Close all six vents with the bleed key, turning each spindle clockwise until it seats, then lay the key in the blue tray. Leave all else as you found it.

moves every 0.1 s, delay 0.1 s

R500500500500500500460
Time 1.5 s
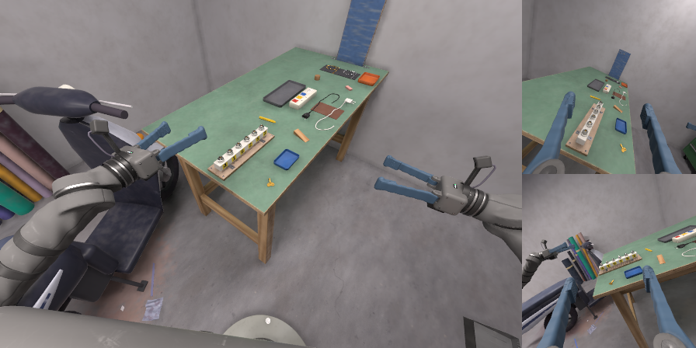C549 R580598344419507558558525578124e636597223 L451579365550507586585477453124e369604248

R495499499498501497460
R486498498496501492460
R472498498493501484460
R458501500491500476460e530442523
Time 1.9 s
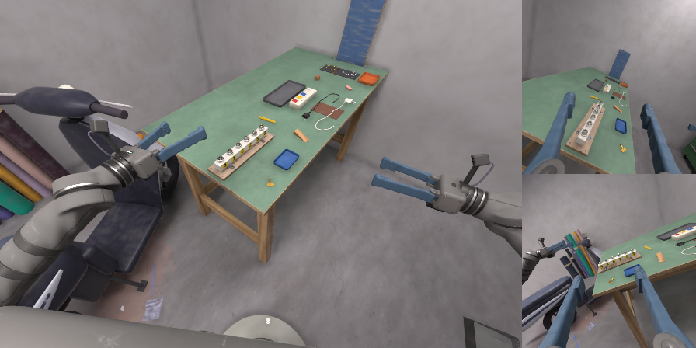C549 R576598344420516558560523576084e640591223 L451579365550507586585477453124e369604248

R454504502491498472462e525446537
R458508505493495472500
R465510509495494474500
R465514514497491473500
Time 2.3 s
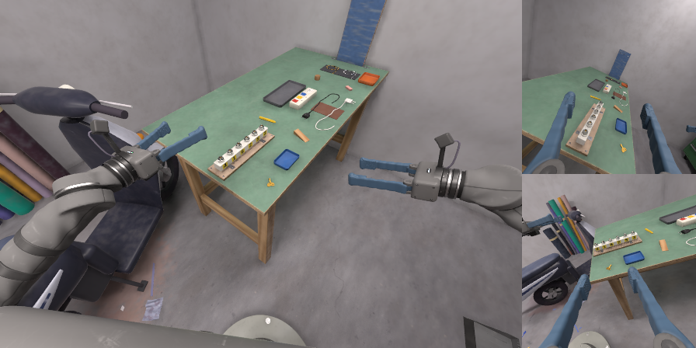C549 R561600345427544552562511578048e646578237 L451579365550507587585477453124e369605248

R460519520498487471500
R455523525498483468500
R453527530498480466500
R452530532497478464500
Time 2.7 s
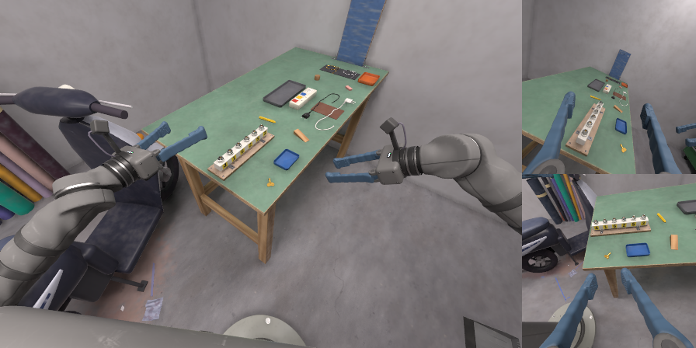C549 R547607353438569538548495588046e637582264 L451579365550507587585477453124e369605248

R452533533496477464500
R453534532495477464500
R455535531493479465500
R457536529492481466500
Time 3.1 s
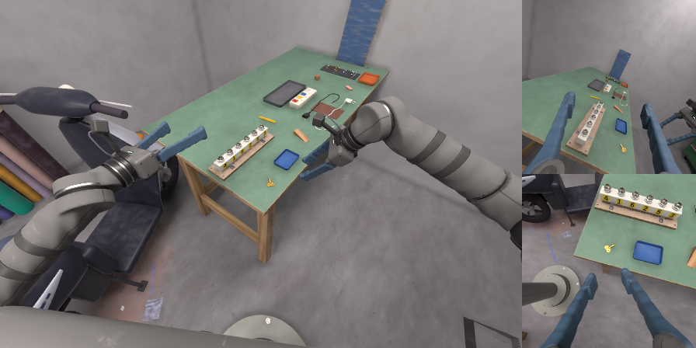C549 R531619364463591519519487597046e616574296 L451579365550507587585477453124e369605248

R457539527490483467500
R459541524489486471500
R462545521491489477500
R468545516494493485500
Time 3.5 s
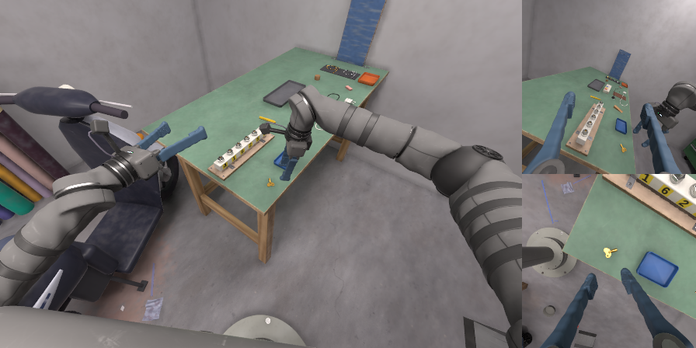C549 R517633373493600503498497600046e585565316 L451579365550507587585477453124e369605248

R478539510
R487529505
R495518501500500500500
R498509500
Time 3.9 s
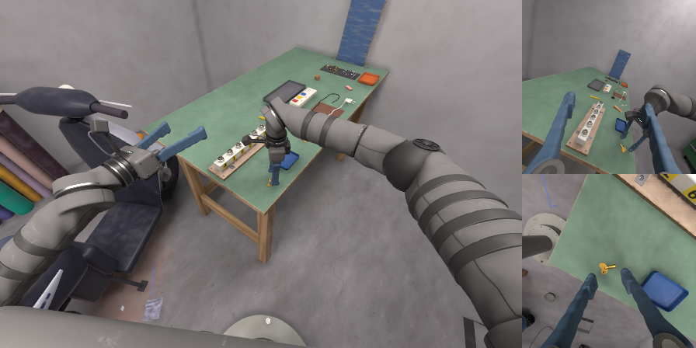C549 R512643375500600500495500600046e571567318 L451579365550507586585477453124e369605248

hold
hold
hold
hold
R499502500500497500500
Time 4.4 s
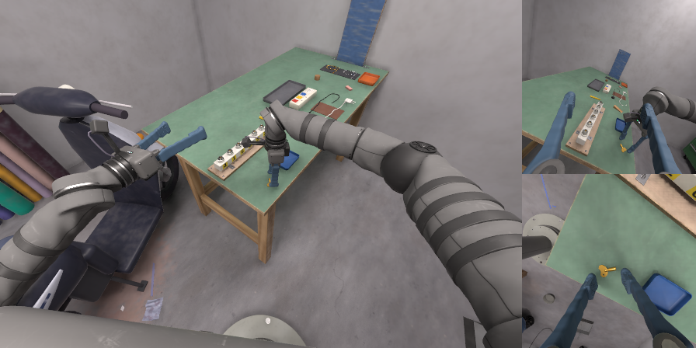C549 R512644375500600500495500600046e571568318 L451579365550507586585477453124e369604248

R499504499500493500500
R499506499500491500500
R499507499500492500500
R499507500
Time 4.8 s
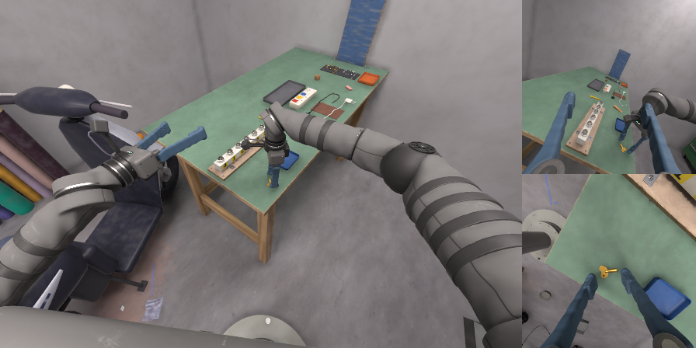C549 R511646375500600500487500599046e571568318 L451579365550507586585477453124e369604248

R500508500
R500508500
R501508500
R500507500
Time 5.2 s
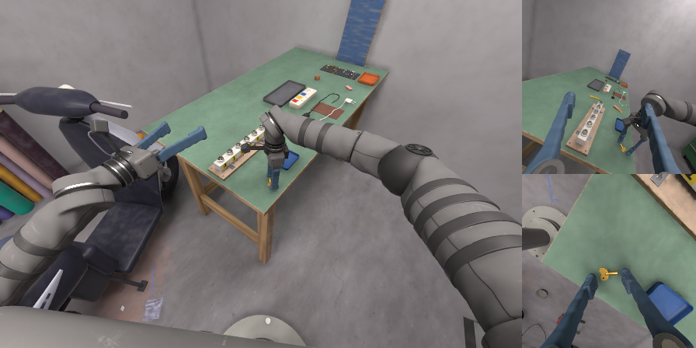C549 R511648375500600500485500599046e570570318 L451579365550507586585477453124e369604248

R500507500
R500507500e499508498
R500500500
hold
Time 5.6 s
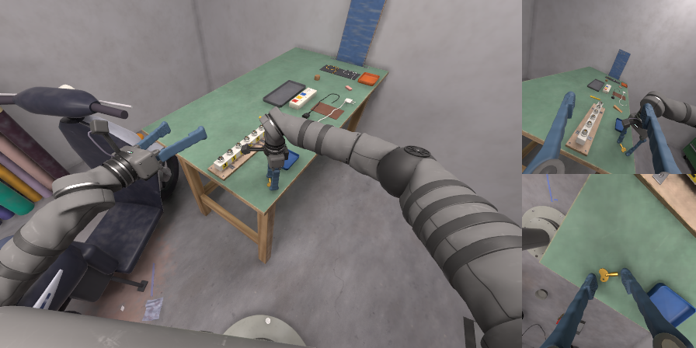C549 R511649375500600500485500599046e570571318 L451579365550507586585477453124e369604248

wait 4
R500502500
R500503500
hold
hold
R500503500500500500490
R500503500500500500490
R500503500500500500490
hold
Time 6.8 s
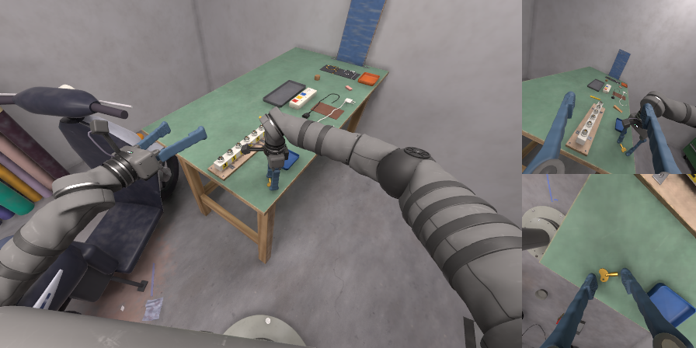C549 R511649375500600500485500599046e570571317 L451579365550507586585477453124e369604248

hold
R500503500500500500491
hold
hold
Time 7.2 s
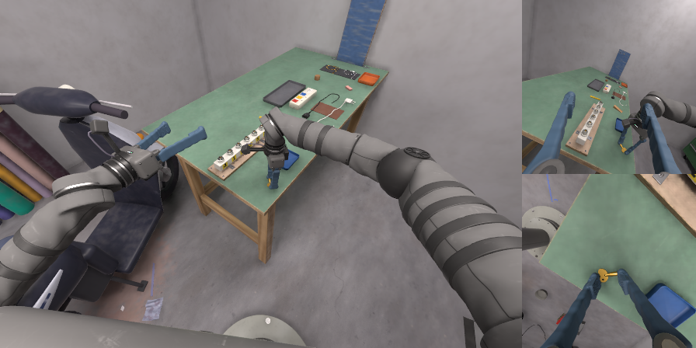C549 R511649375500600500485500599033e570571317 L451579365550507586585477453124e369604248

hold
R500502500500500500493
R500502500500500500504
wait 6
R500496500 L500499500503506502460
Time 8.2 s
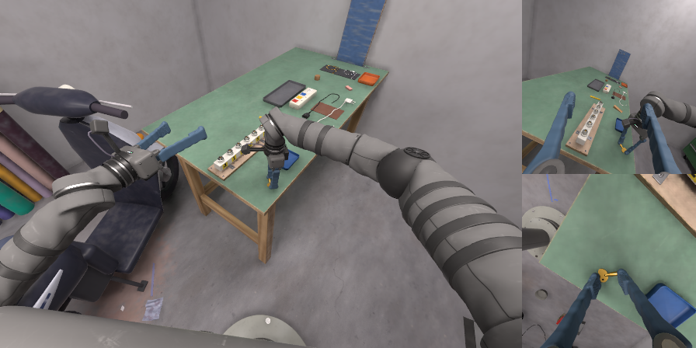C549 R511649375500600500485500599033e570571317 L451579365550507586585477453124e369604248

R500489500500501501500 L502497499506512505460
R500476501499506504500 L505497500511520510460
R499466501497511507500 L510497501515525514500
R499466501495513510500 L511499502517524516460
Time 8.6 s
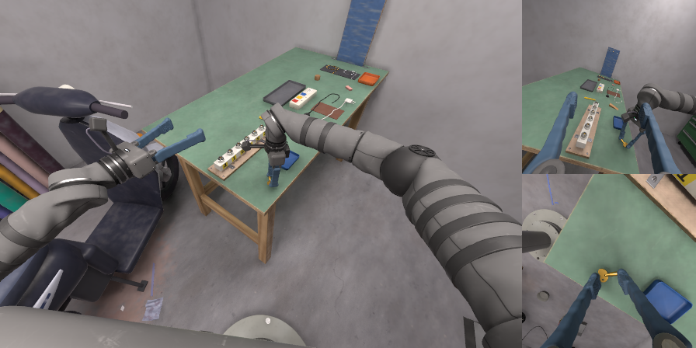C549 R511643375496600499490500600033e573569318 L453578365565504576576491436092e356583252

R498472500495513510500 L511499501516519516460
R498479500495513510500 L510500500515516515460e491448527
R498482500495513510500 L509500500514514515460e497466522
R498483500494514510500 L510501500515514516460
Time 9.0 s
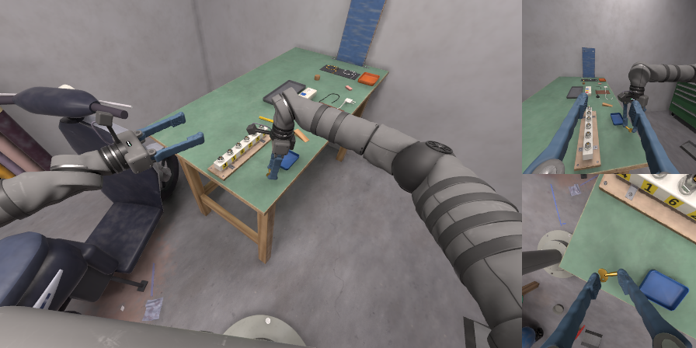C549 R510635375485599495505506600033e577567317 L456578365578504562561516422058e351562262

R498482500493515511500 L513501500517514519460
R498481500492516511500 L516501500521514522500
R499480501490517512500 L518501501523515524500
R498478501488519514500 L522501502526516528500
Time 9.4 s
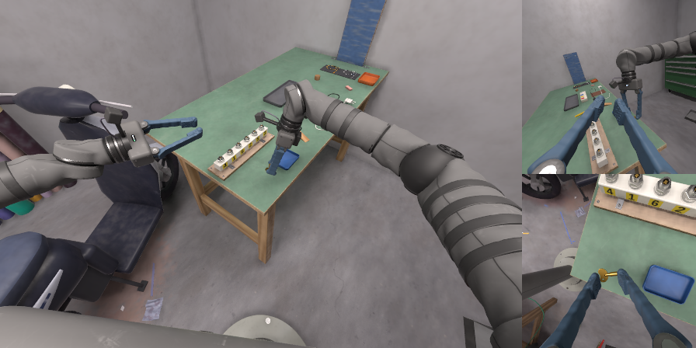C549 R510629375471595491522516596033e581568316 L461578365586510550541546421018e353559269

R498476502487521515500 L525502504529517532500
R498474502484523516500 L531503506532519536500
R497471501481523516500 L534504510532520539500e519502546
R497469501479524517500 L536508515529520540500
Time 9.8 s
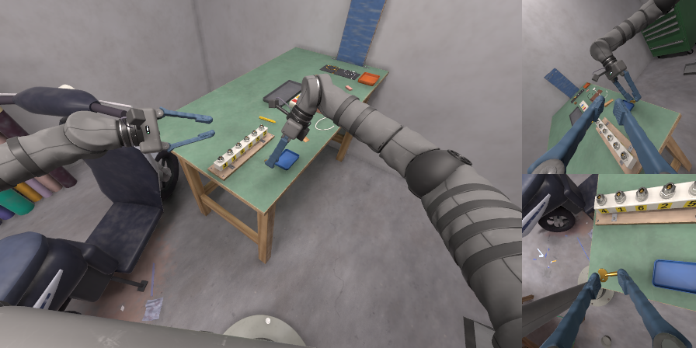C549 R509620376452586485540537584033e584570315 L471579366588528537501579439018e357559281

R497467502477523517500 L537511520525520541500
R497465503476522516500 L539516525519521540500
R497462503475520515500 L541520529513522539500
R497465503479516513500 L544525529508521533500
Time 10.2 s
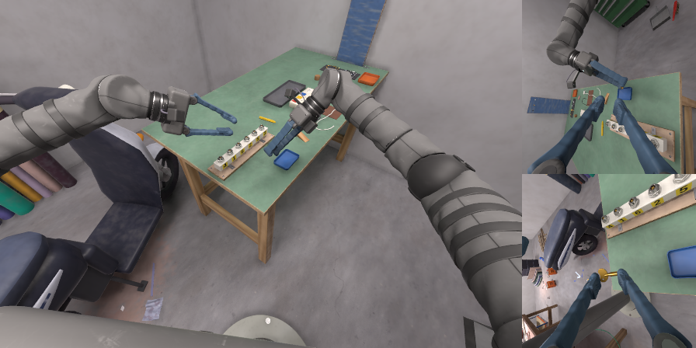C549 R508609376432570478549565558033e585572314 L485584374577557527452581466018e371558303

R498471502484512510500 L547529526505520525500
R499481502490507506500 L542528519503515516500
L532524513
L519516507
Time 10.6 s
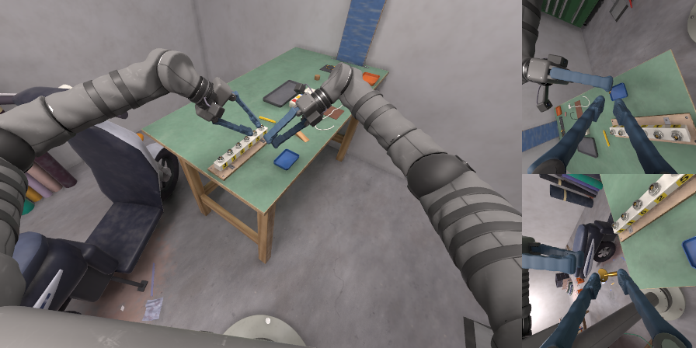C549 R508601377424560476548577542033e585571314 L499593381567573516430569481018e389555320

hold
hold
L502501500500500500500
L501500499
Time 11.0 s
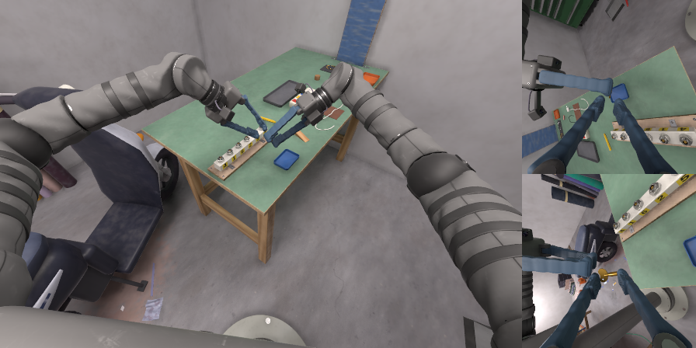C549 R507601377424560476548577542033e585571314 L501595382566573516429568481018e391556321

hold
L501500500
L503503501
L505506502499500500500
L508510502498501500500
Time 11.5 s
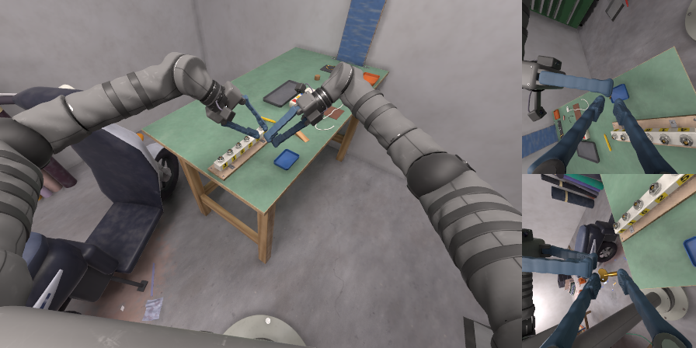C549 R508601377424560476548577542033e585571314 L502595382566573516429568481018e392556322

L509511503498501499500
L509510502
L507507501
hold
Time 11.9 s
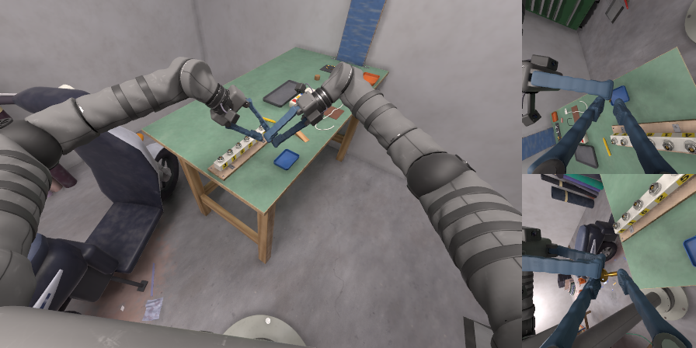C549 R507601377424560476548577542033e585571314 L504599382567573514429568480018e395558323

L501502501
hold
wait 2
L500500500500500500482
hold
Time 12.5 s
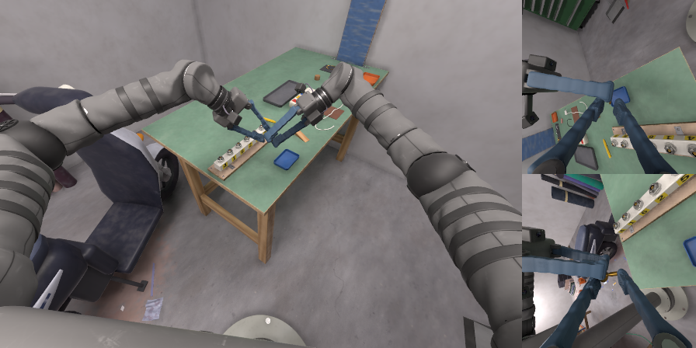C549 R507601377424560476548577542033e585571314 L505599383567573514430568480018e395558323

hold
hold
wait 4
R500500500500500500531
hold
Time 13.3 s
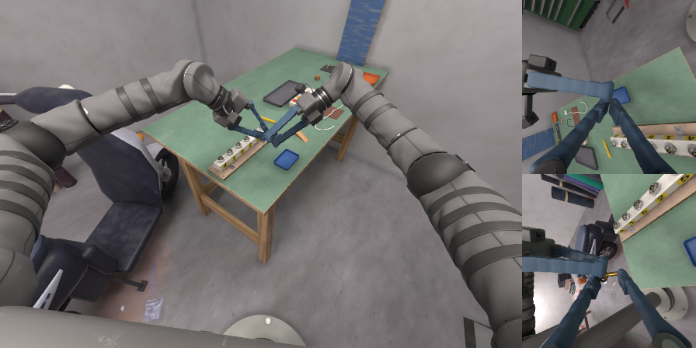C549 R507601377424560476548577542033e585571314 L505599383567573514430568480001e395558323

hold
hold
hold
hold
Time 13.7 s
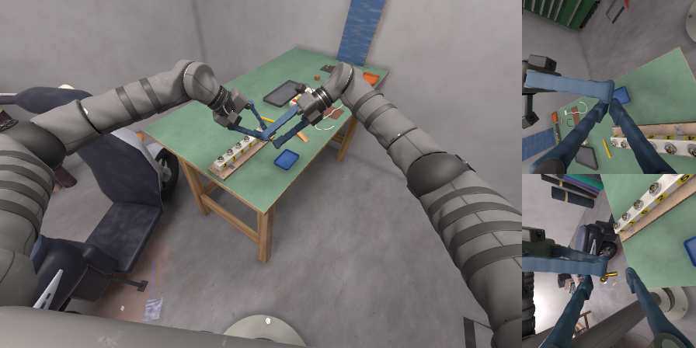C549 R507601377424560476548577542064e585571314 L505599383567573514429568480001e395558323

R502499500
R511494499
R522488499501503499500 L498501501498499500500
R536484499502511495500 L494503503495494501500
R543483498504519490500 L488507505489486502500
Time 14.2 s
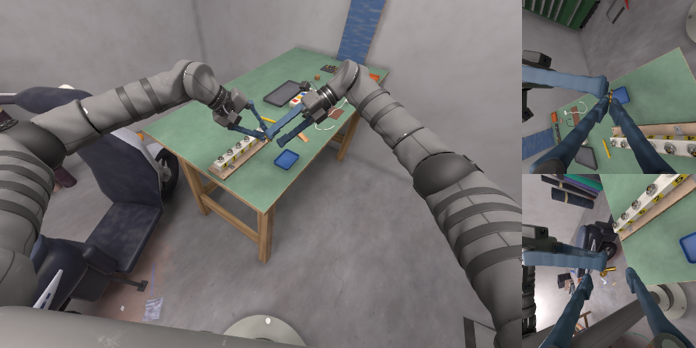C549 R513598377424562480551576540064e591571312 L504600383567573513430568478001e395558323

R545485497506526487500e557513469 L480512504482473503500
R542488496507530487500 L473516500475462503500
R539490495508532488500 L470519497471453503500
R537491495508533489500 L470519495470449502500
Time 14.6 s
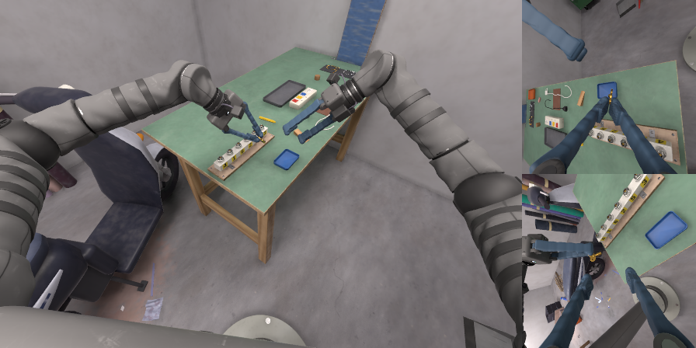C549 R528594376433573509573564525064e609575301 L497605384558579518444555438001e392557322

R536492494509533491500 L472518494471446502500
R537493493509533492500 L473517493473444501500
R539494492510532494500 L474517493475442501500
R539495491510530495500 L474517493478441500500
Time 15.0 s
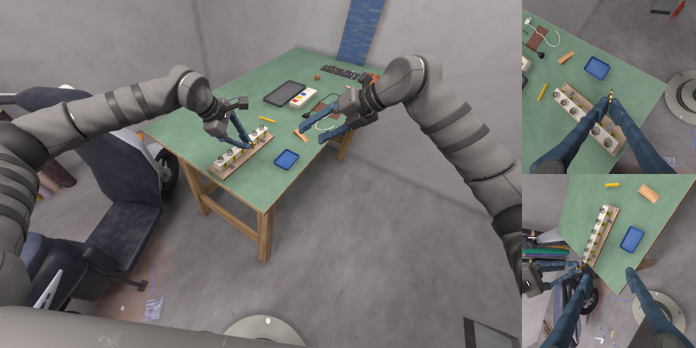C549 R540591374450577540584554501064e621578290 L487610381544587523496528404001e389557320

R534496491508523497500 L474517492480440499500
R525497492506516498500 L473518492483439498500
R515498496 L471519491486439497500
R507500498 L470520490488441497500
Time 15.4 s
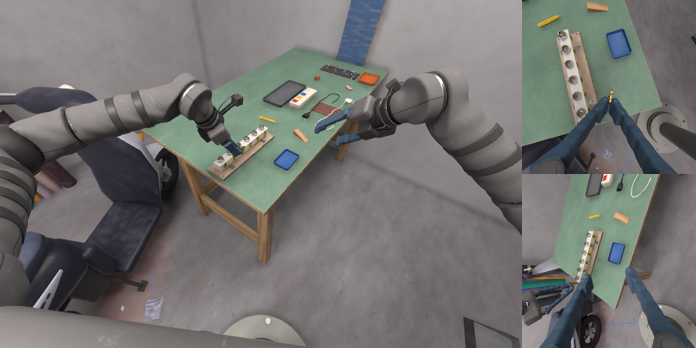C549 R550590371463574556584552487064e628579282 L478616379527592529560508420001e388558319

L468521489491448497500
L468522489494458498500
L474519491497474499500
L481514494
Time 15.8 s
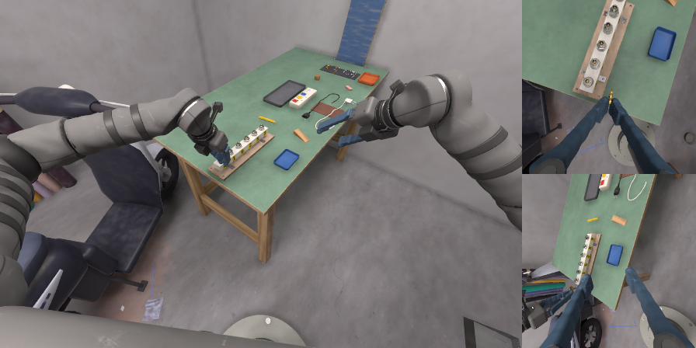C549 R550590371463574556584552486064e628579282 L468623375514594532591500459001e385562316

hold
hold
L499501499
hold
hold
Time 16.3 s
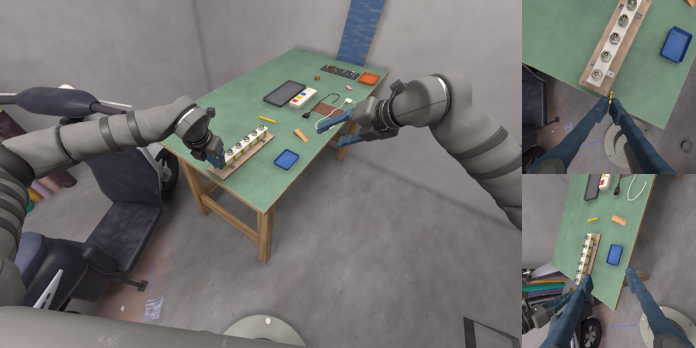C549 R550590371463574556584552486064e628578282 L465625375513594532593500463001e383563314

L498501505
L497501511
L494502518
L492502524499500500500
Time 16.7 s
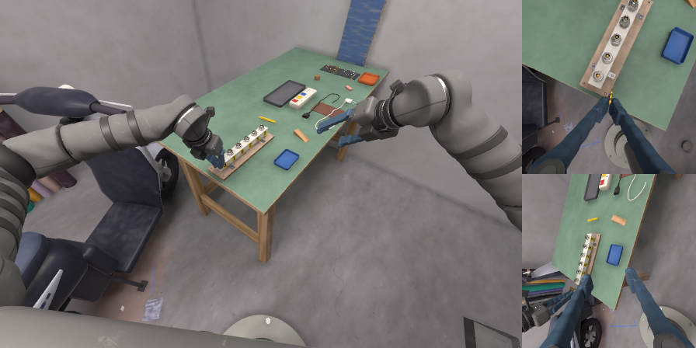C549 R550590371463574556584552486064e628578282 L465626378513594532593500463001e384563315

L491503527
L491504527
L493504522
L495504515
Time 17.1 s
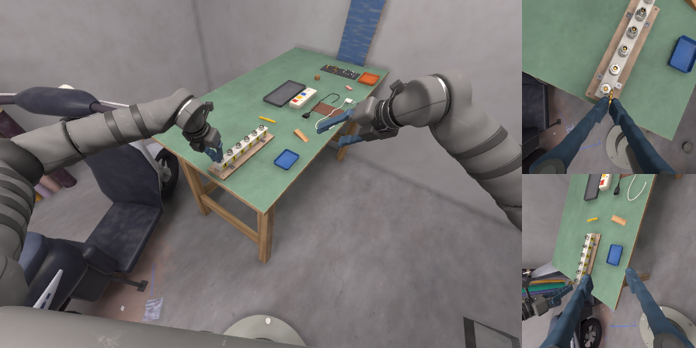C549 R550590371463574556584552486064e628578282 L462627386513594531593500462001e386563317

L497503508
hold
hold
hold
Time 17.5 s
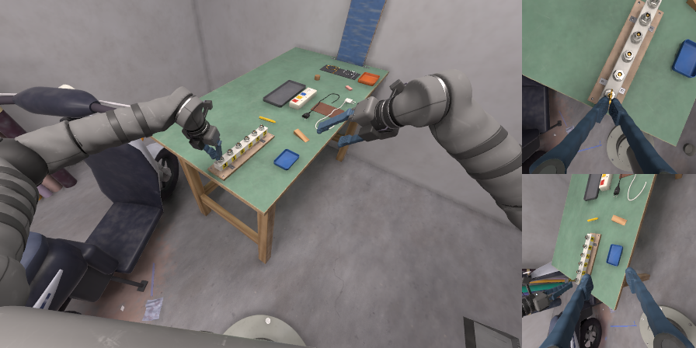C549 R550590371463574556584552486064e628578282 L461628388513594531593500462001e387563317

hold
L500501500
L500502500
L500503500
L500503500
L500503500
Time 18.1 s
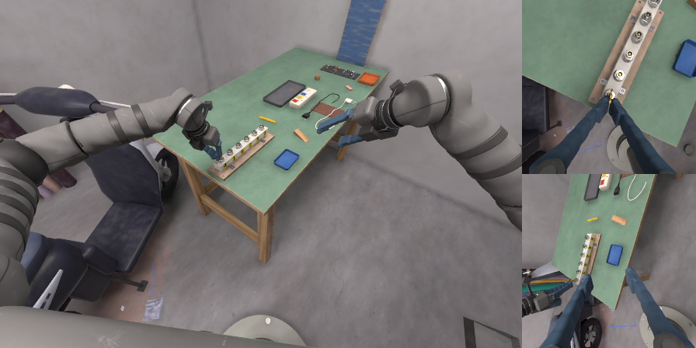C549 R550590371463574556584552486064e628578282 L461628388513594531593500462001e387564317

L500503500
L500503499
L500503499
L500503499499500500500
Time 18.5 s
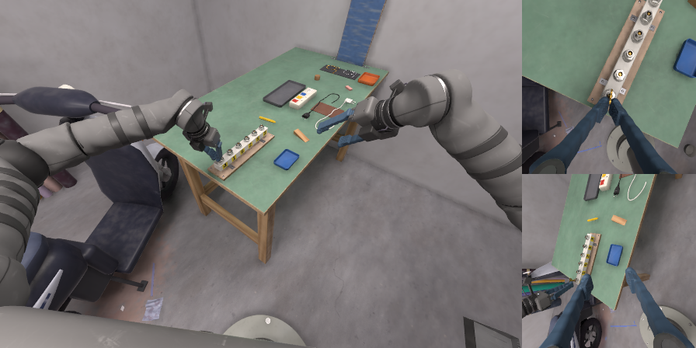C549 R550590371463574556584552486064e628578282 L461629388513594531593500462001e387564317

L500503500
L500503500
L500503500
L500504500
hold
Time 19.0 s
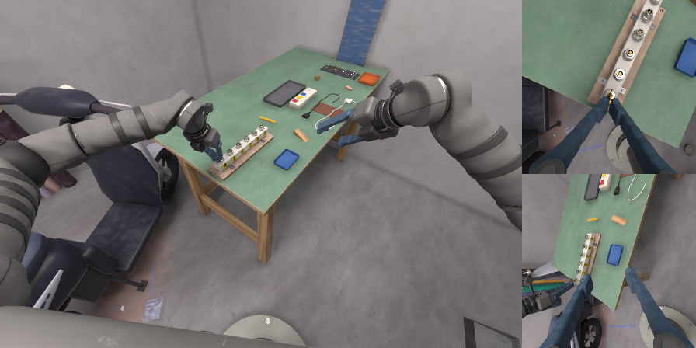C549 R550590371463574556584552486064e628578282 L461630388513594531593500462001e387564317

L500505500
L500500500
hold
hold
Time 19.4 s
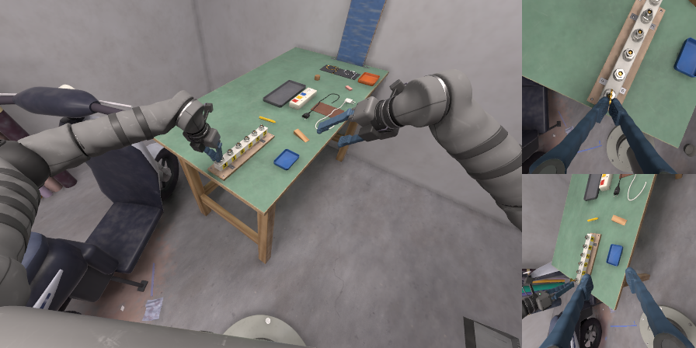C549 R550590371463574556584552486064e628578282 L461630388513594531593500462001e387564317

hold
hold
hold
L500500500500500500534
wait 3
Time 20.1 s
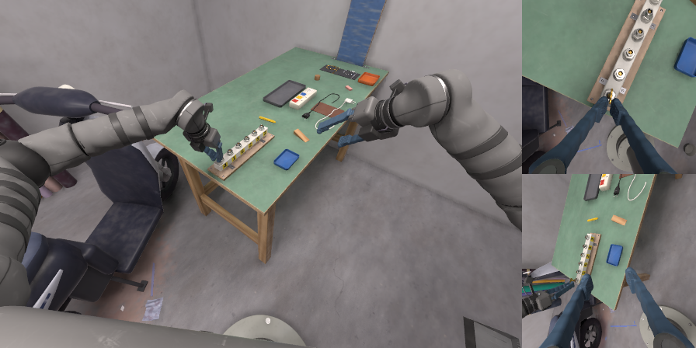C549 R550590371463574556584552486064e628578282 L461630388513594530593500462029e387564317

hold
hold
L501500501497490501500
L503498503491471502500
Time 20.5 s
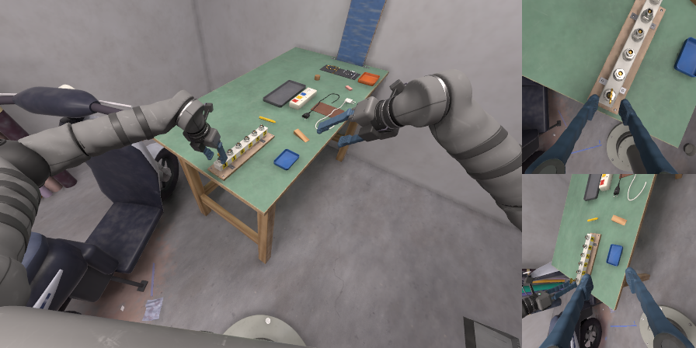C549 R550590371463574556584552486064e628578282 L461630388512595530594499465040e388564317

L506497506486452502500
L506497508482441501500
L504497508481436498500
L502498508481435495500
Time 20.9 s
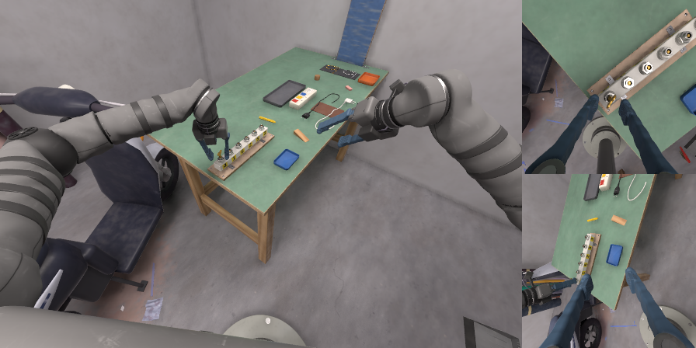C549 R550590371463574556584552486064e628578282 L463629390498599514597499524040e401563326

L500499506485434493500
L500500503491434494500
L499500501496435497500
L500500500499435500500
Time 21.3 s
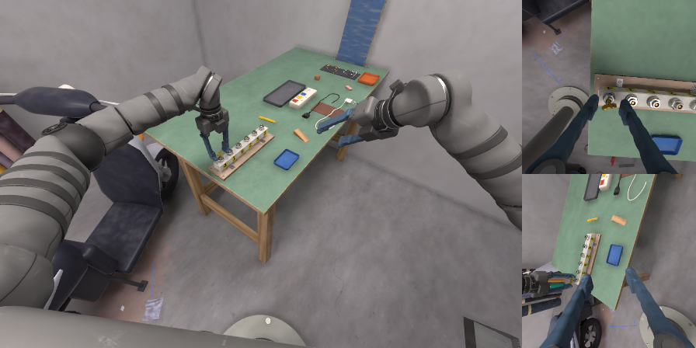C549 R550590371463574556584552486064e628578282 L463629392500600500554500584040e409565328

L500500500500435500500e502507499
L500500500500434500500e500502500
L500501500500444500500e499500500
L500500500500464500500
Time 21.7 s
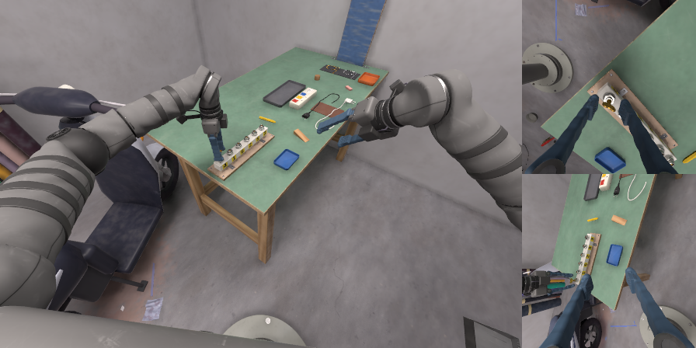C549 R550590371463574556584552486064e628578282 L463629392500600499483501599040e409566328

hold
L500500500500494500500
hold
hold
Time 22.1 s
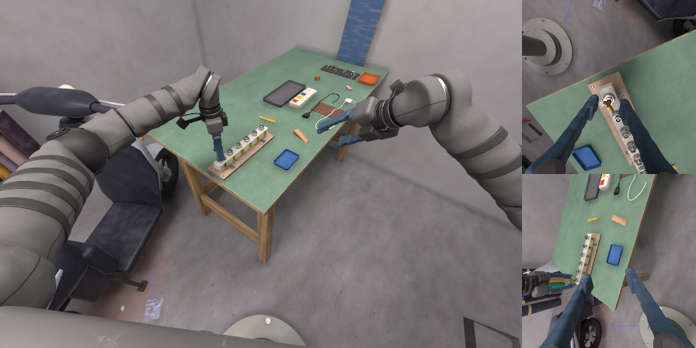C549 R550590371463574556584552486064e628578282 L463629392500600500468501595040e409566328

hold
L500500500500500500460
hold
hold
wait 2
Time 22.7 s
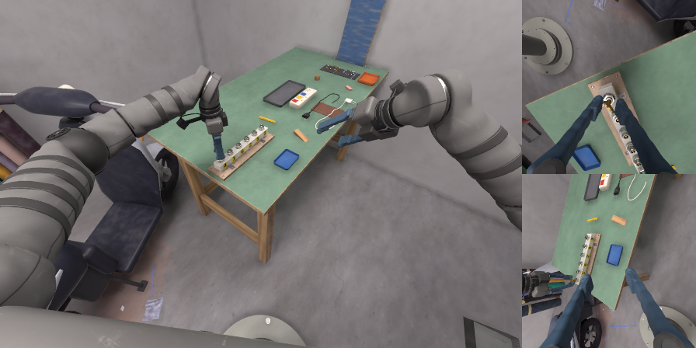C549 R550590371463574556584552486064e628578282 L463629392501600500468501595002e409566328

hold
L500500500500503500500
L500500500500521501500
L499500501501542501500
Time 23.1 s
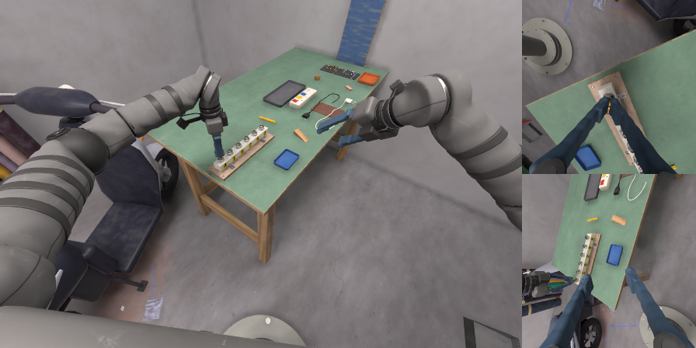C549 R550590371463574556584552486064e628578282 L463629392500600500474501597001e409566328

L499500501501559500500
L499500501500567500500
L499500500500570500500
L500500500500571501500
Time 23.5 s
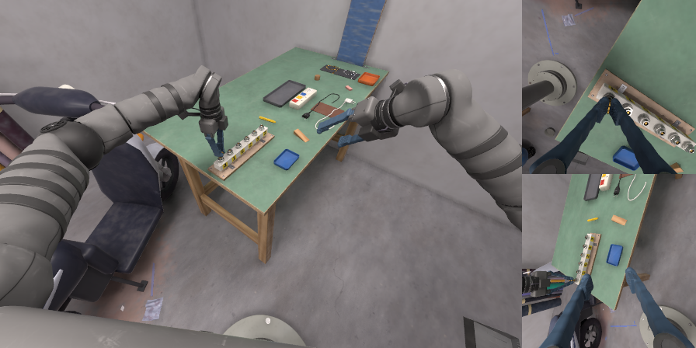C549 R550590371463574556584552486064e628578282 L463629392500600500544500590001e408562329

L500500501501571500500
L500500501501570500500
L500500501500570500500
L500501501501571500500
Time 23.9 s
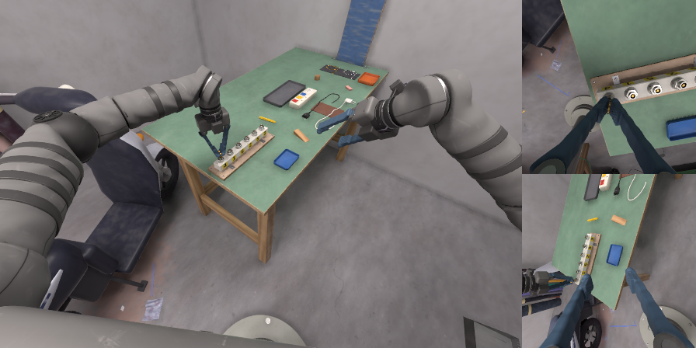C549 R550590371463574556584552486064e628578282 L463629392500600500596500530001e408557329

L500501501501571500500
L500501501501571500500
L500501501500571500500e500493501
L500501500500571500500
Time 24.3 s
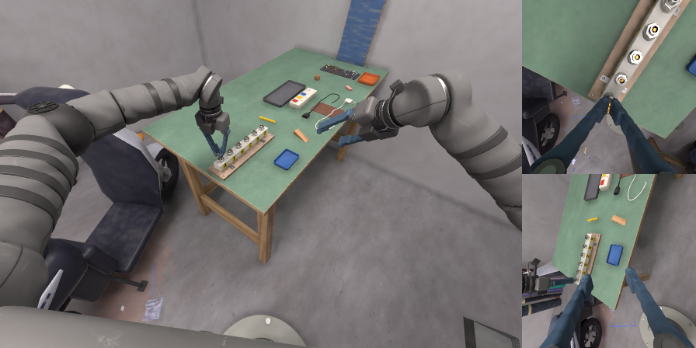C549 R550590371463574556584552486064e628578282 L463629392500600500587500450001e408553330

L500501500500571500500
L500501500500571500500
L500501500500571500500
L500501500500571500500
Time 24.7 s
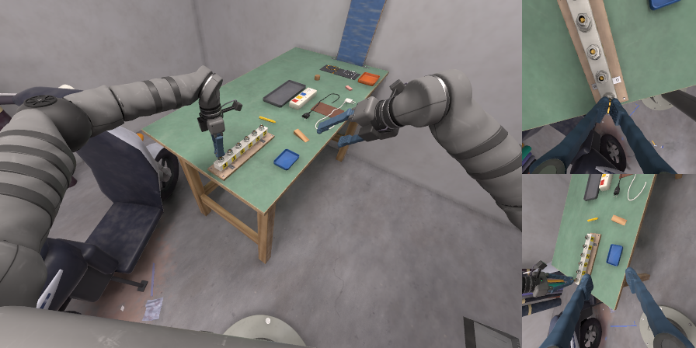C549 R550590371463574556584552486064e628578282 L463629392500600500523500403001e408550330

L500501500500570500500
L500501500500570500500
L500501500500571500500
L500501500500571500500
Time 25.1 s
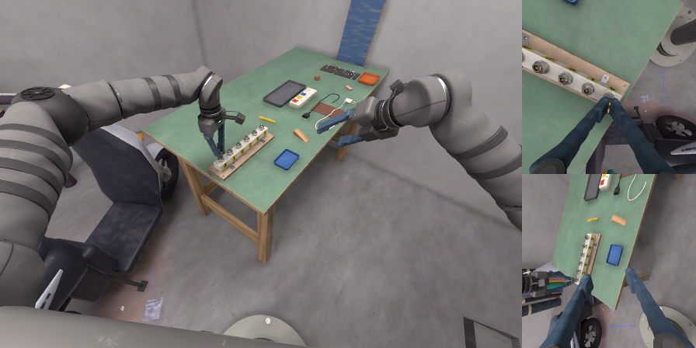C549 R550590371463574556584552486064e628578282 L463629392500600500445500416001e409547330

L500501500500571500500
L500501500500568500500
L500501500500550500500
L500501500500529500500
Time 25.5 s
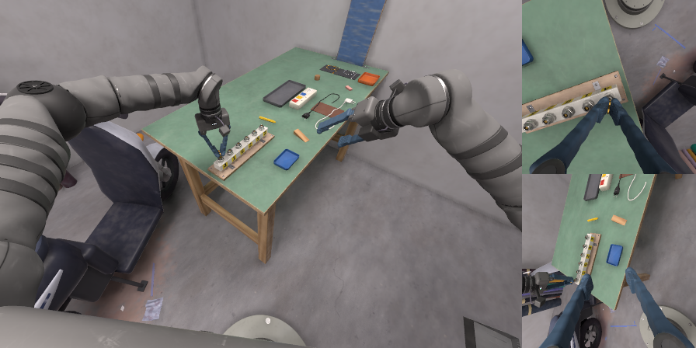C549 R550590371463574556584552486064e628578282 L463629392500600500403500476001e409545331

hold
hold
hold
hold
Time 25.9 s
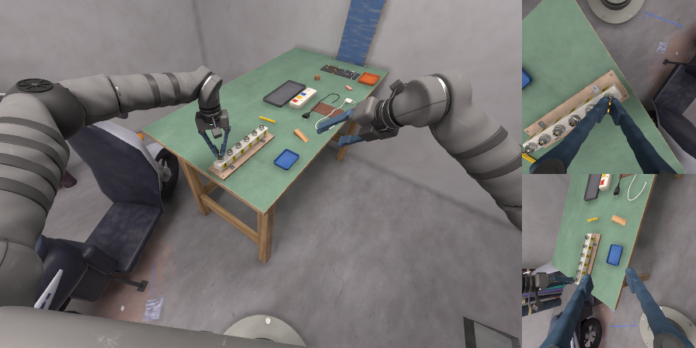C549 R550590371463574556584552486064e628578282 L463629392500600500401500487001e409544331

L500501500500499500530
hold
hold
hold
hold
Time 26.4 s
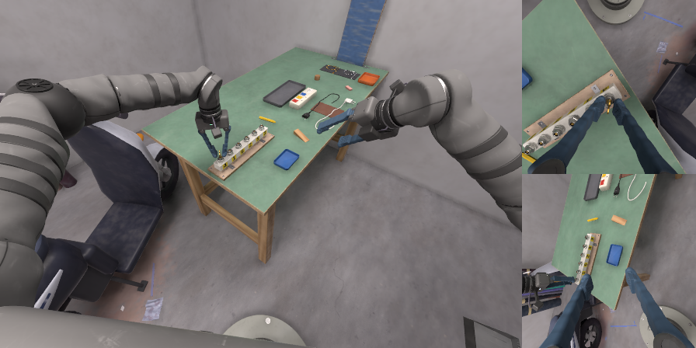C549 R550590371463574556584552486064e628578282 L463629392500600500401500487036e409545331

hold
L500499500500490501500
L500500500500470501500
L500500500500452501500
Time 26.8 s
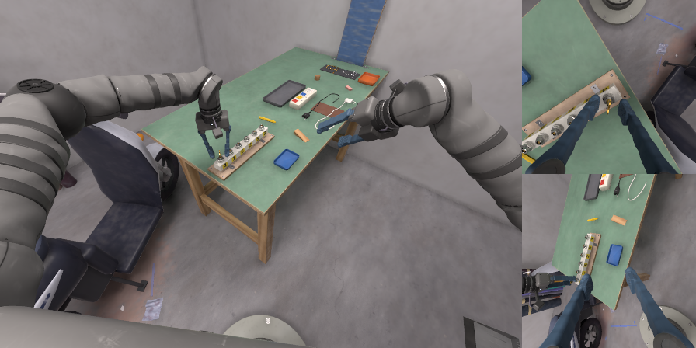C549 R550590371463574556584552486064e628578282 L463629392500600500403500475036e410545331

L500500500500440500500
L500500500500436500500e497510499
L500500500500434500500
L500500501500434500500
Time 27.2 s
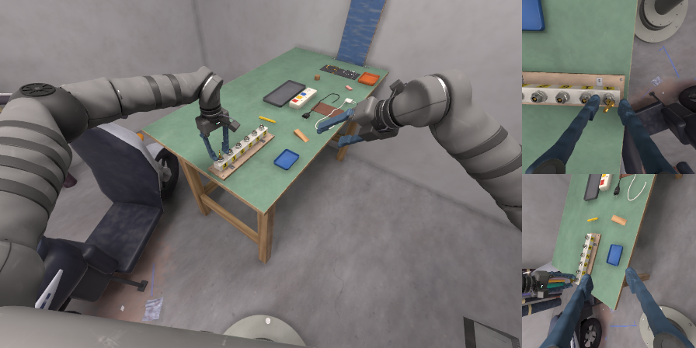C549 R550590371463574556584552486064e628578282 L463629392500600500442500418036e409547330

L500500500500434500500
L500500500500434500500
L500500500500434500500
L500500500500434500500
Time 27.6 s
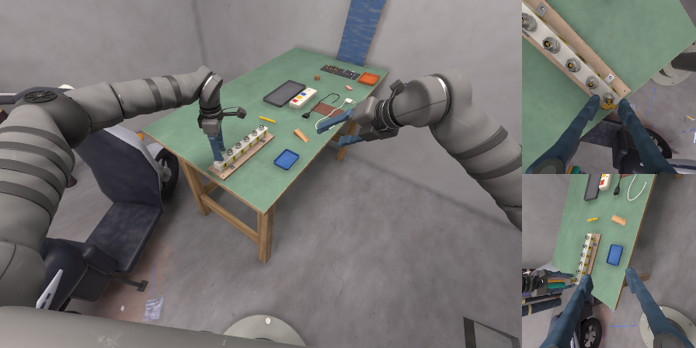C549 R550590371463574556584552486064e628578282 L463629392500600499515499401036e409550330

L499500500500435500500
L499500500501444500500
L500500500500464500500
hold
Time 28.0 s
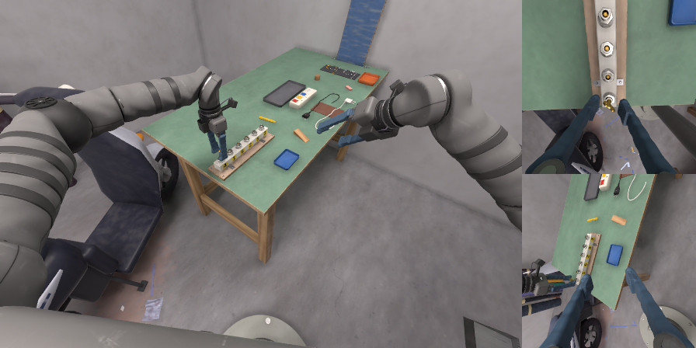C549 R550590371463574556584552486064e628578282 L463629392500600500571500430036e408552330

L500500500500494500500
L500500500
hold
hold
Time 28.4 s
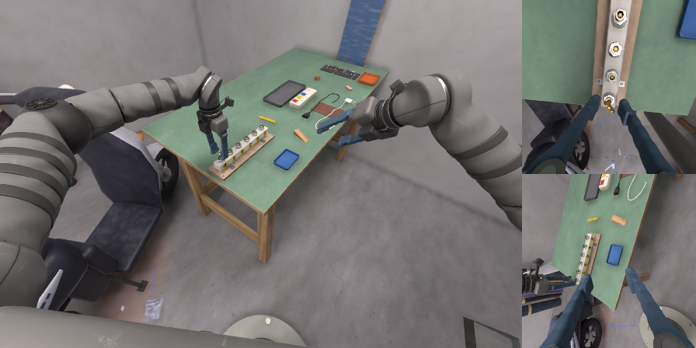C549 R550590371463574556584552486064e628578282 L463629392500600500575500434036e408552330

L500500500500500500464
hold
hold
hold
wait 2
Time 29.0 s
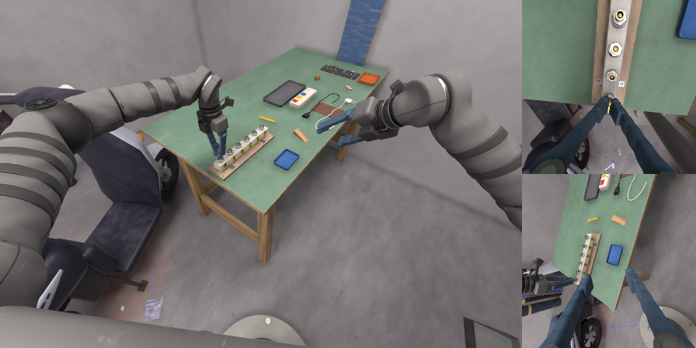C549 R550590371463574556584552486064e628578282 L463629392500600500575499434001e408552330

hold
L500500500
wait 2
L500500500500523500500
L500500500500546500500
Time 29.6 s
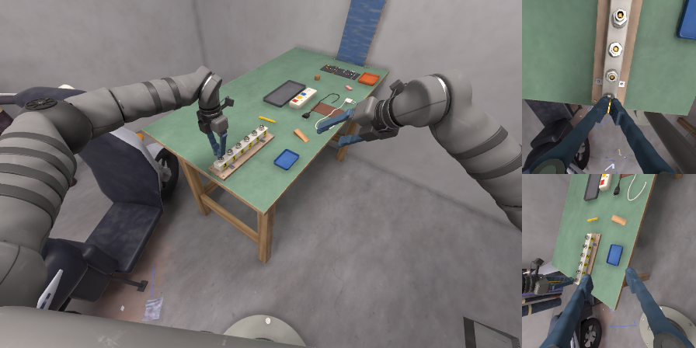C549 R550590371463574556584552486064e628578282 L463629392500600500574500433001e408552330

L500500500500563501500
L500500500500568500500
L500500500500569500500
L500500500500570500500
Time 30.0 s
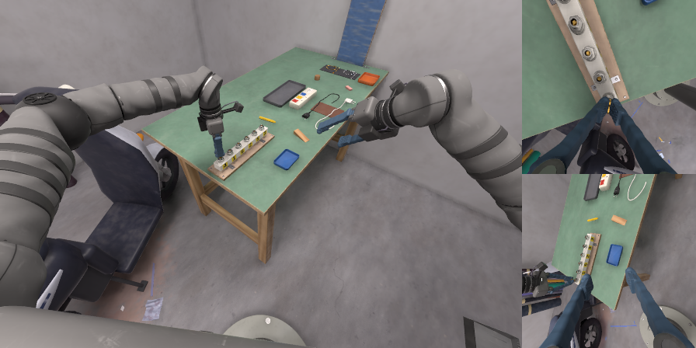C549 R550590371463574556584552486064e628578282 L463629392500600500515500401001e409549330

L500500500500571500500
L500500500500571500500
L500500500500571500500
L500500500500570500500
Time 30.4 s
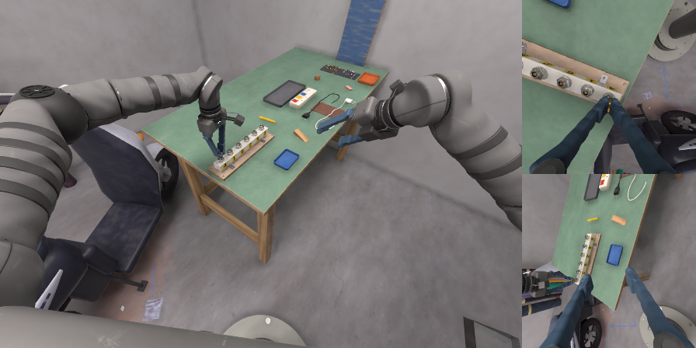C549 R550590371463574556584552486064e628578282 L463629392500600500438500421001e409546330

L500500500500570500500
L500500500500567500500
L500500500500548500500
L500500500500527500500
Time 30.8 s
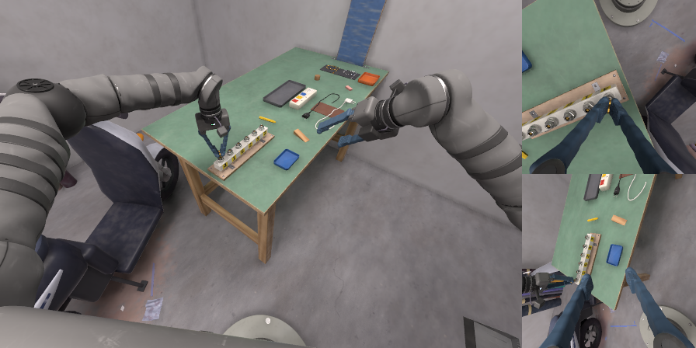C549 R550590371463574556584552486064e628578282 L463629392500600500401500488001e410544331

hold
hold
hold
hold
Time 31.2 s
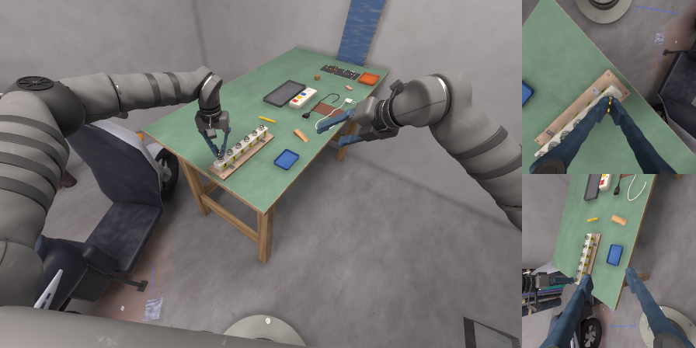C549 R550590371463574556584552486064e628578282 L463629392500600500400500503001e410543331

L500500500500500500530
hold
hold
hold
hold
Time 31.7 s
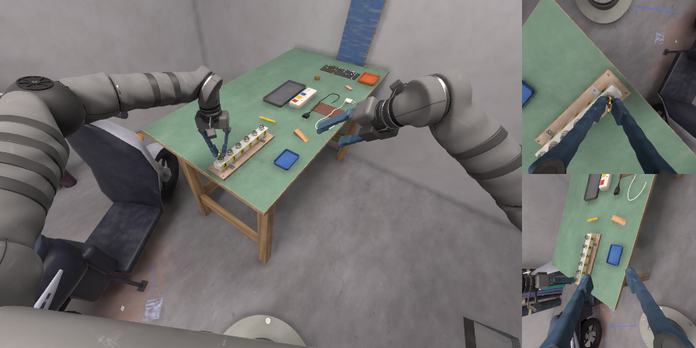C549 R550590371463574556584552486064e628578282 L463629392500600500400500503035e410544331

hold
L500500500500487501500
L500500500500466501500
L500500500500446500500
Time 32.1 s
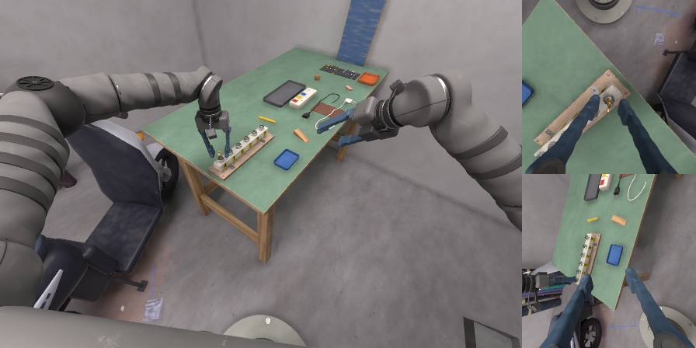C549 R550590371463574556584552486064e628578282 L463629392500600500400500496036e410544331

L500500500500435500500
L499500500500430500500e497510499
L500500500500429500500e497511499
L500500500500429500500
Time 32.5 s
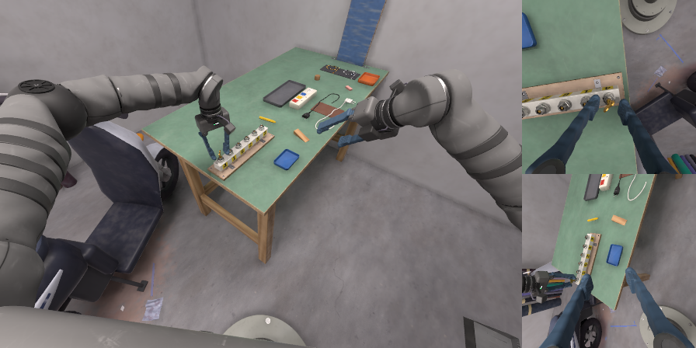C549 R551590371463574556584552486064e628578282 L463629392500600500429500430036e409546331

L500500500500429500500
L500500500500429500500
L500500500500429501500
L500500500500429500500
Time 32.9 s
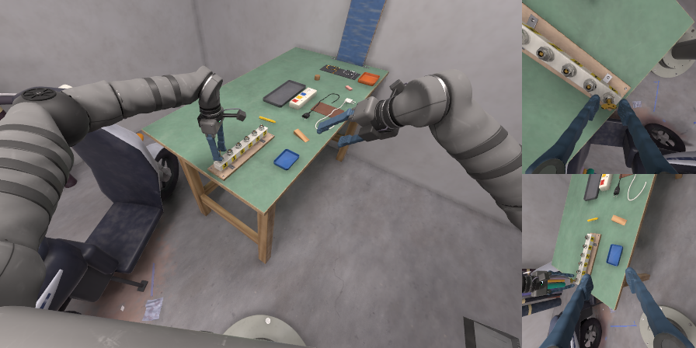C549 R550590371463574556584552486064e628578282 L463629392500600499502499400036e409549330

L500500500500429500500
L500500500500429500500
L500500500500428500500
L500500500500428500500
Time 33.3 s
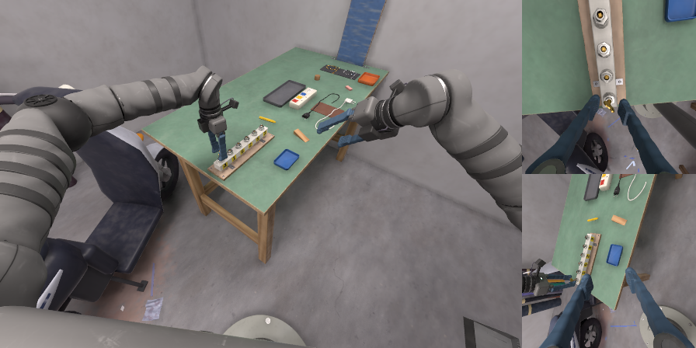C549 R550590371463574556584552486064e628578282 L463629392500600499575499433036e408552330

L500500500500429500500
L500500500500429501500e499514498
L500501500500429500500
L500501500500429500500
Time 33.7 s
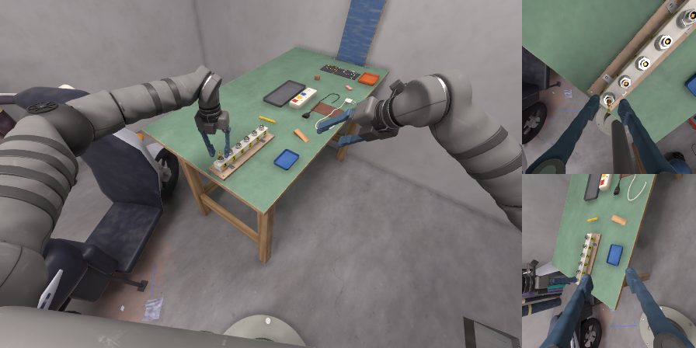C549 R550590371463574556584552486064e628578282 L463629392500600500600500509036e408556329

L500500500500429500500
L500500500500429500500
L500500499499429500500
L500500500500429500500
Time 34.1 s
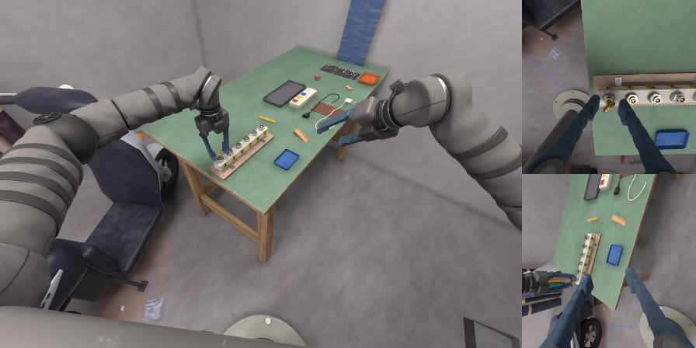C549 R550590371463574556584552486064e628578282 L463629392501600500561499579036e408560329

L500500500500429500500
L500500500500429500500
L500500500500429500500
L500500500500428500500
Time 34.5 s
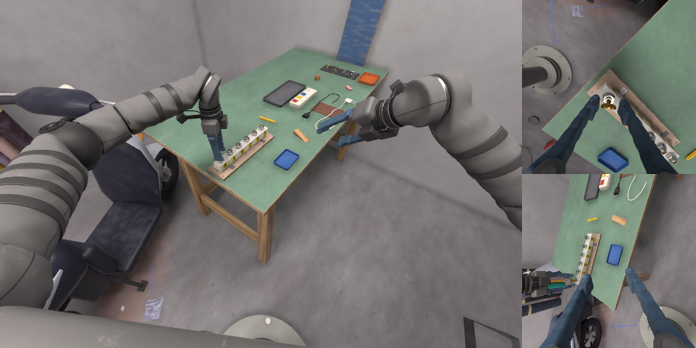C549 R550590371463574556584552486064e628578282 L463629392500600501484499599036e408564328

L500501500499428500500
L500500500500441500500
L500501500500463500500
hold
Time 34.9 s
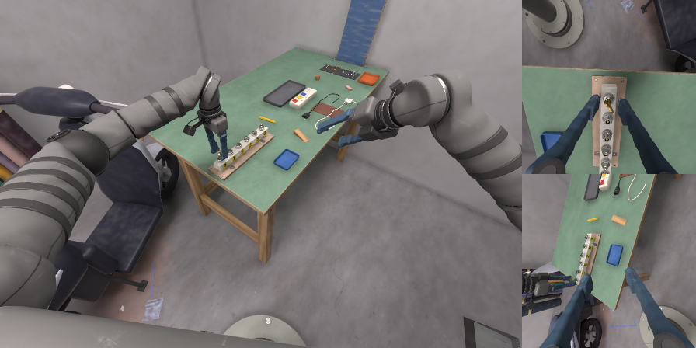C549 R550590371463574556584552486064e628578282 L463629392500600501421500561036e409568328

hold
L500500500
hold
L500500500500500500464
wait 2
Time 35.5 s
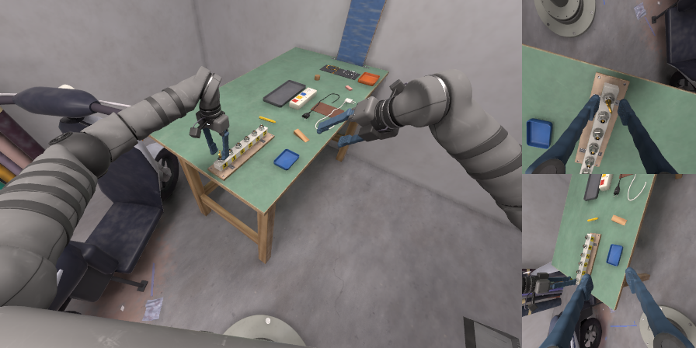C549 R550590371463574556584552486064e628578282 L463629392500600501416500554036e409569328

hold
hold
hold
hold
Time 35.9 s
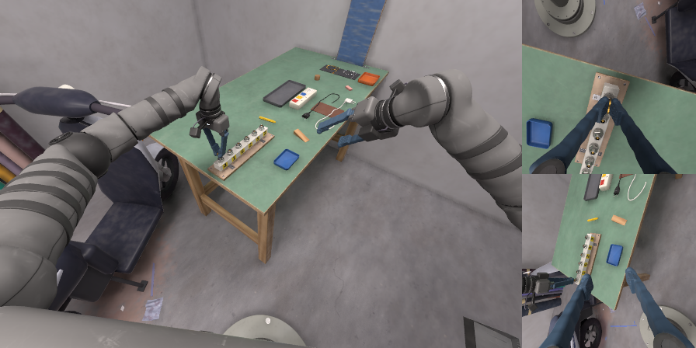C549 R550590371463574556584552486064e628578282 L463629392500600501416500554001e409569328

hold
L500500500500504500500
L500500500499522500500
L500500500499543500500
L500500500499559500500e499490502
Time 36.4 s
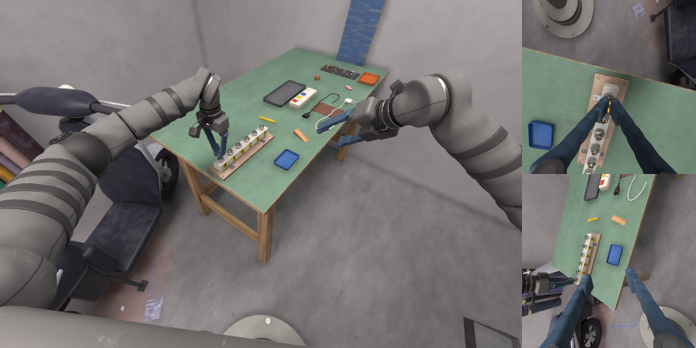C549 R550590371463574556584552486064e628578282 L463629392500600500423500564001e409567328

L500500500500566501500
L500500500500568501500
L500500500500569500500
L500500500500569500500
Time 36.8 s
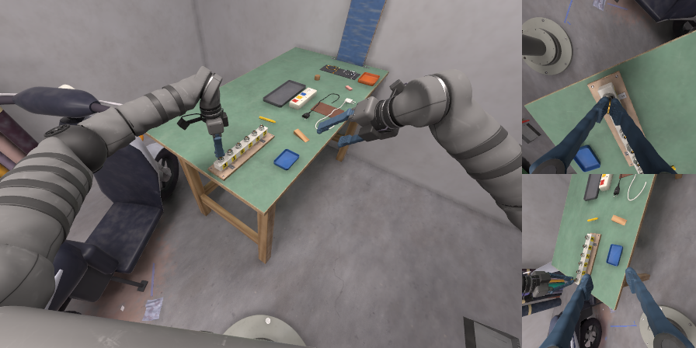C549 R550590371463574556584552486064e628578282 L463629392500600500487500599001e409563329

L500500500500569500500
L500500500501569500500
L500500500500569500500
L500500500500569500500
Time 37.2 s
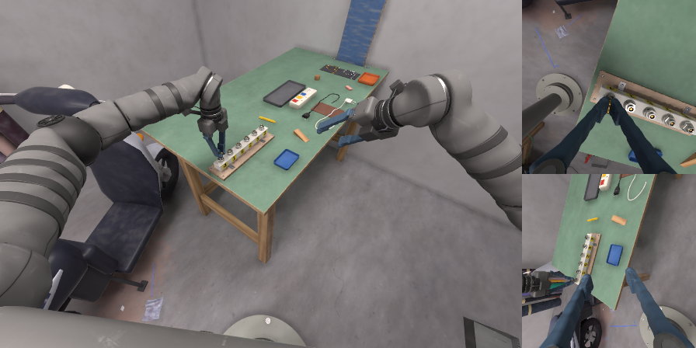C549 R550590371463574556584552486064e628578282 L463629392500600500562500578001e408559329

L500500500500569500500
L500500500500569500500
L500500500500567500500
L500500500500557500500
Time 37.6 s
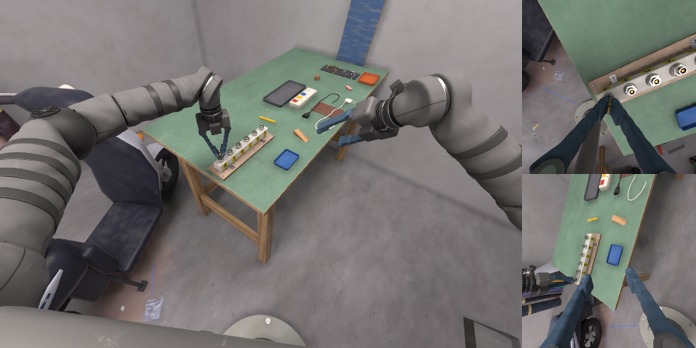C549 R550590371463574556584552486064e628578282 L463629392500600500599500511001e408555330

L500500500500545500500
L500500500500536499500
L500500500500531500500
L500500500500524500500
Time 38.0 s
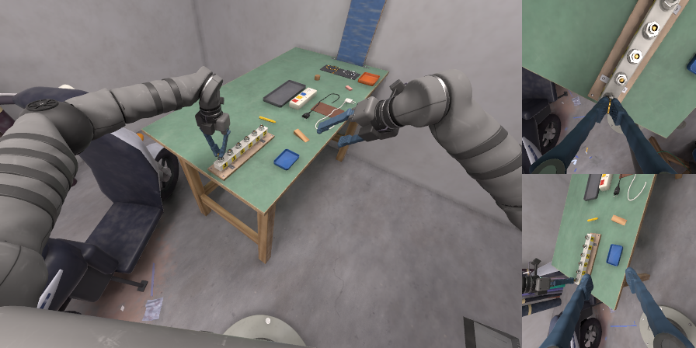C549 R550590371463574556584552486064e628578282 L463629392500600500591500459001e408552330

L500500500500518500500
L500500500500494500500
hold
hold
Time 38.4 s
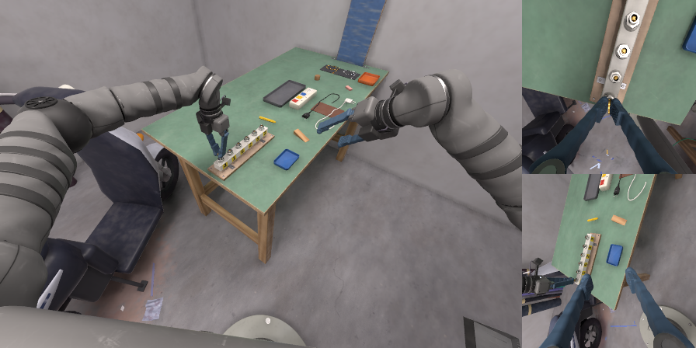C549 R550590371463574556584552486064e628578282 L463629392500600500587500451002e408552330

hold
hold
L500500500500496500500
L500500500500492500500
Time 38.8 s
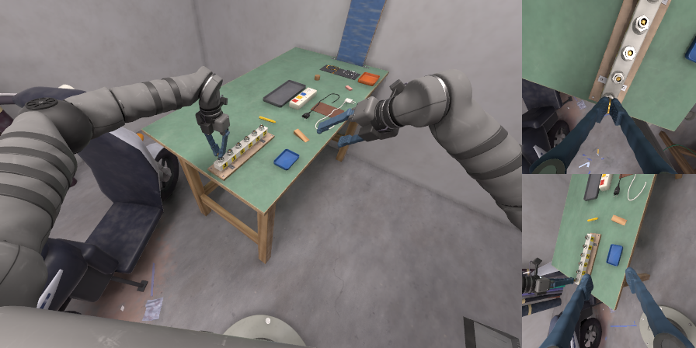C549 R550590371463574556584552486064e628578282 L463629392500600500590500456001e408552330

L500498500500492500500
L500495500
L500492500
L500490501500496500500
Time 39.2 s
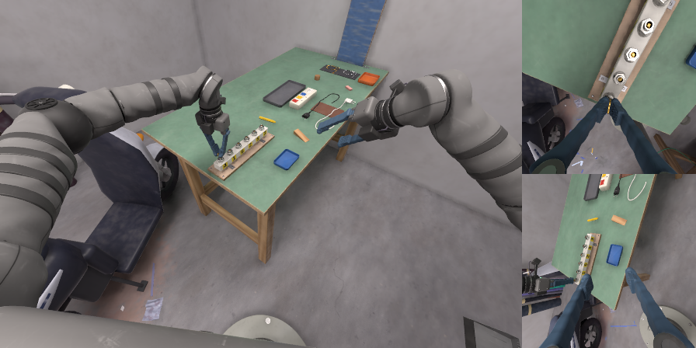C549 R550590371463574556584552486064e628578282 L463629392500600500593500462001e408552330

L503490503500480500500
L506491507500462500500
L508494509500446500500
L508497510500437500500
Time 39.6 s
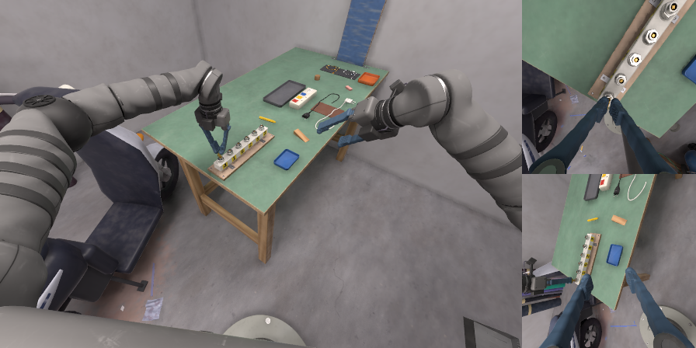C549 R550590371463574556584552486064e628578282 L464625393500600500599500488003e410552331

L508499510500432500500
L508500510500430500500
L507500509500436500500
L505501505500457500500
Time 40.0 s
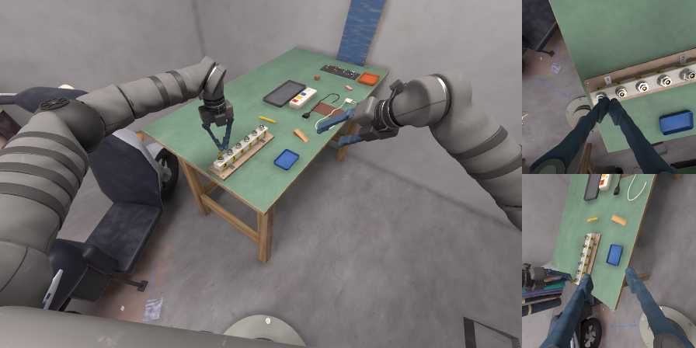C549 R550590371463574556584552486064e628578282 L467625397500600500580500561000e415554332

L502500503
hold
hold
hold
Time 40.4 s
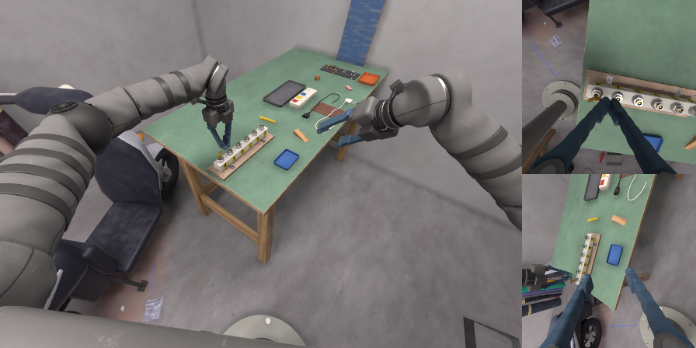C549 R550590371463574556584552486064e628578282 L467625398500600500560500580000e416555332

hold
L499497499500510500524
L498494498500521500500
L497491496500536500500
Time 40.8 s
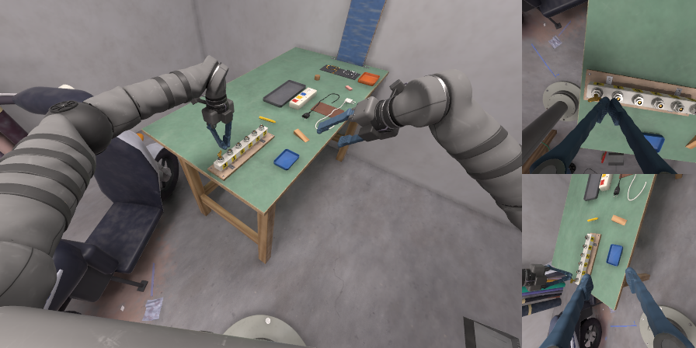C549 R550590371463574556584552486064e628578282 L467624397500600500567500574000e415554332

L495491494500547500500
L493494492500555500500
L492496491500558500500
L492499490500558500500
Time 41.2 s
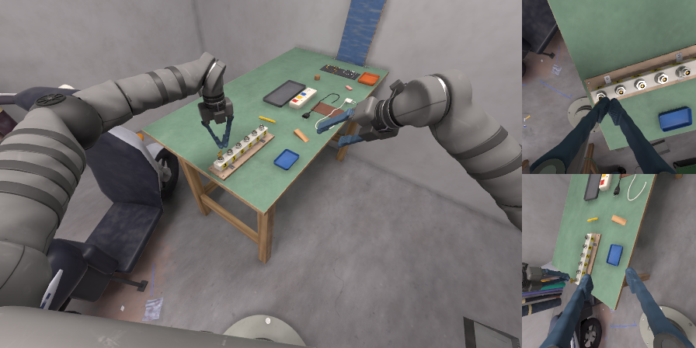C549 R550590371463574556584552486064e628578282 L465622395500600500597500525008e412550331

L492501490500555500500
L494502492500544500500
L496505494500532500500
L498511497499518500500
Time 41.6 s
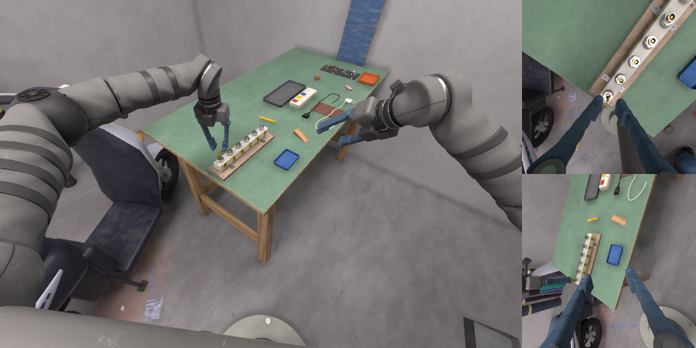C549 R551590371463574556584552486064e628578282 L463622392500600501596500471024e408548330

L499517498499509500500
L499519499
L500517500
L500511500
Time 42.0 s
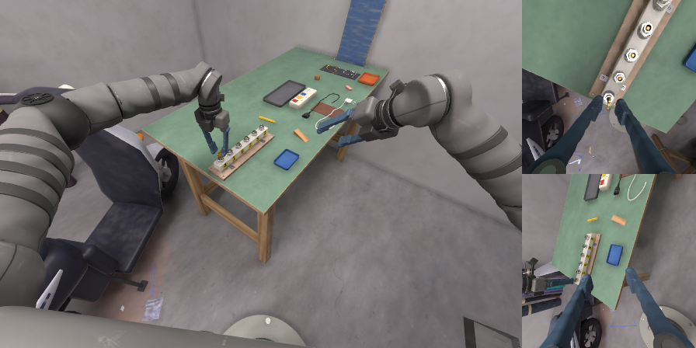C549 R550590371463574556584552486064e628578282 L463628392500600500593500464024e408551330

hold
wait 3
L499500500500500500476
hold
hold
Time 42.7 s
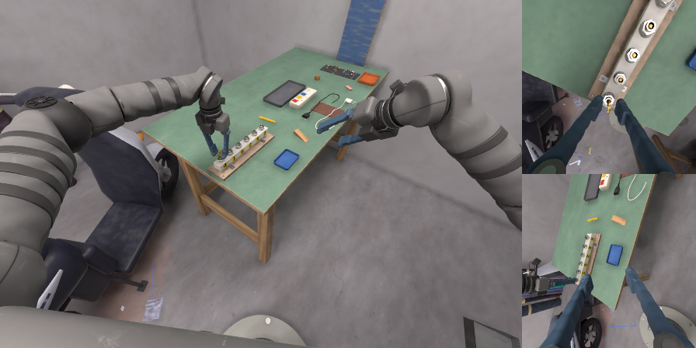C549 R550590371463574556584552486064e628578282 L463629392500600500593500464024e408552330

hold
hold
hold
hold
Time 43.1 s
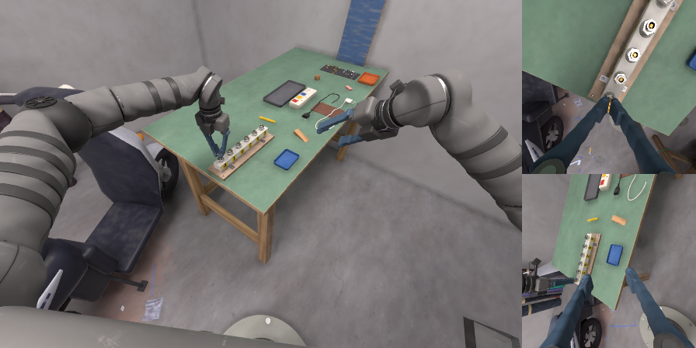C549 R550590371463574556584552486064e628578282 L463629392500600500593500464001e408552330

hold
L500499501
L500496501
L500494501501499500500
L500492500
L500492500
L500494500500500500500
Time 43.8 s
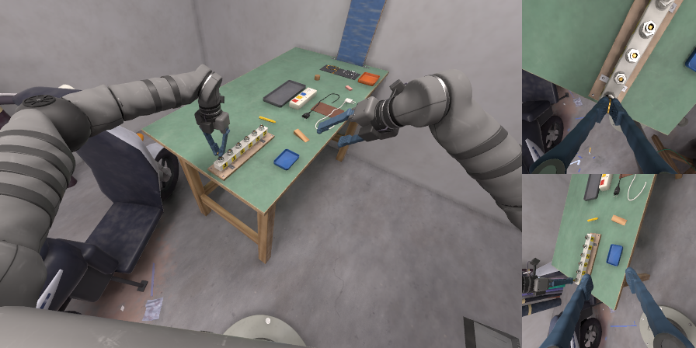C549 R550590371463574556584552486064e628578282 L463627392500600501594500465001e408551330

hold
hold
hold
L503497503500483500500
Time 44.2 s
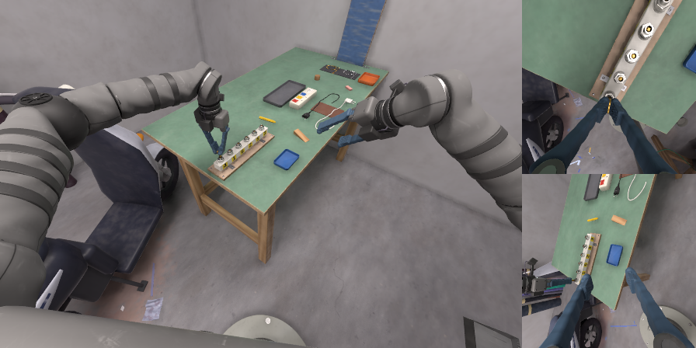C549 R550590371463574556584552486064e628578282 L463626392500600500594500465001e408550330

L506496507500465500500
L508496509500448500500
L508498510500438500500
L508498510500433500500
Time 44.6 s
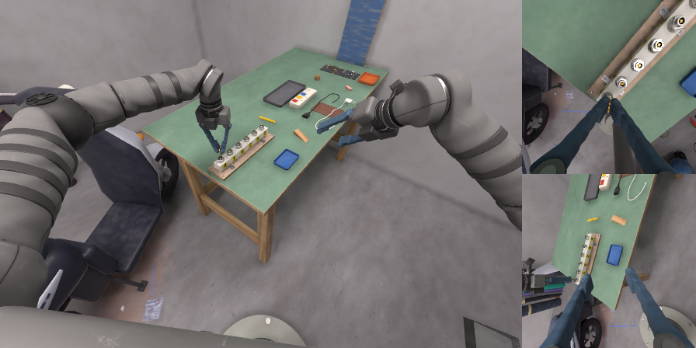C549 R550590371463574556584552486064e628578282 L464625394500600500600500504001e411551331

L508500510500430500500
L508500510500429500500
L508500510500429500500e516513503
L508501510500429500500
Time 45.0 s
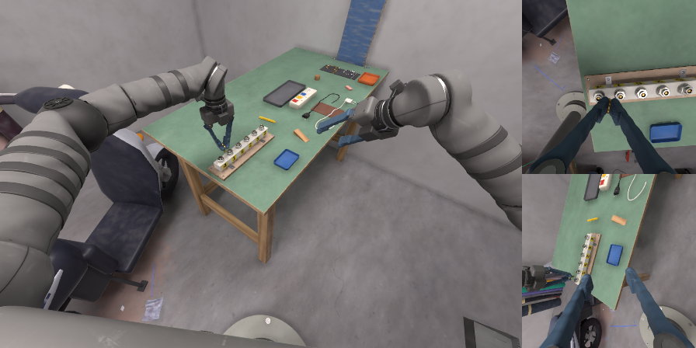C549 R550590371463574556584552486064e628578282 L467625398500600500566500575001e416555332

L509502510500431500500
L508504509500440501500
L507505508500452501500
L504504506501469500500
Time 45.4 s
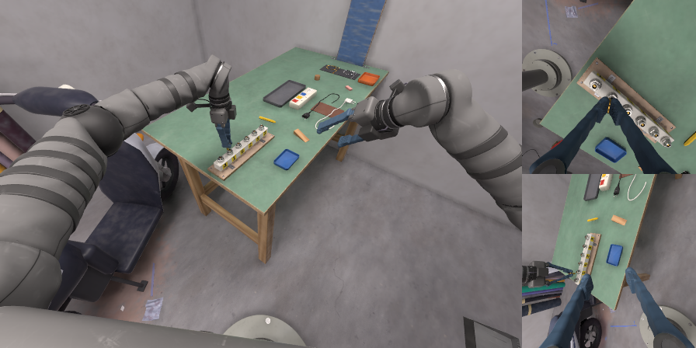C549 R550590371463574556584552486064e628578282 L470626401500600500497500600001e422558333

L502503503501484500500
hold
hold
hold
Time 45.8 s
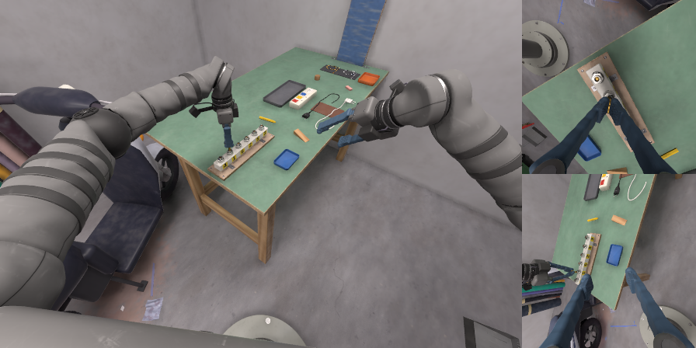C549 R550590371463574556584552486064e628578282 L471627402500600500477500597001e423559333

hold
L500501500
L500503500499500500500
L500505500
L500506500
L500507500
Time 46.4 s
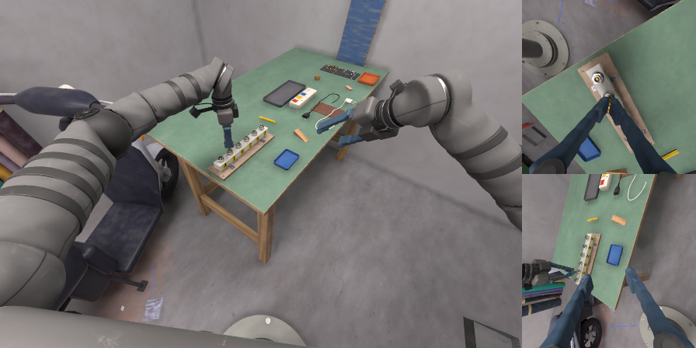C549 R550590371463574556584552486064e628578282 L471628402500600500477500597001e424560333

L500507500
L500507500
L500508500
hold
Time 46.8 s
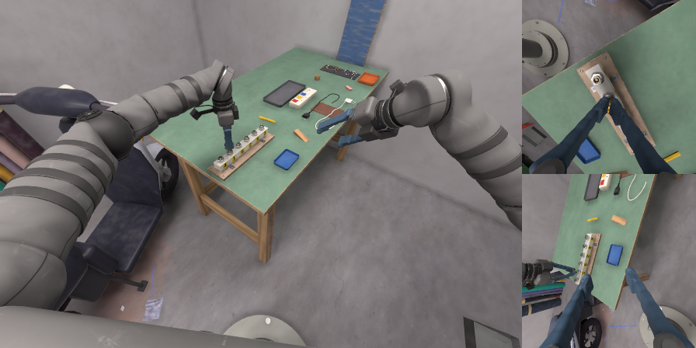C549 R550590371463574556584552486064e628578282 L471629402500600500477500597001e424560333

L500500500
hold
hold
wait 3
L500500499500521499500
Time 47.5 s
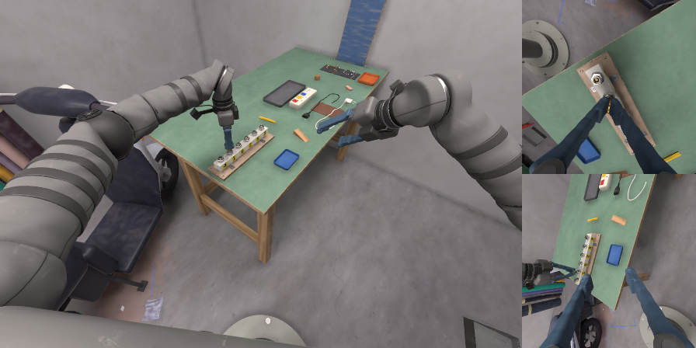C549 R550590371463574556584552486064e628578282 L471629402500600500477500597001e424560333

L500500499500543499500
L500500499500560499500
L500500500500566500500
L500500500500568500500
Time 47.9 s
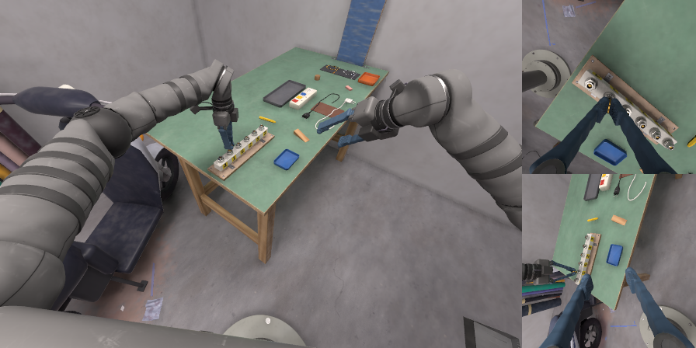C549 R550590371463574556584552486064e628578282 L471629402500600499533500594001e423558333

L500500500501569500500
L500500500501569500500
L500500500500569500500
L499500500500569500500
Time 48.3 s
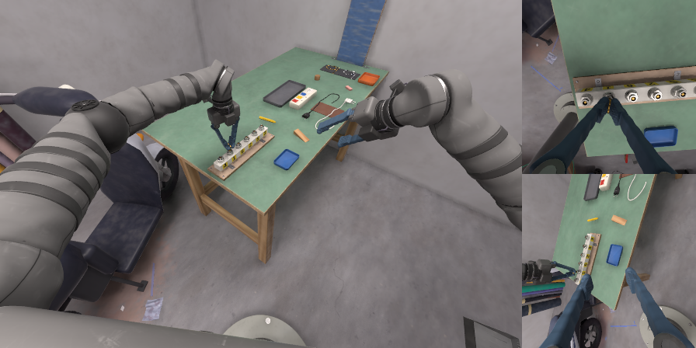C549 R550590371463574556584552486064e628578282 L471629402500600500591500542001e423555334

L500500500500569500500
L500500500500569500500
L500500500500569500500
L500500500500569500500
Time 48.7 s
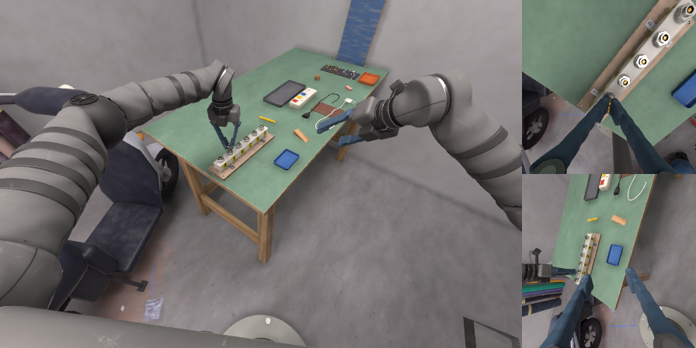C549 R550590371463574556584552486064e628578282 L471629402500600500594500465001e423552334

L500500500500569500500
L500500500500569500500
L500500500500569500500
L500500500500569500500
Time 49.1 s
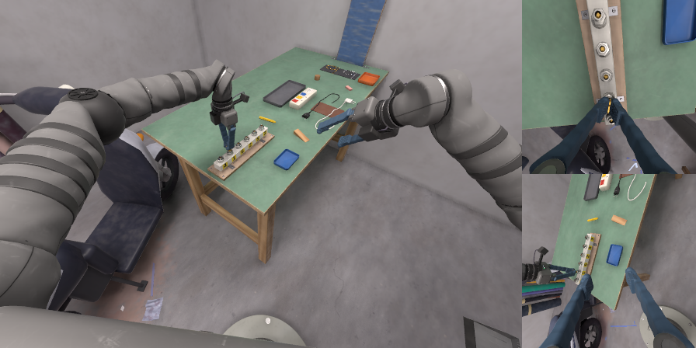C549 R550590371463574556584552486064e628578282 L470629402500600500541500409001e423550334

L500500500500569500500e500498500
L500500500500569500500
L500500500500569500500
L500500500500569500500
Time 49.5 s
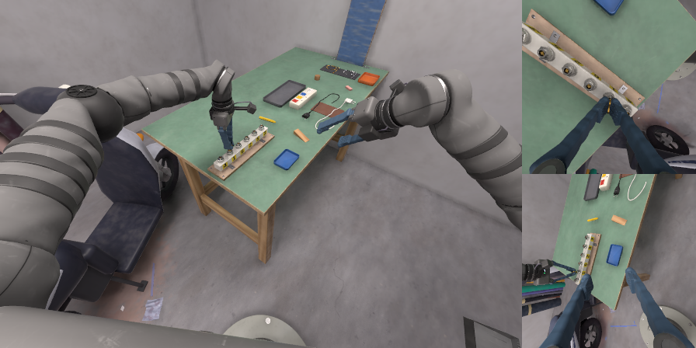C549 R550590371463574556584552486064e628578282 L470629402500600501463500407001e423549334

L500501500500569500500
L500501500500569500500
L500501500500565501500
L500501500500547501500
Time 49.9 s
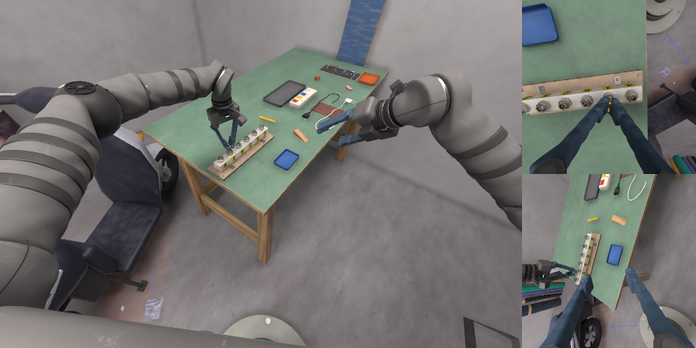C549 R550590371463574556584552486064e628578282 L470629402500600501408501460001e423547334

hold
L500500500499510500500
hold
hold
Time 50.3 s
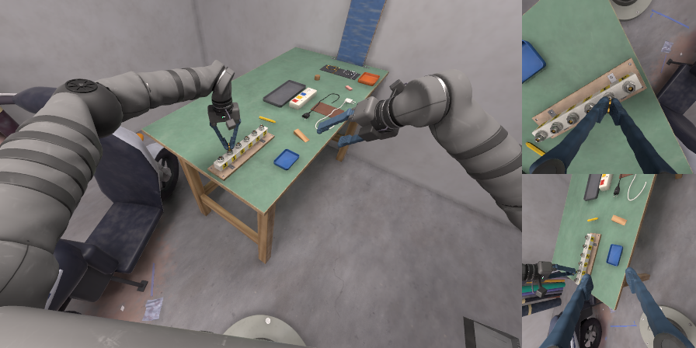C549 R550590371463574556584552486064e628578282 L470629402500600500402500482001e424546334

hold
hold
L500500499500500500530
hold
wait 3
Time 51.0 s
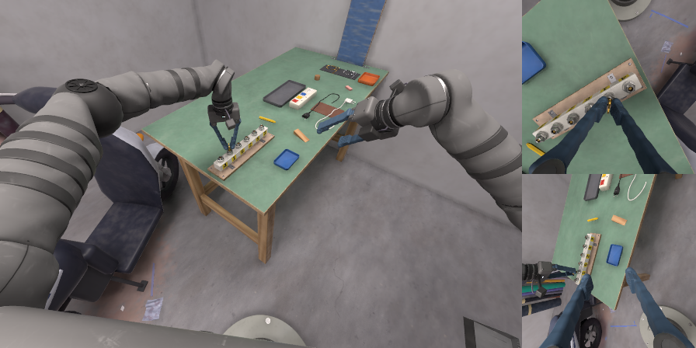C549 R550590371463574556584552486064e628578282 L471629402500600500402500482031e424546334

L500500501
L500500500500489500500
L500500500500469500500
L500500500500452500500
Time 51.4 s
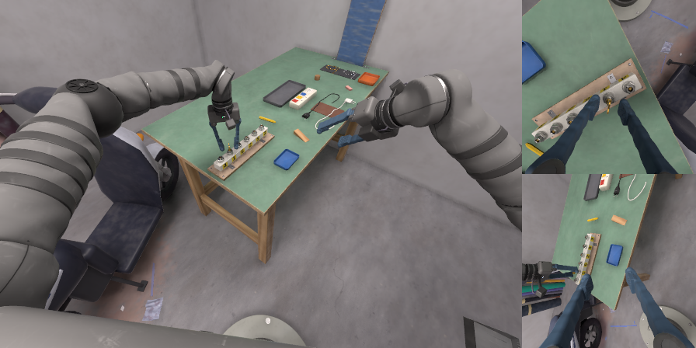C549 R550590371463574556584552486064e628578282 L471629402500600500403500476036e424547334

L500500500500441500500
L500501500500437500500
L500501500500436500500
L500500500500436500500
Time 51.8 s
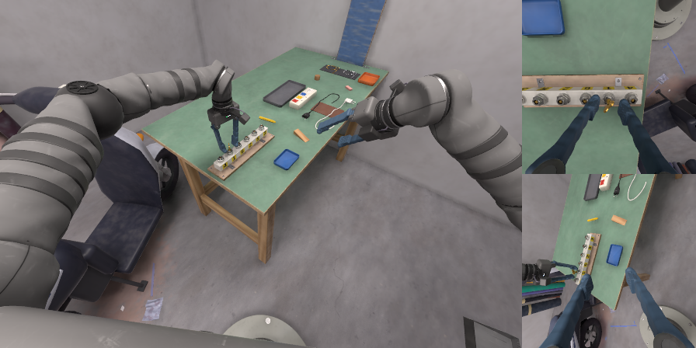C549 R550590371463574556584552486064e628578282 L470629402500600500438500421036e424548334

L500500500500436500500
L500500500500435500500e498508499
L500500500500435500500
L500500500500435500500
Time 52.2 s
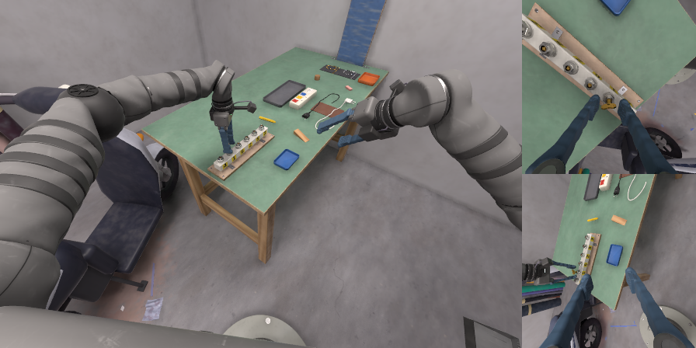C549 R550590371463574556584552486064e628578282 L471629402500600500508500400036e424550334

L500500500500436500500
L500500500500436500500
L500500500500436500500
L500500500500447500500
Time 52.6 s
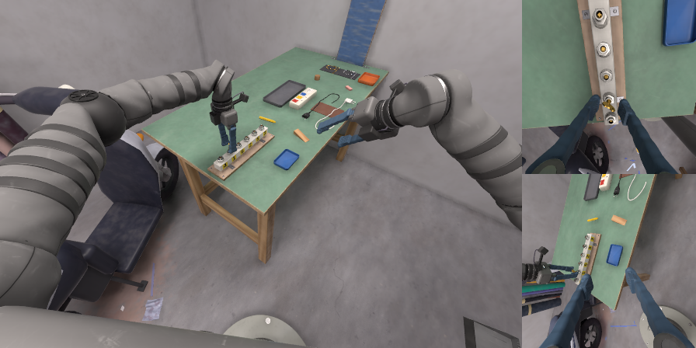C549 R550590371463574556584552486064e628578282 L470629402500600500573500432036e423552334

L500500500500466501500
hold
hold
L500500500500499500500
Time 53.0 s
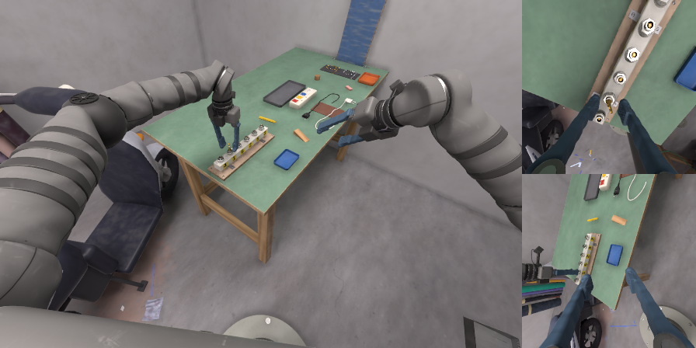C549 R550590371463574556584552486064e628578282 L470629402500600500593500464036e424552334

hold
L500500500500500500464
hold
hold
hold
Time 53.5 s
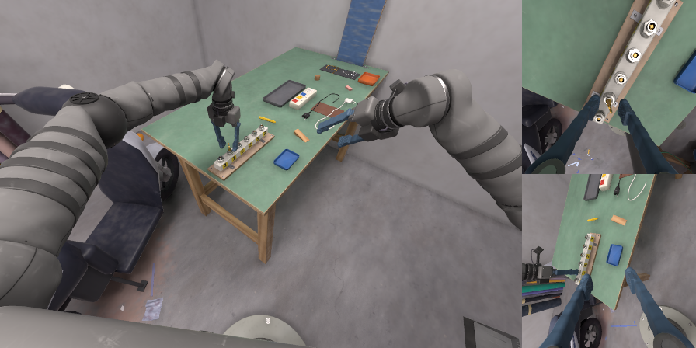C549 R550590371463574556584552486064e628578282 L470629402500600500594500465025e423552334

hold
hold
L500500500500504500500
L500500500500522499500
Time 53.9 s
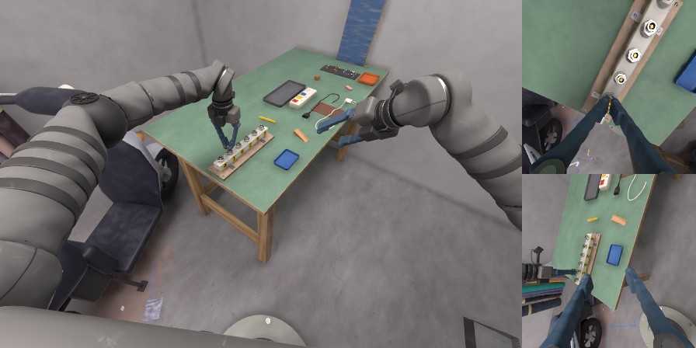C549 R550590371463574556584552486064e628578282 L470629402499600500593500464001e423552334

L500501500500542499500
L500501500500557499500
L500501500500564500500
L500501500500566500500
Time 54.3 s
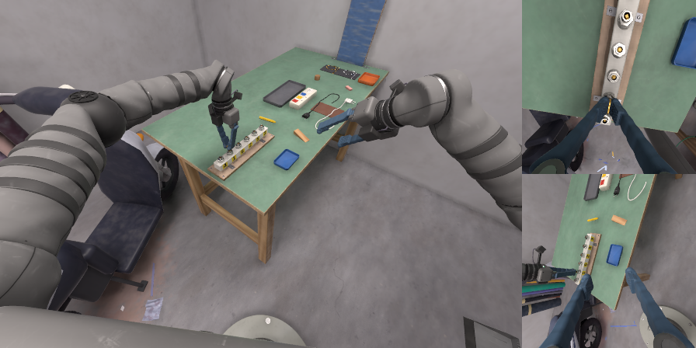C549 R550590371463574556584552486064e628578282 L470629402500600500567500426001e423551334

L500501500500567500500
L500501500500567500500
L500501500500567500500
L500501500500567500500
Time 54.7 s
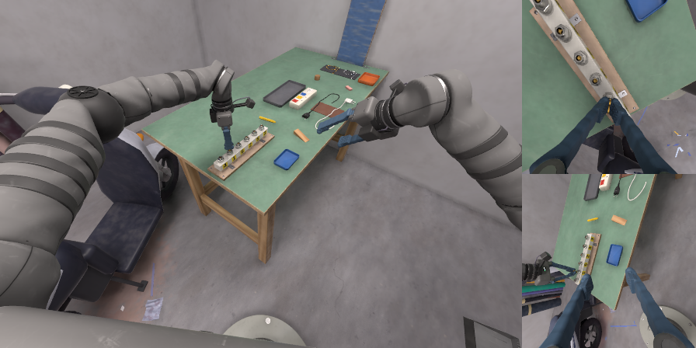C549 R550590371463574556584552486064e628578282 L470629402500600500497500400001e424549334

L500501500500566500500
L500501500500566500500
L500501500500567500500
L500501500500567500500
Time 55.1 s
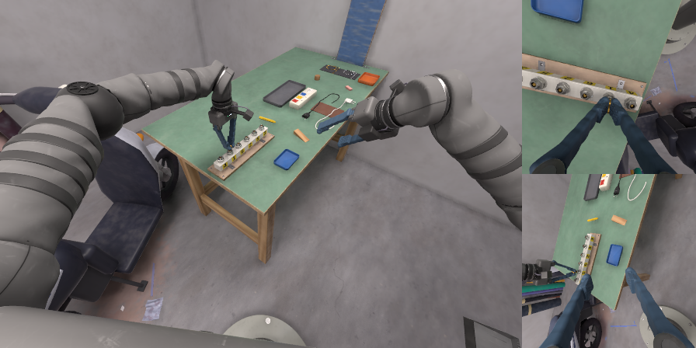C549 R550590371463574556584552486064e628578282 L470629402500600500429500430001e424547334

L500501500500563500500
L500501499500545500500
L500501499500525500500
hold
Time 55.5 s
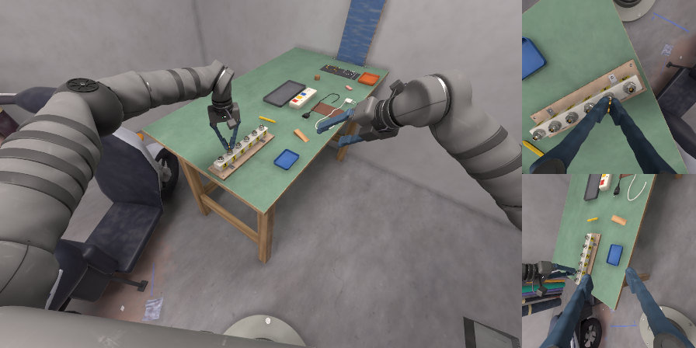C549 R550590371463574556584552486064e628578282 L470629402500600500401500487001e424546334

hold
hold
hold
L500500500500500500500
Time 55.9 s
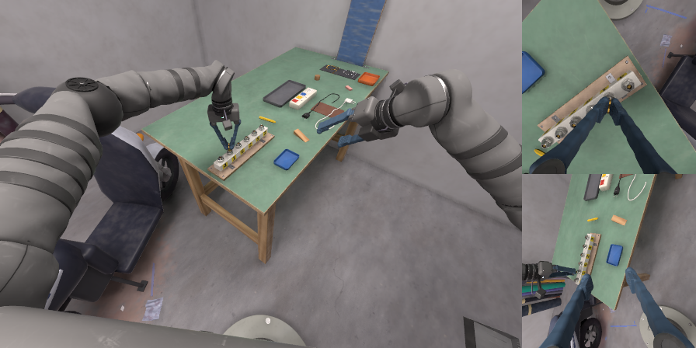C549 R550590371463574556584552486064e628578282 L471629402500600500400500492001e424546334

hold
hold
hold
L500500500500500500530
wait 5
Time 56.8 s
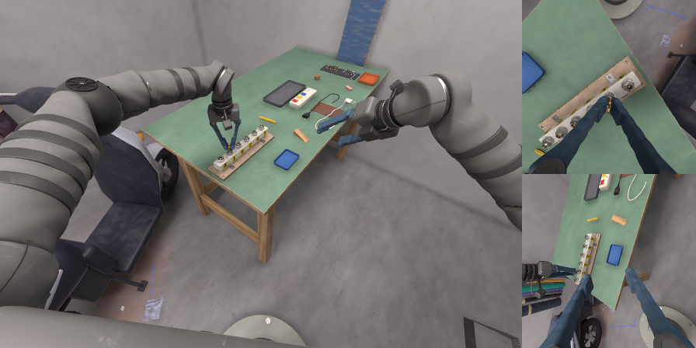C549 R550590371463574556584552486064e628578282 L471629402500600500400500493031e424546334

hold
hold
L500500500500491500500
L500500500500470500500
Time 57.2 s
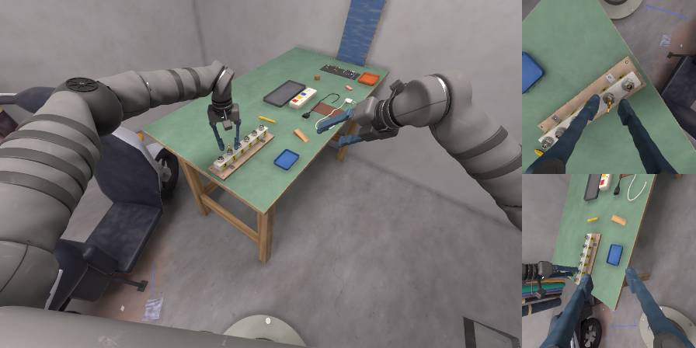C549 R550590371463574556584552486064e628578282 L471629402500600500400500490036e424546334

L500501499499449500500
L500500499499436500500
L500500499500431500500
L500499500500429500500
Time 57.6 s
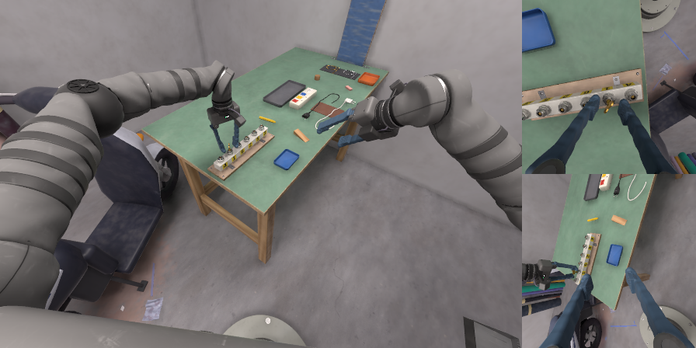C549 R550590371463574556584552486064e628578282 L471629402500600500426500433036e424547334

L500500500500429500500
L500500500500429500500
L500500500500429500500
L500500500500428500500
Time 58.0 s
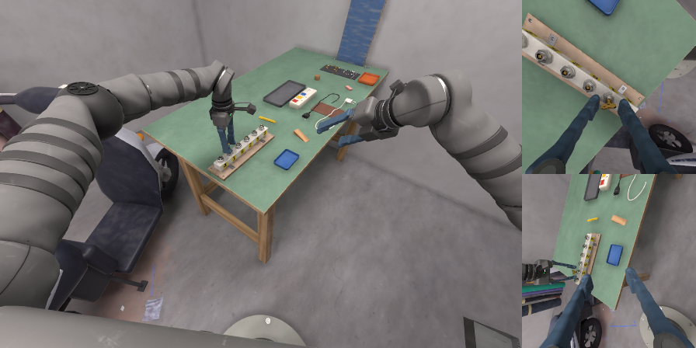C549 R550590371463574556584552486064e628578282 L470629402500600500499500400036e424548334

L500500500500428500500
L500500500500429500500
L500500500500429500500
L500500500500429500500
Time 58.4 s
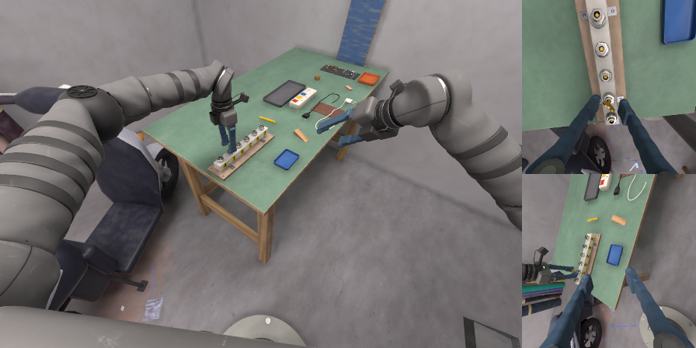C549 R550590371463574556584552486064e628578282 L470629402500600500572500431036e423550334

L500500500500429500500
L500501500500429500500e498510499
L500500500500429500500
L500500500500429500500
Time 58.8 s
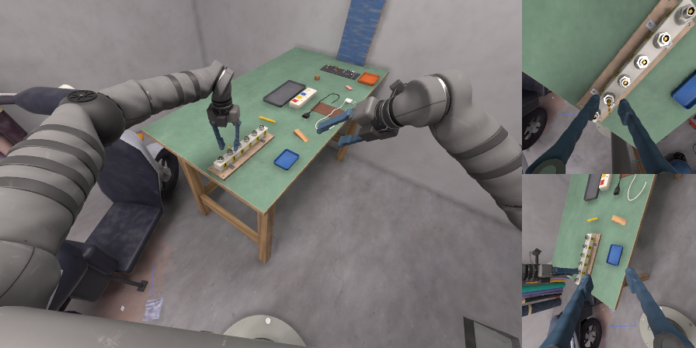C549 R550590371463574556584552486064e628578282 L471629402501600500600499506036e423552334

L500500500500429500500
L500500500500429500500
L500500500500428500500
L500501500500428500500
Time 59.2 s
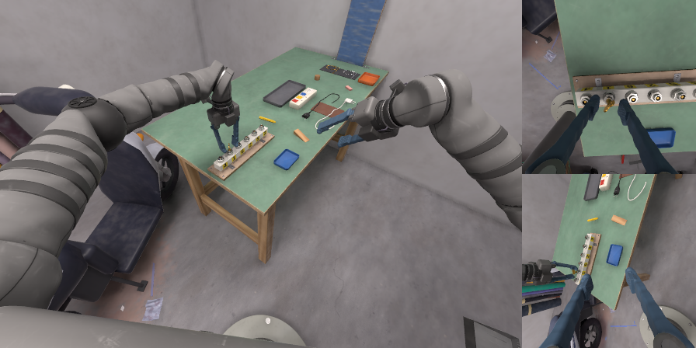C549 R550590371463574556584552486064e628578282 L471629402500600500564499577036e422555334

L500500500500429500500
L500500500500429500500
L500500500500429500500
L500501500499429500500
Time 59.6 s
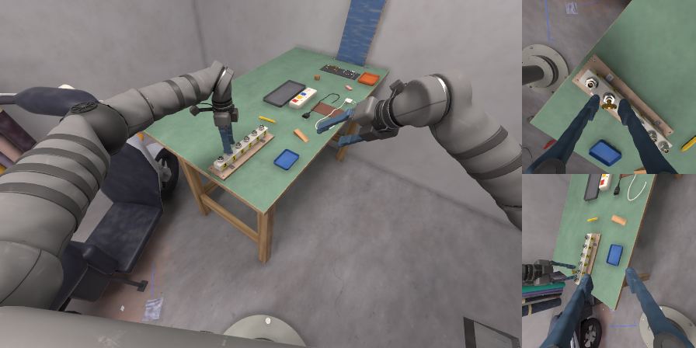C549 R550590371463574556584552486064e628578282 L471629402500600501487499599036e422557333

L500500500499429500500
L500500500500429500500
L500500500500437500500
L500500500500458500500
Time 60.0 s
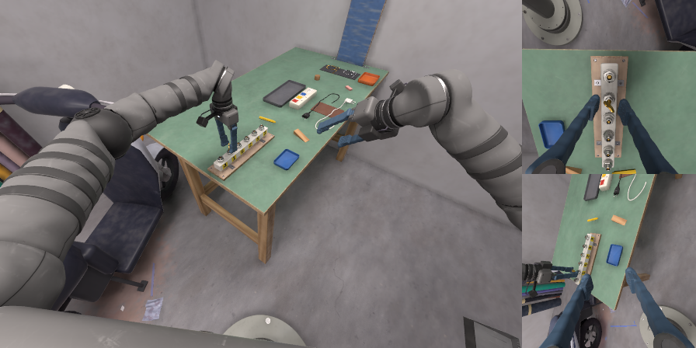C549 R550590371463574556584552486064e628578282 L470629402500600500420500560036e423560333

hold
hold
hold
hold
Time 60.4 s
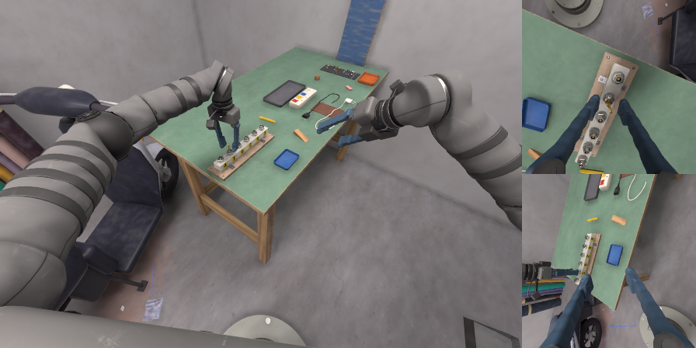C549 R550590371463574556584552486064e628578282 L471629402500600500410500544036e423560333

L500500500500500500464
hold
hold
hold
hold
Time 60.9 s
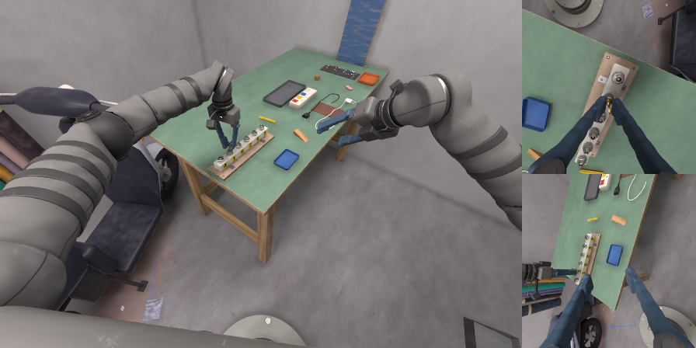C549 R550590371463574556584552486064e628578282 L471629402500600500410500544001e423560333

hold
L500501500500501500500
L500501500500517500500
L500501500500538500500
L500500500500555500500
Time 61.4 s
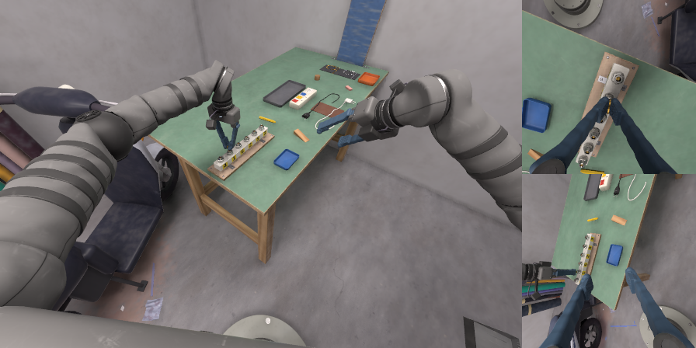C549 R550590371463574556584552486064e628578282 L471629402500600500415500553001e423560333

L500500500500563500500
L500500500500566500500e499495501
L500500500500567500500
L500501500500567500500
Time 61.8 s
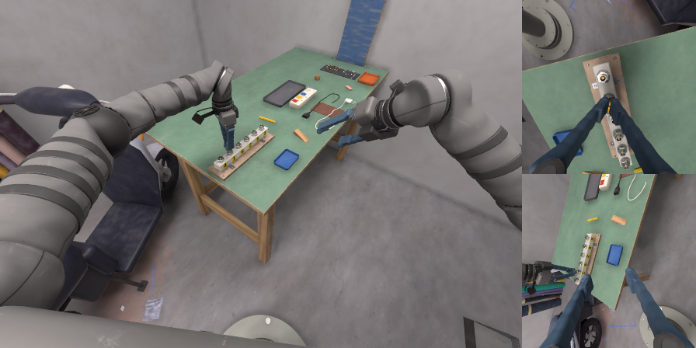C549 R550590371463574556584552486064e628578282 L470629402500600500470500595001e423558333

L500501500500566500500
L500501500500566500500
L500501500500567500500
L500501500500567500500
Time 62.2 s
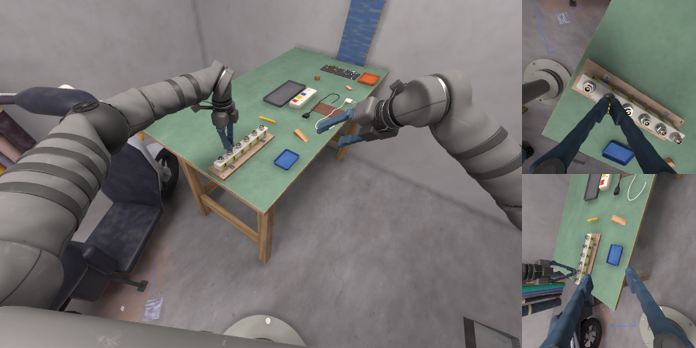C549 R550590371463574556584552486064e628578282 L470629402500600500545500589001e423555334

L500501500501567500500
L500501500501567500500
L500501499500567500500
L500501500500566500500
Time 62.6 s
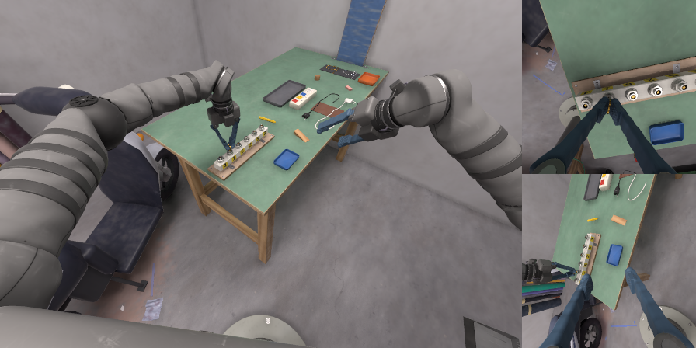C549 R550590371463574556584552486064e628578282 L471629402500600500594500533001e423552334

L500501499500566500500
L500501499500567500500
L500501499500567500500
L500501499500567500500
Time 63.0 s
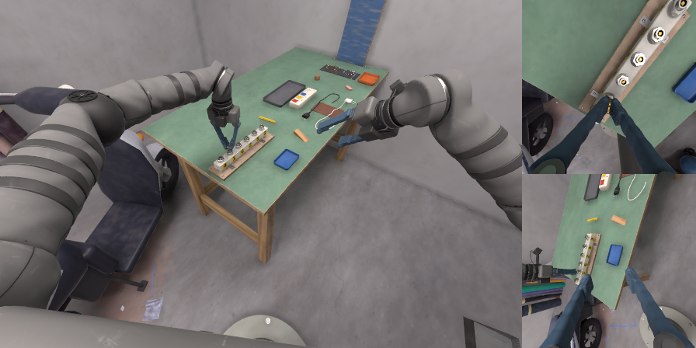C549 R550590371463574556584552486064e628578282 L471629402500600500591500458001e423550334

L500501500500566500500
L500501500500557500500
L500501500500546500500
L500501500500537500500
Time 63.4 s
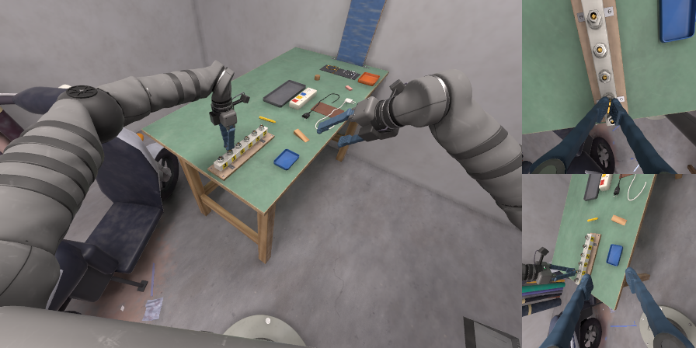C549 R550590371463574556584552486064e628578282 L471629402501600500541500409001e423549334

L500501500500532501500
L500501500500526501500
L500501500500519500500
L500500500500497500500
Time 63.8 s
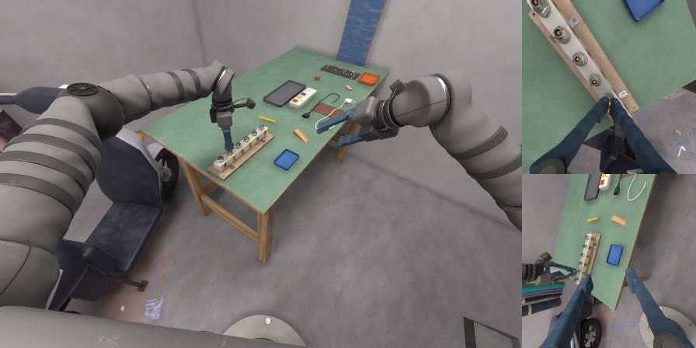C549 R550590371463574556584552486064e628578282 L471629402500600500508500400002e424548334

hold
hold
hold
hold
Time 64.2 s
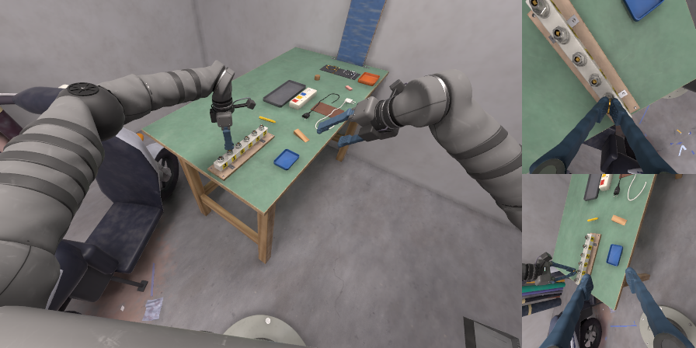C549 R550590371463574556584552486064e628578282 L471629402500600500514500401002e424548334

L500500500500499500500
L500500500500495500500
L500500500500492500500
L500500500500493500500
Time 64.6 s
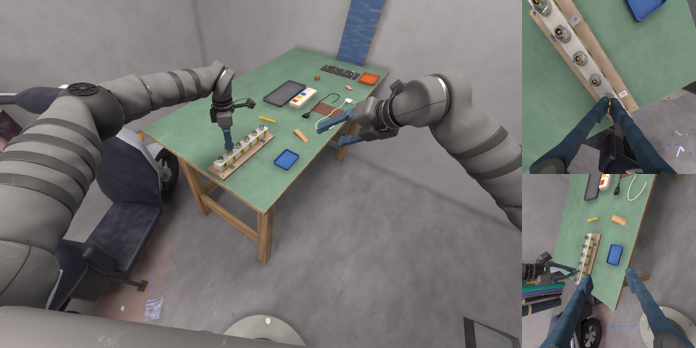C549 R550590371463574556584552486064e628578282 L471629402500600500517500402001e424548334

L500499500
L500497500500498500500
L500495500
L500493500
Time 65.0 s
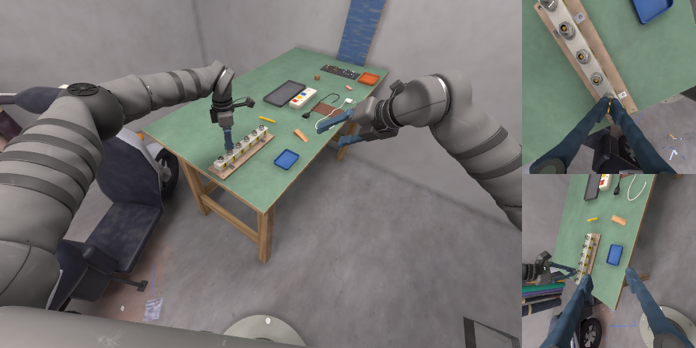C549 R550590371463574556584552486064e628578282 L471629402500600500522500403001e424548334

L500493500
L500493500
hold
hold
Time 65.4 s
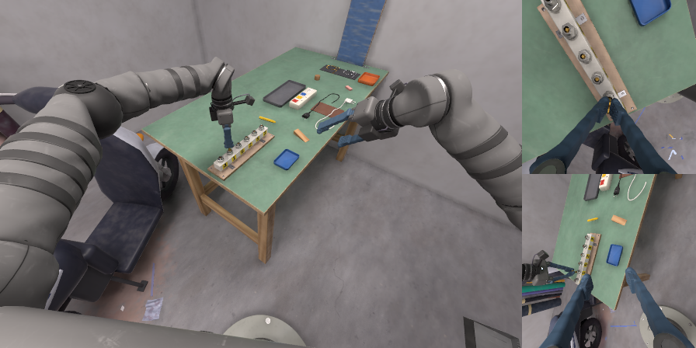C549 R550590371463574556584552486064e628578282 L471627402500600500523500403001e424546334

L500499500
hold
hold
L502498502500484500500
L503497504500468500500
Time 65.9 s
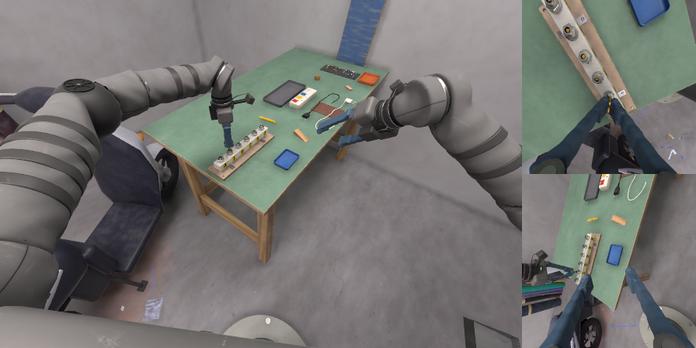C549 R550590371463574556584552486064e628578282 L471626402500600500526500404001e424546334

L505497506500452500500
L505498507500443500500
L505498507501438500500
L505499507501436500500
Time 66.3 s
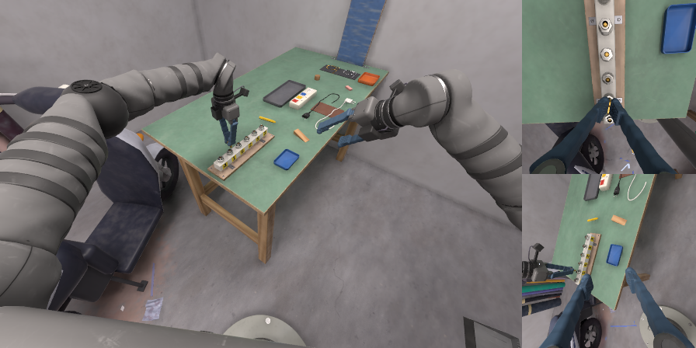C549 R550590371463574556584552486064e628578282 L472625404500600500576500435001e427547335

L505499506501436500500
L504499506500435500500
L504500505500435500500
L504500505500435500500
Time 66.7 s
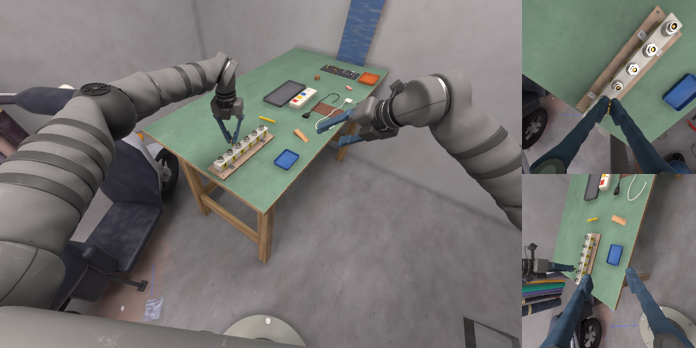C549 R550590371463574556584552486064e628578282 L474625406500600500600500504001e430549335

L505500505500435500500
L504500505500435500500
L504500506500435500500
L505501506500436500500
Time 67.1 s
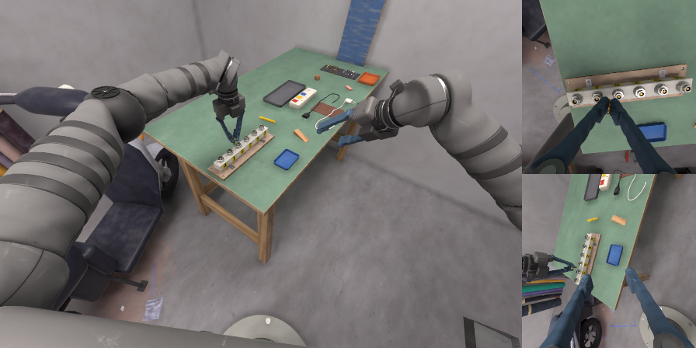C549 R550590371463574556584552486064e628578282 L475625408500600500570500571001e434550335

L505501506500435500500
L505501506500435500500
L505501506500435501500
L505502507500437500500
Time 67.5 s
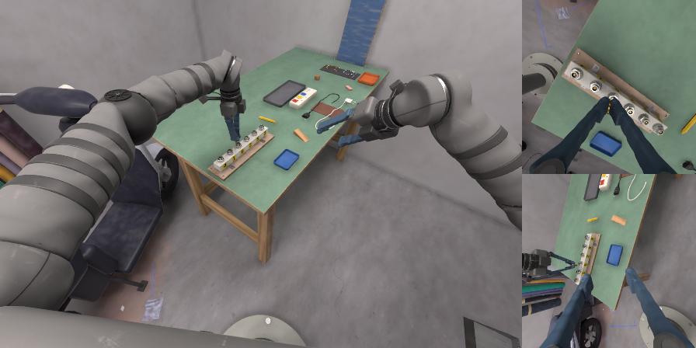C549 R550590371463574556584552486064e628578282 L477625410500600500503500600001e439552336

L505503506500445500500
L504504505500455500500
L502503503500471500500
hold
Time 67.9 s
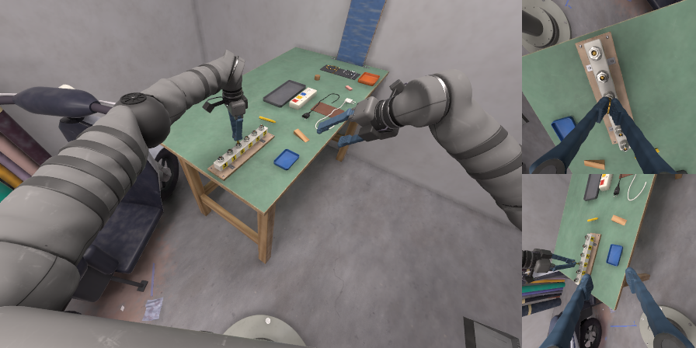C549 R550590371463574556584552486064e628578282 L478626411500600500450500587001e445553335

hold
hold
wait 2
L500502500
L500504500
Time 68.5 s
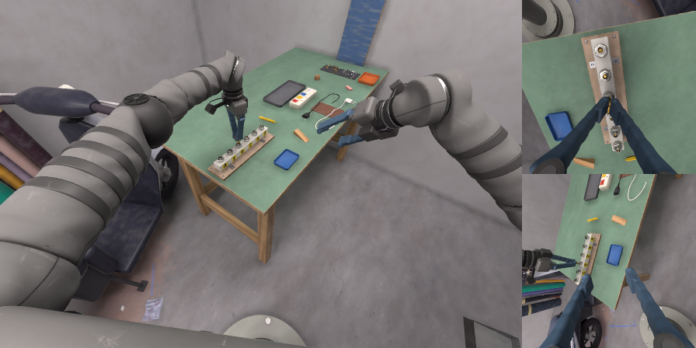C549 R550590371463574556584552486064e628578282 L478626412500600500446500584001e445554335

L500506500
L500507500
L500507500
L500507500
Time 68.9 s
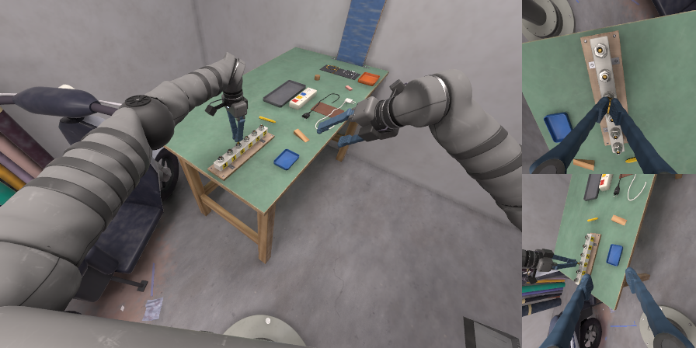C549 R550590371463574556584552486064e628578282 L478628412500600500446500584001e446555335

L500507500
L500508500
L500509500
L500500500
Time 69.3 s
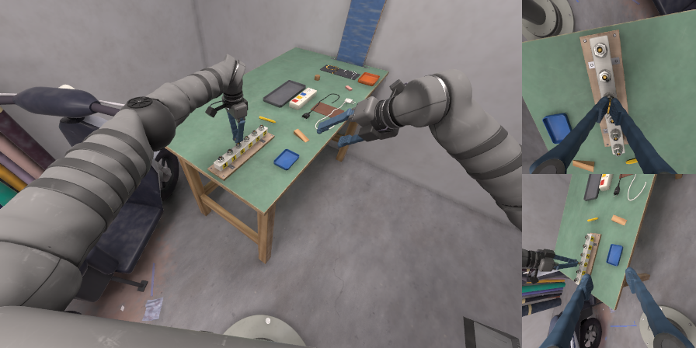C549 R550590371463574556584552486064e628578282 L478629412500600500446500584001e446555335

hold
hold
hold
hold
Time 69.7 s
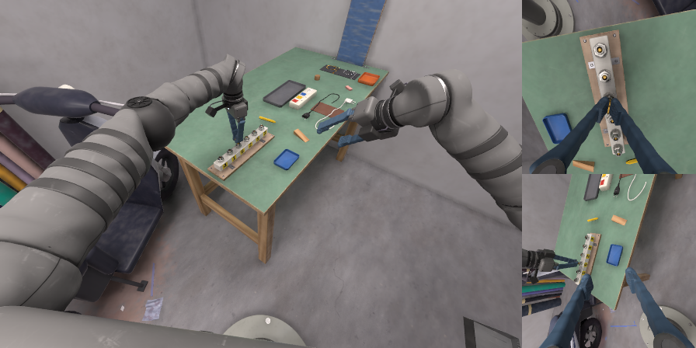C549 R550590371463574556584552486064e628578282 L478629412500600500446500584001e446555335

hold
L500500500500522500500
L500500500501545500500
L500500500501562500500
L500500500500569500500
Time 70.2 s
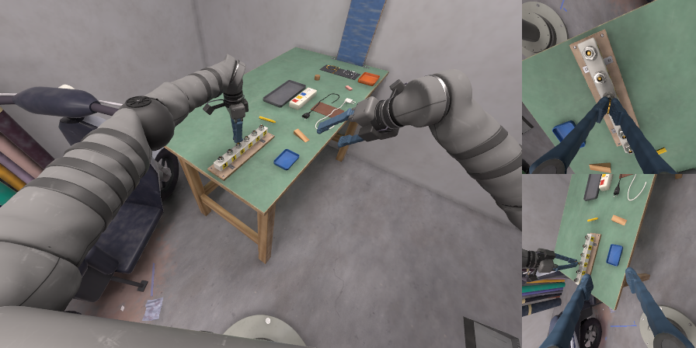C549 R550590371463574556584552486064e628578282 L478629412500600500483500598001e445554335

L500500500500571500500
L500500500500571500500
L500500500500571500500
L500500500500572500500
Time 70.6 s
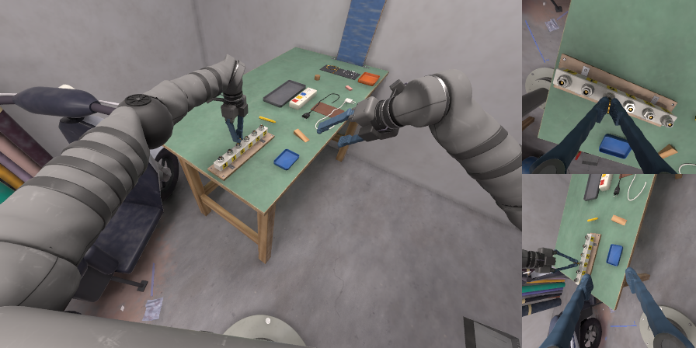C549 R550590371463574556584552486064e628578282 L478629412500600500560500580001e445554335

L500500500500572500500
L500500500500572500500
L500500500500572500500
L500500500500572500500
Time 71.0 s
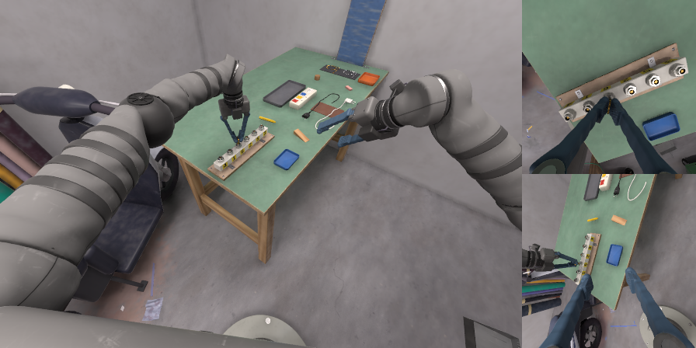C549 R550590371463574556584552486064e628578282 L478629412500600500599500510001e446553335

L500500500500572500500
L500500500500572500500
L500500500500572500500
L500500500500571500500
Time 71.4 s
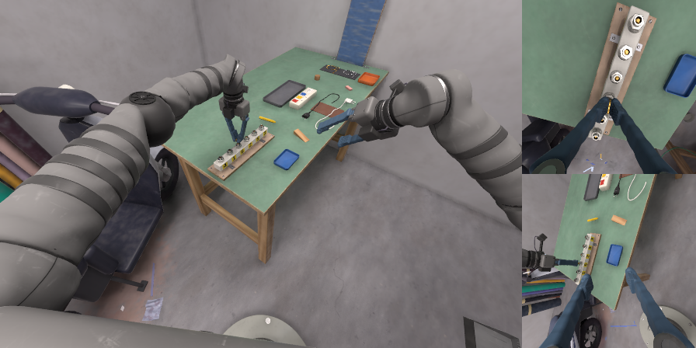C549 R550590371463574556584552486064e628578282 L478629412500600500575500433001e447552335

L500500499500571500500
L500500499500572500500
L500500499500572500500
L500500500500572500500
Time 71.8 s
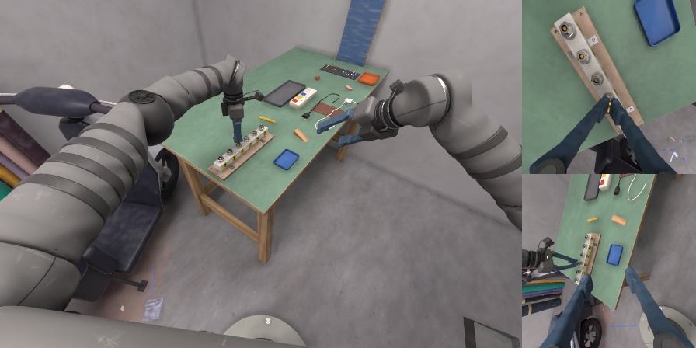C549 R550590371463574556584552486064e628578282 L478629412500600500502500400001e446552335

L500500500500572500500
L500501500500572500500
L500501500500572500500
L500501500500568500500
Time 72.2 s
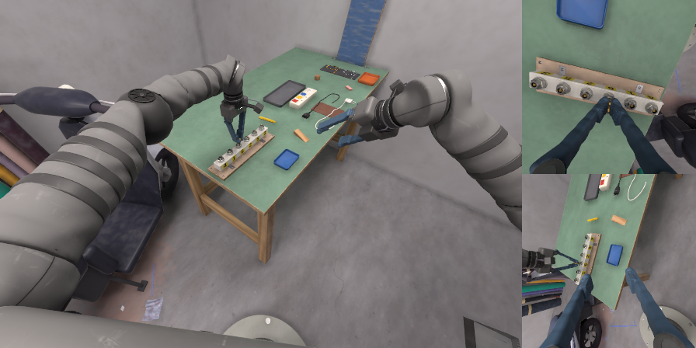C549 R550590371463574556584552486064e628578282 L478629412500600500428500431001e446551335

L500500500499549500500
hold
hold
hold
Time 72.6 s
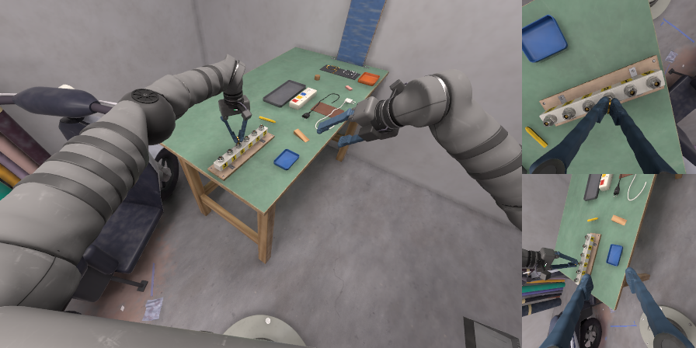C549 R550590371463574556584552486064e628578282 L478629412500600499406500467001e447551335

hold
hold
L500500499501501500530
hold
L500500500500500500500
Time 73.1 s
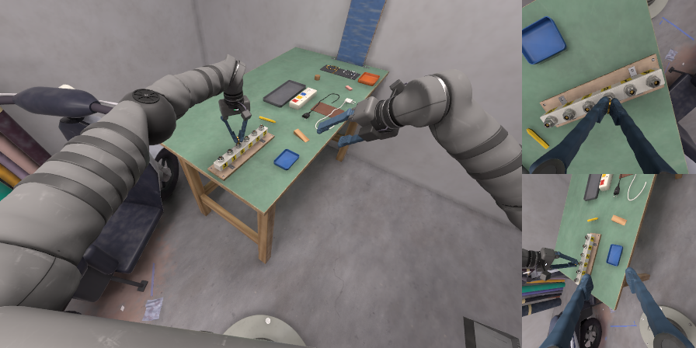C549 R550590371463574556584552486064e628578282 L478629411500600500405500468001e446551335

hold
L500501500
hold
L500500500500488500500
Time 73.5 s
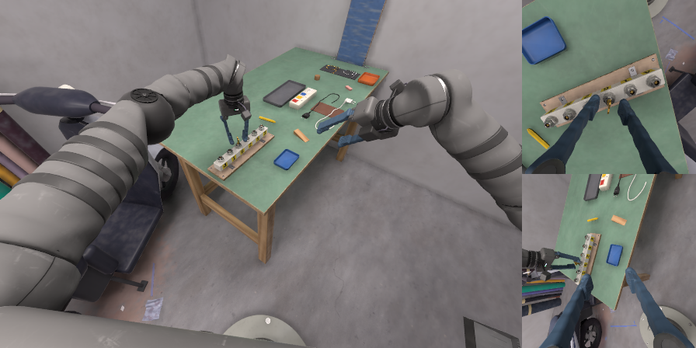C549 R550590371463574556584552486064e628578282 L478629411500600500405500468036e447551335

L500500500501467500500
L500500500501447500500
L500500500500435500500
L500500500500431500500
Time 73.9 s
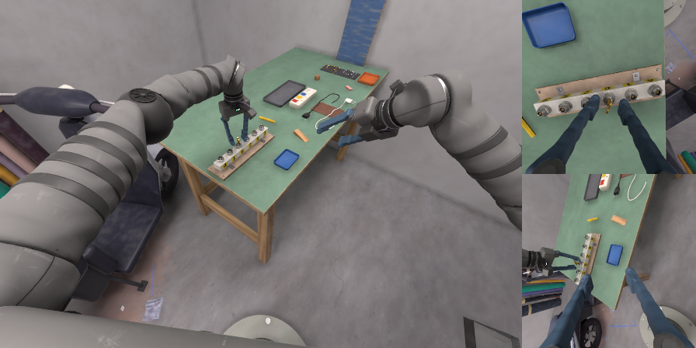C549 R550590371463574556584552486064e628578282 L478629411500600500425500434036e446551335

L500500500500429500500
L500500500500429500500
L500500500500429500500
L500500500500429500500
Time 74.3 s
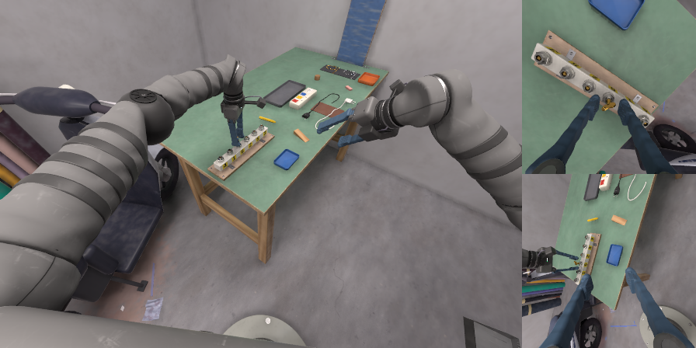C549 R550590371463574556584552486064e628578282 L478629411500600500496500400036e447552335

L500500500500429500500
L500500500500429500500
L500500500500429500500
L500500500500429500500
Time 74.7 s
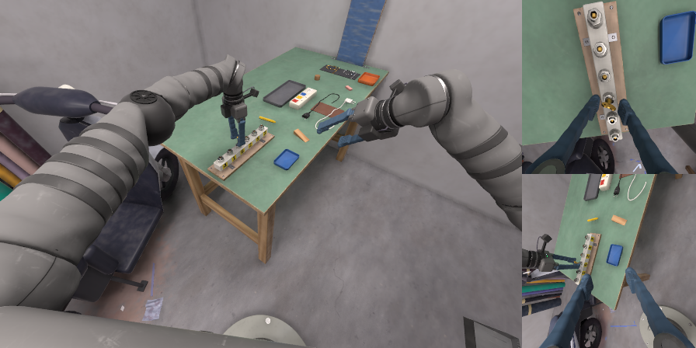C549 R550590371463574556584552486064e628578282 L478629411500600499570500429036e447552335

L500500500500429500500e497505500
L500500500500429500500
L500500500500428500500
L500500500500428501500
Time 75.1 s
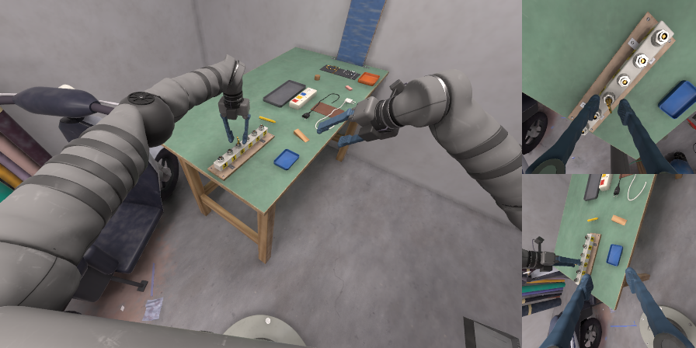C549 R550590371463574556584552486064e628578282 L478629411501600500600499503036e446553335

L500500500500429501500
L500500500500429500500
L500500500500429500500
L499500500500429500500
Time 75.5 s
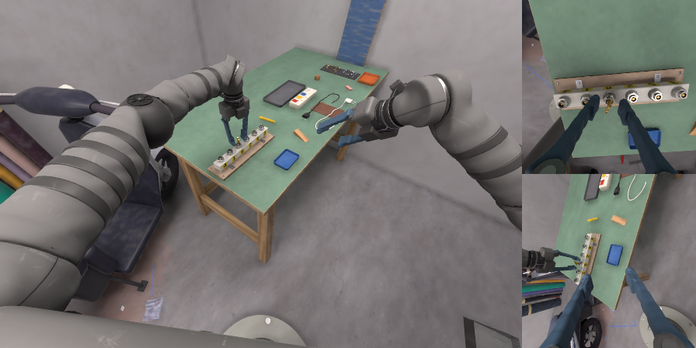C549 R550590371463574556584552486064e628578282 L478629411500600500566500575036e445554335

L500500500500429500500
L500500500500429500500
L500500500500428500500
L500500500500428500500
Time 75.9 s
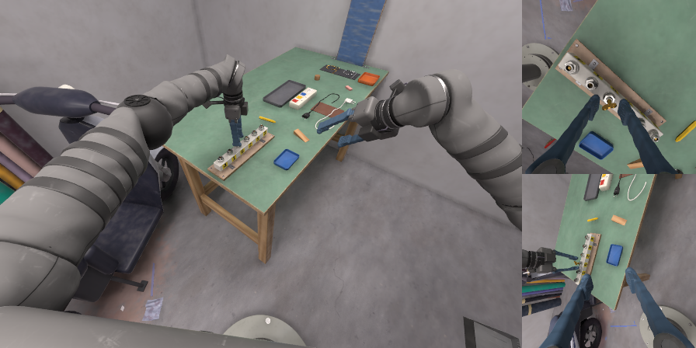C549 R550590371463574556584552486064e628578282 L478629411500600500490500600036e445554335

L500500500500429500500
L500500500500429500500
L500500500500429500500
L500500500500441500500
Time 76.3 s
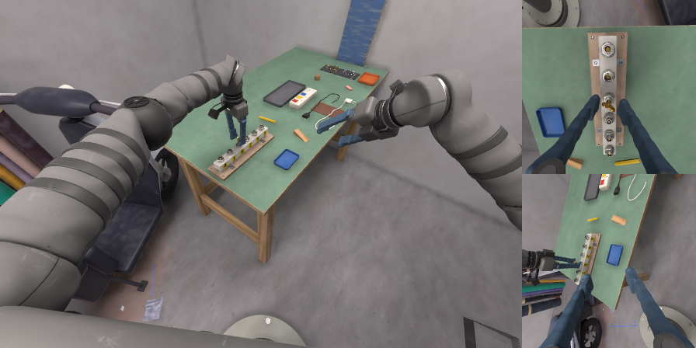C549 R550590371463574556584552486064e628578282 L478629412500600500420500561036e445555335

L500500500500463500500
hold
L500500500
hold
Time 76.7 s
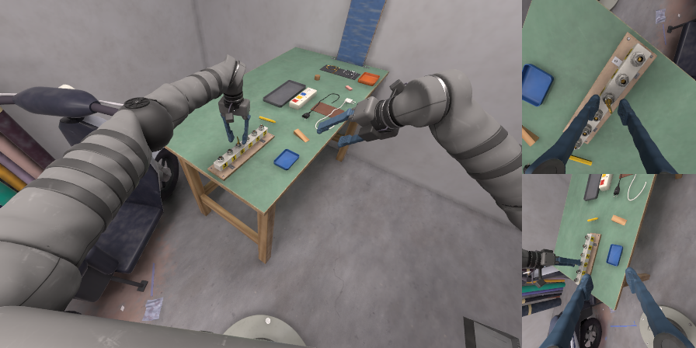C549 R550590371463574556584552486064e628578282 L478629411500600500403500522036e445555335

hold
L500500500500500500464
hold
hold
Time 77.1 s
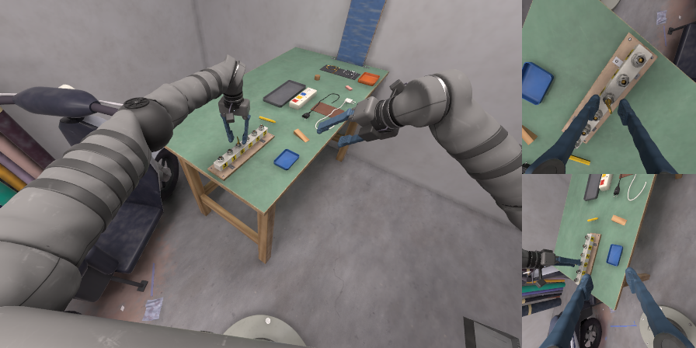C549 R550590371463574556584552486064e628578282 L478629411500600500402500522029e445555335

hold
hold
hold
L500500500500503500500
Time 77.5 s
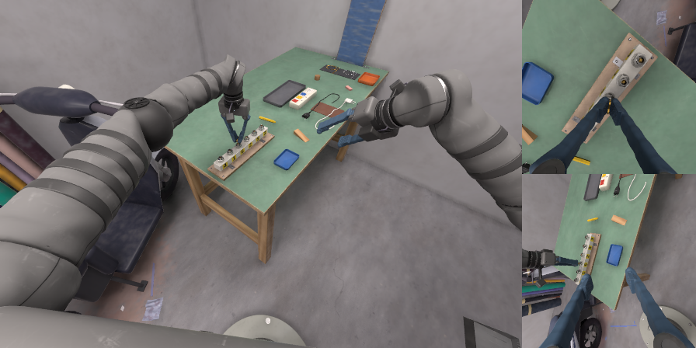C549 R550590371463574556584552486064e628578282 L478629411500600500402500522001e445555335

L500500500500522500500
L500500500500544500500
L499500500500561500500
L499500500500568500500
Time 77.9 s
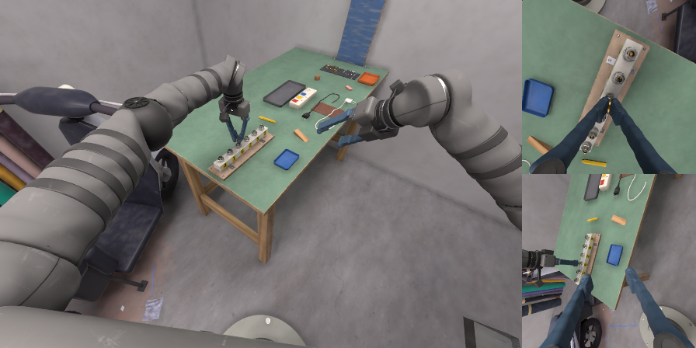C549 R550590371463574556584552486064e628578282 L478629411500600500418500558001e445555335

L499500500500571500500
L500500500500571500500
L500500500500571500500
L500500500500571501500
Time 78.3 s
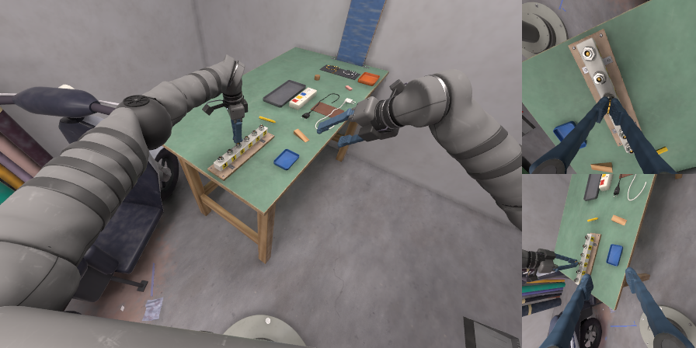C549 R550590371463574556584552486064e628578282 L478629411501600500486500599001e445554335

L500501500500572501500
L500501500500572501500
L500501500500572500500
L500501500500571500500
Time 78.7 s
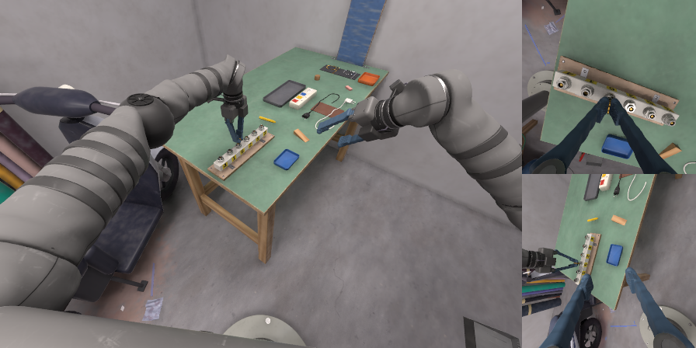C549 R550590371463574556584552486064e628578282 L478629412500600500563500577001e446553335

L500501500500571500500
L500501500500571500500
L500501500500572500500
L500501500500572500500
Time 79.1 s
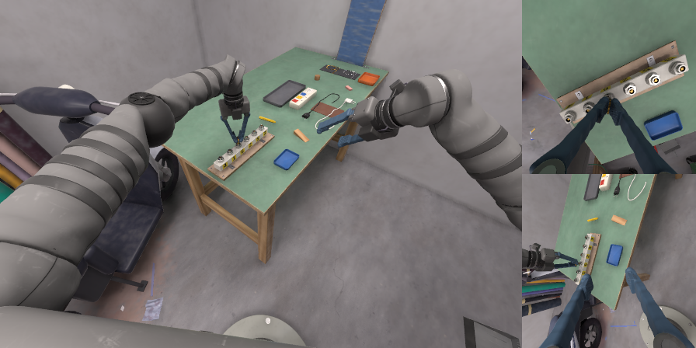C549 R550590371463574556584552486064e628578282 L478629412500600500600500507001e446553335

L500501500500572500500
L500501500500571500500
L500501500500571500500
L500501500500571500500
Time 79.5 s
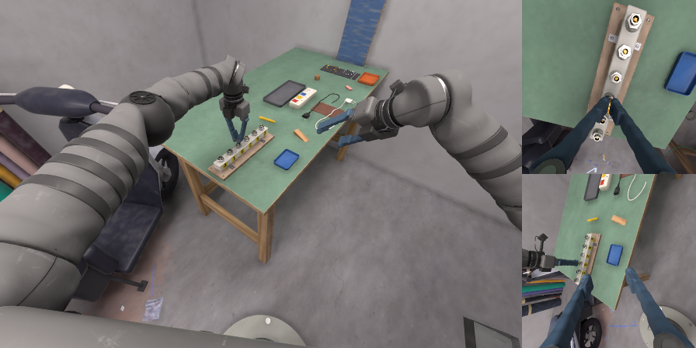C549 R550590371463574556584552486064e628578282 L478629412500600500573500431001e446552335

L500501500500572500500
L500501500500572500500
L500501499500572500500
L500501499500571500500
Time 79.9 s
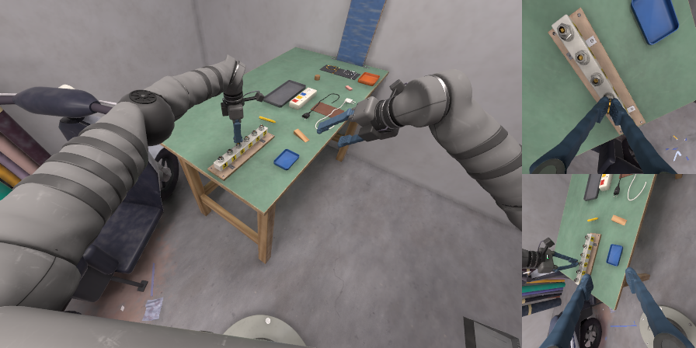C549 R550590371463574556584552486064e628578282 L478629412500600500499500400001e446552335

L500501500500571500500
L500501500500571500500
L499501500500572500500
L499501500500568500500
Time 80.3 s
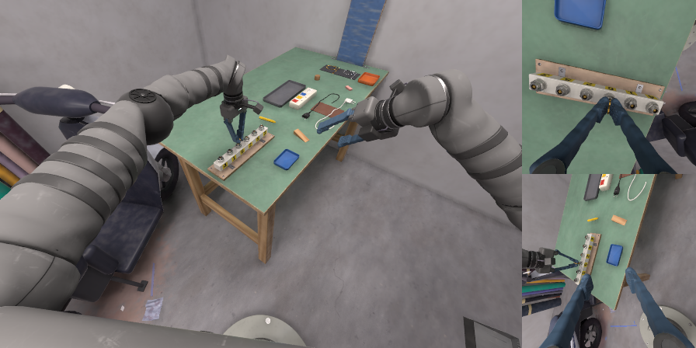C549 R550590371463574556584552486064e628578282 L478629412500600500426500433001e446551335

L499501500500549500500
hold
L500501500
hold
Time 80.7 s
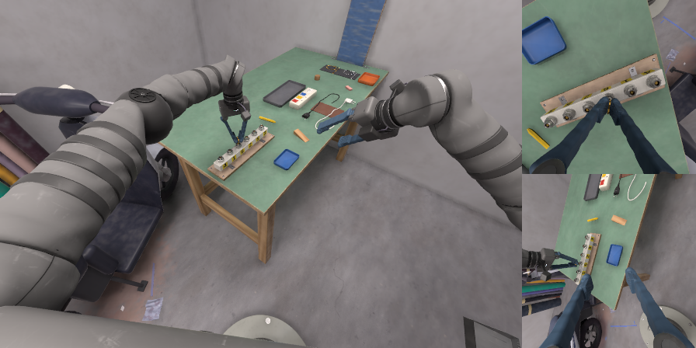C549 R550590371463574556584552486064e628578282 L478629411500600500405500469001e446551335

hold
L500501500500500500500
hold
L500501500500500500534
hold
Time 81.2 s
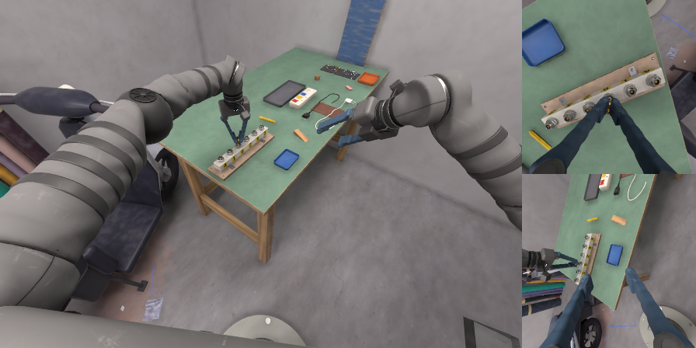C549 R550590371463574556584552486064e628578282 L478629411500600500404500470001e446551335

hold
hold
hold
hold
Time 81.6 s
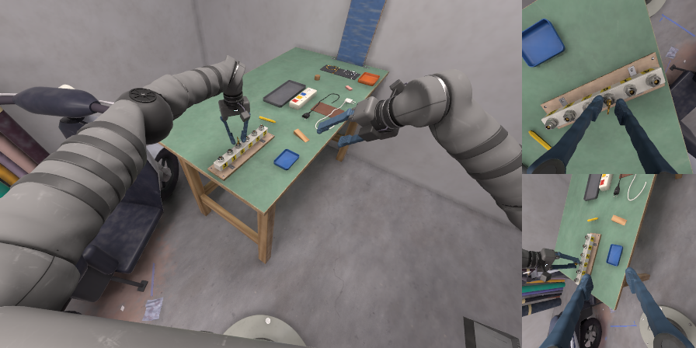C549 R550590371463574556584552486064e628578282 L478630411500600500404500470040e446551335

L500499500500494500500
L500499500500486500500
L500500500500476500500
L500500500500468500500
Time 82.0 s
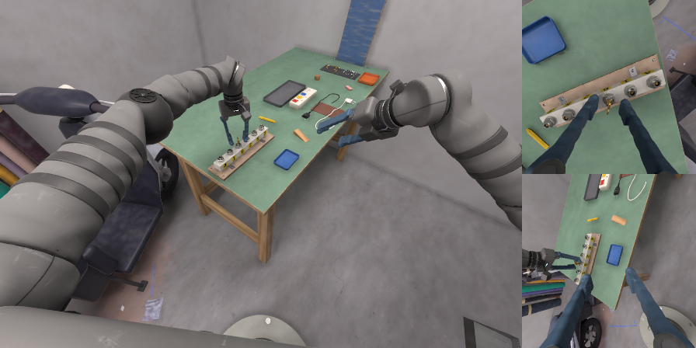C549 R550590371463574556584552486064e628578282 L478629411500600500408500462040e446551335

L500500500500462500500
L500500500500458500500
L500500500500454500500
L500500500500451500500
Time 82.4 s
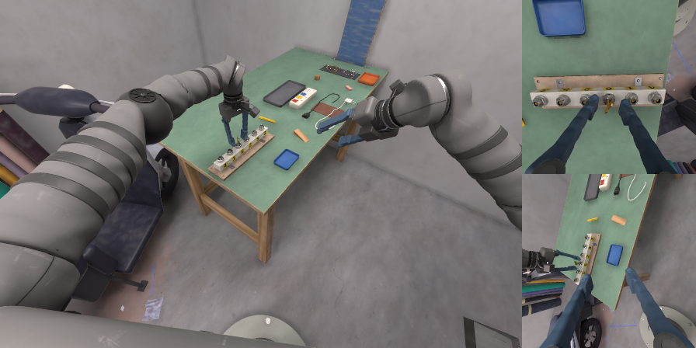C549 R550590371463574556584552486064e628578282 L478629411500600500433500426040e446551335

L500500501500448500500
L500500501500446500500
L500500501500445499500e497505500
L501500500500444497500
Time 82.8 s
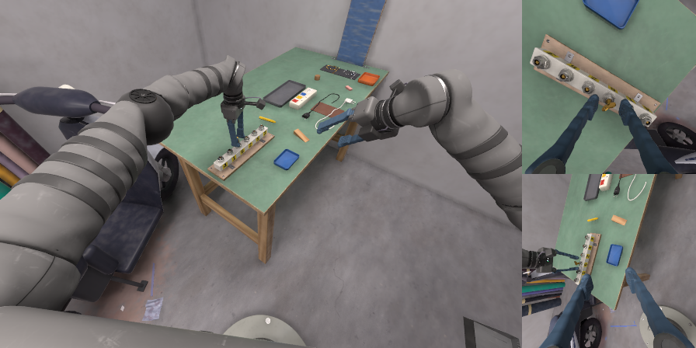C549 R550590371463574556584552486064e628578282 L478630412500600500486500401040e446552335

L500500500502445493500
L500500501504445489500
L500500501508447486500
L500499501512449484500
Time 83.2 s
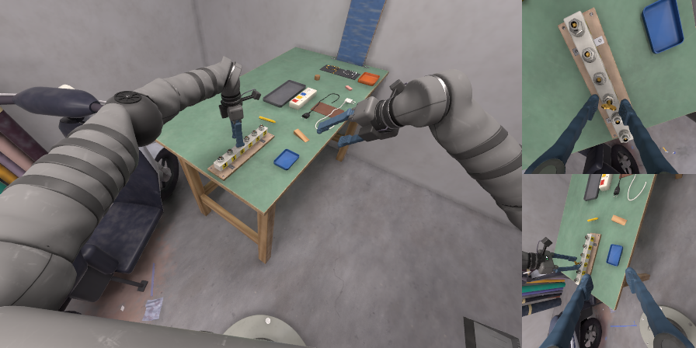C549 R550590371463574556584552486064e628578282 L478630412507600505547501412040e433553335

L501498501514452484500
L501497501516456486500
L501498500514460489500
L501499500512465492500
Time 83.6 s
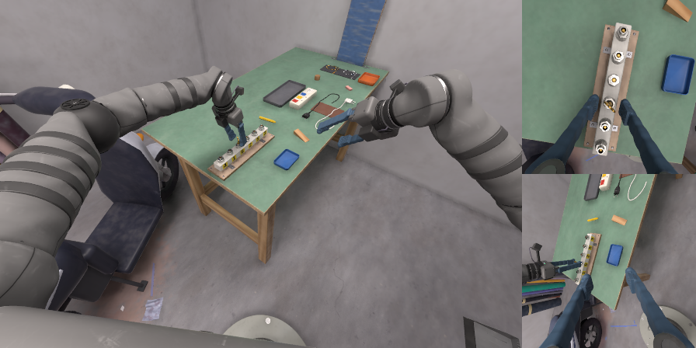C549 R551590371463574556584552487064e628578282 L478629412514595527586502449040e414556332

L500499500508474495500
L500500500505484497500
L500500500502493499500
hold
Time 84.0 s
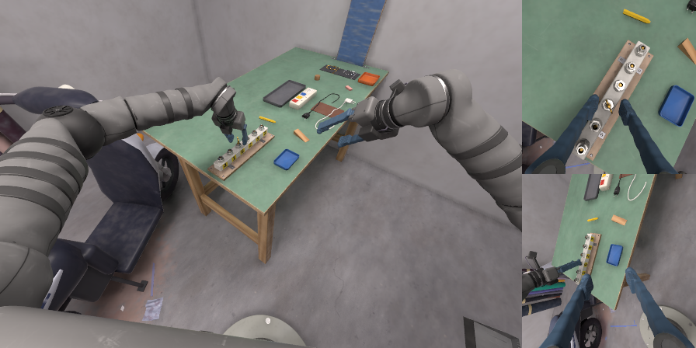C549 R550590371463574556584552486064e628578282 L479629412510591539597500476040e411557330

hold
hold
L500500500500500500460
hold
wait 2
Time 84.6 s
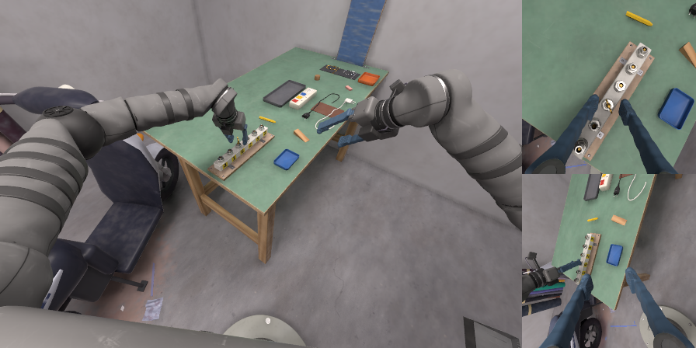C549 R550590371463574556584552486064e628578282 L479629412510591540597500477035e411557331

hold
hold
hold
hold
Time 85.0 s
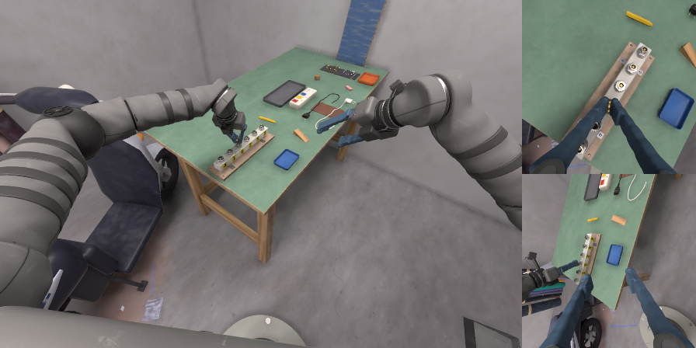C549 R550590371463574556584552486064e628578282 L479629412510591540597500476001e411557331

L500501500500501500500
L500501500500509500500
L500501500500519501500
L500501500500530501500
L500501500500536500500
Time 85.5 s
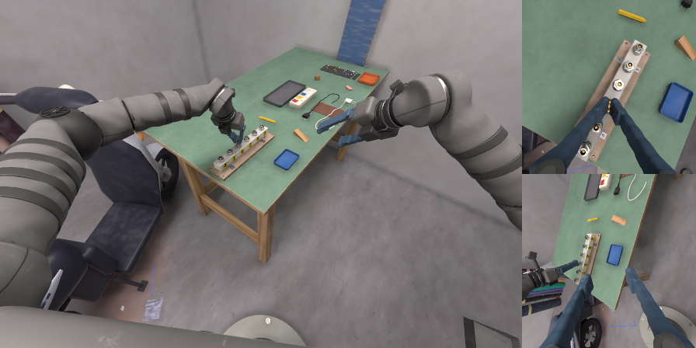C549 R550590371463574556584552486064e628578282 L479629412516591537592501460001e409557330

L500501500500536500500
L500501500500534500500
L500501500500531500500
L500501500500529500500
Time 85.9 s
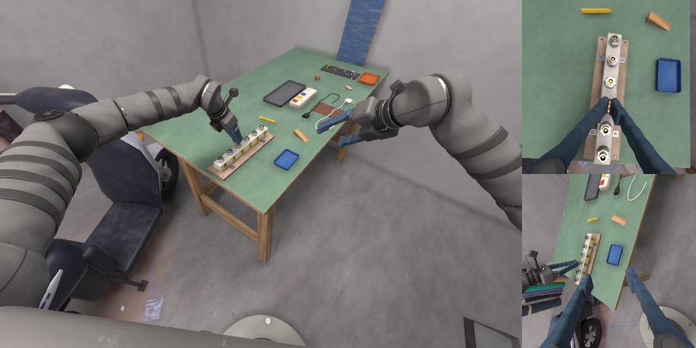C549 R550590371463574556584552486064e628578282 L479629412529591528569500427001e408558329

L500501500500529500500
L500501500501529500500
L500501500501529500500
L500501500501528501500
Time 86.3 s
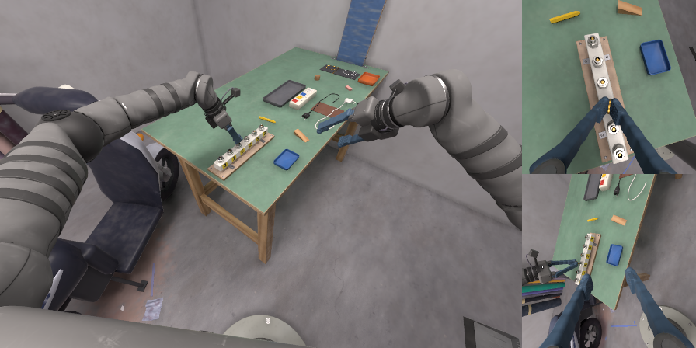C549 R550590371463574556584552486064e628578282 L479629412537591516542499409002e411558330

L500501500501529501500
L500500500500492500500
hold
hold
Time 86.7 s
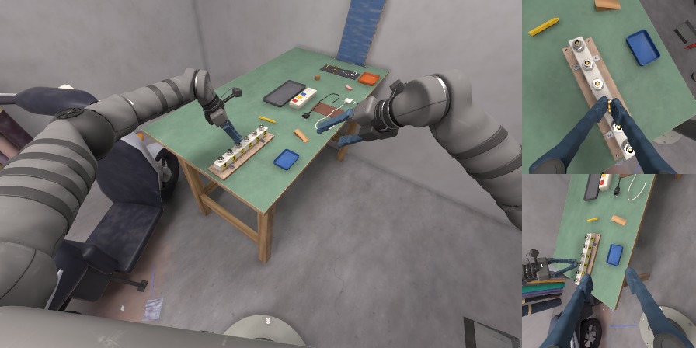C549 R550590371463574556584552486064e628578282 L479629412538591514536499407003e413558331

hold
L500500500
L500500500501497500500
L500500501501490501500
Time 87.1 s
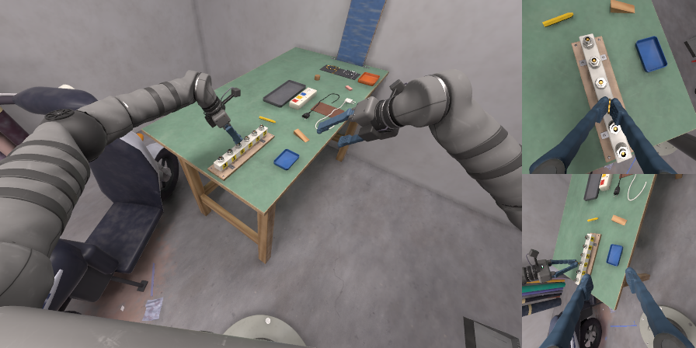C549 R550590371463574556584552486064e628578282 L479629412537591516543498410002e411558330

L500500501502488501500
L500500500501491500500
L500499500
L500497500500498500500
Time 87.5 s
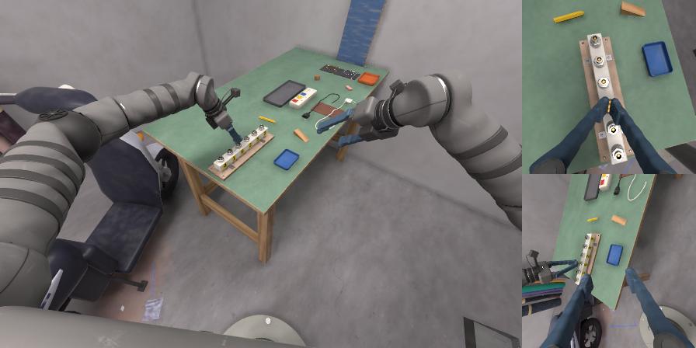C549 R550590371463574556584552486064e628578282 L479629412535591522552500415001e409558330

L500495500
L500493500
L500492500
L500492500
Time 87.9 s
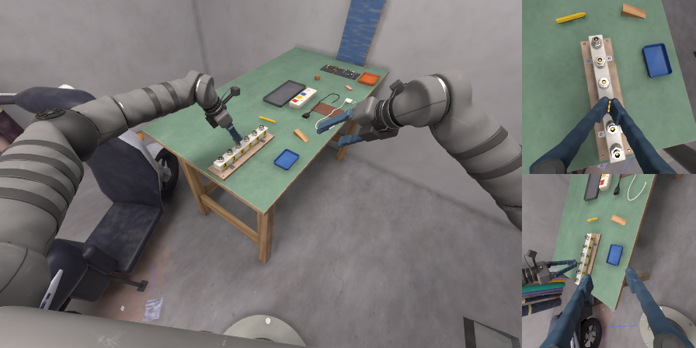C549 R550590371463574556584552486064e628578282 L479627412534591522553500415001e409557330

L500493500
L500495500
hold
hold
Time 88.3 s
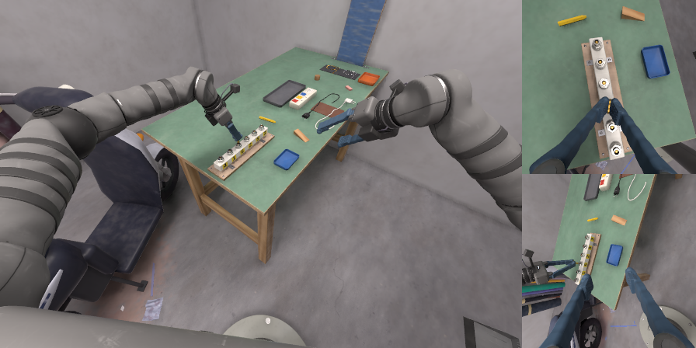C549 R550590371463574556584552486064e628578282 L479625412534591522553500415001e409556330

hold
L505498507499492500500
L511497514499483500500
L516498520499474501500
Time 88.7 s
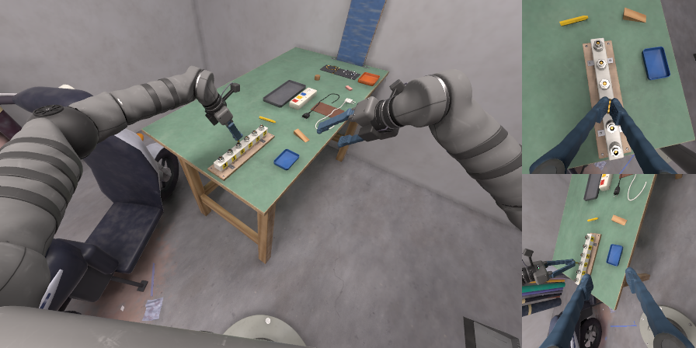C549 R550590371463574556584552486064e628578282 L480625414533591524559499420001e411555331

L517500522500469501500
L516503521501471500500
L513506518502476500500
L508505512502485500500
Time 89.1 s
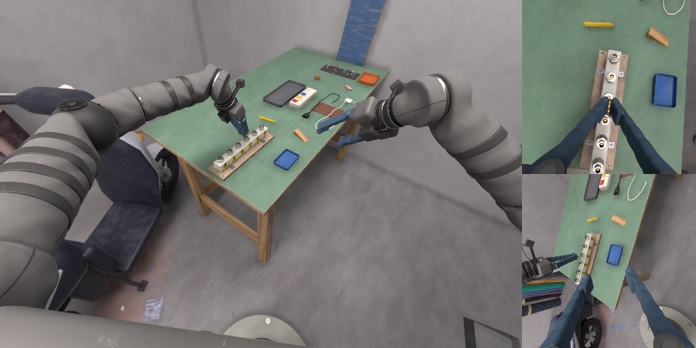C549 R550590371463574556584552486064e628578282 L485626420523592533582500443001e420555333

L504503506501492500500
hold
hold
hold
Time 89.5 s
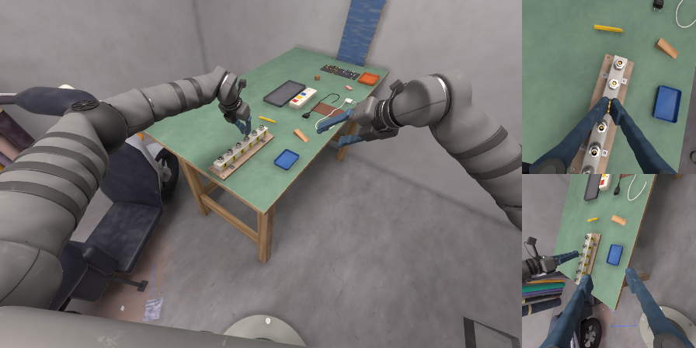C549 R550590371463574556584552486064e628578282 L486626422521591535586500448001e422555334

hold
L500503499
L500505499
L500507500
L500507500
L500507500
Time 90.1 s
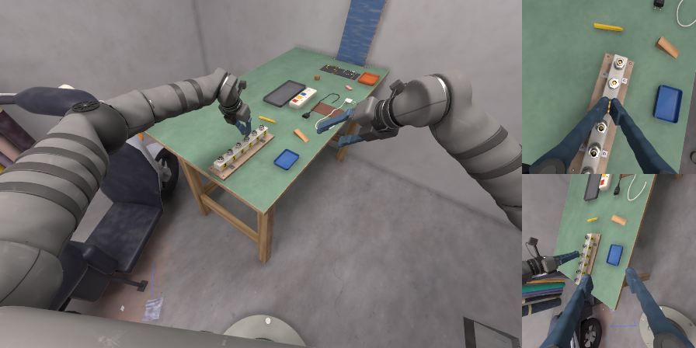C549 R550590371463574556584552486064e628578282 L486628422521591535586500448001e422556333

L500507500
L500508500
L500509500
L500500500
hold
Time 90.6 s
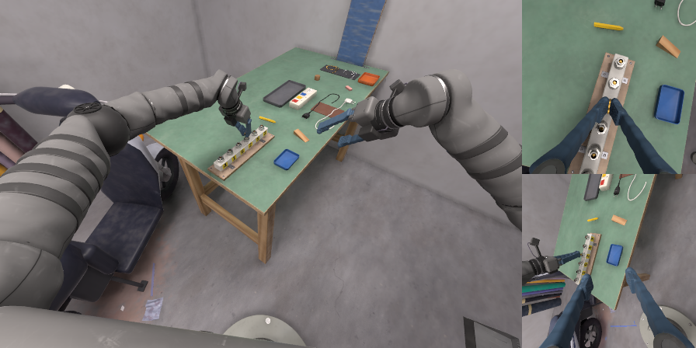C549 R550590371463574556584552486064e628578282 L487629422521591535586500448001e422557334

hold
hold
hold
hold
L500500500500509500500
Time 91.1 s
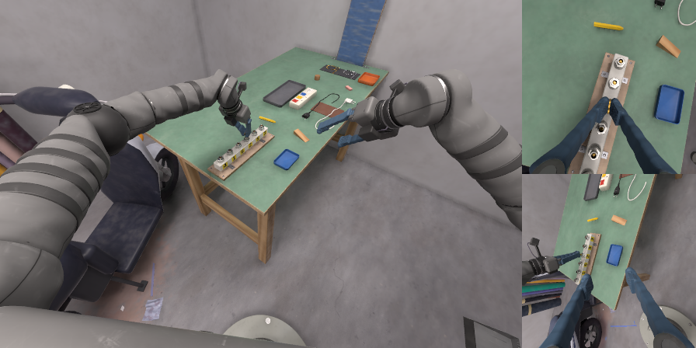C549 R550590371463574556584552486064e628578282 L486629422521591535586500448001e423557333

L500500500500518500500
L500500499500528500500
L500500499500533500500
L500500499502537501500
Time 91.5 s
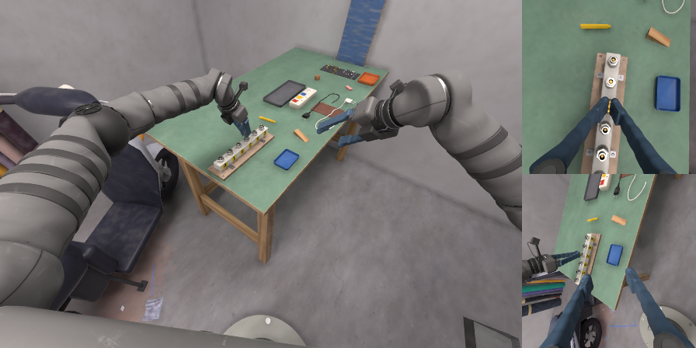C549 R550590371463574556584552486064e628578282 L487629422529591528569500428001e423558333

L500500499503539502500
L500500500504540502500
L500500500505538502500
L500500500505534501500
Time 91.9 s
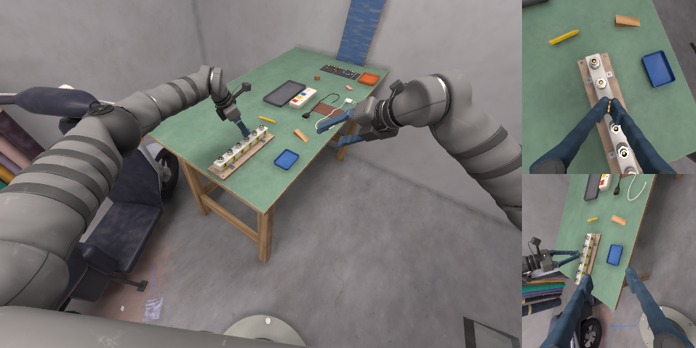C549 R550590371463574556584552486064e628578282 L487629421538591516531503405001e431558334

L500500500505528501500
L500500500503519501500
hold
hold
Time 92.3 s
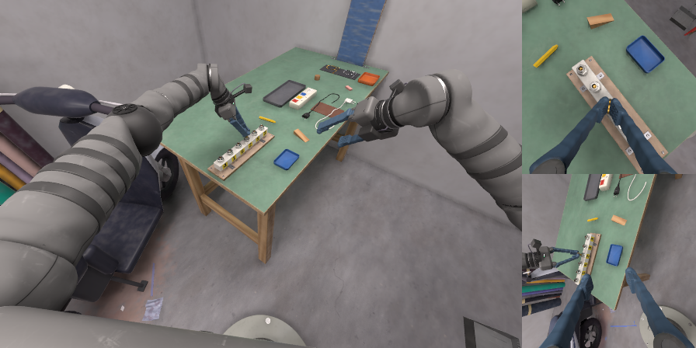C549 R550590371463574556584552486064e628578282 L487629421541591509506507400001e440558335

hold
hold
hold
L500500501501500500534
hold
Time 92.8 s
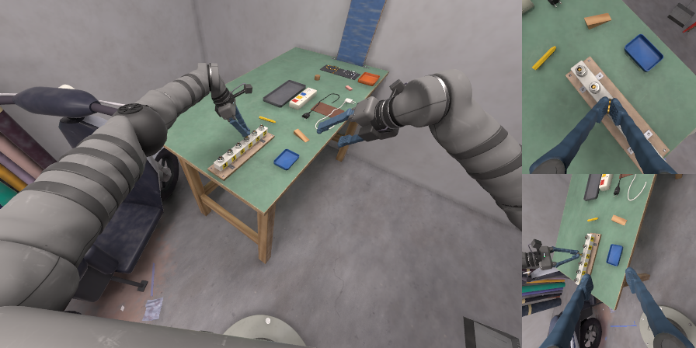C549 R550590371463574556584552486064e628578282 L487629421540591509505507400001e441558335

hold
L500500500500500500500
hold
hold
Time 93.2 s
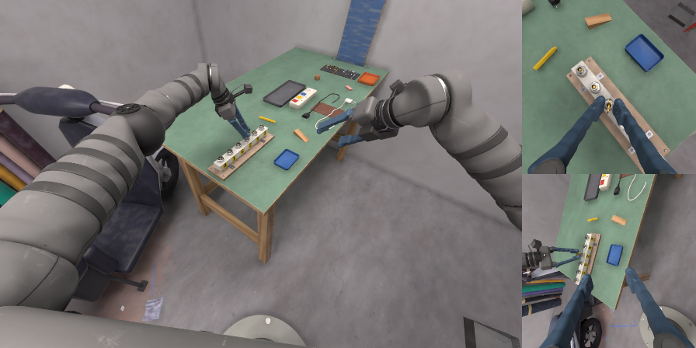C549 R550590371463574556584552486064e628578282 L487629421540591509505508400039e440558335

hold
hold
L500500501499495500500
L500500501498485500500
L500500502497475499500
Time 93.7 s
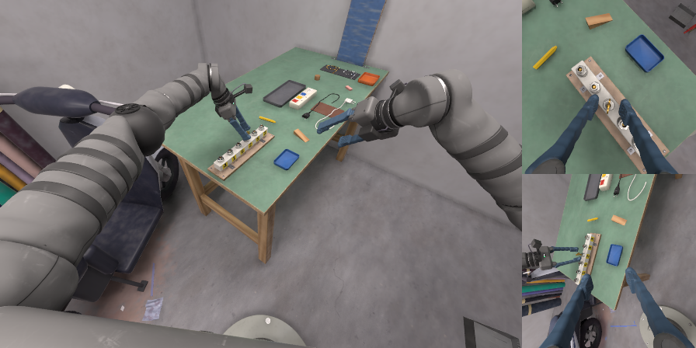C549 R551590371463574556584552486064e628578282 L487629422540591511511507401040e438558335

L500500501496466499500
L500500501496459498500
L500500500496453497500
L500500500497448497500e475500496
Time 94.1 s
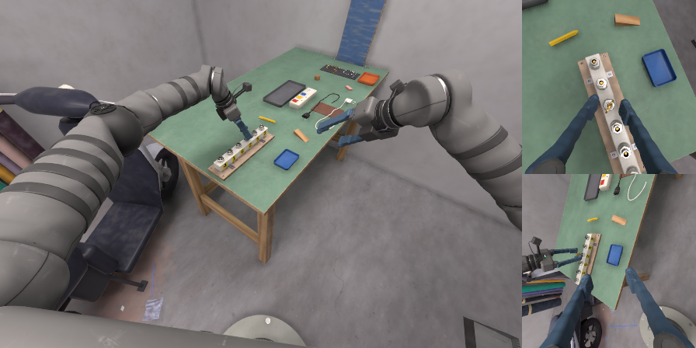C549 R550590371463574556584552486064e628578282 L486629422533592523552502415040e426558334

L500500500499445498500e486499498
L500500500500443499500
L499500501500440499500
L499499501500439499500
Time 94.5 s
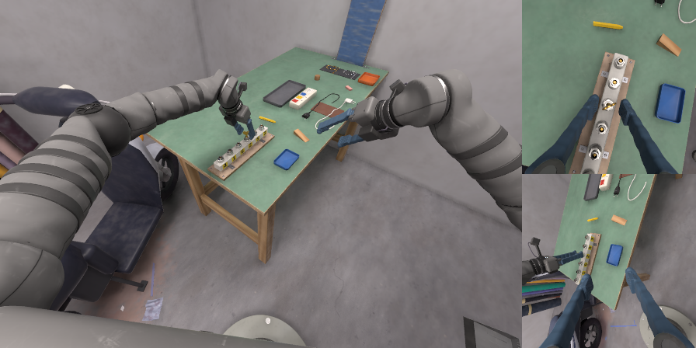C549 R550590371463574556584552486064e628578282 L486629422515592537593500463040e424557334

L499500501500438500500
L499499501501439500500
L499499500501442499500
L499499499502445498500
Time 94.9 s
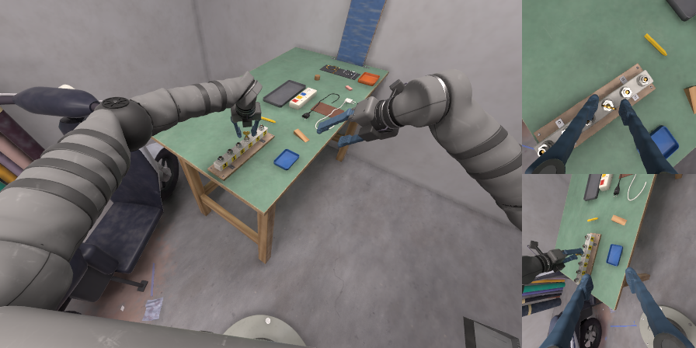C549 R550590371463574556584552486064e628578282 L486629422489592539595499530040e439555335

L499500499503450497500
L500500498503455497500
L500500498503461497500
L500500499503470498500
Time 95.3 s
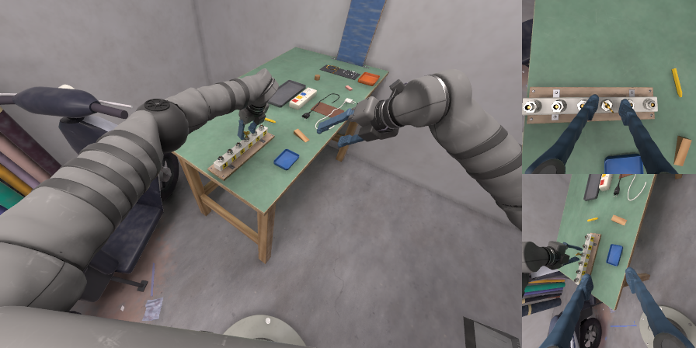C549 R550590371463574556584552486064e628578282 L486629422473591531566494575040e457556334

L500500499502482499500
hold
hold
hold
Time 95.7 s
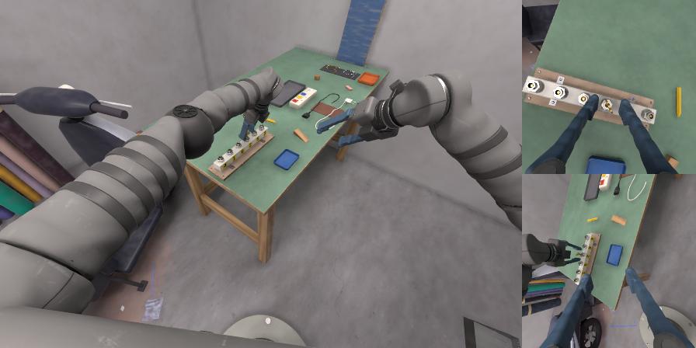C549 R550590371463574556584552486064e628578282 L486629422470591528553492584040e466557331

hold
L499500500500500500460
hold
hold
hold
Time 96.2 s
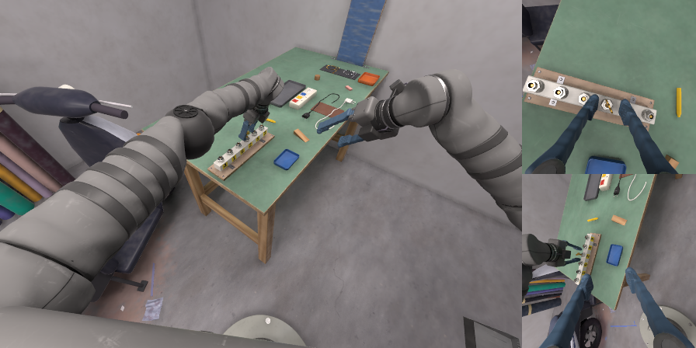C549 R550590371463574556584552486064e628578282 L485629422470591528553492584040e465557332

hold
hold
hold
hold
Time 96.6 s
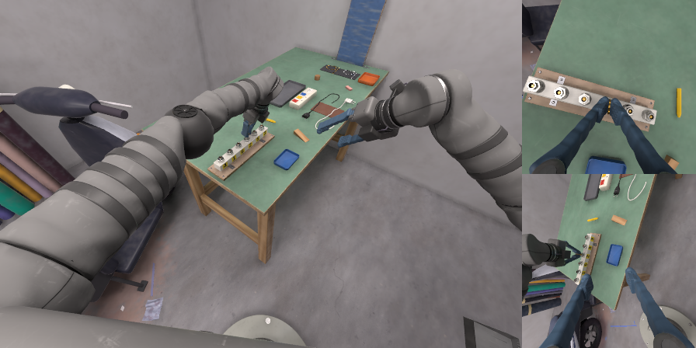C549 R550590371463574556584552486064e628578282 L485629422470591527553492584002e465557332

hold
L501500501500508501500
L501500501499517502500
L501500501498526502500
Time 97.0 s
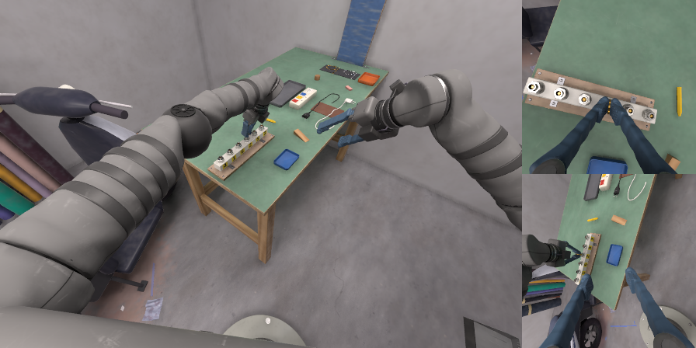C549 R550590371463574556584552486064e628578282 L486629422470591529559494580002e461556333

L500500501497532502500
L500500501497538503500
L500500501497542504500
L501500501498547503500
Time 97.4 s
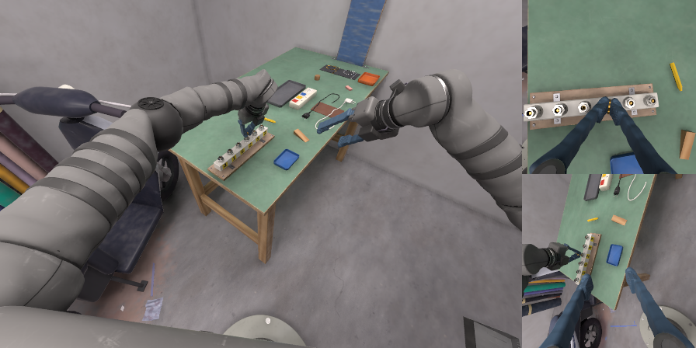C549 R550590371463574556584552486064e628578282 L486629422480591536586498551001e446555335

L501500500499550502500
L501500500500553500500
L501500500500555500500
L501501500500556500500
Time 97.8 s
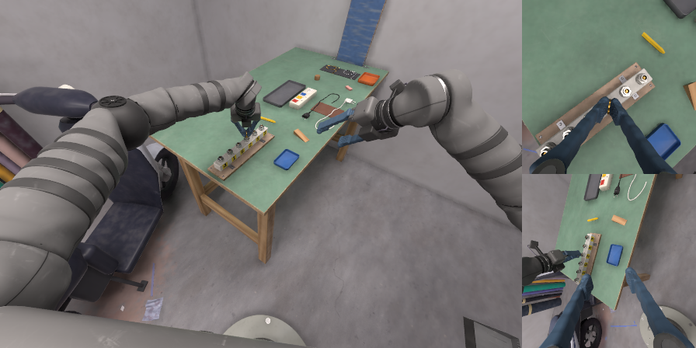C549 R550590371463574556584552487064e628578282 L486629422502591540600500494001e430555335

L501501500500557500500
L501501499501556499500
L500501499501555499500
L500501499502552500500
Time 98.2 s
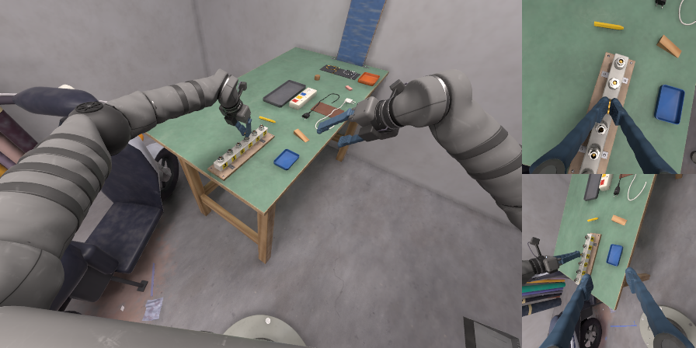C549 R550590371463574556584552486064e628578282 L487629422526591531577500436001e423557333

L500501499503548502500
L500501500504544502500
L500501500505541502500
L500500500505536501500
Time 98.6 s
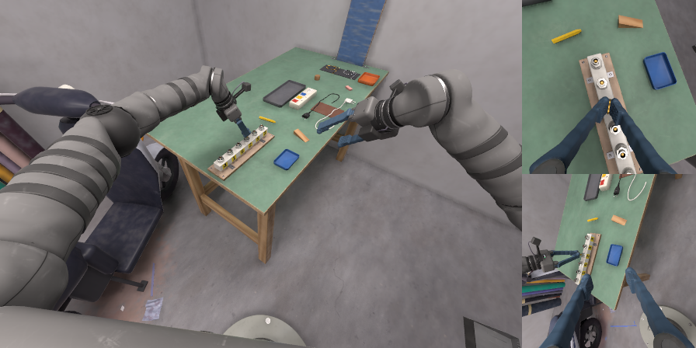C549 R550590371463574556584552486064e628578282 L487629422538591517534503406001e430558334

L500501500505531501500
L500501500503521501500
hold
hold
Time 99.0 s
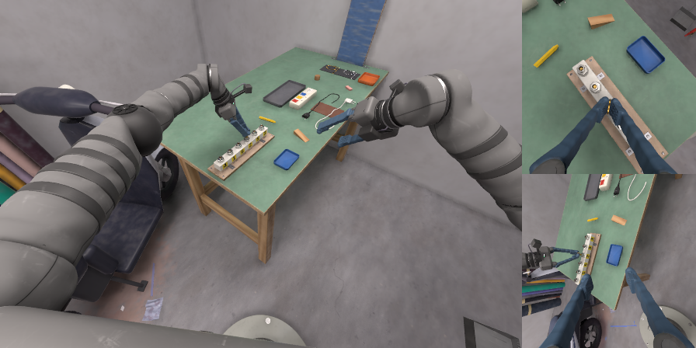C549 R550590371463574556584552486064e628578282 L487629421541591509506507400001e440558335

hold
L499501501501501500500
hold
hold
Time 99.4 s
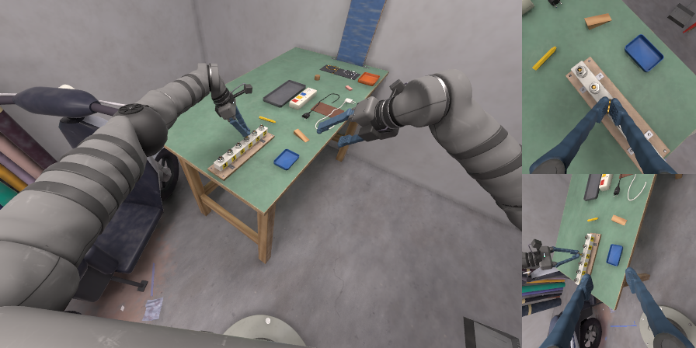C549 R550590371463574556584552486064e628578282 L487629421541591509505508400001e441558335

hold
L500501501500499500534
hold
hold
hold
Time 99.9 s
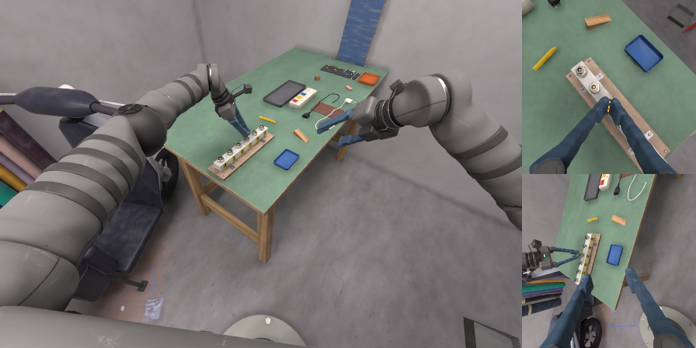C549 R550590371463574556584552486064e628578282 L487629421541591509505508400001e441558335

hold
hold
hold
hold
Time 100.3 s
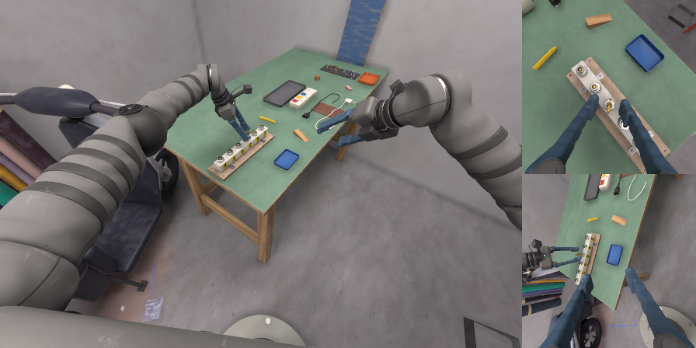C549 R550590371463574556584552486064e628578282 L487629422541591509505508400040e441559335

L500500500500496500500
L500500501498486500500
L499500501497476500500
L499500501496466499500
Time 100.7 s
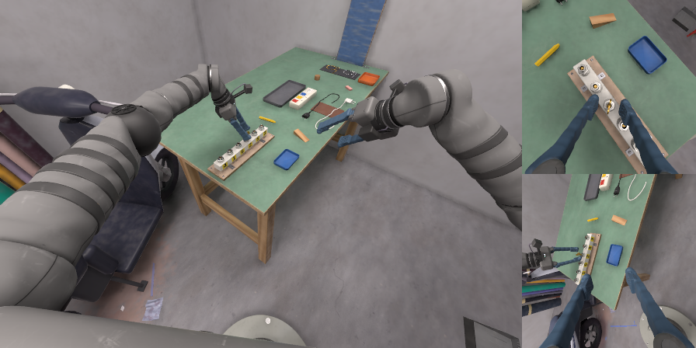C549 R550590371463574556584552486064e628578282 L487629422539591513518506402040e435558335

L500499500496459498500
L500499500496454497500
L500499500497449497500e478501496
L500500501498446498500e488501498
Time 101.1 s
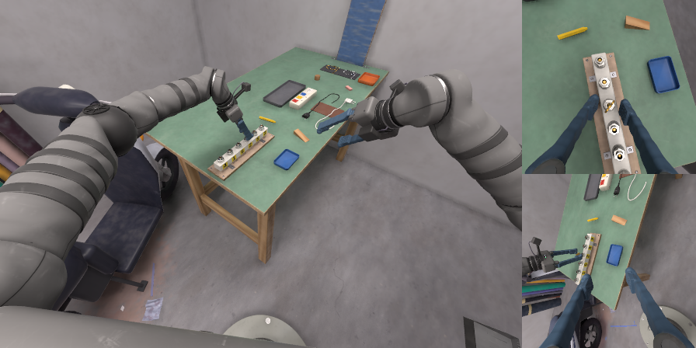C549 R550590371463574556584552486064e628578282 L487629422530591527563502422040e424558334

L499500501499443499500
L500499501500440499500
L499499501501439499500
L499500500501438500500
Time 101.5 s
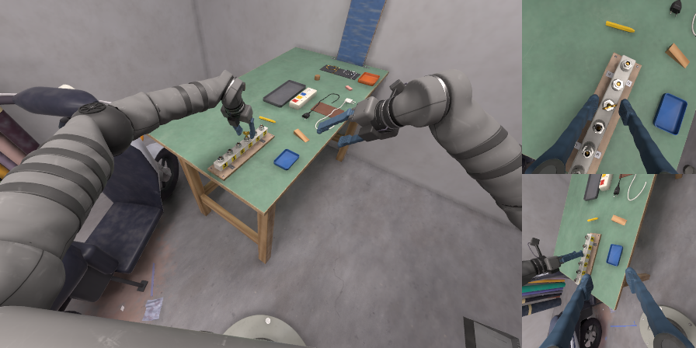C549 R550590371463574556584552486064e628578282 L486629422509592539598500478040e426556334

L498500500501439500500
L499499500501441499500
L499499500501445497500
L499499499502449497500
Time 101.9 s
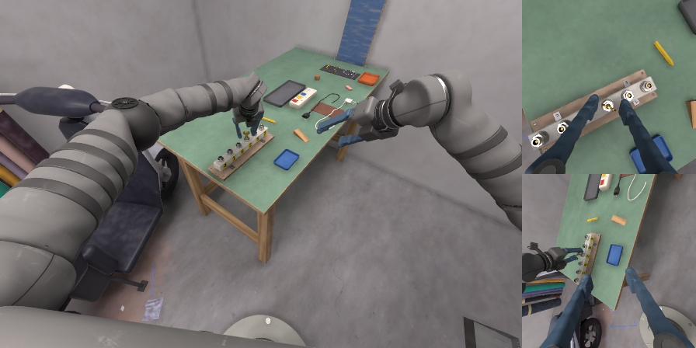C549 R550590371463574556584552486064e628578282 L486629422484591537590498544040e443555335

L499500498503455497500
L500500498504461498500
L500500499503469498500
L500500499502481499500
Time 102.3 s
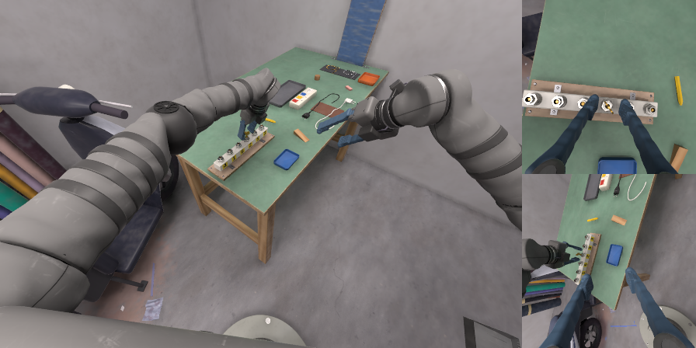C549 R550590371463574556584552486064e628578282 L485629422471591529560493580040e461557333

hold
L500500500501497500500
hold
L501500500
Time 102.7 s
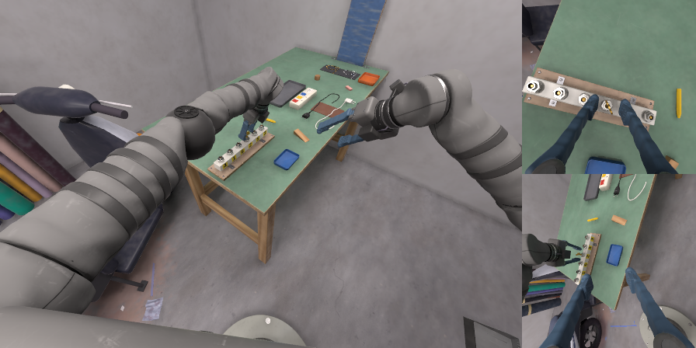C549 R551590371463574556584552486064e628578282 L486629422469591528553492584040e466557331

hold
hold
L500500500500500500460
hold
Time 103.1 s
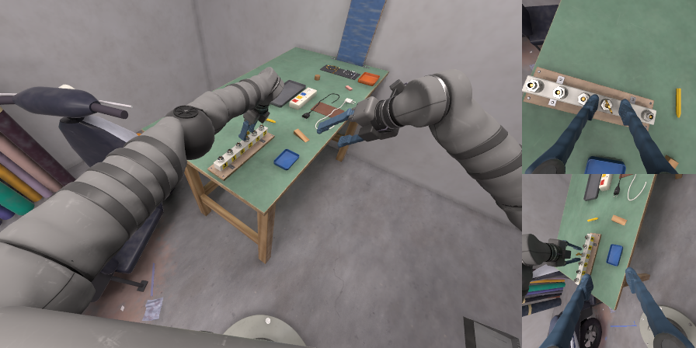C549 R550590371463574556584552486064e628578282 L486629422469591528553492584040e465557331

hold
hold
hold
hold
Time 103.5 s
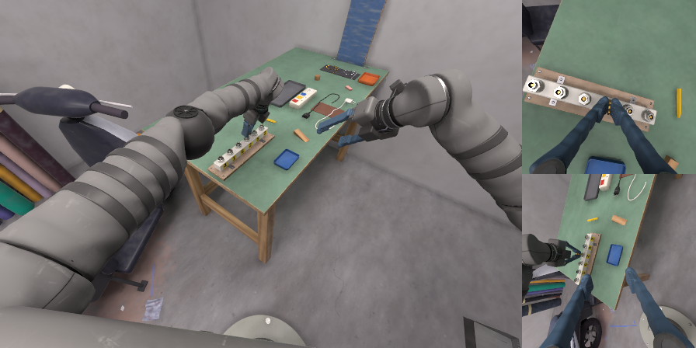C549 R550590371463574556584552486064e628578282 L486629422469591528553492585002e465557332

hold
L500500501499507501500
L500501501499516501500
L500501502498526502500
L500501501497532502500
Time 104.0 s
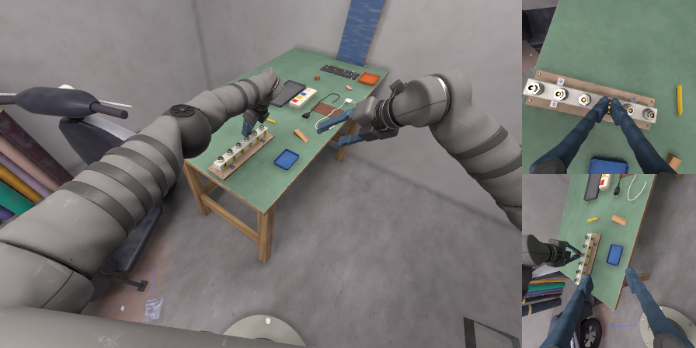C549 R550590371463574556584552486064e628578282 L486629422471591530561494579002e458556334

L500501501497538503500
L500501501497542504500
L500501501498546504500
L501501501499550502500
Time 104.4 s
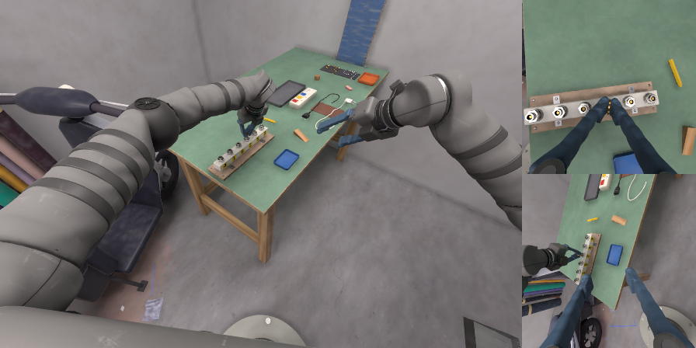C549 R550590371463574556584552487064e628578282 L486629422482591537589499546001e443555335

L501501501500553501500
L501501501500555500500
L501501500501556500500
L501501500501556499500
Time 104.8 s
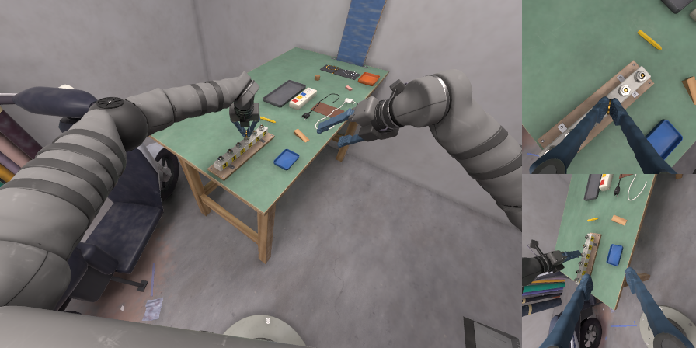C549 R550590371463574556584552487064e628578282 L486629422504592540599501488001e427556334

L501501500501556499500
L500501500500555500500
L501501500502552501500
L500501500503549502500
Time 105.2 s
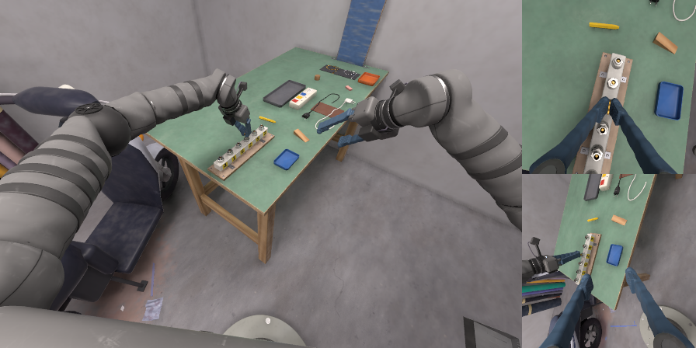C549 R551590371463574556584552486064e628578282 L487629422528592529573500431001e424558334

L500501500505545502500
L500501500505542502500
L500501500505537501500
L500501500505532501500
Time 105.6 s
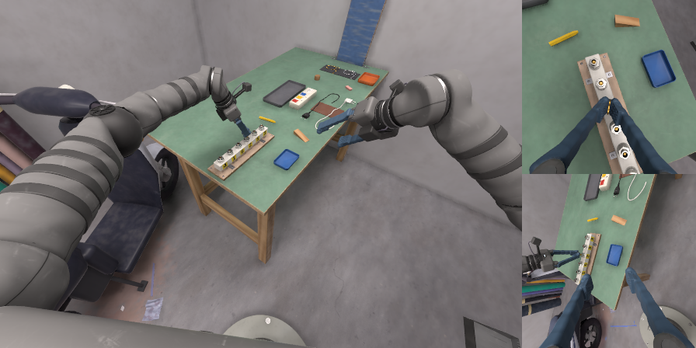C549 R550590371463574556584552486064e628578282 L487629422538591516530504405001e433559335

L500501500504522501500
hold
hold
hold
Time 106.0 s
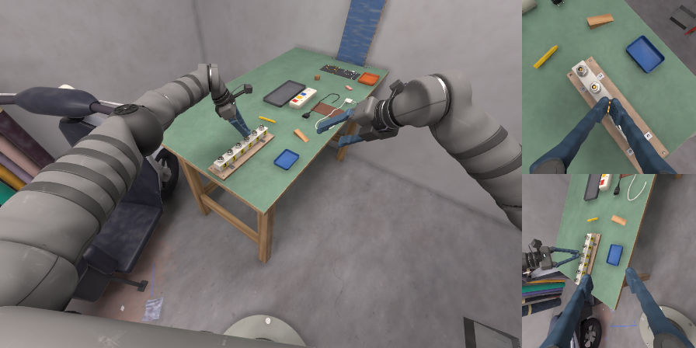C549 R550590371463574556584552486064e628578282 L487629421540591510506508401001e440558335

hold
hold
L499501501500500500534
hold
hold
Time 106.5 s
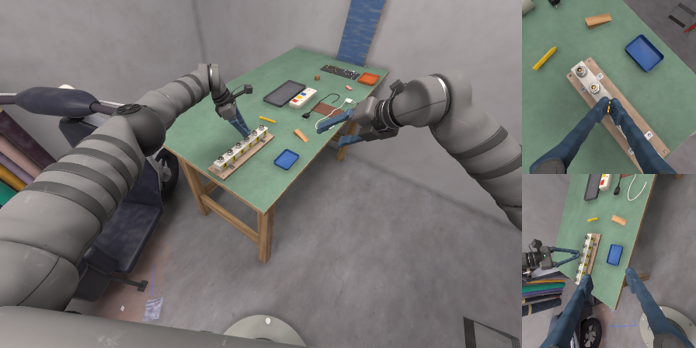C549 R550590371463574556584552486064e628578282 L487629421541591509505508400001e440558335

hold
hold
hold
hold
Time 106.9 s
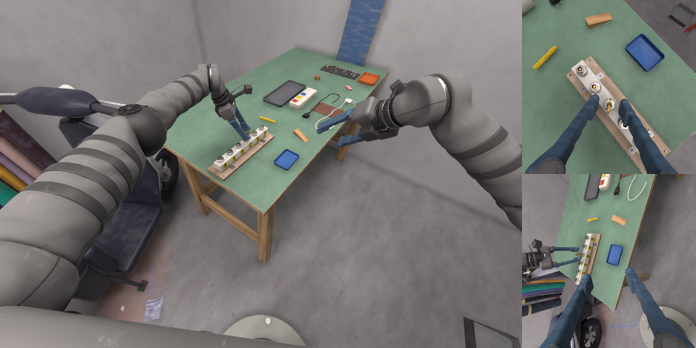C549 R550590371463574556584552486064e628578282 L487629421540591510505508400040e441559335

hold
L500500501500497500500
L500500501499488500500
L500500501497477499500
L499500501496467499500
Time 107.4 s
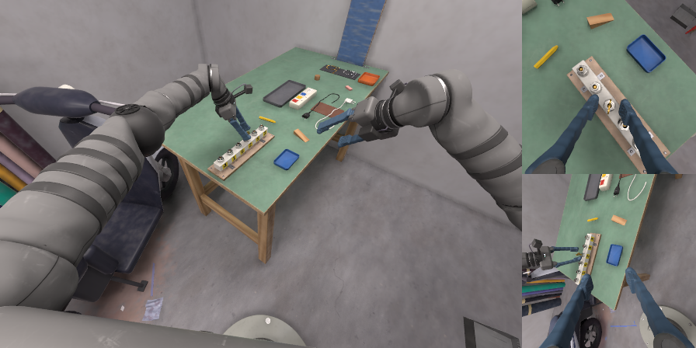C549 R550590371463574556584552486064e628578282 L487629422539591512513507401040e435558335

L499500500495460498500
L500500500496454497500e468501495
L500500500497449497500e475502496
L500500501498446498500e484501497
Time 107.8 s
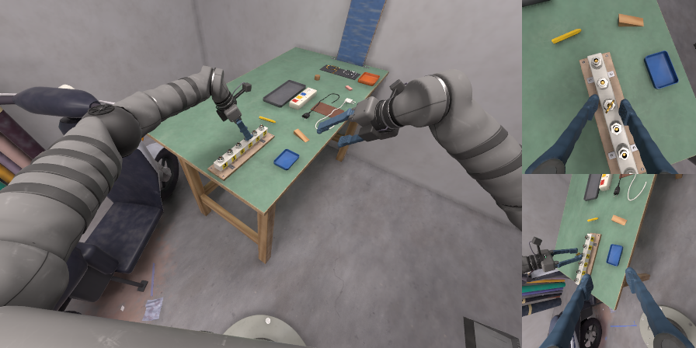C549 R550590371463574556584552486064e628578282 L486629422532592524556502417040e424559334

L500499501499443498500e497498500
L499500501500441499500
L499499501501439500500
L499499501501438500500
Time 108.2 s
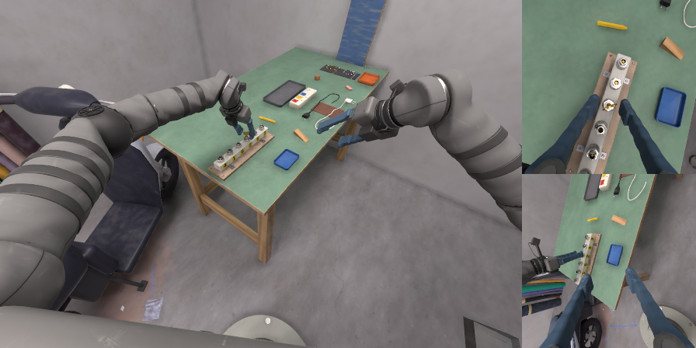C549 R550590371463574556584552486064e628578282 L486629422513592538595500468040e426557334

L499499500501439500500
L498500500501441499500
L499499499501445498500
L499499499502449497500
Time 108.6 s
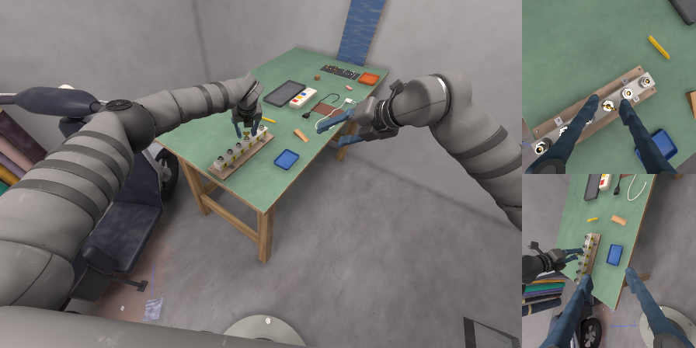C549 R550590371463574556584552486064e628578282 L486629422487591538594499535040e443556335

L500499499503454497500
L500500499504460497500
L500500499504468498500
L499500499502479499500
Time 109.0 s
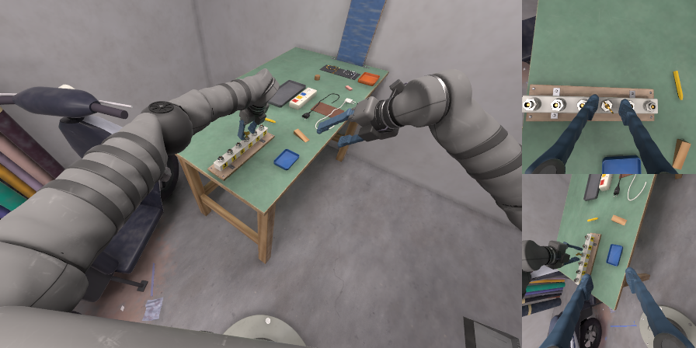C549 R550590371463574556584552486064e628578282 L486629422473591530564494577040e461557333

hold
L500500499
hold
hold
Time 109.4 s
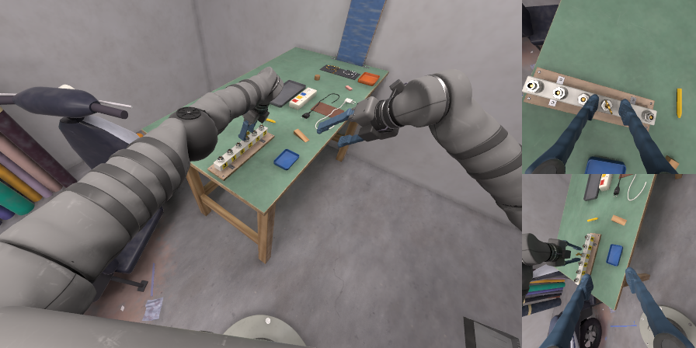C549 R550590371463574556584552486064e628578282 L485629422469591527553493585040e467558331

L500500500501500500460
hold
hold
hold
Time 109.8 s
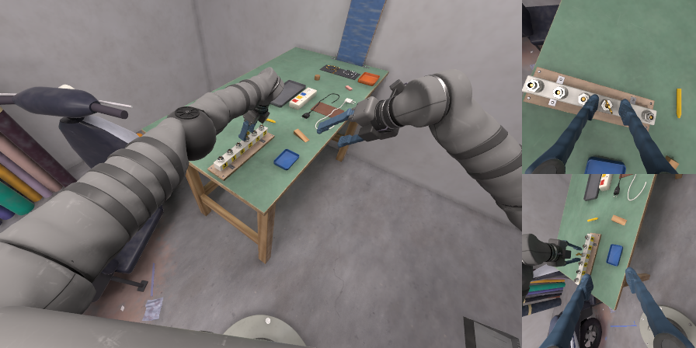C549 R550590371463574556584552486064e628578282 L485629422469591528553492585036e465558331

hold
hold
L500501501500501500500
L500501501499507501500
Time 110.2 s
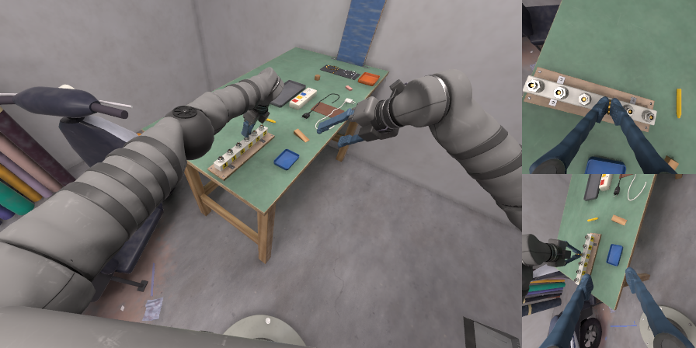C549 R551590371463574556584552486064e628578282 L485629422469591528553492585002e465557332

L500501502499515501500
L500501502498525502500
L500501502497532502500
L500501501497537503500
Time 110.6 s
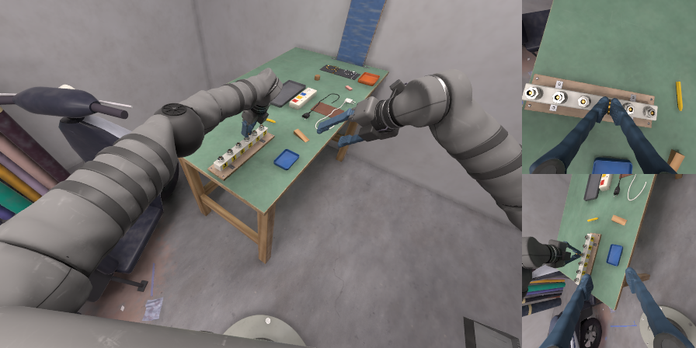C549 R550590371463574556584552486064e628578282 L486629422473591531567495574002e454556334

L501501501497541504500
L501501501498546503500
L501501501499550502500
L501501501500553501500
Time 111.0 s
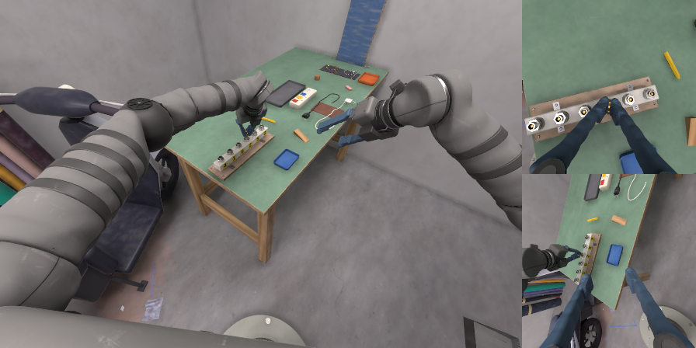C549 R550590371463574556584552487064e628578282 L486629422486591538594500534001e438555335

L501501501500555500500
L502501500500556500500
L502501500501556500500
L502501500501556499500
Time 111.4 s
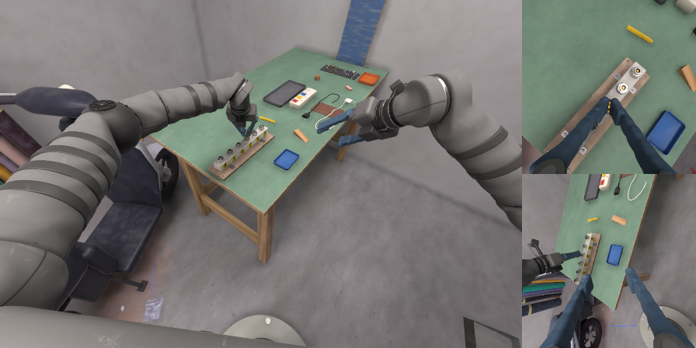C549 R550590371463574556584552487064e628578282 L486629422511592539596500473001e425557334

L501501500501555499500
L501501499501552500500
L501501499503549501500
L501501499505546502500
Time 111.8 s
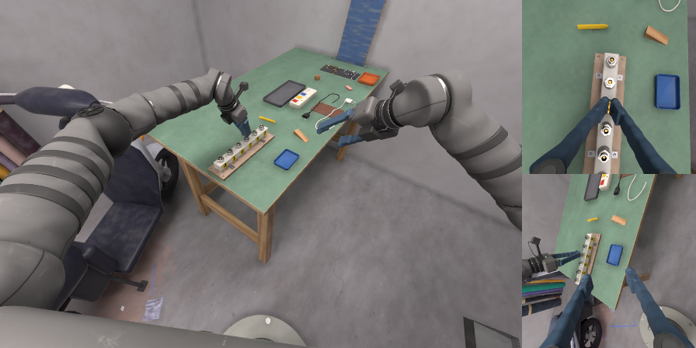C549 R550590371463574556584552486064e628578282 L487629422532591526563500422001e425559334

L501501500505542502500
L501501500505537502500
L501501500505532501500
L500501500504523501500
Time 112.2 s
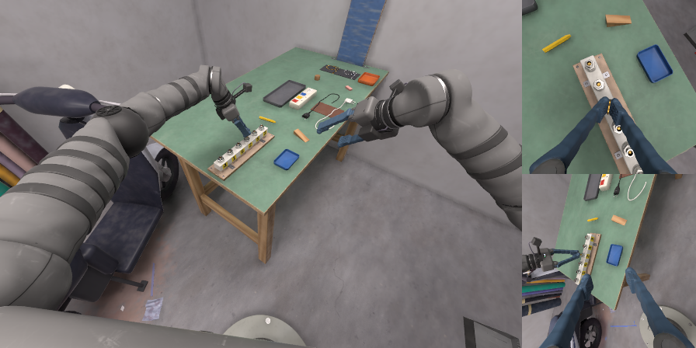C549 R550590371463574556584552486064e628578282 L487629422539591513521505402001e436559335

hold
L500501501501506500500
hold
hold
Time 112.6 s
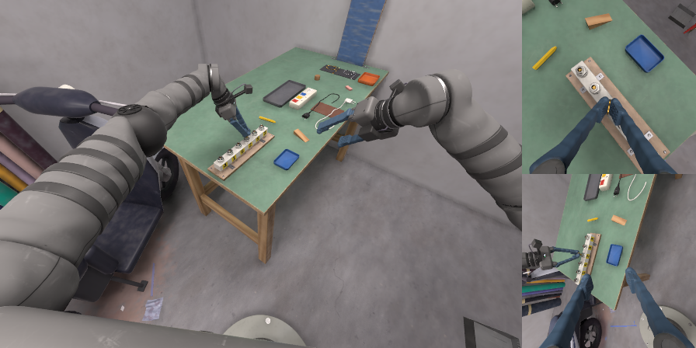C549 R550590371463574556584552486064e628578282 L487629421541591509505507400001e442559335

hold
hold
L500500500500500500500
hold
hold
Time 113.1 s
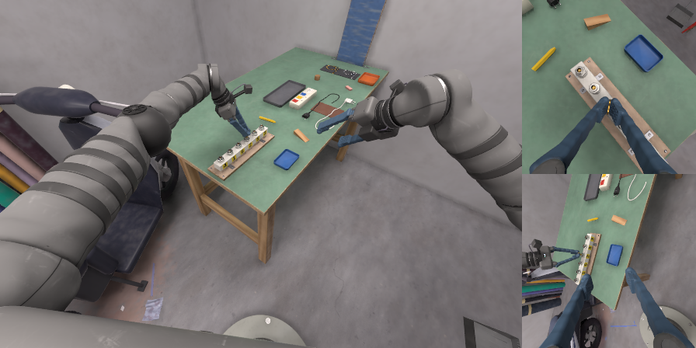C549 R550590371463574556584552486064e628578282 L487629421541591509504507400001e443559335

hold
L500500501500500500534
hold
hold
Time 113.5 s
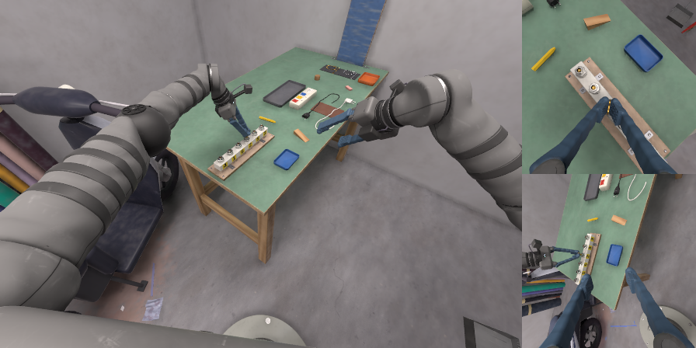C549 R550590371463574556584552486064e628578282 L487629421541591508504507400001e443559335

hold
hold
hold
L500501500500498500500
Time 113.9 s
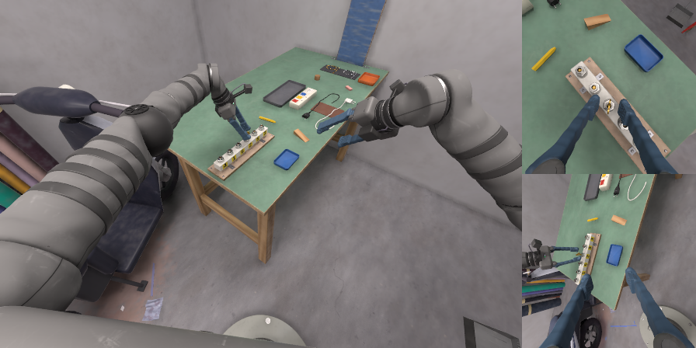C549 R550590371463574556584552486064e628578282 L487629422541591508504507400040e444559335

L500501500500490501500
L500502501498481501500
L500501501497471500500
L500500500496464499500
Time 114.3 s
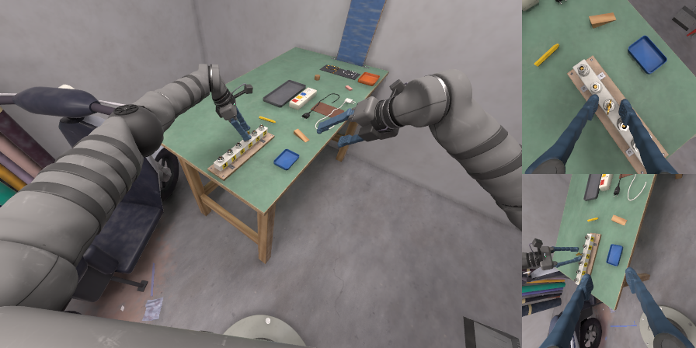C549 R550590371463574556584552487064e628578282 L487629422539591513517506402040e434559335

L499500500496457498500
L499499500496452497500
L499500500498448497500e479500497
L500499501499445498500
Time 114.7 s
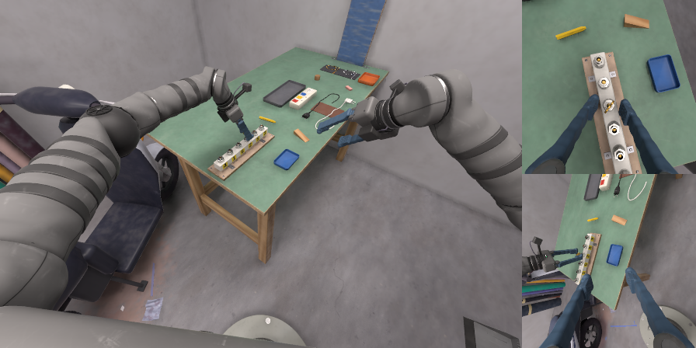C549 R551590371463574556584552486064e628578282 L487629422530592526562502421040e424558334

L499500501500442498500
L500499501500439499500
L499500500501438500500
L499499500501438500500
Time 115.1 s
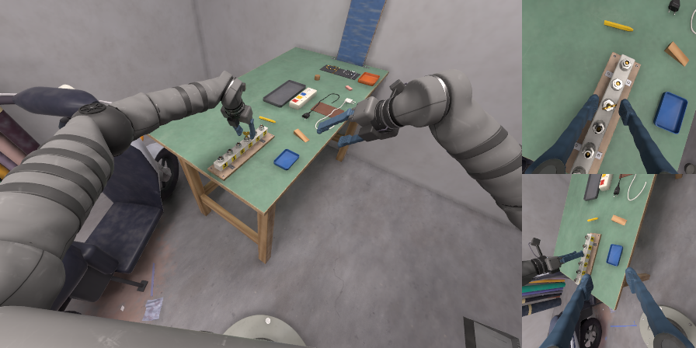C549 R550590371463574556584552486064e628578282 L486629422510592539597500476040e428556334

L499499500501440499500
L499499500501443498500
L499499500502447497500
L499500499503451497500
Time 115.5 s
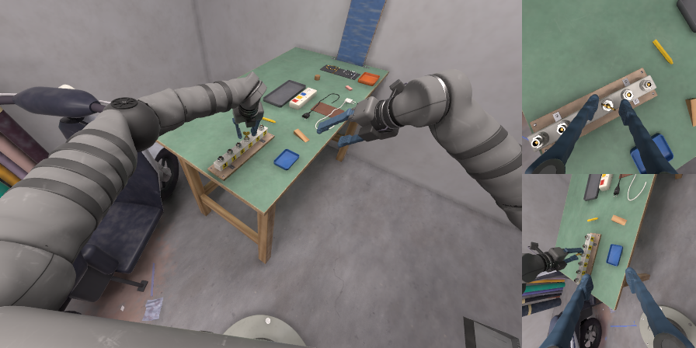C549 R550590371463574556584552486064e628578282 L486629422485592537591498542040e445555335

L499500498503457497500
L500500499503463498500
L500500499503474499500
L501500499502485500500
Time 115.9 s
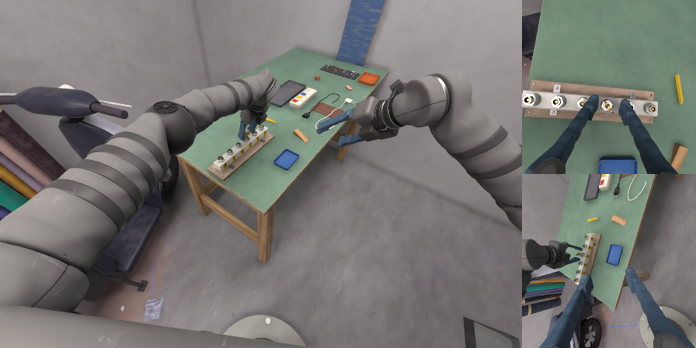C549 R550590371463574556584552486064e628578282 L486629422472591529560493580040e463557332

L499500499501494500500
hold
hold
hold
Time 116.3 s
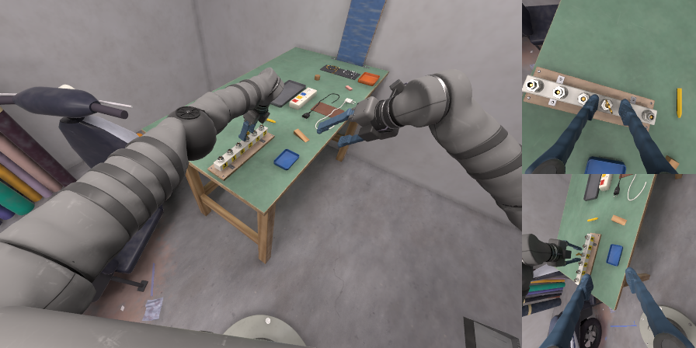C549 R550590371463574556584552486064e628578282 L486629422469591528553492585040e466557331

L500500500500500500460
hold
L500500500
hold
hold
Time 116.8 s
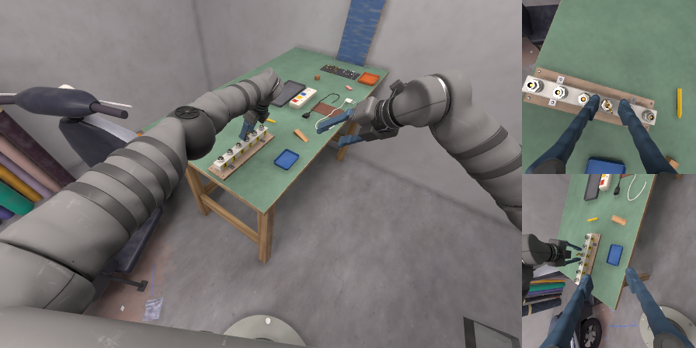C549 R550590371463574556584552486064e628578282 L486629422469591528553492585014e466557331

hold
hold
hold
L500502501500503500500
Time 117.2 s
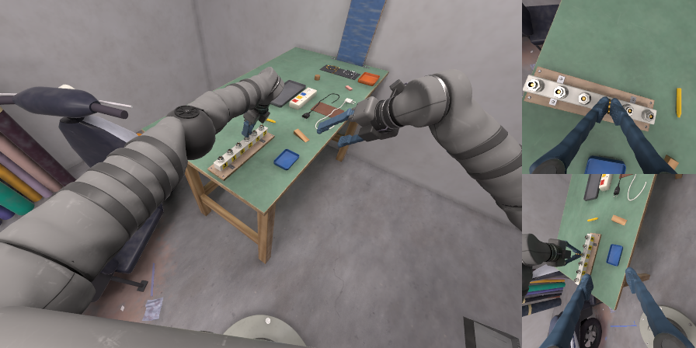C549 R550590371463574556584552486064e628578282 L486629422469591528553492585001e466557331

L500502501499511501500
L500502501498520502500
L500502501497530503500
L500502501497537503500
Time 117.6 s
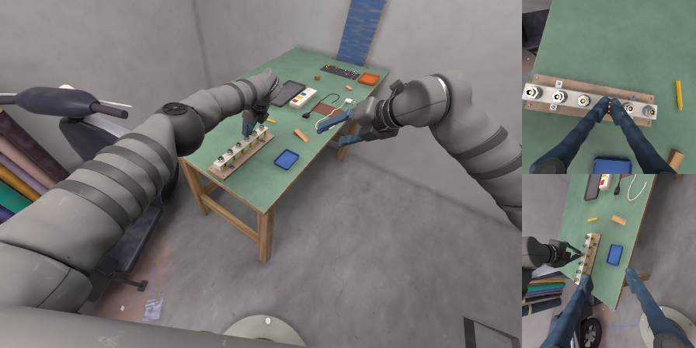C549 R550590371463574556584552486064e628578282 L486629422473591531568495573001e457556334

L500502501497542504500
L500502501498546503500
L500502501499548503500
L500502501499549501500
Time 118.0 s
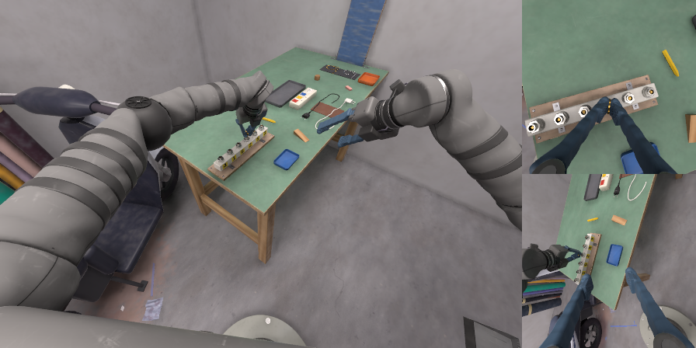C549 R550590371463574556584552487064e628578282 L486629422487591539595500532001e440555335

L500502501500548500500
L501502501500545500500
L501502501501539500500
L501502501500535500500
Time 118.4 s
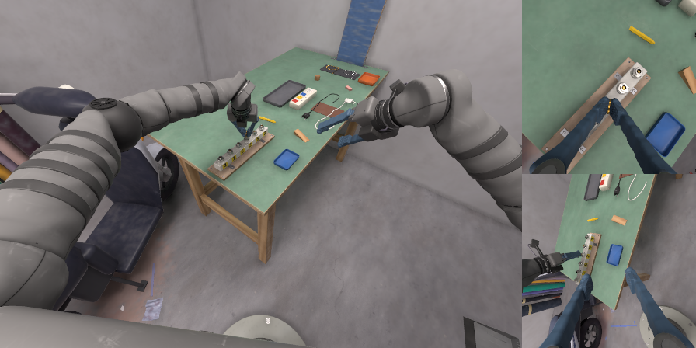C549 R550590371463574556584552487064e628578282 L486629422507591540598501481001e427556335

L501502501500532499500
L501502501500531500500
L501502501501531500500
L501502500501531500500
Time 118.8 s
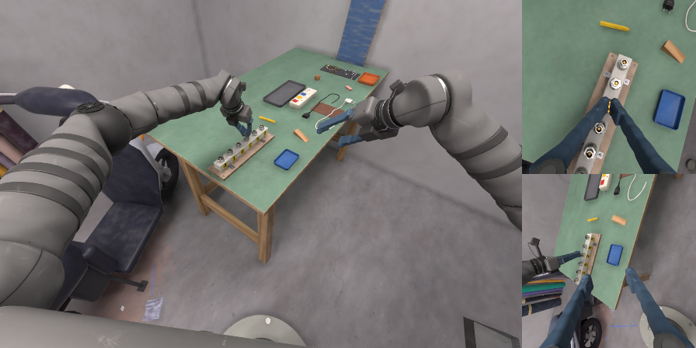C549 R550590371463574556584552486064e628578282 L487629422521592534585500448001e423557334

L501502500501531500500
L501502500501531500500
L501502500502531501500
L500500500500492500500
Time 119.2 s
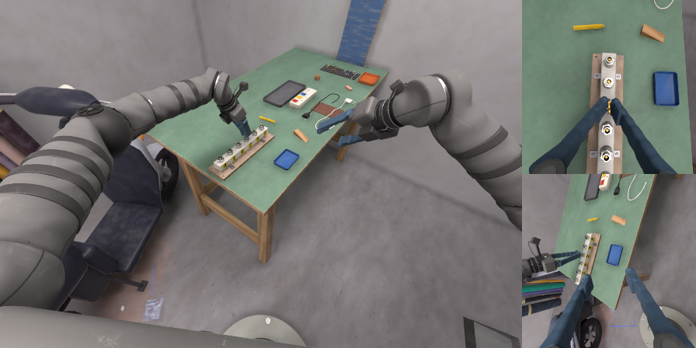C549 R550590371463574556584552486064e628578282 L487629422532591526564499423006e424558334

hold
hold
hold
L500500500500500500500
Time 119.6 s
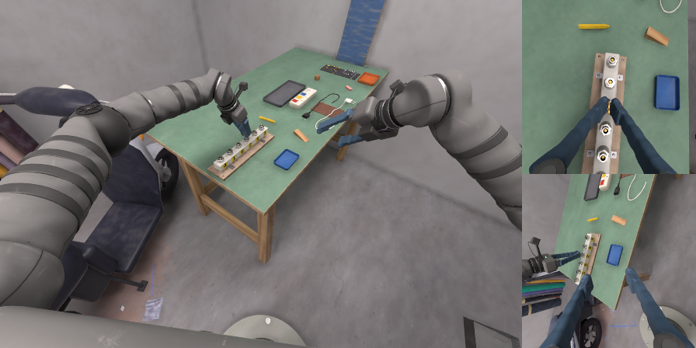C549 R550590371463574556584552486064e628578282 L487629422528591530576499434003e423558333

L500500500500497501500
L500501500501489501500
L500502500501485501500
L500502500501488501500
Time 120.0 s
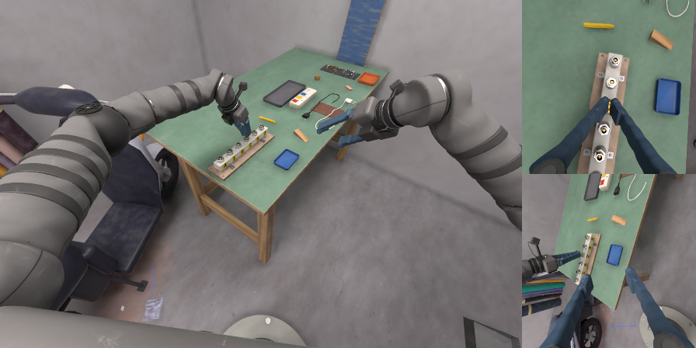C549 R550590371463574556584552486064e628578282 L487629422524591533582500442002e423557333

L500501500
L500498500
L500496500
L500494500
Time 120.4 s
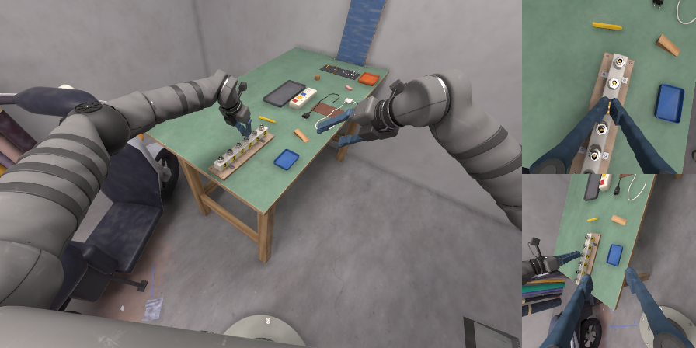C549 R550590371463574556584552486064e628578282 L487629422521591535585500447001e423556334

L500492500
L500492500
L500493500
L500495500
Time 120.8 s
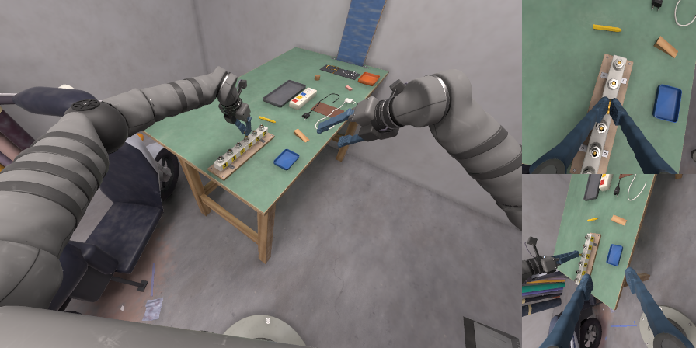C549 R550590371463574556584552486064e628578282 L487626422521591535585500447001e422555334

L500497500
hold
hold
hold
L505498507499491500500
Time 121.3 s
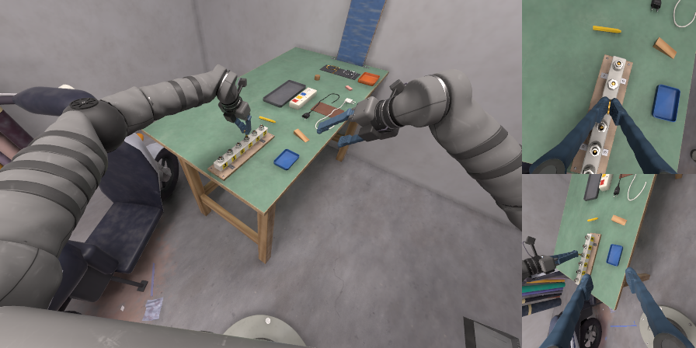C549 R550590371463574556584552486064e628578282 L487625422521591535585500447001e422555334

L510497514499480500500
L515498520499470501500
L516500522500465501500
L515503521501467501500
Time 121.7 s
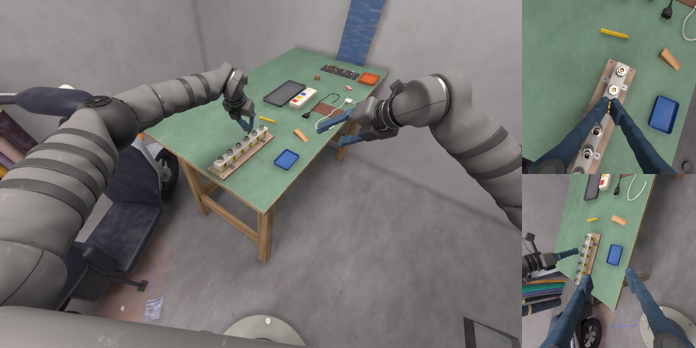C549 R550590371463574556584552486064e628578282 L490625426513592537594499467001e435554335

L513506517502472501500
L508505511502482501500
L504503506
hold
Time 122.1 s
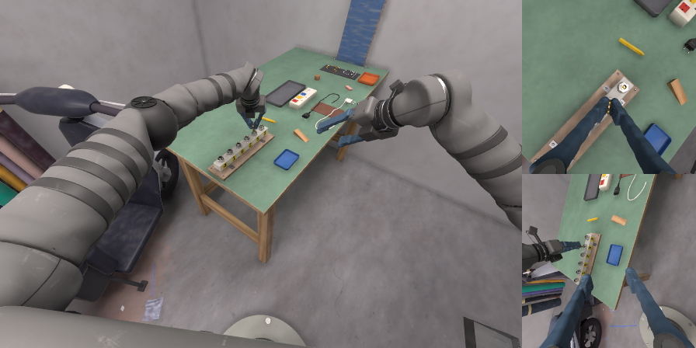C549 R550590371463574556584552486064e628578282 L494626432501592540600500496001e450555335

hold
hold
hold
L500502500
L500504499500500499500
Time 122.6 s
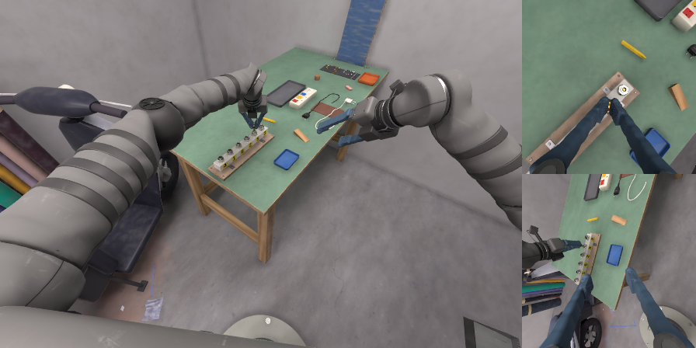C549 R550590371463574556584552486064e628578282 L494626432501591541600500497001e451555335

L500506499
L500506500
L500507500
L500507500
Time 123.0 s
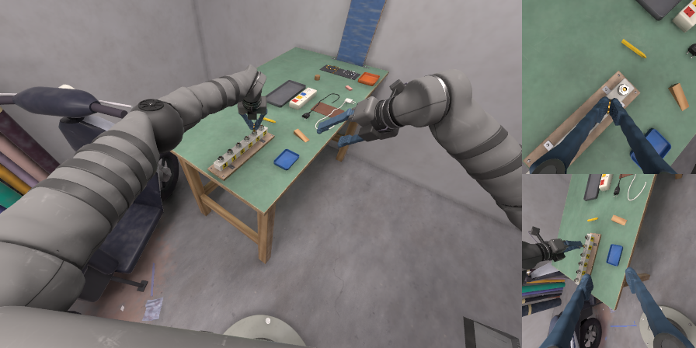C549 R550590371463574556584552486064e628578282 L494628432501591541600500497001e450556335

L500508500
L500510500
L500500500
hold
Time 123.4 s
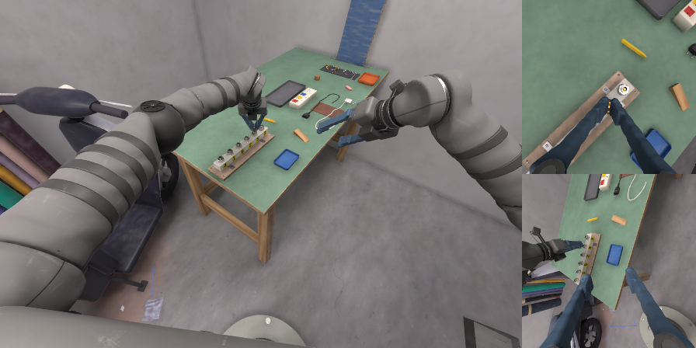C549 R550590371463574556584552486064e628578282 L494628432501591541600500497001e450556335

hold
hold
hold
hold
L500500500500506500500
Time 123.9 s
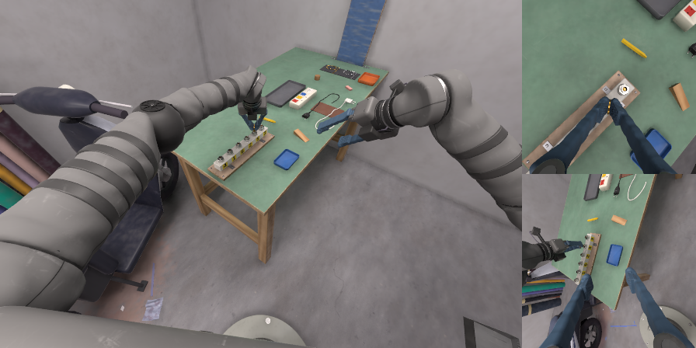C549 R550590371463574556584552486064e628578282 L494628432501591541600500497001e450556335

L500500500500513500500
L500500500500521500500
L500500499500526500500
L500500499500531501500
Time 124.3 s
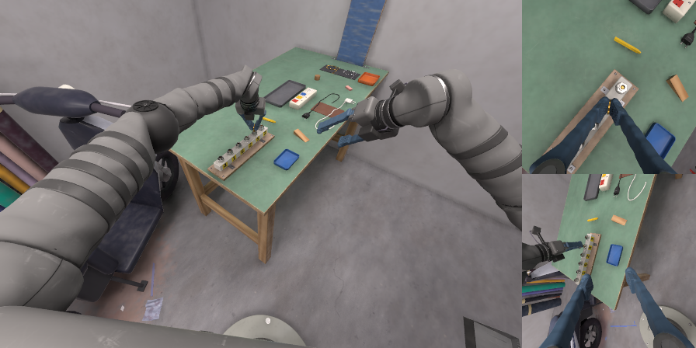C549 R550590371463574556584552486064e628578282 L494628432509591540597500478001e446557335

L501500499500533501500
L501500499501534503500
L500500499503533504500
L500500500504531505500
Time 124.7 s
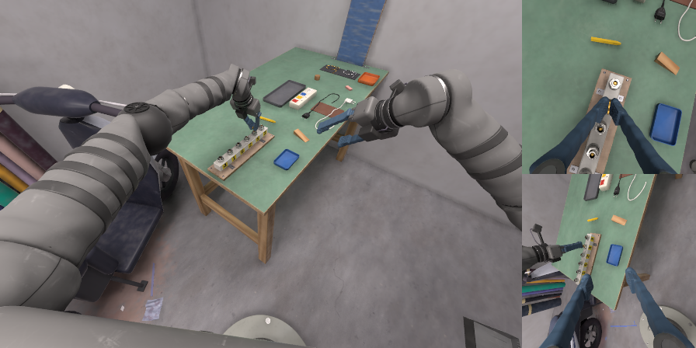C549 R550590371463574556584552486064e628578282 L494628432521591535582503443001e443558335

L500500500504529505500
L500500500504525504500
L500500500504522503500
L500500500503514502500
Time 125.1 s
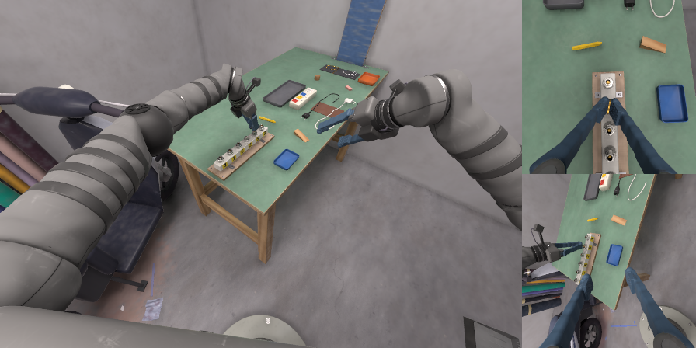C549 R550590371463574556584552486064e628578282 L495628431528591531561509421001e444558335

hold
hold
L499500501
hold
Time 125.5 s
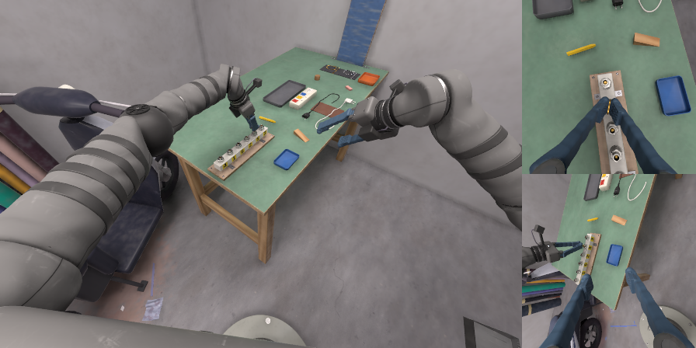C549 R550590371463574556584552486064e628578282 L495628431529591531556510418001e444558335

hold
L499500501500500500534
hold
hold
hold
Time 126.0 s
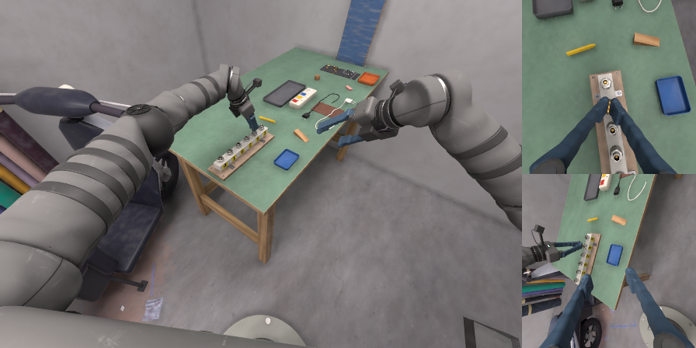C549 R550590371463574556584552486064e628578282 L494628432529591531556510418016e445559335

hold
hold
L500500500500496500500
L500500500499489498500
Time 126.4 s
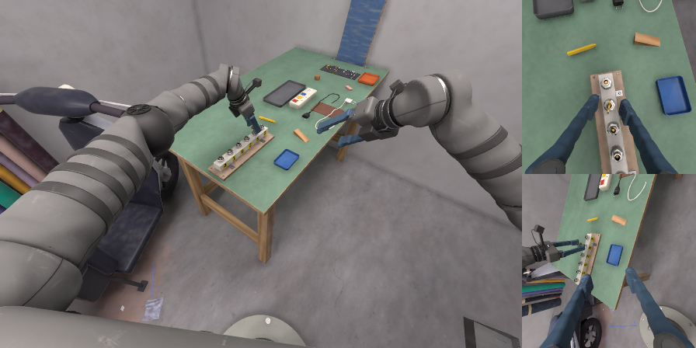C549 R550590371463574556584552486064e628578282 L494628432529591531556510418040e444558335

L500500501498481496500
L500500501498473494500
L499501501499467492500
L499501501502463491500
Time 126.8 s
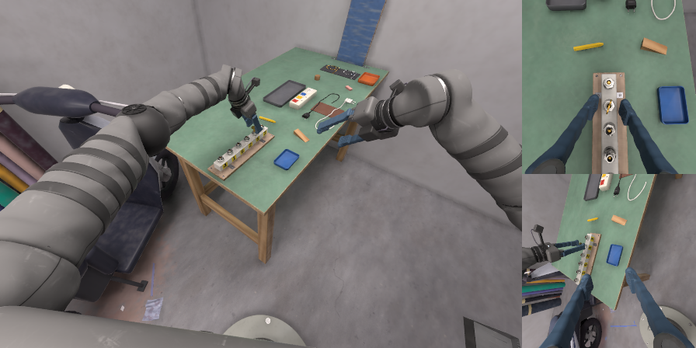C549 R551590371463574556584552486064e628578282 L494628432525590535573506432040e440558335

L499501501505460491500
L499500500508457493500
L499500501509455495500
L500500500510454497500
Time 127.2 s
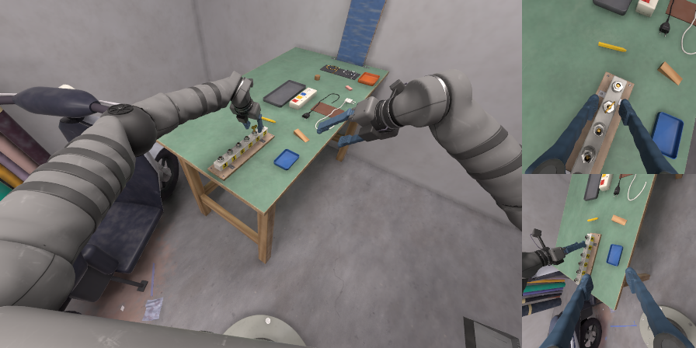C549 R550590371463574556584552486064e628578282 L494629432513586549596501472040e435558335

L500500501510455499500
L499500500509457501500
L498499500508461502500
L498499500507466502500
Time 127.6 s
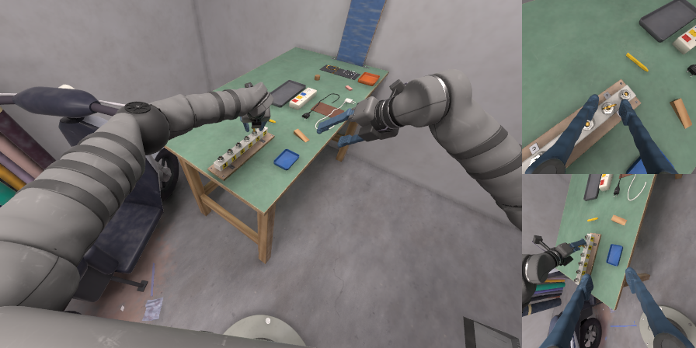C549 R550590371463574556584552486064e628578282 L494629432487580558598500522040e449558335

L498499500505474502500
hold
L500500499
hold
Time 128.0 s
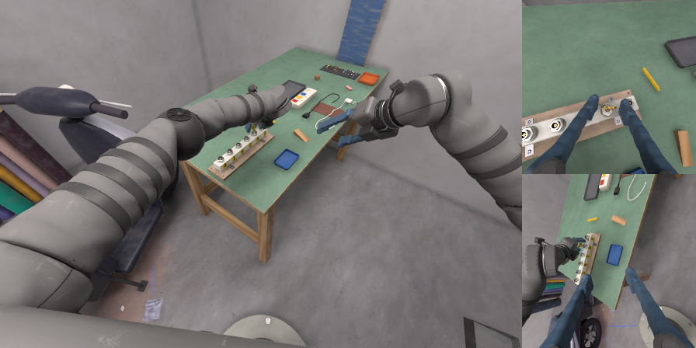C549 R550590371463574556584552486064e628578282 L493629433470577556588500547040e462559332

hold
hold
L500500500500500500482
hold
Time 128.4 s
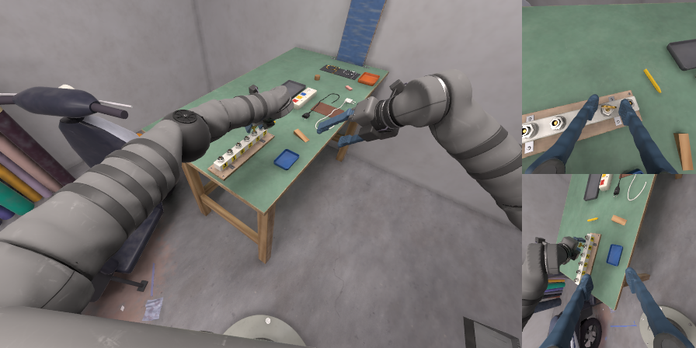C549 R550590371463574556584552486064e628578282 L493629432469577556588500548040e463559332

hold
hold
L500500500500501500500
L500500500500506500500
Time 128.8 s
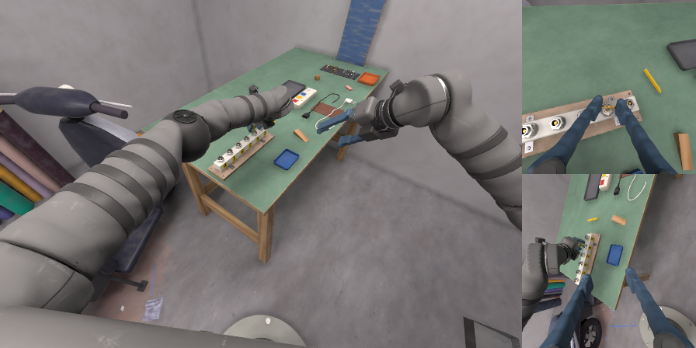C549 R550590371463574556584552486064e628578282 L493629432469577556588500548025e463559332

L500500501500512500496
L500500501500518500500e458490509
L500500500500523500500
L501500500500527500500
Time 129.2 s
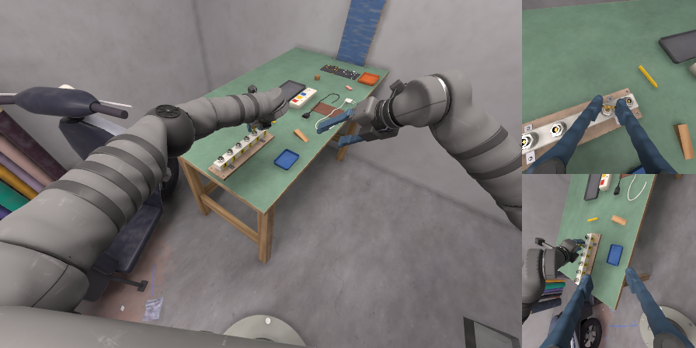C549 R550590371463574556584552486064e628578282 L493629433479576561595500532024e451557334

L501500500500530500500
L503499499500533500500
L503499499500533500500
L503499499499533500500
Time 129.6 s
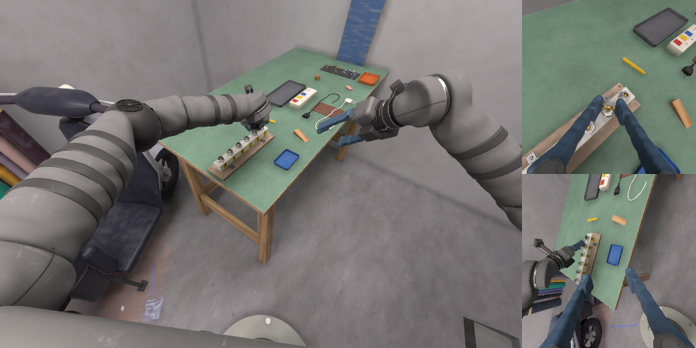C549 R550590371463574556584552486064e628578282 L494629433502576565600501497023e434556335

L502500499499533500500
L502500500500531500500
L502500499501529500500
L501500499501525500500
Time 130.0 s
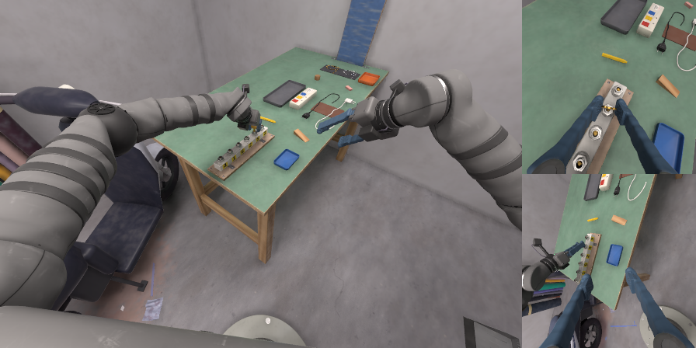C549 R550590371463574556584552486064e628578282 L495629433525577559592500461023e424558334

L501499499500521500500
L500499500500513500500
L499499500500507500496
L499499501501502500509
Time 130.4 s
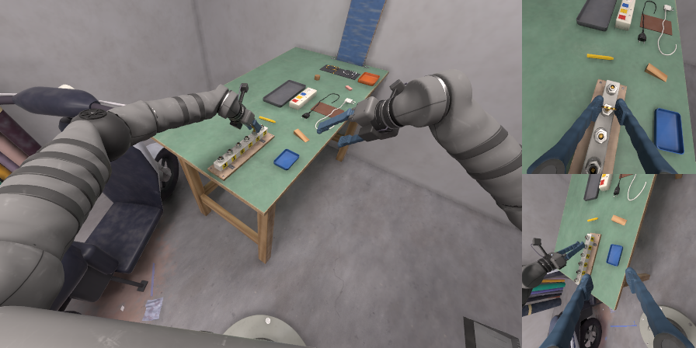C549 R550590371463574556584552486064e628578282 L495629432536577553583500444022e422560333

hold
hold
hold
L499500500500500500490
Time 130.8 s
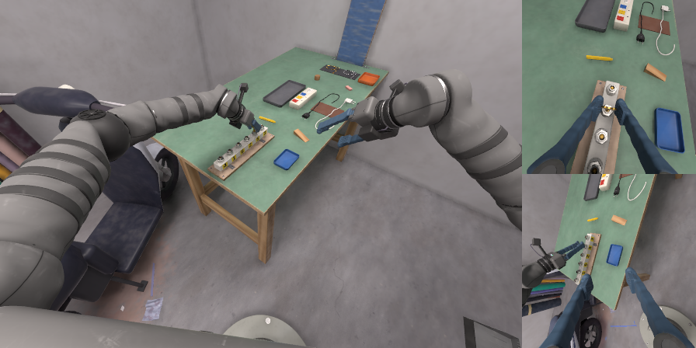C549 R550590371463574556584552486064e628578282 L495629433536576554583500444022e422560333

hold
hold
hold
L500500500500500500510
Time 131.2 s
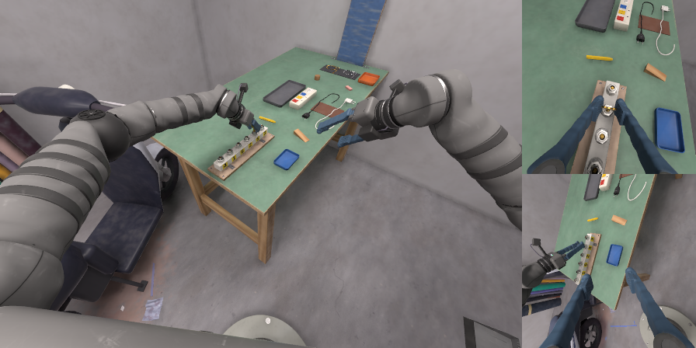C549 R550590371463574556584552486064e628578282 L495629432536576554583500444021e422560333

hold
hold
L500500500500500500518
hold
hold
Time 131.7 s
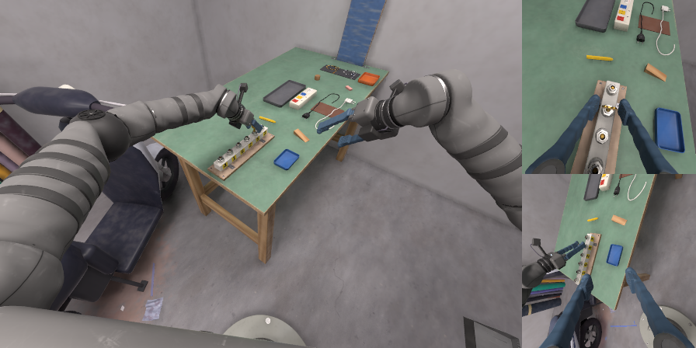C549 R550590371463574556584552486064e628578282 L495629433536576554583500444040e422560333

hold
L500501500499495501500
L499501499498486501500
L499501499497476501500
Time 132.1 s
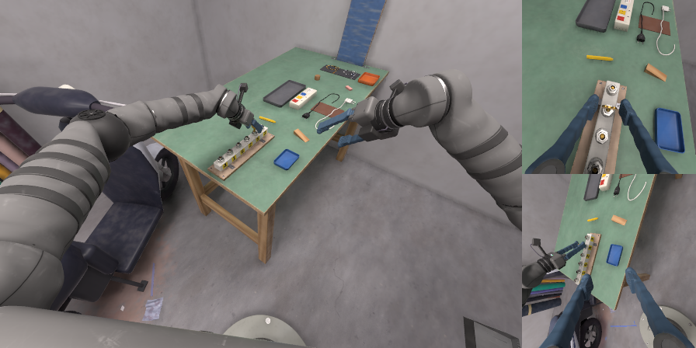C549 R550590371463574556584552486064e628578282 L495629433534577554584500446040e422559333

L498500500497467501500
L498499500498461501500
L498499500498457501500
L498498500499455501500
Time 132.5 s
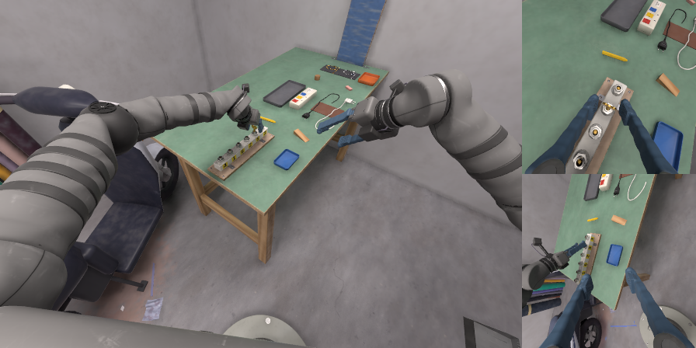C549 R550590371463574556584552486064e628578282 L494629432513579560598499480040e432556335

L499498500499455501500
L499498499500458501500
L499498498501463501500
L499499498501472501500
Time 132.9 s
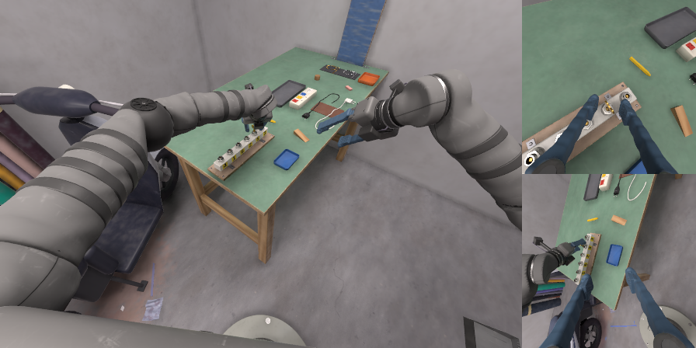C549 R550590371463574556584552486064e628578282 L493629433483580558596500529040e453556334

L500500498
hold
hold
hold
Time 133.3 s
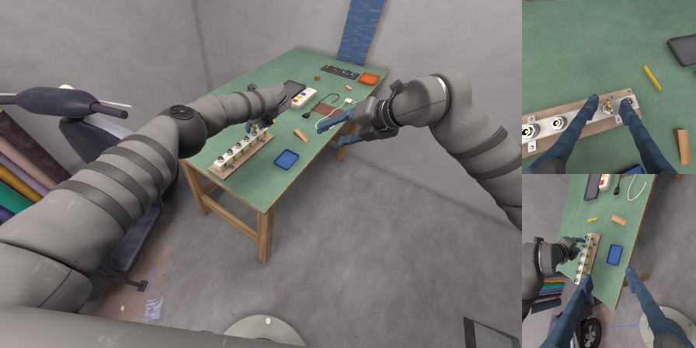C549 R550590371463574556584552486064e628578282 L493629432472579554588500547040e462558332

hold
L500500500500500500460
hold
hold
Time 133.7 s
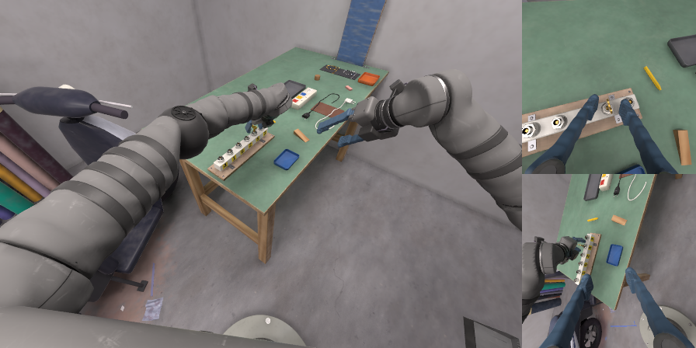C549 R550590371463574556584552486064e628578282 L493629432471579554588500547038e462558332

hold
hold
hold
L500501500500503500500
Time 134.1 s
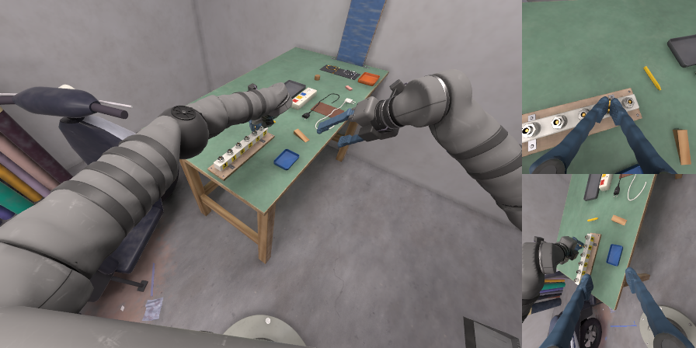C549 R550590371463574556584552486064e628578282 L493628432471579554588500547002e462558332

L500501501500509500500
L500501501500516501500
L500501501500522500500
L500501500500526500500
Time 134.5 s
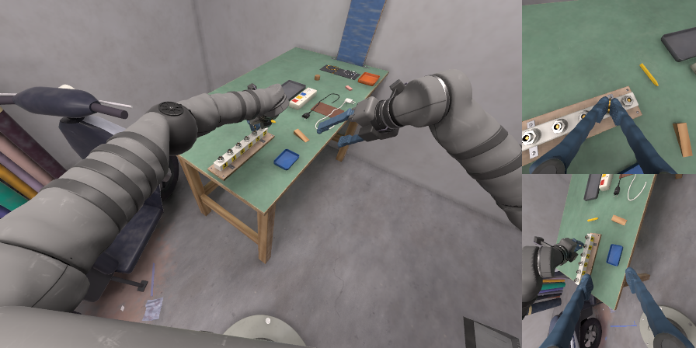C549 R550590371463574556584552486064e628578282 L494628432479579558594500533001e453556334

L500501500500529500500
L501501501500532500500
L501501501500534500500
L501501500500536500500
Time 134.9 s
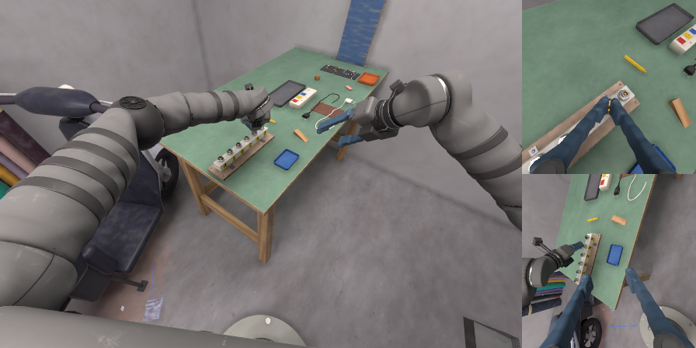C549 R550590371463574556584552487064e628578282 L494628432500579561600500499001e436555335

L501501500500537500500
L501501500500537500500
L501501500500537500500
L501501500501536500500
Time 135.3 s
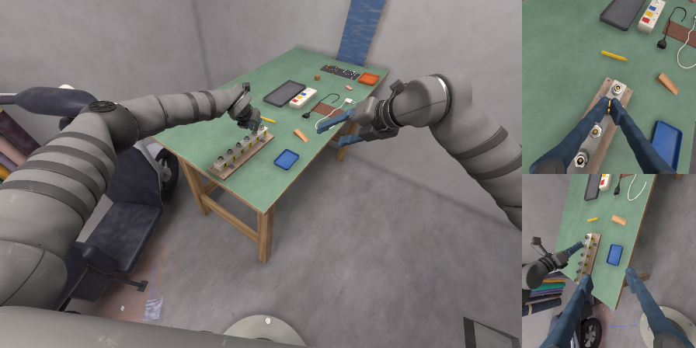C549 R550590371463574556584552486064e628578282 L494628432525579555591500458001e425557334

L500501500501535500500
L501501500501533499500
L501501500500531499500
L501501500500528500500
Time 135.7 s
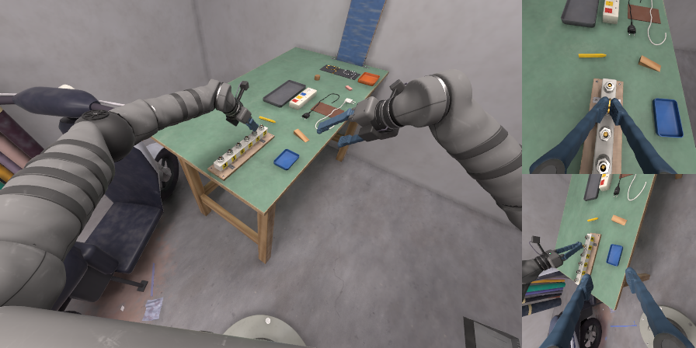C549 R550590371463574556584552486064e628578282 L495628432545579542568500427001e425561333

L501501500501524500500
L501501500501518500500
L501501500501511500500
hold
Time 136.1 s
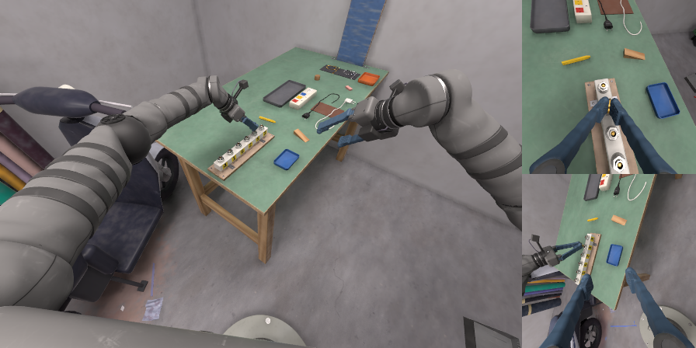C549 R550590371463574556584552486064e628578282 L495628432553579531550500413001e433563334

hold
hold
hold
L500501501500500500534
hold
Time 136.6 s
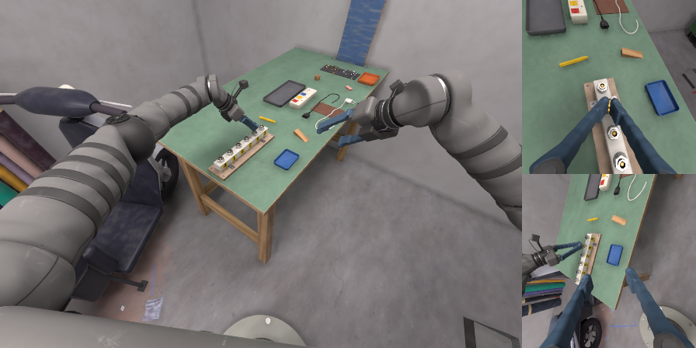C549 R550590371463574556584552486064e628578282 L495628432554579530548500413001e433563334

hold
hold
hold
hold
hold
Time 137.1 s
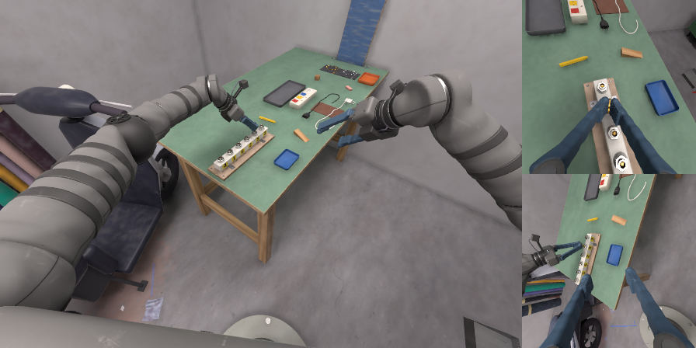C549 R550590371463574556584552486064e628578282 L495628432554579530548500412002e434563334

hold
L500500500
hold
L500500500500498500500
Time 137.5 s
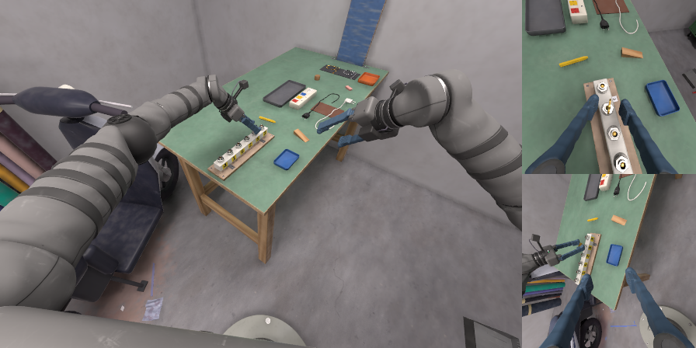C549 R550590371463574556584552486064e628578282 L495629432554579530548500413040e434563334

L500500501500490500500
L500501501499481501500
L500500501499472501500
L500500500499467500500
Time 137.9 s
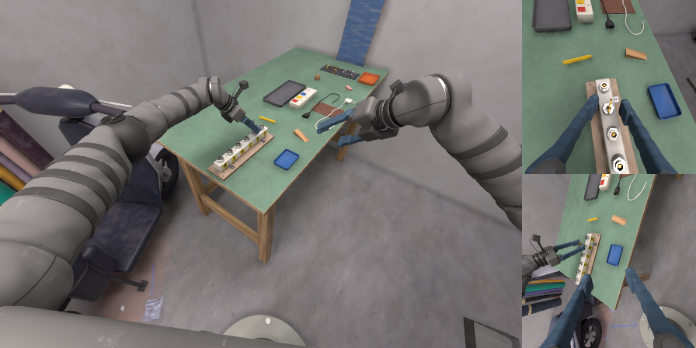C549 R550590371463574556584552486064e628578282 L495629432548580536560500420040e428562334

L500500500500463499500
L500500500500460499500
L499500500500457499500
L499500501500453500500e530487505
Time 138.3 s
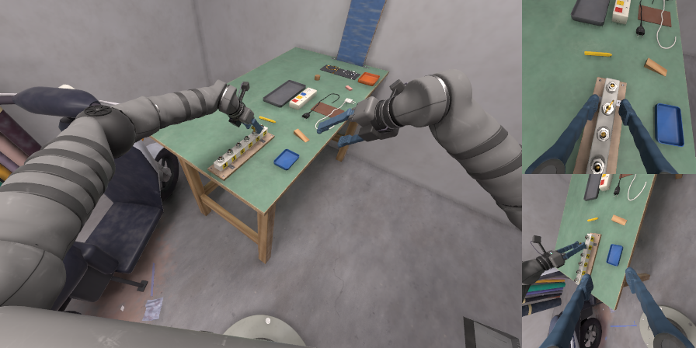C549 R550590371463574556584552486064e628578282 L495629432529580552587500451040e426556334

L498499501501451500500
L498499501501451500500
L498498501502453500500
L498499500502458501500
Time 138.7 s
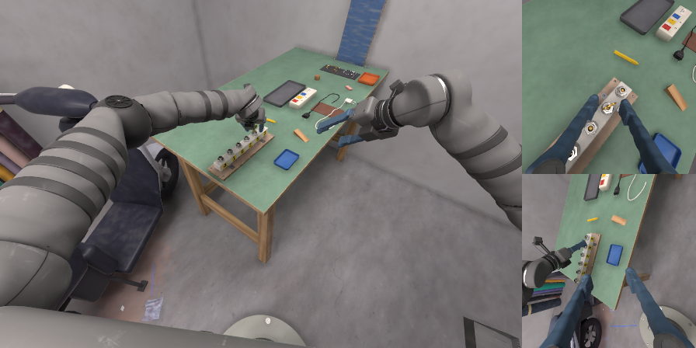C549 R550590371463574556584552486064e628578282 L494629432499580560600500503040e441554335

L499499499502466501500
L500500498501478501500
hold
L499500499
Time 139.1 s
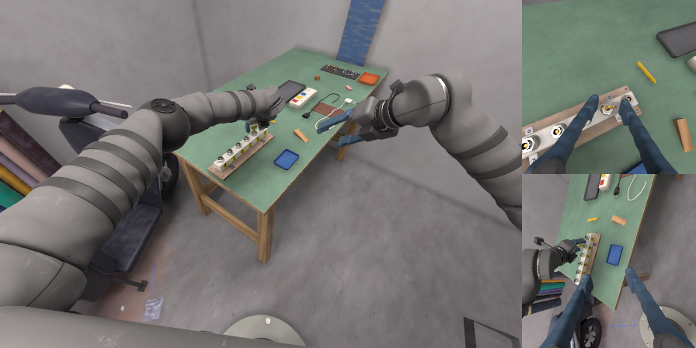C549 R550590371463574556584552486064e628578282 L493629432477579557593500537040e456556334

hold
hold
L500500500500500500482
hold
hold
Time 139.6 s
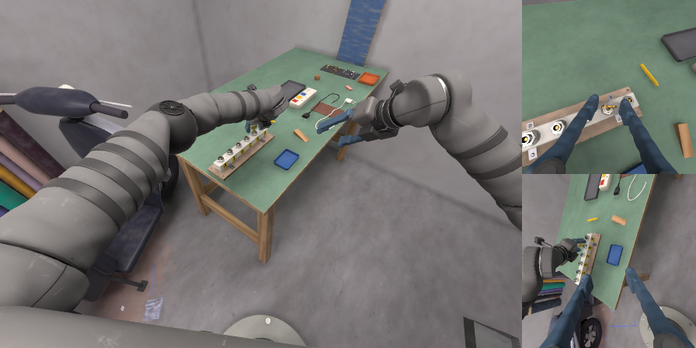C549 R550590371463574556584552486064e628578282 L493629432476579557592500539040e457556334

hold
hold
hold
hold
L500500500500505500496
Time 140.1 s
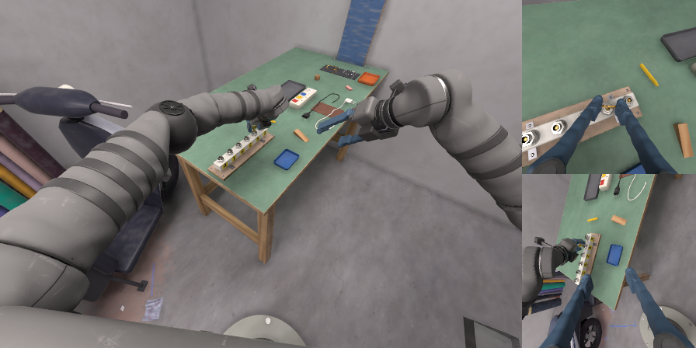C549 R550590371463574556584552486064e628578282 L493629432476579557592500539025e457556334

L500500500500512500500
L500500500499520500500
L501500500499527500500
L501500500499531500500
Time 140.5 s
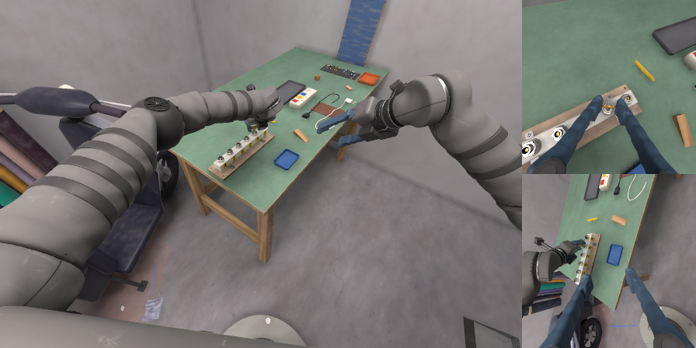C549 R550590371463574556584552486064e628578282 L494629432487579560598500521025e447554335

L501500500500535500500
L502500500500537500500
L502500499500538500500
L502500499500537500500
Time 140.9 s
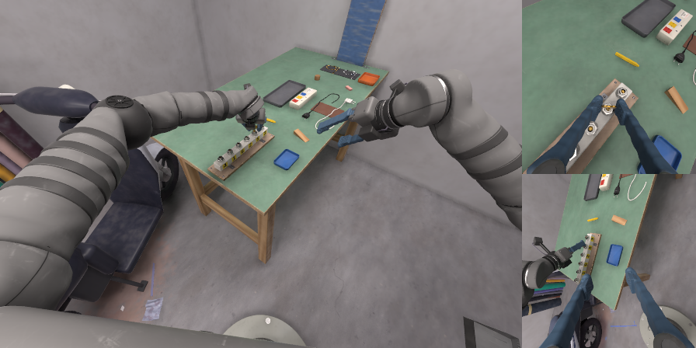C549 R550590371463574556584552487064e628578282 L494629432512579560598500481024e431555335

L502500499501535500500
L502499499501531499500
L502499500501527499500
L502499500501519499500
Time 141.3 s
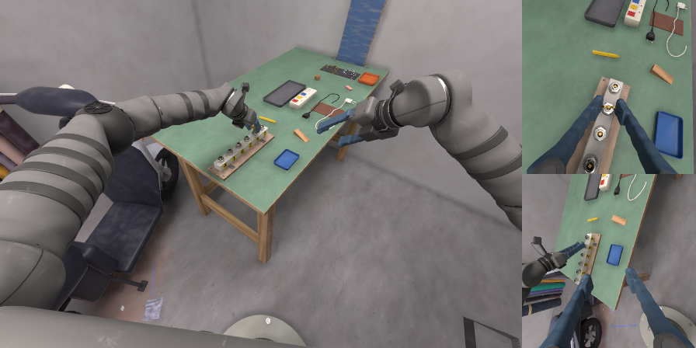C549 R550590371463574556584552486064e628578282 L495629432533579551584500446023e424558334

hold
hold
L500498500
hold
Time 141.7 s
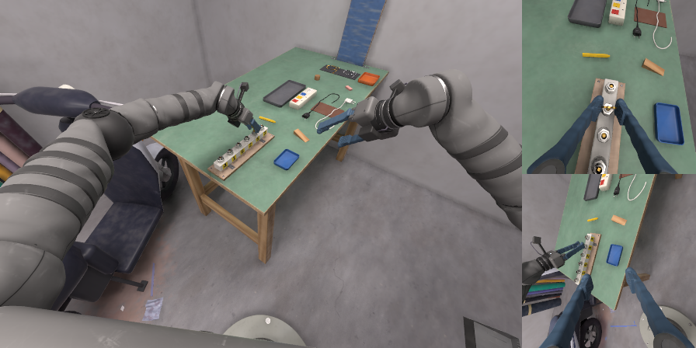C549 R551590371463574556584552486064e628578282 L495629432538579549579500439022e424559333

hold
L500500500500500500518
hold
hold
hold
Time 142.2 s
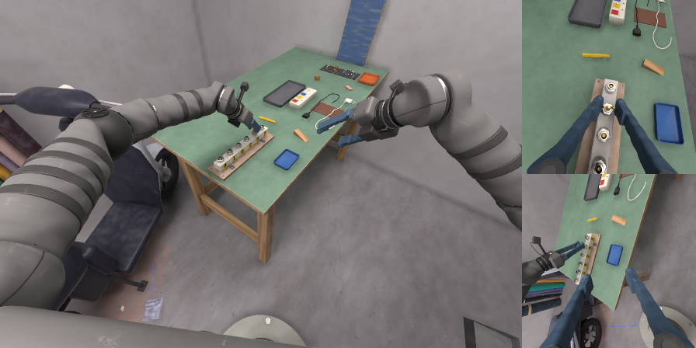C549 R550590371463574556584552486064e628578282 L495629432538579549579500439023e424559333

hold
hold
L500500500500498500500
L499500500499489501500
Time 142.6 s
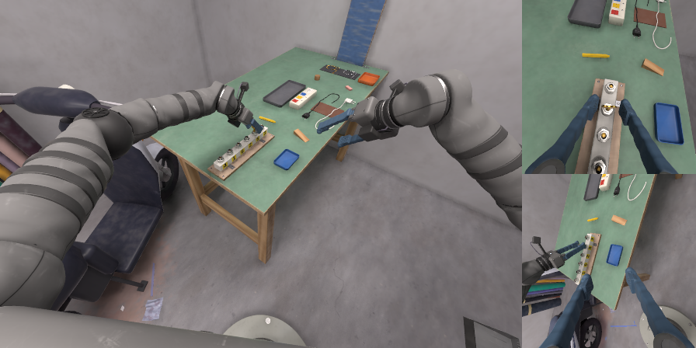C549 R550590371463574556584552486064e628578282 L495629432538579549579500439040e424559333

L499500500498478501500
L499500500498468501500
L499500500498461501500
L498499501499455501500
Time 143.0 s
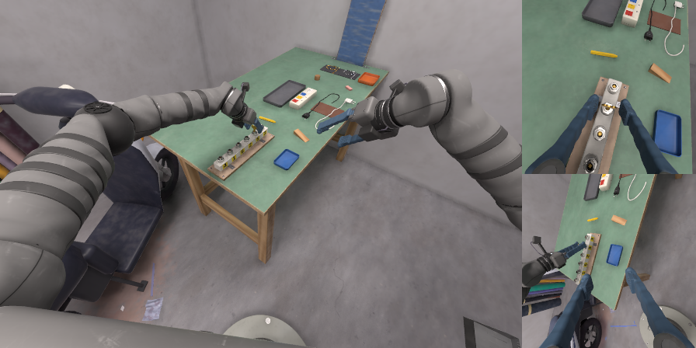C549 R550590371463574556584552486064e628578282 L494629432524580555592499460040e428555335

L498498500500452501500
L498498501500452501500
L498498500501454501500
L498499499501459501500
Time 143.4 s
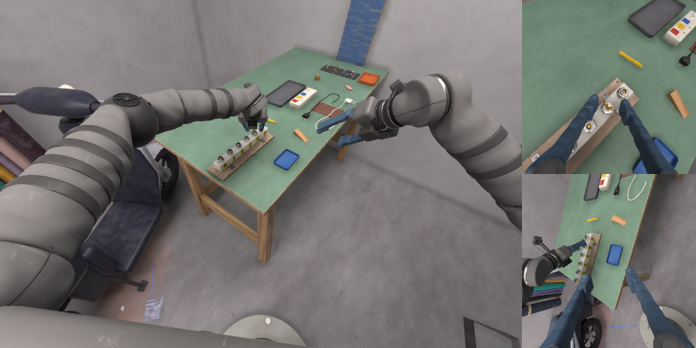C549 R550590371463574556584552486064e628578282 L494629432493581558599500512040e446553335

L499499498501467501500
L499499498501479501500
L500500498
L500500499
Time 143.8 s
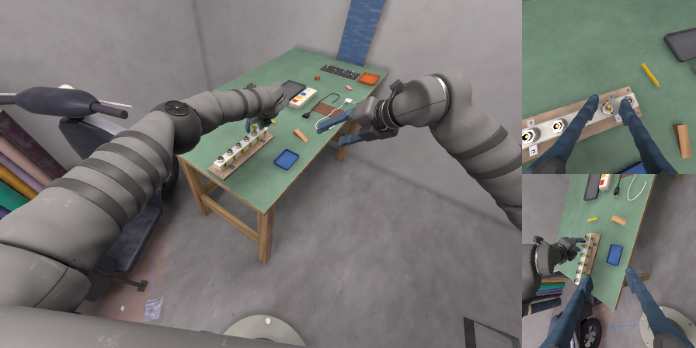C549 R550590371463574556584552486064e628578282 L493629432473580554589500545040e462556332

hold
hold
L500500499500500500460
hold
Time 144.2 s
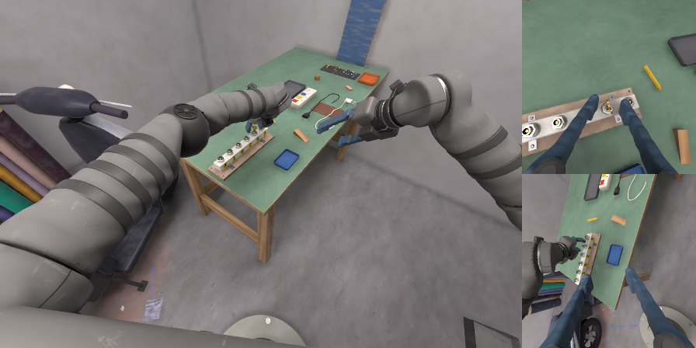C549 R550590371463574556584552486064e628578282 L493629432472580553589500546040e463556332

L500500500
hold
hold
hold
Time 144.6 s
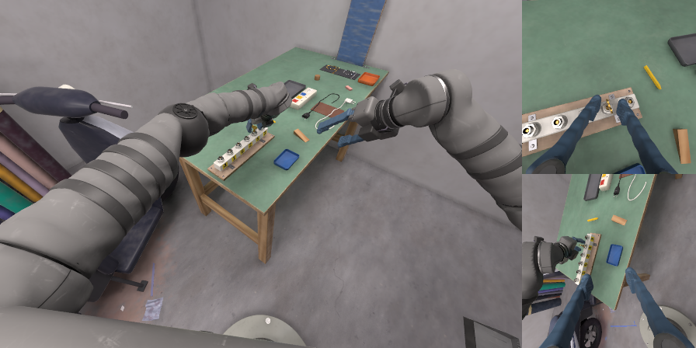C549 R550590371463574556584552486064e628578282 L493629432472580553589500546006e463556332

hold
L500501500500505500500
L500501501500512500500
L500501501500520500500
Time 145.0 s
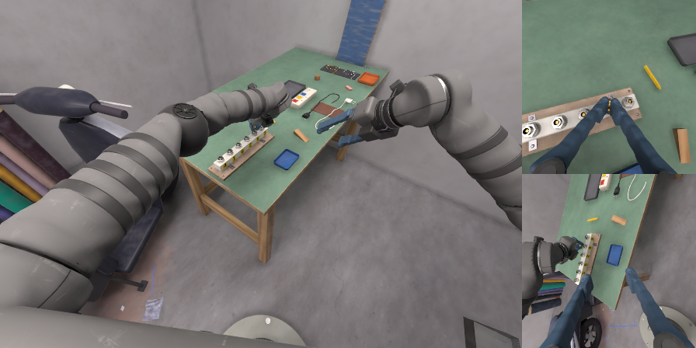C549 R550590371463574556584552486064e628578282 L494628432474580554590500544001e459555333

L500501501499526500500
L501501501500531500500
L501501500500535500500
L501501500500538500500
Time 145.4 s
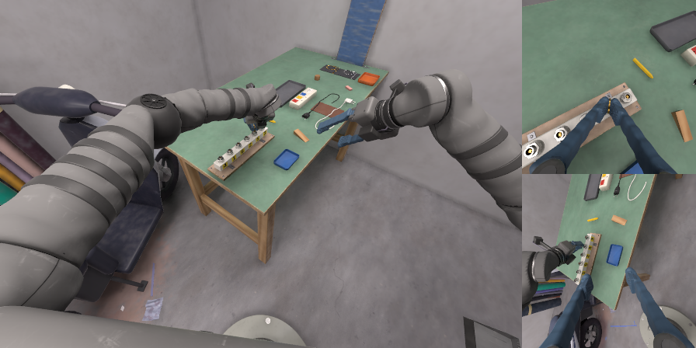C549 R550590371463574556584552487064e628578282 L494628432490580559599500516001e442553336

L501501500500540500500
L501501500500541500500
L501501500500542500500
L501501500500541500500
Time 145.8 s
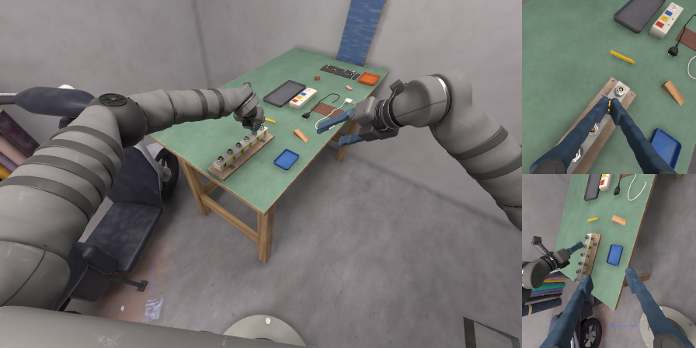C549 R550590371463574556584552487064e628578282 L494628432517580557596500471001e428554335

L501501500501540499500
L501501500501538499500
L501501500501536500500
L501501500501532500500
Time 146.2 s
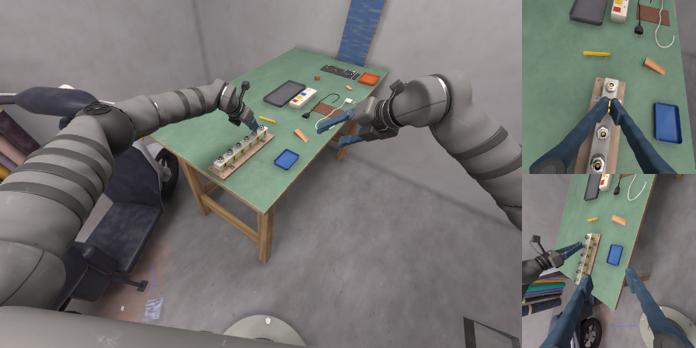C549 R550590371463574556584552486064e628578282 L495628432540580544573500432001e426560334

L501501500501528500500
L501501500501520499500
hold
L501501500
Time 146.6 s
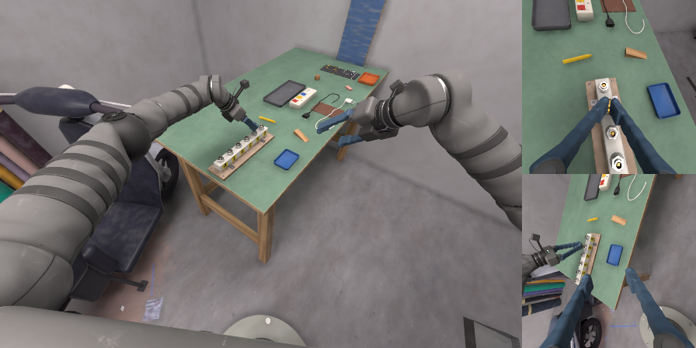C549 R550590371463574556584552486064e628578282 L495628432552580530550500414001e434562334

hold
hold
hold
L501501500500500500534
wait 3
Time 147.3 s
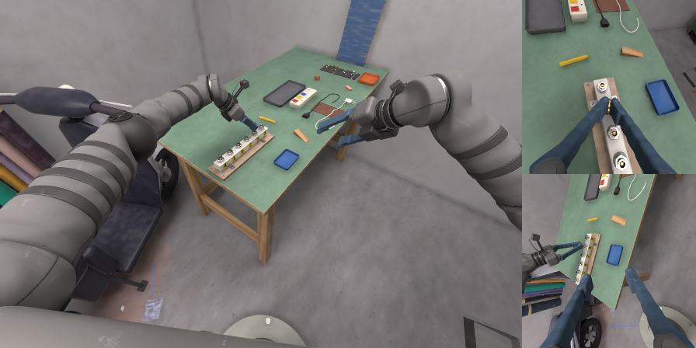C549 R550590371463574556584552486064e628578282 L495628432552580529549500413001e435562334

hold
hold
hold
hold
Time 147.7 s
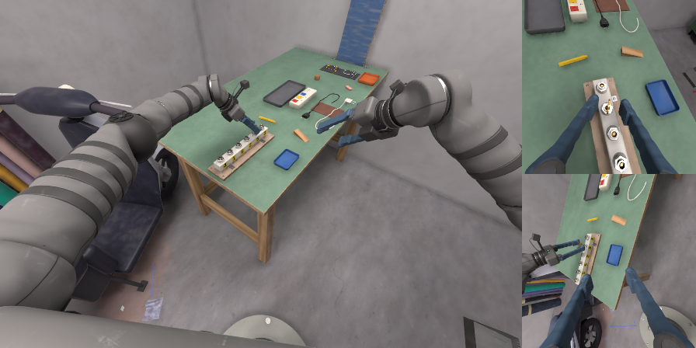C549 R550590371463574556584552486064e628578282 L495629431552580529549500413040e435562334

L500500501500497500500
L499500501499488501500
L499500501499479501500
L499500501499470501500
L500500500500465500500
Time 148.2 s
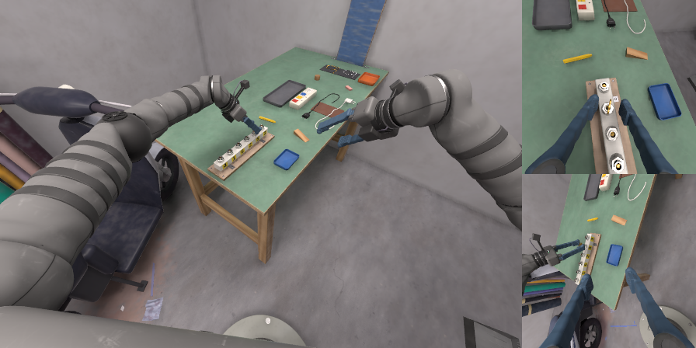C549 R550590371463574556584552486064e628578282 L495629432546581536561500421040e428560334

L501500500500461500500
L500500500500459499500
L500500501500456499500
L499500501500452499500
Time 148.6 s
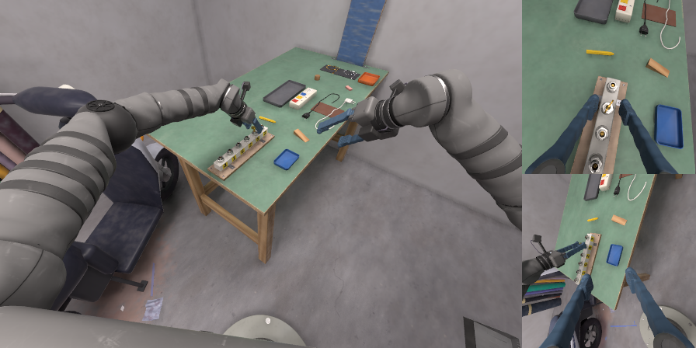C549 R550590371463574556584552486064e628578282 L495629432526581552589500454040e429554335

L498499501501451500500
L498499501501451500500
L497498501502455501500
L498499500502460501500
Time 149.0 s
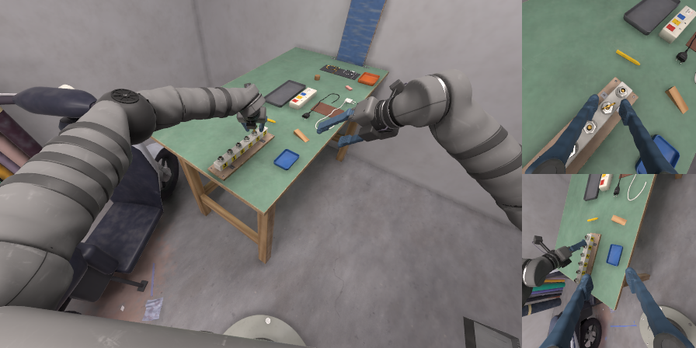C549 R550590371463574556584552486064e628578282 L494629432496581559600500507040e445551335

L499500498501470501500
L499500498501481500500
L500500498500491500500
hold
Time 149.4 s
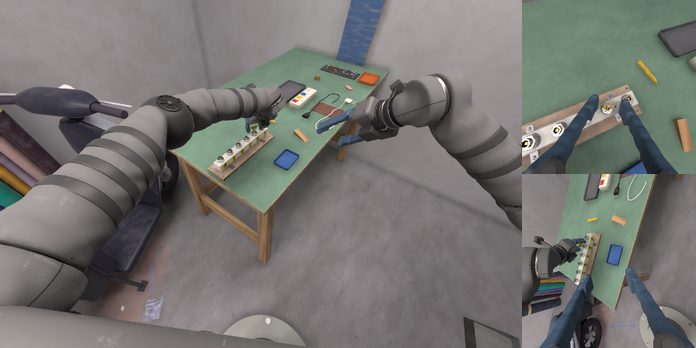C549 R550590371463574556584552486064e628578282 L494629432478580556593500538040e458554334

hold
hold
L499500500500500500481
hold
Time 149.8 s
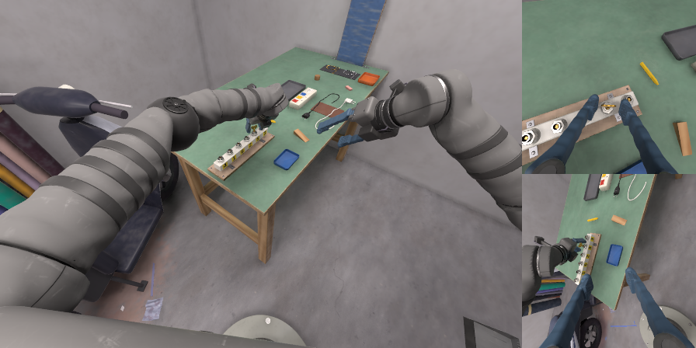C549 R550590371463574556584552486064e628578282 L494629432477580555592500539040e458554334

hold
hold
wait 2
L500500500500501500495
L500500500500507500500
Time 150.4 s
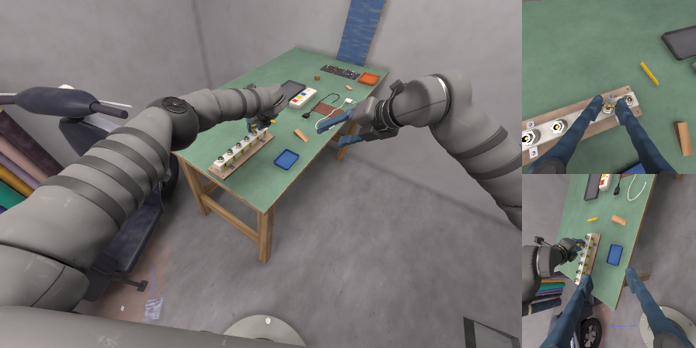C549 R550590371463574556584552486064e628578282 L494629432477580555592500539025e458554334

L500500500500514500500
L500500500500522500500
L501500500500528500500
L501500500500533500500
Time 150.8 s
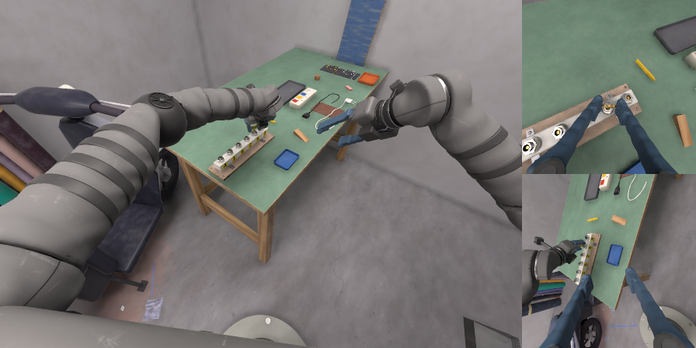C549 R550590371463574556584552486064e628578282 L494629432486580559597500523025e447551335

L501500500500536500500
L501500500500537500500
L501500499500537500500
L501500499500536500500
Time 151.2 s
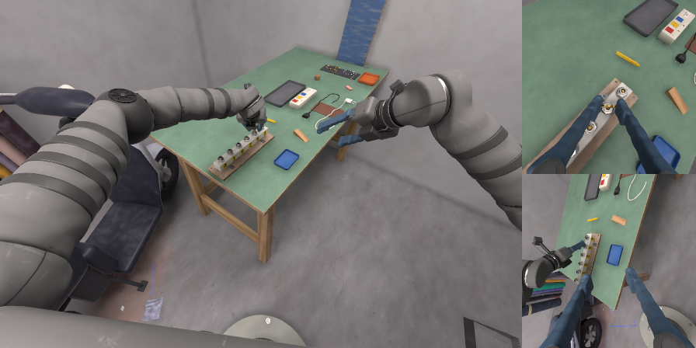C549 R550590371463574556584552487064e628578282 L494629432510580559598500483025e431552335

L501500499500534500500
L501500500500530500500
L501500500500525500500
L500500500501517500500
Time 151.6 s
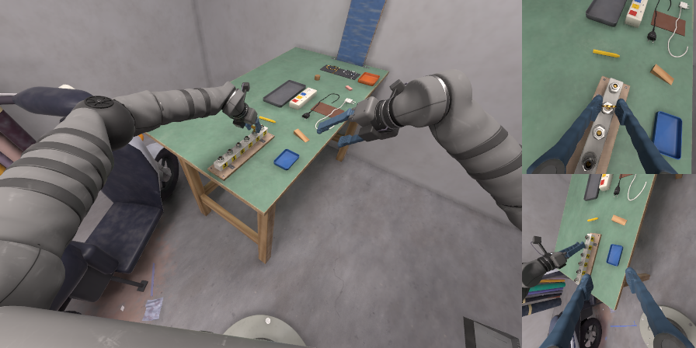C549 R550590371463574556584552486064e628578282 L494629432532580551585500447025e425556334

hold
hold
hold
hold
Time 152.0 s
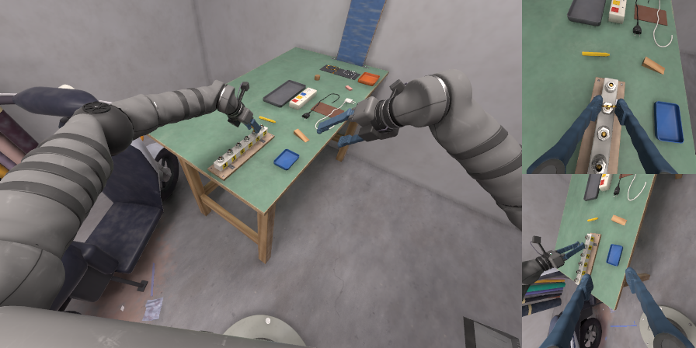C549 R550590371463574556584552486064e628578282 L495629432537580548579500438025e424557334

hold
L500500501500500500515
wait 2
L500500500
hold
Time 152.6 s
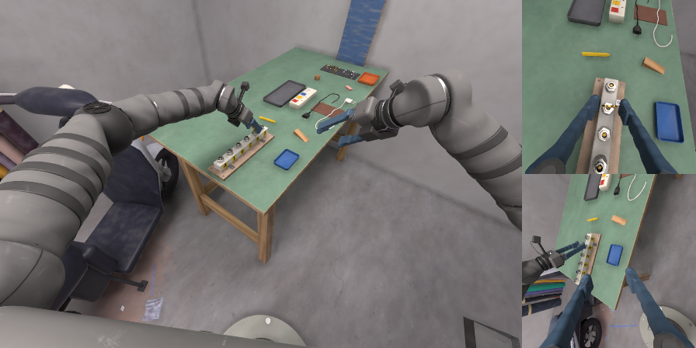C549 R550590371463574556584552486064e628578282 L495629432537580548579500438040e425557334

hold
L500500500499494500500
L500500500499485500500
L500500500498474501500
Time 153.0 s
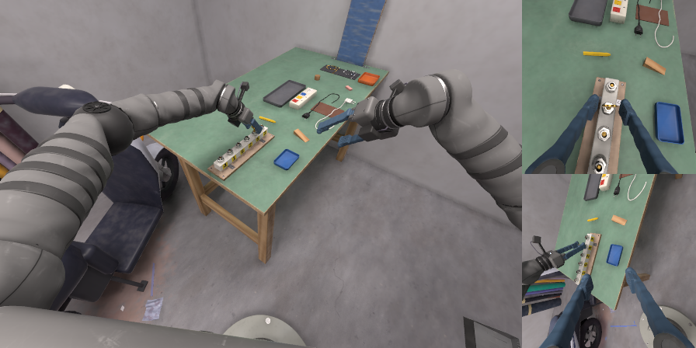C549 R550590371463574556584552486064e628578282 L494629432534580549582500443040e425556334

L499500500498465501500
L499499501499459501500
L499499501500454500500
L499498501501452500500
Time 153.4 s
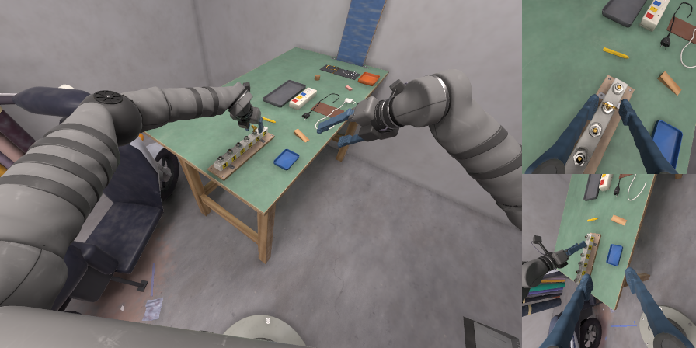C549 R550590371463574556584552486064e628578282 L494629432511581557598499483040e434551335

L498499501501452501500
L498498500502456501500
L499499499502461502500
L500499498502471501500
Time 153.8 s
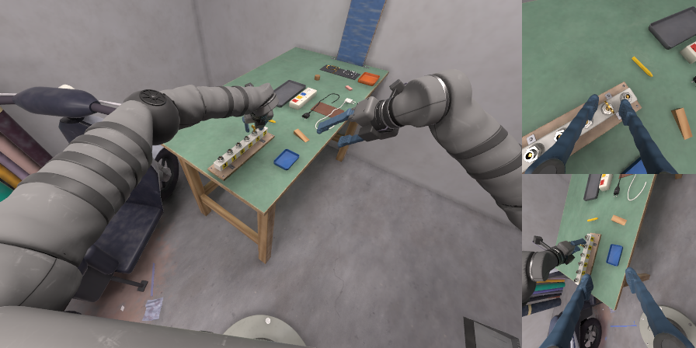C549 R550590371463574556584552486064e628578282 L493629433481581556595500533040e455552334

L501500498501482501500
hold
hold
hold
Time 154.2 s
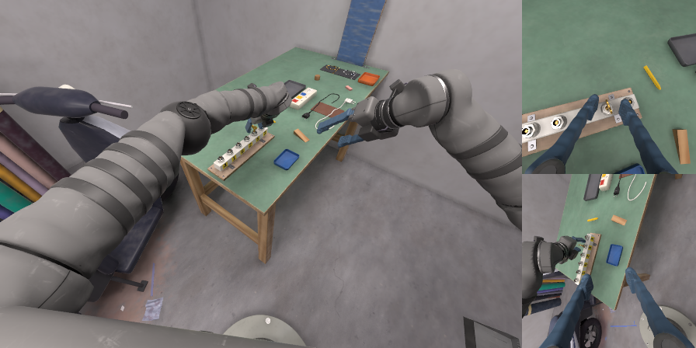C549 R550590371463574556584552486064e628578282 L494629432472580553588500547040e465555332

hold
L499500500500500500460
hold
hold
L500500500
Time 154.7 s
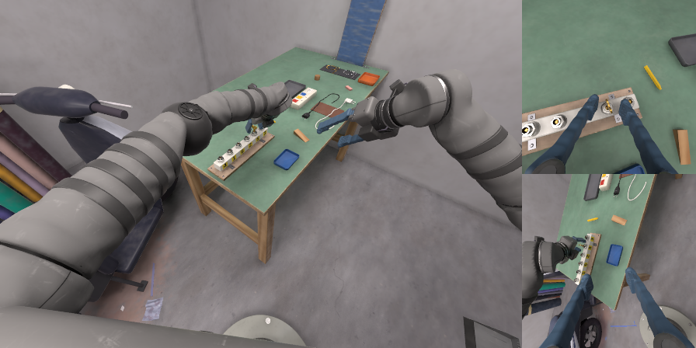C549 R550590371463574556584552486064e628578282 L493629432472580553588500547029e464555332

hold
hold
L500501500500501500500
L500501500500507500500
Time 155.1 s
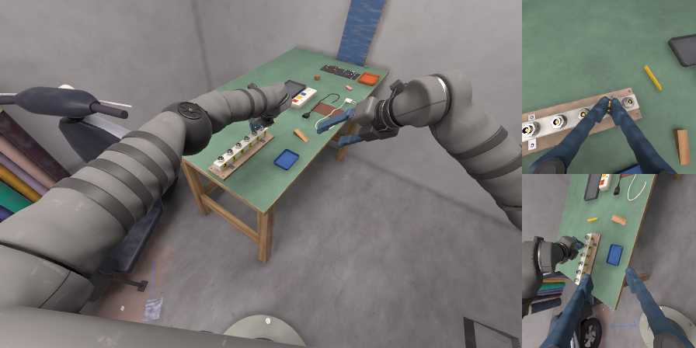C549 R550590371463574556584552486064e628578282 L493629432472580553588500547002e464555332

L500501500500515500500
L500501500500523500500
L500501500500528500500
L500501500499533500500
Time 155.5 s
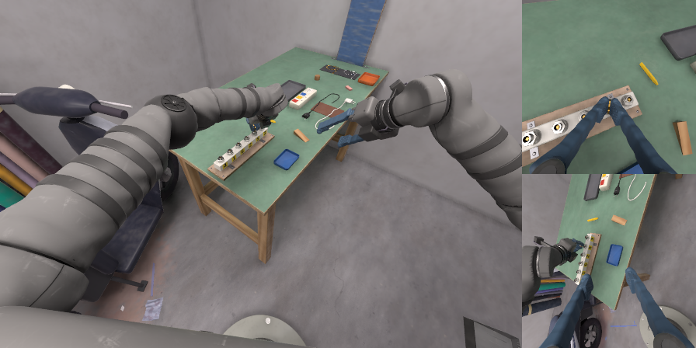C549 R550590371463574556584552486064e628578282 L494629432481580558595500531002e451551335

L501501500499536500500
L501501500500539500500
L501501500500540500500
L501501500500541500500
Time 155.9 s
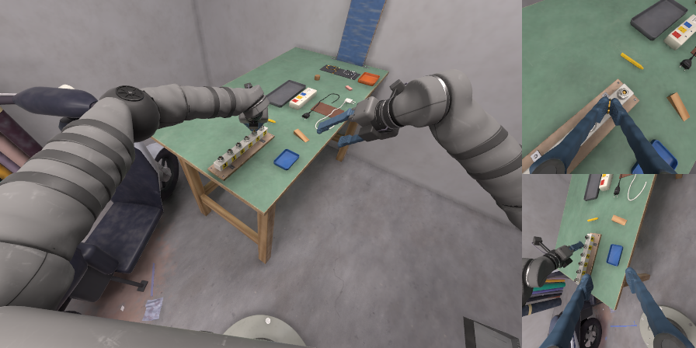C549 R550590371463574556584552487064e628578282 L494629432506580560600500490001e434550335

L501501500500541500500
L501501500501540500500
L501501500501539500500
L500501500501537500500
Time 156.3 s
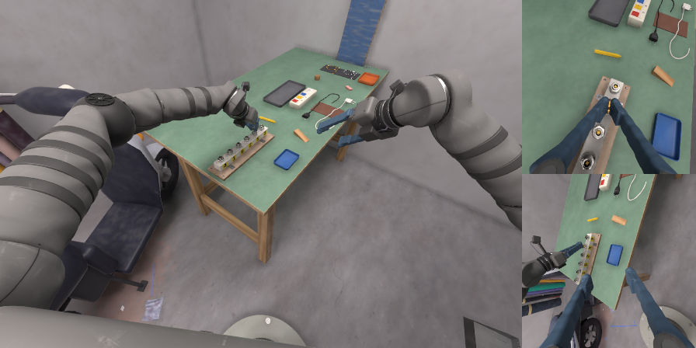C549 R550590371463574556584552486064e628578282 L494629432532580550585500447001e425555334

L500501500501534500500
L500501500501530499500
L500501500501526499500
L501501500501518500500
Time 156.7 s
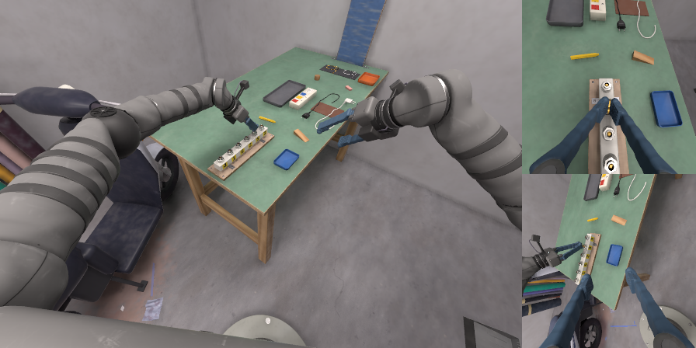C549 R550590371463574556584552486064e628578282 L495629432549580535559500419001e430561334

hold
hold
L500501500500501500500
hold
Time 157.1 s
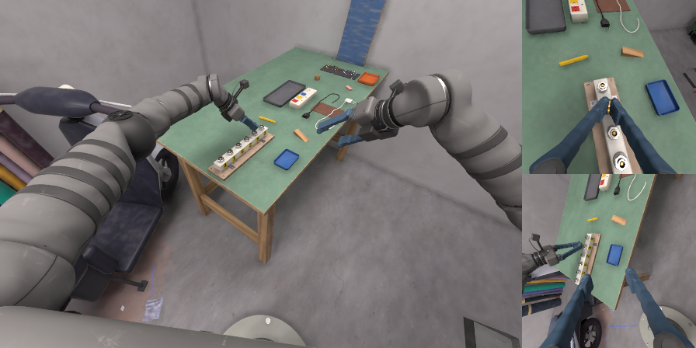C549 R550590371463574556584552486064e628578282 L495629432552580530549500413001e435561334

hold
hold
L500501500500500500534
hold
hold
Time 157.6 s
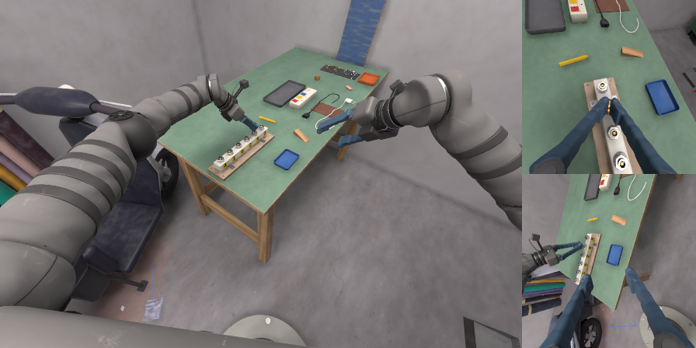C549 R550590371463574556584552486064e628578282 L495629432553580529549500413001e435562334

hold
hold
hold
L500500501500496500500
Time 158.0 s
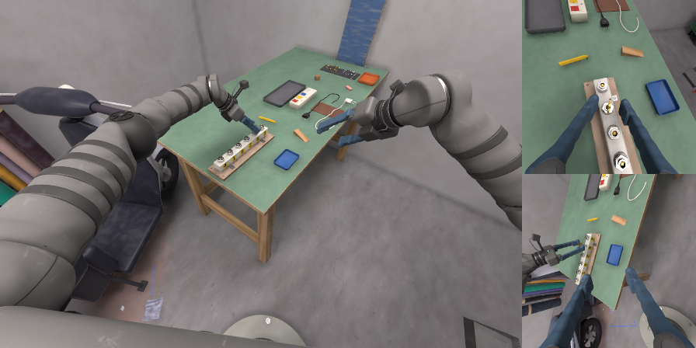C549 R550590371463574556584552486064e628578282 L495629432553580529549500413040e435562334

L500500501499487501500
L499501501499477501500
L500500501499469501500
L500501500500465500500
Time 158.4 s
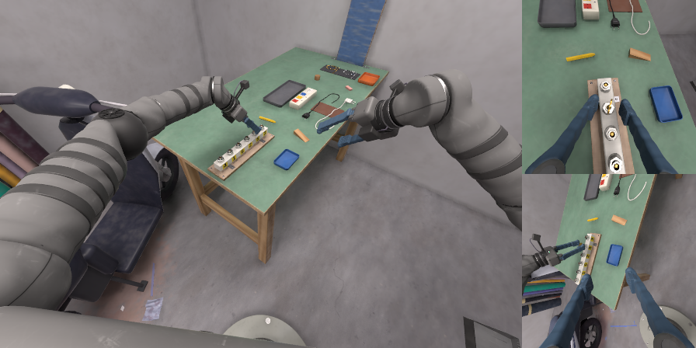C549 R550590371463574556584552486064e628578282 L494629432544581539566500425040e428559334

L500500500500462500500e495480502
L499500500500460499500
L500499501500457499500
L500499501500453499500
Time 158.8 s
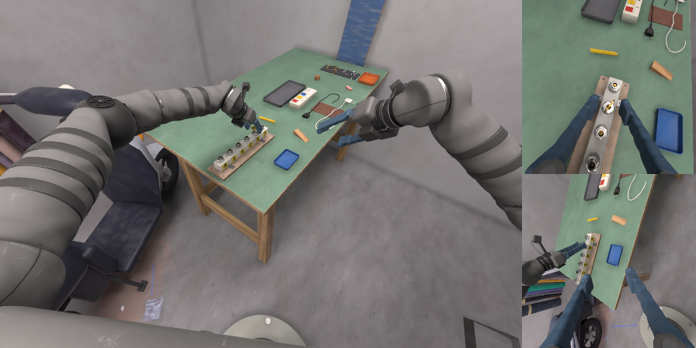C549 R550590371463574556584552486064e628578282 L494629432523581554592500460040e429552335

L498499501501451500500
L498499501501451500500
L498499501502455501500
L498499500502460501500
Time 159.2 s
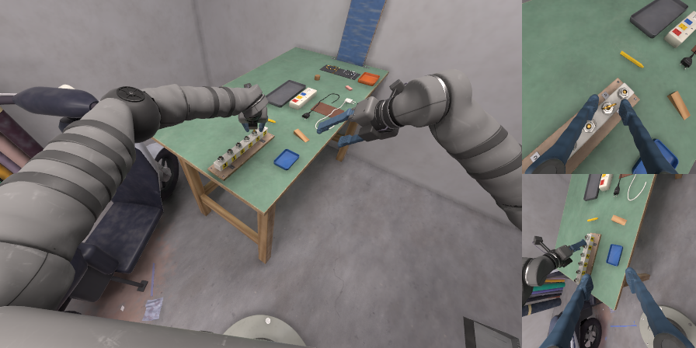C549 R550590371463574556584552486064e628578282 L494629433493581559599499513040e445550336

L499499499501470501500
L499500499501482501500
hold
hold
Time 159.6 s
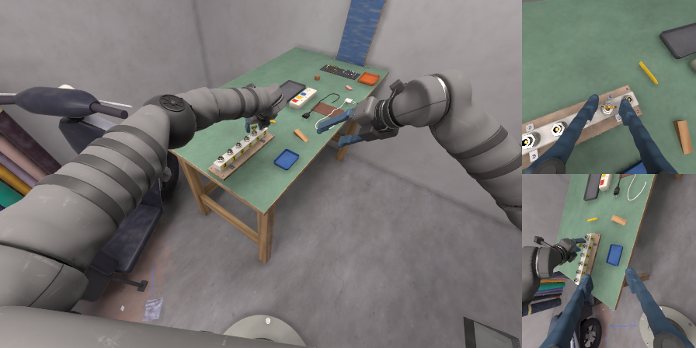C549 R550590371463574556584552486064e628578282 L493629432477580556592500538040e458553334

L500500499500499500500
hold
hold
L500500500500500500481
hold
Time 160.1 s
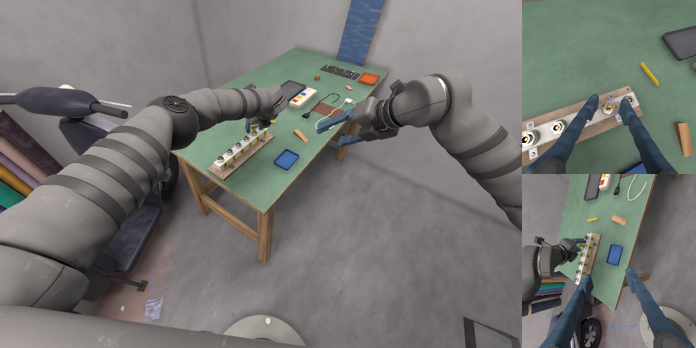C549 R550590371463574556584552486064e628578282 L493629432477580556592500539040e458553334

hold
hold
hold
hold
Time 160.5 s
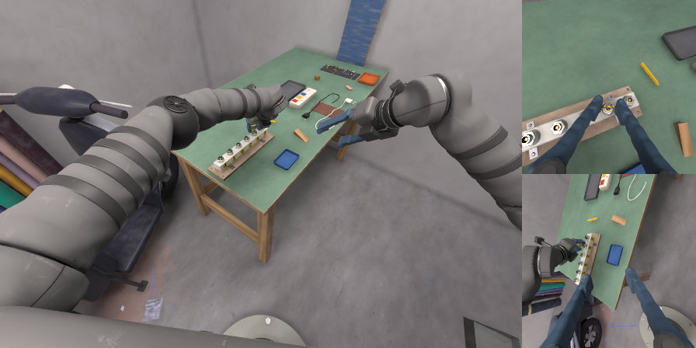C549 R550590371463574556584552486064e628578282 L493629432477580556592500539025e458553334

L500500500500501500495
L500500500500507500500
L501500501499514500500
L501500501499522500500
L501500500499528500500
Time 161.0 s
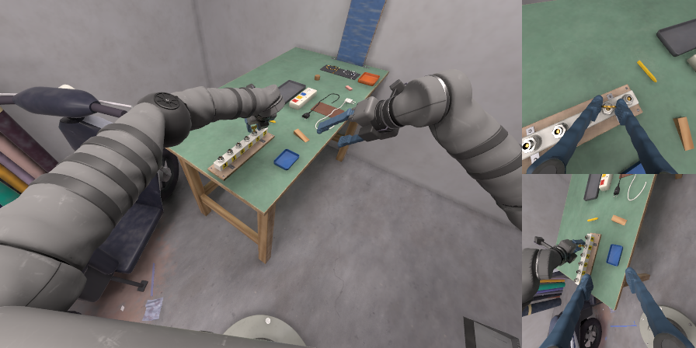C549 R550590371463574556584552486064e628578282 L493629432484580558596500526025e452551335

L502500500500533499500
L502500499500535499500
L502500499500537500500
L502500499500537500500
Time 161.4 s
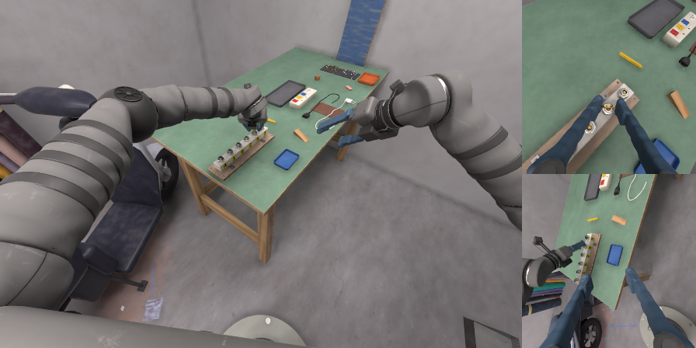C549 R550590371463574556584552486064e628578282 L494629432508580559599500487024e435550336

L502500499500536500500
L502500500501533500500
L502500500501529500500
L502500500501525500500
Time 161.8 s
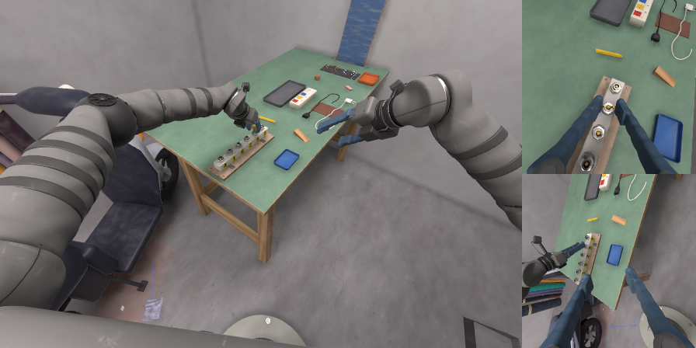C549 R550590371463574556584552486064e628578282 L494629432530580552587500451024e427554334

L501500500501517500500
hold
hold
hold
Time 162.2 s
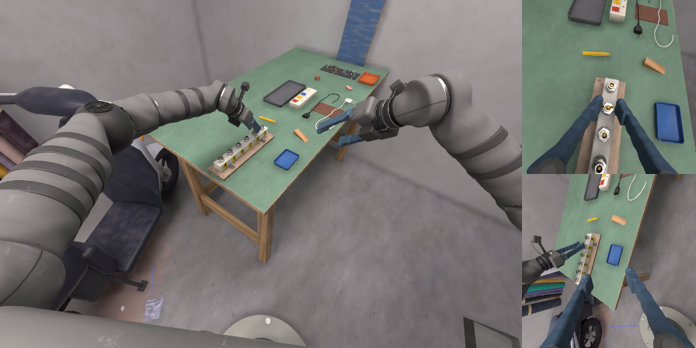C549 R551590371463574556584552486064e628578282 L495629432537580547579500438024e425556334

hold
hold
L500500500500500500516
hold
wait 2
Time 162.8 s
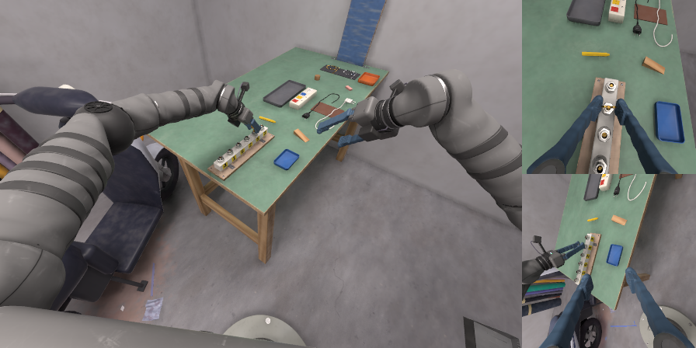C549 R551590371463574556584552486064e628578282 L495629432537580547578500438035e425556334

hold
hold
L499499500500494500500
L499499500500485500500
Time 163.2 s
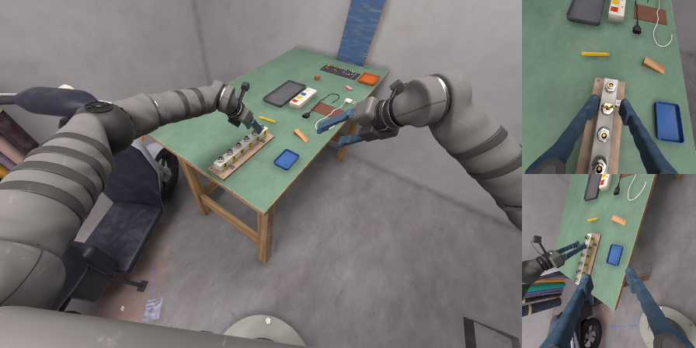C549 R550590371463574556584552486064e628578282 L495629432537580548579500439040e425556334

L500499500500474500500
L500500500501465499500
L499499501503459499500
L498499501504454499500
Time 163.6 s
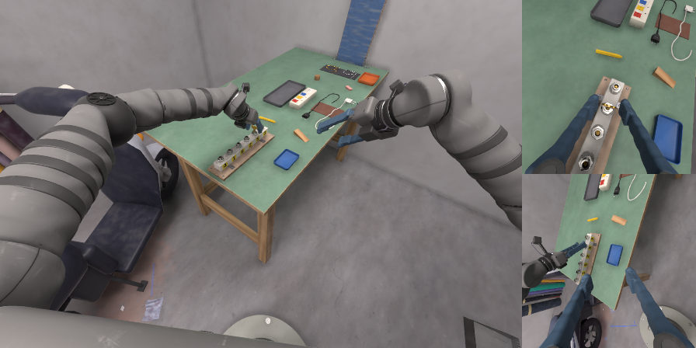C549 R550590371463574556584552486064e628578282 L494630432519580558595500470040e430551335

L498498501506452500500
L499498501506452501500
L499497500506456501500
L499498499505461502500
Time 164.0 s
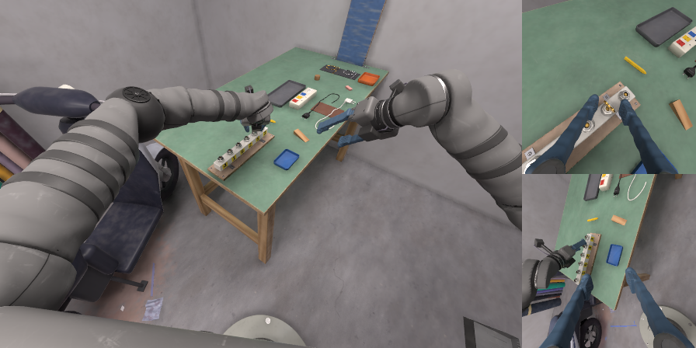C549 R550590371463574556584552486064e628578282 L494629433486576564598500522040e448551335

L499498498504470502500
hold
L500500498501491501500
hold
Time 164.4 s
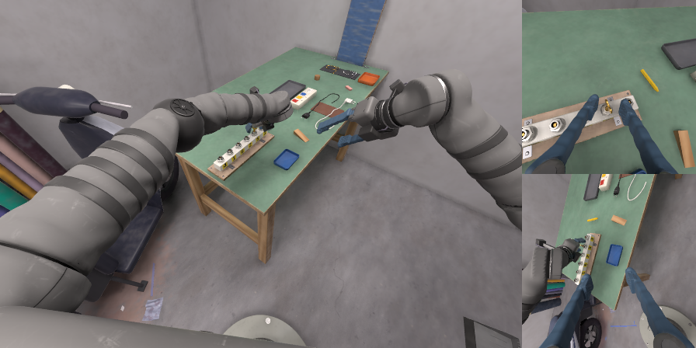C549 R550590371463574556584552486064e628578282 L493628432469573560589500546040e462554333

hold
hold
L500500500500500500460
hold
hold
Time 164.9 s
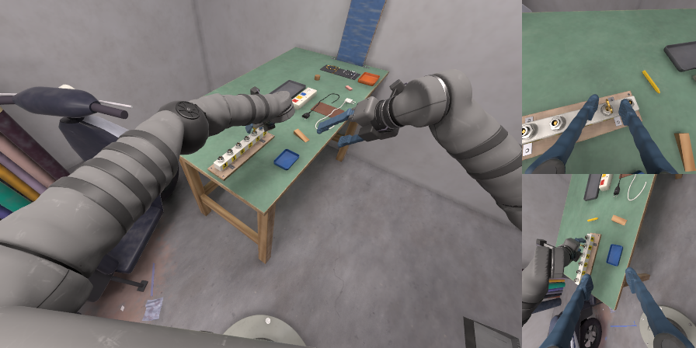C549 R550590371463574556584552486064e628578282 L493629432468573560588500547040e463555332

hold
hold
hold
hold
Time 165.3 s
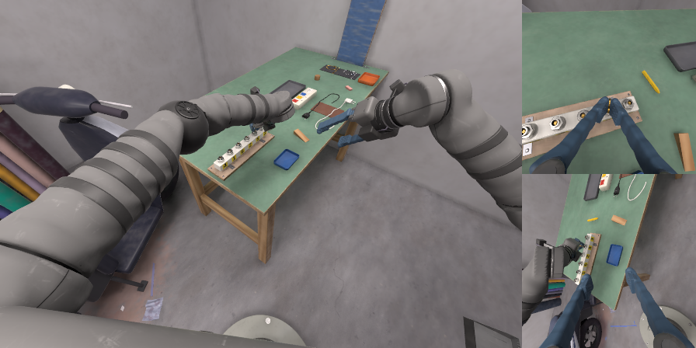C549 R550590371463574556584552486064e628578282 L493628432468573560588500547001e463555332

hold
L500501500500501500500
L500501500500506500500
L500501500500512500500
L500501500500517500500
L500501500500520500500
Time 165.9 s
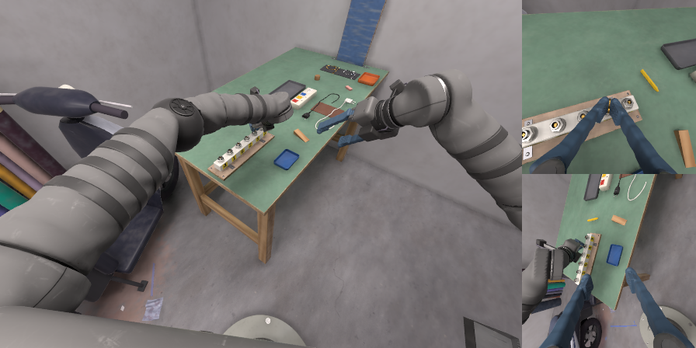C549 R550590371463574556584552486064e628578282 L494628432473573563592500540001e456552334

L500501500500520500500
L500500500500520500500
L500500500499519500500
L500500500499520500500
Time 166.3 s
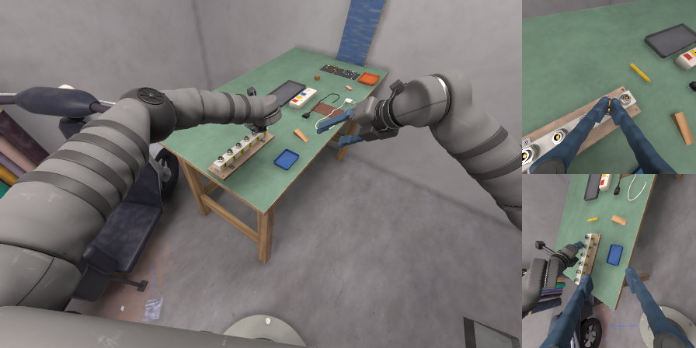C549 R550590371463574556584552487064e628578282 L494629432488573568598500518001e444550336

L500500500500520500500
L500500500500521500500
L500500500500521501500
L500500500500520501500
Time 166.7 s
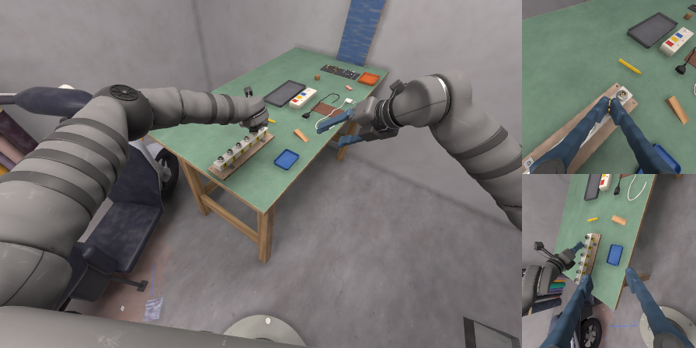C549 R550590371463574556584552487064e628578282 L494629432504573568600499496001e433549336

L500500501500514501500
hold
hold
hold
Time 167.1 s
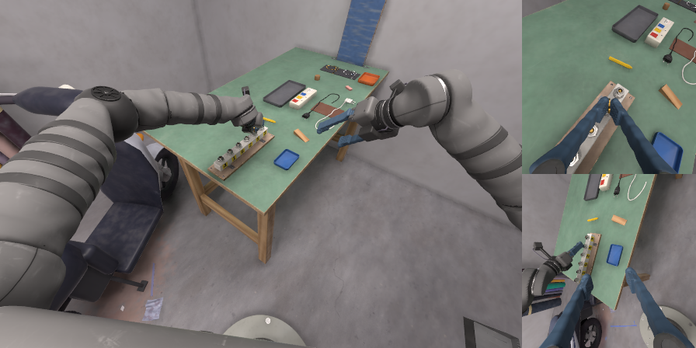C549 R551590371463574556584552486064e628578282 L494628432513573567598499482002e429550335

hold
L500500500500500500500
hold
hold
hold
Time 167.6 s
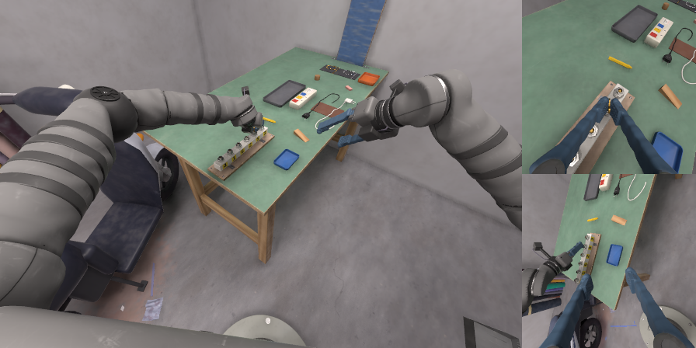C549 R550590371463574556584552486064e628578282 L494628432513573567598498483002e429550335

hold
L500500500500497501500
L499500500500489502500
L499500500500486503500
hold
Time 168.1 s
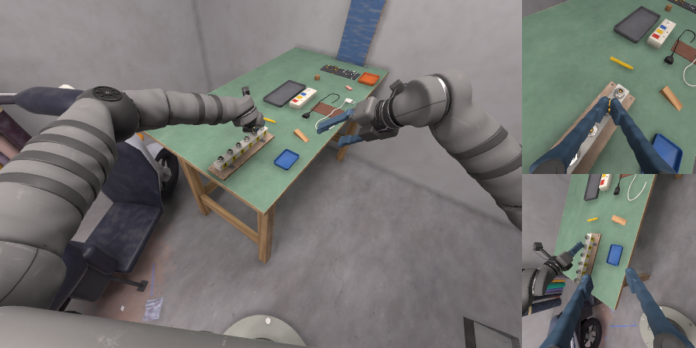C549 R550590371463574556584552486064e628578282 L494629432507573568599500490002e433549336

L500499500
L500497500
L500495500
L500493500
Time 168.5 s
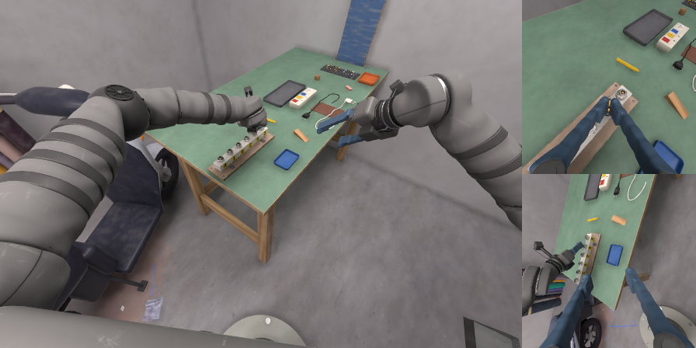C549 R550590371463574556584552486064e628578282 L494628432502573568600501496001e435549336

L500493500
L500493500
L500493500
hold
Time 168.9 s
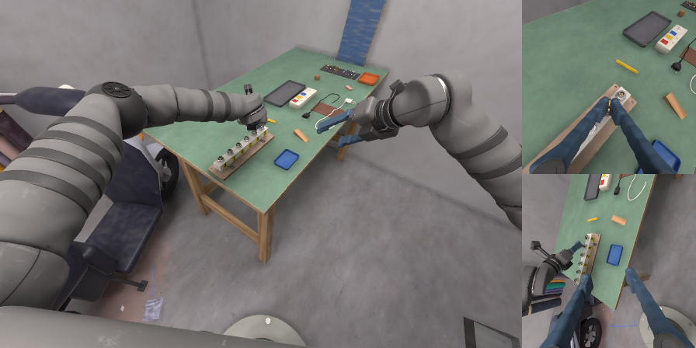C549 R550590371463574556584552486064e628578282 L494626432502573568600501496001e435547336

L500497500
hold
hold
hold
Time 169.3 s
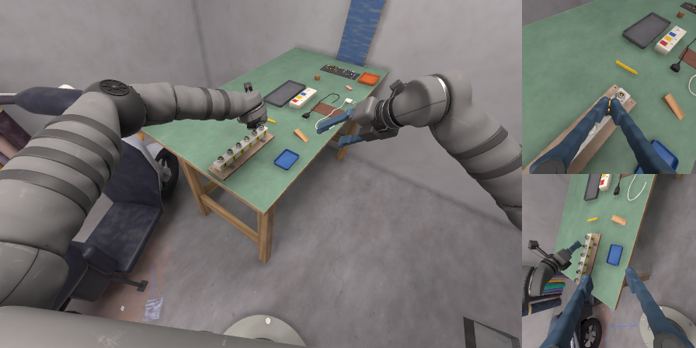C549 R550590371463574556584552486064e628578282 L494625432502573568600501496001e434547336

L504498506498509500500
L509497511497519500500
L512498515496530500500
L513499515497535500500e492513499
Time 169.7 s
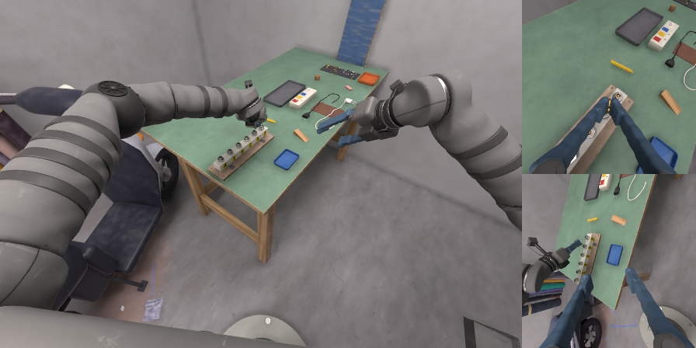C549 R550590371463574556584552486064e628578282 L496624435513576564598501479001e433548336

L512499515500536499500e495517499
L511499514502533498500
L510500513503530497500
L509503512503527497500
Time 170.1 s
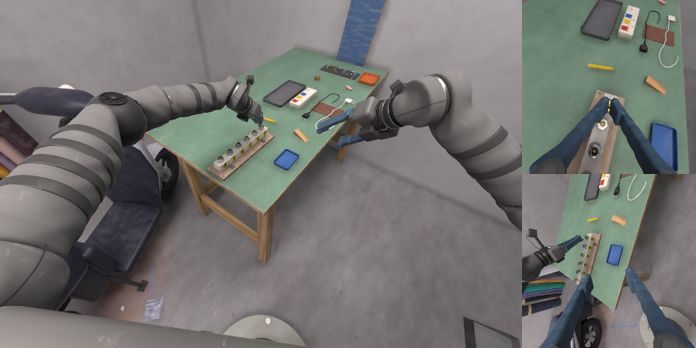C549 R550590371463574556584552486064e628578282 L500624439537576554583500444001e433555335

L508506510503523498500
L505506506503515498500
hold
L501501501
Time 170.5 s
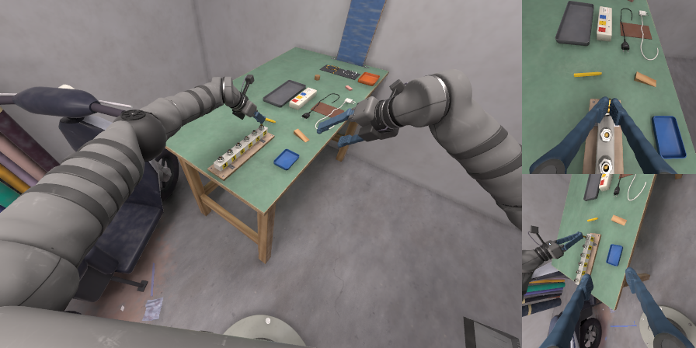C549 R550590371463574556584552486064e628578282 L502626441549573547570500428001e440562334

hold
hold
hold
L500502500
L500504500
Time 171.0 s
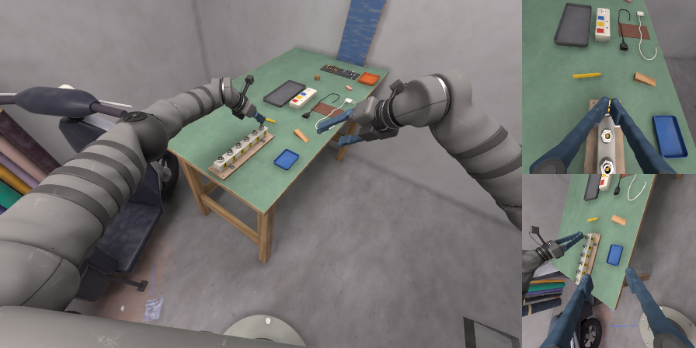C549 R550590371463574556584552486064e628578282 L502626442549573547569500428001e440562334

L500506499
L500507500
L500507500
L500510500
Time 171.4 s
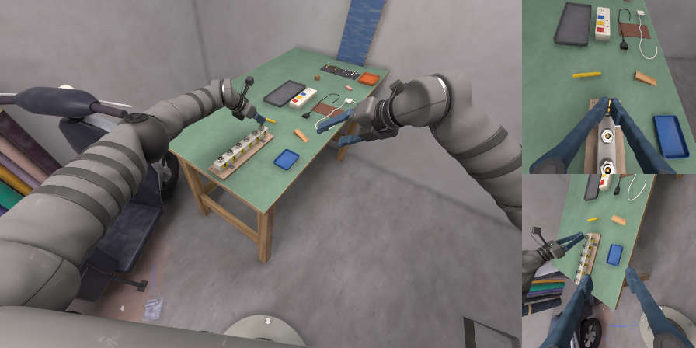C549 R550590371463574556584552486064e628578282 L502627442549573548569500428001e441563334

L500501500
hold
hold
hold
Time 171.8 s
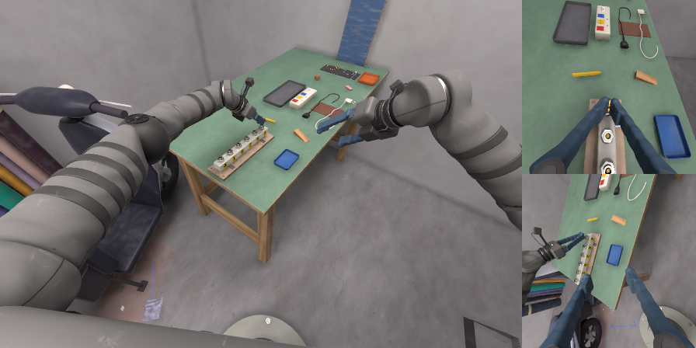C549 R550590371463574556584552486064e628578282 L502627441549573547569500428001e441563334

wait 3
L501499500
L501497500
L501496500
hold
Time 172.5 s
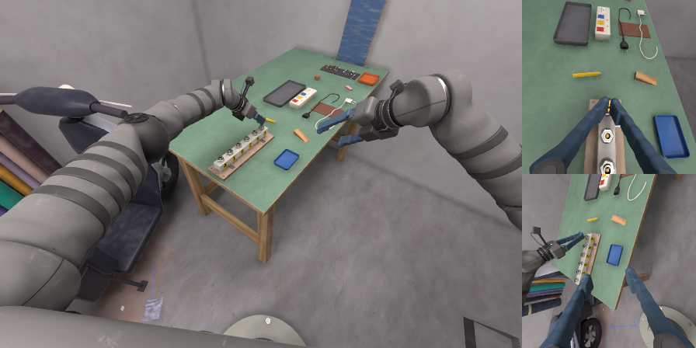C549 R550590371463574556584552486064e628578282 L503627442549573548569500428001e441562334

L500500500
L500502500
L500504500
L500506500
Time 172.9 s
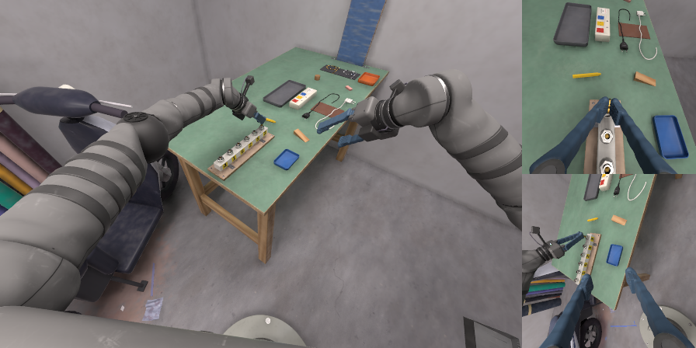C549 R550590371463574556584552486064e628578282 L503626442549573547569500428001e441563334

L500507500
L500509500
L501510500
L500500500
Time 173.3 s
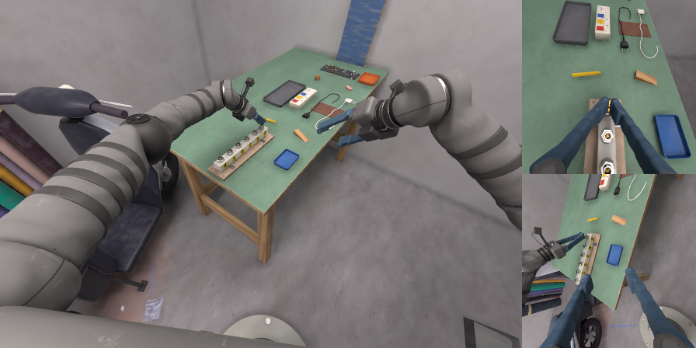C549 R550590371463574556584552486064e628578282 L503628442549573547569500428001e442564334

hold
hold
hold
hold
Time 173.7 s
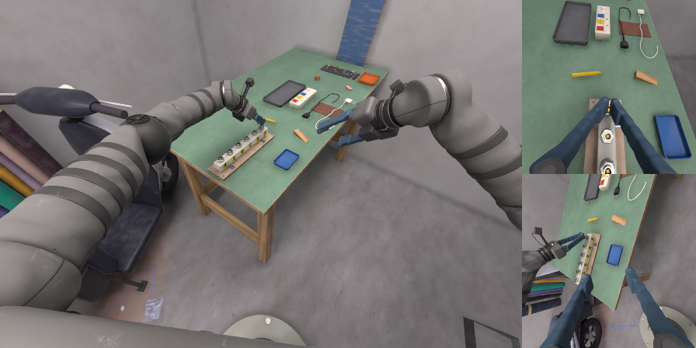C549 R550590371463574556584552486064e628578282 L502628442549573547569500428001e441563334

hold
L501500500501503501500
L501500500502506503500
L501500500504509504500
L500500500506511505500
L500500500507511504500
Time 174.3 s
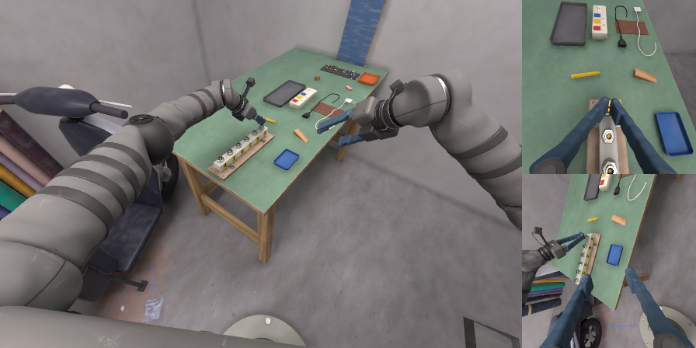C549 R551590371463574556584552486064e628578282 L503628441550573546564504423001e443564334

L500500501506510504500
hold
hold
hold
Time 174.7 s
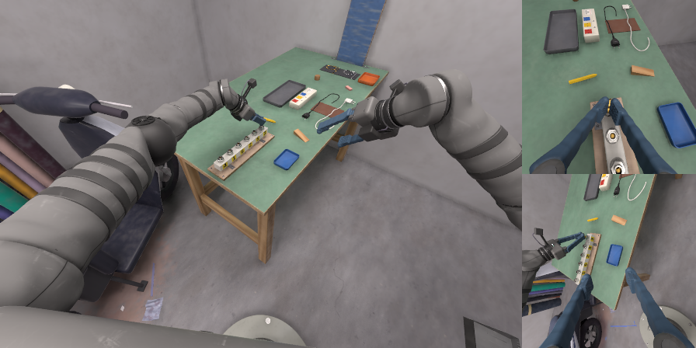C549 R550590371463574556584552486064e628578282 L503628441552573545556511418001e445564334

hold
L500500501501500500500
hold
hold
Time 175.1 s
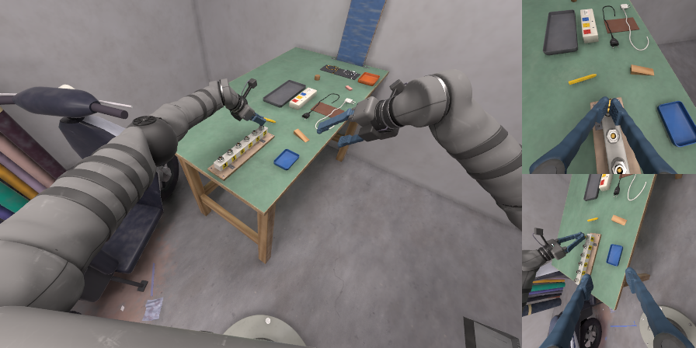C549 R550590371463574556584552486064e628578282 L503628441552573545555511417001e444564334

hold
L500500501500500500534
hold
hold
hold
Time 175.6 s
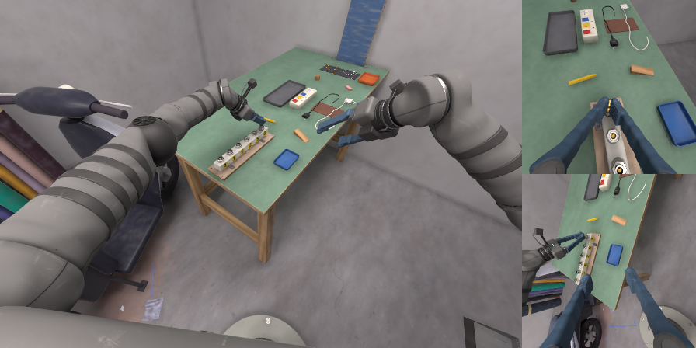C549 R550590371463574556584552486064e628578282 L503628441552573545555511417005e445564334

hold
hold
L499500501499496500500
L499500501497489501500
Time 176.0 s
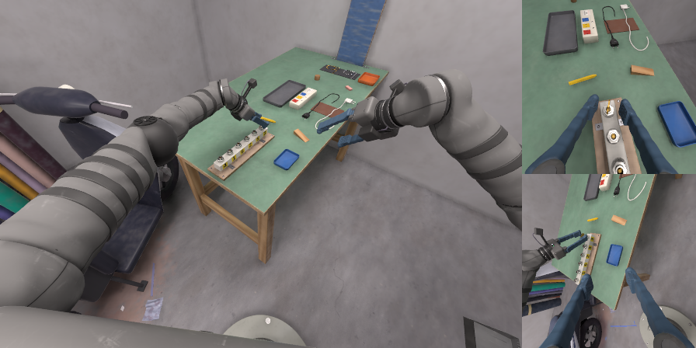C549 R550590371463574556584552486064e628578282 L503628441552573545555511417040e445564334

L499500501494480500500
L500500501493473498500
L499501501494469496500
L499501501496467495500
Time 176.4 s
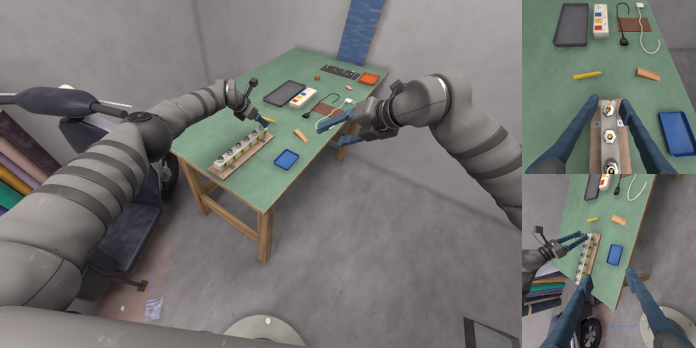C549 R550590371463574556584552486064e628578282 L503628442542575551572506431040e441560335

L499502500498466495500
L499501500500463496500e511488501
L499500501502461497500e523493500
L499500501504458498500
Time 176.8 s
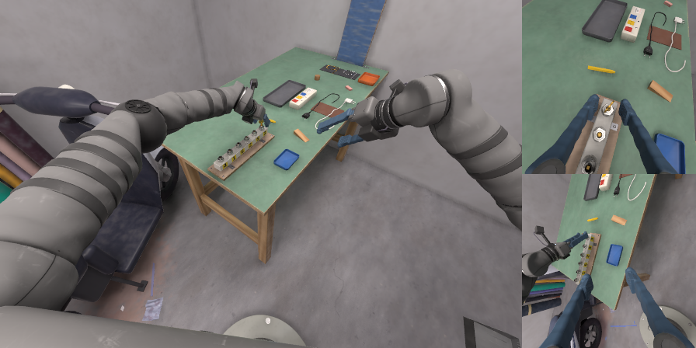C549 R550590371463574556584552486064e628578282 L502629442523575562593501464040e443556335

L499499502506457499500
L498498502508459500500
L499498502509463501500
L499498500507471501500
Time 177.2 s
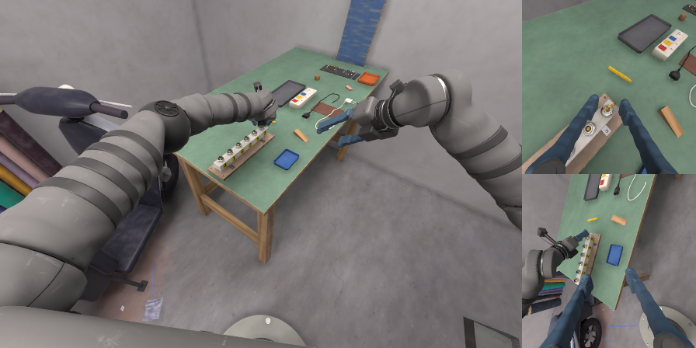C549 R550590371463574556584552486064e628578282 L502629443493571570600501510040e462558332

L500499497504482501500
L499499497
hold
hold
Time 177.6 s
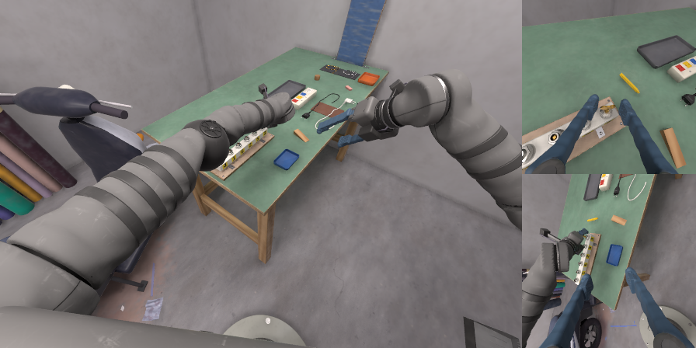C549 R550590371463574556584552486064e628578282 L501628443478567571596500529040e473563328

hold
L500501500500500500481
hold
hold
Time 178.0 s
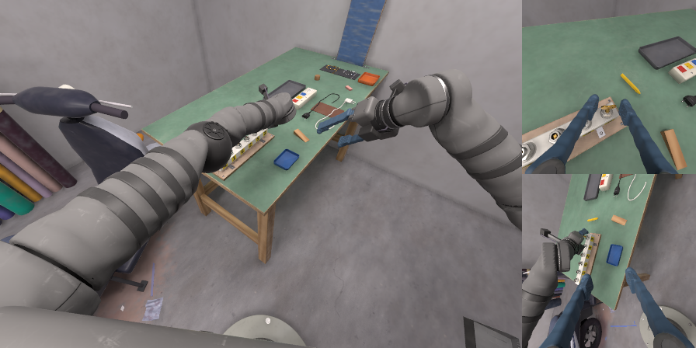C549 R550590371463574556584552486064e628578282 L501628443478567571595500530040e474563328

hold
hold
hold
hold
L500500500500505500500
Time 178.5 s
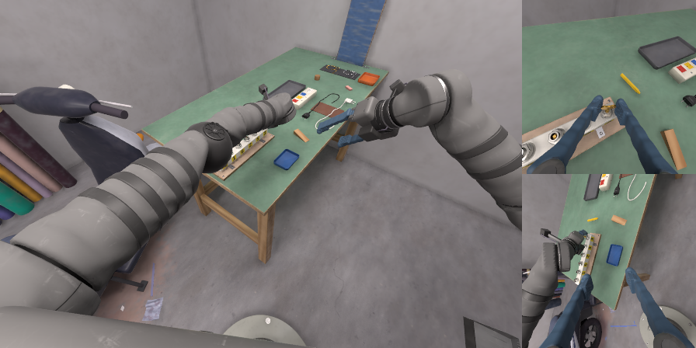C549 R550590371463574556584552486064e628578282 L501628443478567571595500530024e474563328

L500499500499512500500
L499500500498519499500
L500500500496524499500
L501500499495528499500
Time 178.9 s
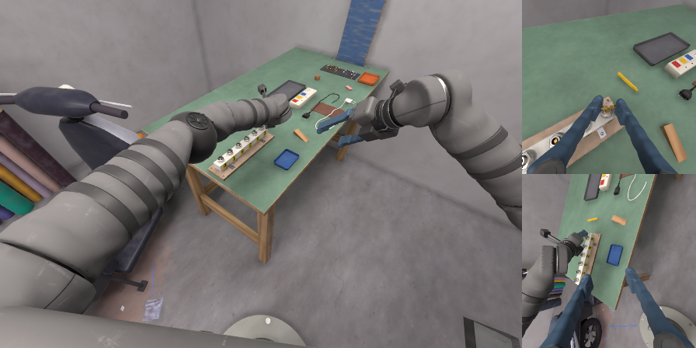C549 R551590371463574556584552486064e628578282 L502629443488568572599501516023e459557333

L501500499494531500500
L501499499494533500500
L502498499494535500500
L502498500496535500500
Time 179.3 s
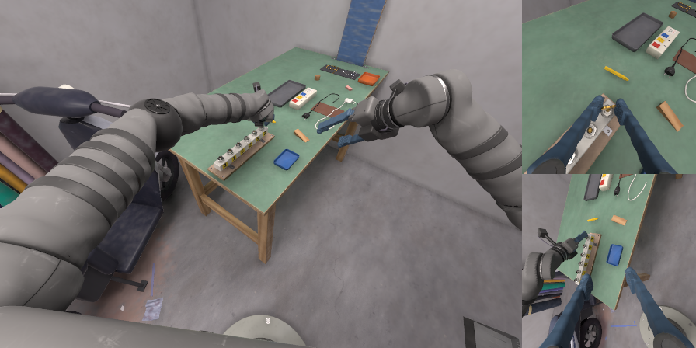C549 R550590371463574556584552487064e628578282 L502629442512573567598501481022e445556335

L502498500499534500500
L501497500501532499500
L501497501501530499500
L501497501501526500500
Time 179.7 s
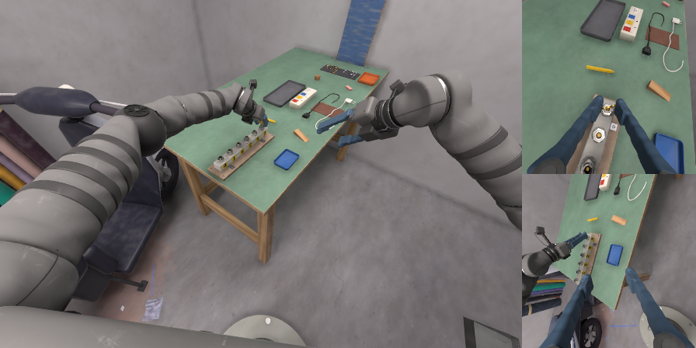C549 R550590371463574556584552486064e628578282 L503629442536575556584500446022e440561335

L501497500501522500500
L501498500501514500500
hold
hold
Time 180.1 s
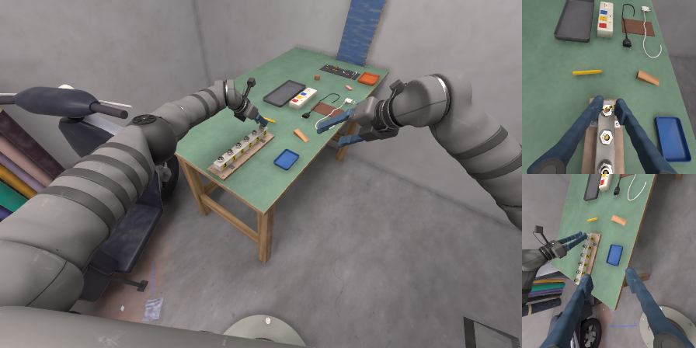C549 R550590371463574556584552486064e628578282 L503629442548575546570500428022e446564334

hold
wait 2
L499498500500500500518
hold
hold
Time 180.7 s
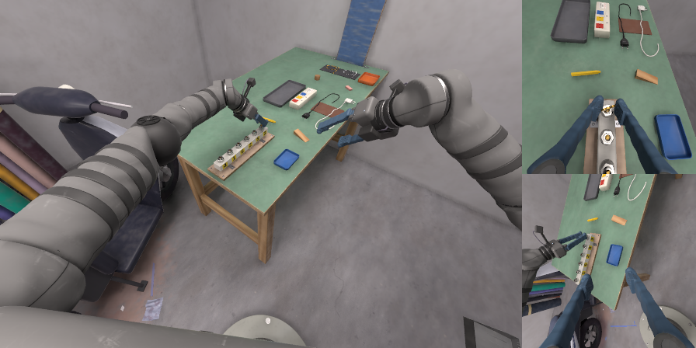C549 R550590371463574556584552486064e628578282 L503629442548575546569500427022e447564334

hold
hold
hold
L500501500499496500500
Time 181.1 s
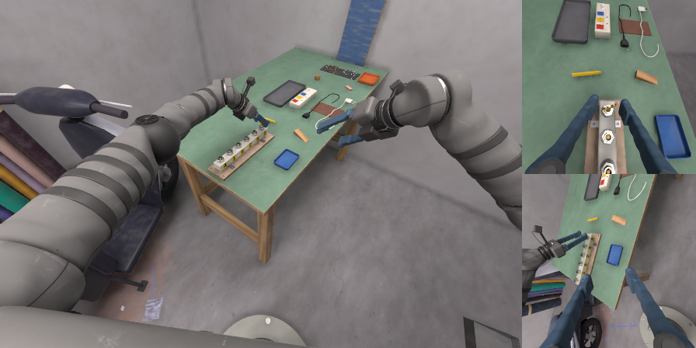C549 R550590371463574556584552486064e628578282 L503628442548574546569500428040e446564334

L500501500499488501500
L499500500498479502500
L498500500498473502500
L499500500498468501500
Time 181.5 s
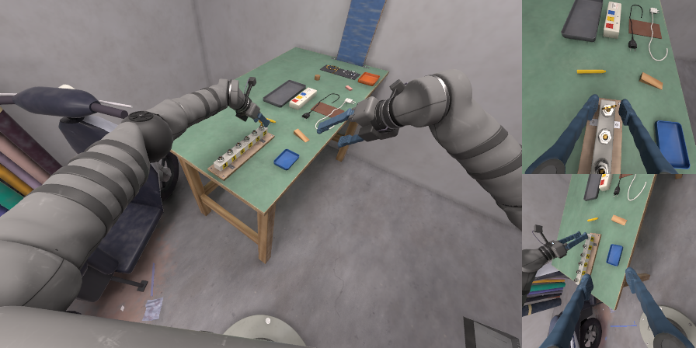C549 R550590371463574556584552486064e628578282 L503628442537576553581500442040e442560335

L498501500498463500500
L498501500499459500500
L498500500500456499500
L498498500502457498500
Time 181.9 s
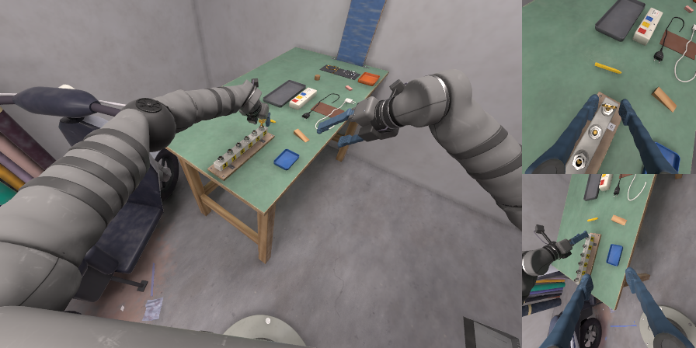C549 R550590371463574556584552486064e628578282 L502629442512577562598500482040e450555335

L499497500504460496500
L499498500505465494500
L499499499506471494500
L499499499506477495500
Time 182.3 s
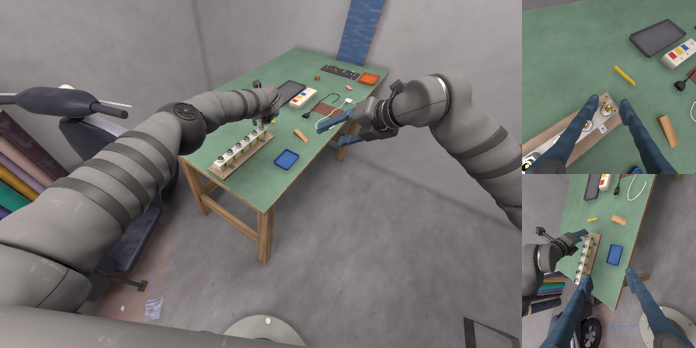C549 R550590371463574556584552486064e628578282 L501628442490574566597494523040e464557332

L500499499505486497500
hold
hold
L500501500500499500500
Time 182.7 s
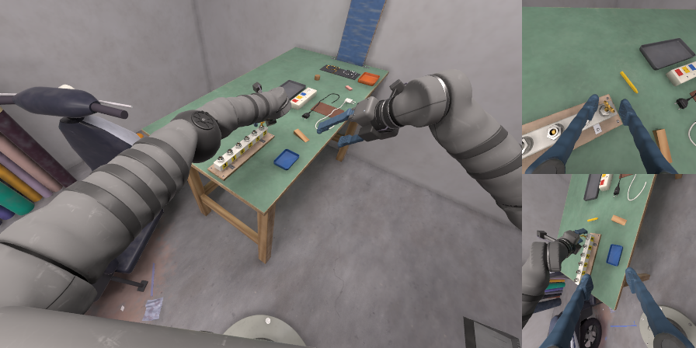C549 R550590371463574556584552486064e628578282 L501628442483572568594490534040e469558330

hold
hold
hold
L500499500500500500475
hold
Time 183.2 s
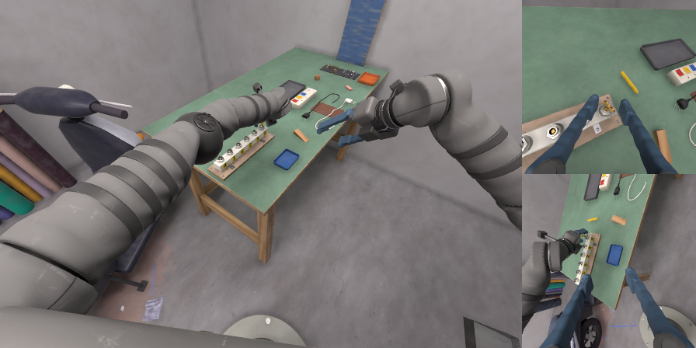C549 R550590371463574556584552486064e628578282 L501628442483572567593490534040e470559330

hold
hold
hold
hold
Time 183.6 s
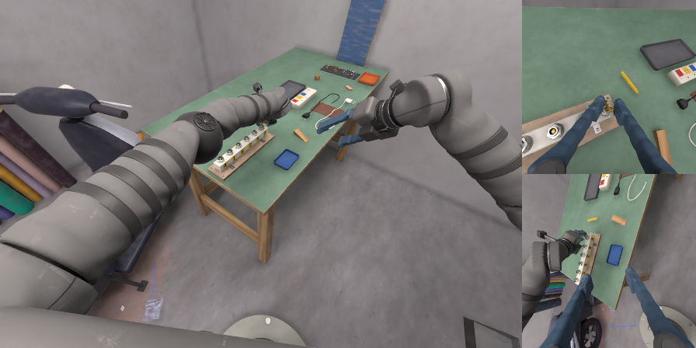C549 R550590371463574556584552486064e628578282 L501628442483572567593490534015e470559330

hold
hold
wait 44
L500501500499505501493
L500501500498510503493
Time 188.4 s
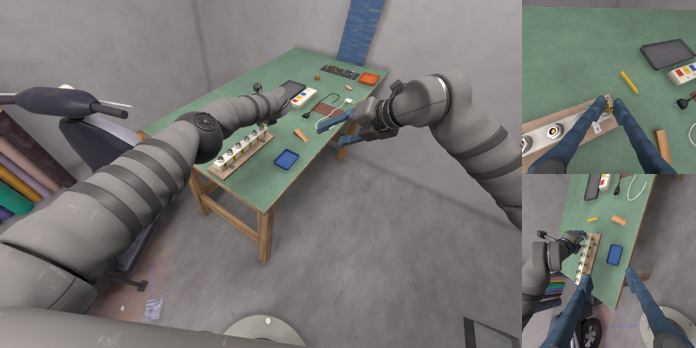C549 R550590371463574556584552486064e628578282 L501628442483572567593490534015e469559330

L500501500498515504485
L500501500498519506500
L501500500498522506500
L500500500499525506500
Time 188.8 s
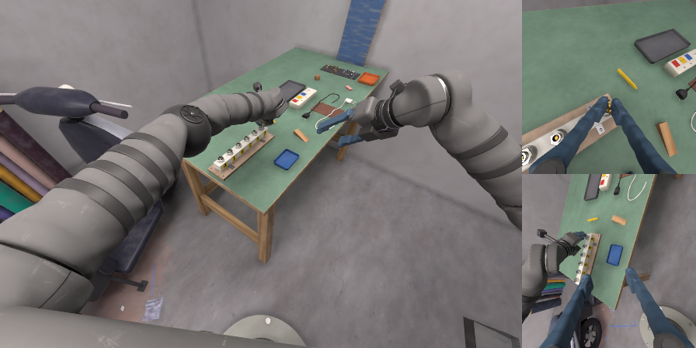C549 R550590371463574556584552486064e628578282 L501628442491573568598496518005e460555333

L501501500499529504500
L501501500500533502500
L501501500500535500500
L501501500500536500500
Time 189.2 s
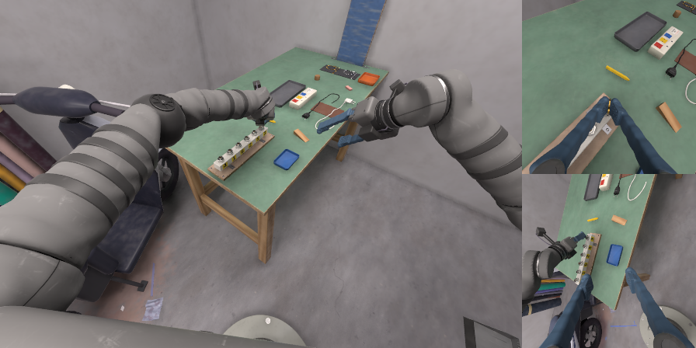C549 R550590371463574556584552487064e628578282 L502628442511573567599500484001e446553335

L501501500501535501500
L501501500502534502500
L500501500503531503500
L500501500504529504500
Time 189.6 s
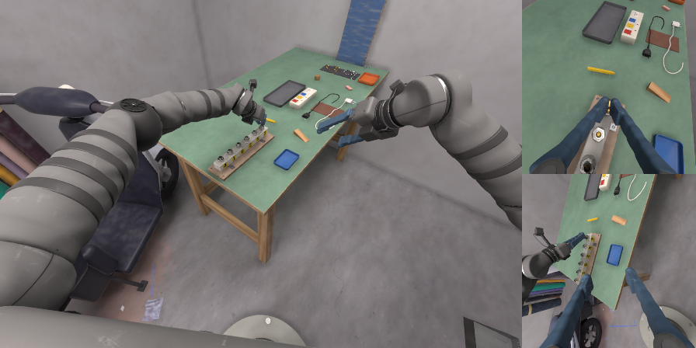C549 R550590371463574556584552486064e628578282 L502628442535574558585502447001e438558335

L500501500505526504500
L500501501505523504500
L500501501505520503500
L500501501504517503500
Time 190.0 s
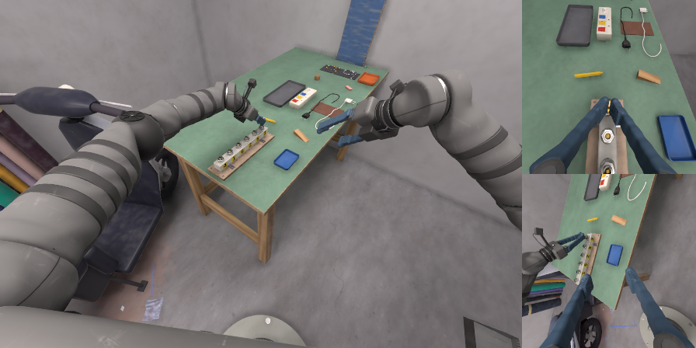C549 R550590371463574556584552486064e628578282 L503628441548573549565508425001e440563334

L499501501503511502500
hold
hold
hold
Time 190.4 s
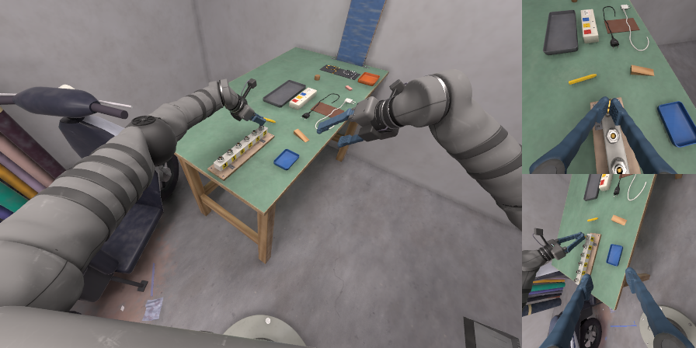C549 R550590371463574556584552486064e628578282 L503628441553572545555511417001e444564334

hold
hold
L500500500500500500500
hold
hold
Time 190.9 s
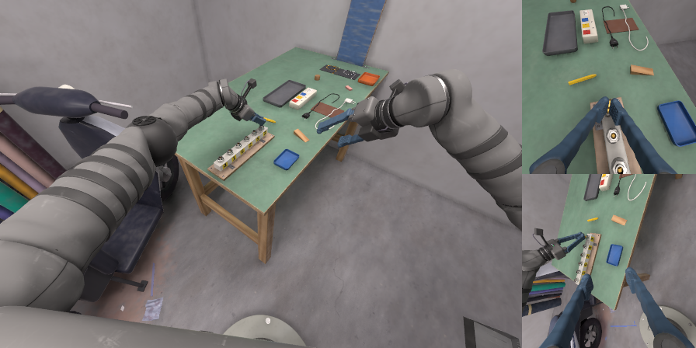C549 R550590371463574556584552486064e628578282 L503628441553572544555511417001e444564334

hold
L500500500500500500534
hold
hold
hold
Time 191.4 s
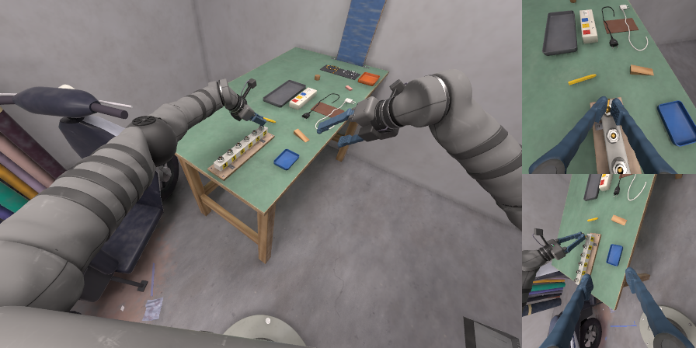C549 R550590371463574556584552486064e628578282 L503628441553572544555511417032e444564334

hold
hold
L500501501499497501500
L499502502498491502500
L499502503495485502500
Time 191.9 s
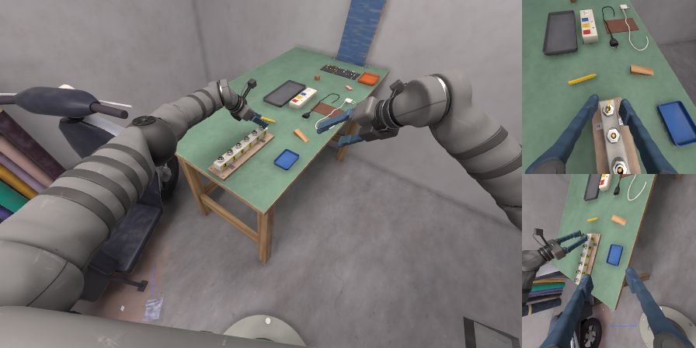C549 R550590371463574556584552486064e628578282 L503628441552573545556511418040e444564334

L498502502494479500500
L499502501493474498500
L499501501495470495500
L499500501497467494500
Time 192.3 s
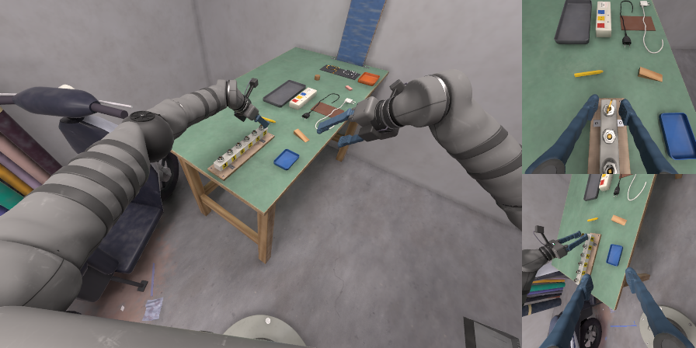C549 R550590371463574556584552486064e628578282 L502629442540576551574506433040e442560335

L499501501499466495500
L499501501501466496500e510487501
L500501501504465497500
L498500501506462498500
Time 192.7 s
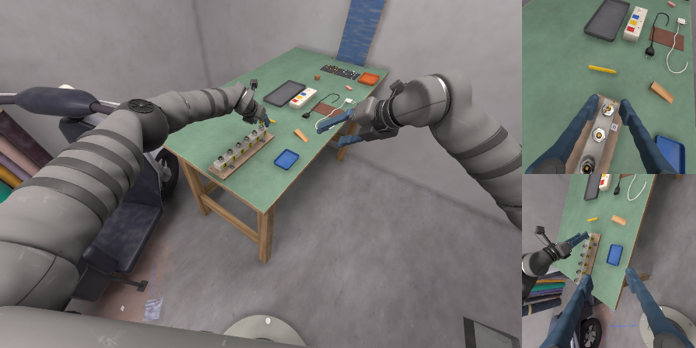C549 R551590371463574556584552486064e628578282 L502629442522575562594501466040e444555335

L499499502509461499500
L498499502510461500500
L498498502511465501500
L498498501511469502500
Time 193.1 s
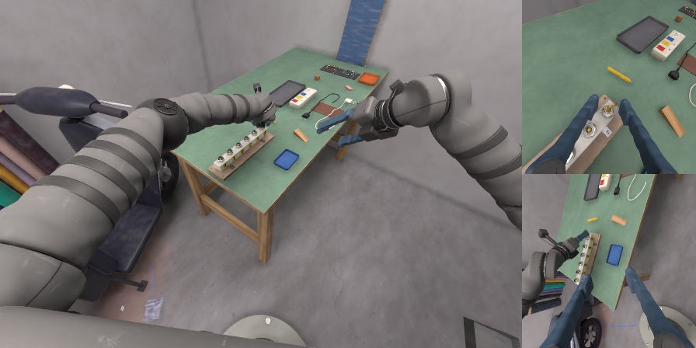C549 R550590371463574556584552486064e628578282 L501630443494569572600501508040e460557333

L499498499509477502500
L500499498505486501500
hold
L499500499501497500500
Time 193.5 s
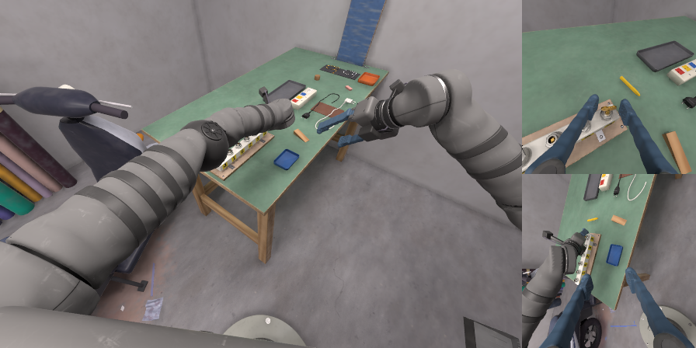C549 R550590371463574556584552486064e628578282 L501629443475562574595500531040e474564327

hold
hold
hold
L500500500500500500479
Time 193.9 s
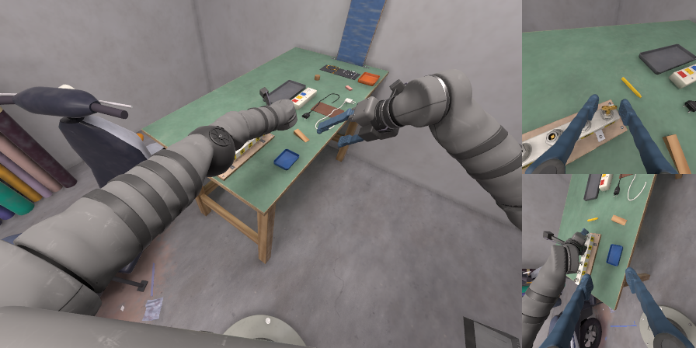C549 R550590371463574556584552486064e628578282 L501629443474562574594500533040e475564327

hold
hold
hold
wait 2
L501500500500502500500
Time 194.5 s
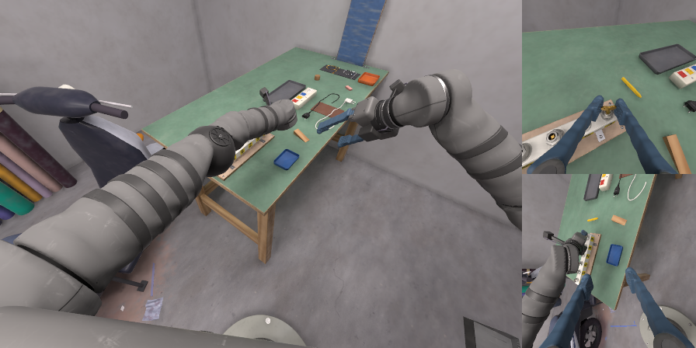C549 R550590371463574556584552486064e628578282 L501629443474562574595500533022e475564327

L501500501500507500496
L501500501499513500500
L502501501496520499500
L502501499494525499500
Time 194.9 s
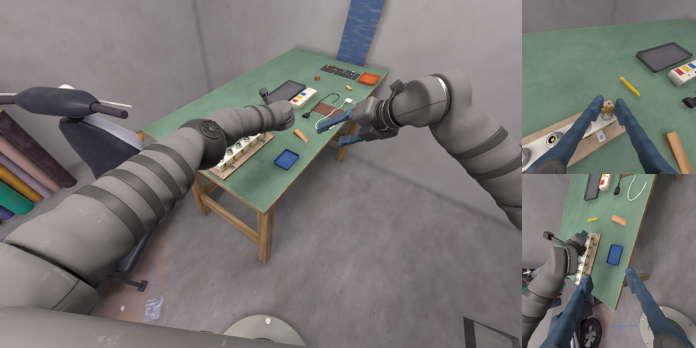C549 R550590371463574556584552486064e628578282 L501629443481562576597501524021e465559331

L502501499491529499500
L502501498490531499500
L502500498490533500500
L502500498492534501500
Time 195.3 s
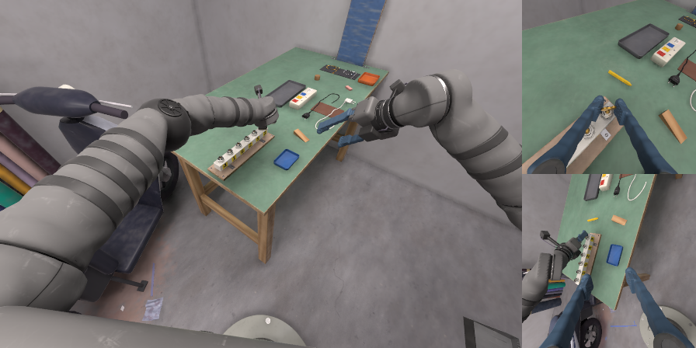C549 R550590371463574556584552487064e628578282 L502630443505569572600501492020e449554335

L502499498495534501500
L502499499498533500500
L501499499500531500500
L501498500501529500500
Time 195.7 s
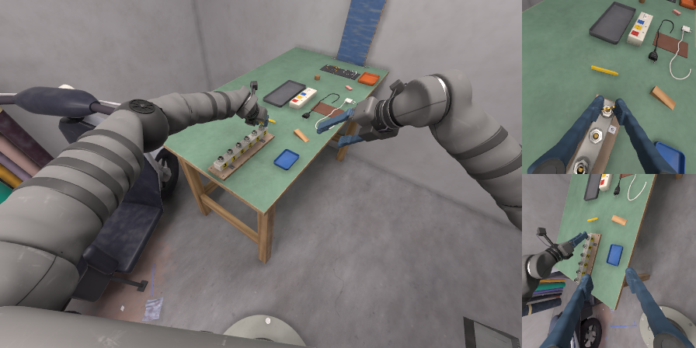C549 R550590371463574556584552486064e628578282 L503630442531574560589500455020e440559335

L501498500501526500496
L501499500501521500509
L500499499501514499500
L500500499
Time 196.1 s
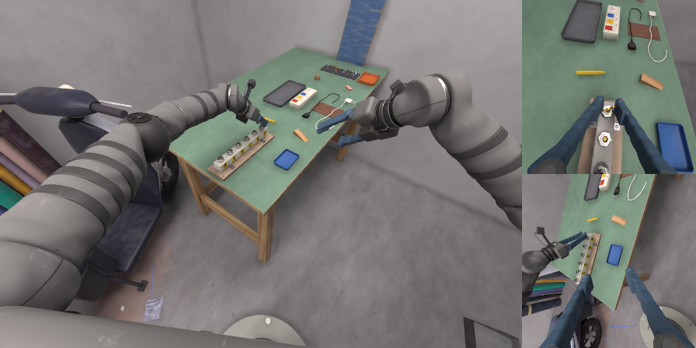C549 R550590371463574556584552486064e628578282 L503629442546573550573501432018e443564334

hold
hold
hold
hold
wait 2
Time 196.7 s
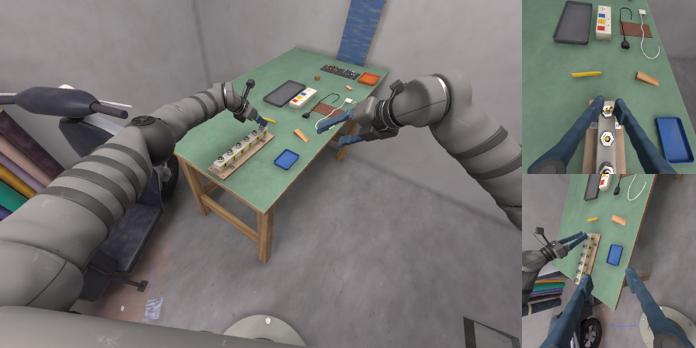C549 R550590371463574556584552486064e628578282 L503629442549573548570500429019e443564334

L500500500500500500521
hold
hold
hold
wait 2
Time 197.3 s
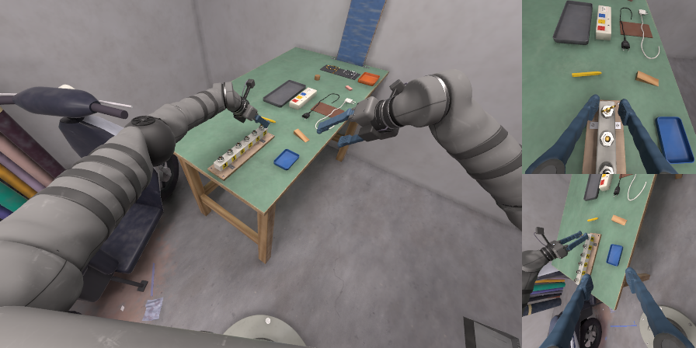C549 R550590371463574556584552486064e628578282 L503629442549573548570500429040e443564334

L500500500499496501500
L499500500498487502500
L499500501497478502500
L498500500496471502500
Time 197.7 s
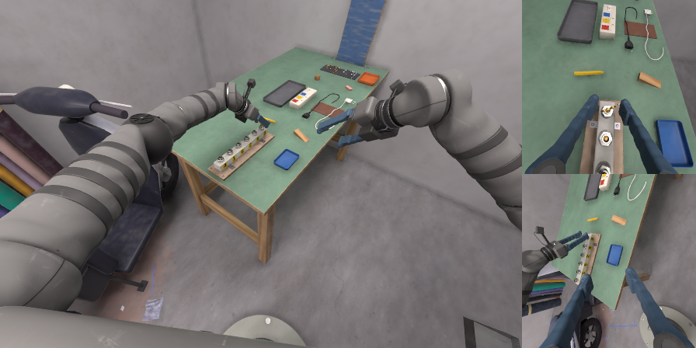C549 R550590371463574556584552486064e628578282 L503629442542574552578500437040e442562334

L498500500497468501500
L498499499497463501500e521481501
L497499500499457500500
L497498500500452499500
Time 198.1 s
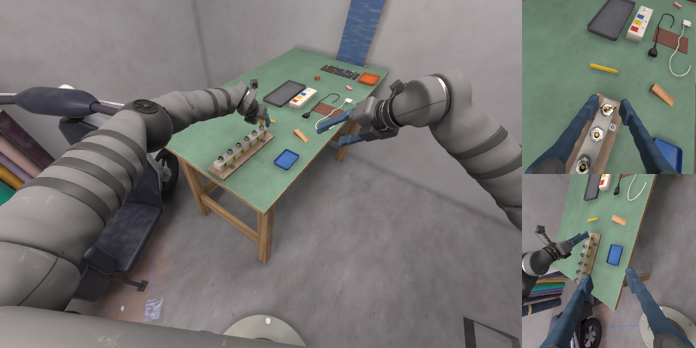C549 R550590371463574556584552486064e628578282 L502630442518577561596500473040e447555335

L498496500502452495500
L498496499504457493500
L499498499506463492500
L499499498507472494500
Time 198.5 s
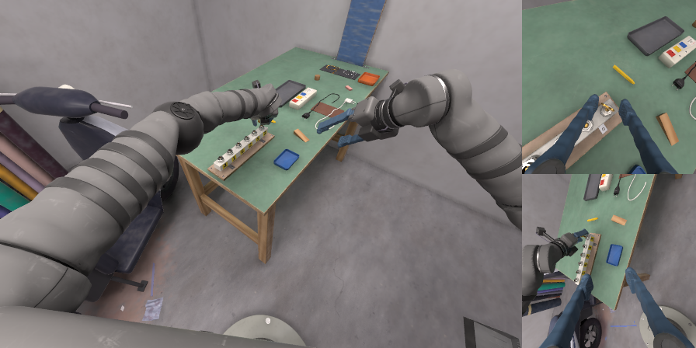C549 R550590371463574556584552486064e628578282 L501629442491575566597493522040e464557332

L500499498505483496500
hold
hold
hold
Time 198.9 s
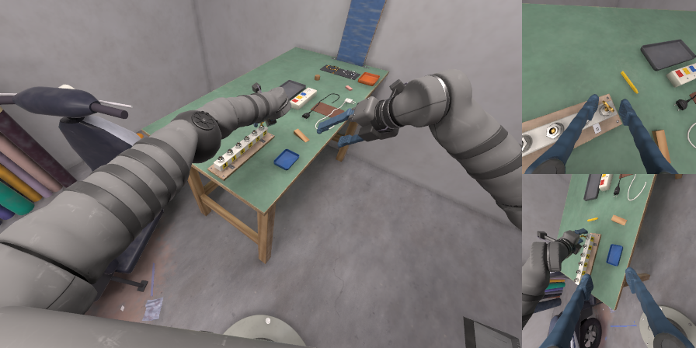C549 R550590371463574556584552486064e628578282 L501628442484572567593488535040e469559330

hold
L500500500500499500475
hold
hold
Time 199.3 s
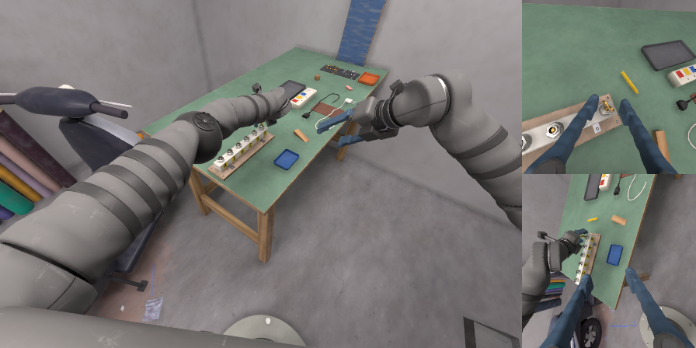C549 R550590371463574556584552486064e628578282 L502628442483572567593488536040e470559330

hold
hold
hold
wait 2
L500500500500505502485
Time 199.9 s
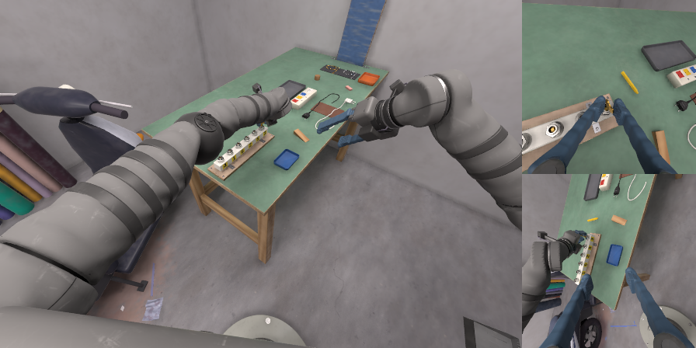C549 R550590371463574556584552486064e628578282 L501628442483572567592488536015e470559330

L500500500499510504500
L500500501498515505500
L501501500498519506500
L501500500498522506500
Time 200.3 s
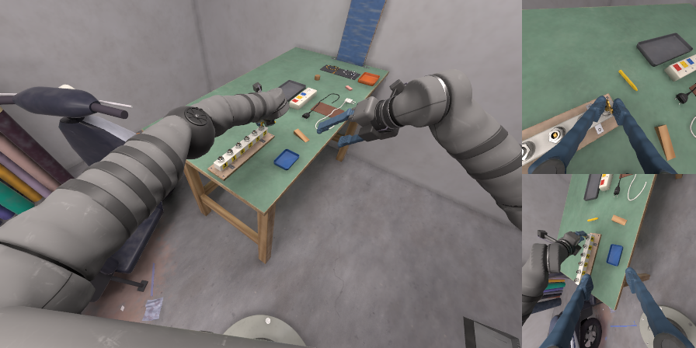C549 R551590371463574556584552486064e628578282 L502628442489572568597494523002e463556332

L501500500499525507500
L501500500499529505500
L501501500499533503500
L501501500499536500500
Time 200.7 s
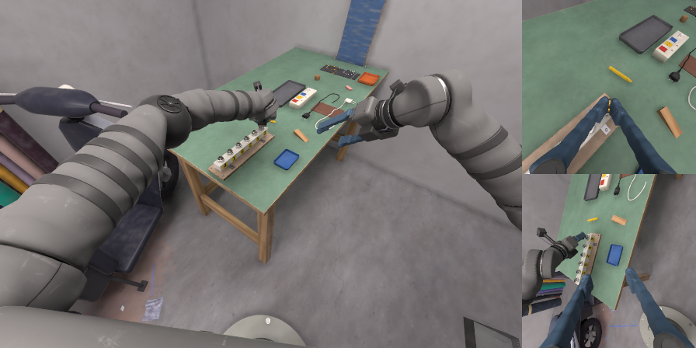C549 R550590371463574556584552486064e628578282 L502628442506573568600500491001e451552335

L501501500500537500500
L501501500501536500500
L501501500502534501500
L501501500503531503500
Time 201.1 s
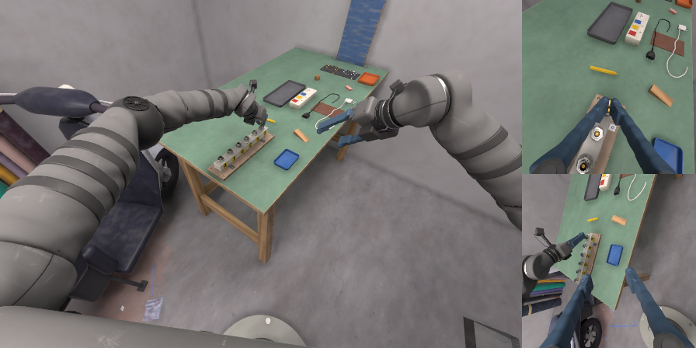C549 R550590371463574556584552486064e628578282 L502628442532574560588501452001e439556335

L500501500504529504500
L500501501505526504500
L500501501505524504500
L500501501505521503500
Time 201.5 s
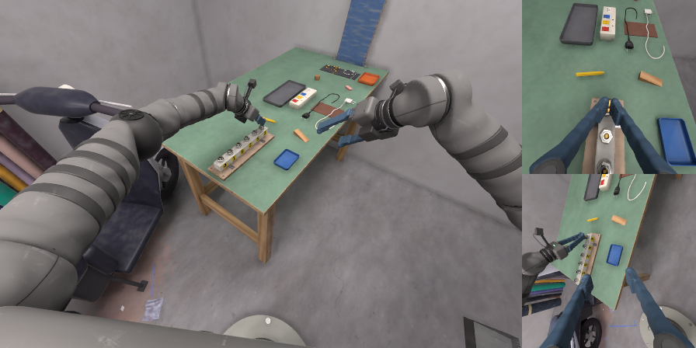C549 R550590371463574556584552486064e628578282 L502628441546573551568507427001e439562334

L500501501505518503500
L500501501504512502500
hold
hold
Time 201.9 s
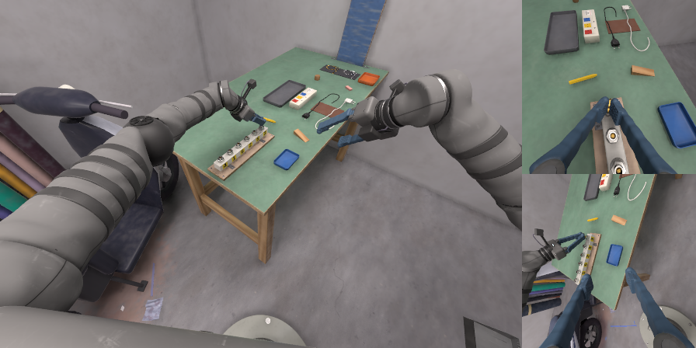C549 R550590371463574556584552486064e628578282 L503628441553572545555512417001e443564334

hold
hold
hold
L500500500500500500500
hold
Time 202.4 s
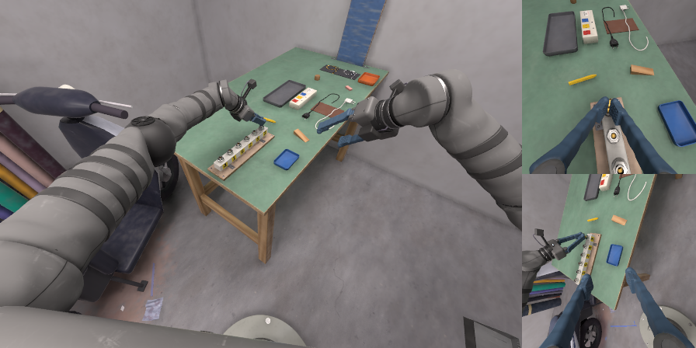C549 R550590371463574556584552486064e628578282 L503628441553572545554512417001e444564334

hold
hold
L500500500500500500534
hold
hold
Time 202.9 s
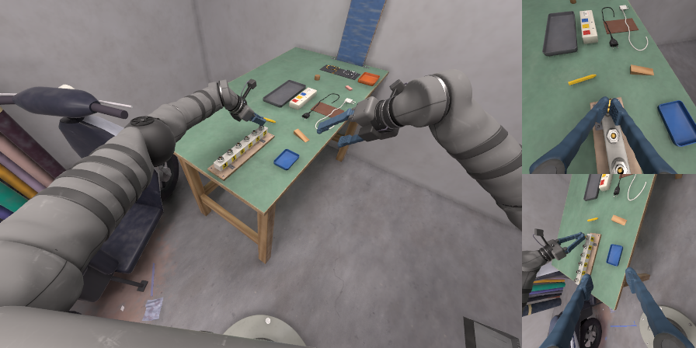C549 R550590371463574556584552486064e628578282 L503628441553572545554512417001e443564334

hold
hold
hold
L500500501499497500500
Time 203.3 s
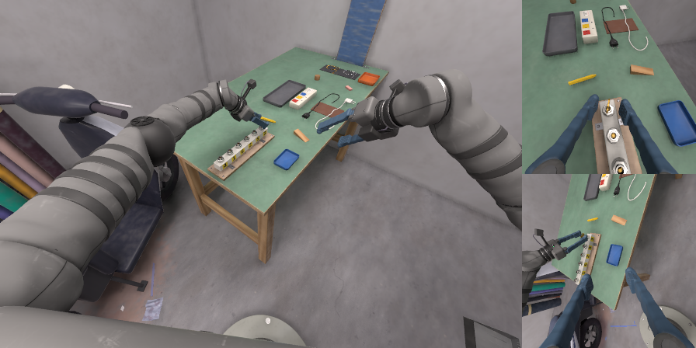C549 R550590371463574556584552486064e628578282 L503628441553572545554512417040e443564334

L499501502497491501500
L499502503494482501500
L499502502491474498500
L499501502490467495500
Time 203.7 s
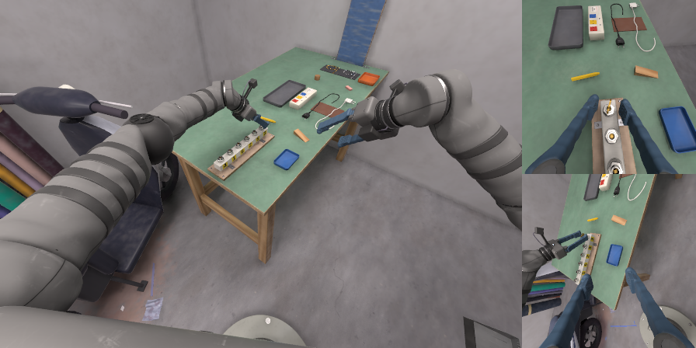C549 R550590371463574556584552486064e628578282 L503629442545575549567507427040e443562334

L499501501492463492500
L499500501494462491500
L499501500496461491500
L499501500497460492500e515490501
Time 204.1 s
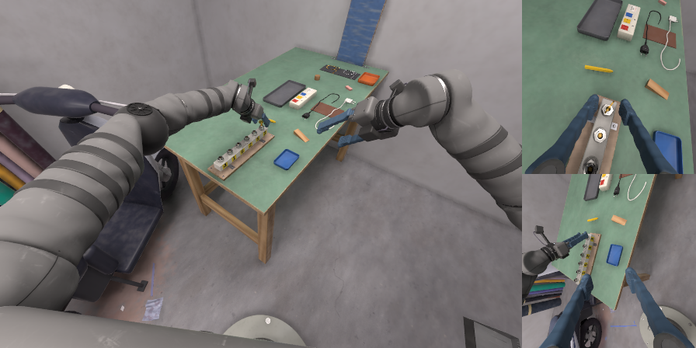C549 R550590371463574556584552486064e628578282 L502629442529576558592495461040e442556335

L499501500499458492500e523498499
L499499501502456492500e534503497
L499499502504453492500
L499499502506454493500
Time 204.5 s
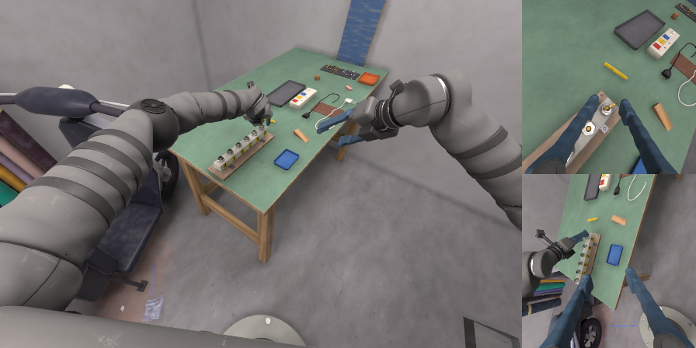C549 R550590371463574556584552486064e628578282 L502629443505574567599486508040e452556335

L498499501507457495500
L499499499507468497500
L500499497505481498500
L499500498
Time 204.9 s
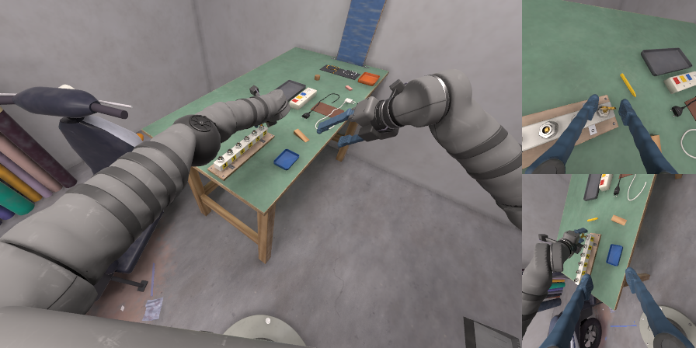C549 R550590371463574556584552486064e628578282 L502629443482570569588480543040e471562329

hold
hold
hold
L500500499500499500481
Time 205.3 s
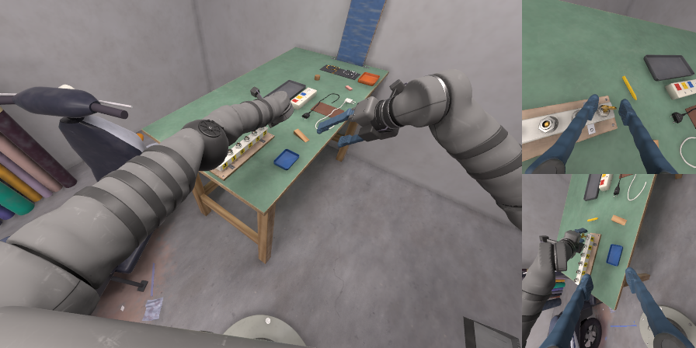C549 R550590371463574556584552486064e628578282 L501629443480569569586479546040e472562328

hold
L500500500
hold
hold
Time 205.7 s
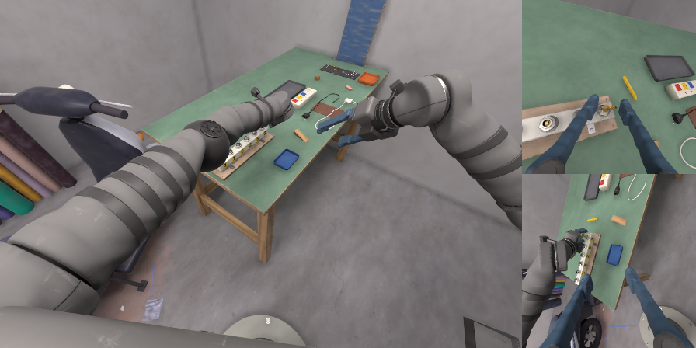C549 R550590371463574556584552486064e628578282 L501629443480569569586479546040e473563328

hold
hold
hold
hold
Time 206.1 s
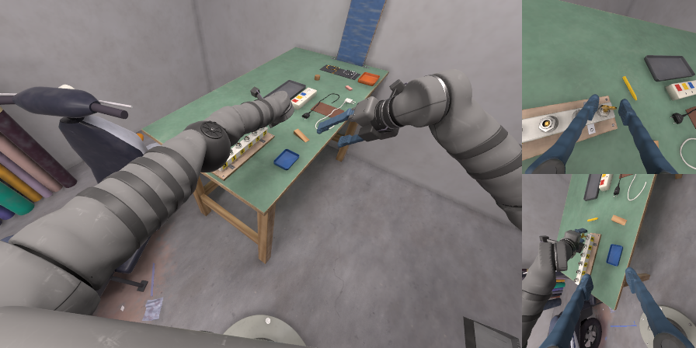C549 R550590371463574556584552486064e628578282 L501629443480569569586479546024e473563328

hold
L500500500499502500500
L500500501499506500500
L501500501500511500500
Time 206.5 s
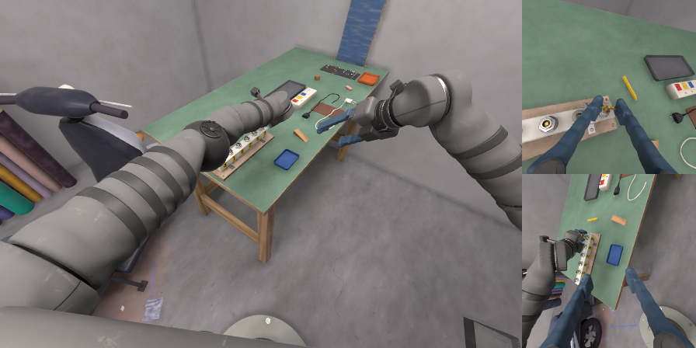C549 R550590371463574556584552486064e628578282 L501629443481570569587479544023e471562329

L501500501500517500500
L501500500500521500500
L501500500499525500500
L501500499499527500500
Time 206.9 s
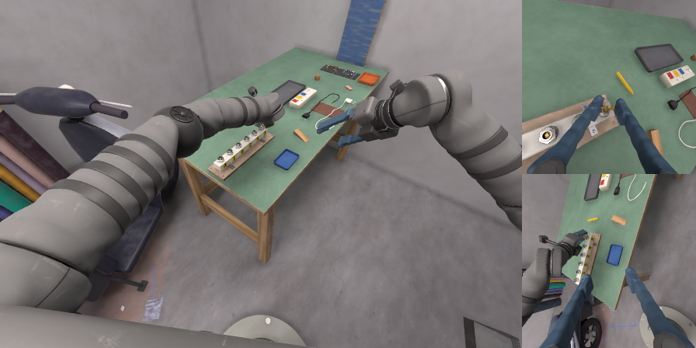C549 R550590371463574556584552486064e628578282 L502629443497569572595479525023e455557334

L501500499499528500500
L501500499500529500500
L501500499500529500500
L501500499500529500500
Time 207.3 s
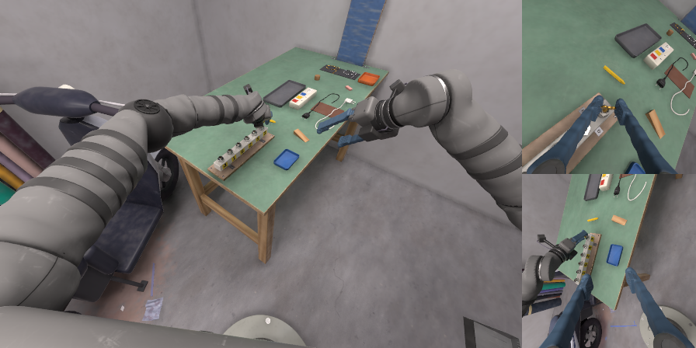C549 R550590371463574556584552487064e628578282 L503629443520570569598479493023e442556335

L501500500500527500500
L500499500501525500500
L500499500501522500500
L499499501501518500500
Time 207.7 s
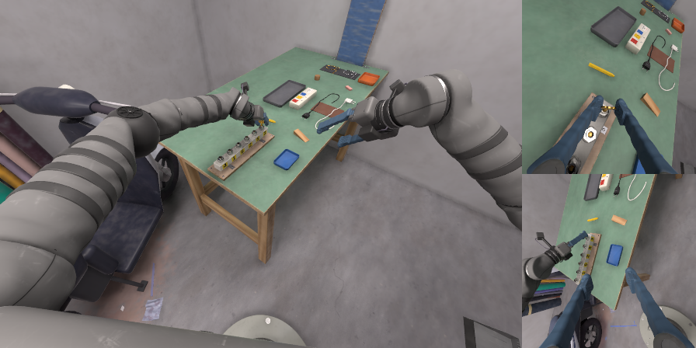C549 R550590371463574556584552486064e628578282 L503629442539570560591479465023e436561334

L499499501500512500500
hold
hold
hold
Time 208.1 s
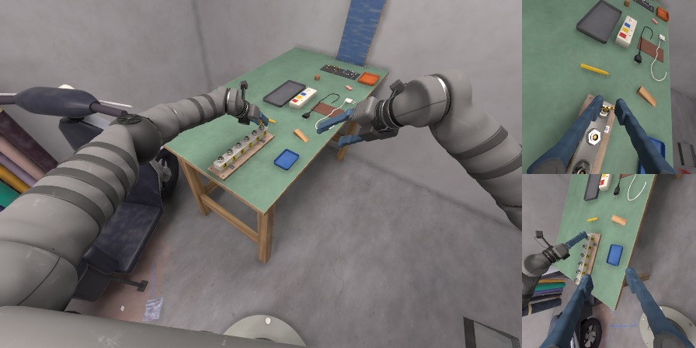C549 R550590371463574556584552486064e628578282 L503629442545570555587479455023e436563334

hold
L499501501501500500517
hold
hold
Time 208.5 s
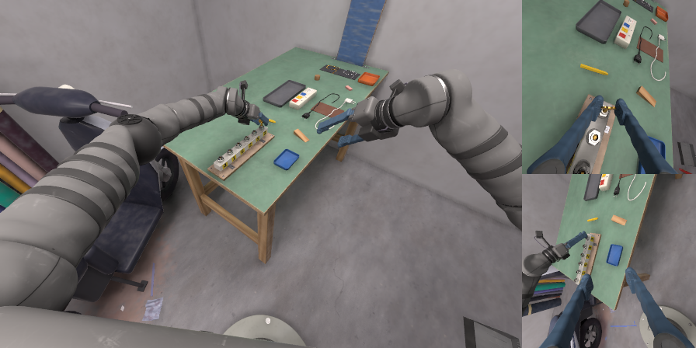C549 R550590371463574556584552486064e628578282 L503629442546569556587479455023e436564334

L499500500
hold
L500500500499495502500
L499501500498488506500
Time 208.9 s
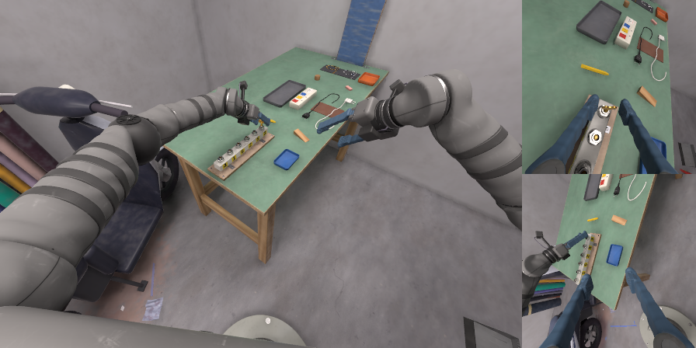C549 R550590371463574556584552486064e628578282 L503629443544570556588480456040e436563334

L499501499497480509500
L498500500497473511500
L497499500498468511500
L496498501499464511500
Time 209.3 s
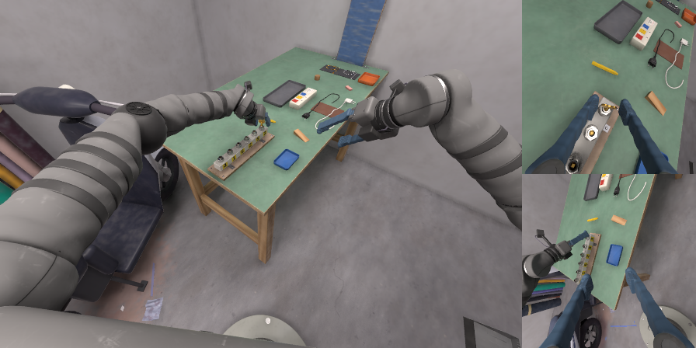C549 R550590371463574556584552486064e628578282 L502630442521575562598488481040e445556335

L497496500500464508500
L498496499501466503500
L499497498504470499500
L499498498506473497500
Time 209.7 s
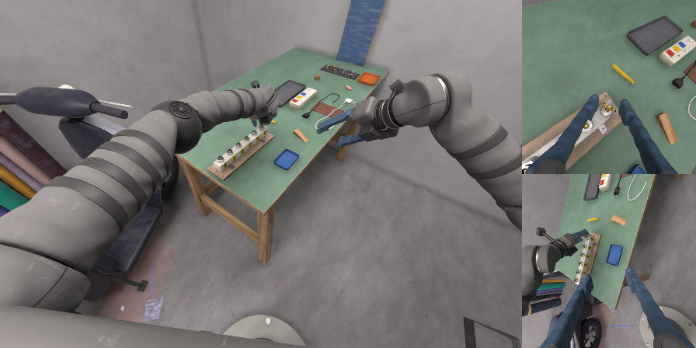C549 R550590371463574556584552486064e628578282 L501629442493575565598493519040e463556332

L500499499506480497500
L500499499504488498500
hold
L499500500501498500500
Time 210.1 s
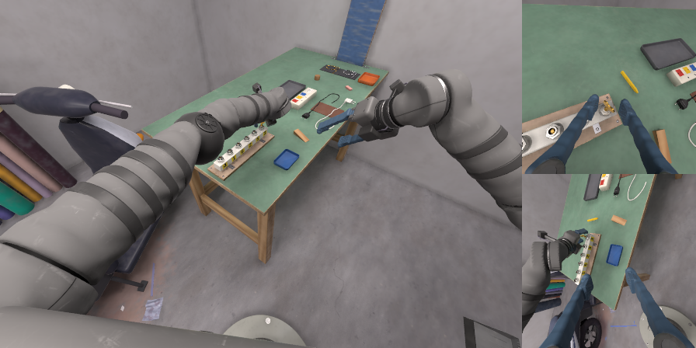C549 R550590371463574556584552486064e628578282 L501628442483572567593489536040e470559330

hold
hold
L500500500500500500475
hold
hold
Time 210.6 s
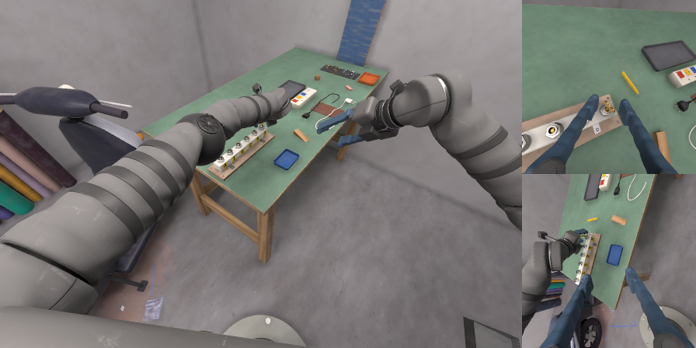C549 R550590371463574556584552486064e628578282 L501629442483572567593489536039e471559329

hold
hold
hold
hold
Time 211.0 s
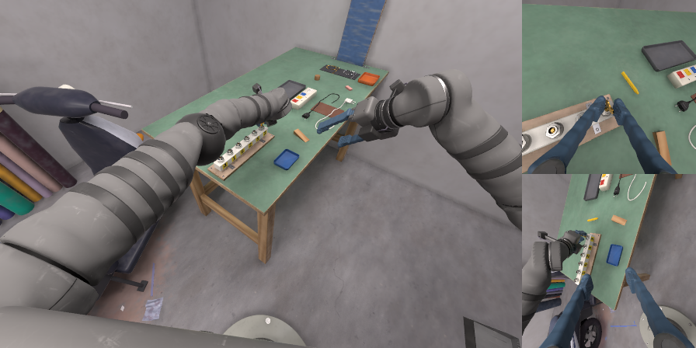C549 R550590371463574556584552486064e628578282 L501629442483572567593489536015e471559329

hold
L501500500499505501493
L501500500498510503493
L501500500498515505485
L501501500498518506500
L501500500498522507500
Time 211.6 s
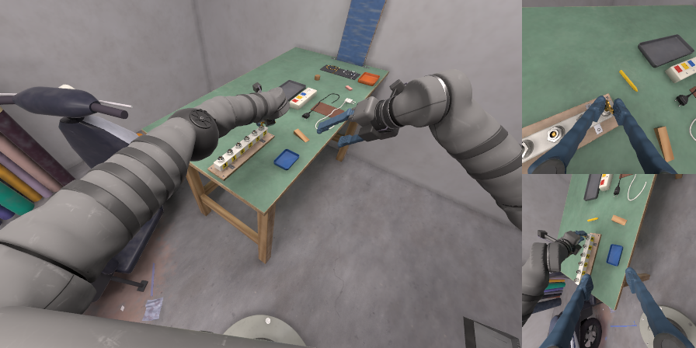C549 R550590371463574556584552486064e628578282 L502629442488573568596493525007e464556332

L501500500499525507500
L501501500499529505500
L501501500500533502500
L502501500499536500500
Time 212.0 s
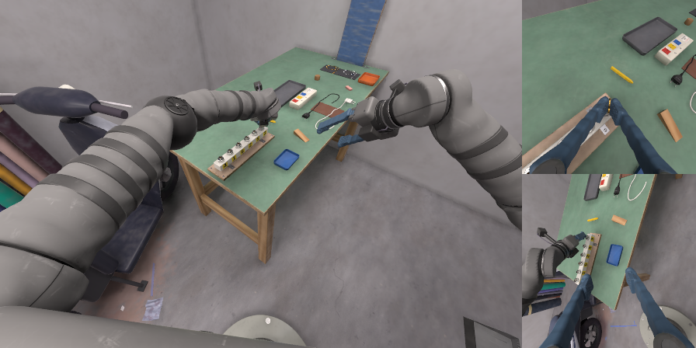C549 R550590371463574556584552486064e628578282 L502628442502573568600500496002e451552335

L502501500500537500500
L502501500500536501500
L501501500502534501500
L501501500503531503500
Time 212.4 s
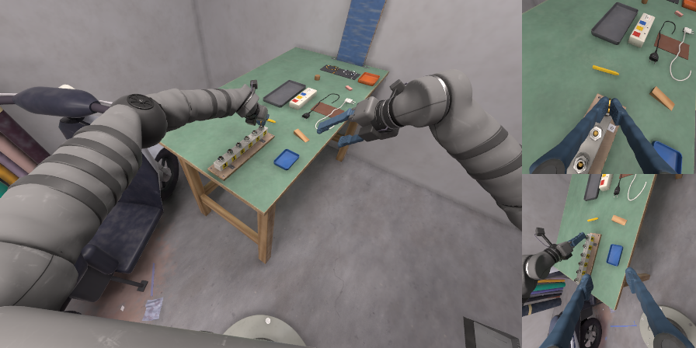C549 R550590371463574556584552486064e628578282 L502628442529574561590501456001e439556335

L501501500505529504500
L501501501505526504500
L501501501505524504500
L501501501505521503500
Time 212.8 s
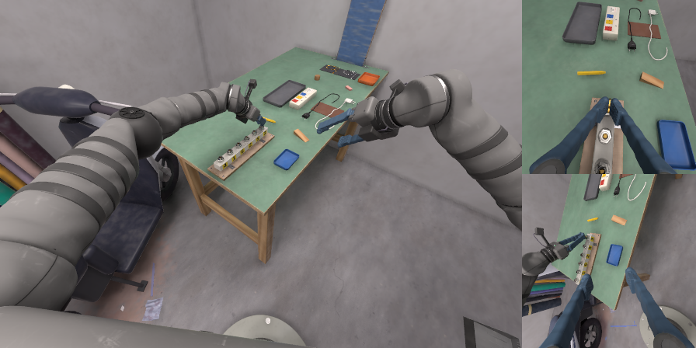C549 R550590371463574556584552486064e628578282 L503628442545573552571506430001e439562334

L501501501505518503500
L500501501504512502500
hold
hold
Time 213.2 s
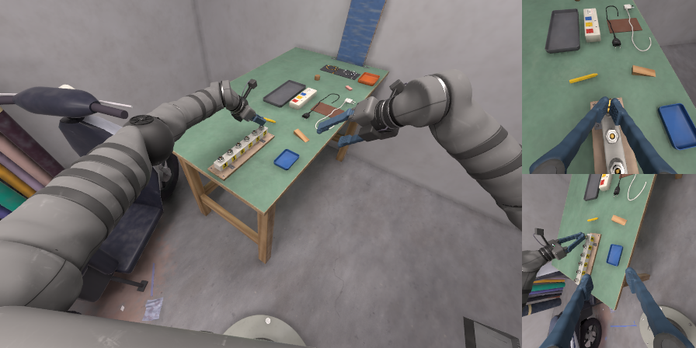C549 R551590371463574556584552486064e628578282 L503628441552572545556512418001e444564334

hold
hold
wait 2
L500500500500500500500
hold
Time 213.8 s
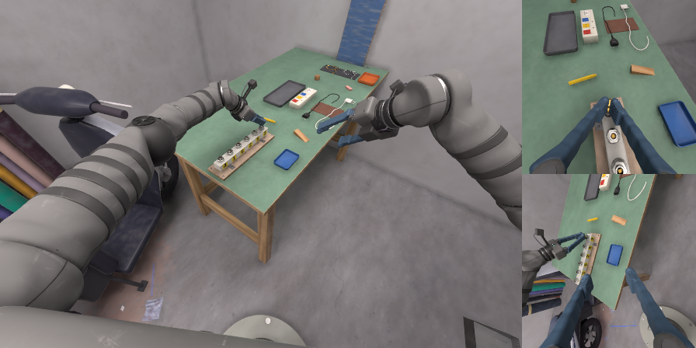C549 R550590371463574556584552486064e628578282 L503628441552572545555512417002e444564334

hold
hold
L500500500500500500534
hold
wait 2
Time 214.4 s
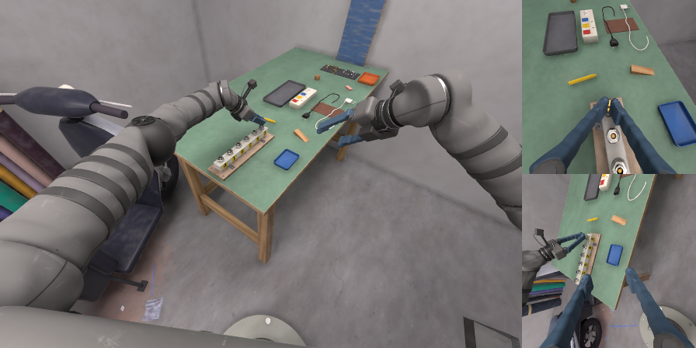C549 R550590371463574556584552486064e628578282 L503628441553572545555512417002e444564334

hold
hold
L500501501500498500500
L500501502497491501500
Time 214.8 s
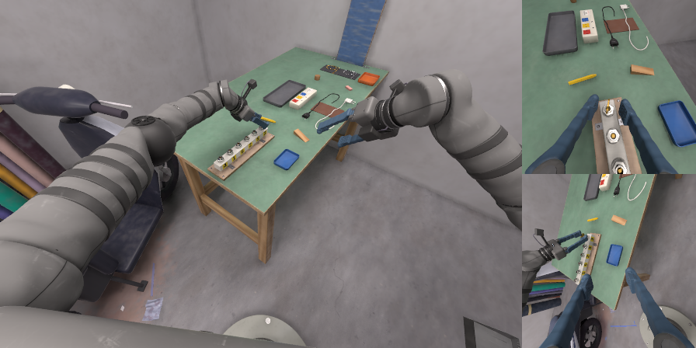C549 R550590371463574556584552486064e628578282 L503628441552572545555512417040e444564334

L500502503494483500500
L500501502491474497500
L499502502491467494500
L498501501492463492500
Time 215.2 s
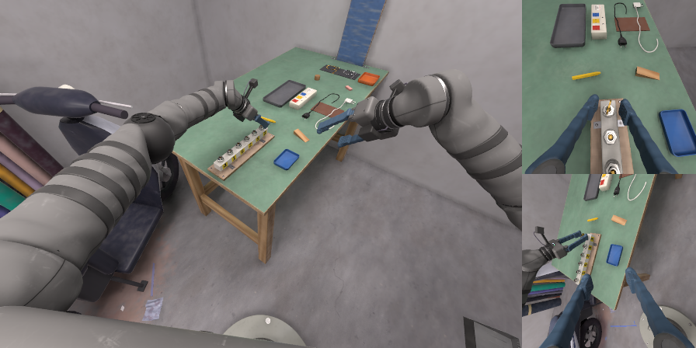C549 R550590371463574556584552486064e628578282 L503629442543575550571506430040e442561335

L499501501494462491500
L499500500495461491500
L499501500497460492500e516489501
L498500500499458492500e523497499
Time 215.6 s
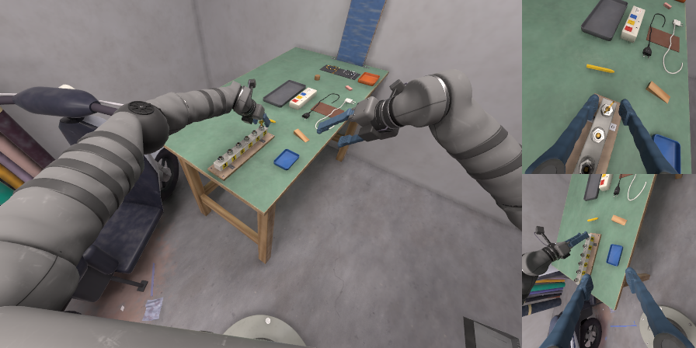C549 R550590371463574556584552486064e628578282 L502629442527576560594494466040e444555335

L499500501502456492500
L498499501504453492500
L499499501506454493500
L498499501507457495500
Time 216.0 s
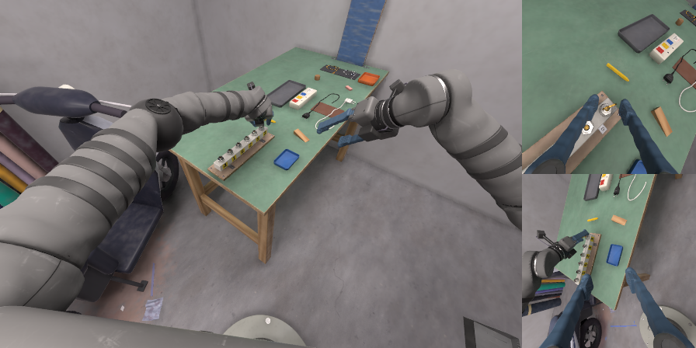C549 R550590371463574556584552486064e628578282 L502630443501574568598485514040e457556334

L499499500507468497500
L500499498505481498500
hold
hold
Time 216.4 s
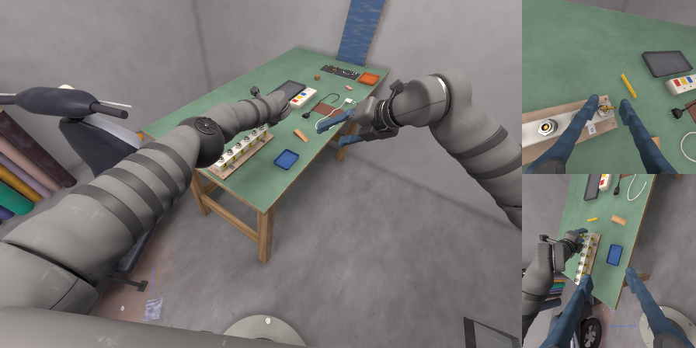C549 R550590371463574556584552486064e628578282 L501629443481569570587479544040e471562329

hold
hold
L500501500499499500481
hold
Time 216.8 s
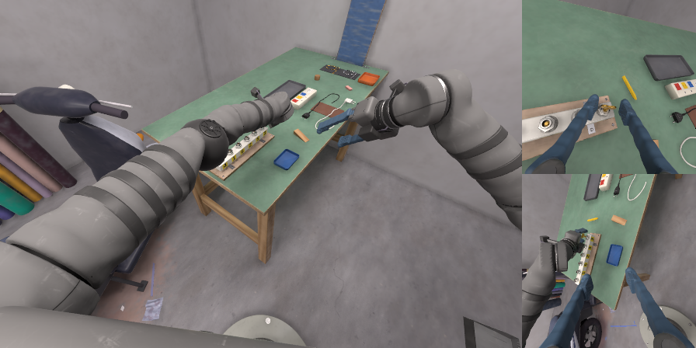C549 R550590371463574556584552486064e628578282 L501629443480569570586479546040e473562328

L500500499
hold
hold
hold
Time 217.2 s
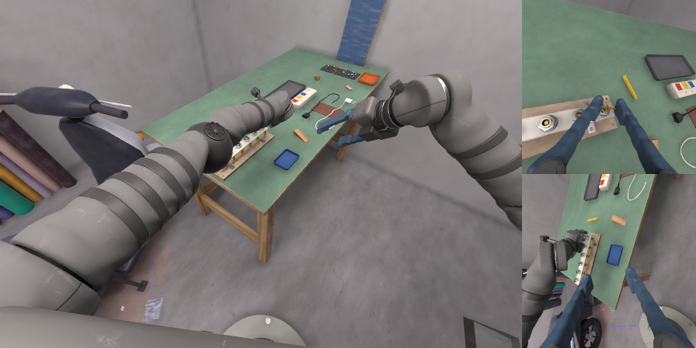C549 R550590371463574556584552486064e628578282 L502629443480570569586479546023e474563328

L499500500500501500500
L499500501500506500500
L500500501500512500500
L500500501500518500500
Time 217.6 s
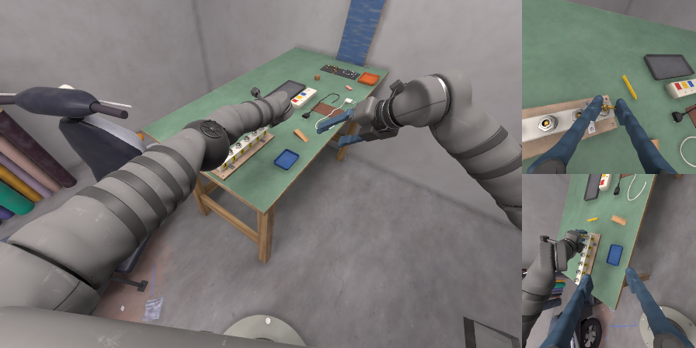C549 R550590371463574556584552486064e628578282 L501629443482569570588479543023e468560330

L500500500500522500500
L500500499499525500500
L501500499499528500500
L501500499499530500500
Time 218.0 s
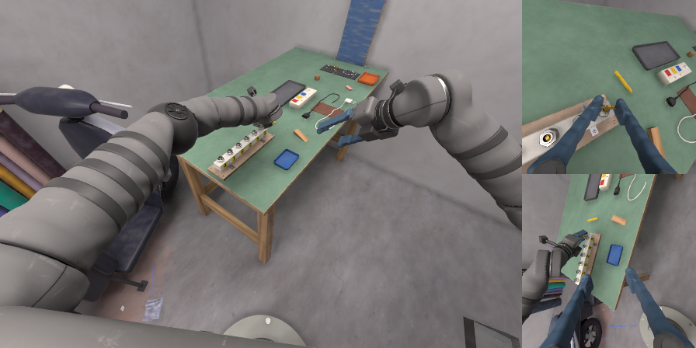C549 R550590371463574556584552486064e628578282 L502629443500569572596479520023e451555335

L501500499499531500500
L501500499500530500500
L501500499500530500500
L500500499501528500500
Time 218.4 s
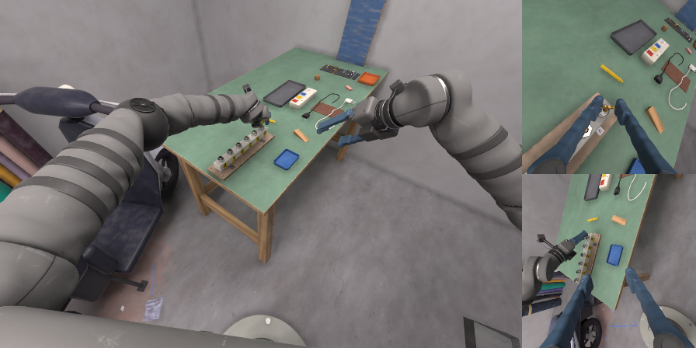C549 R550590371463574556584552487064e628578282 L503629443524570567597479487023e439556335

L500500500501526500500
L499500500501523500500
L499500500501519500500
L499500501500512500500
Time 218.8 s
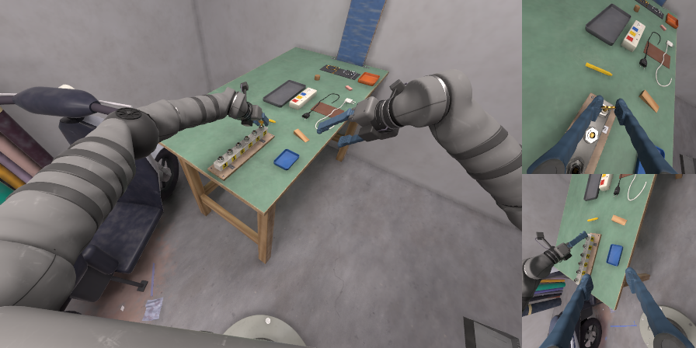C549 R550590371463574556584552486064e628578282 L503629442543570558589479459023e436562334

L499500501
hold
hold
hold
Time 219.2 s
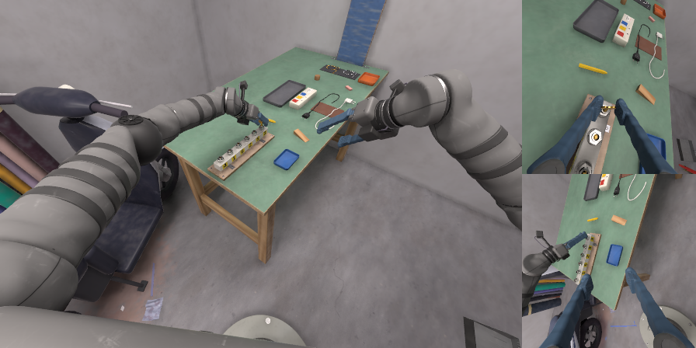C549 R550590371463574556584552486064e628578282 L503629442547570554585479453023e437564334

L499500501501500500517
hold
hold
L499500500
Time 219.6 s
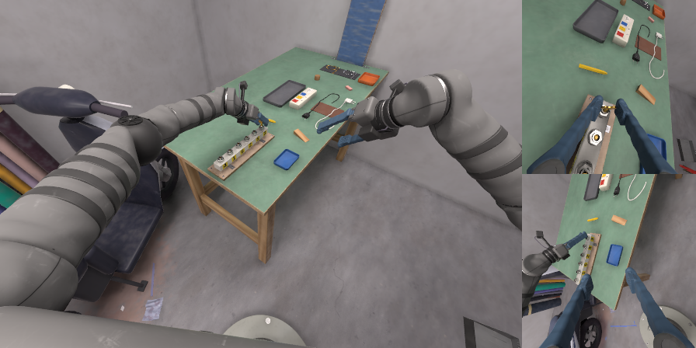C549 R550590371463574556584552486064e628578282 L503629442547569554586479453039e437564334

hold
L500500500499496502500
L499500500498490504500
L499499500498483507500
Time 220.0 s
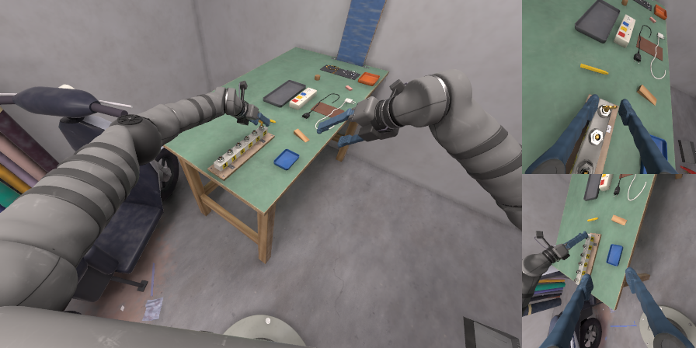C549 R550590371463574556584552486064e628578282 L503629442544571556588480456040e437562334

L498499500498478509500
L498499500498474509500
L497500500498470510500
L496499500499469509500
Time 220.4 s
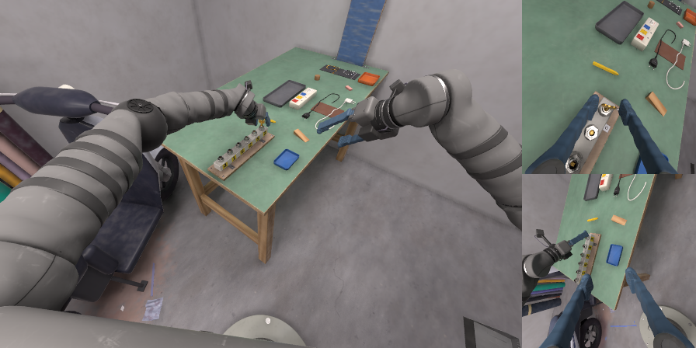C549 R550590371463574556584552486064e628578282 L502630442520575562598489482040e445554335

L497498500500469508500
L498497500501470504500
L499497499502472500500
L500498499504475497500
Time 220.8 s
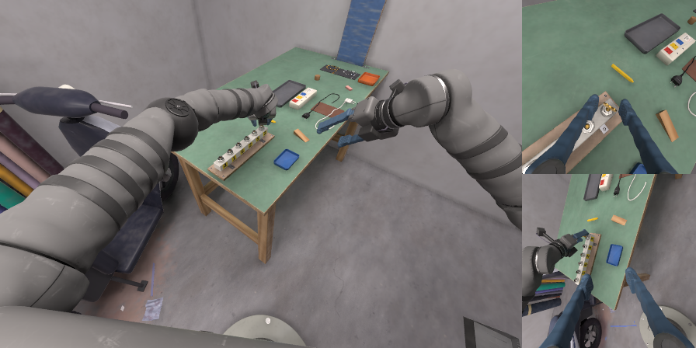C549 R550590371463574556584552486064e628578282 L501629442495576565599494515040e461555333

L500499499506478496500
L500500499506483497500
hold
hold
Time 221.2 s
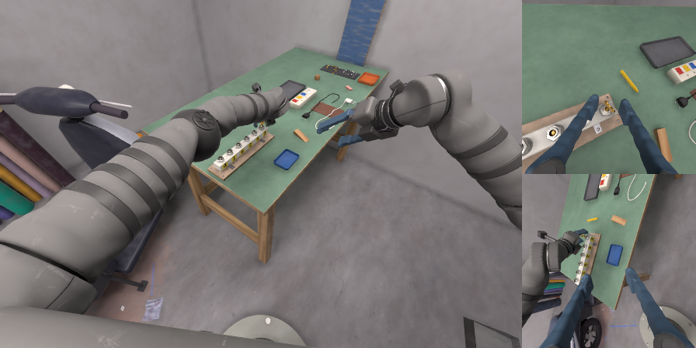C549 R550590371463574556584552486064e628578282 L501628442484572567593488535040e470558330

hold
hold
L500500499500500500475
hold
L500500500
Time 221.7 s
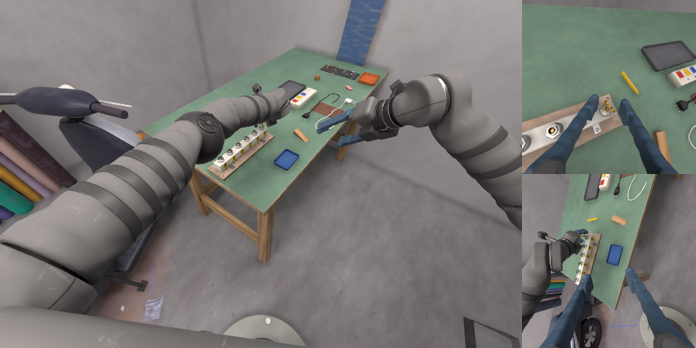C549 R550590371463574556584552486064e628578282 L501629442483572568593488536040e470558330

hold
hold
hold
hold
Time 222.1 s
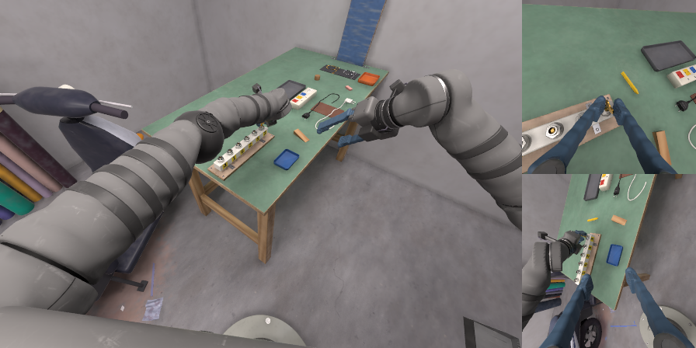C549 R550590371463574556584552486064e628578282 L501629442483572567593488536015e470558330

hold
L500500500499504502493
L501500500498509503493
L501500501497514505485
L500500501497518506500
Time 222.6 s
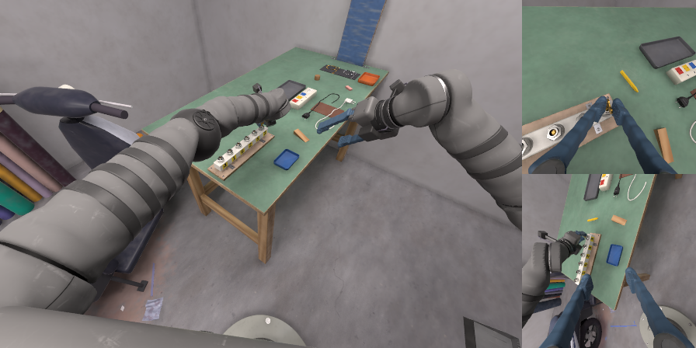C549 R550590371463574556584552486064e628578282 L501628442485572567595491531002e468557331

L500501501500500500500
hold
hold
hold
hold
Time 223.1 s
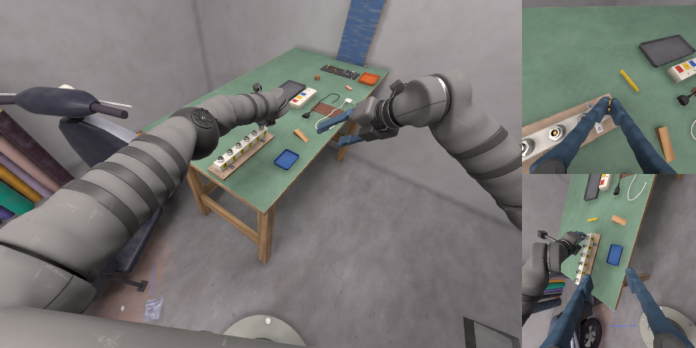C549 R550590371463574556584552486064e628578282 L501629442485572567595491531001e468557331

hold
L500501502500505501500
L501501503499510502500e484497505
L501501503499514503500e477496507
L501500503499517505500
L501500502500520505500
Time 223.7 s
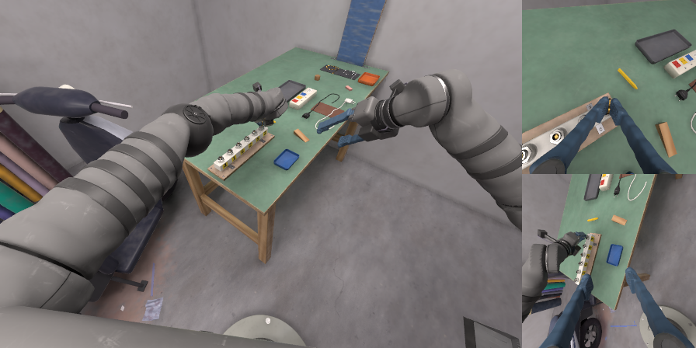C549 R550590371463574556584552487064e628578282 L502629442490573568598494521001e462555333

L501501502500524505500
L501501502500527503500
L501501502500530502500
L501501502500531501500
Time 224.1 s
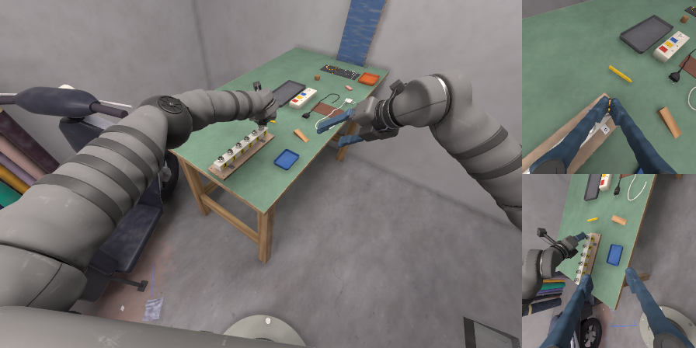C549 R550590371463574556584552487064e628578282 L502629442505573568600499494001e450553335

L501501501501531500500
L501501501501529500500
L501500501501527500500
L501500502501523500500
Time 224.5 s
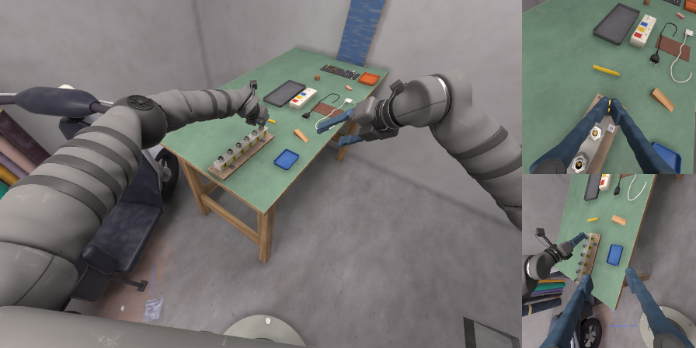C549 R550590371463574556584552486064e628578282 L502629442528573562592499460001e439556335

L501500502501521500500
L501500502501518500500
L500500502501517500500
L500500502501516500500
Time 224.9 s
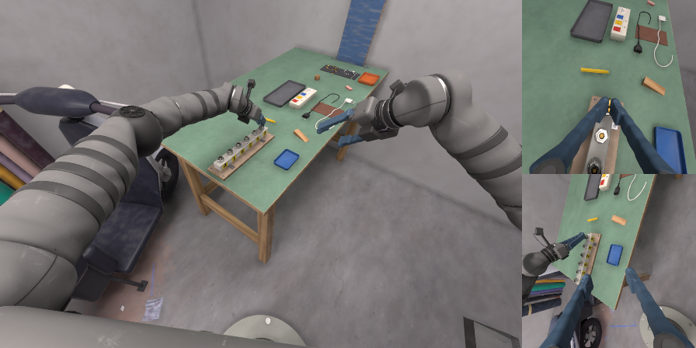C549 R550590371463574556584552486064e628578282 L503629442541574554580499440001e439561335

L500500502502516501500
L501501502503514502500
L501501502505512503500
L500501502506511504500
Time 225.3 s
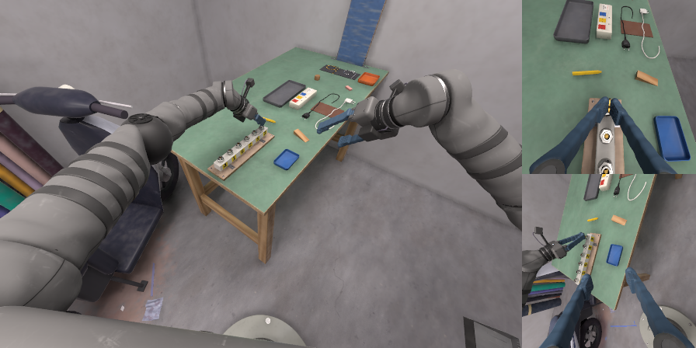C549 R550590371463574556584552486064e628578282 L503629442549574546568500427001e444564334

L500501502506510504500
hold
L500501501499497499500
hold
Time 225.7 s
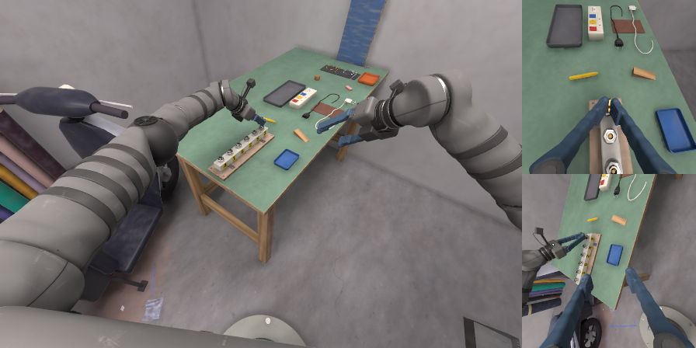C549 R550590371463574556584552486064e628578282 L503629442551573545562505422002e445564334

hold
hold
hold
L500501501500499500500
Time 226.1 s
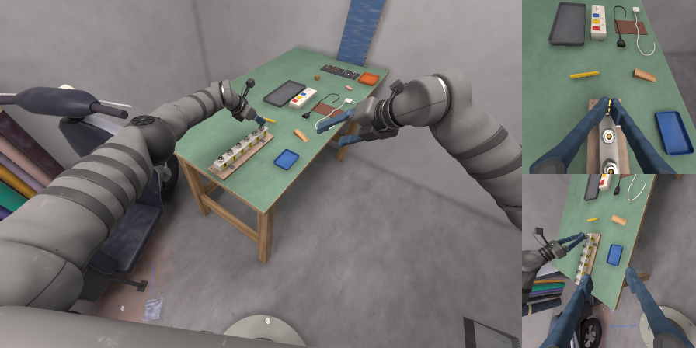C549 R550590371463574556584552486064e628578282 L503629442551573546566502425001e444564334

L500500501499495499500
L500500501498494499500
hold
L500499500
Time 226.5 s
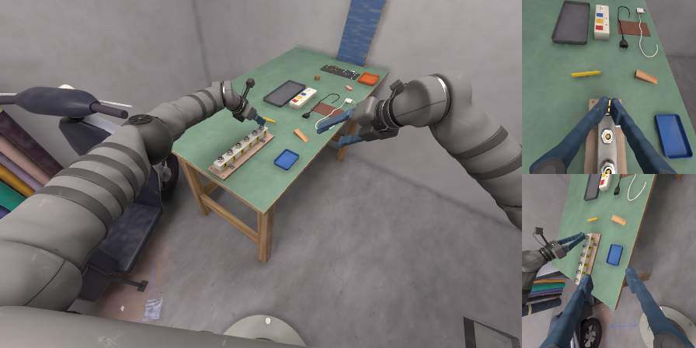C549 R550590371463574556584552486064e628578282 L503629442549573547569500428001e442563334

L500497500500499500500
L500495500
L500492500
L500490500
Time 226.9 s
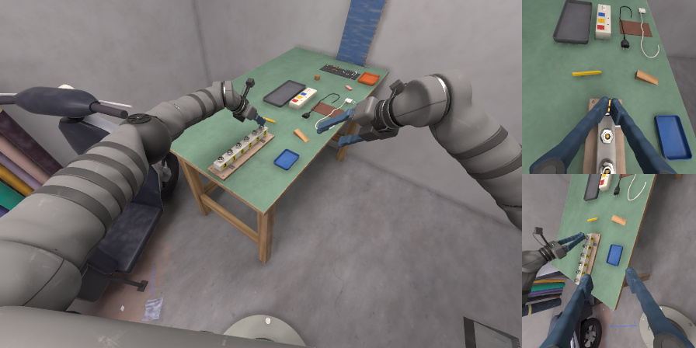C549 R550590371463574556584552486064e628578282 L503628442548573548570500429001e441563334

L500491500
L500494500
L500495500
hold
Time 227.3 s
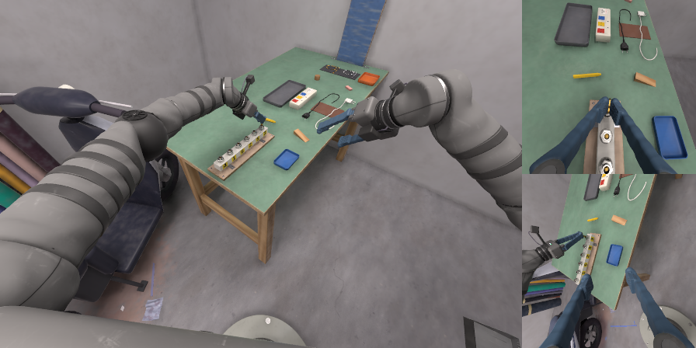C549 R550590371463574556584552486064e628578282 L503625442548573548570500429001e440561335

hold
hold
L509492489502502502500
L518487477504506506500
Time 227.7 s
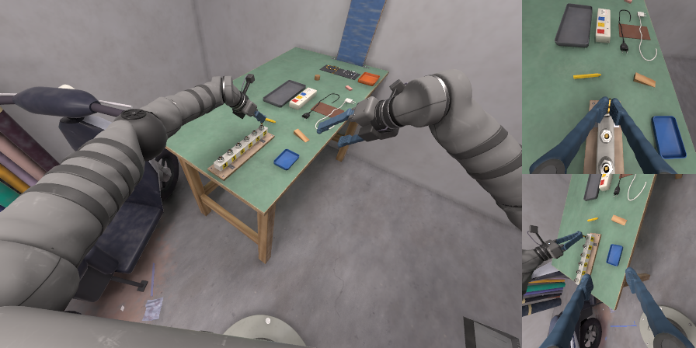C549 R550590371463574556584552486064e628578282 L503624441548573548570501428001e439560335

L529487461510515514500
L535493450516524523500
L539503444520533531500
L540512442523539537500
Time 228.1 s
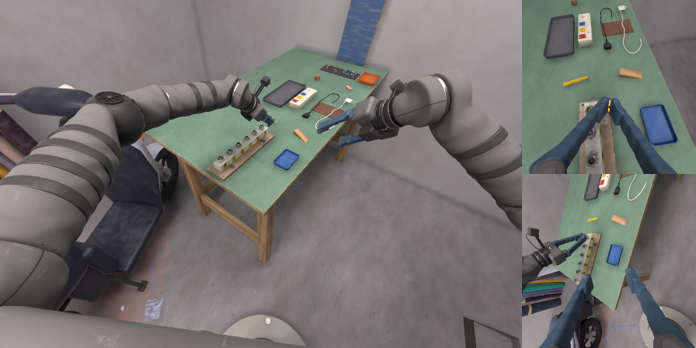C549 R550590371463574556584552486064e628578282 L514621427543575550549528417001e431549335

L539523445522541540500
L536531449521541539500
L528538459517535534500
L520541470512527526500
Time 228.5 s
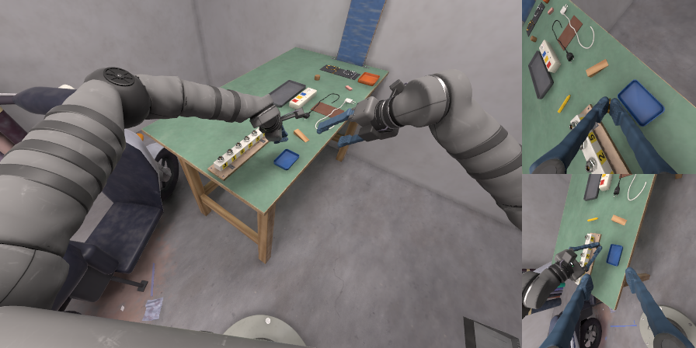C549 R550590371463574556584552486064e628578282 L526630410532579552490558419001e442541336

L512536482507517517500
L507527490
L503515496
hold
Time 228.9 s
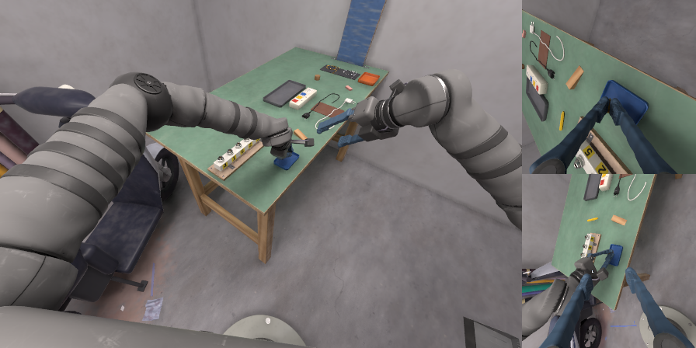C549 R550590371463574556584552486064e628578282 L529640405528580553470560426001e448544335

hold
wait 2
L500501500
L500504500
L500506500
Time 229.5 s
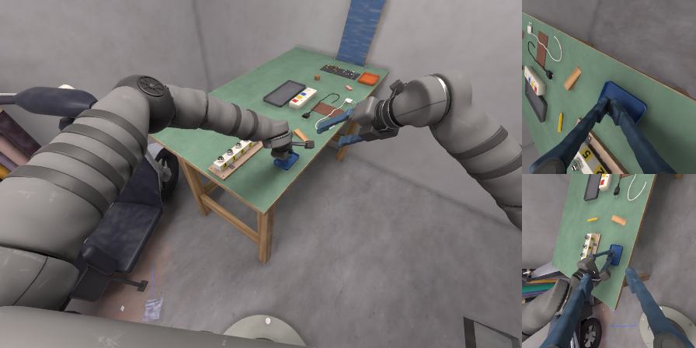C549 R550590371463574556584552486064e628578282 L529641405528580553470560426001e449545335

L500507500
L500507500
L500507500
L500506500
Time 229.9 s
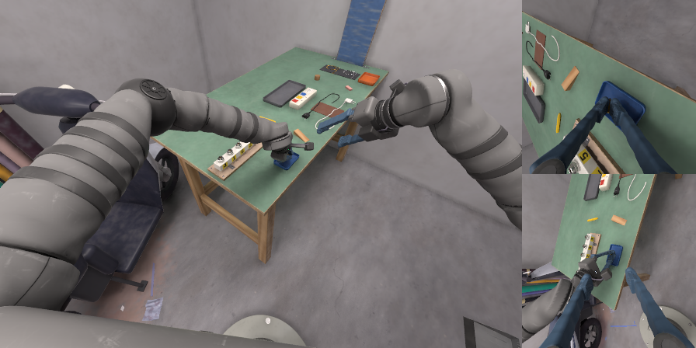C549 R550590371463574556584552486064e628578282 L529643405528580553470560426001e449547335

L500505500
L500505500
L500504500
L500503500
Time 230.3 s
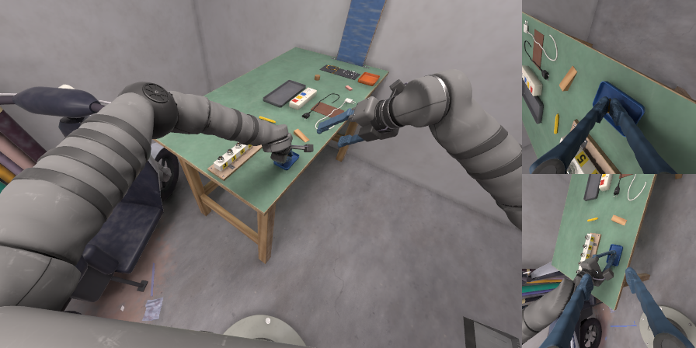C549 R550590371463574556584552486064e628578282 L529645405528580553470560426001e449548335

L500503500
L499504500
L500500500
hold
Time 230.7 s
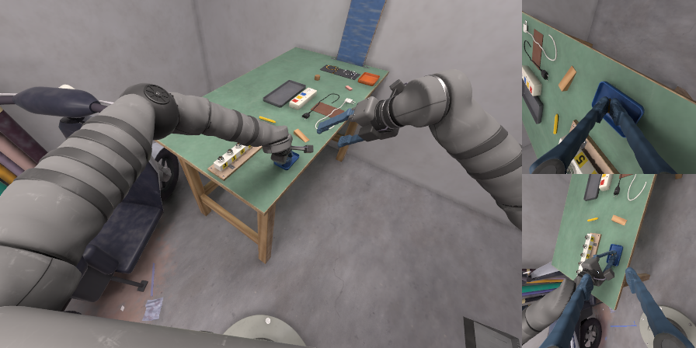C549 R550590371463574556584552486064e628578282 L529645405528580553470560426001e450548335

hold
hold
hold
hold
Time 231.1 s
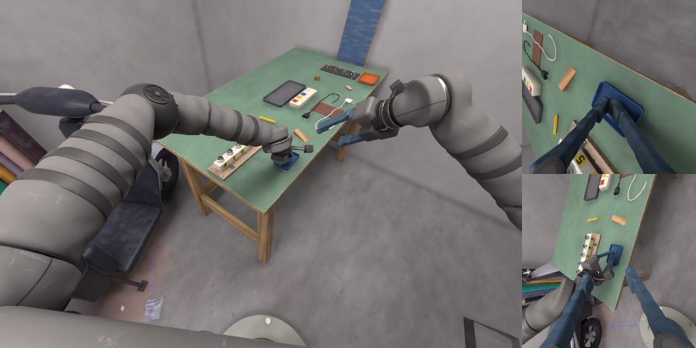C549 R550590371463574556584552486064e628578282 L529645405528580553470560426001e449548335

hold
L499499500
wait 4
L500500500500500500510
hold
hold
hold
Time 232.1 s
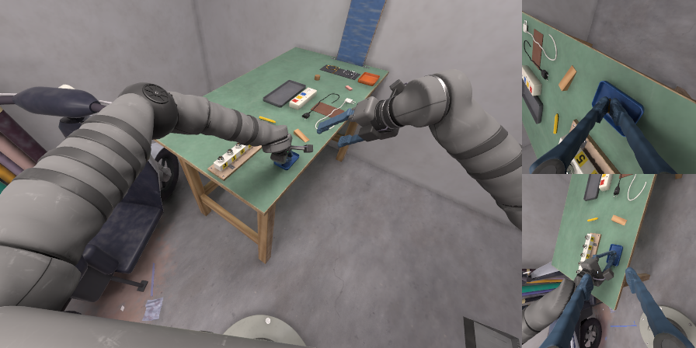C549 R550590371463574556584552486064e628578282 L529645405528580553470560426004e449548335

hold
hold
L499498499
L497494498
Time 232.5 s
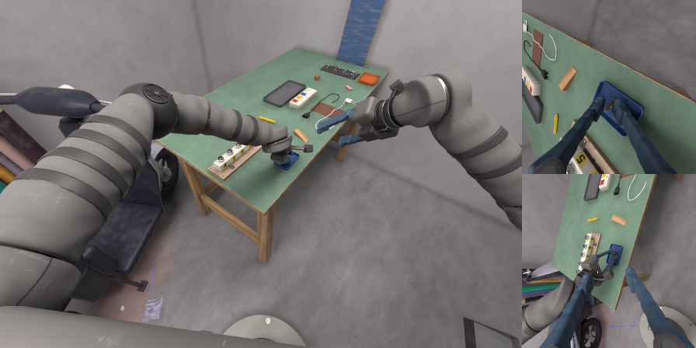C549 R550590371463574556584552486064e628578282 L529645405528580553470560426016e449548335

L492487498
L485478498
L477468502499497497500
L469458508497491493500
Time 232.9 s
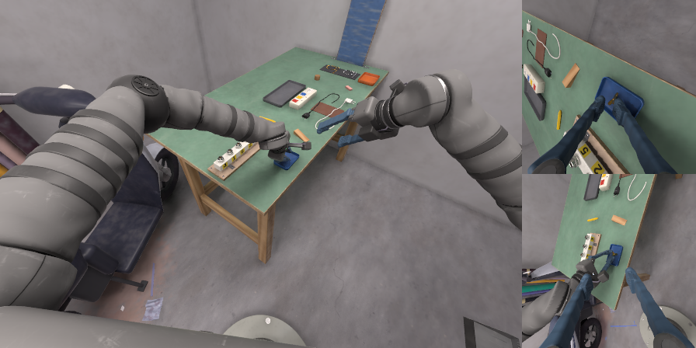C549 R550590371463574556584552486064e628578282 L525639404529580553471560426016e444542336

L466450512494483488500
L468445514492475483500
L475449512492475483500
L484459509494480486500
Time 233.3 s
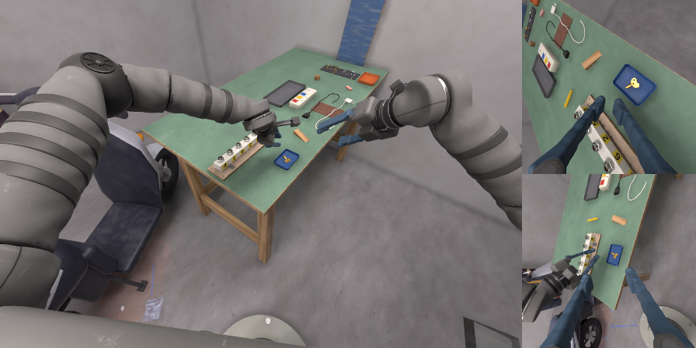C549 R550590371463574556584552487064e628578282 L514622409529579554499557418016e430534335

L492473505496488492500
hold
hold
hold
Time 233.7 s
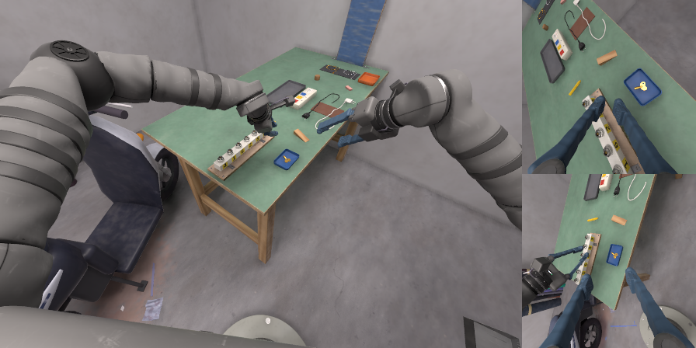C549 R550590371463574556584552486064e628578282 L512615410529579554511553416016e427532334

L500499500
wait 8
L500500500500500499500
hold
hold
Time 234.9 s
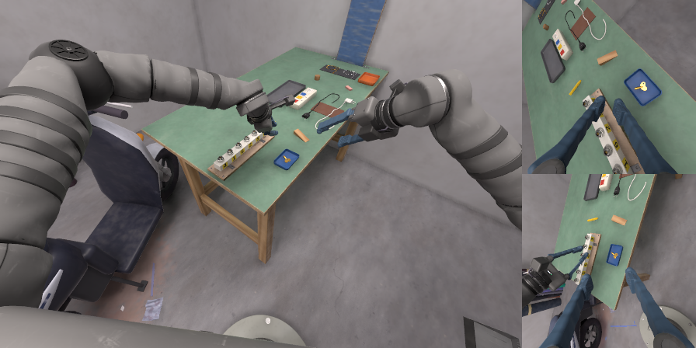C549 R550590371463574556584552486064e628578282 L512615410529579554512553416016e427532334

hold
hold
hold
hold
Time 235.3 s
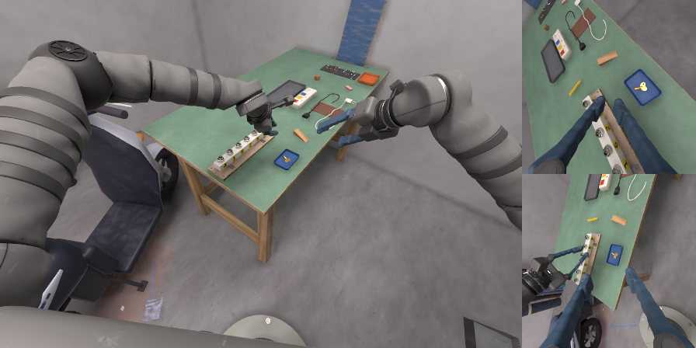C549 R550590371463574556584552486064e628578282 L512615410529579554512553416016e427532334

done
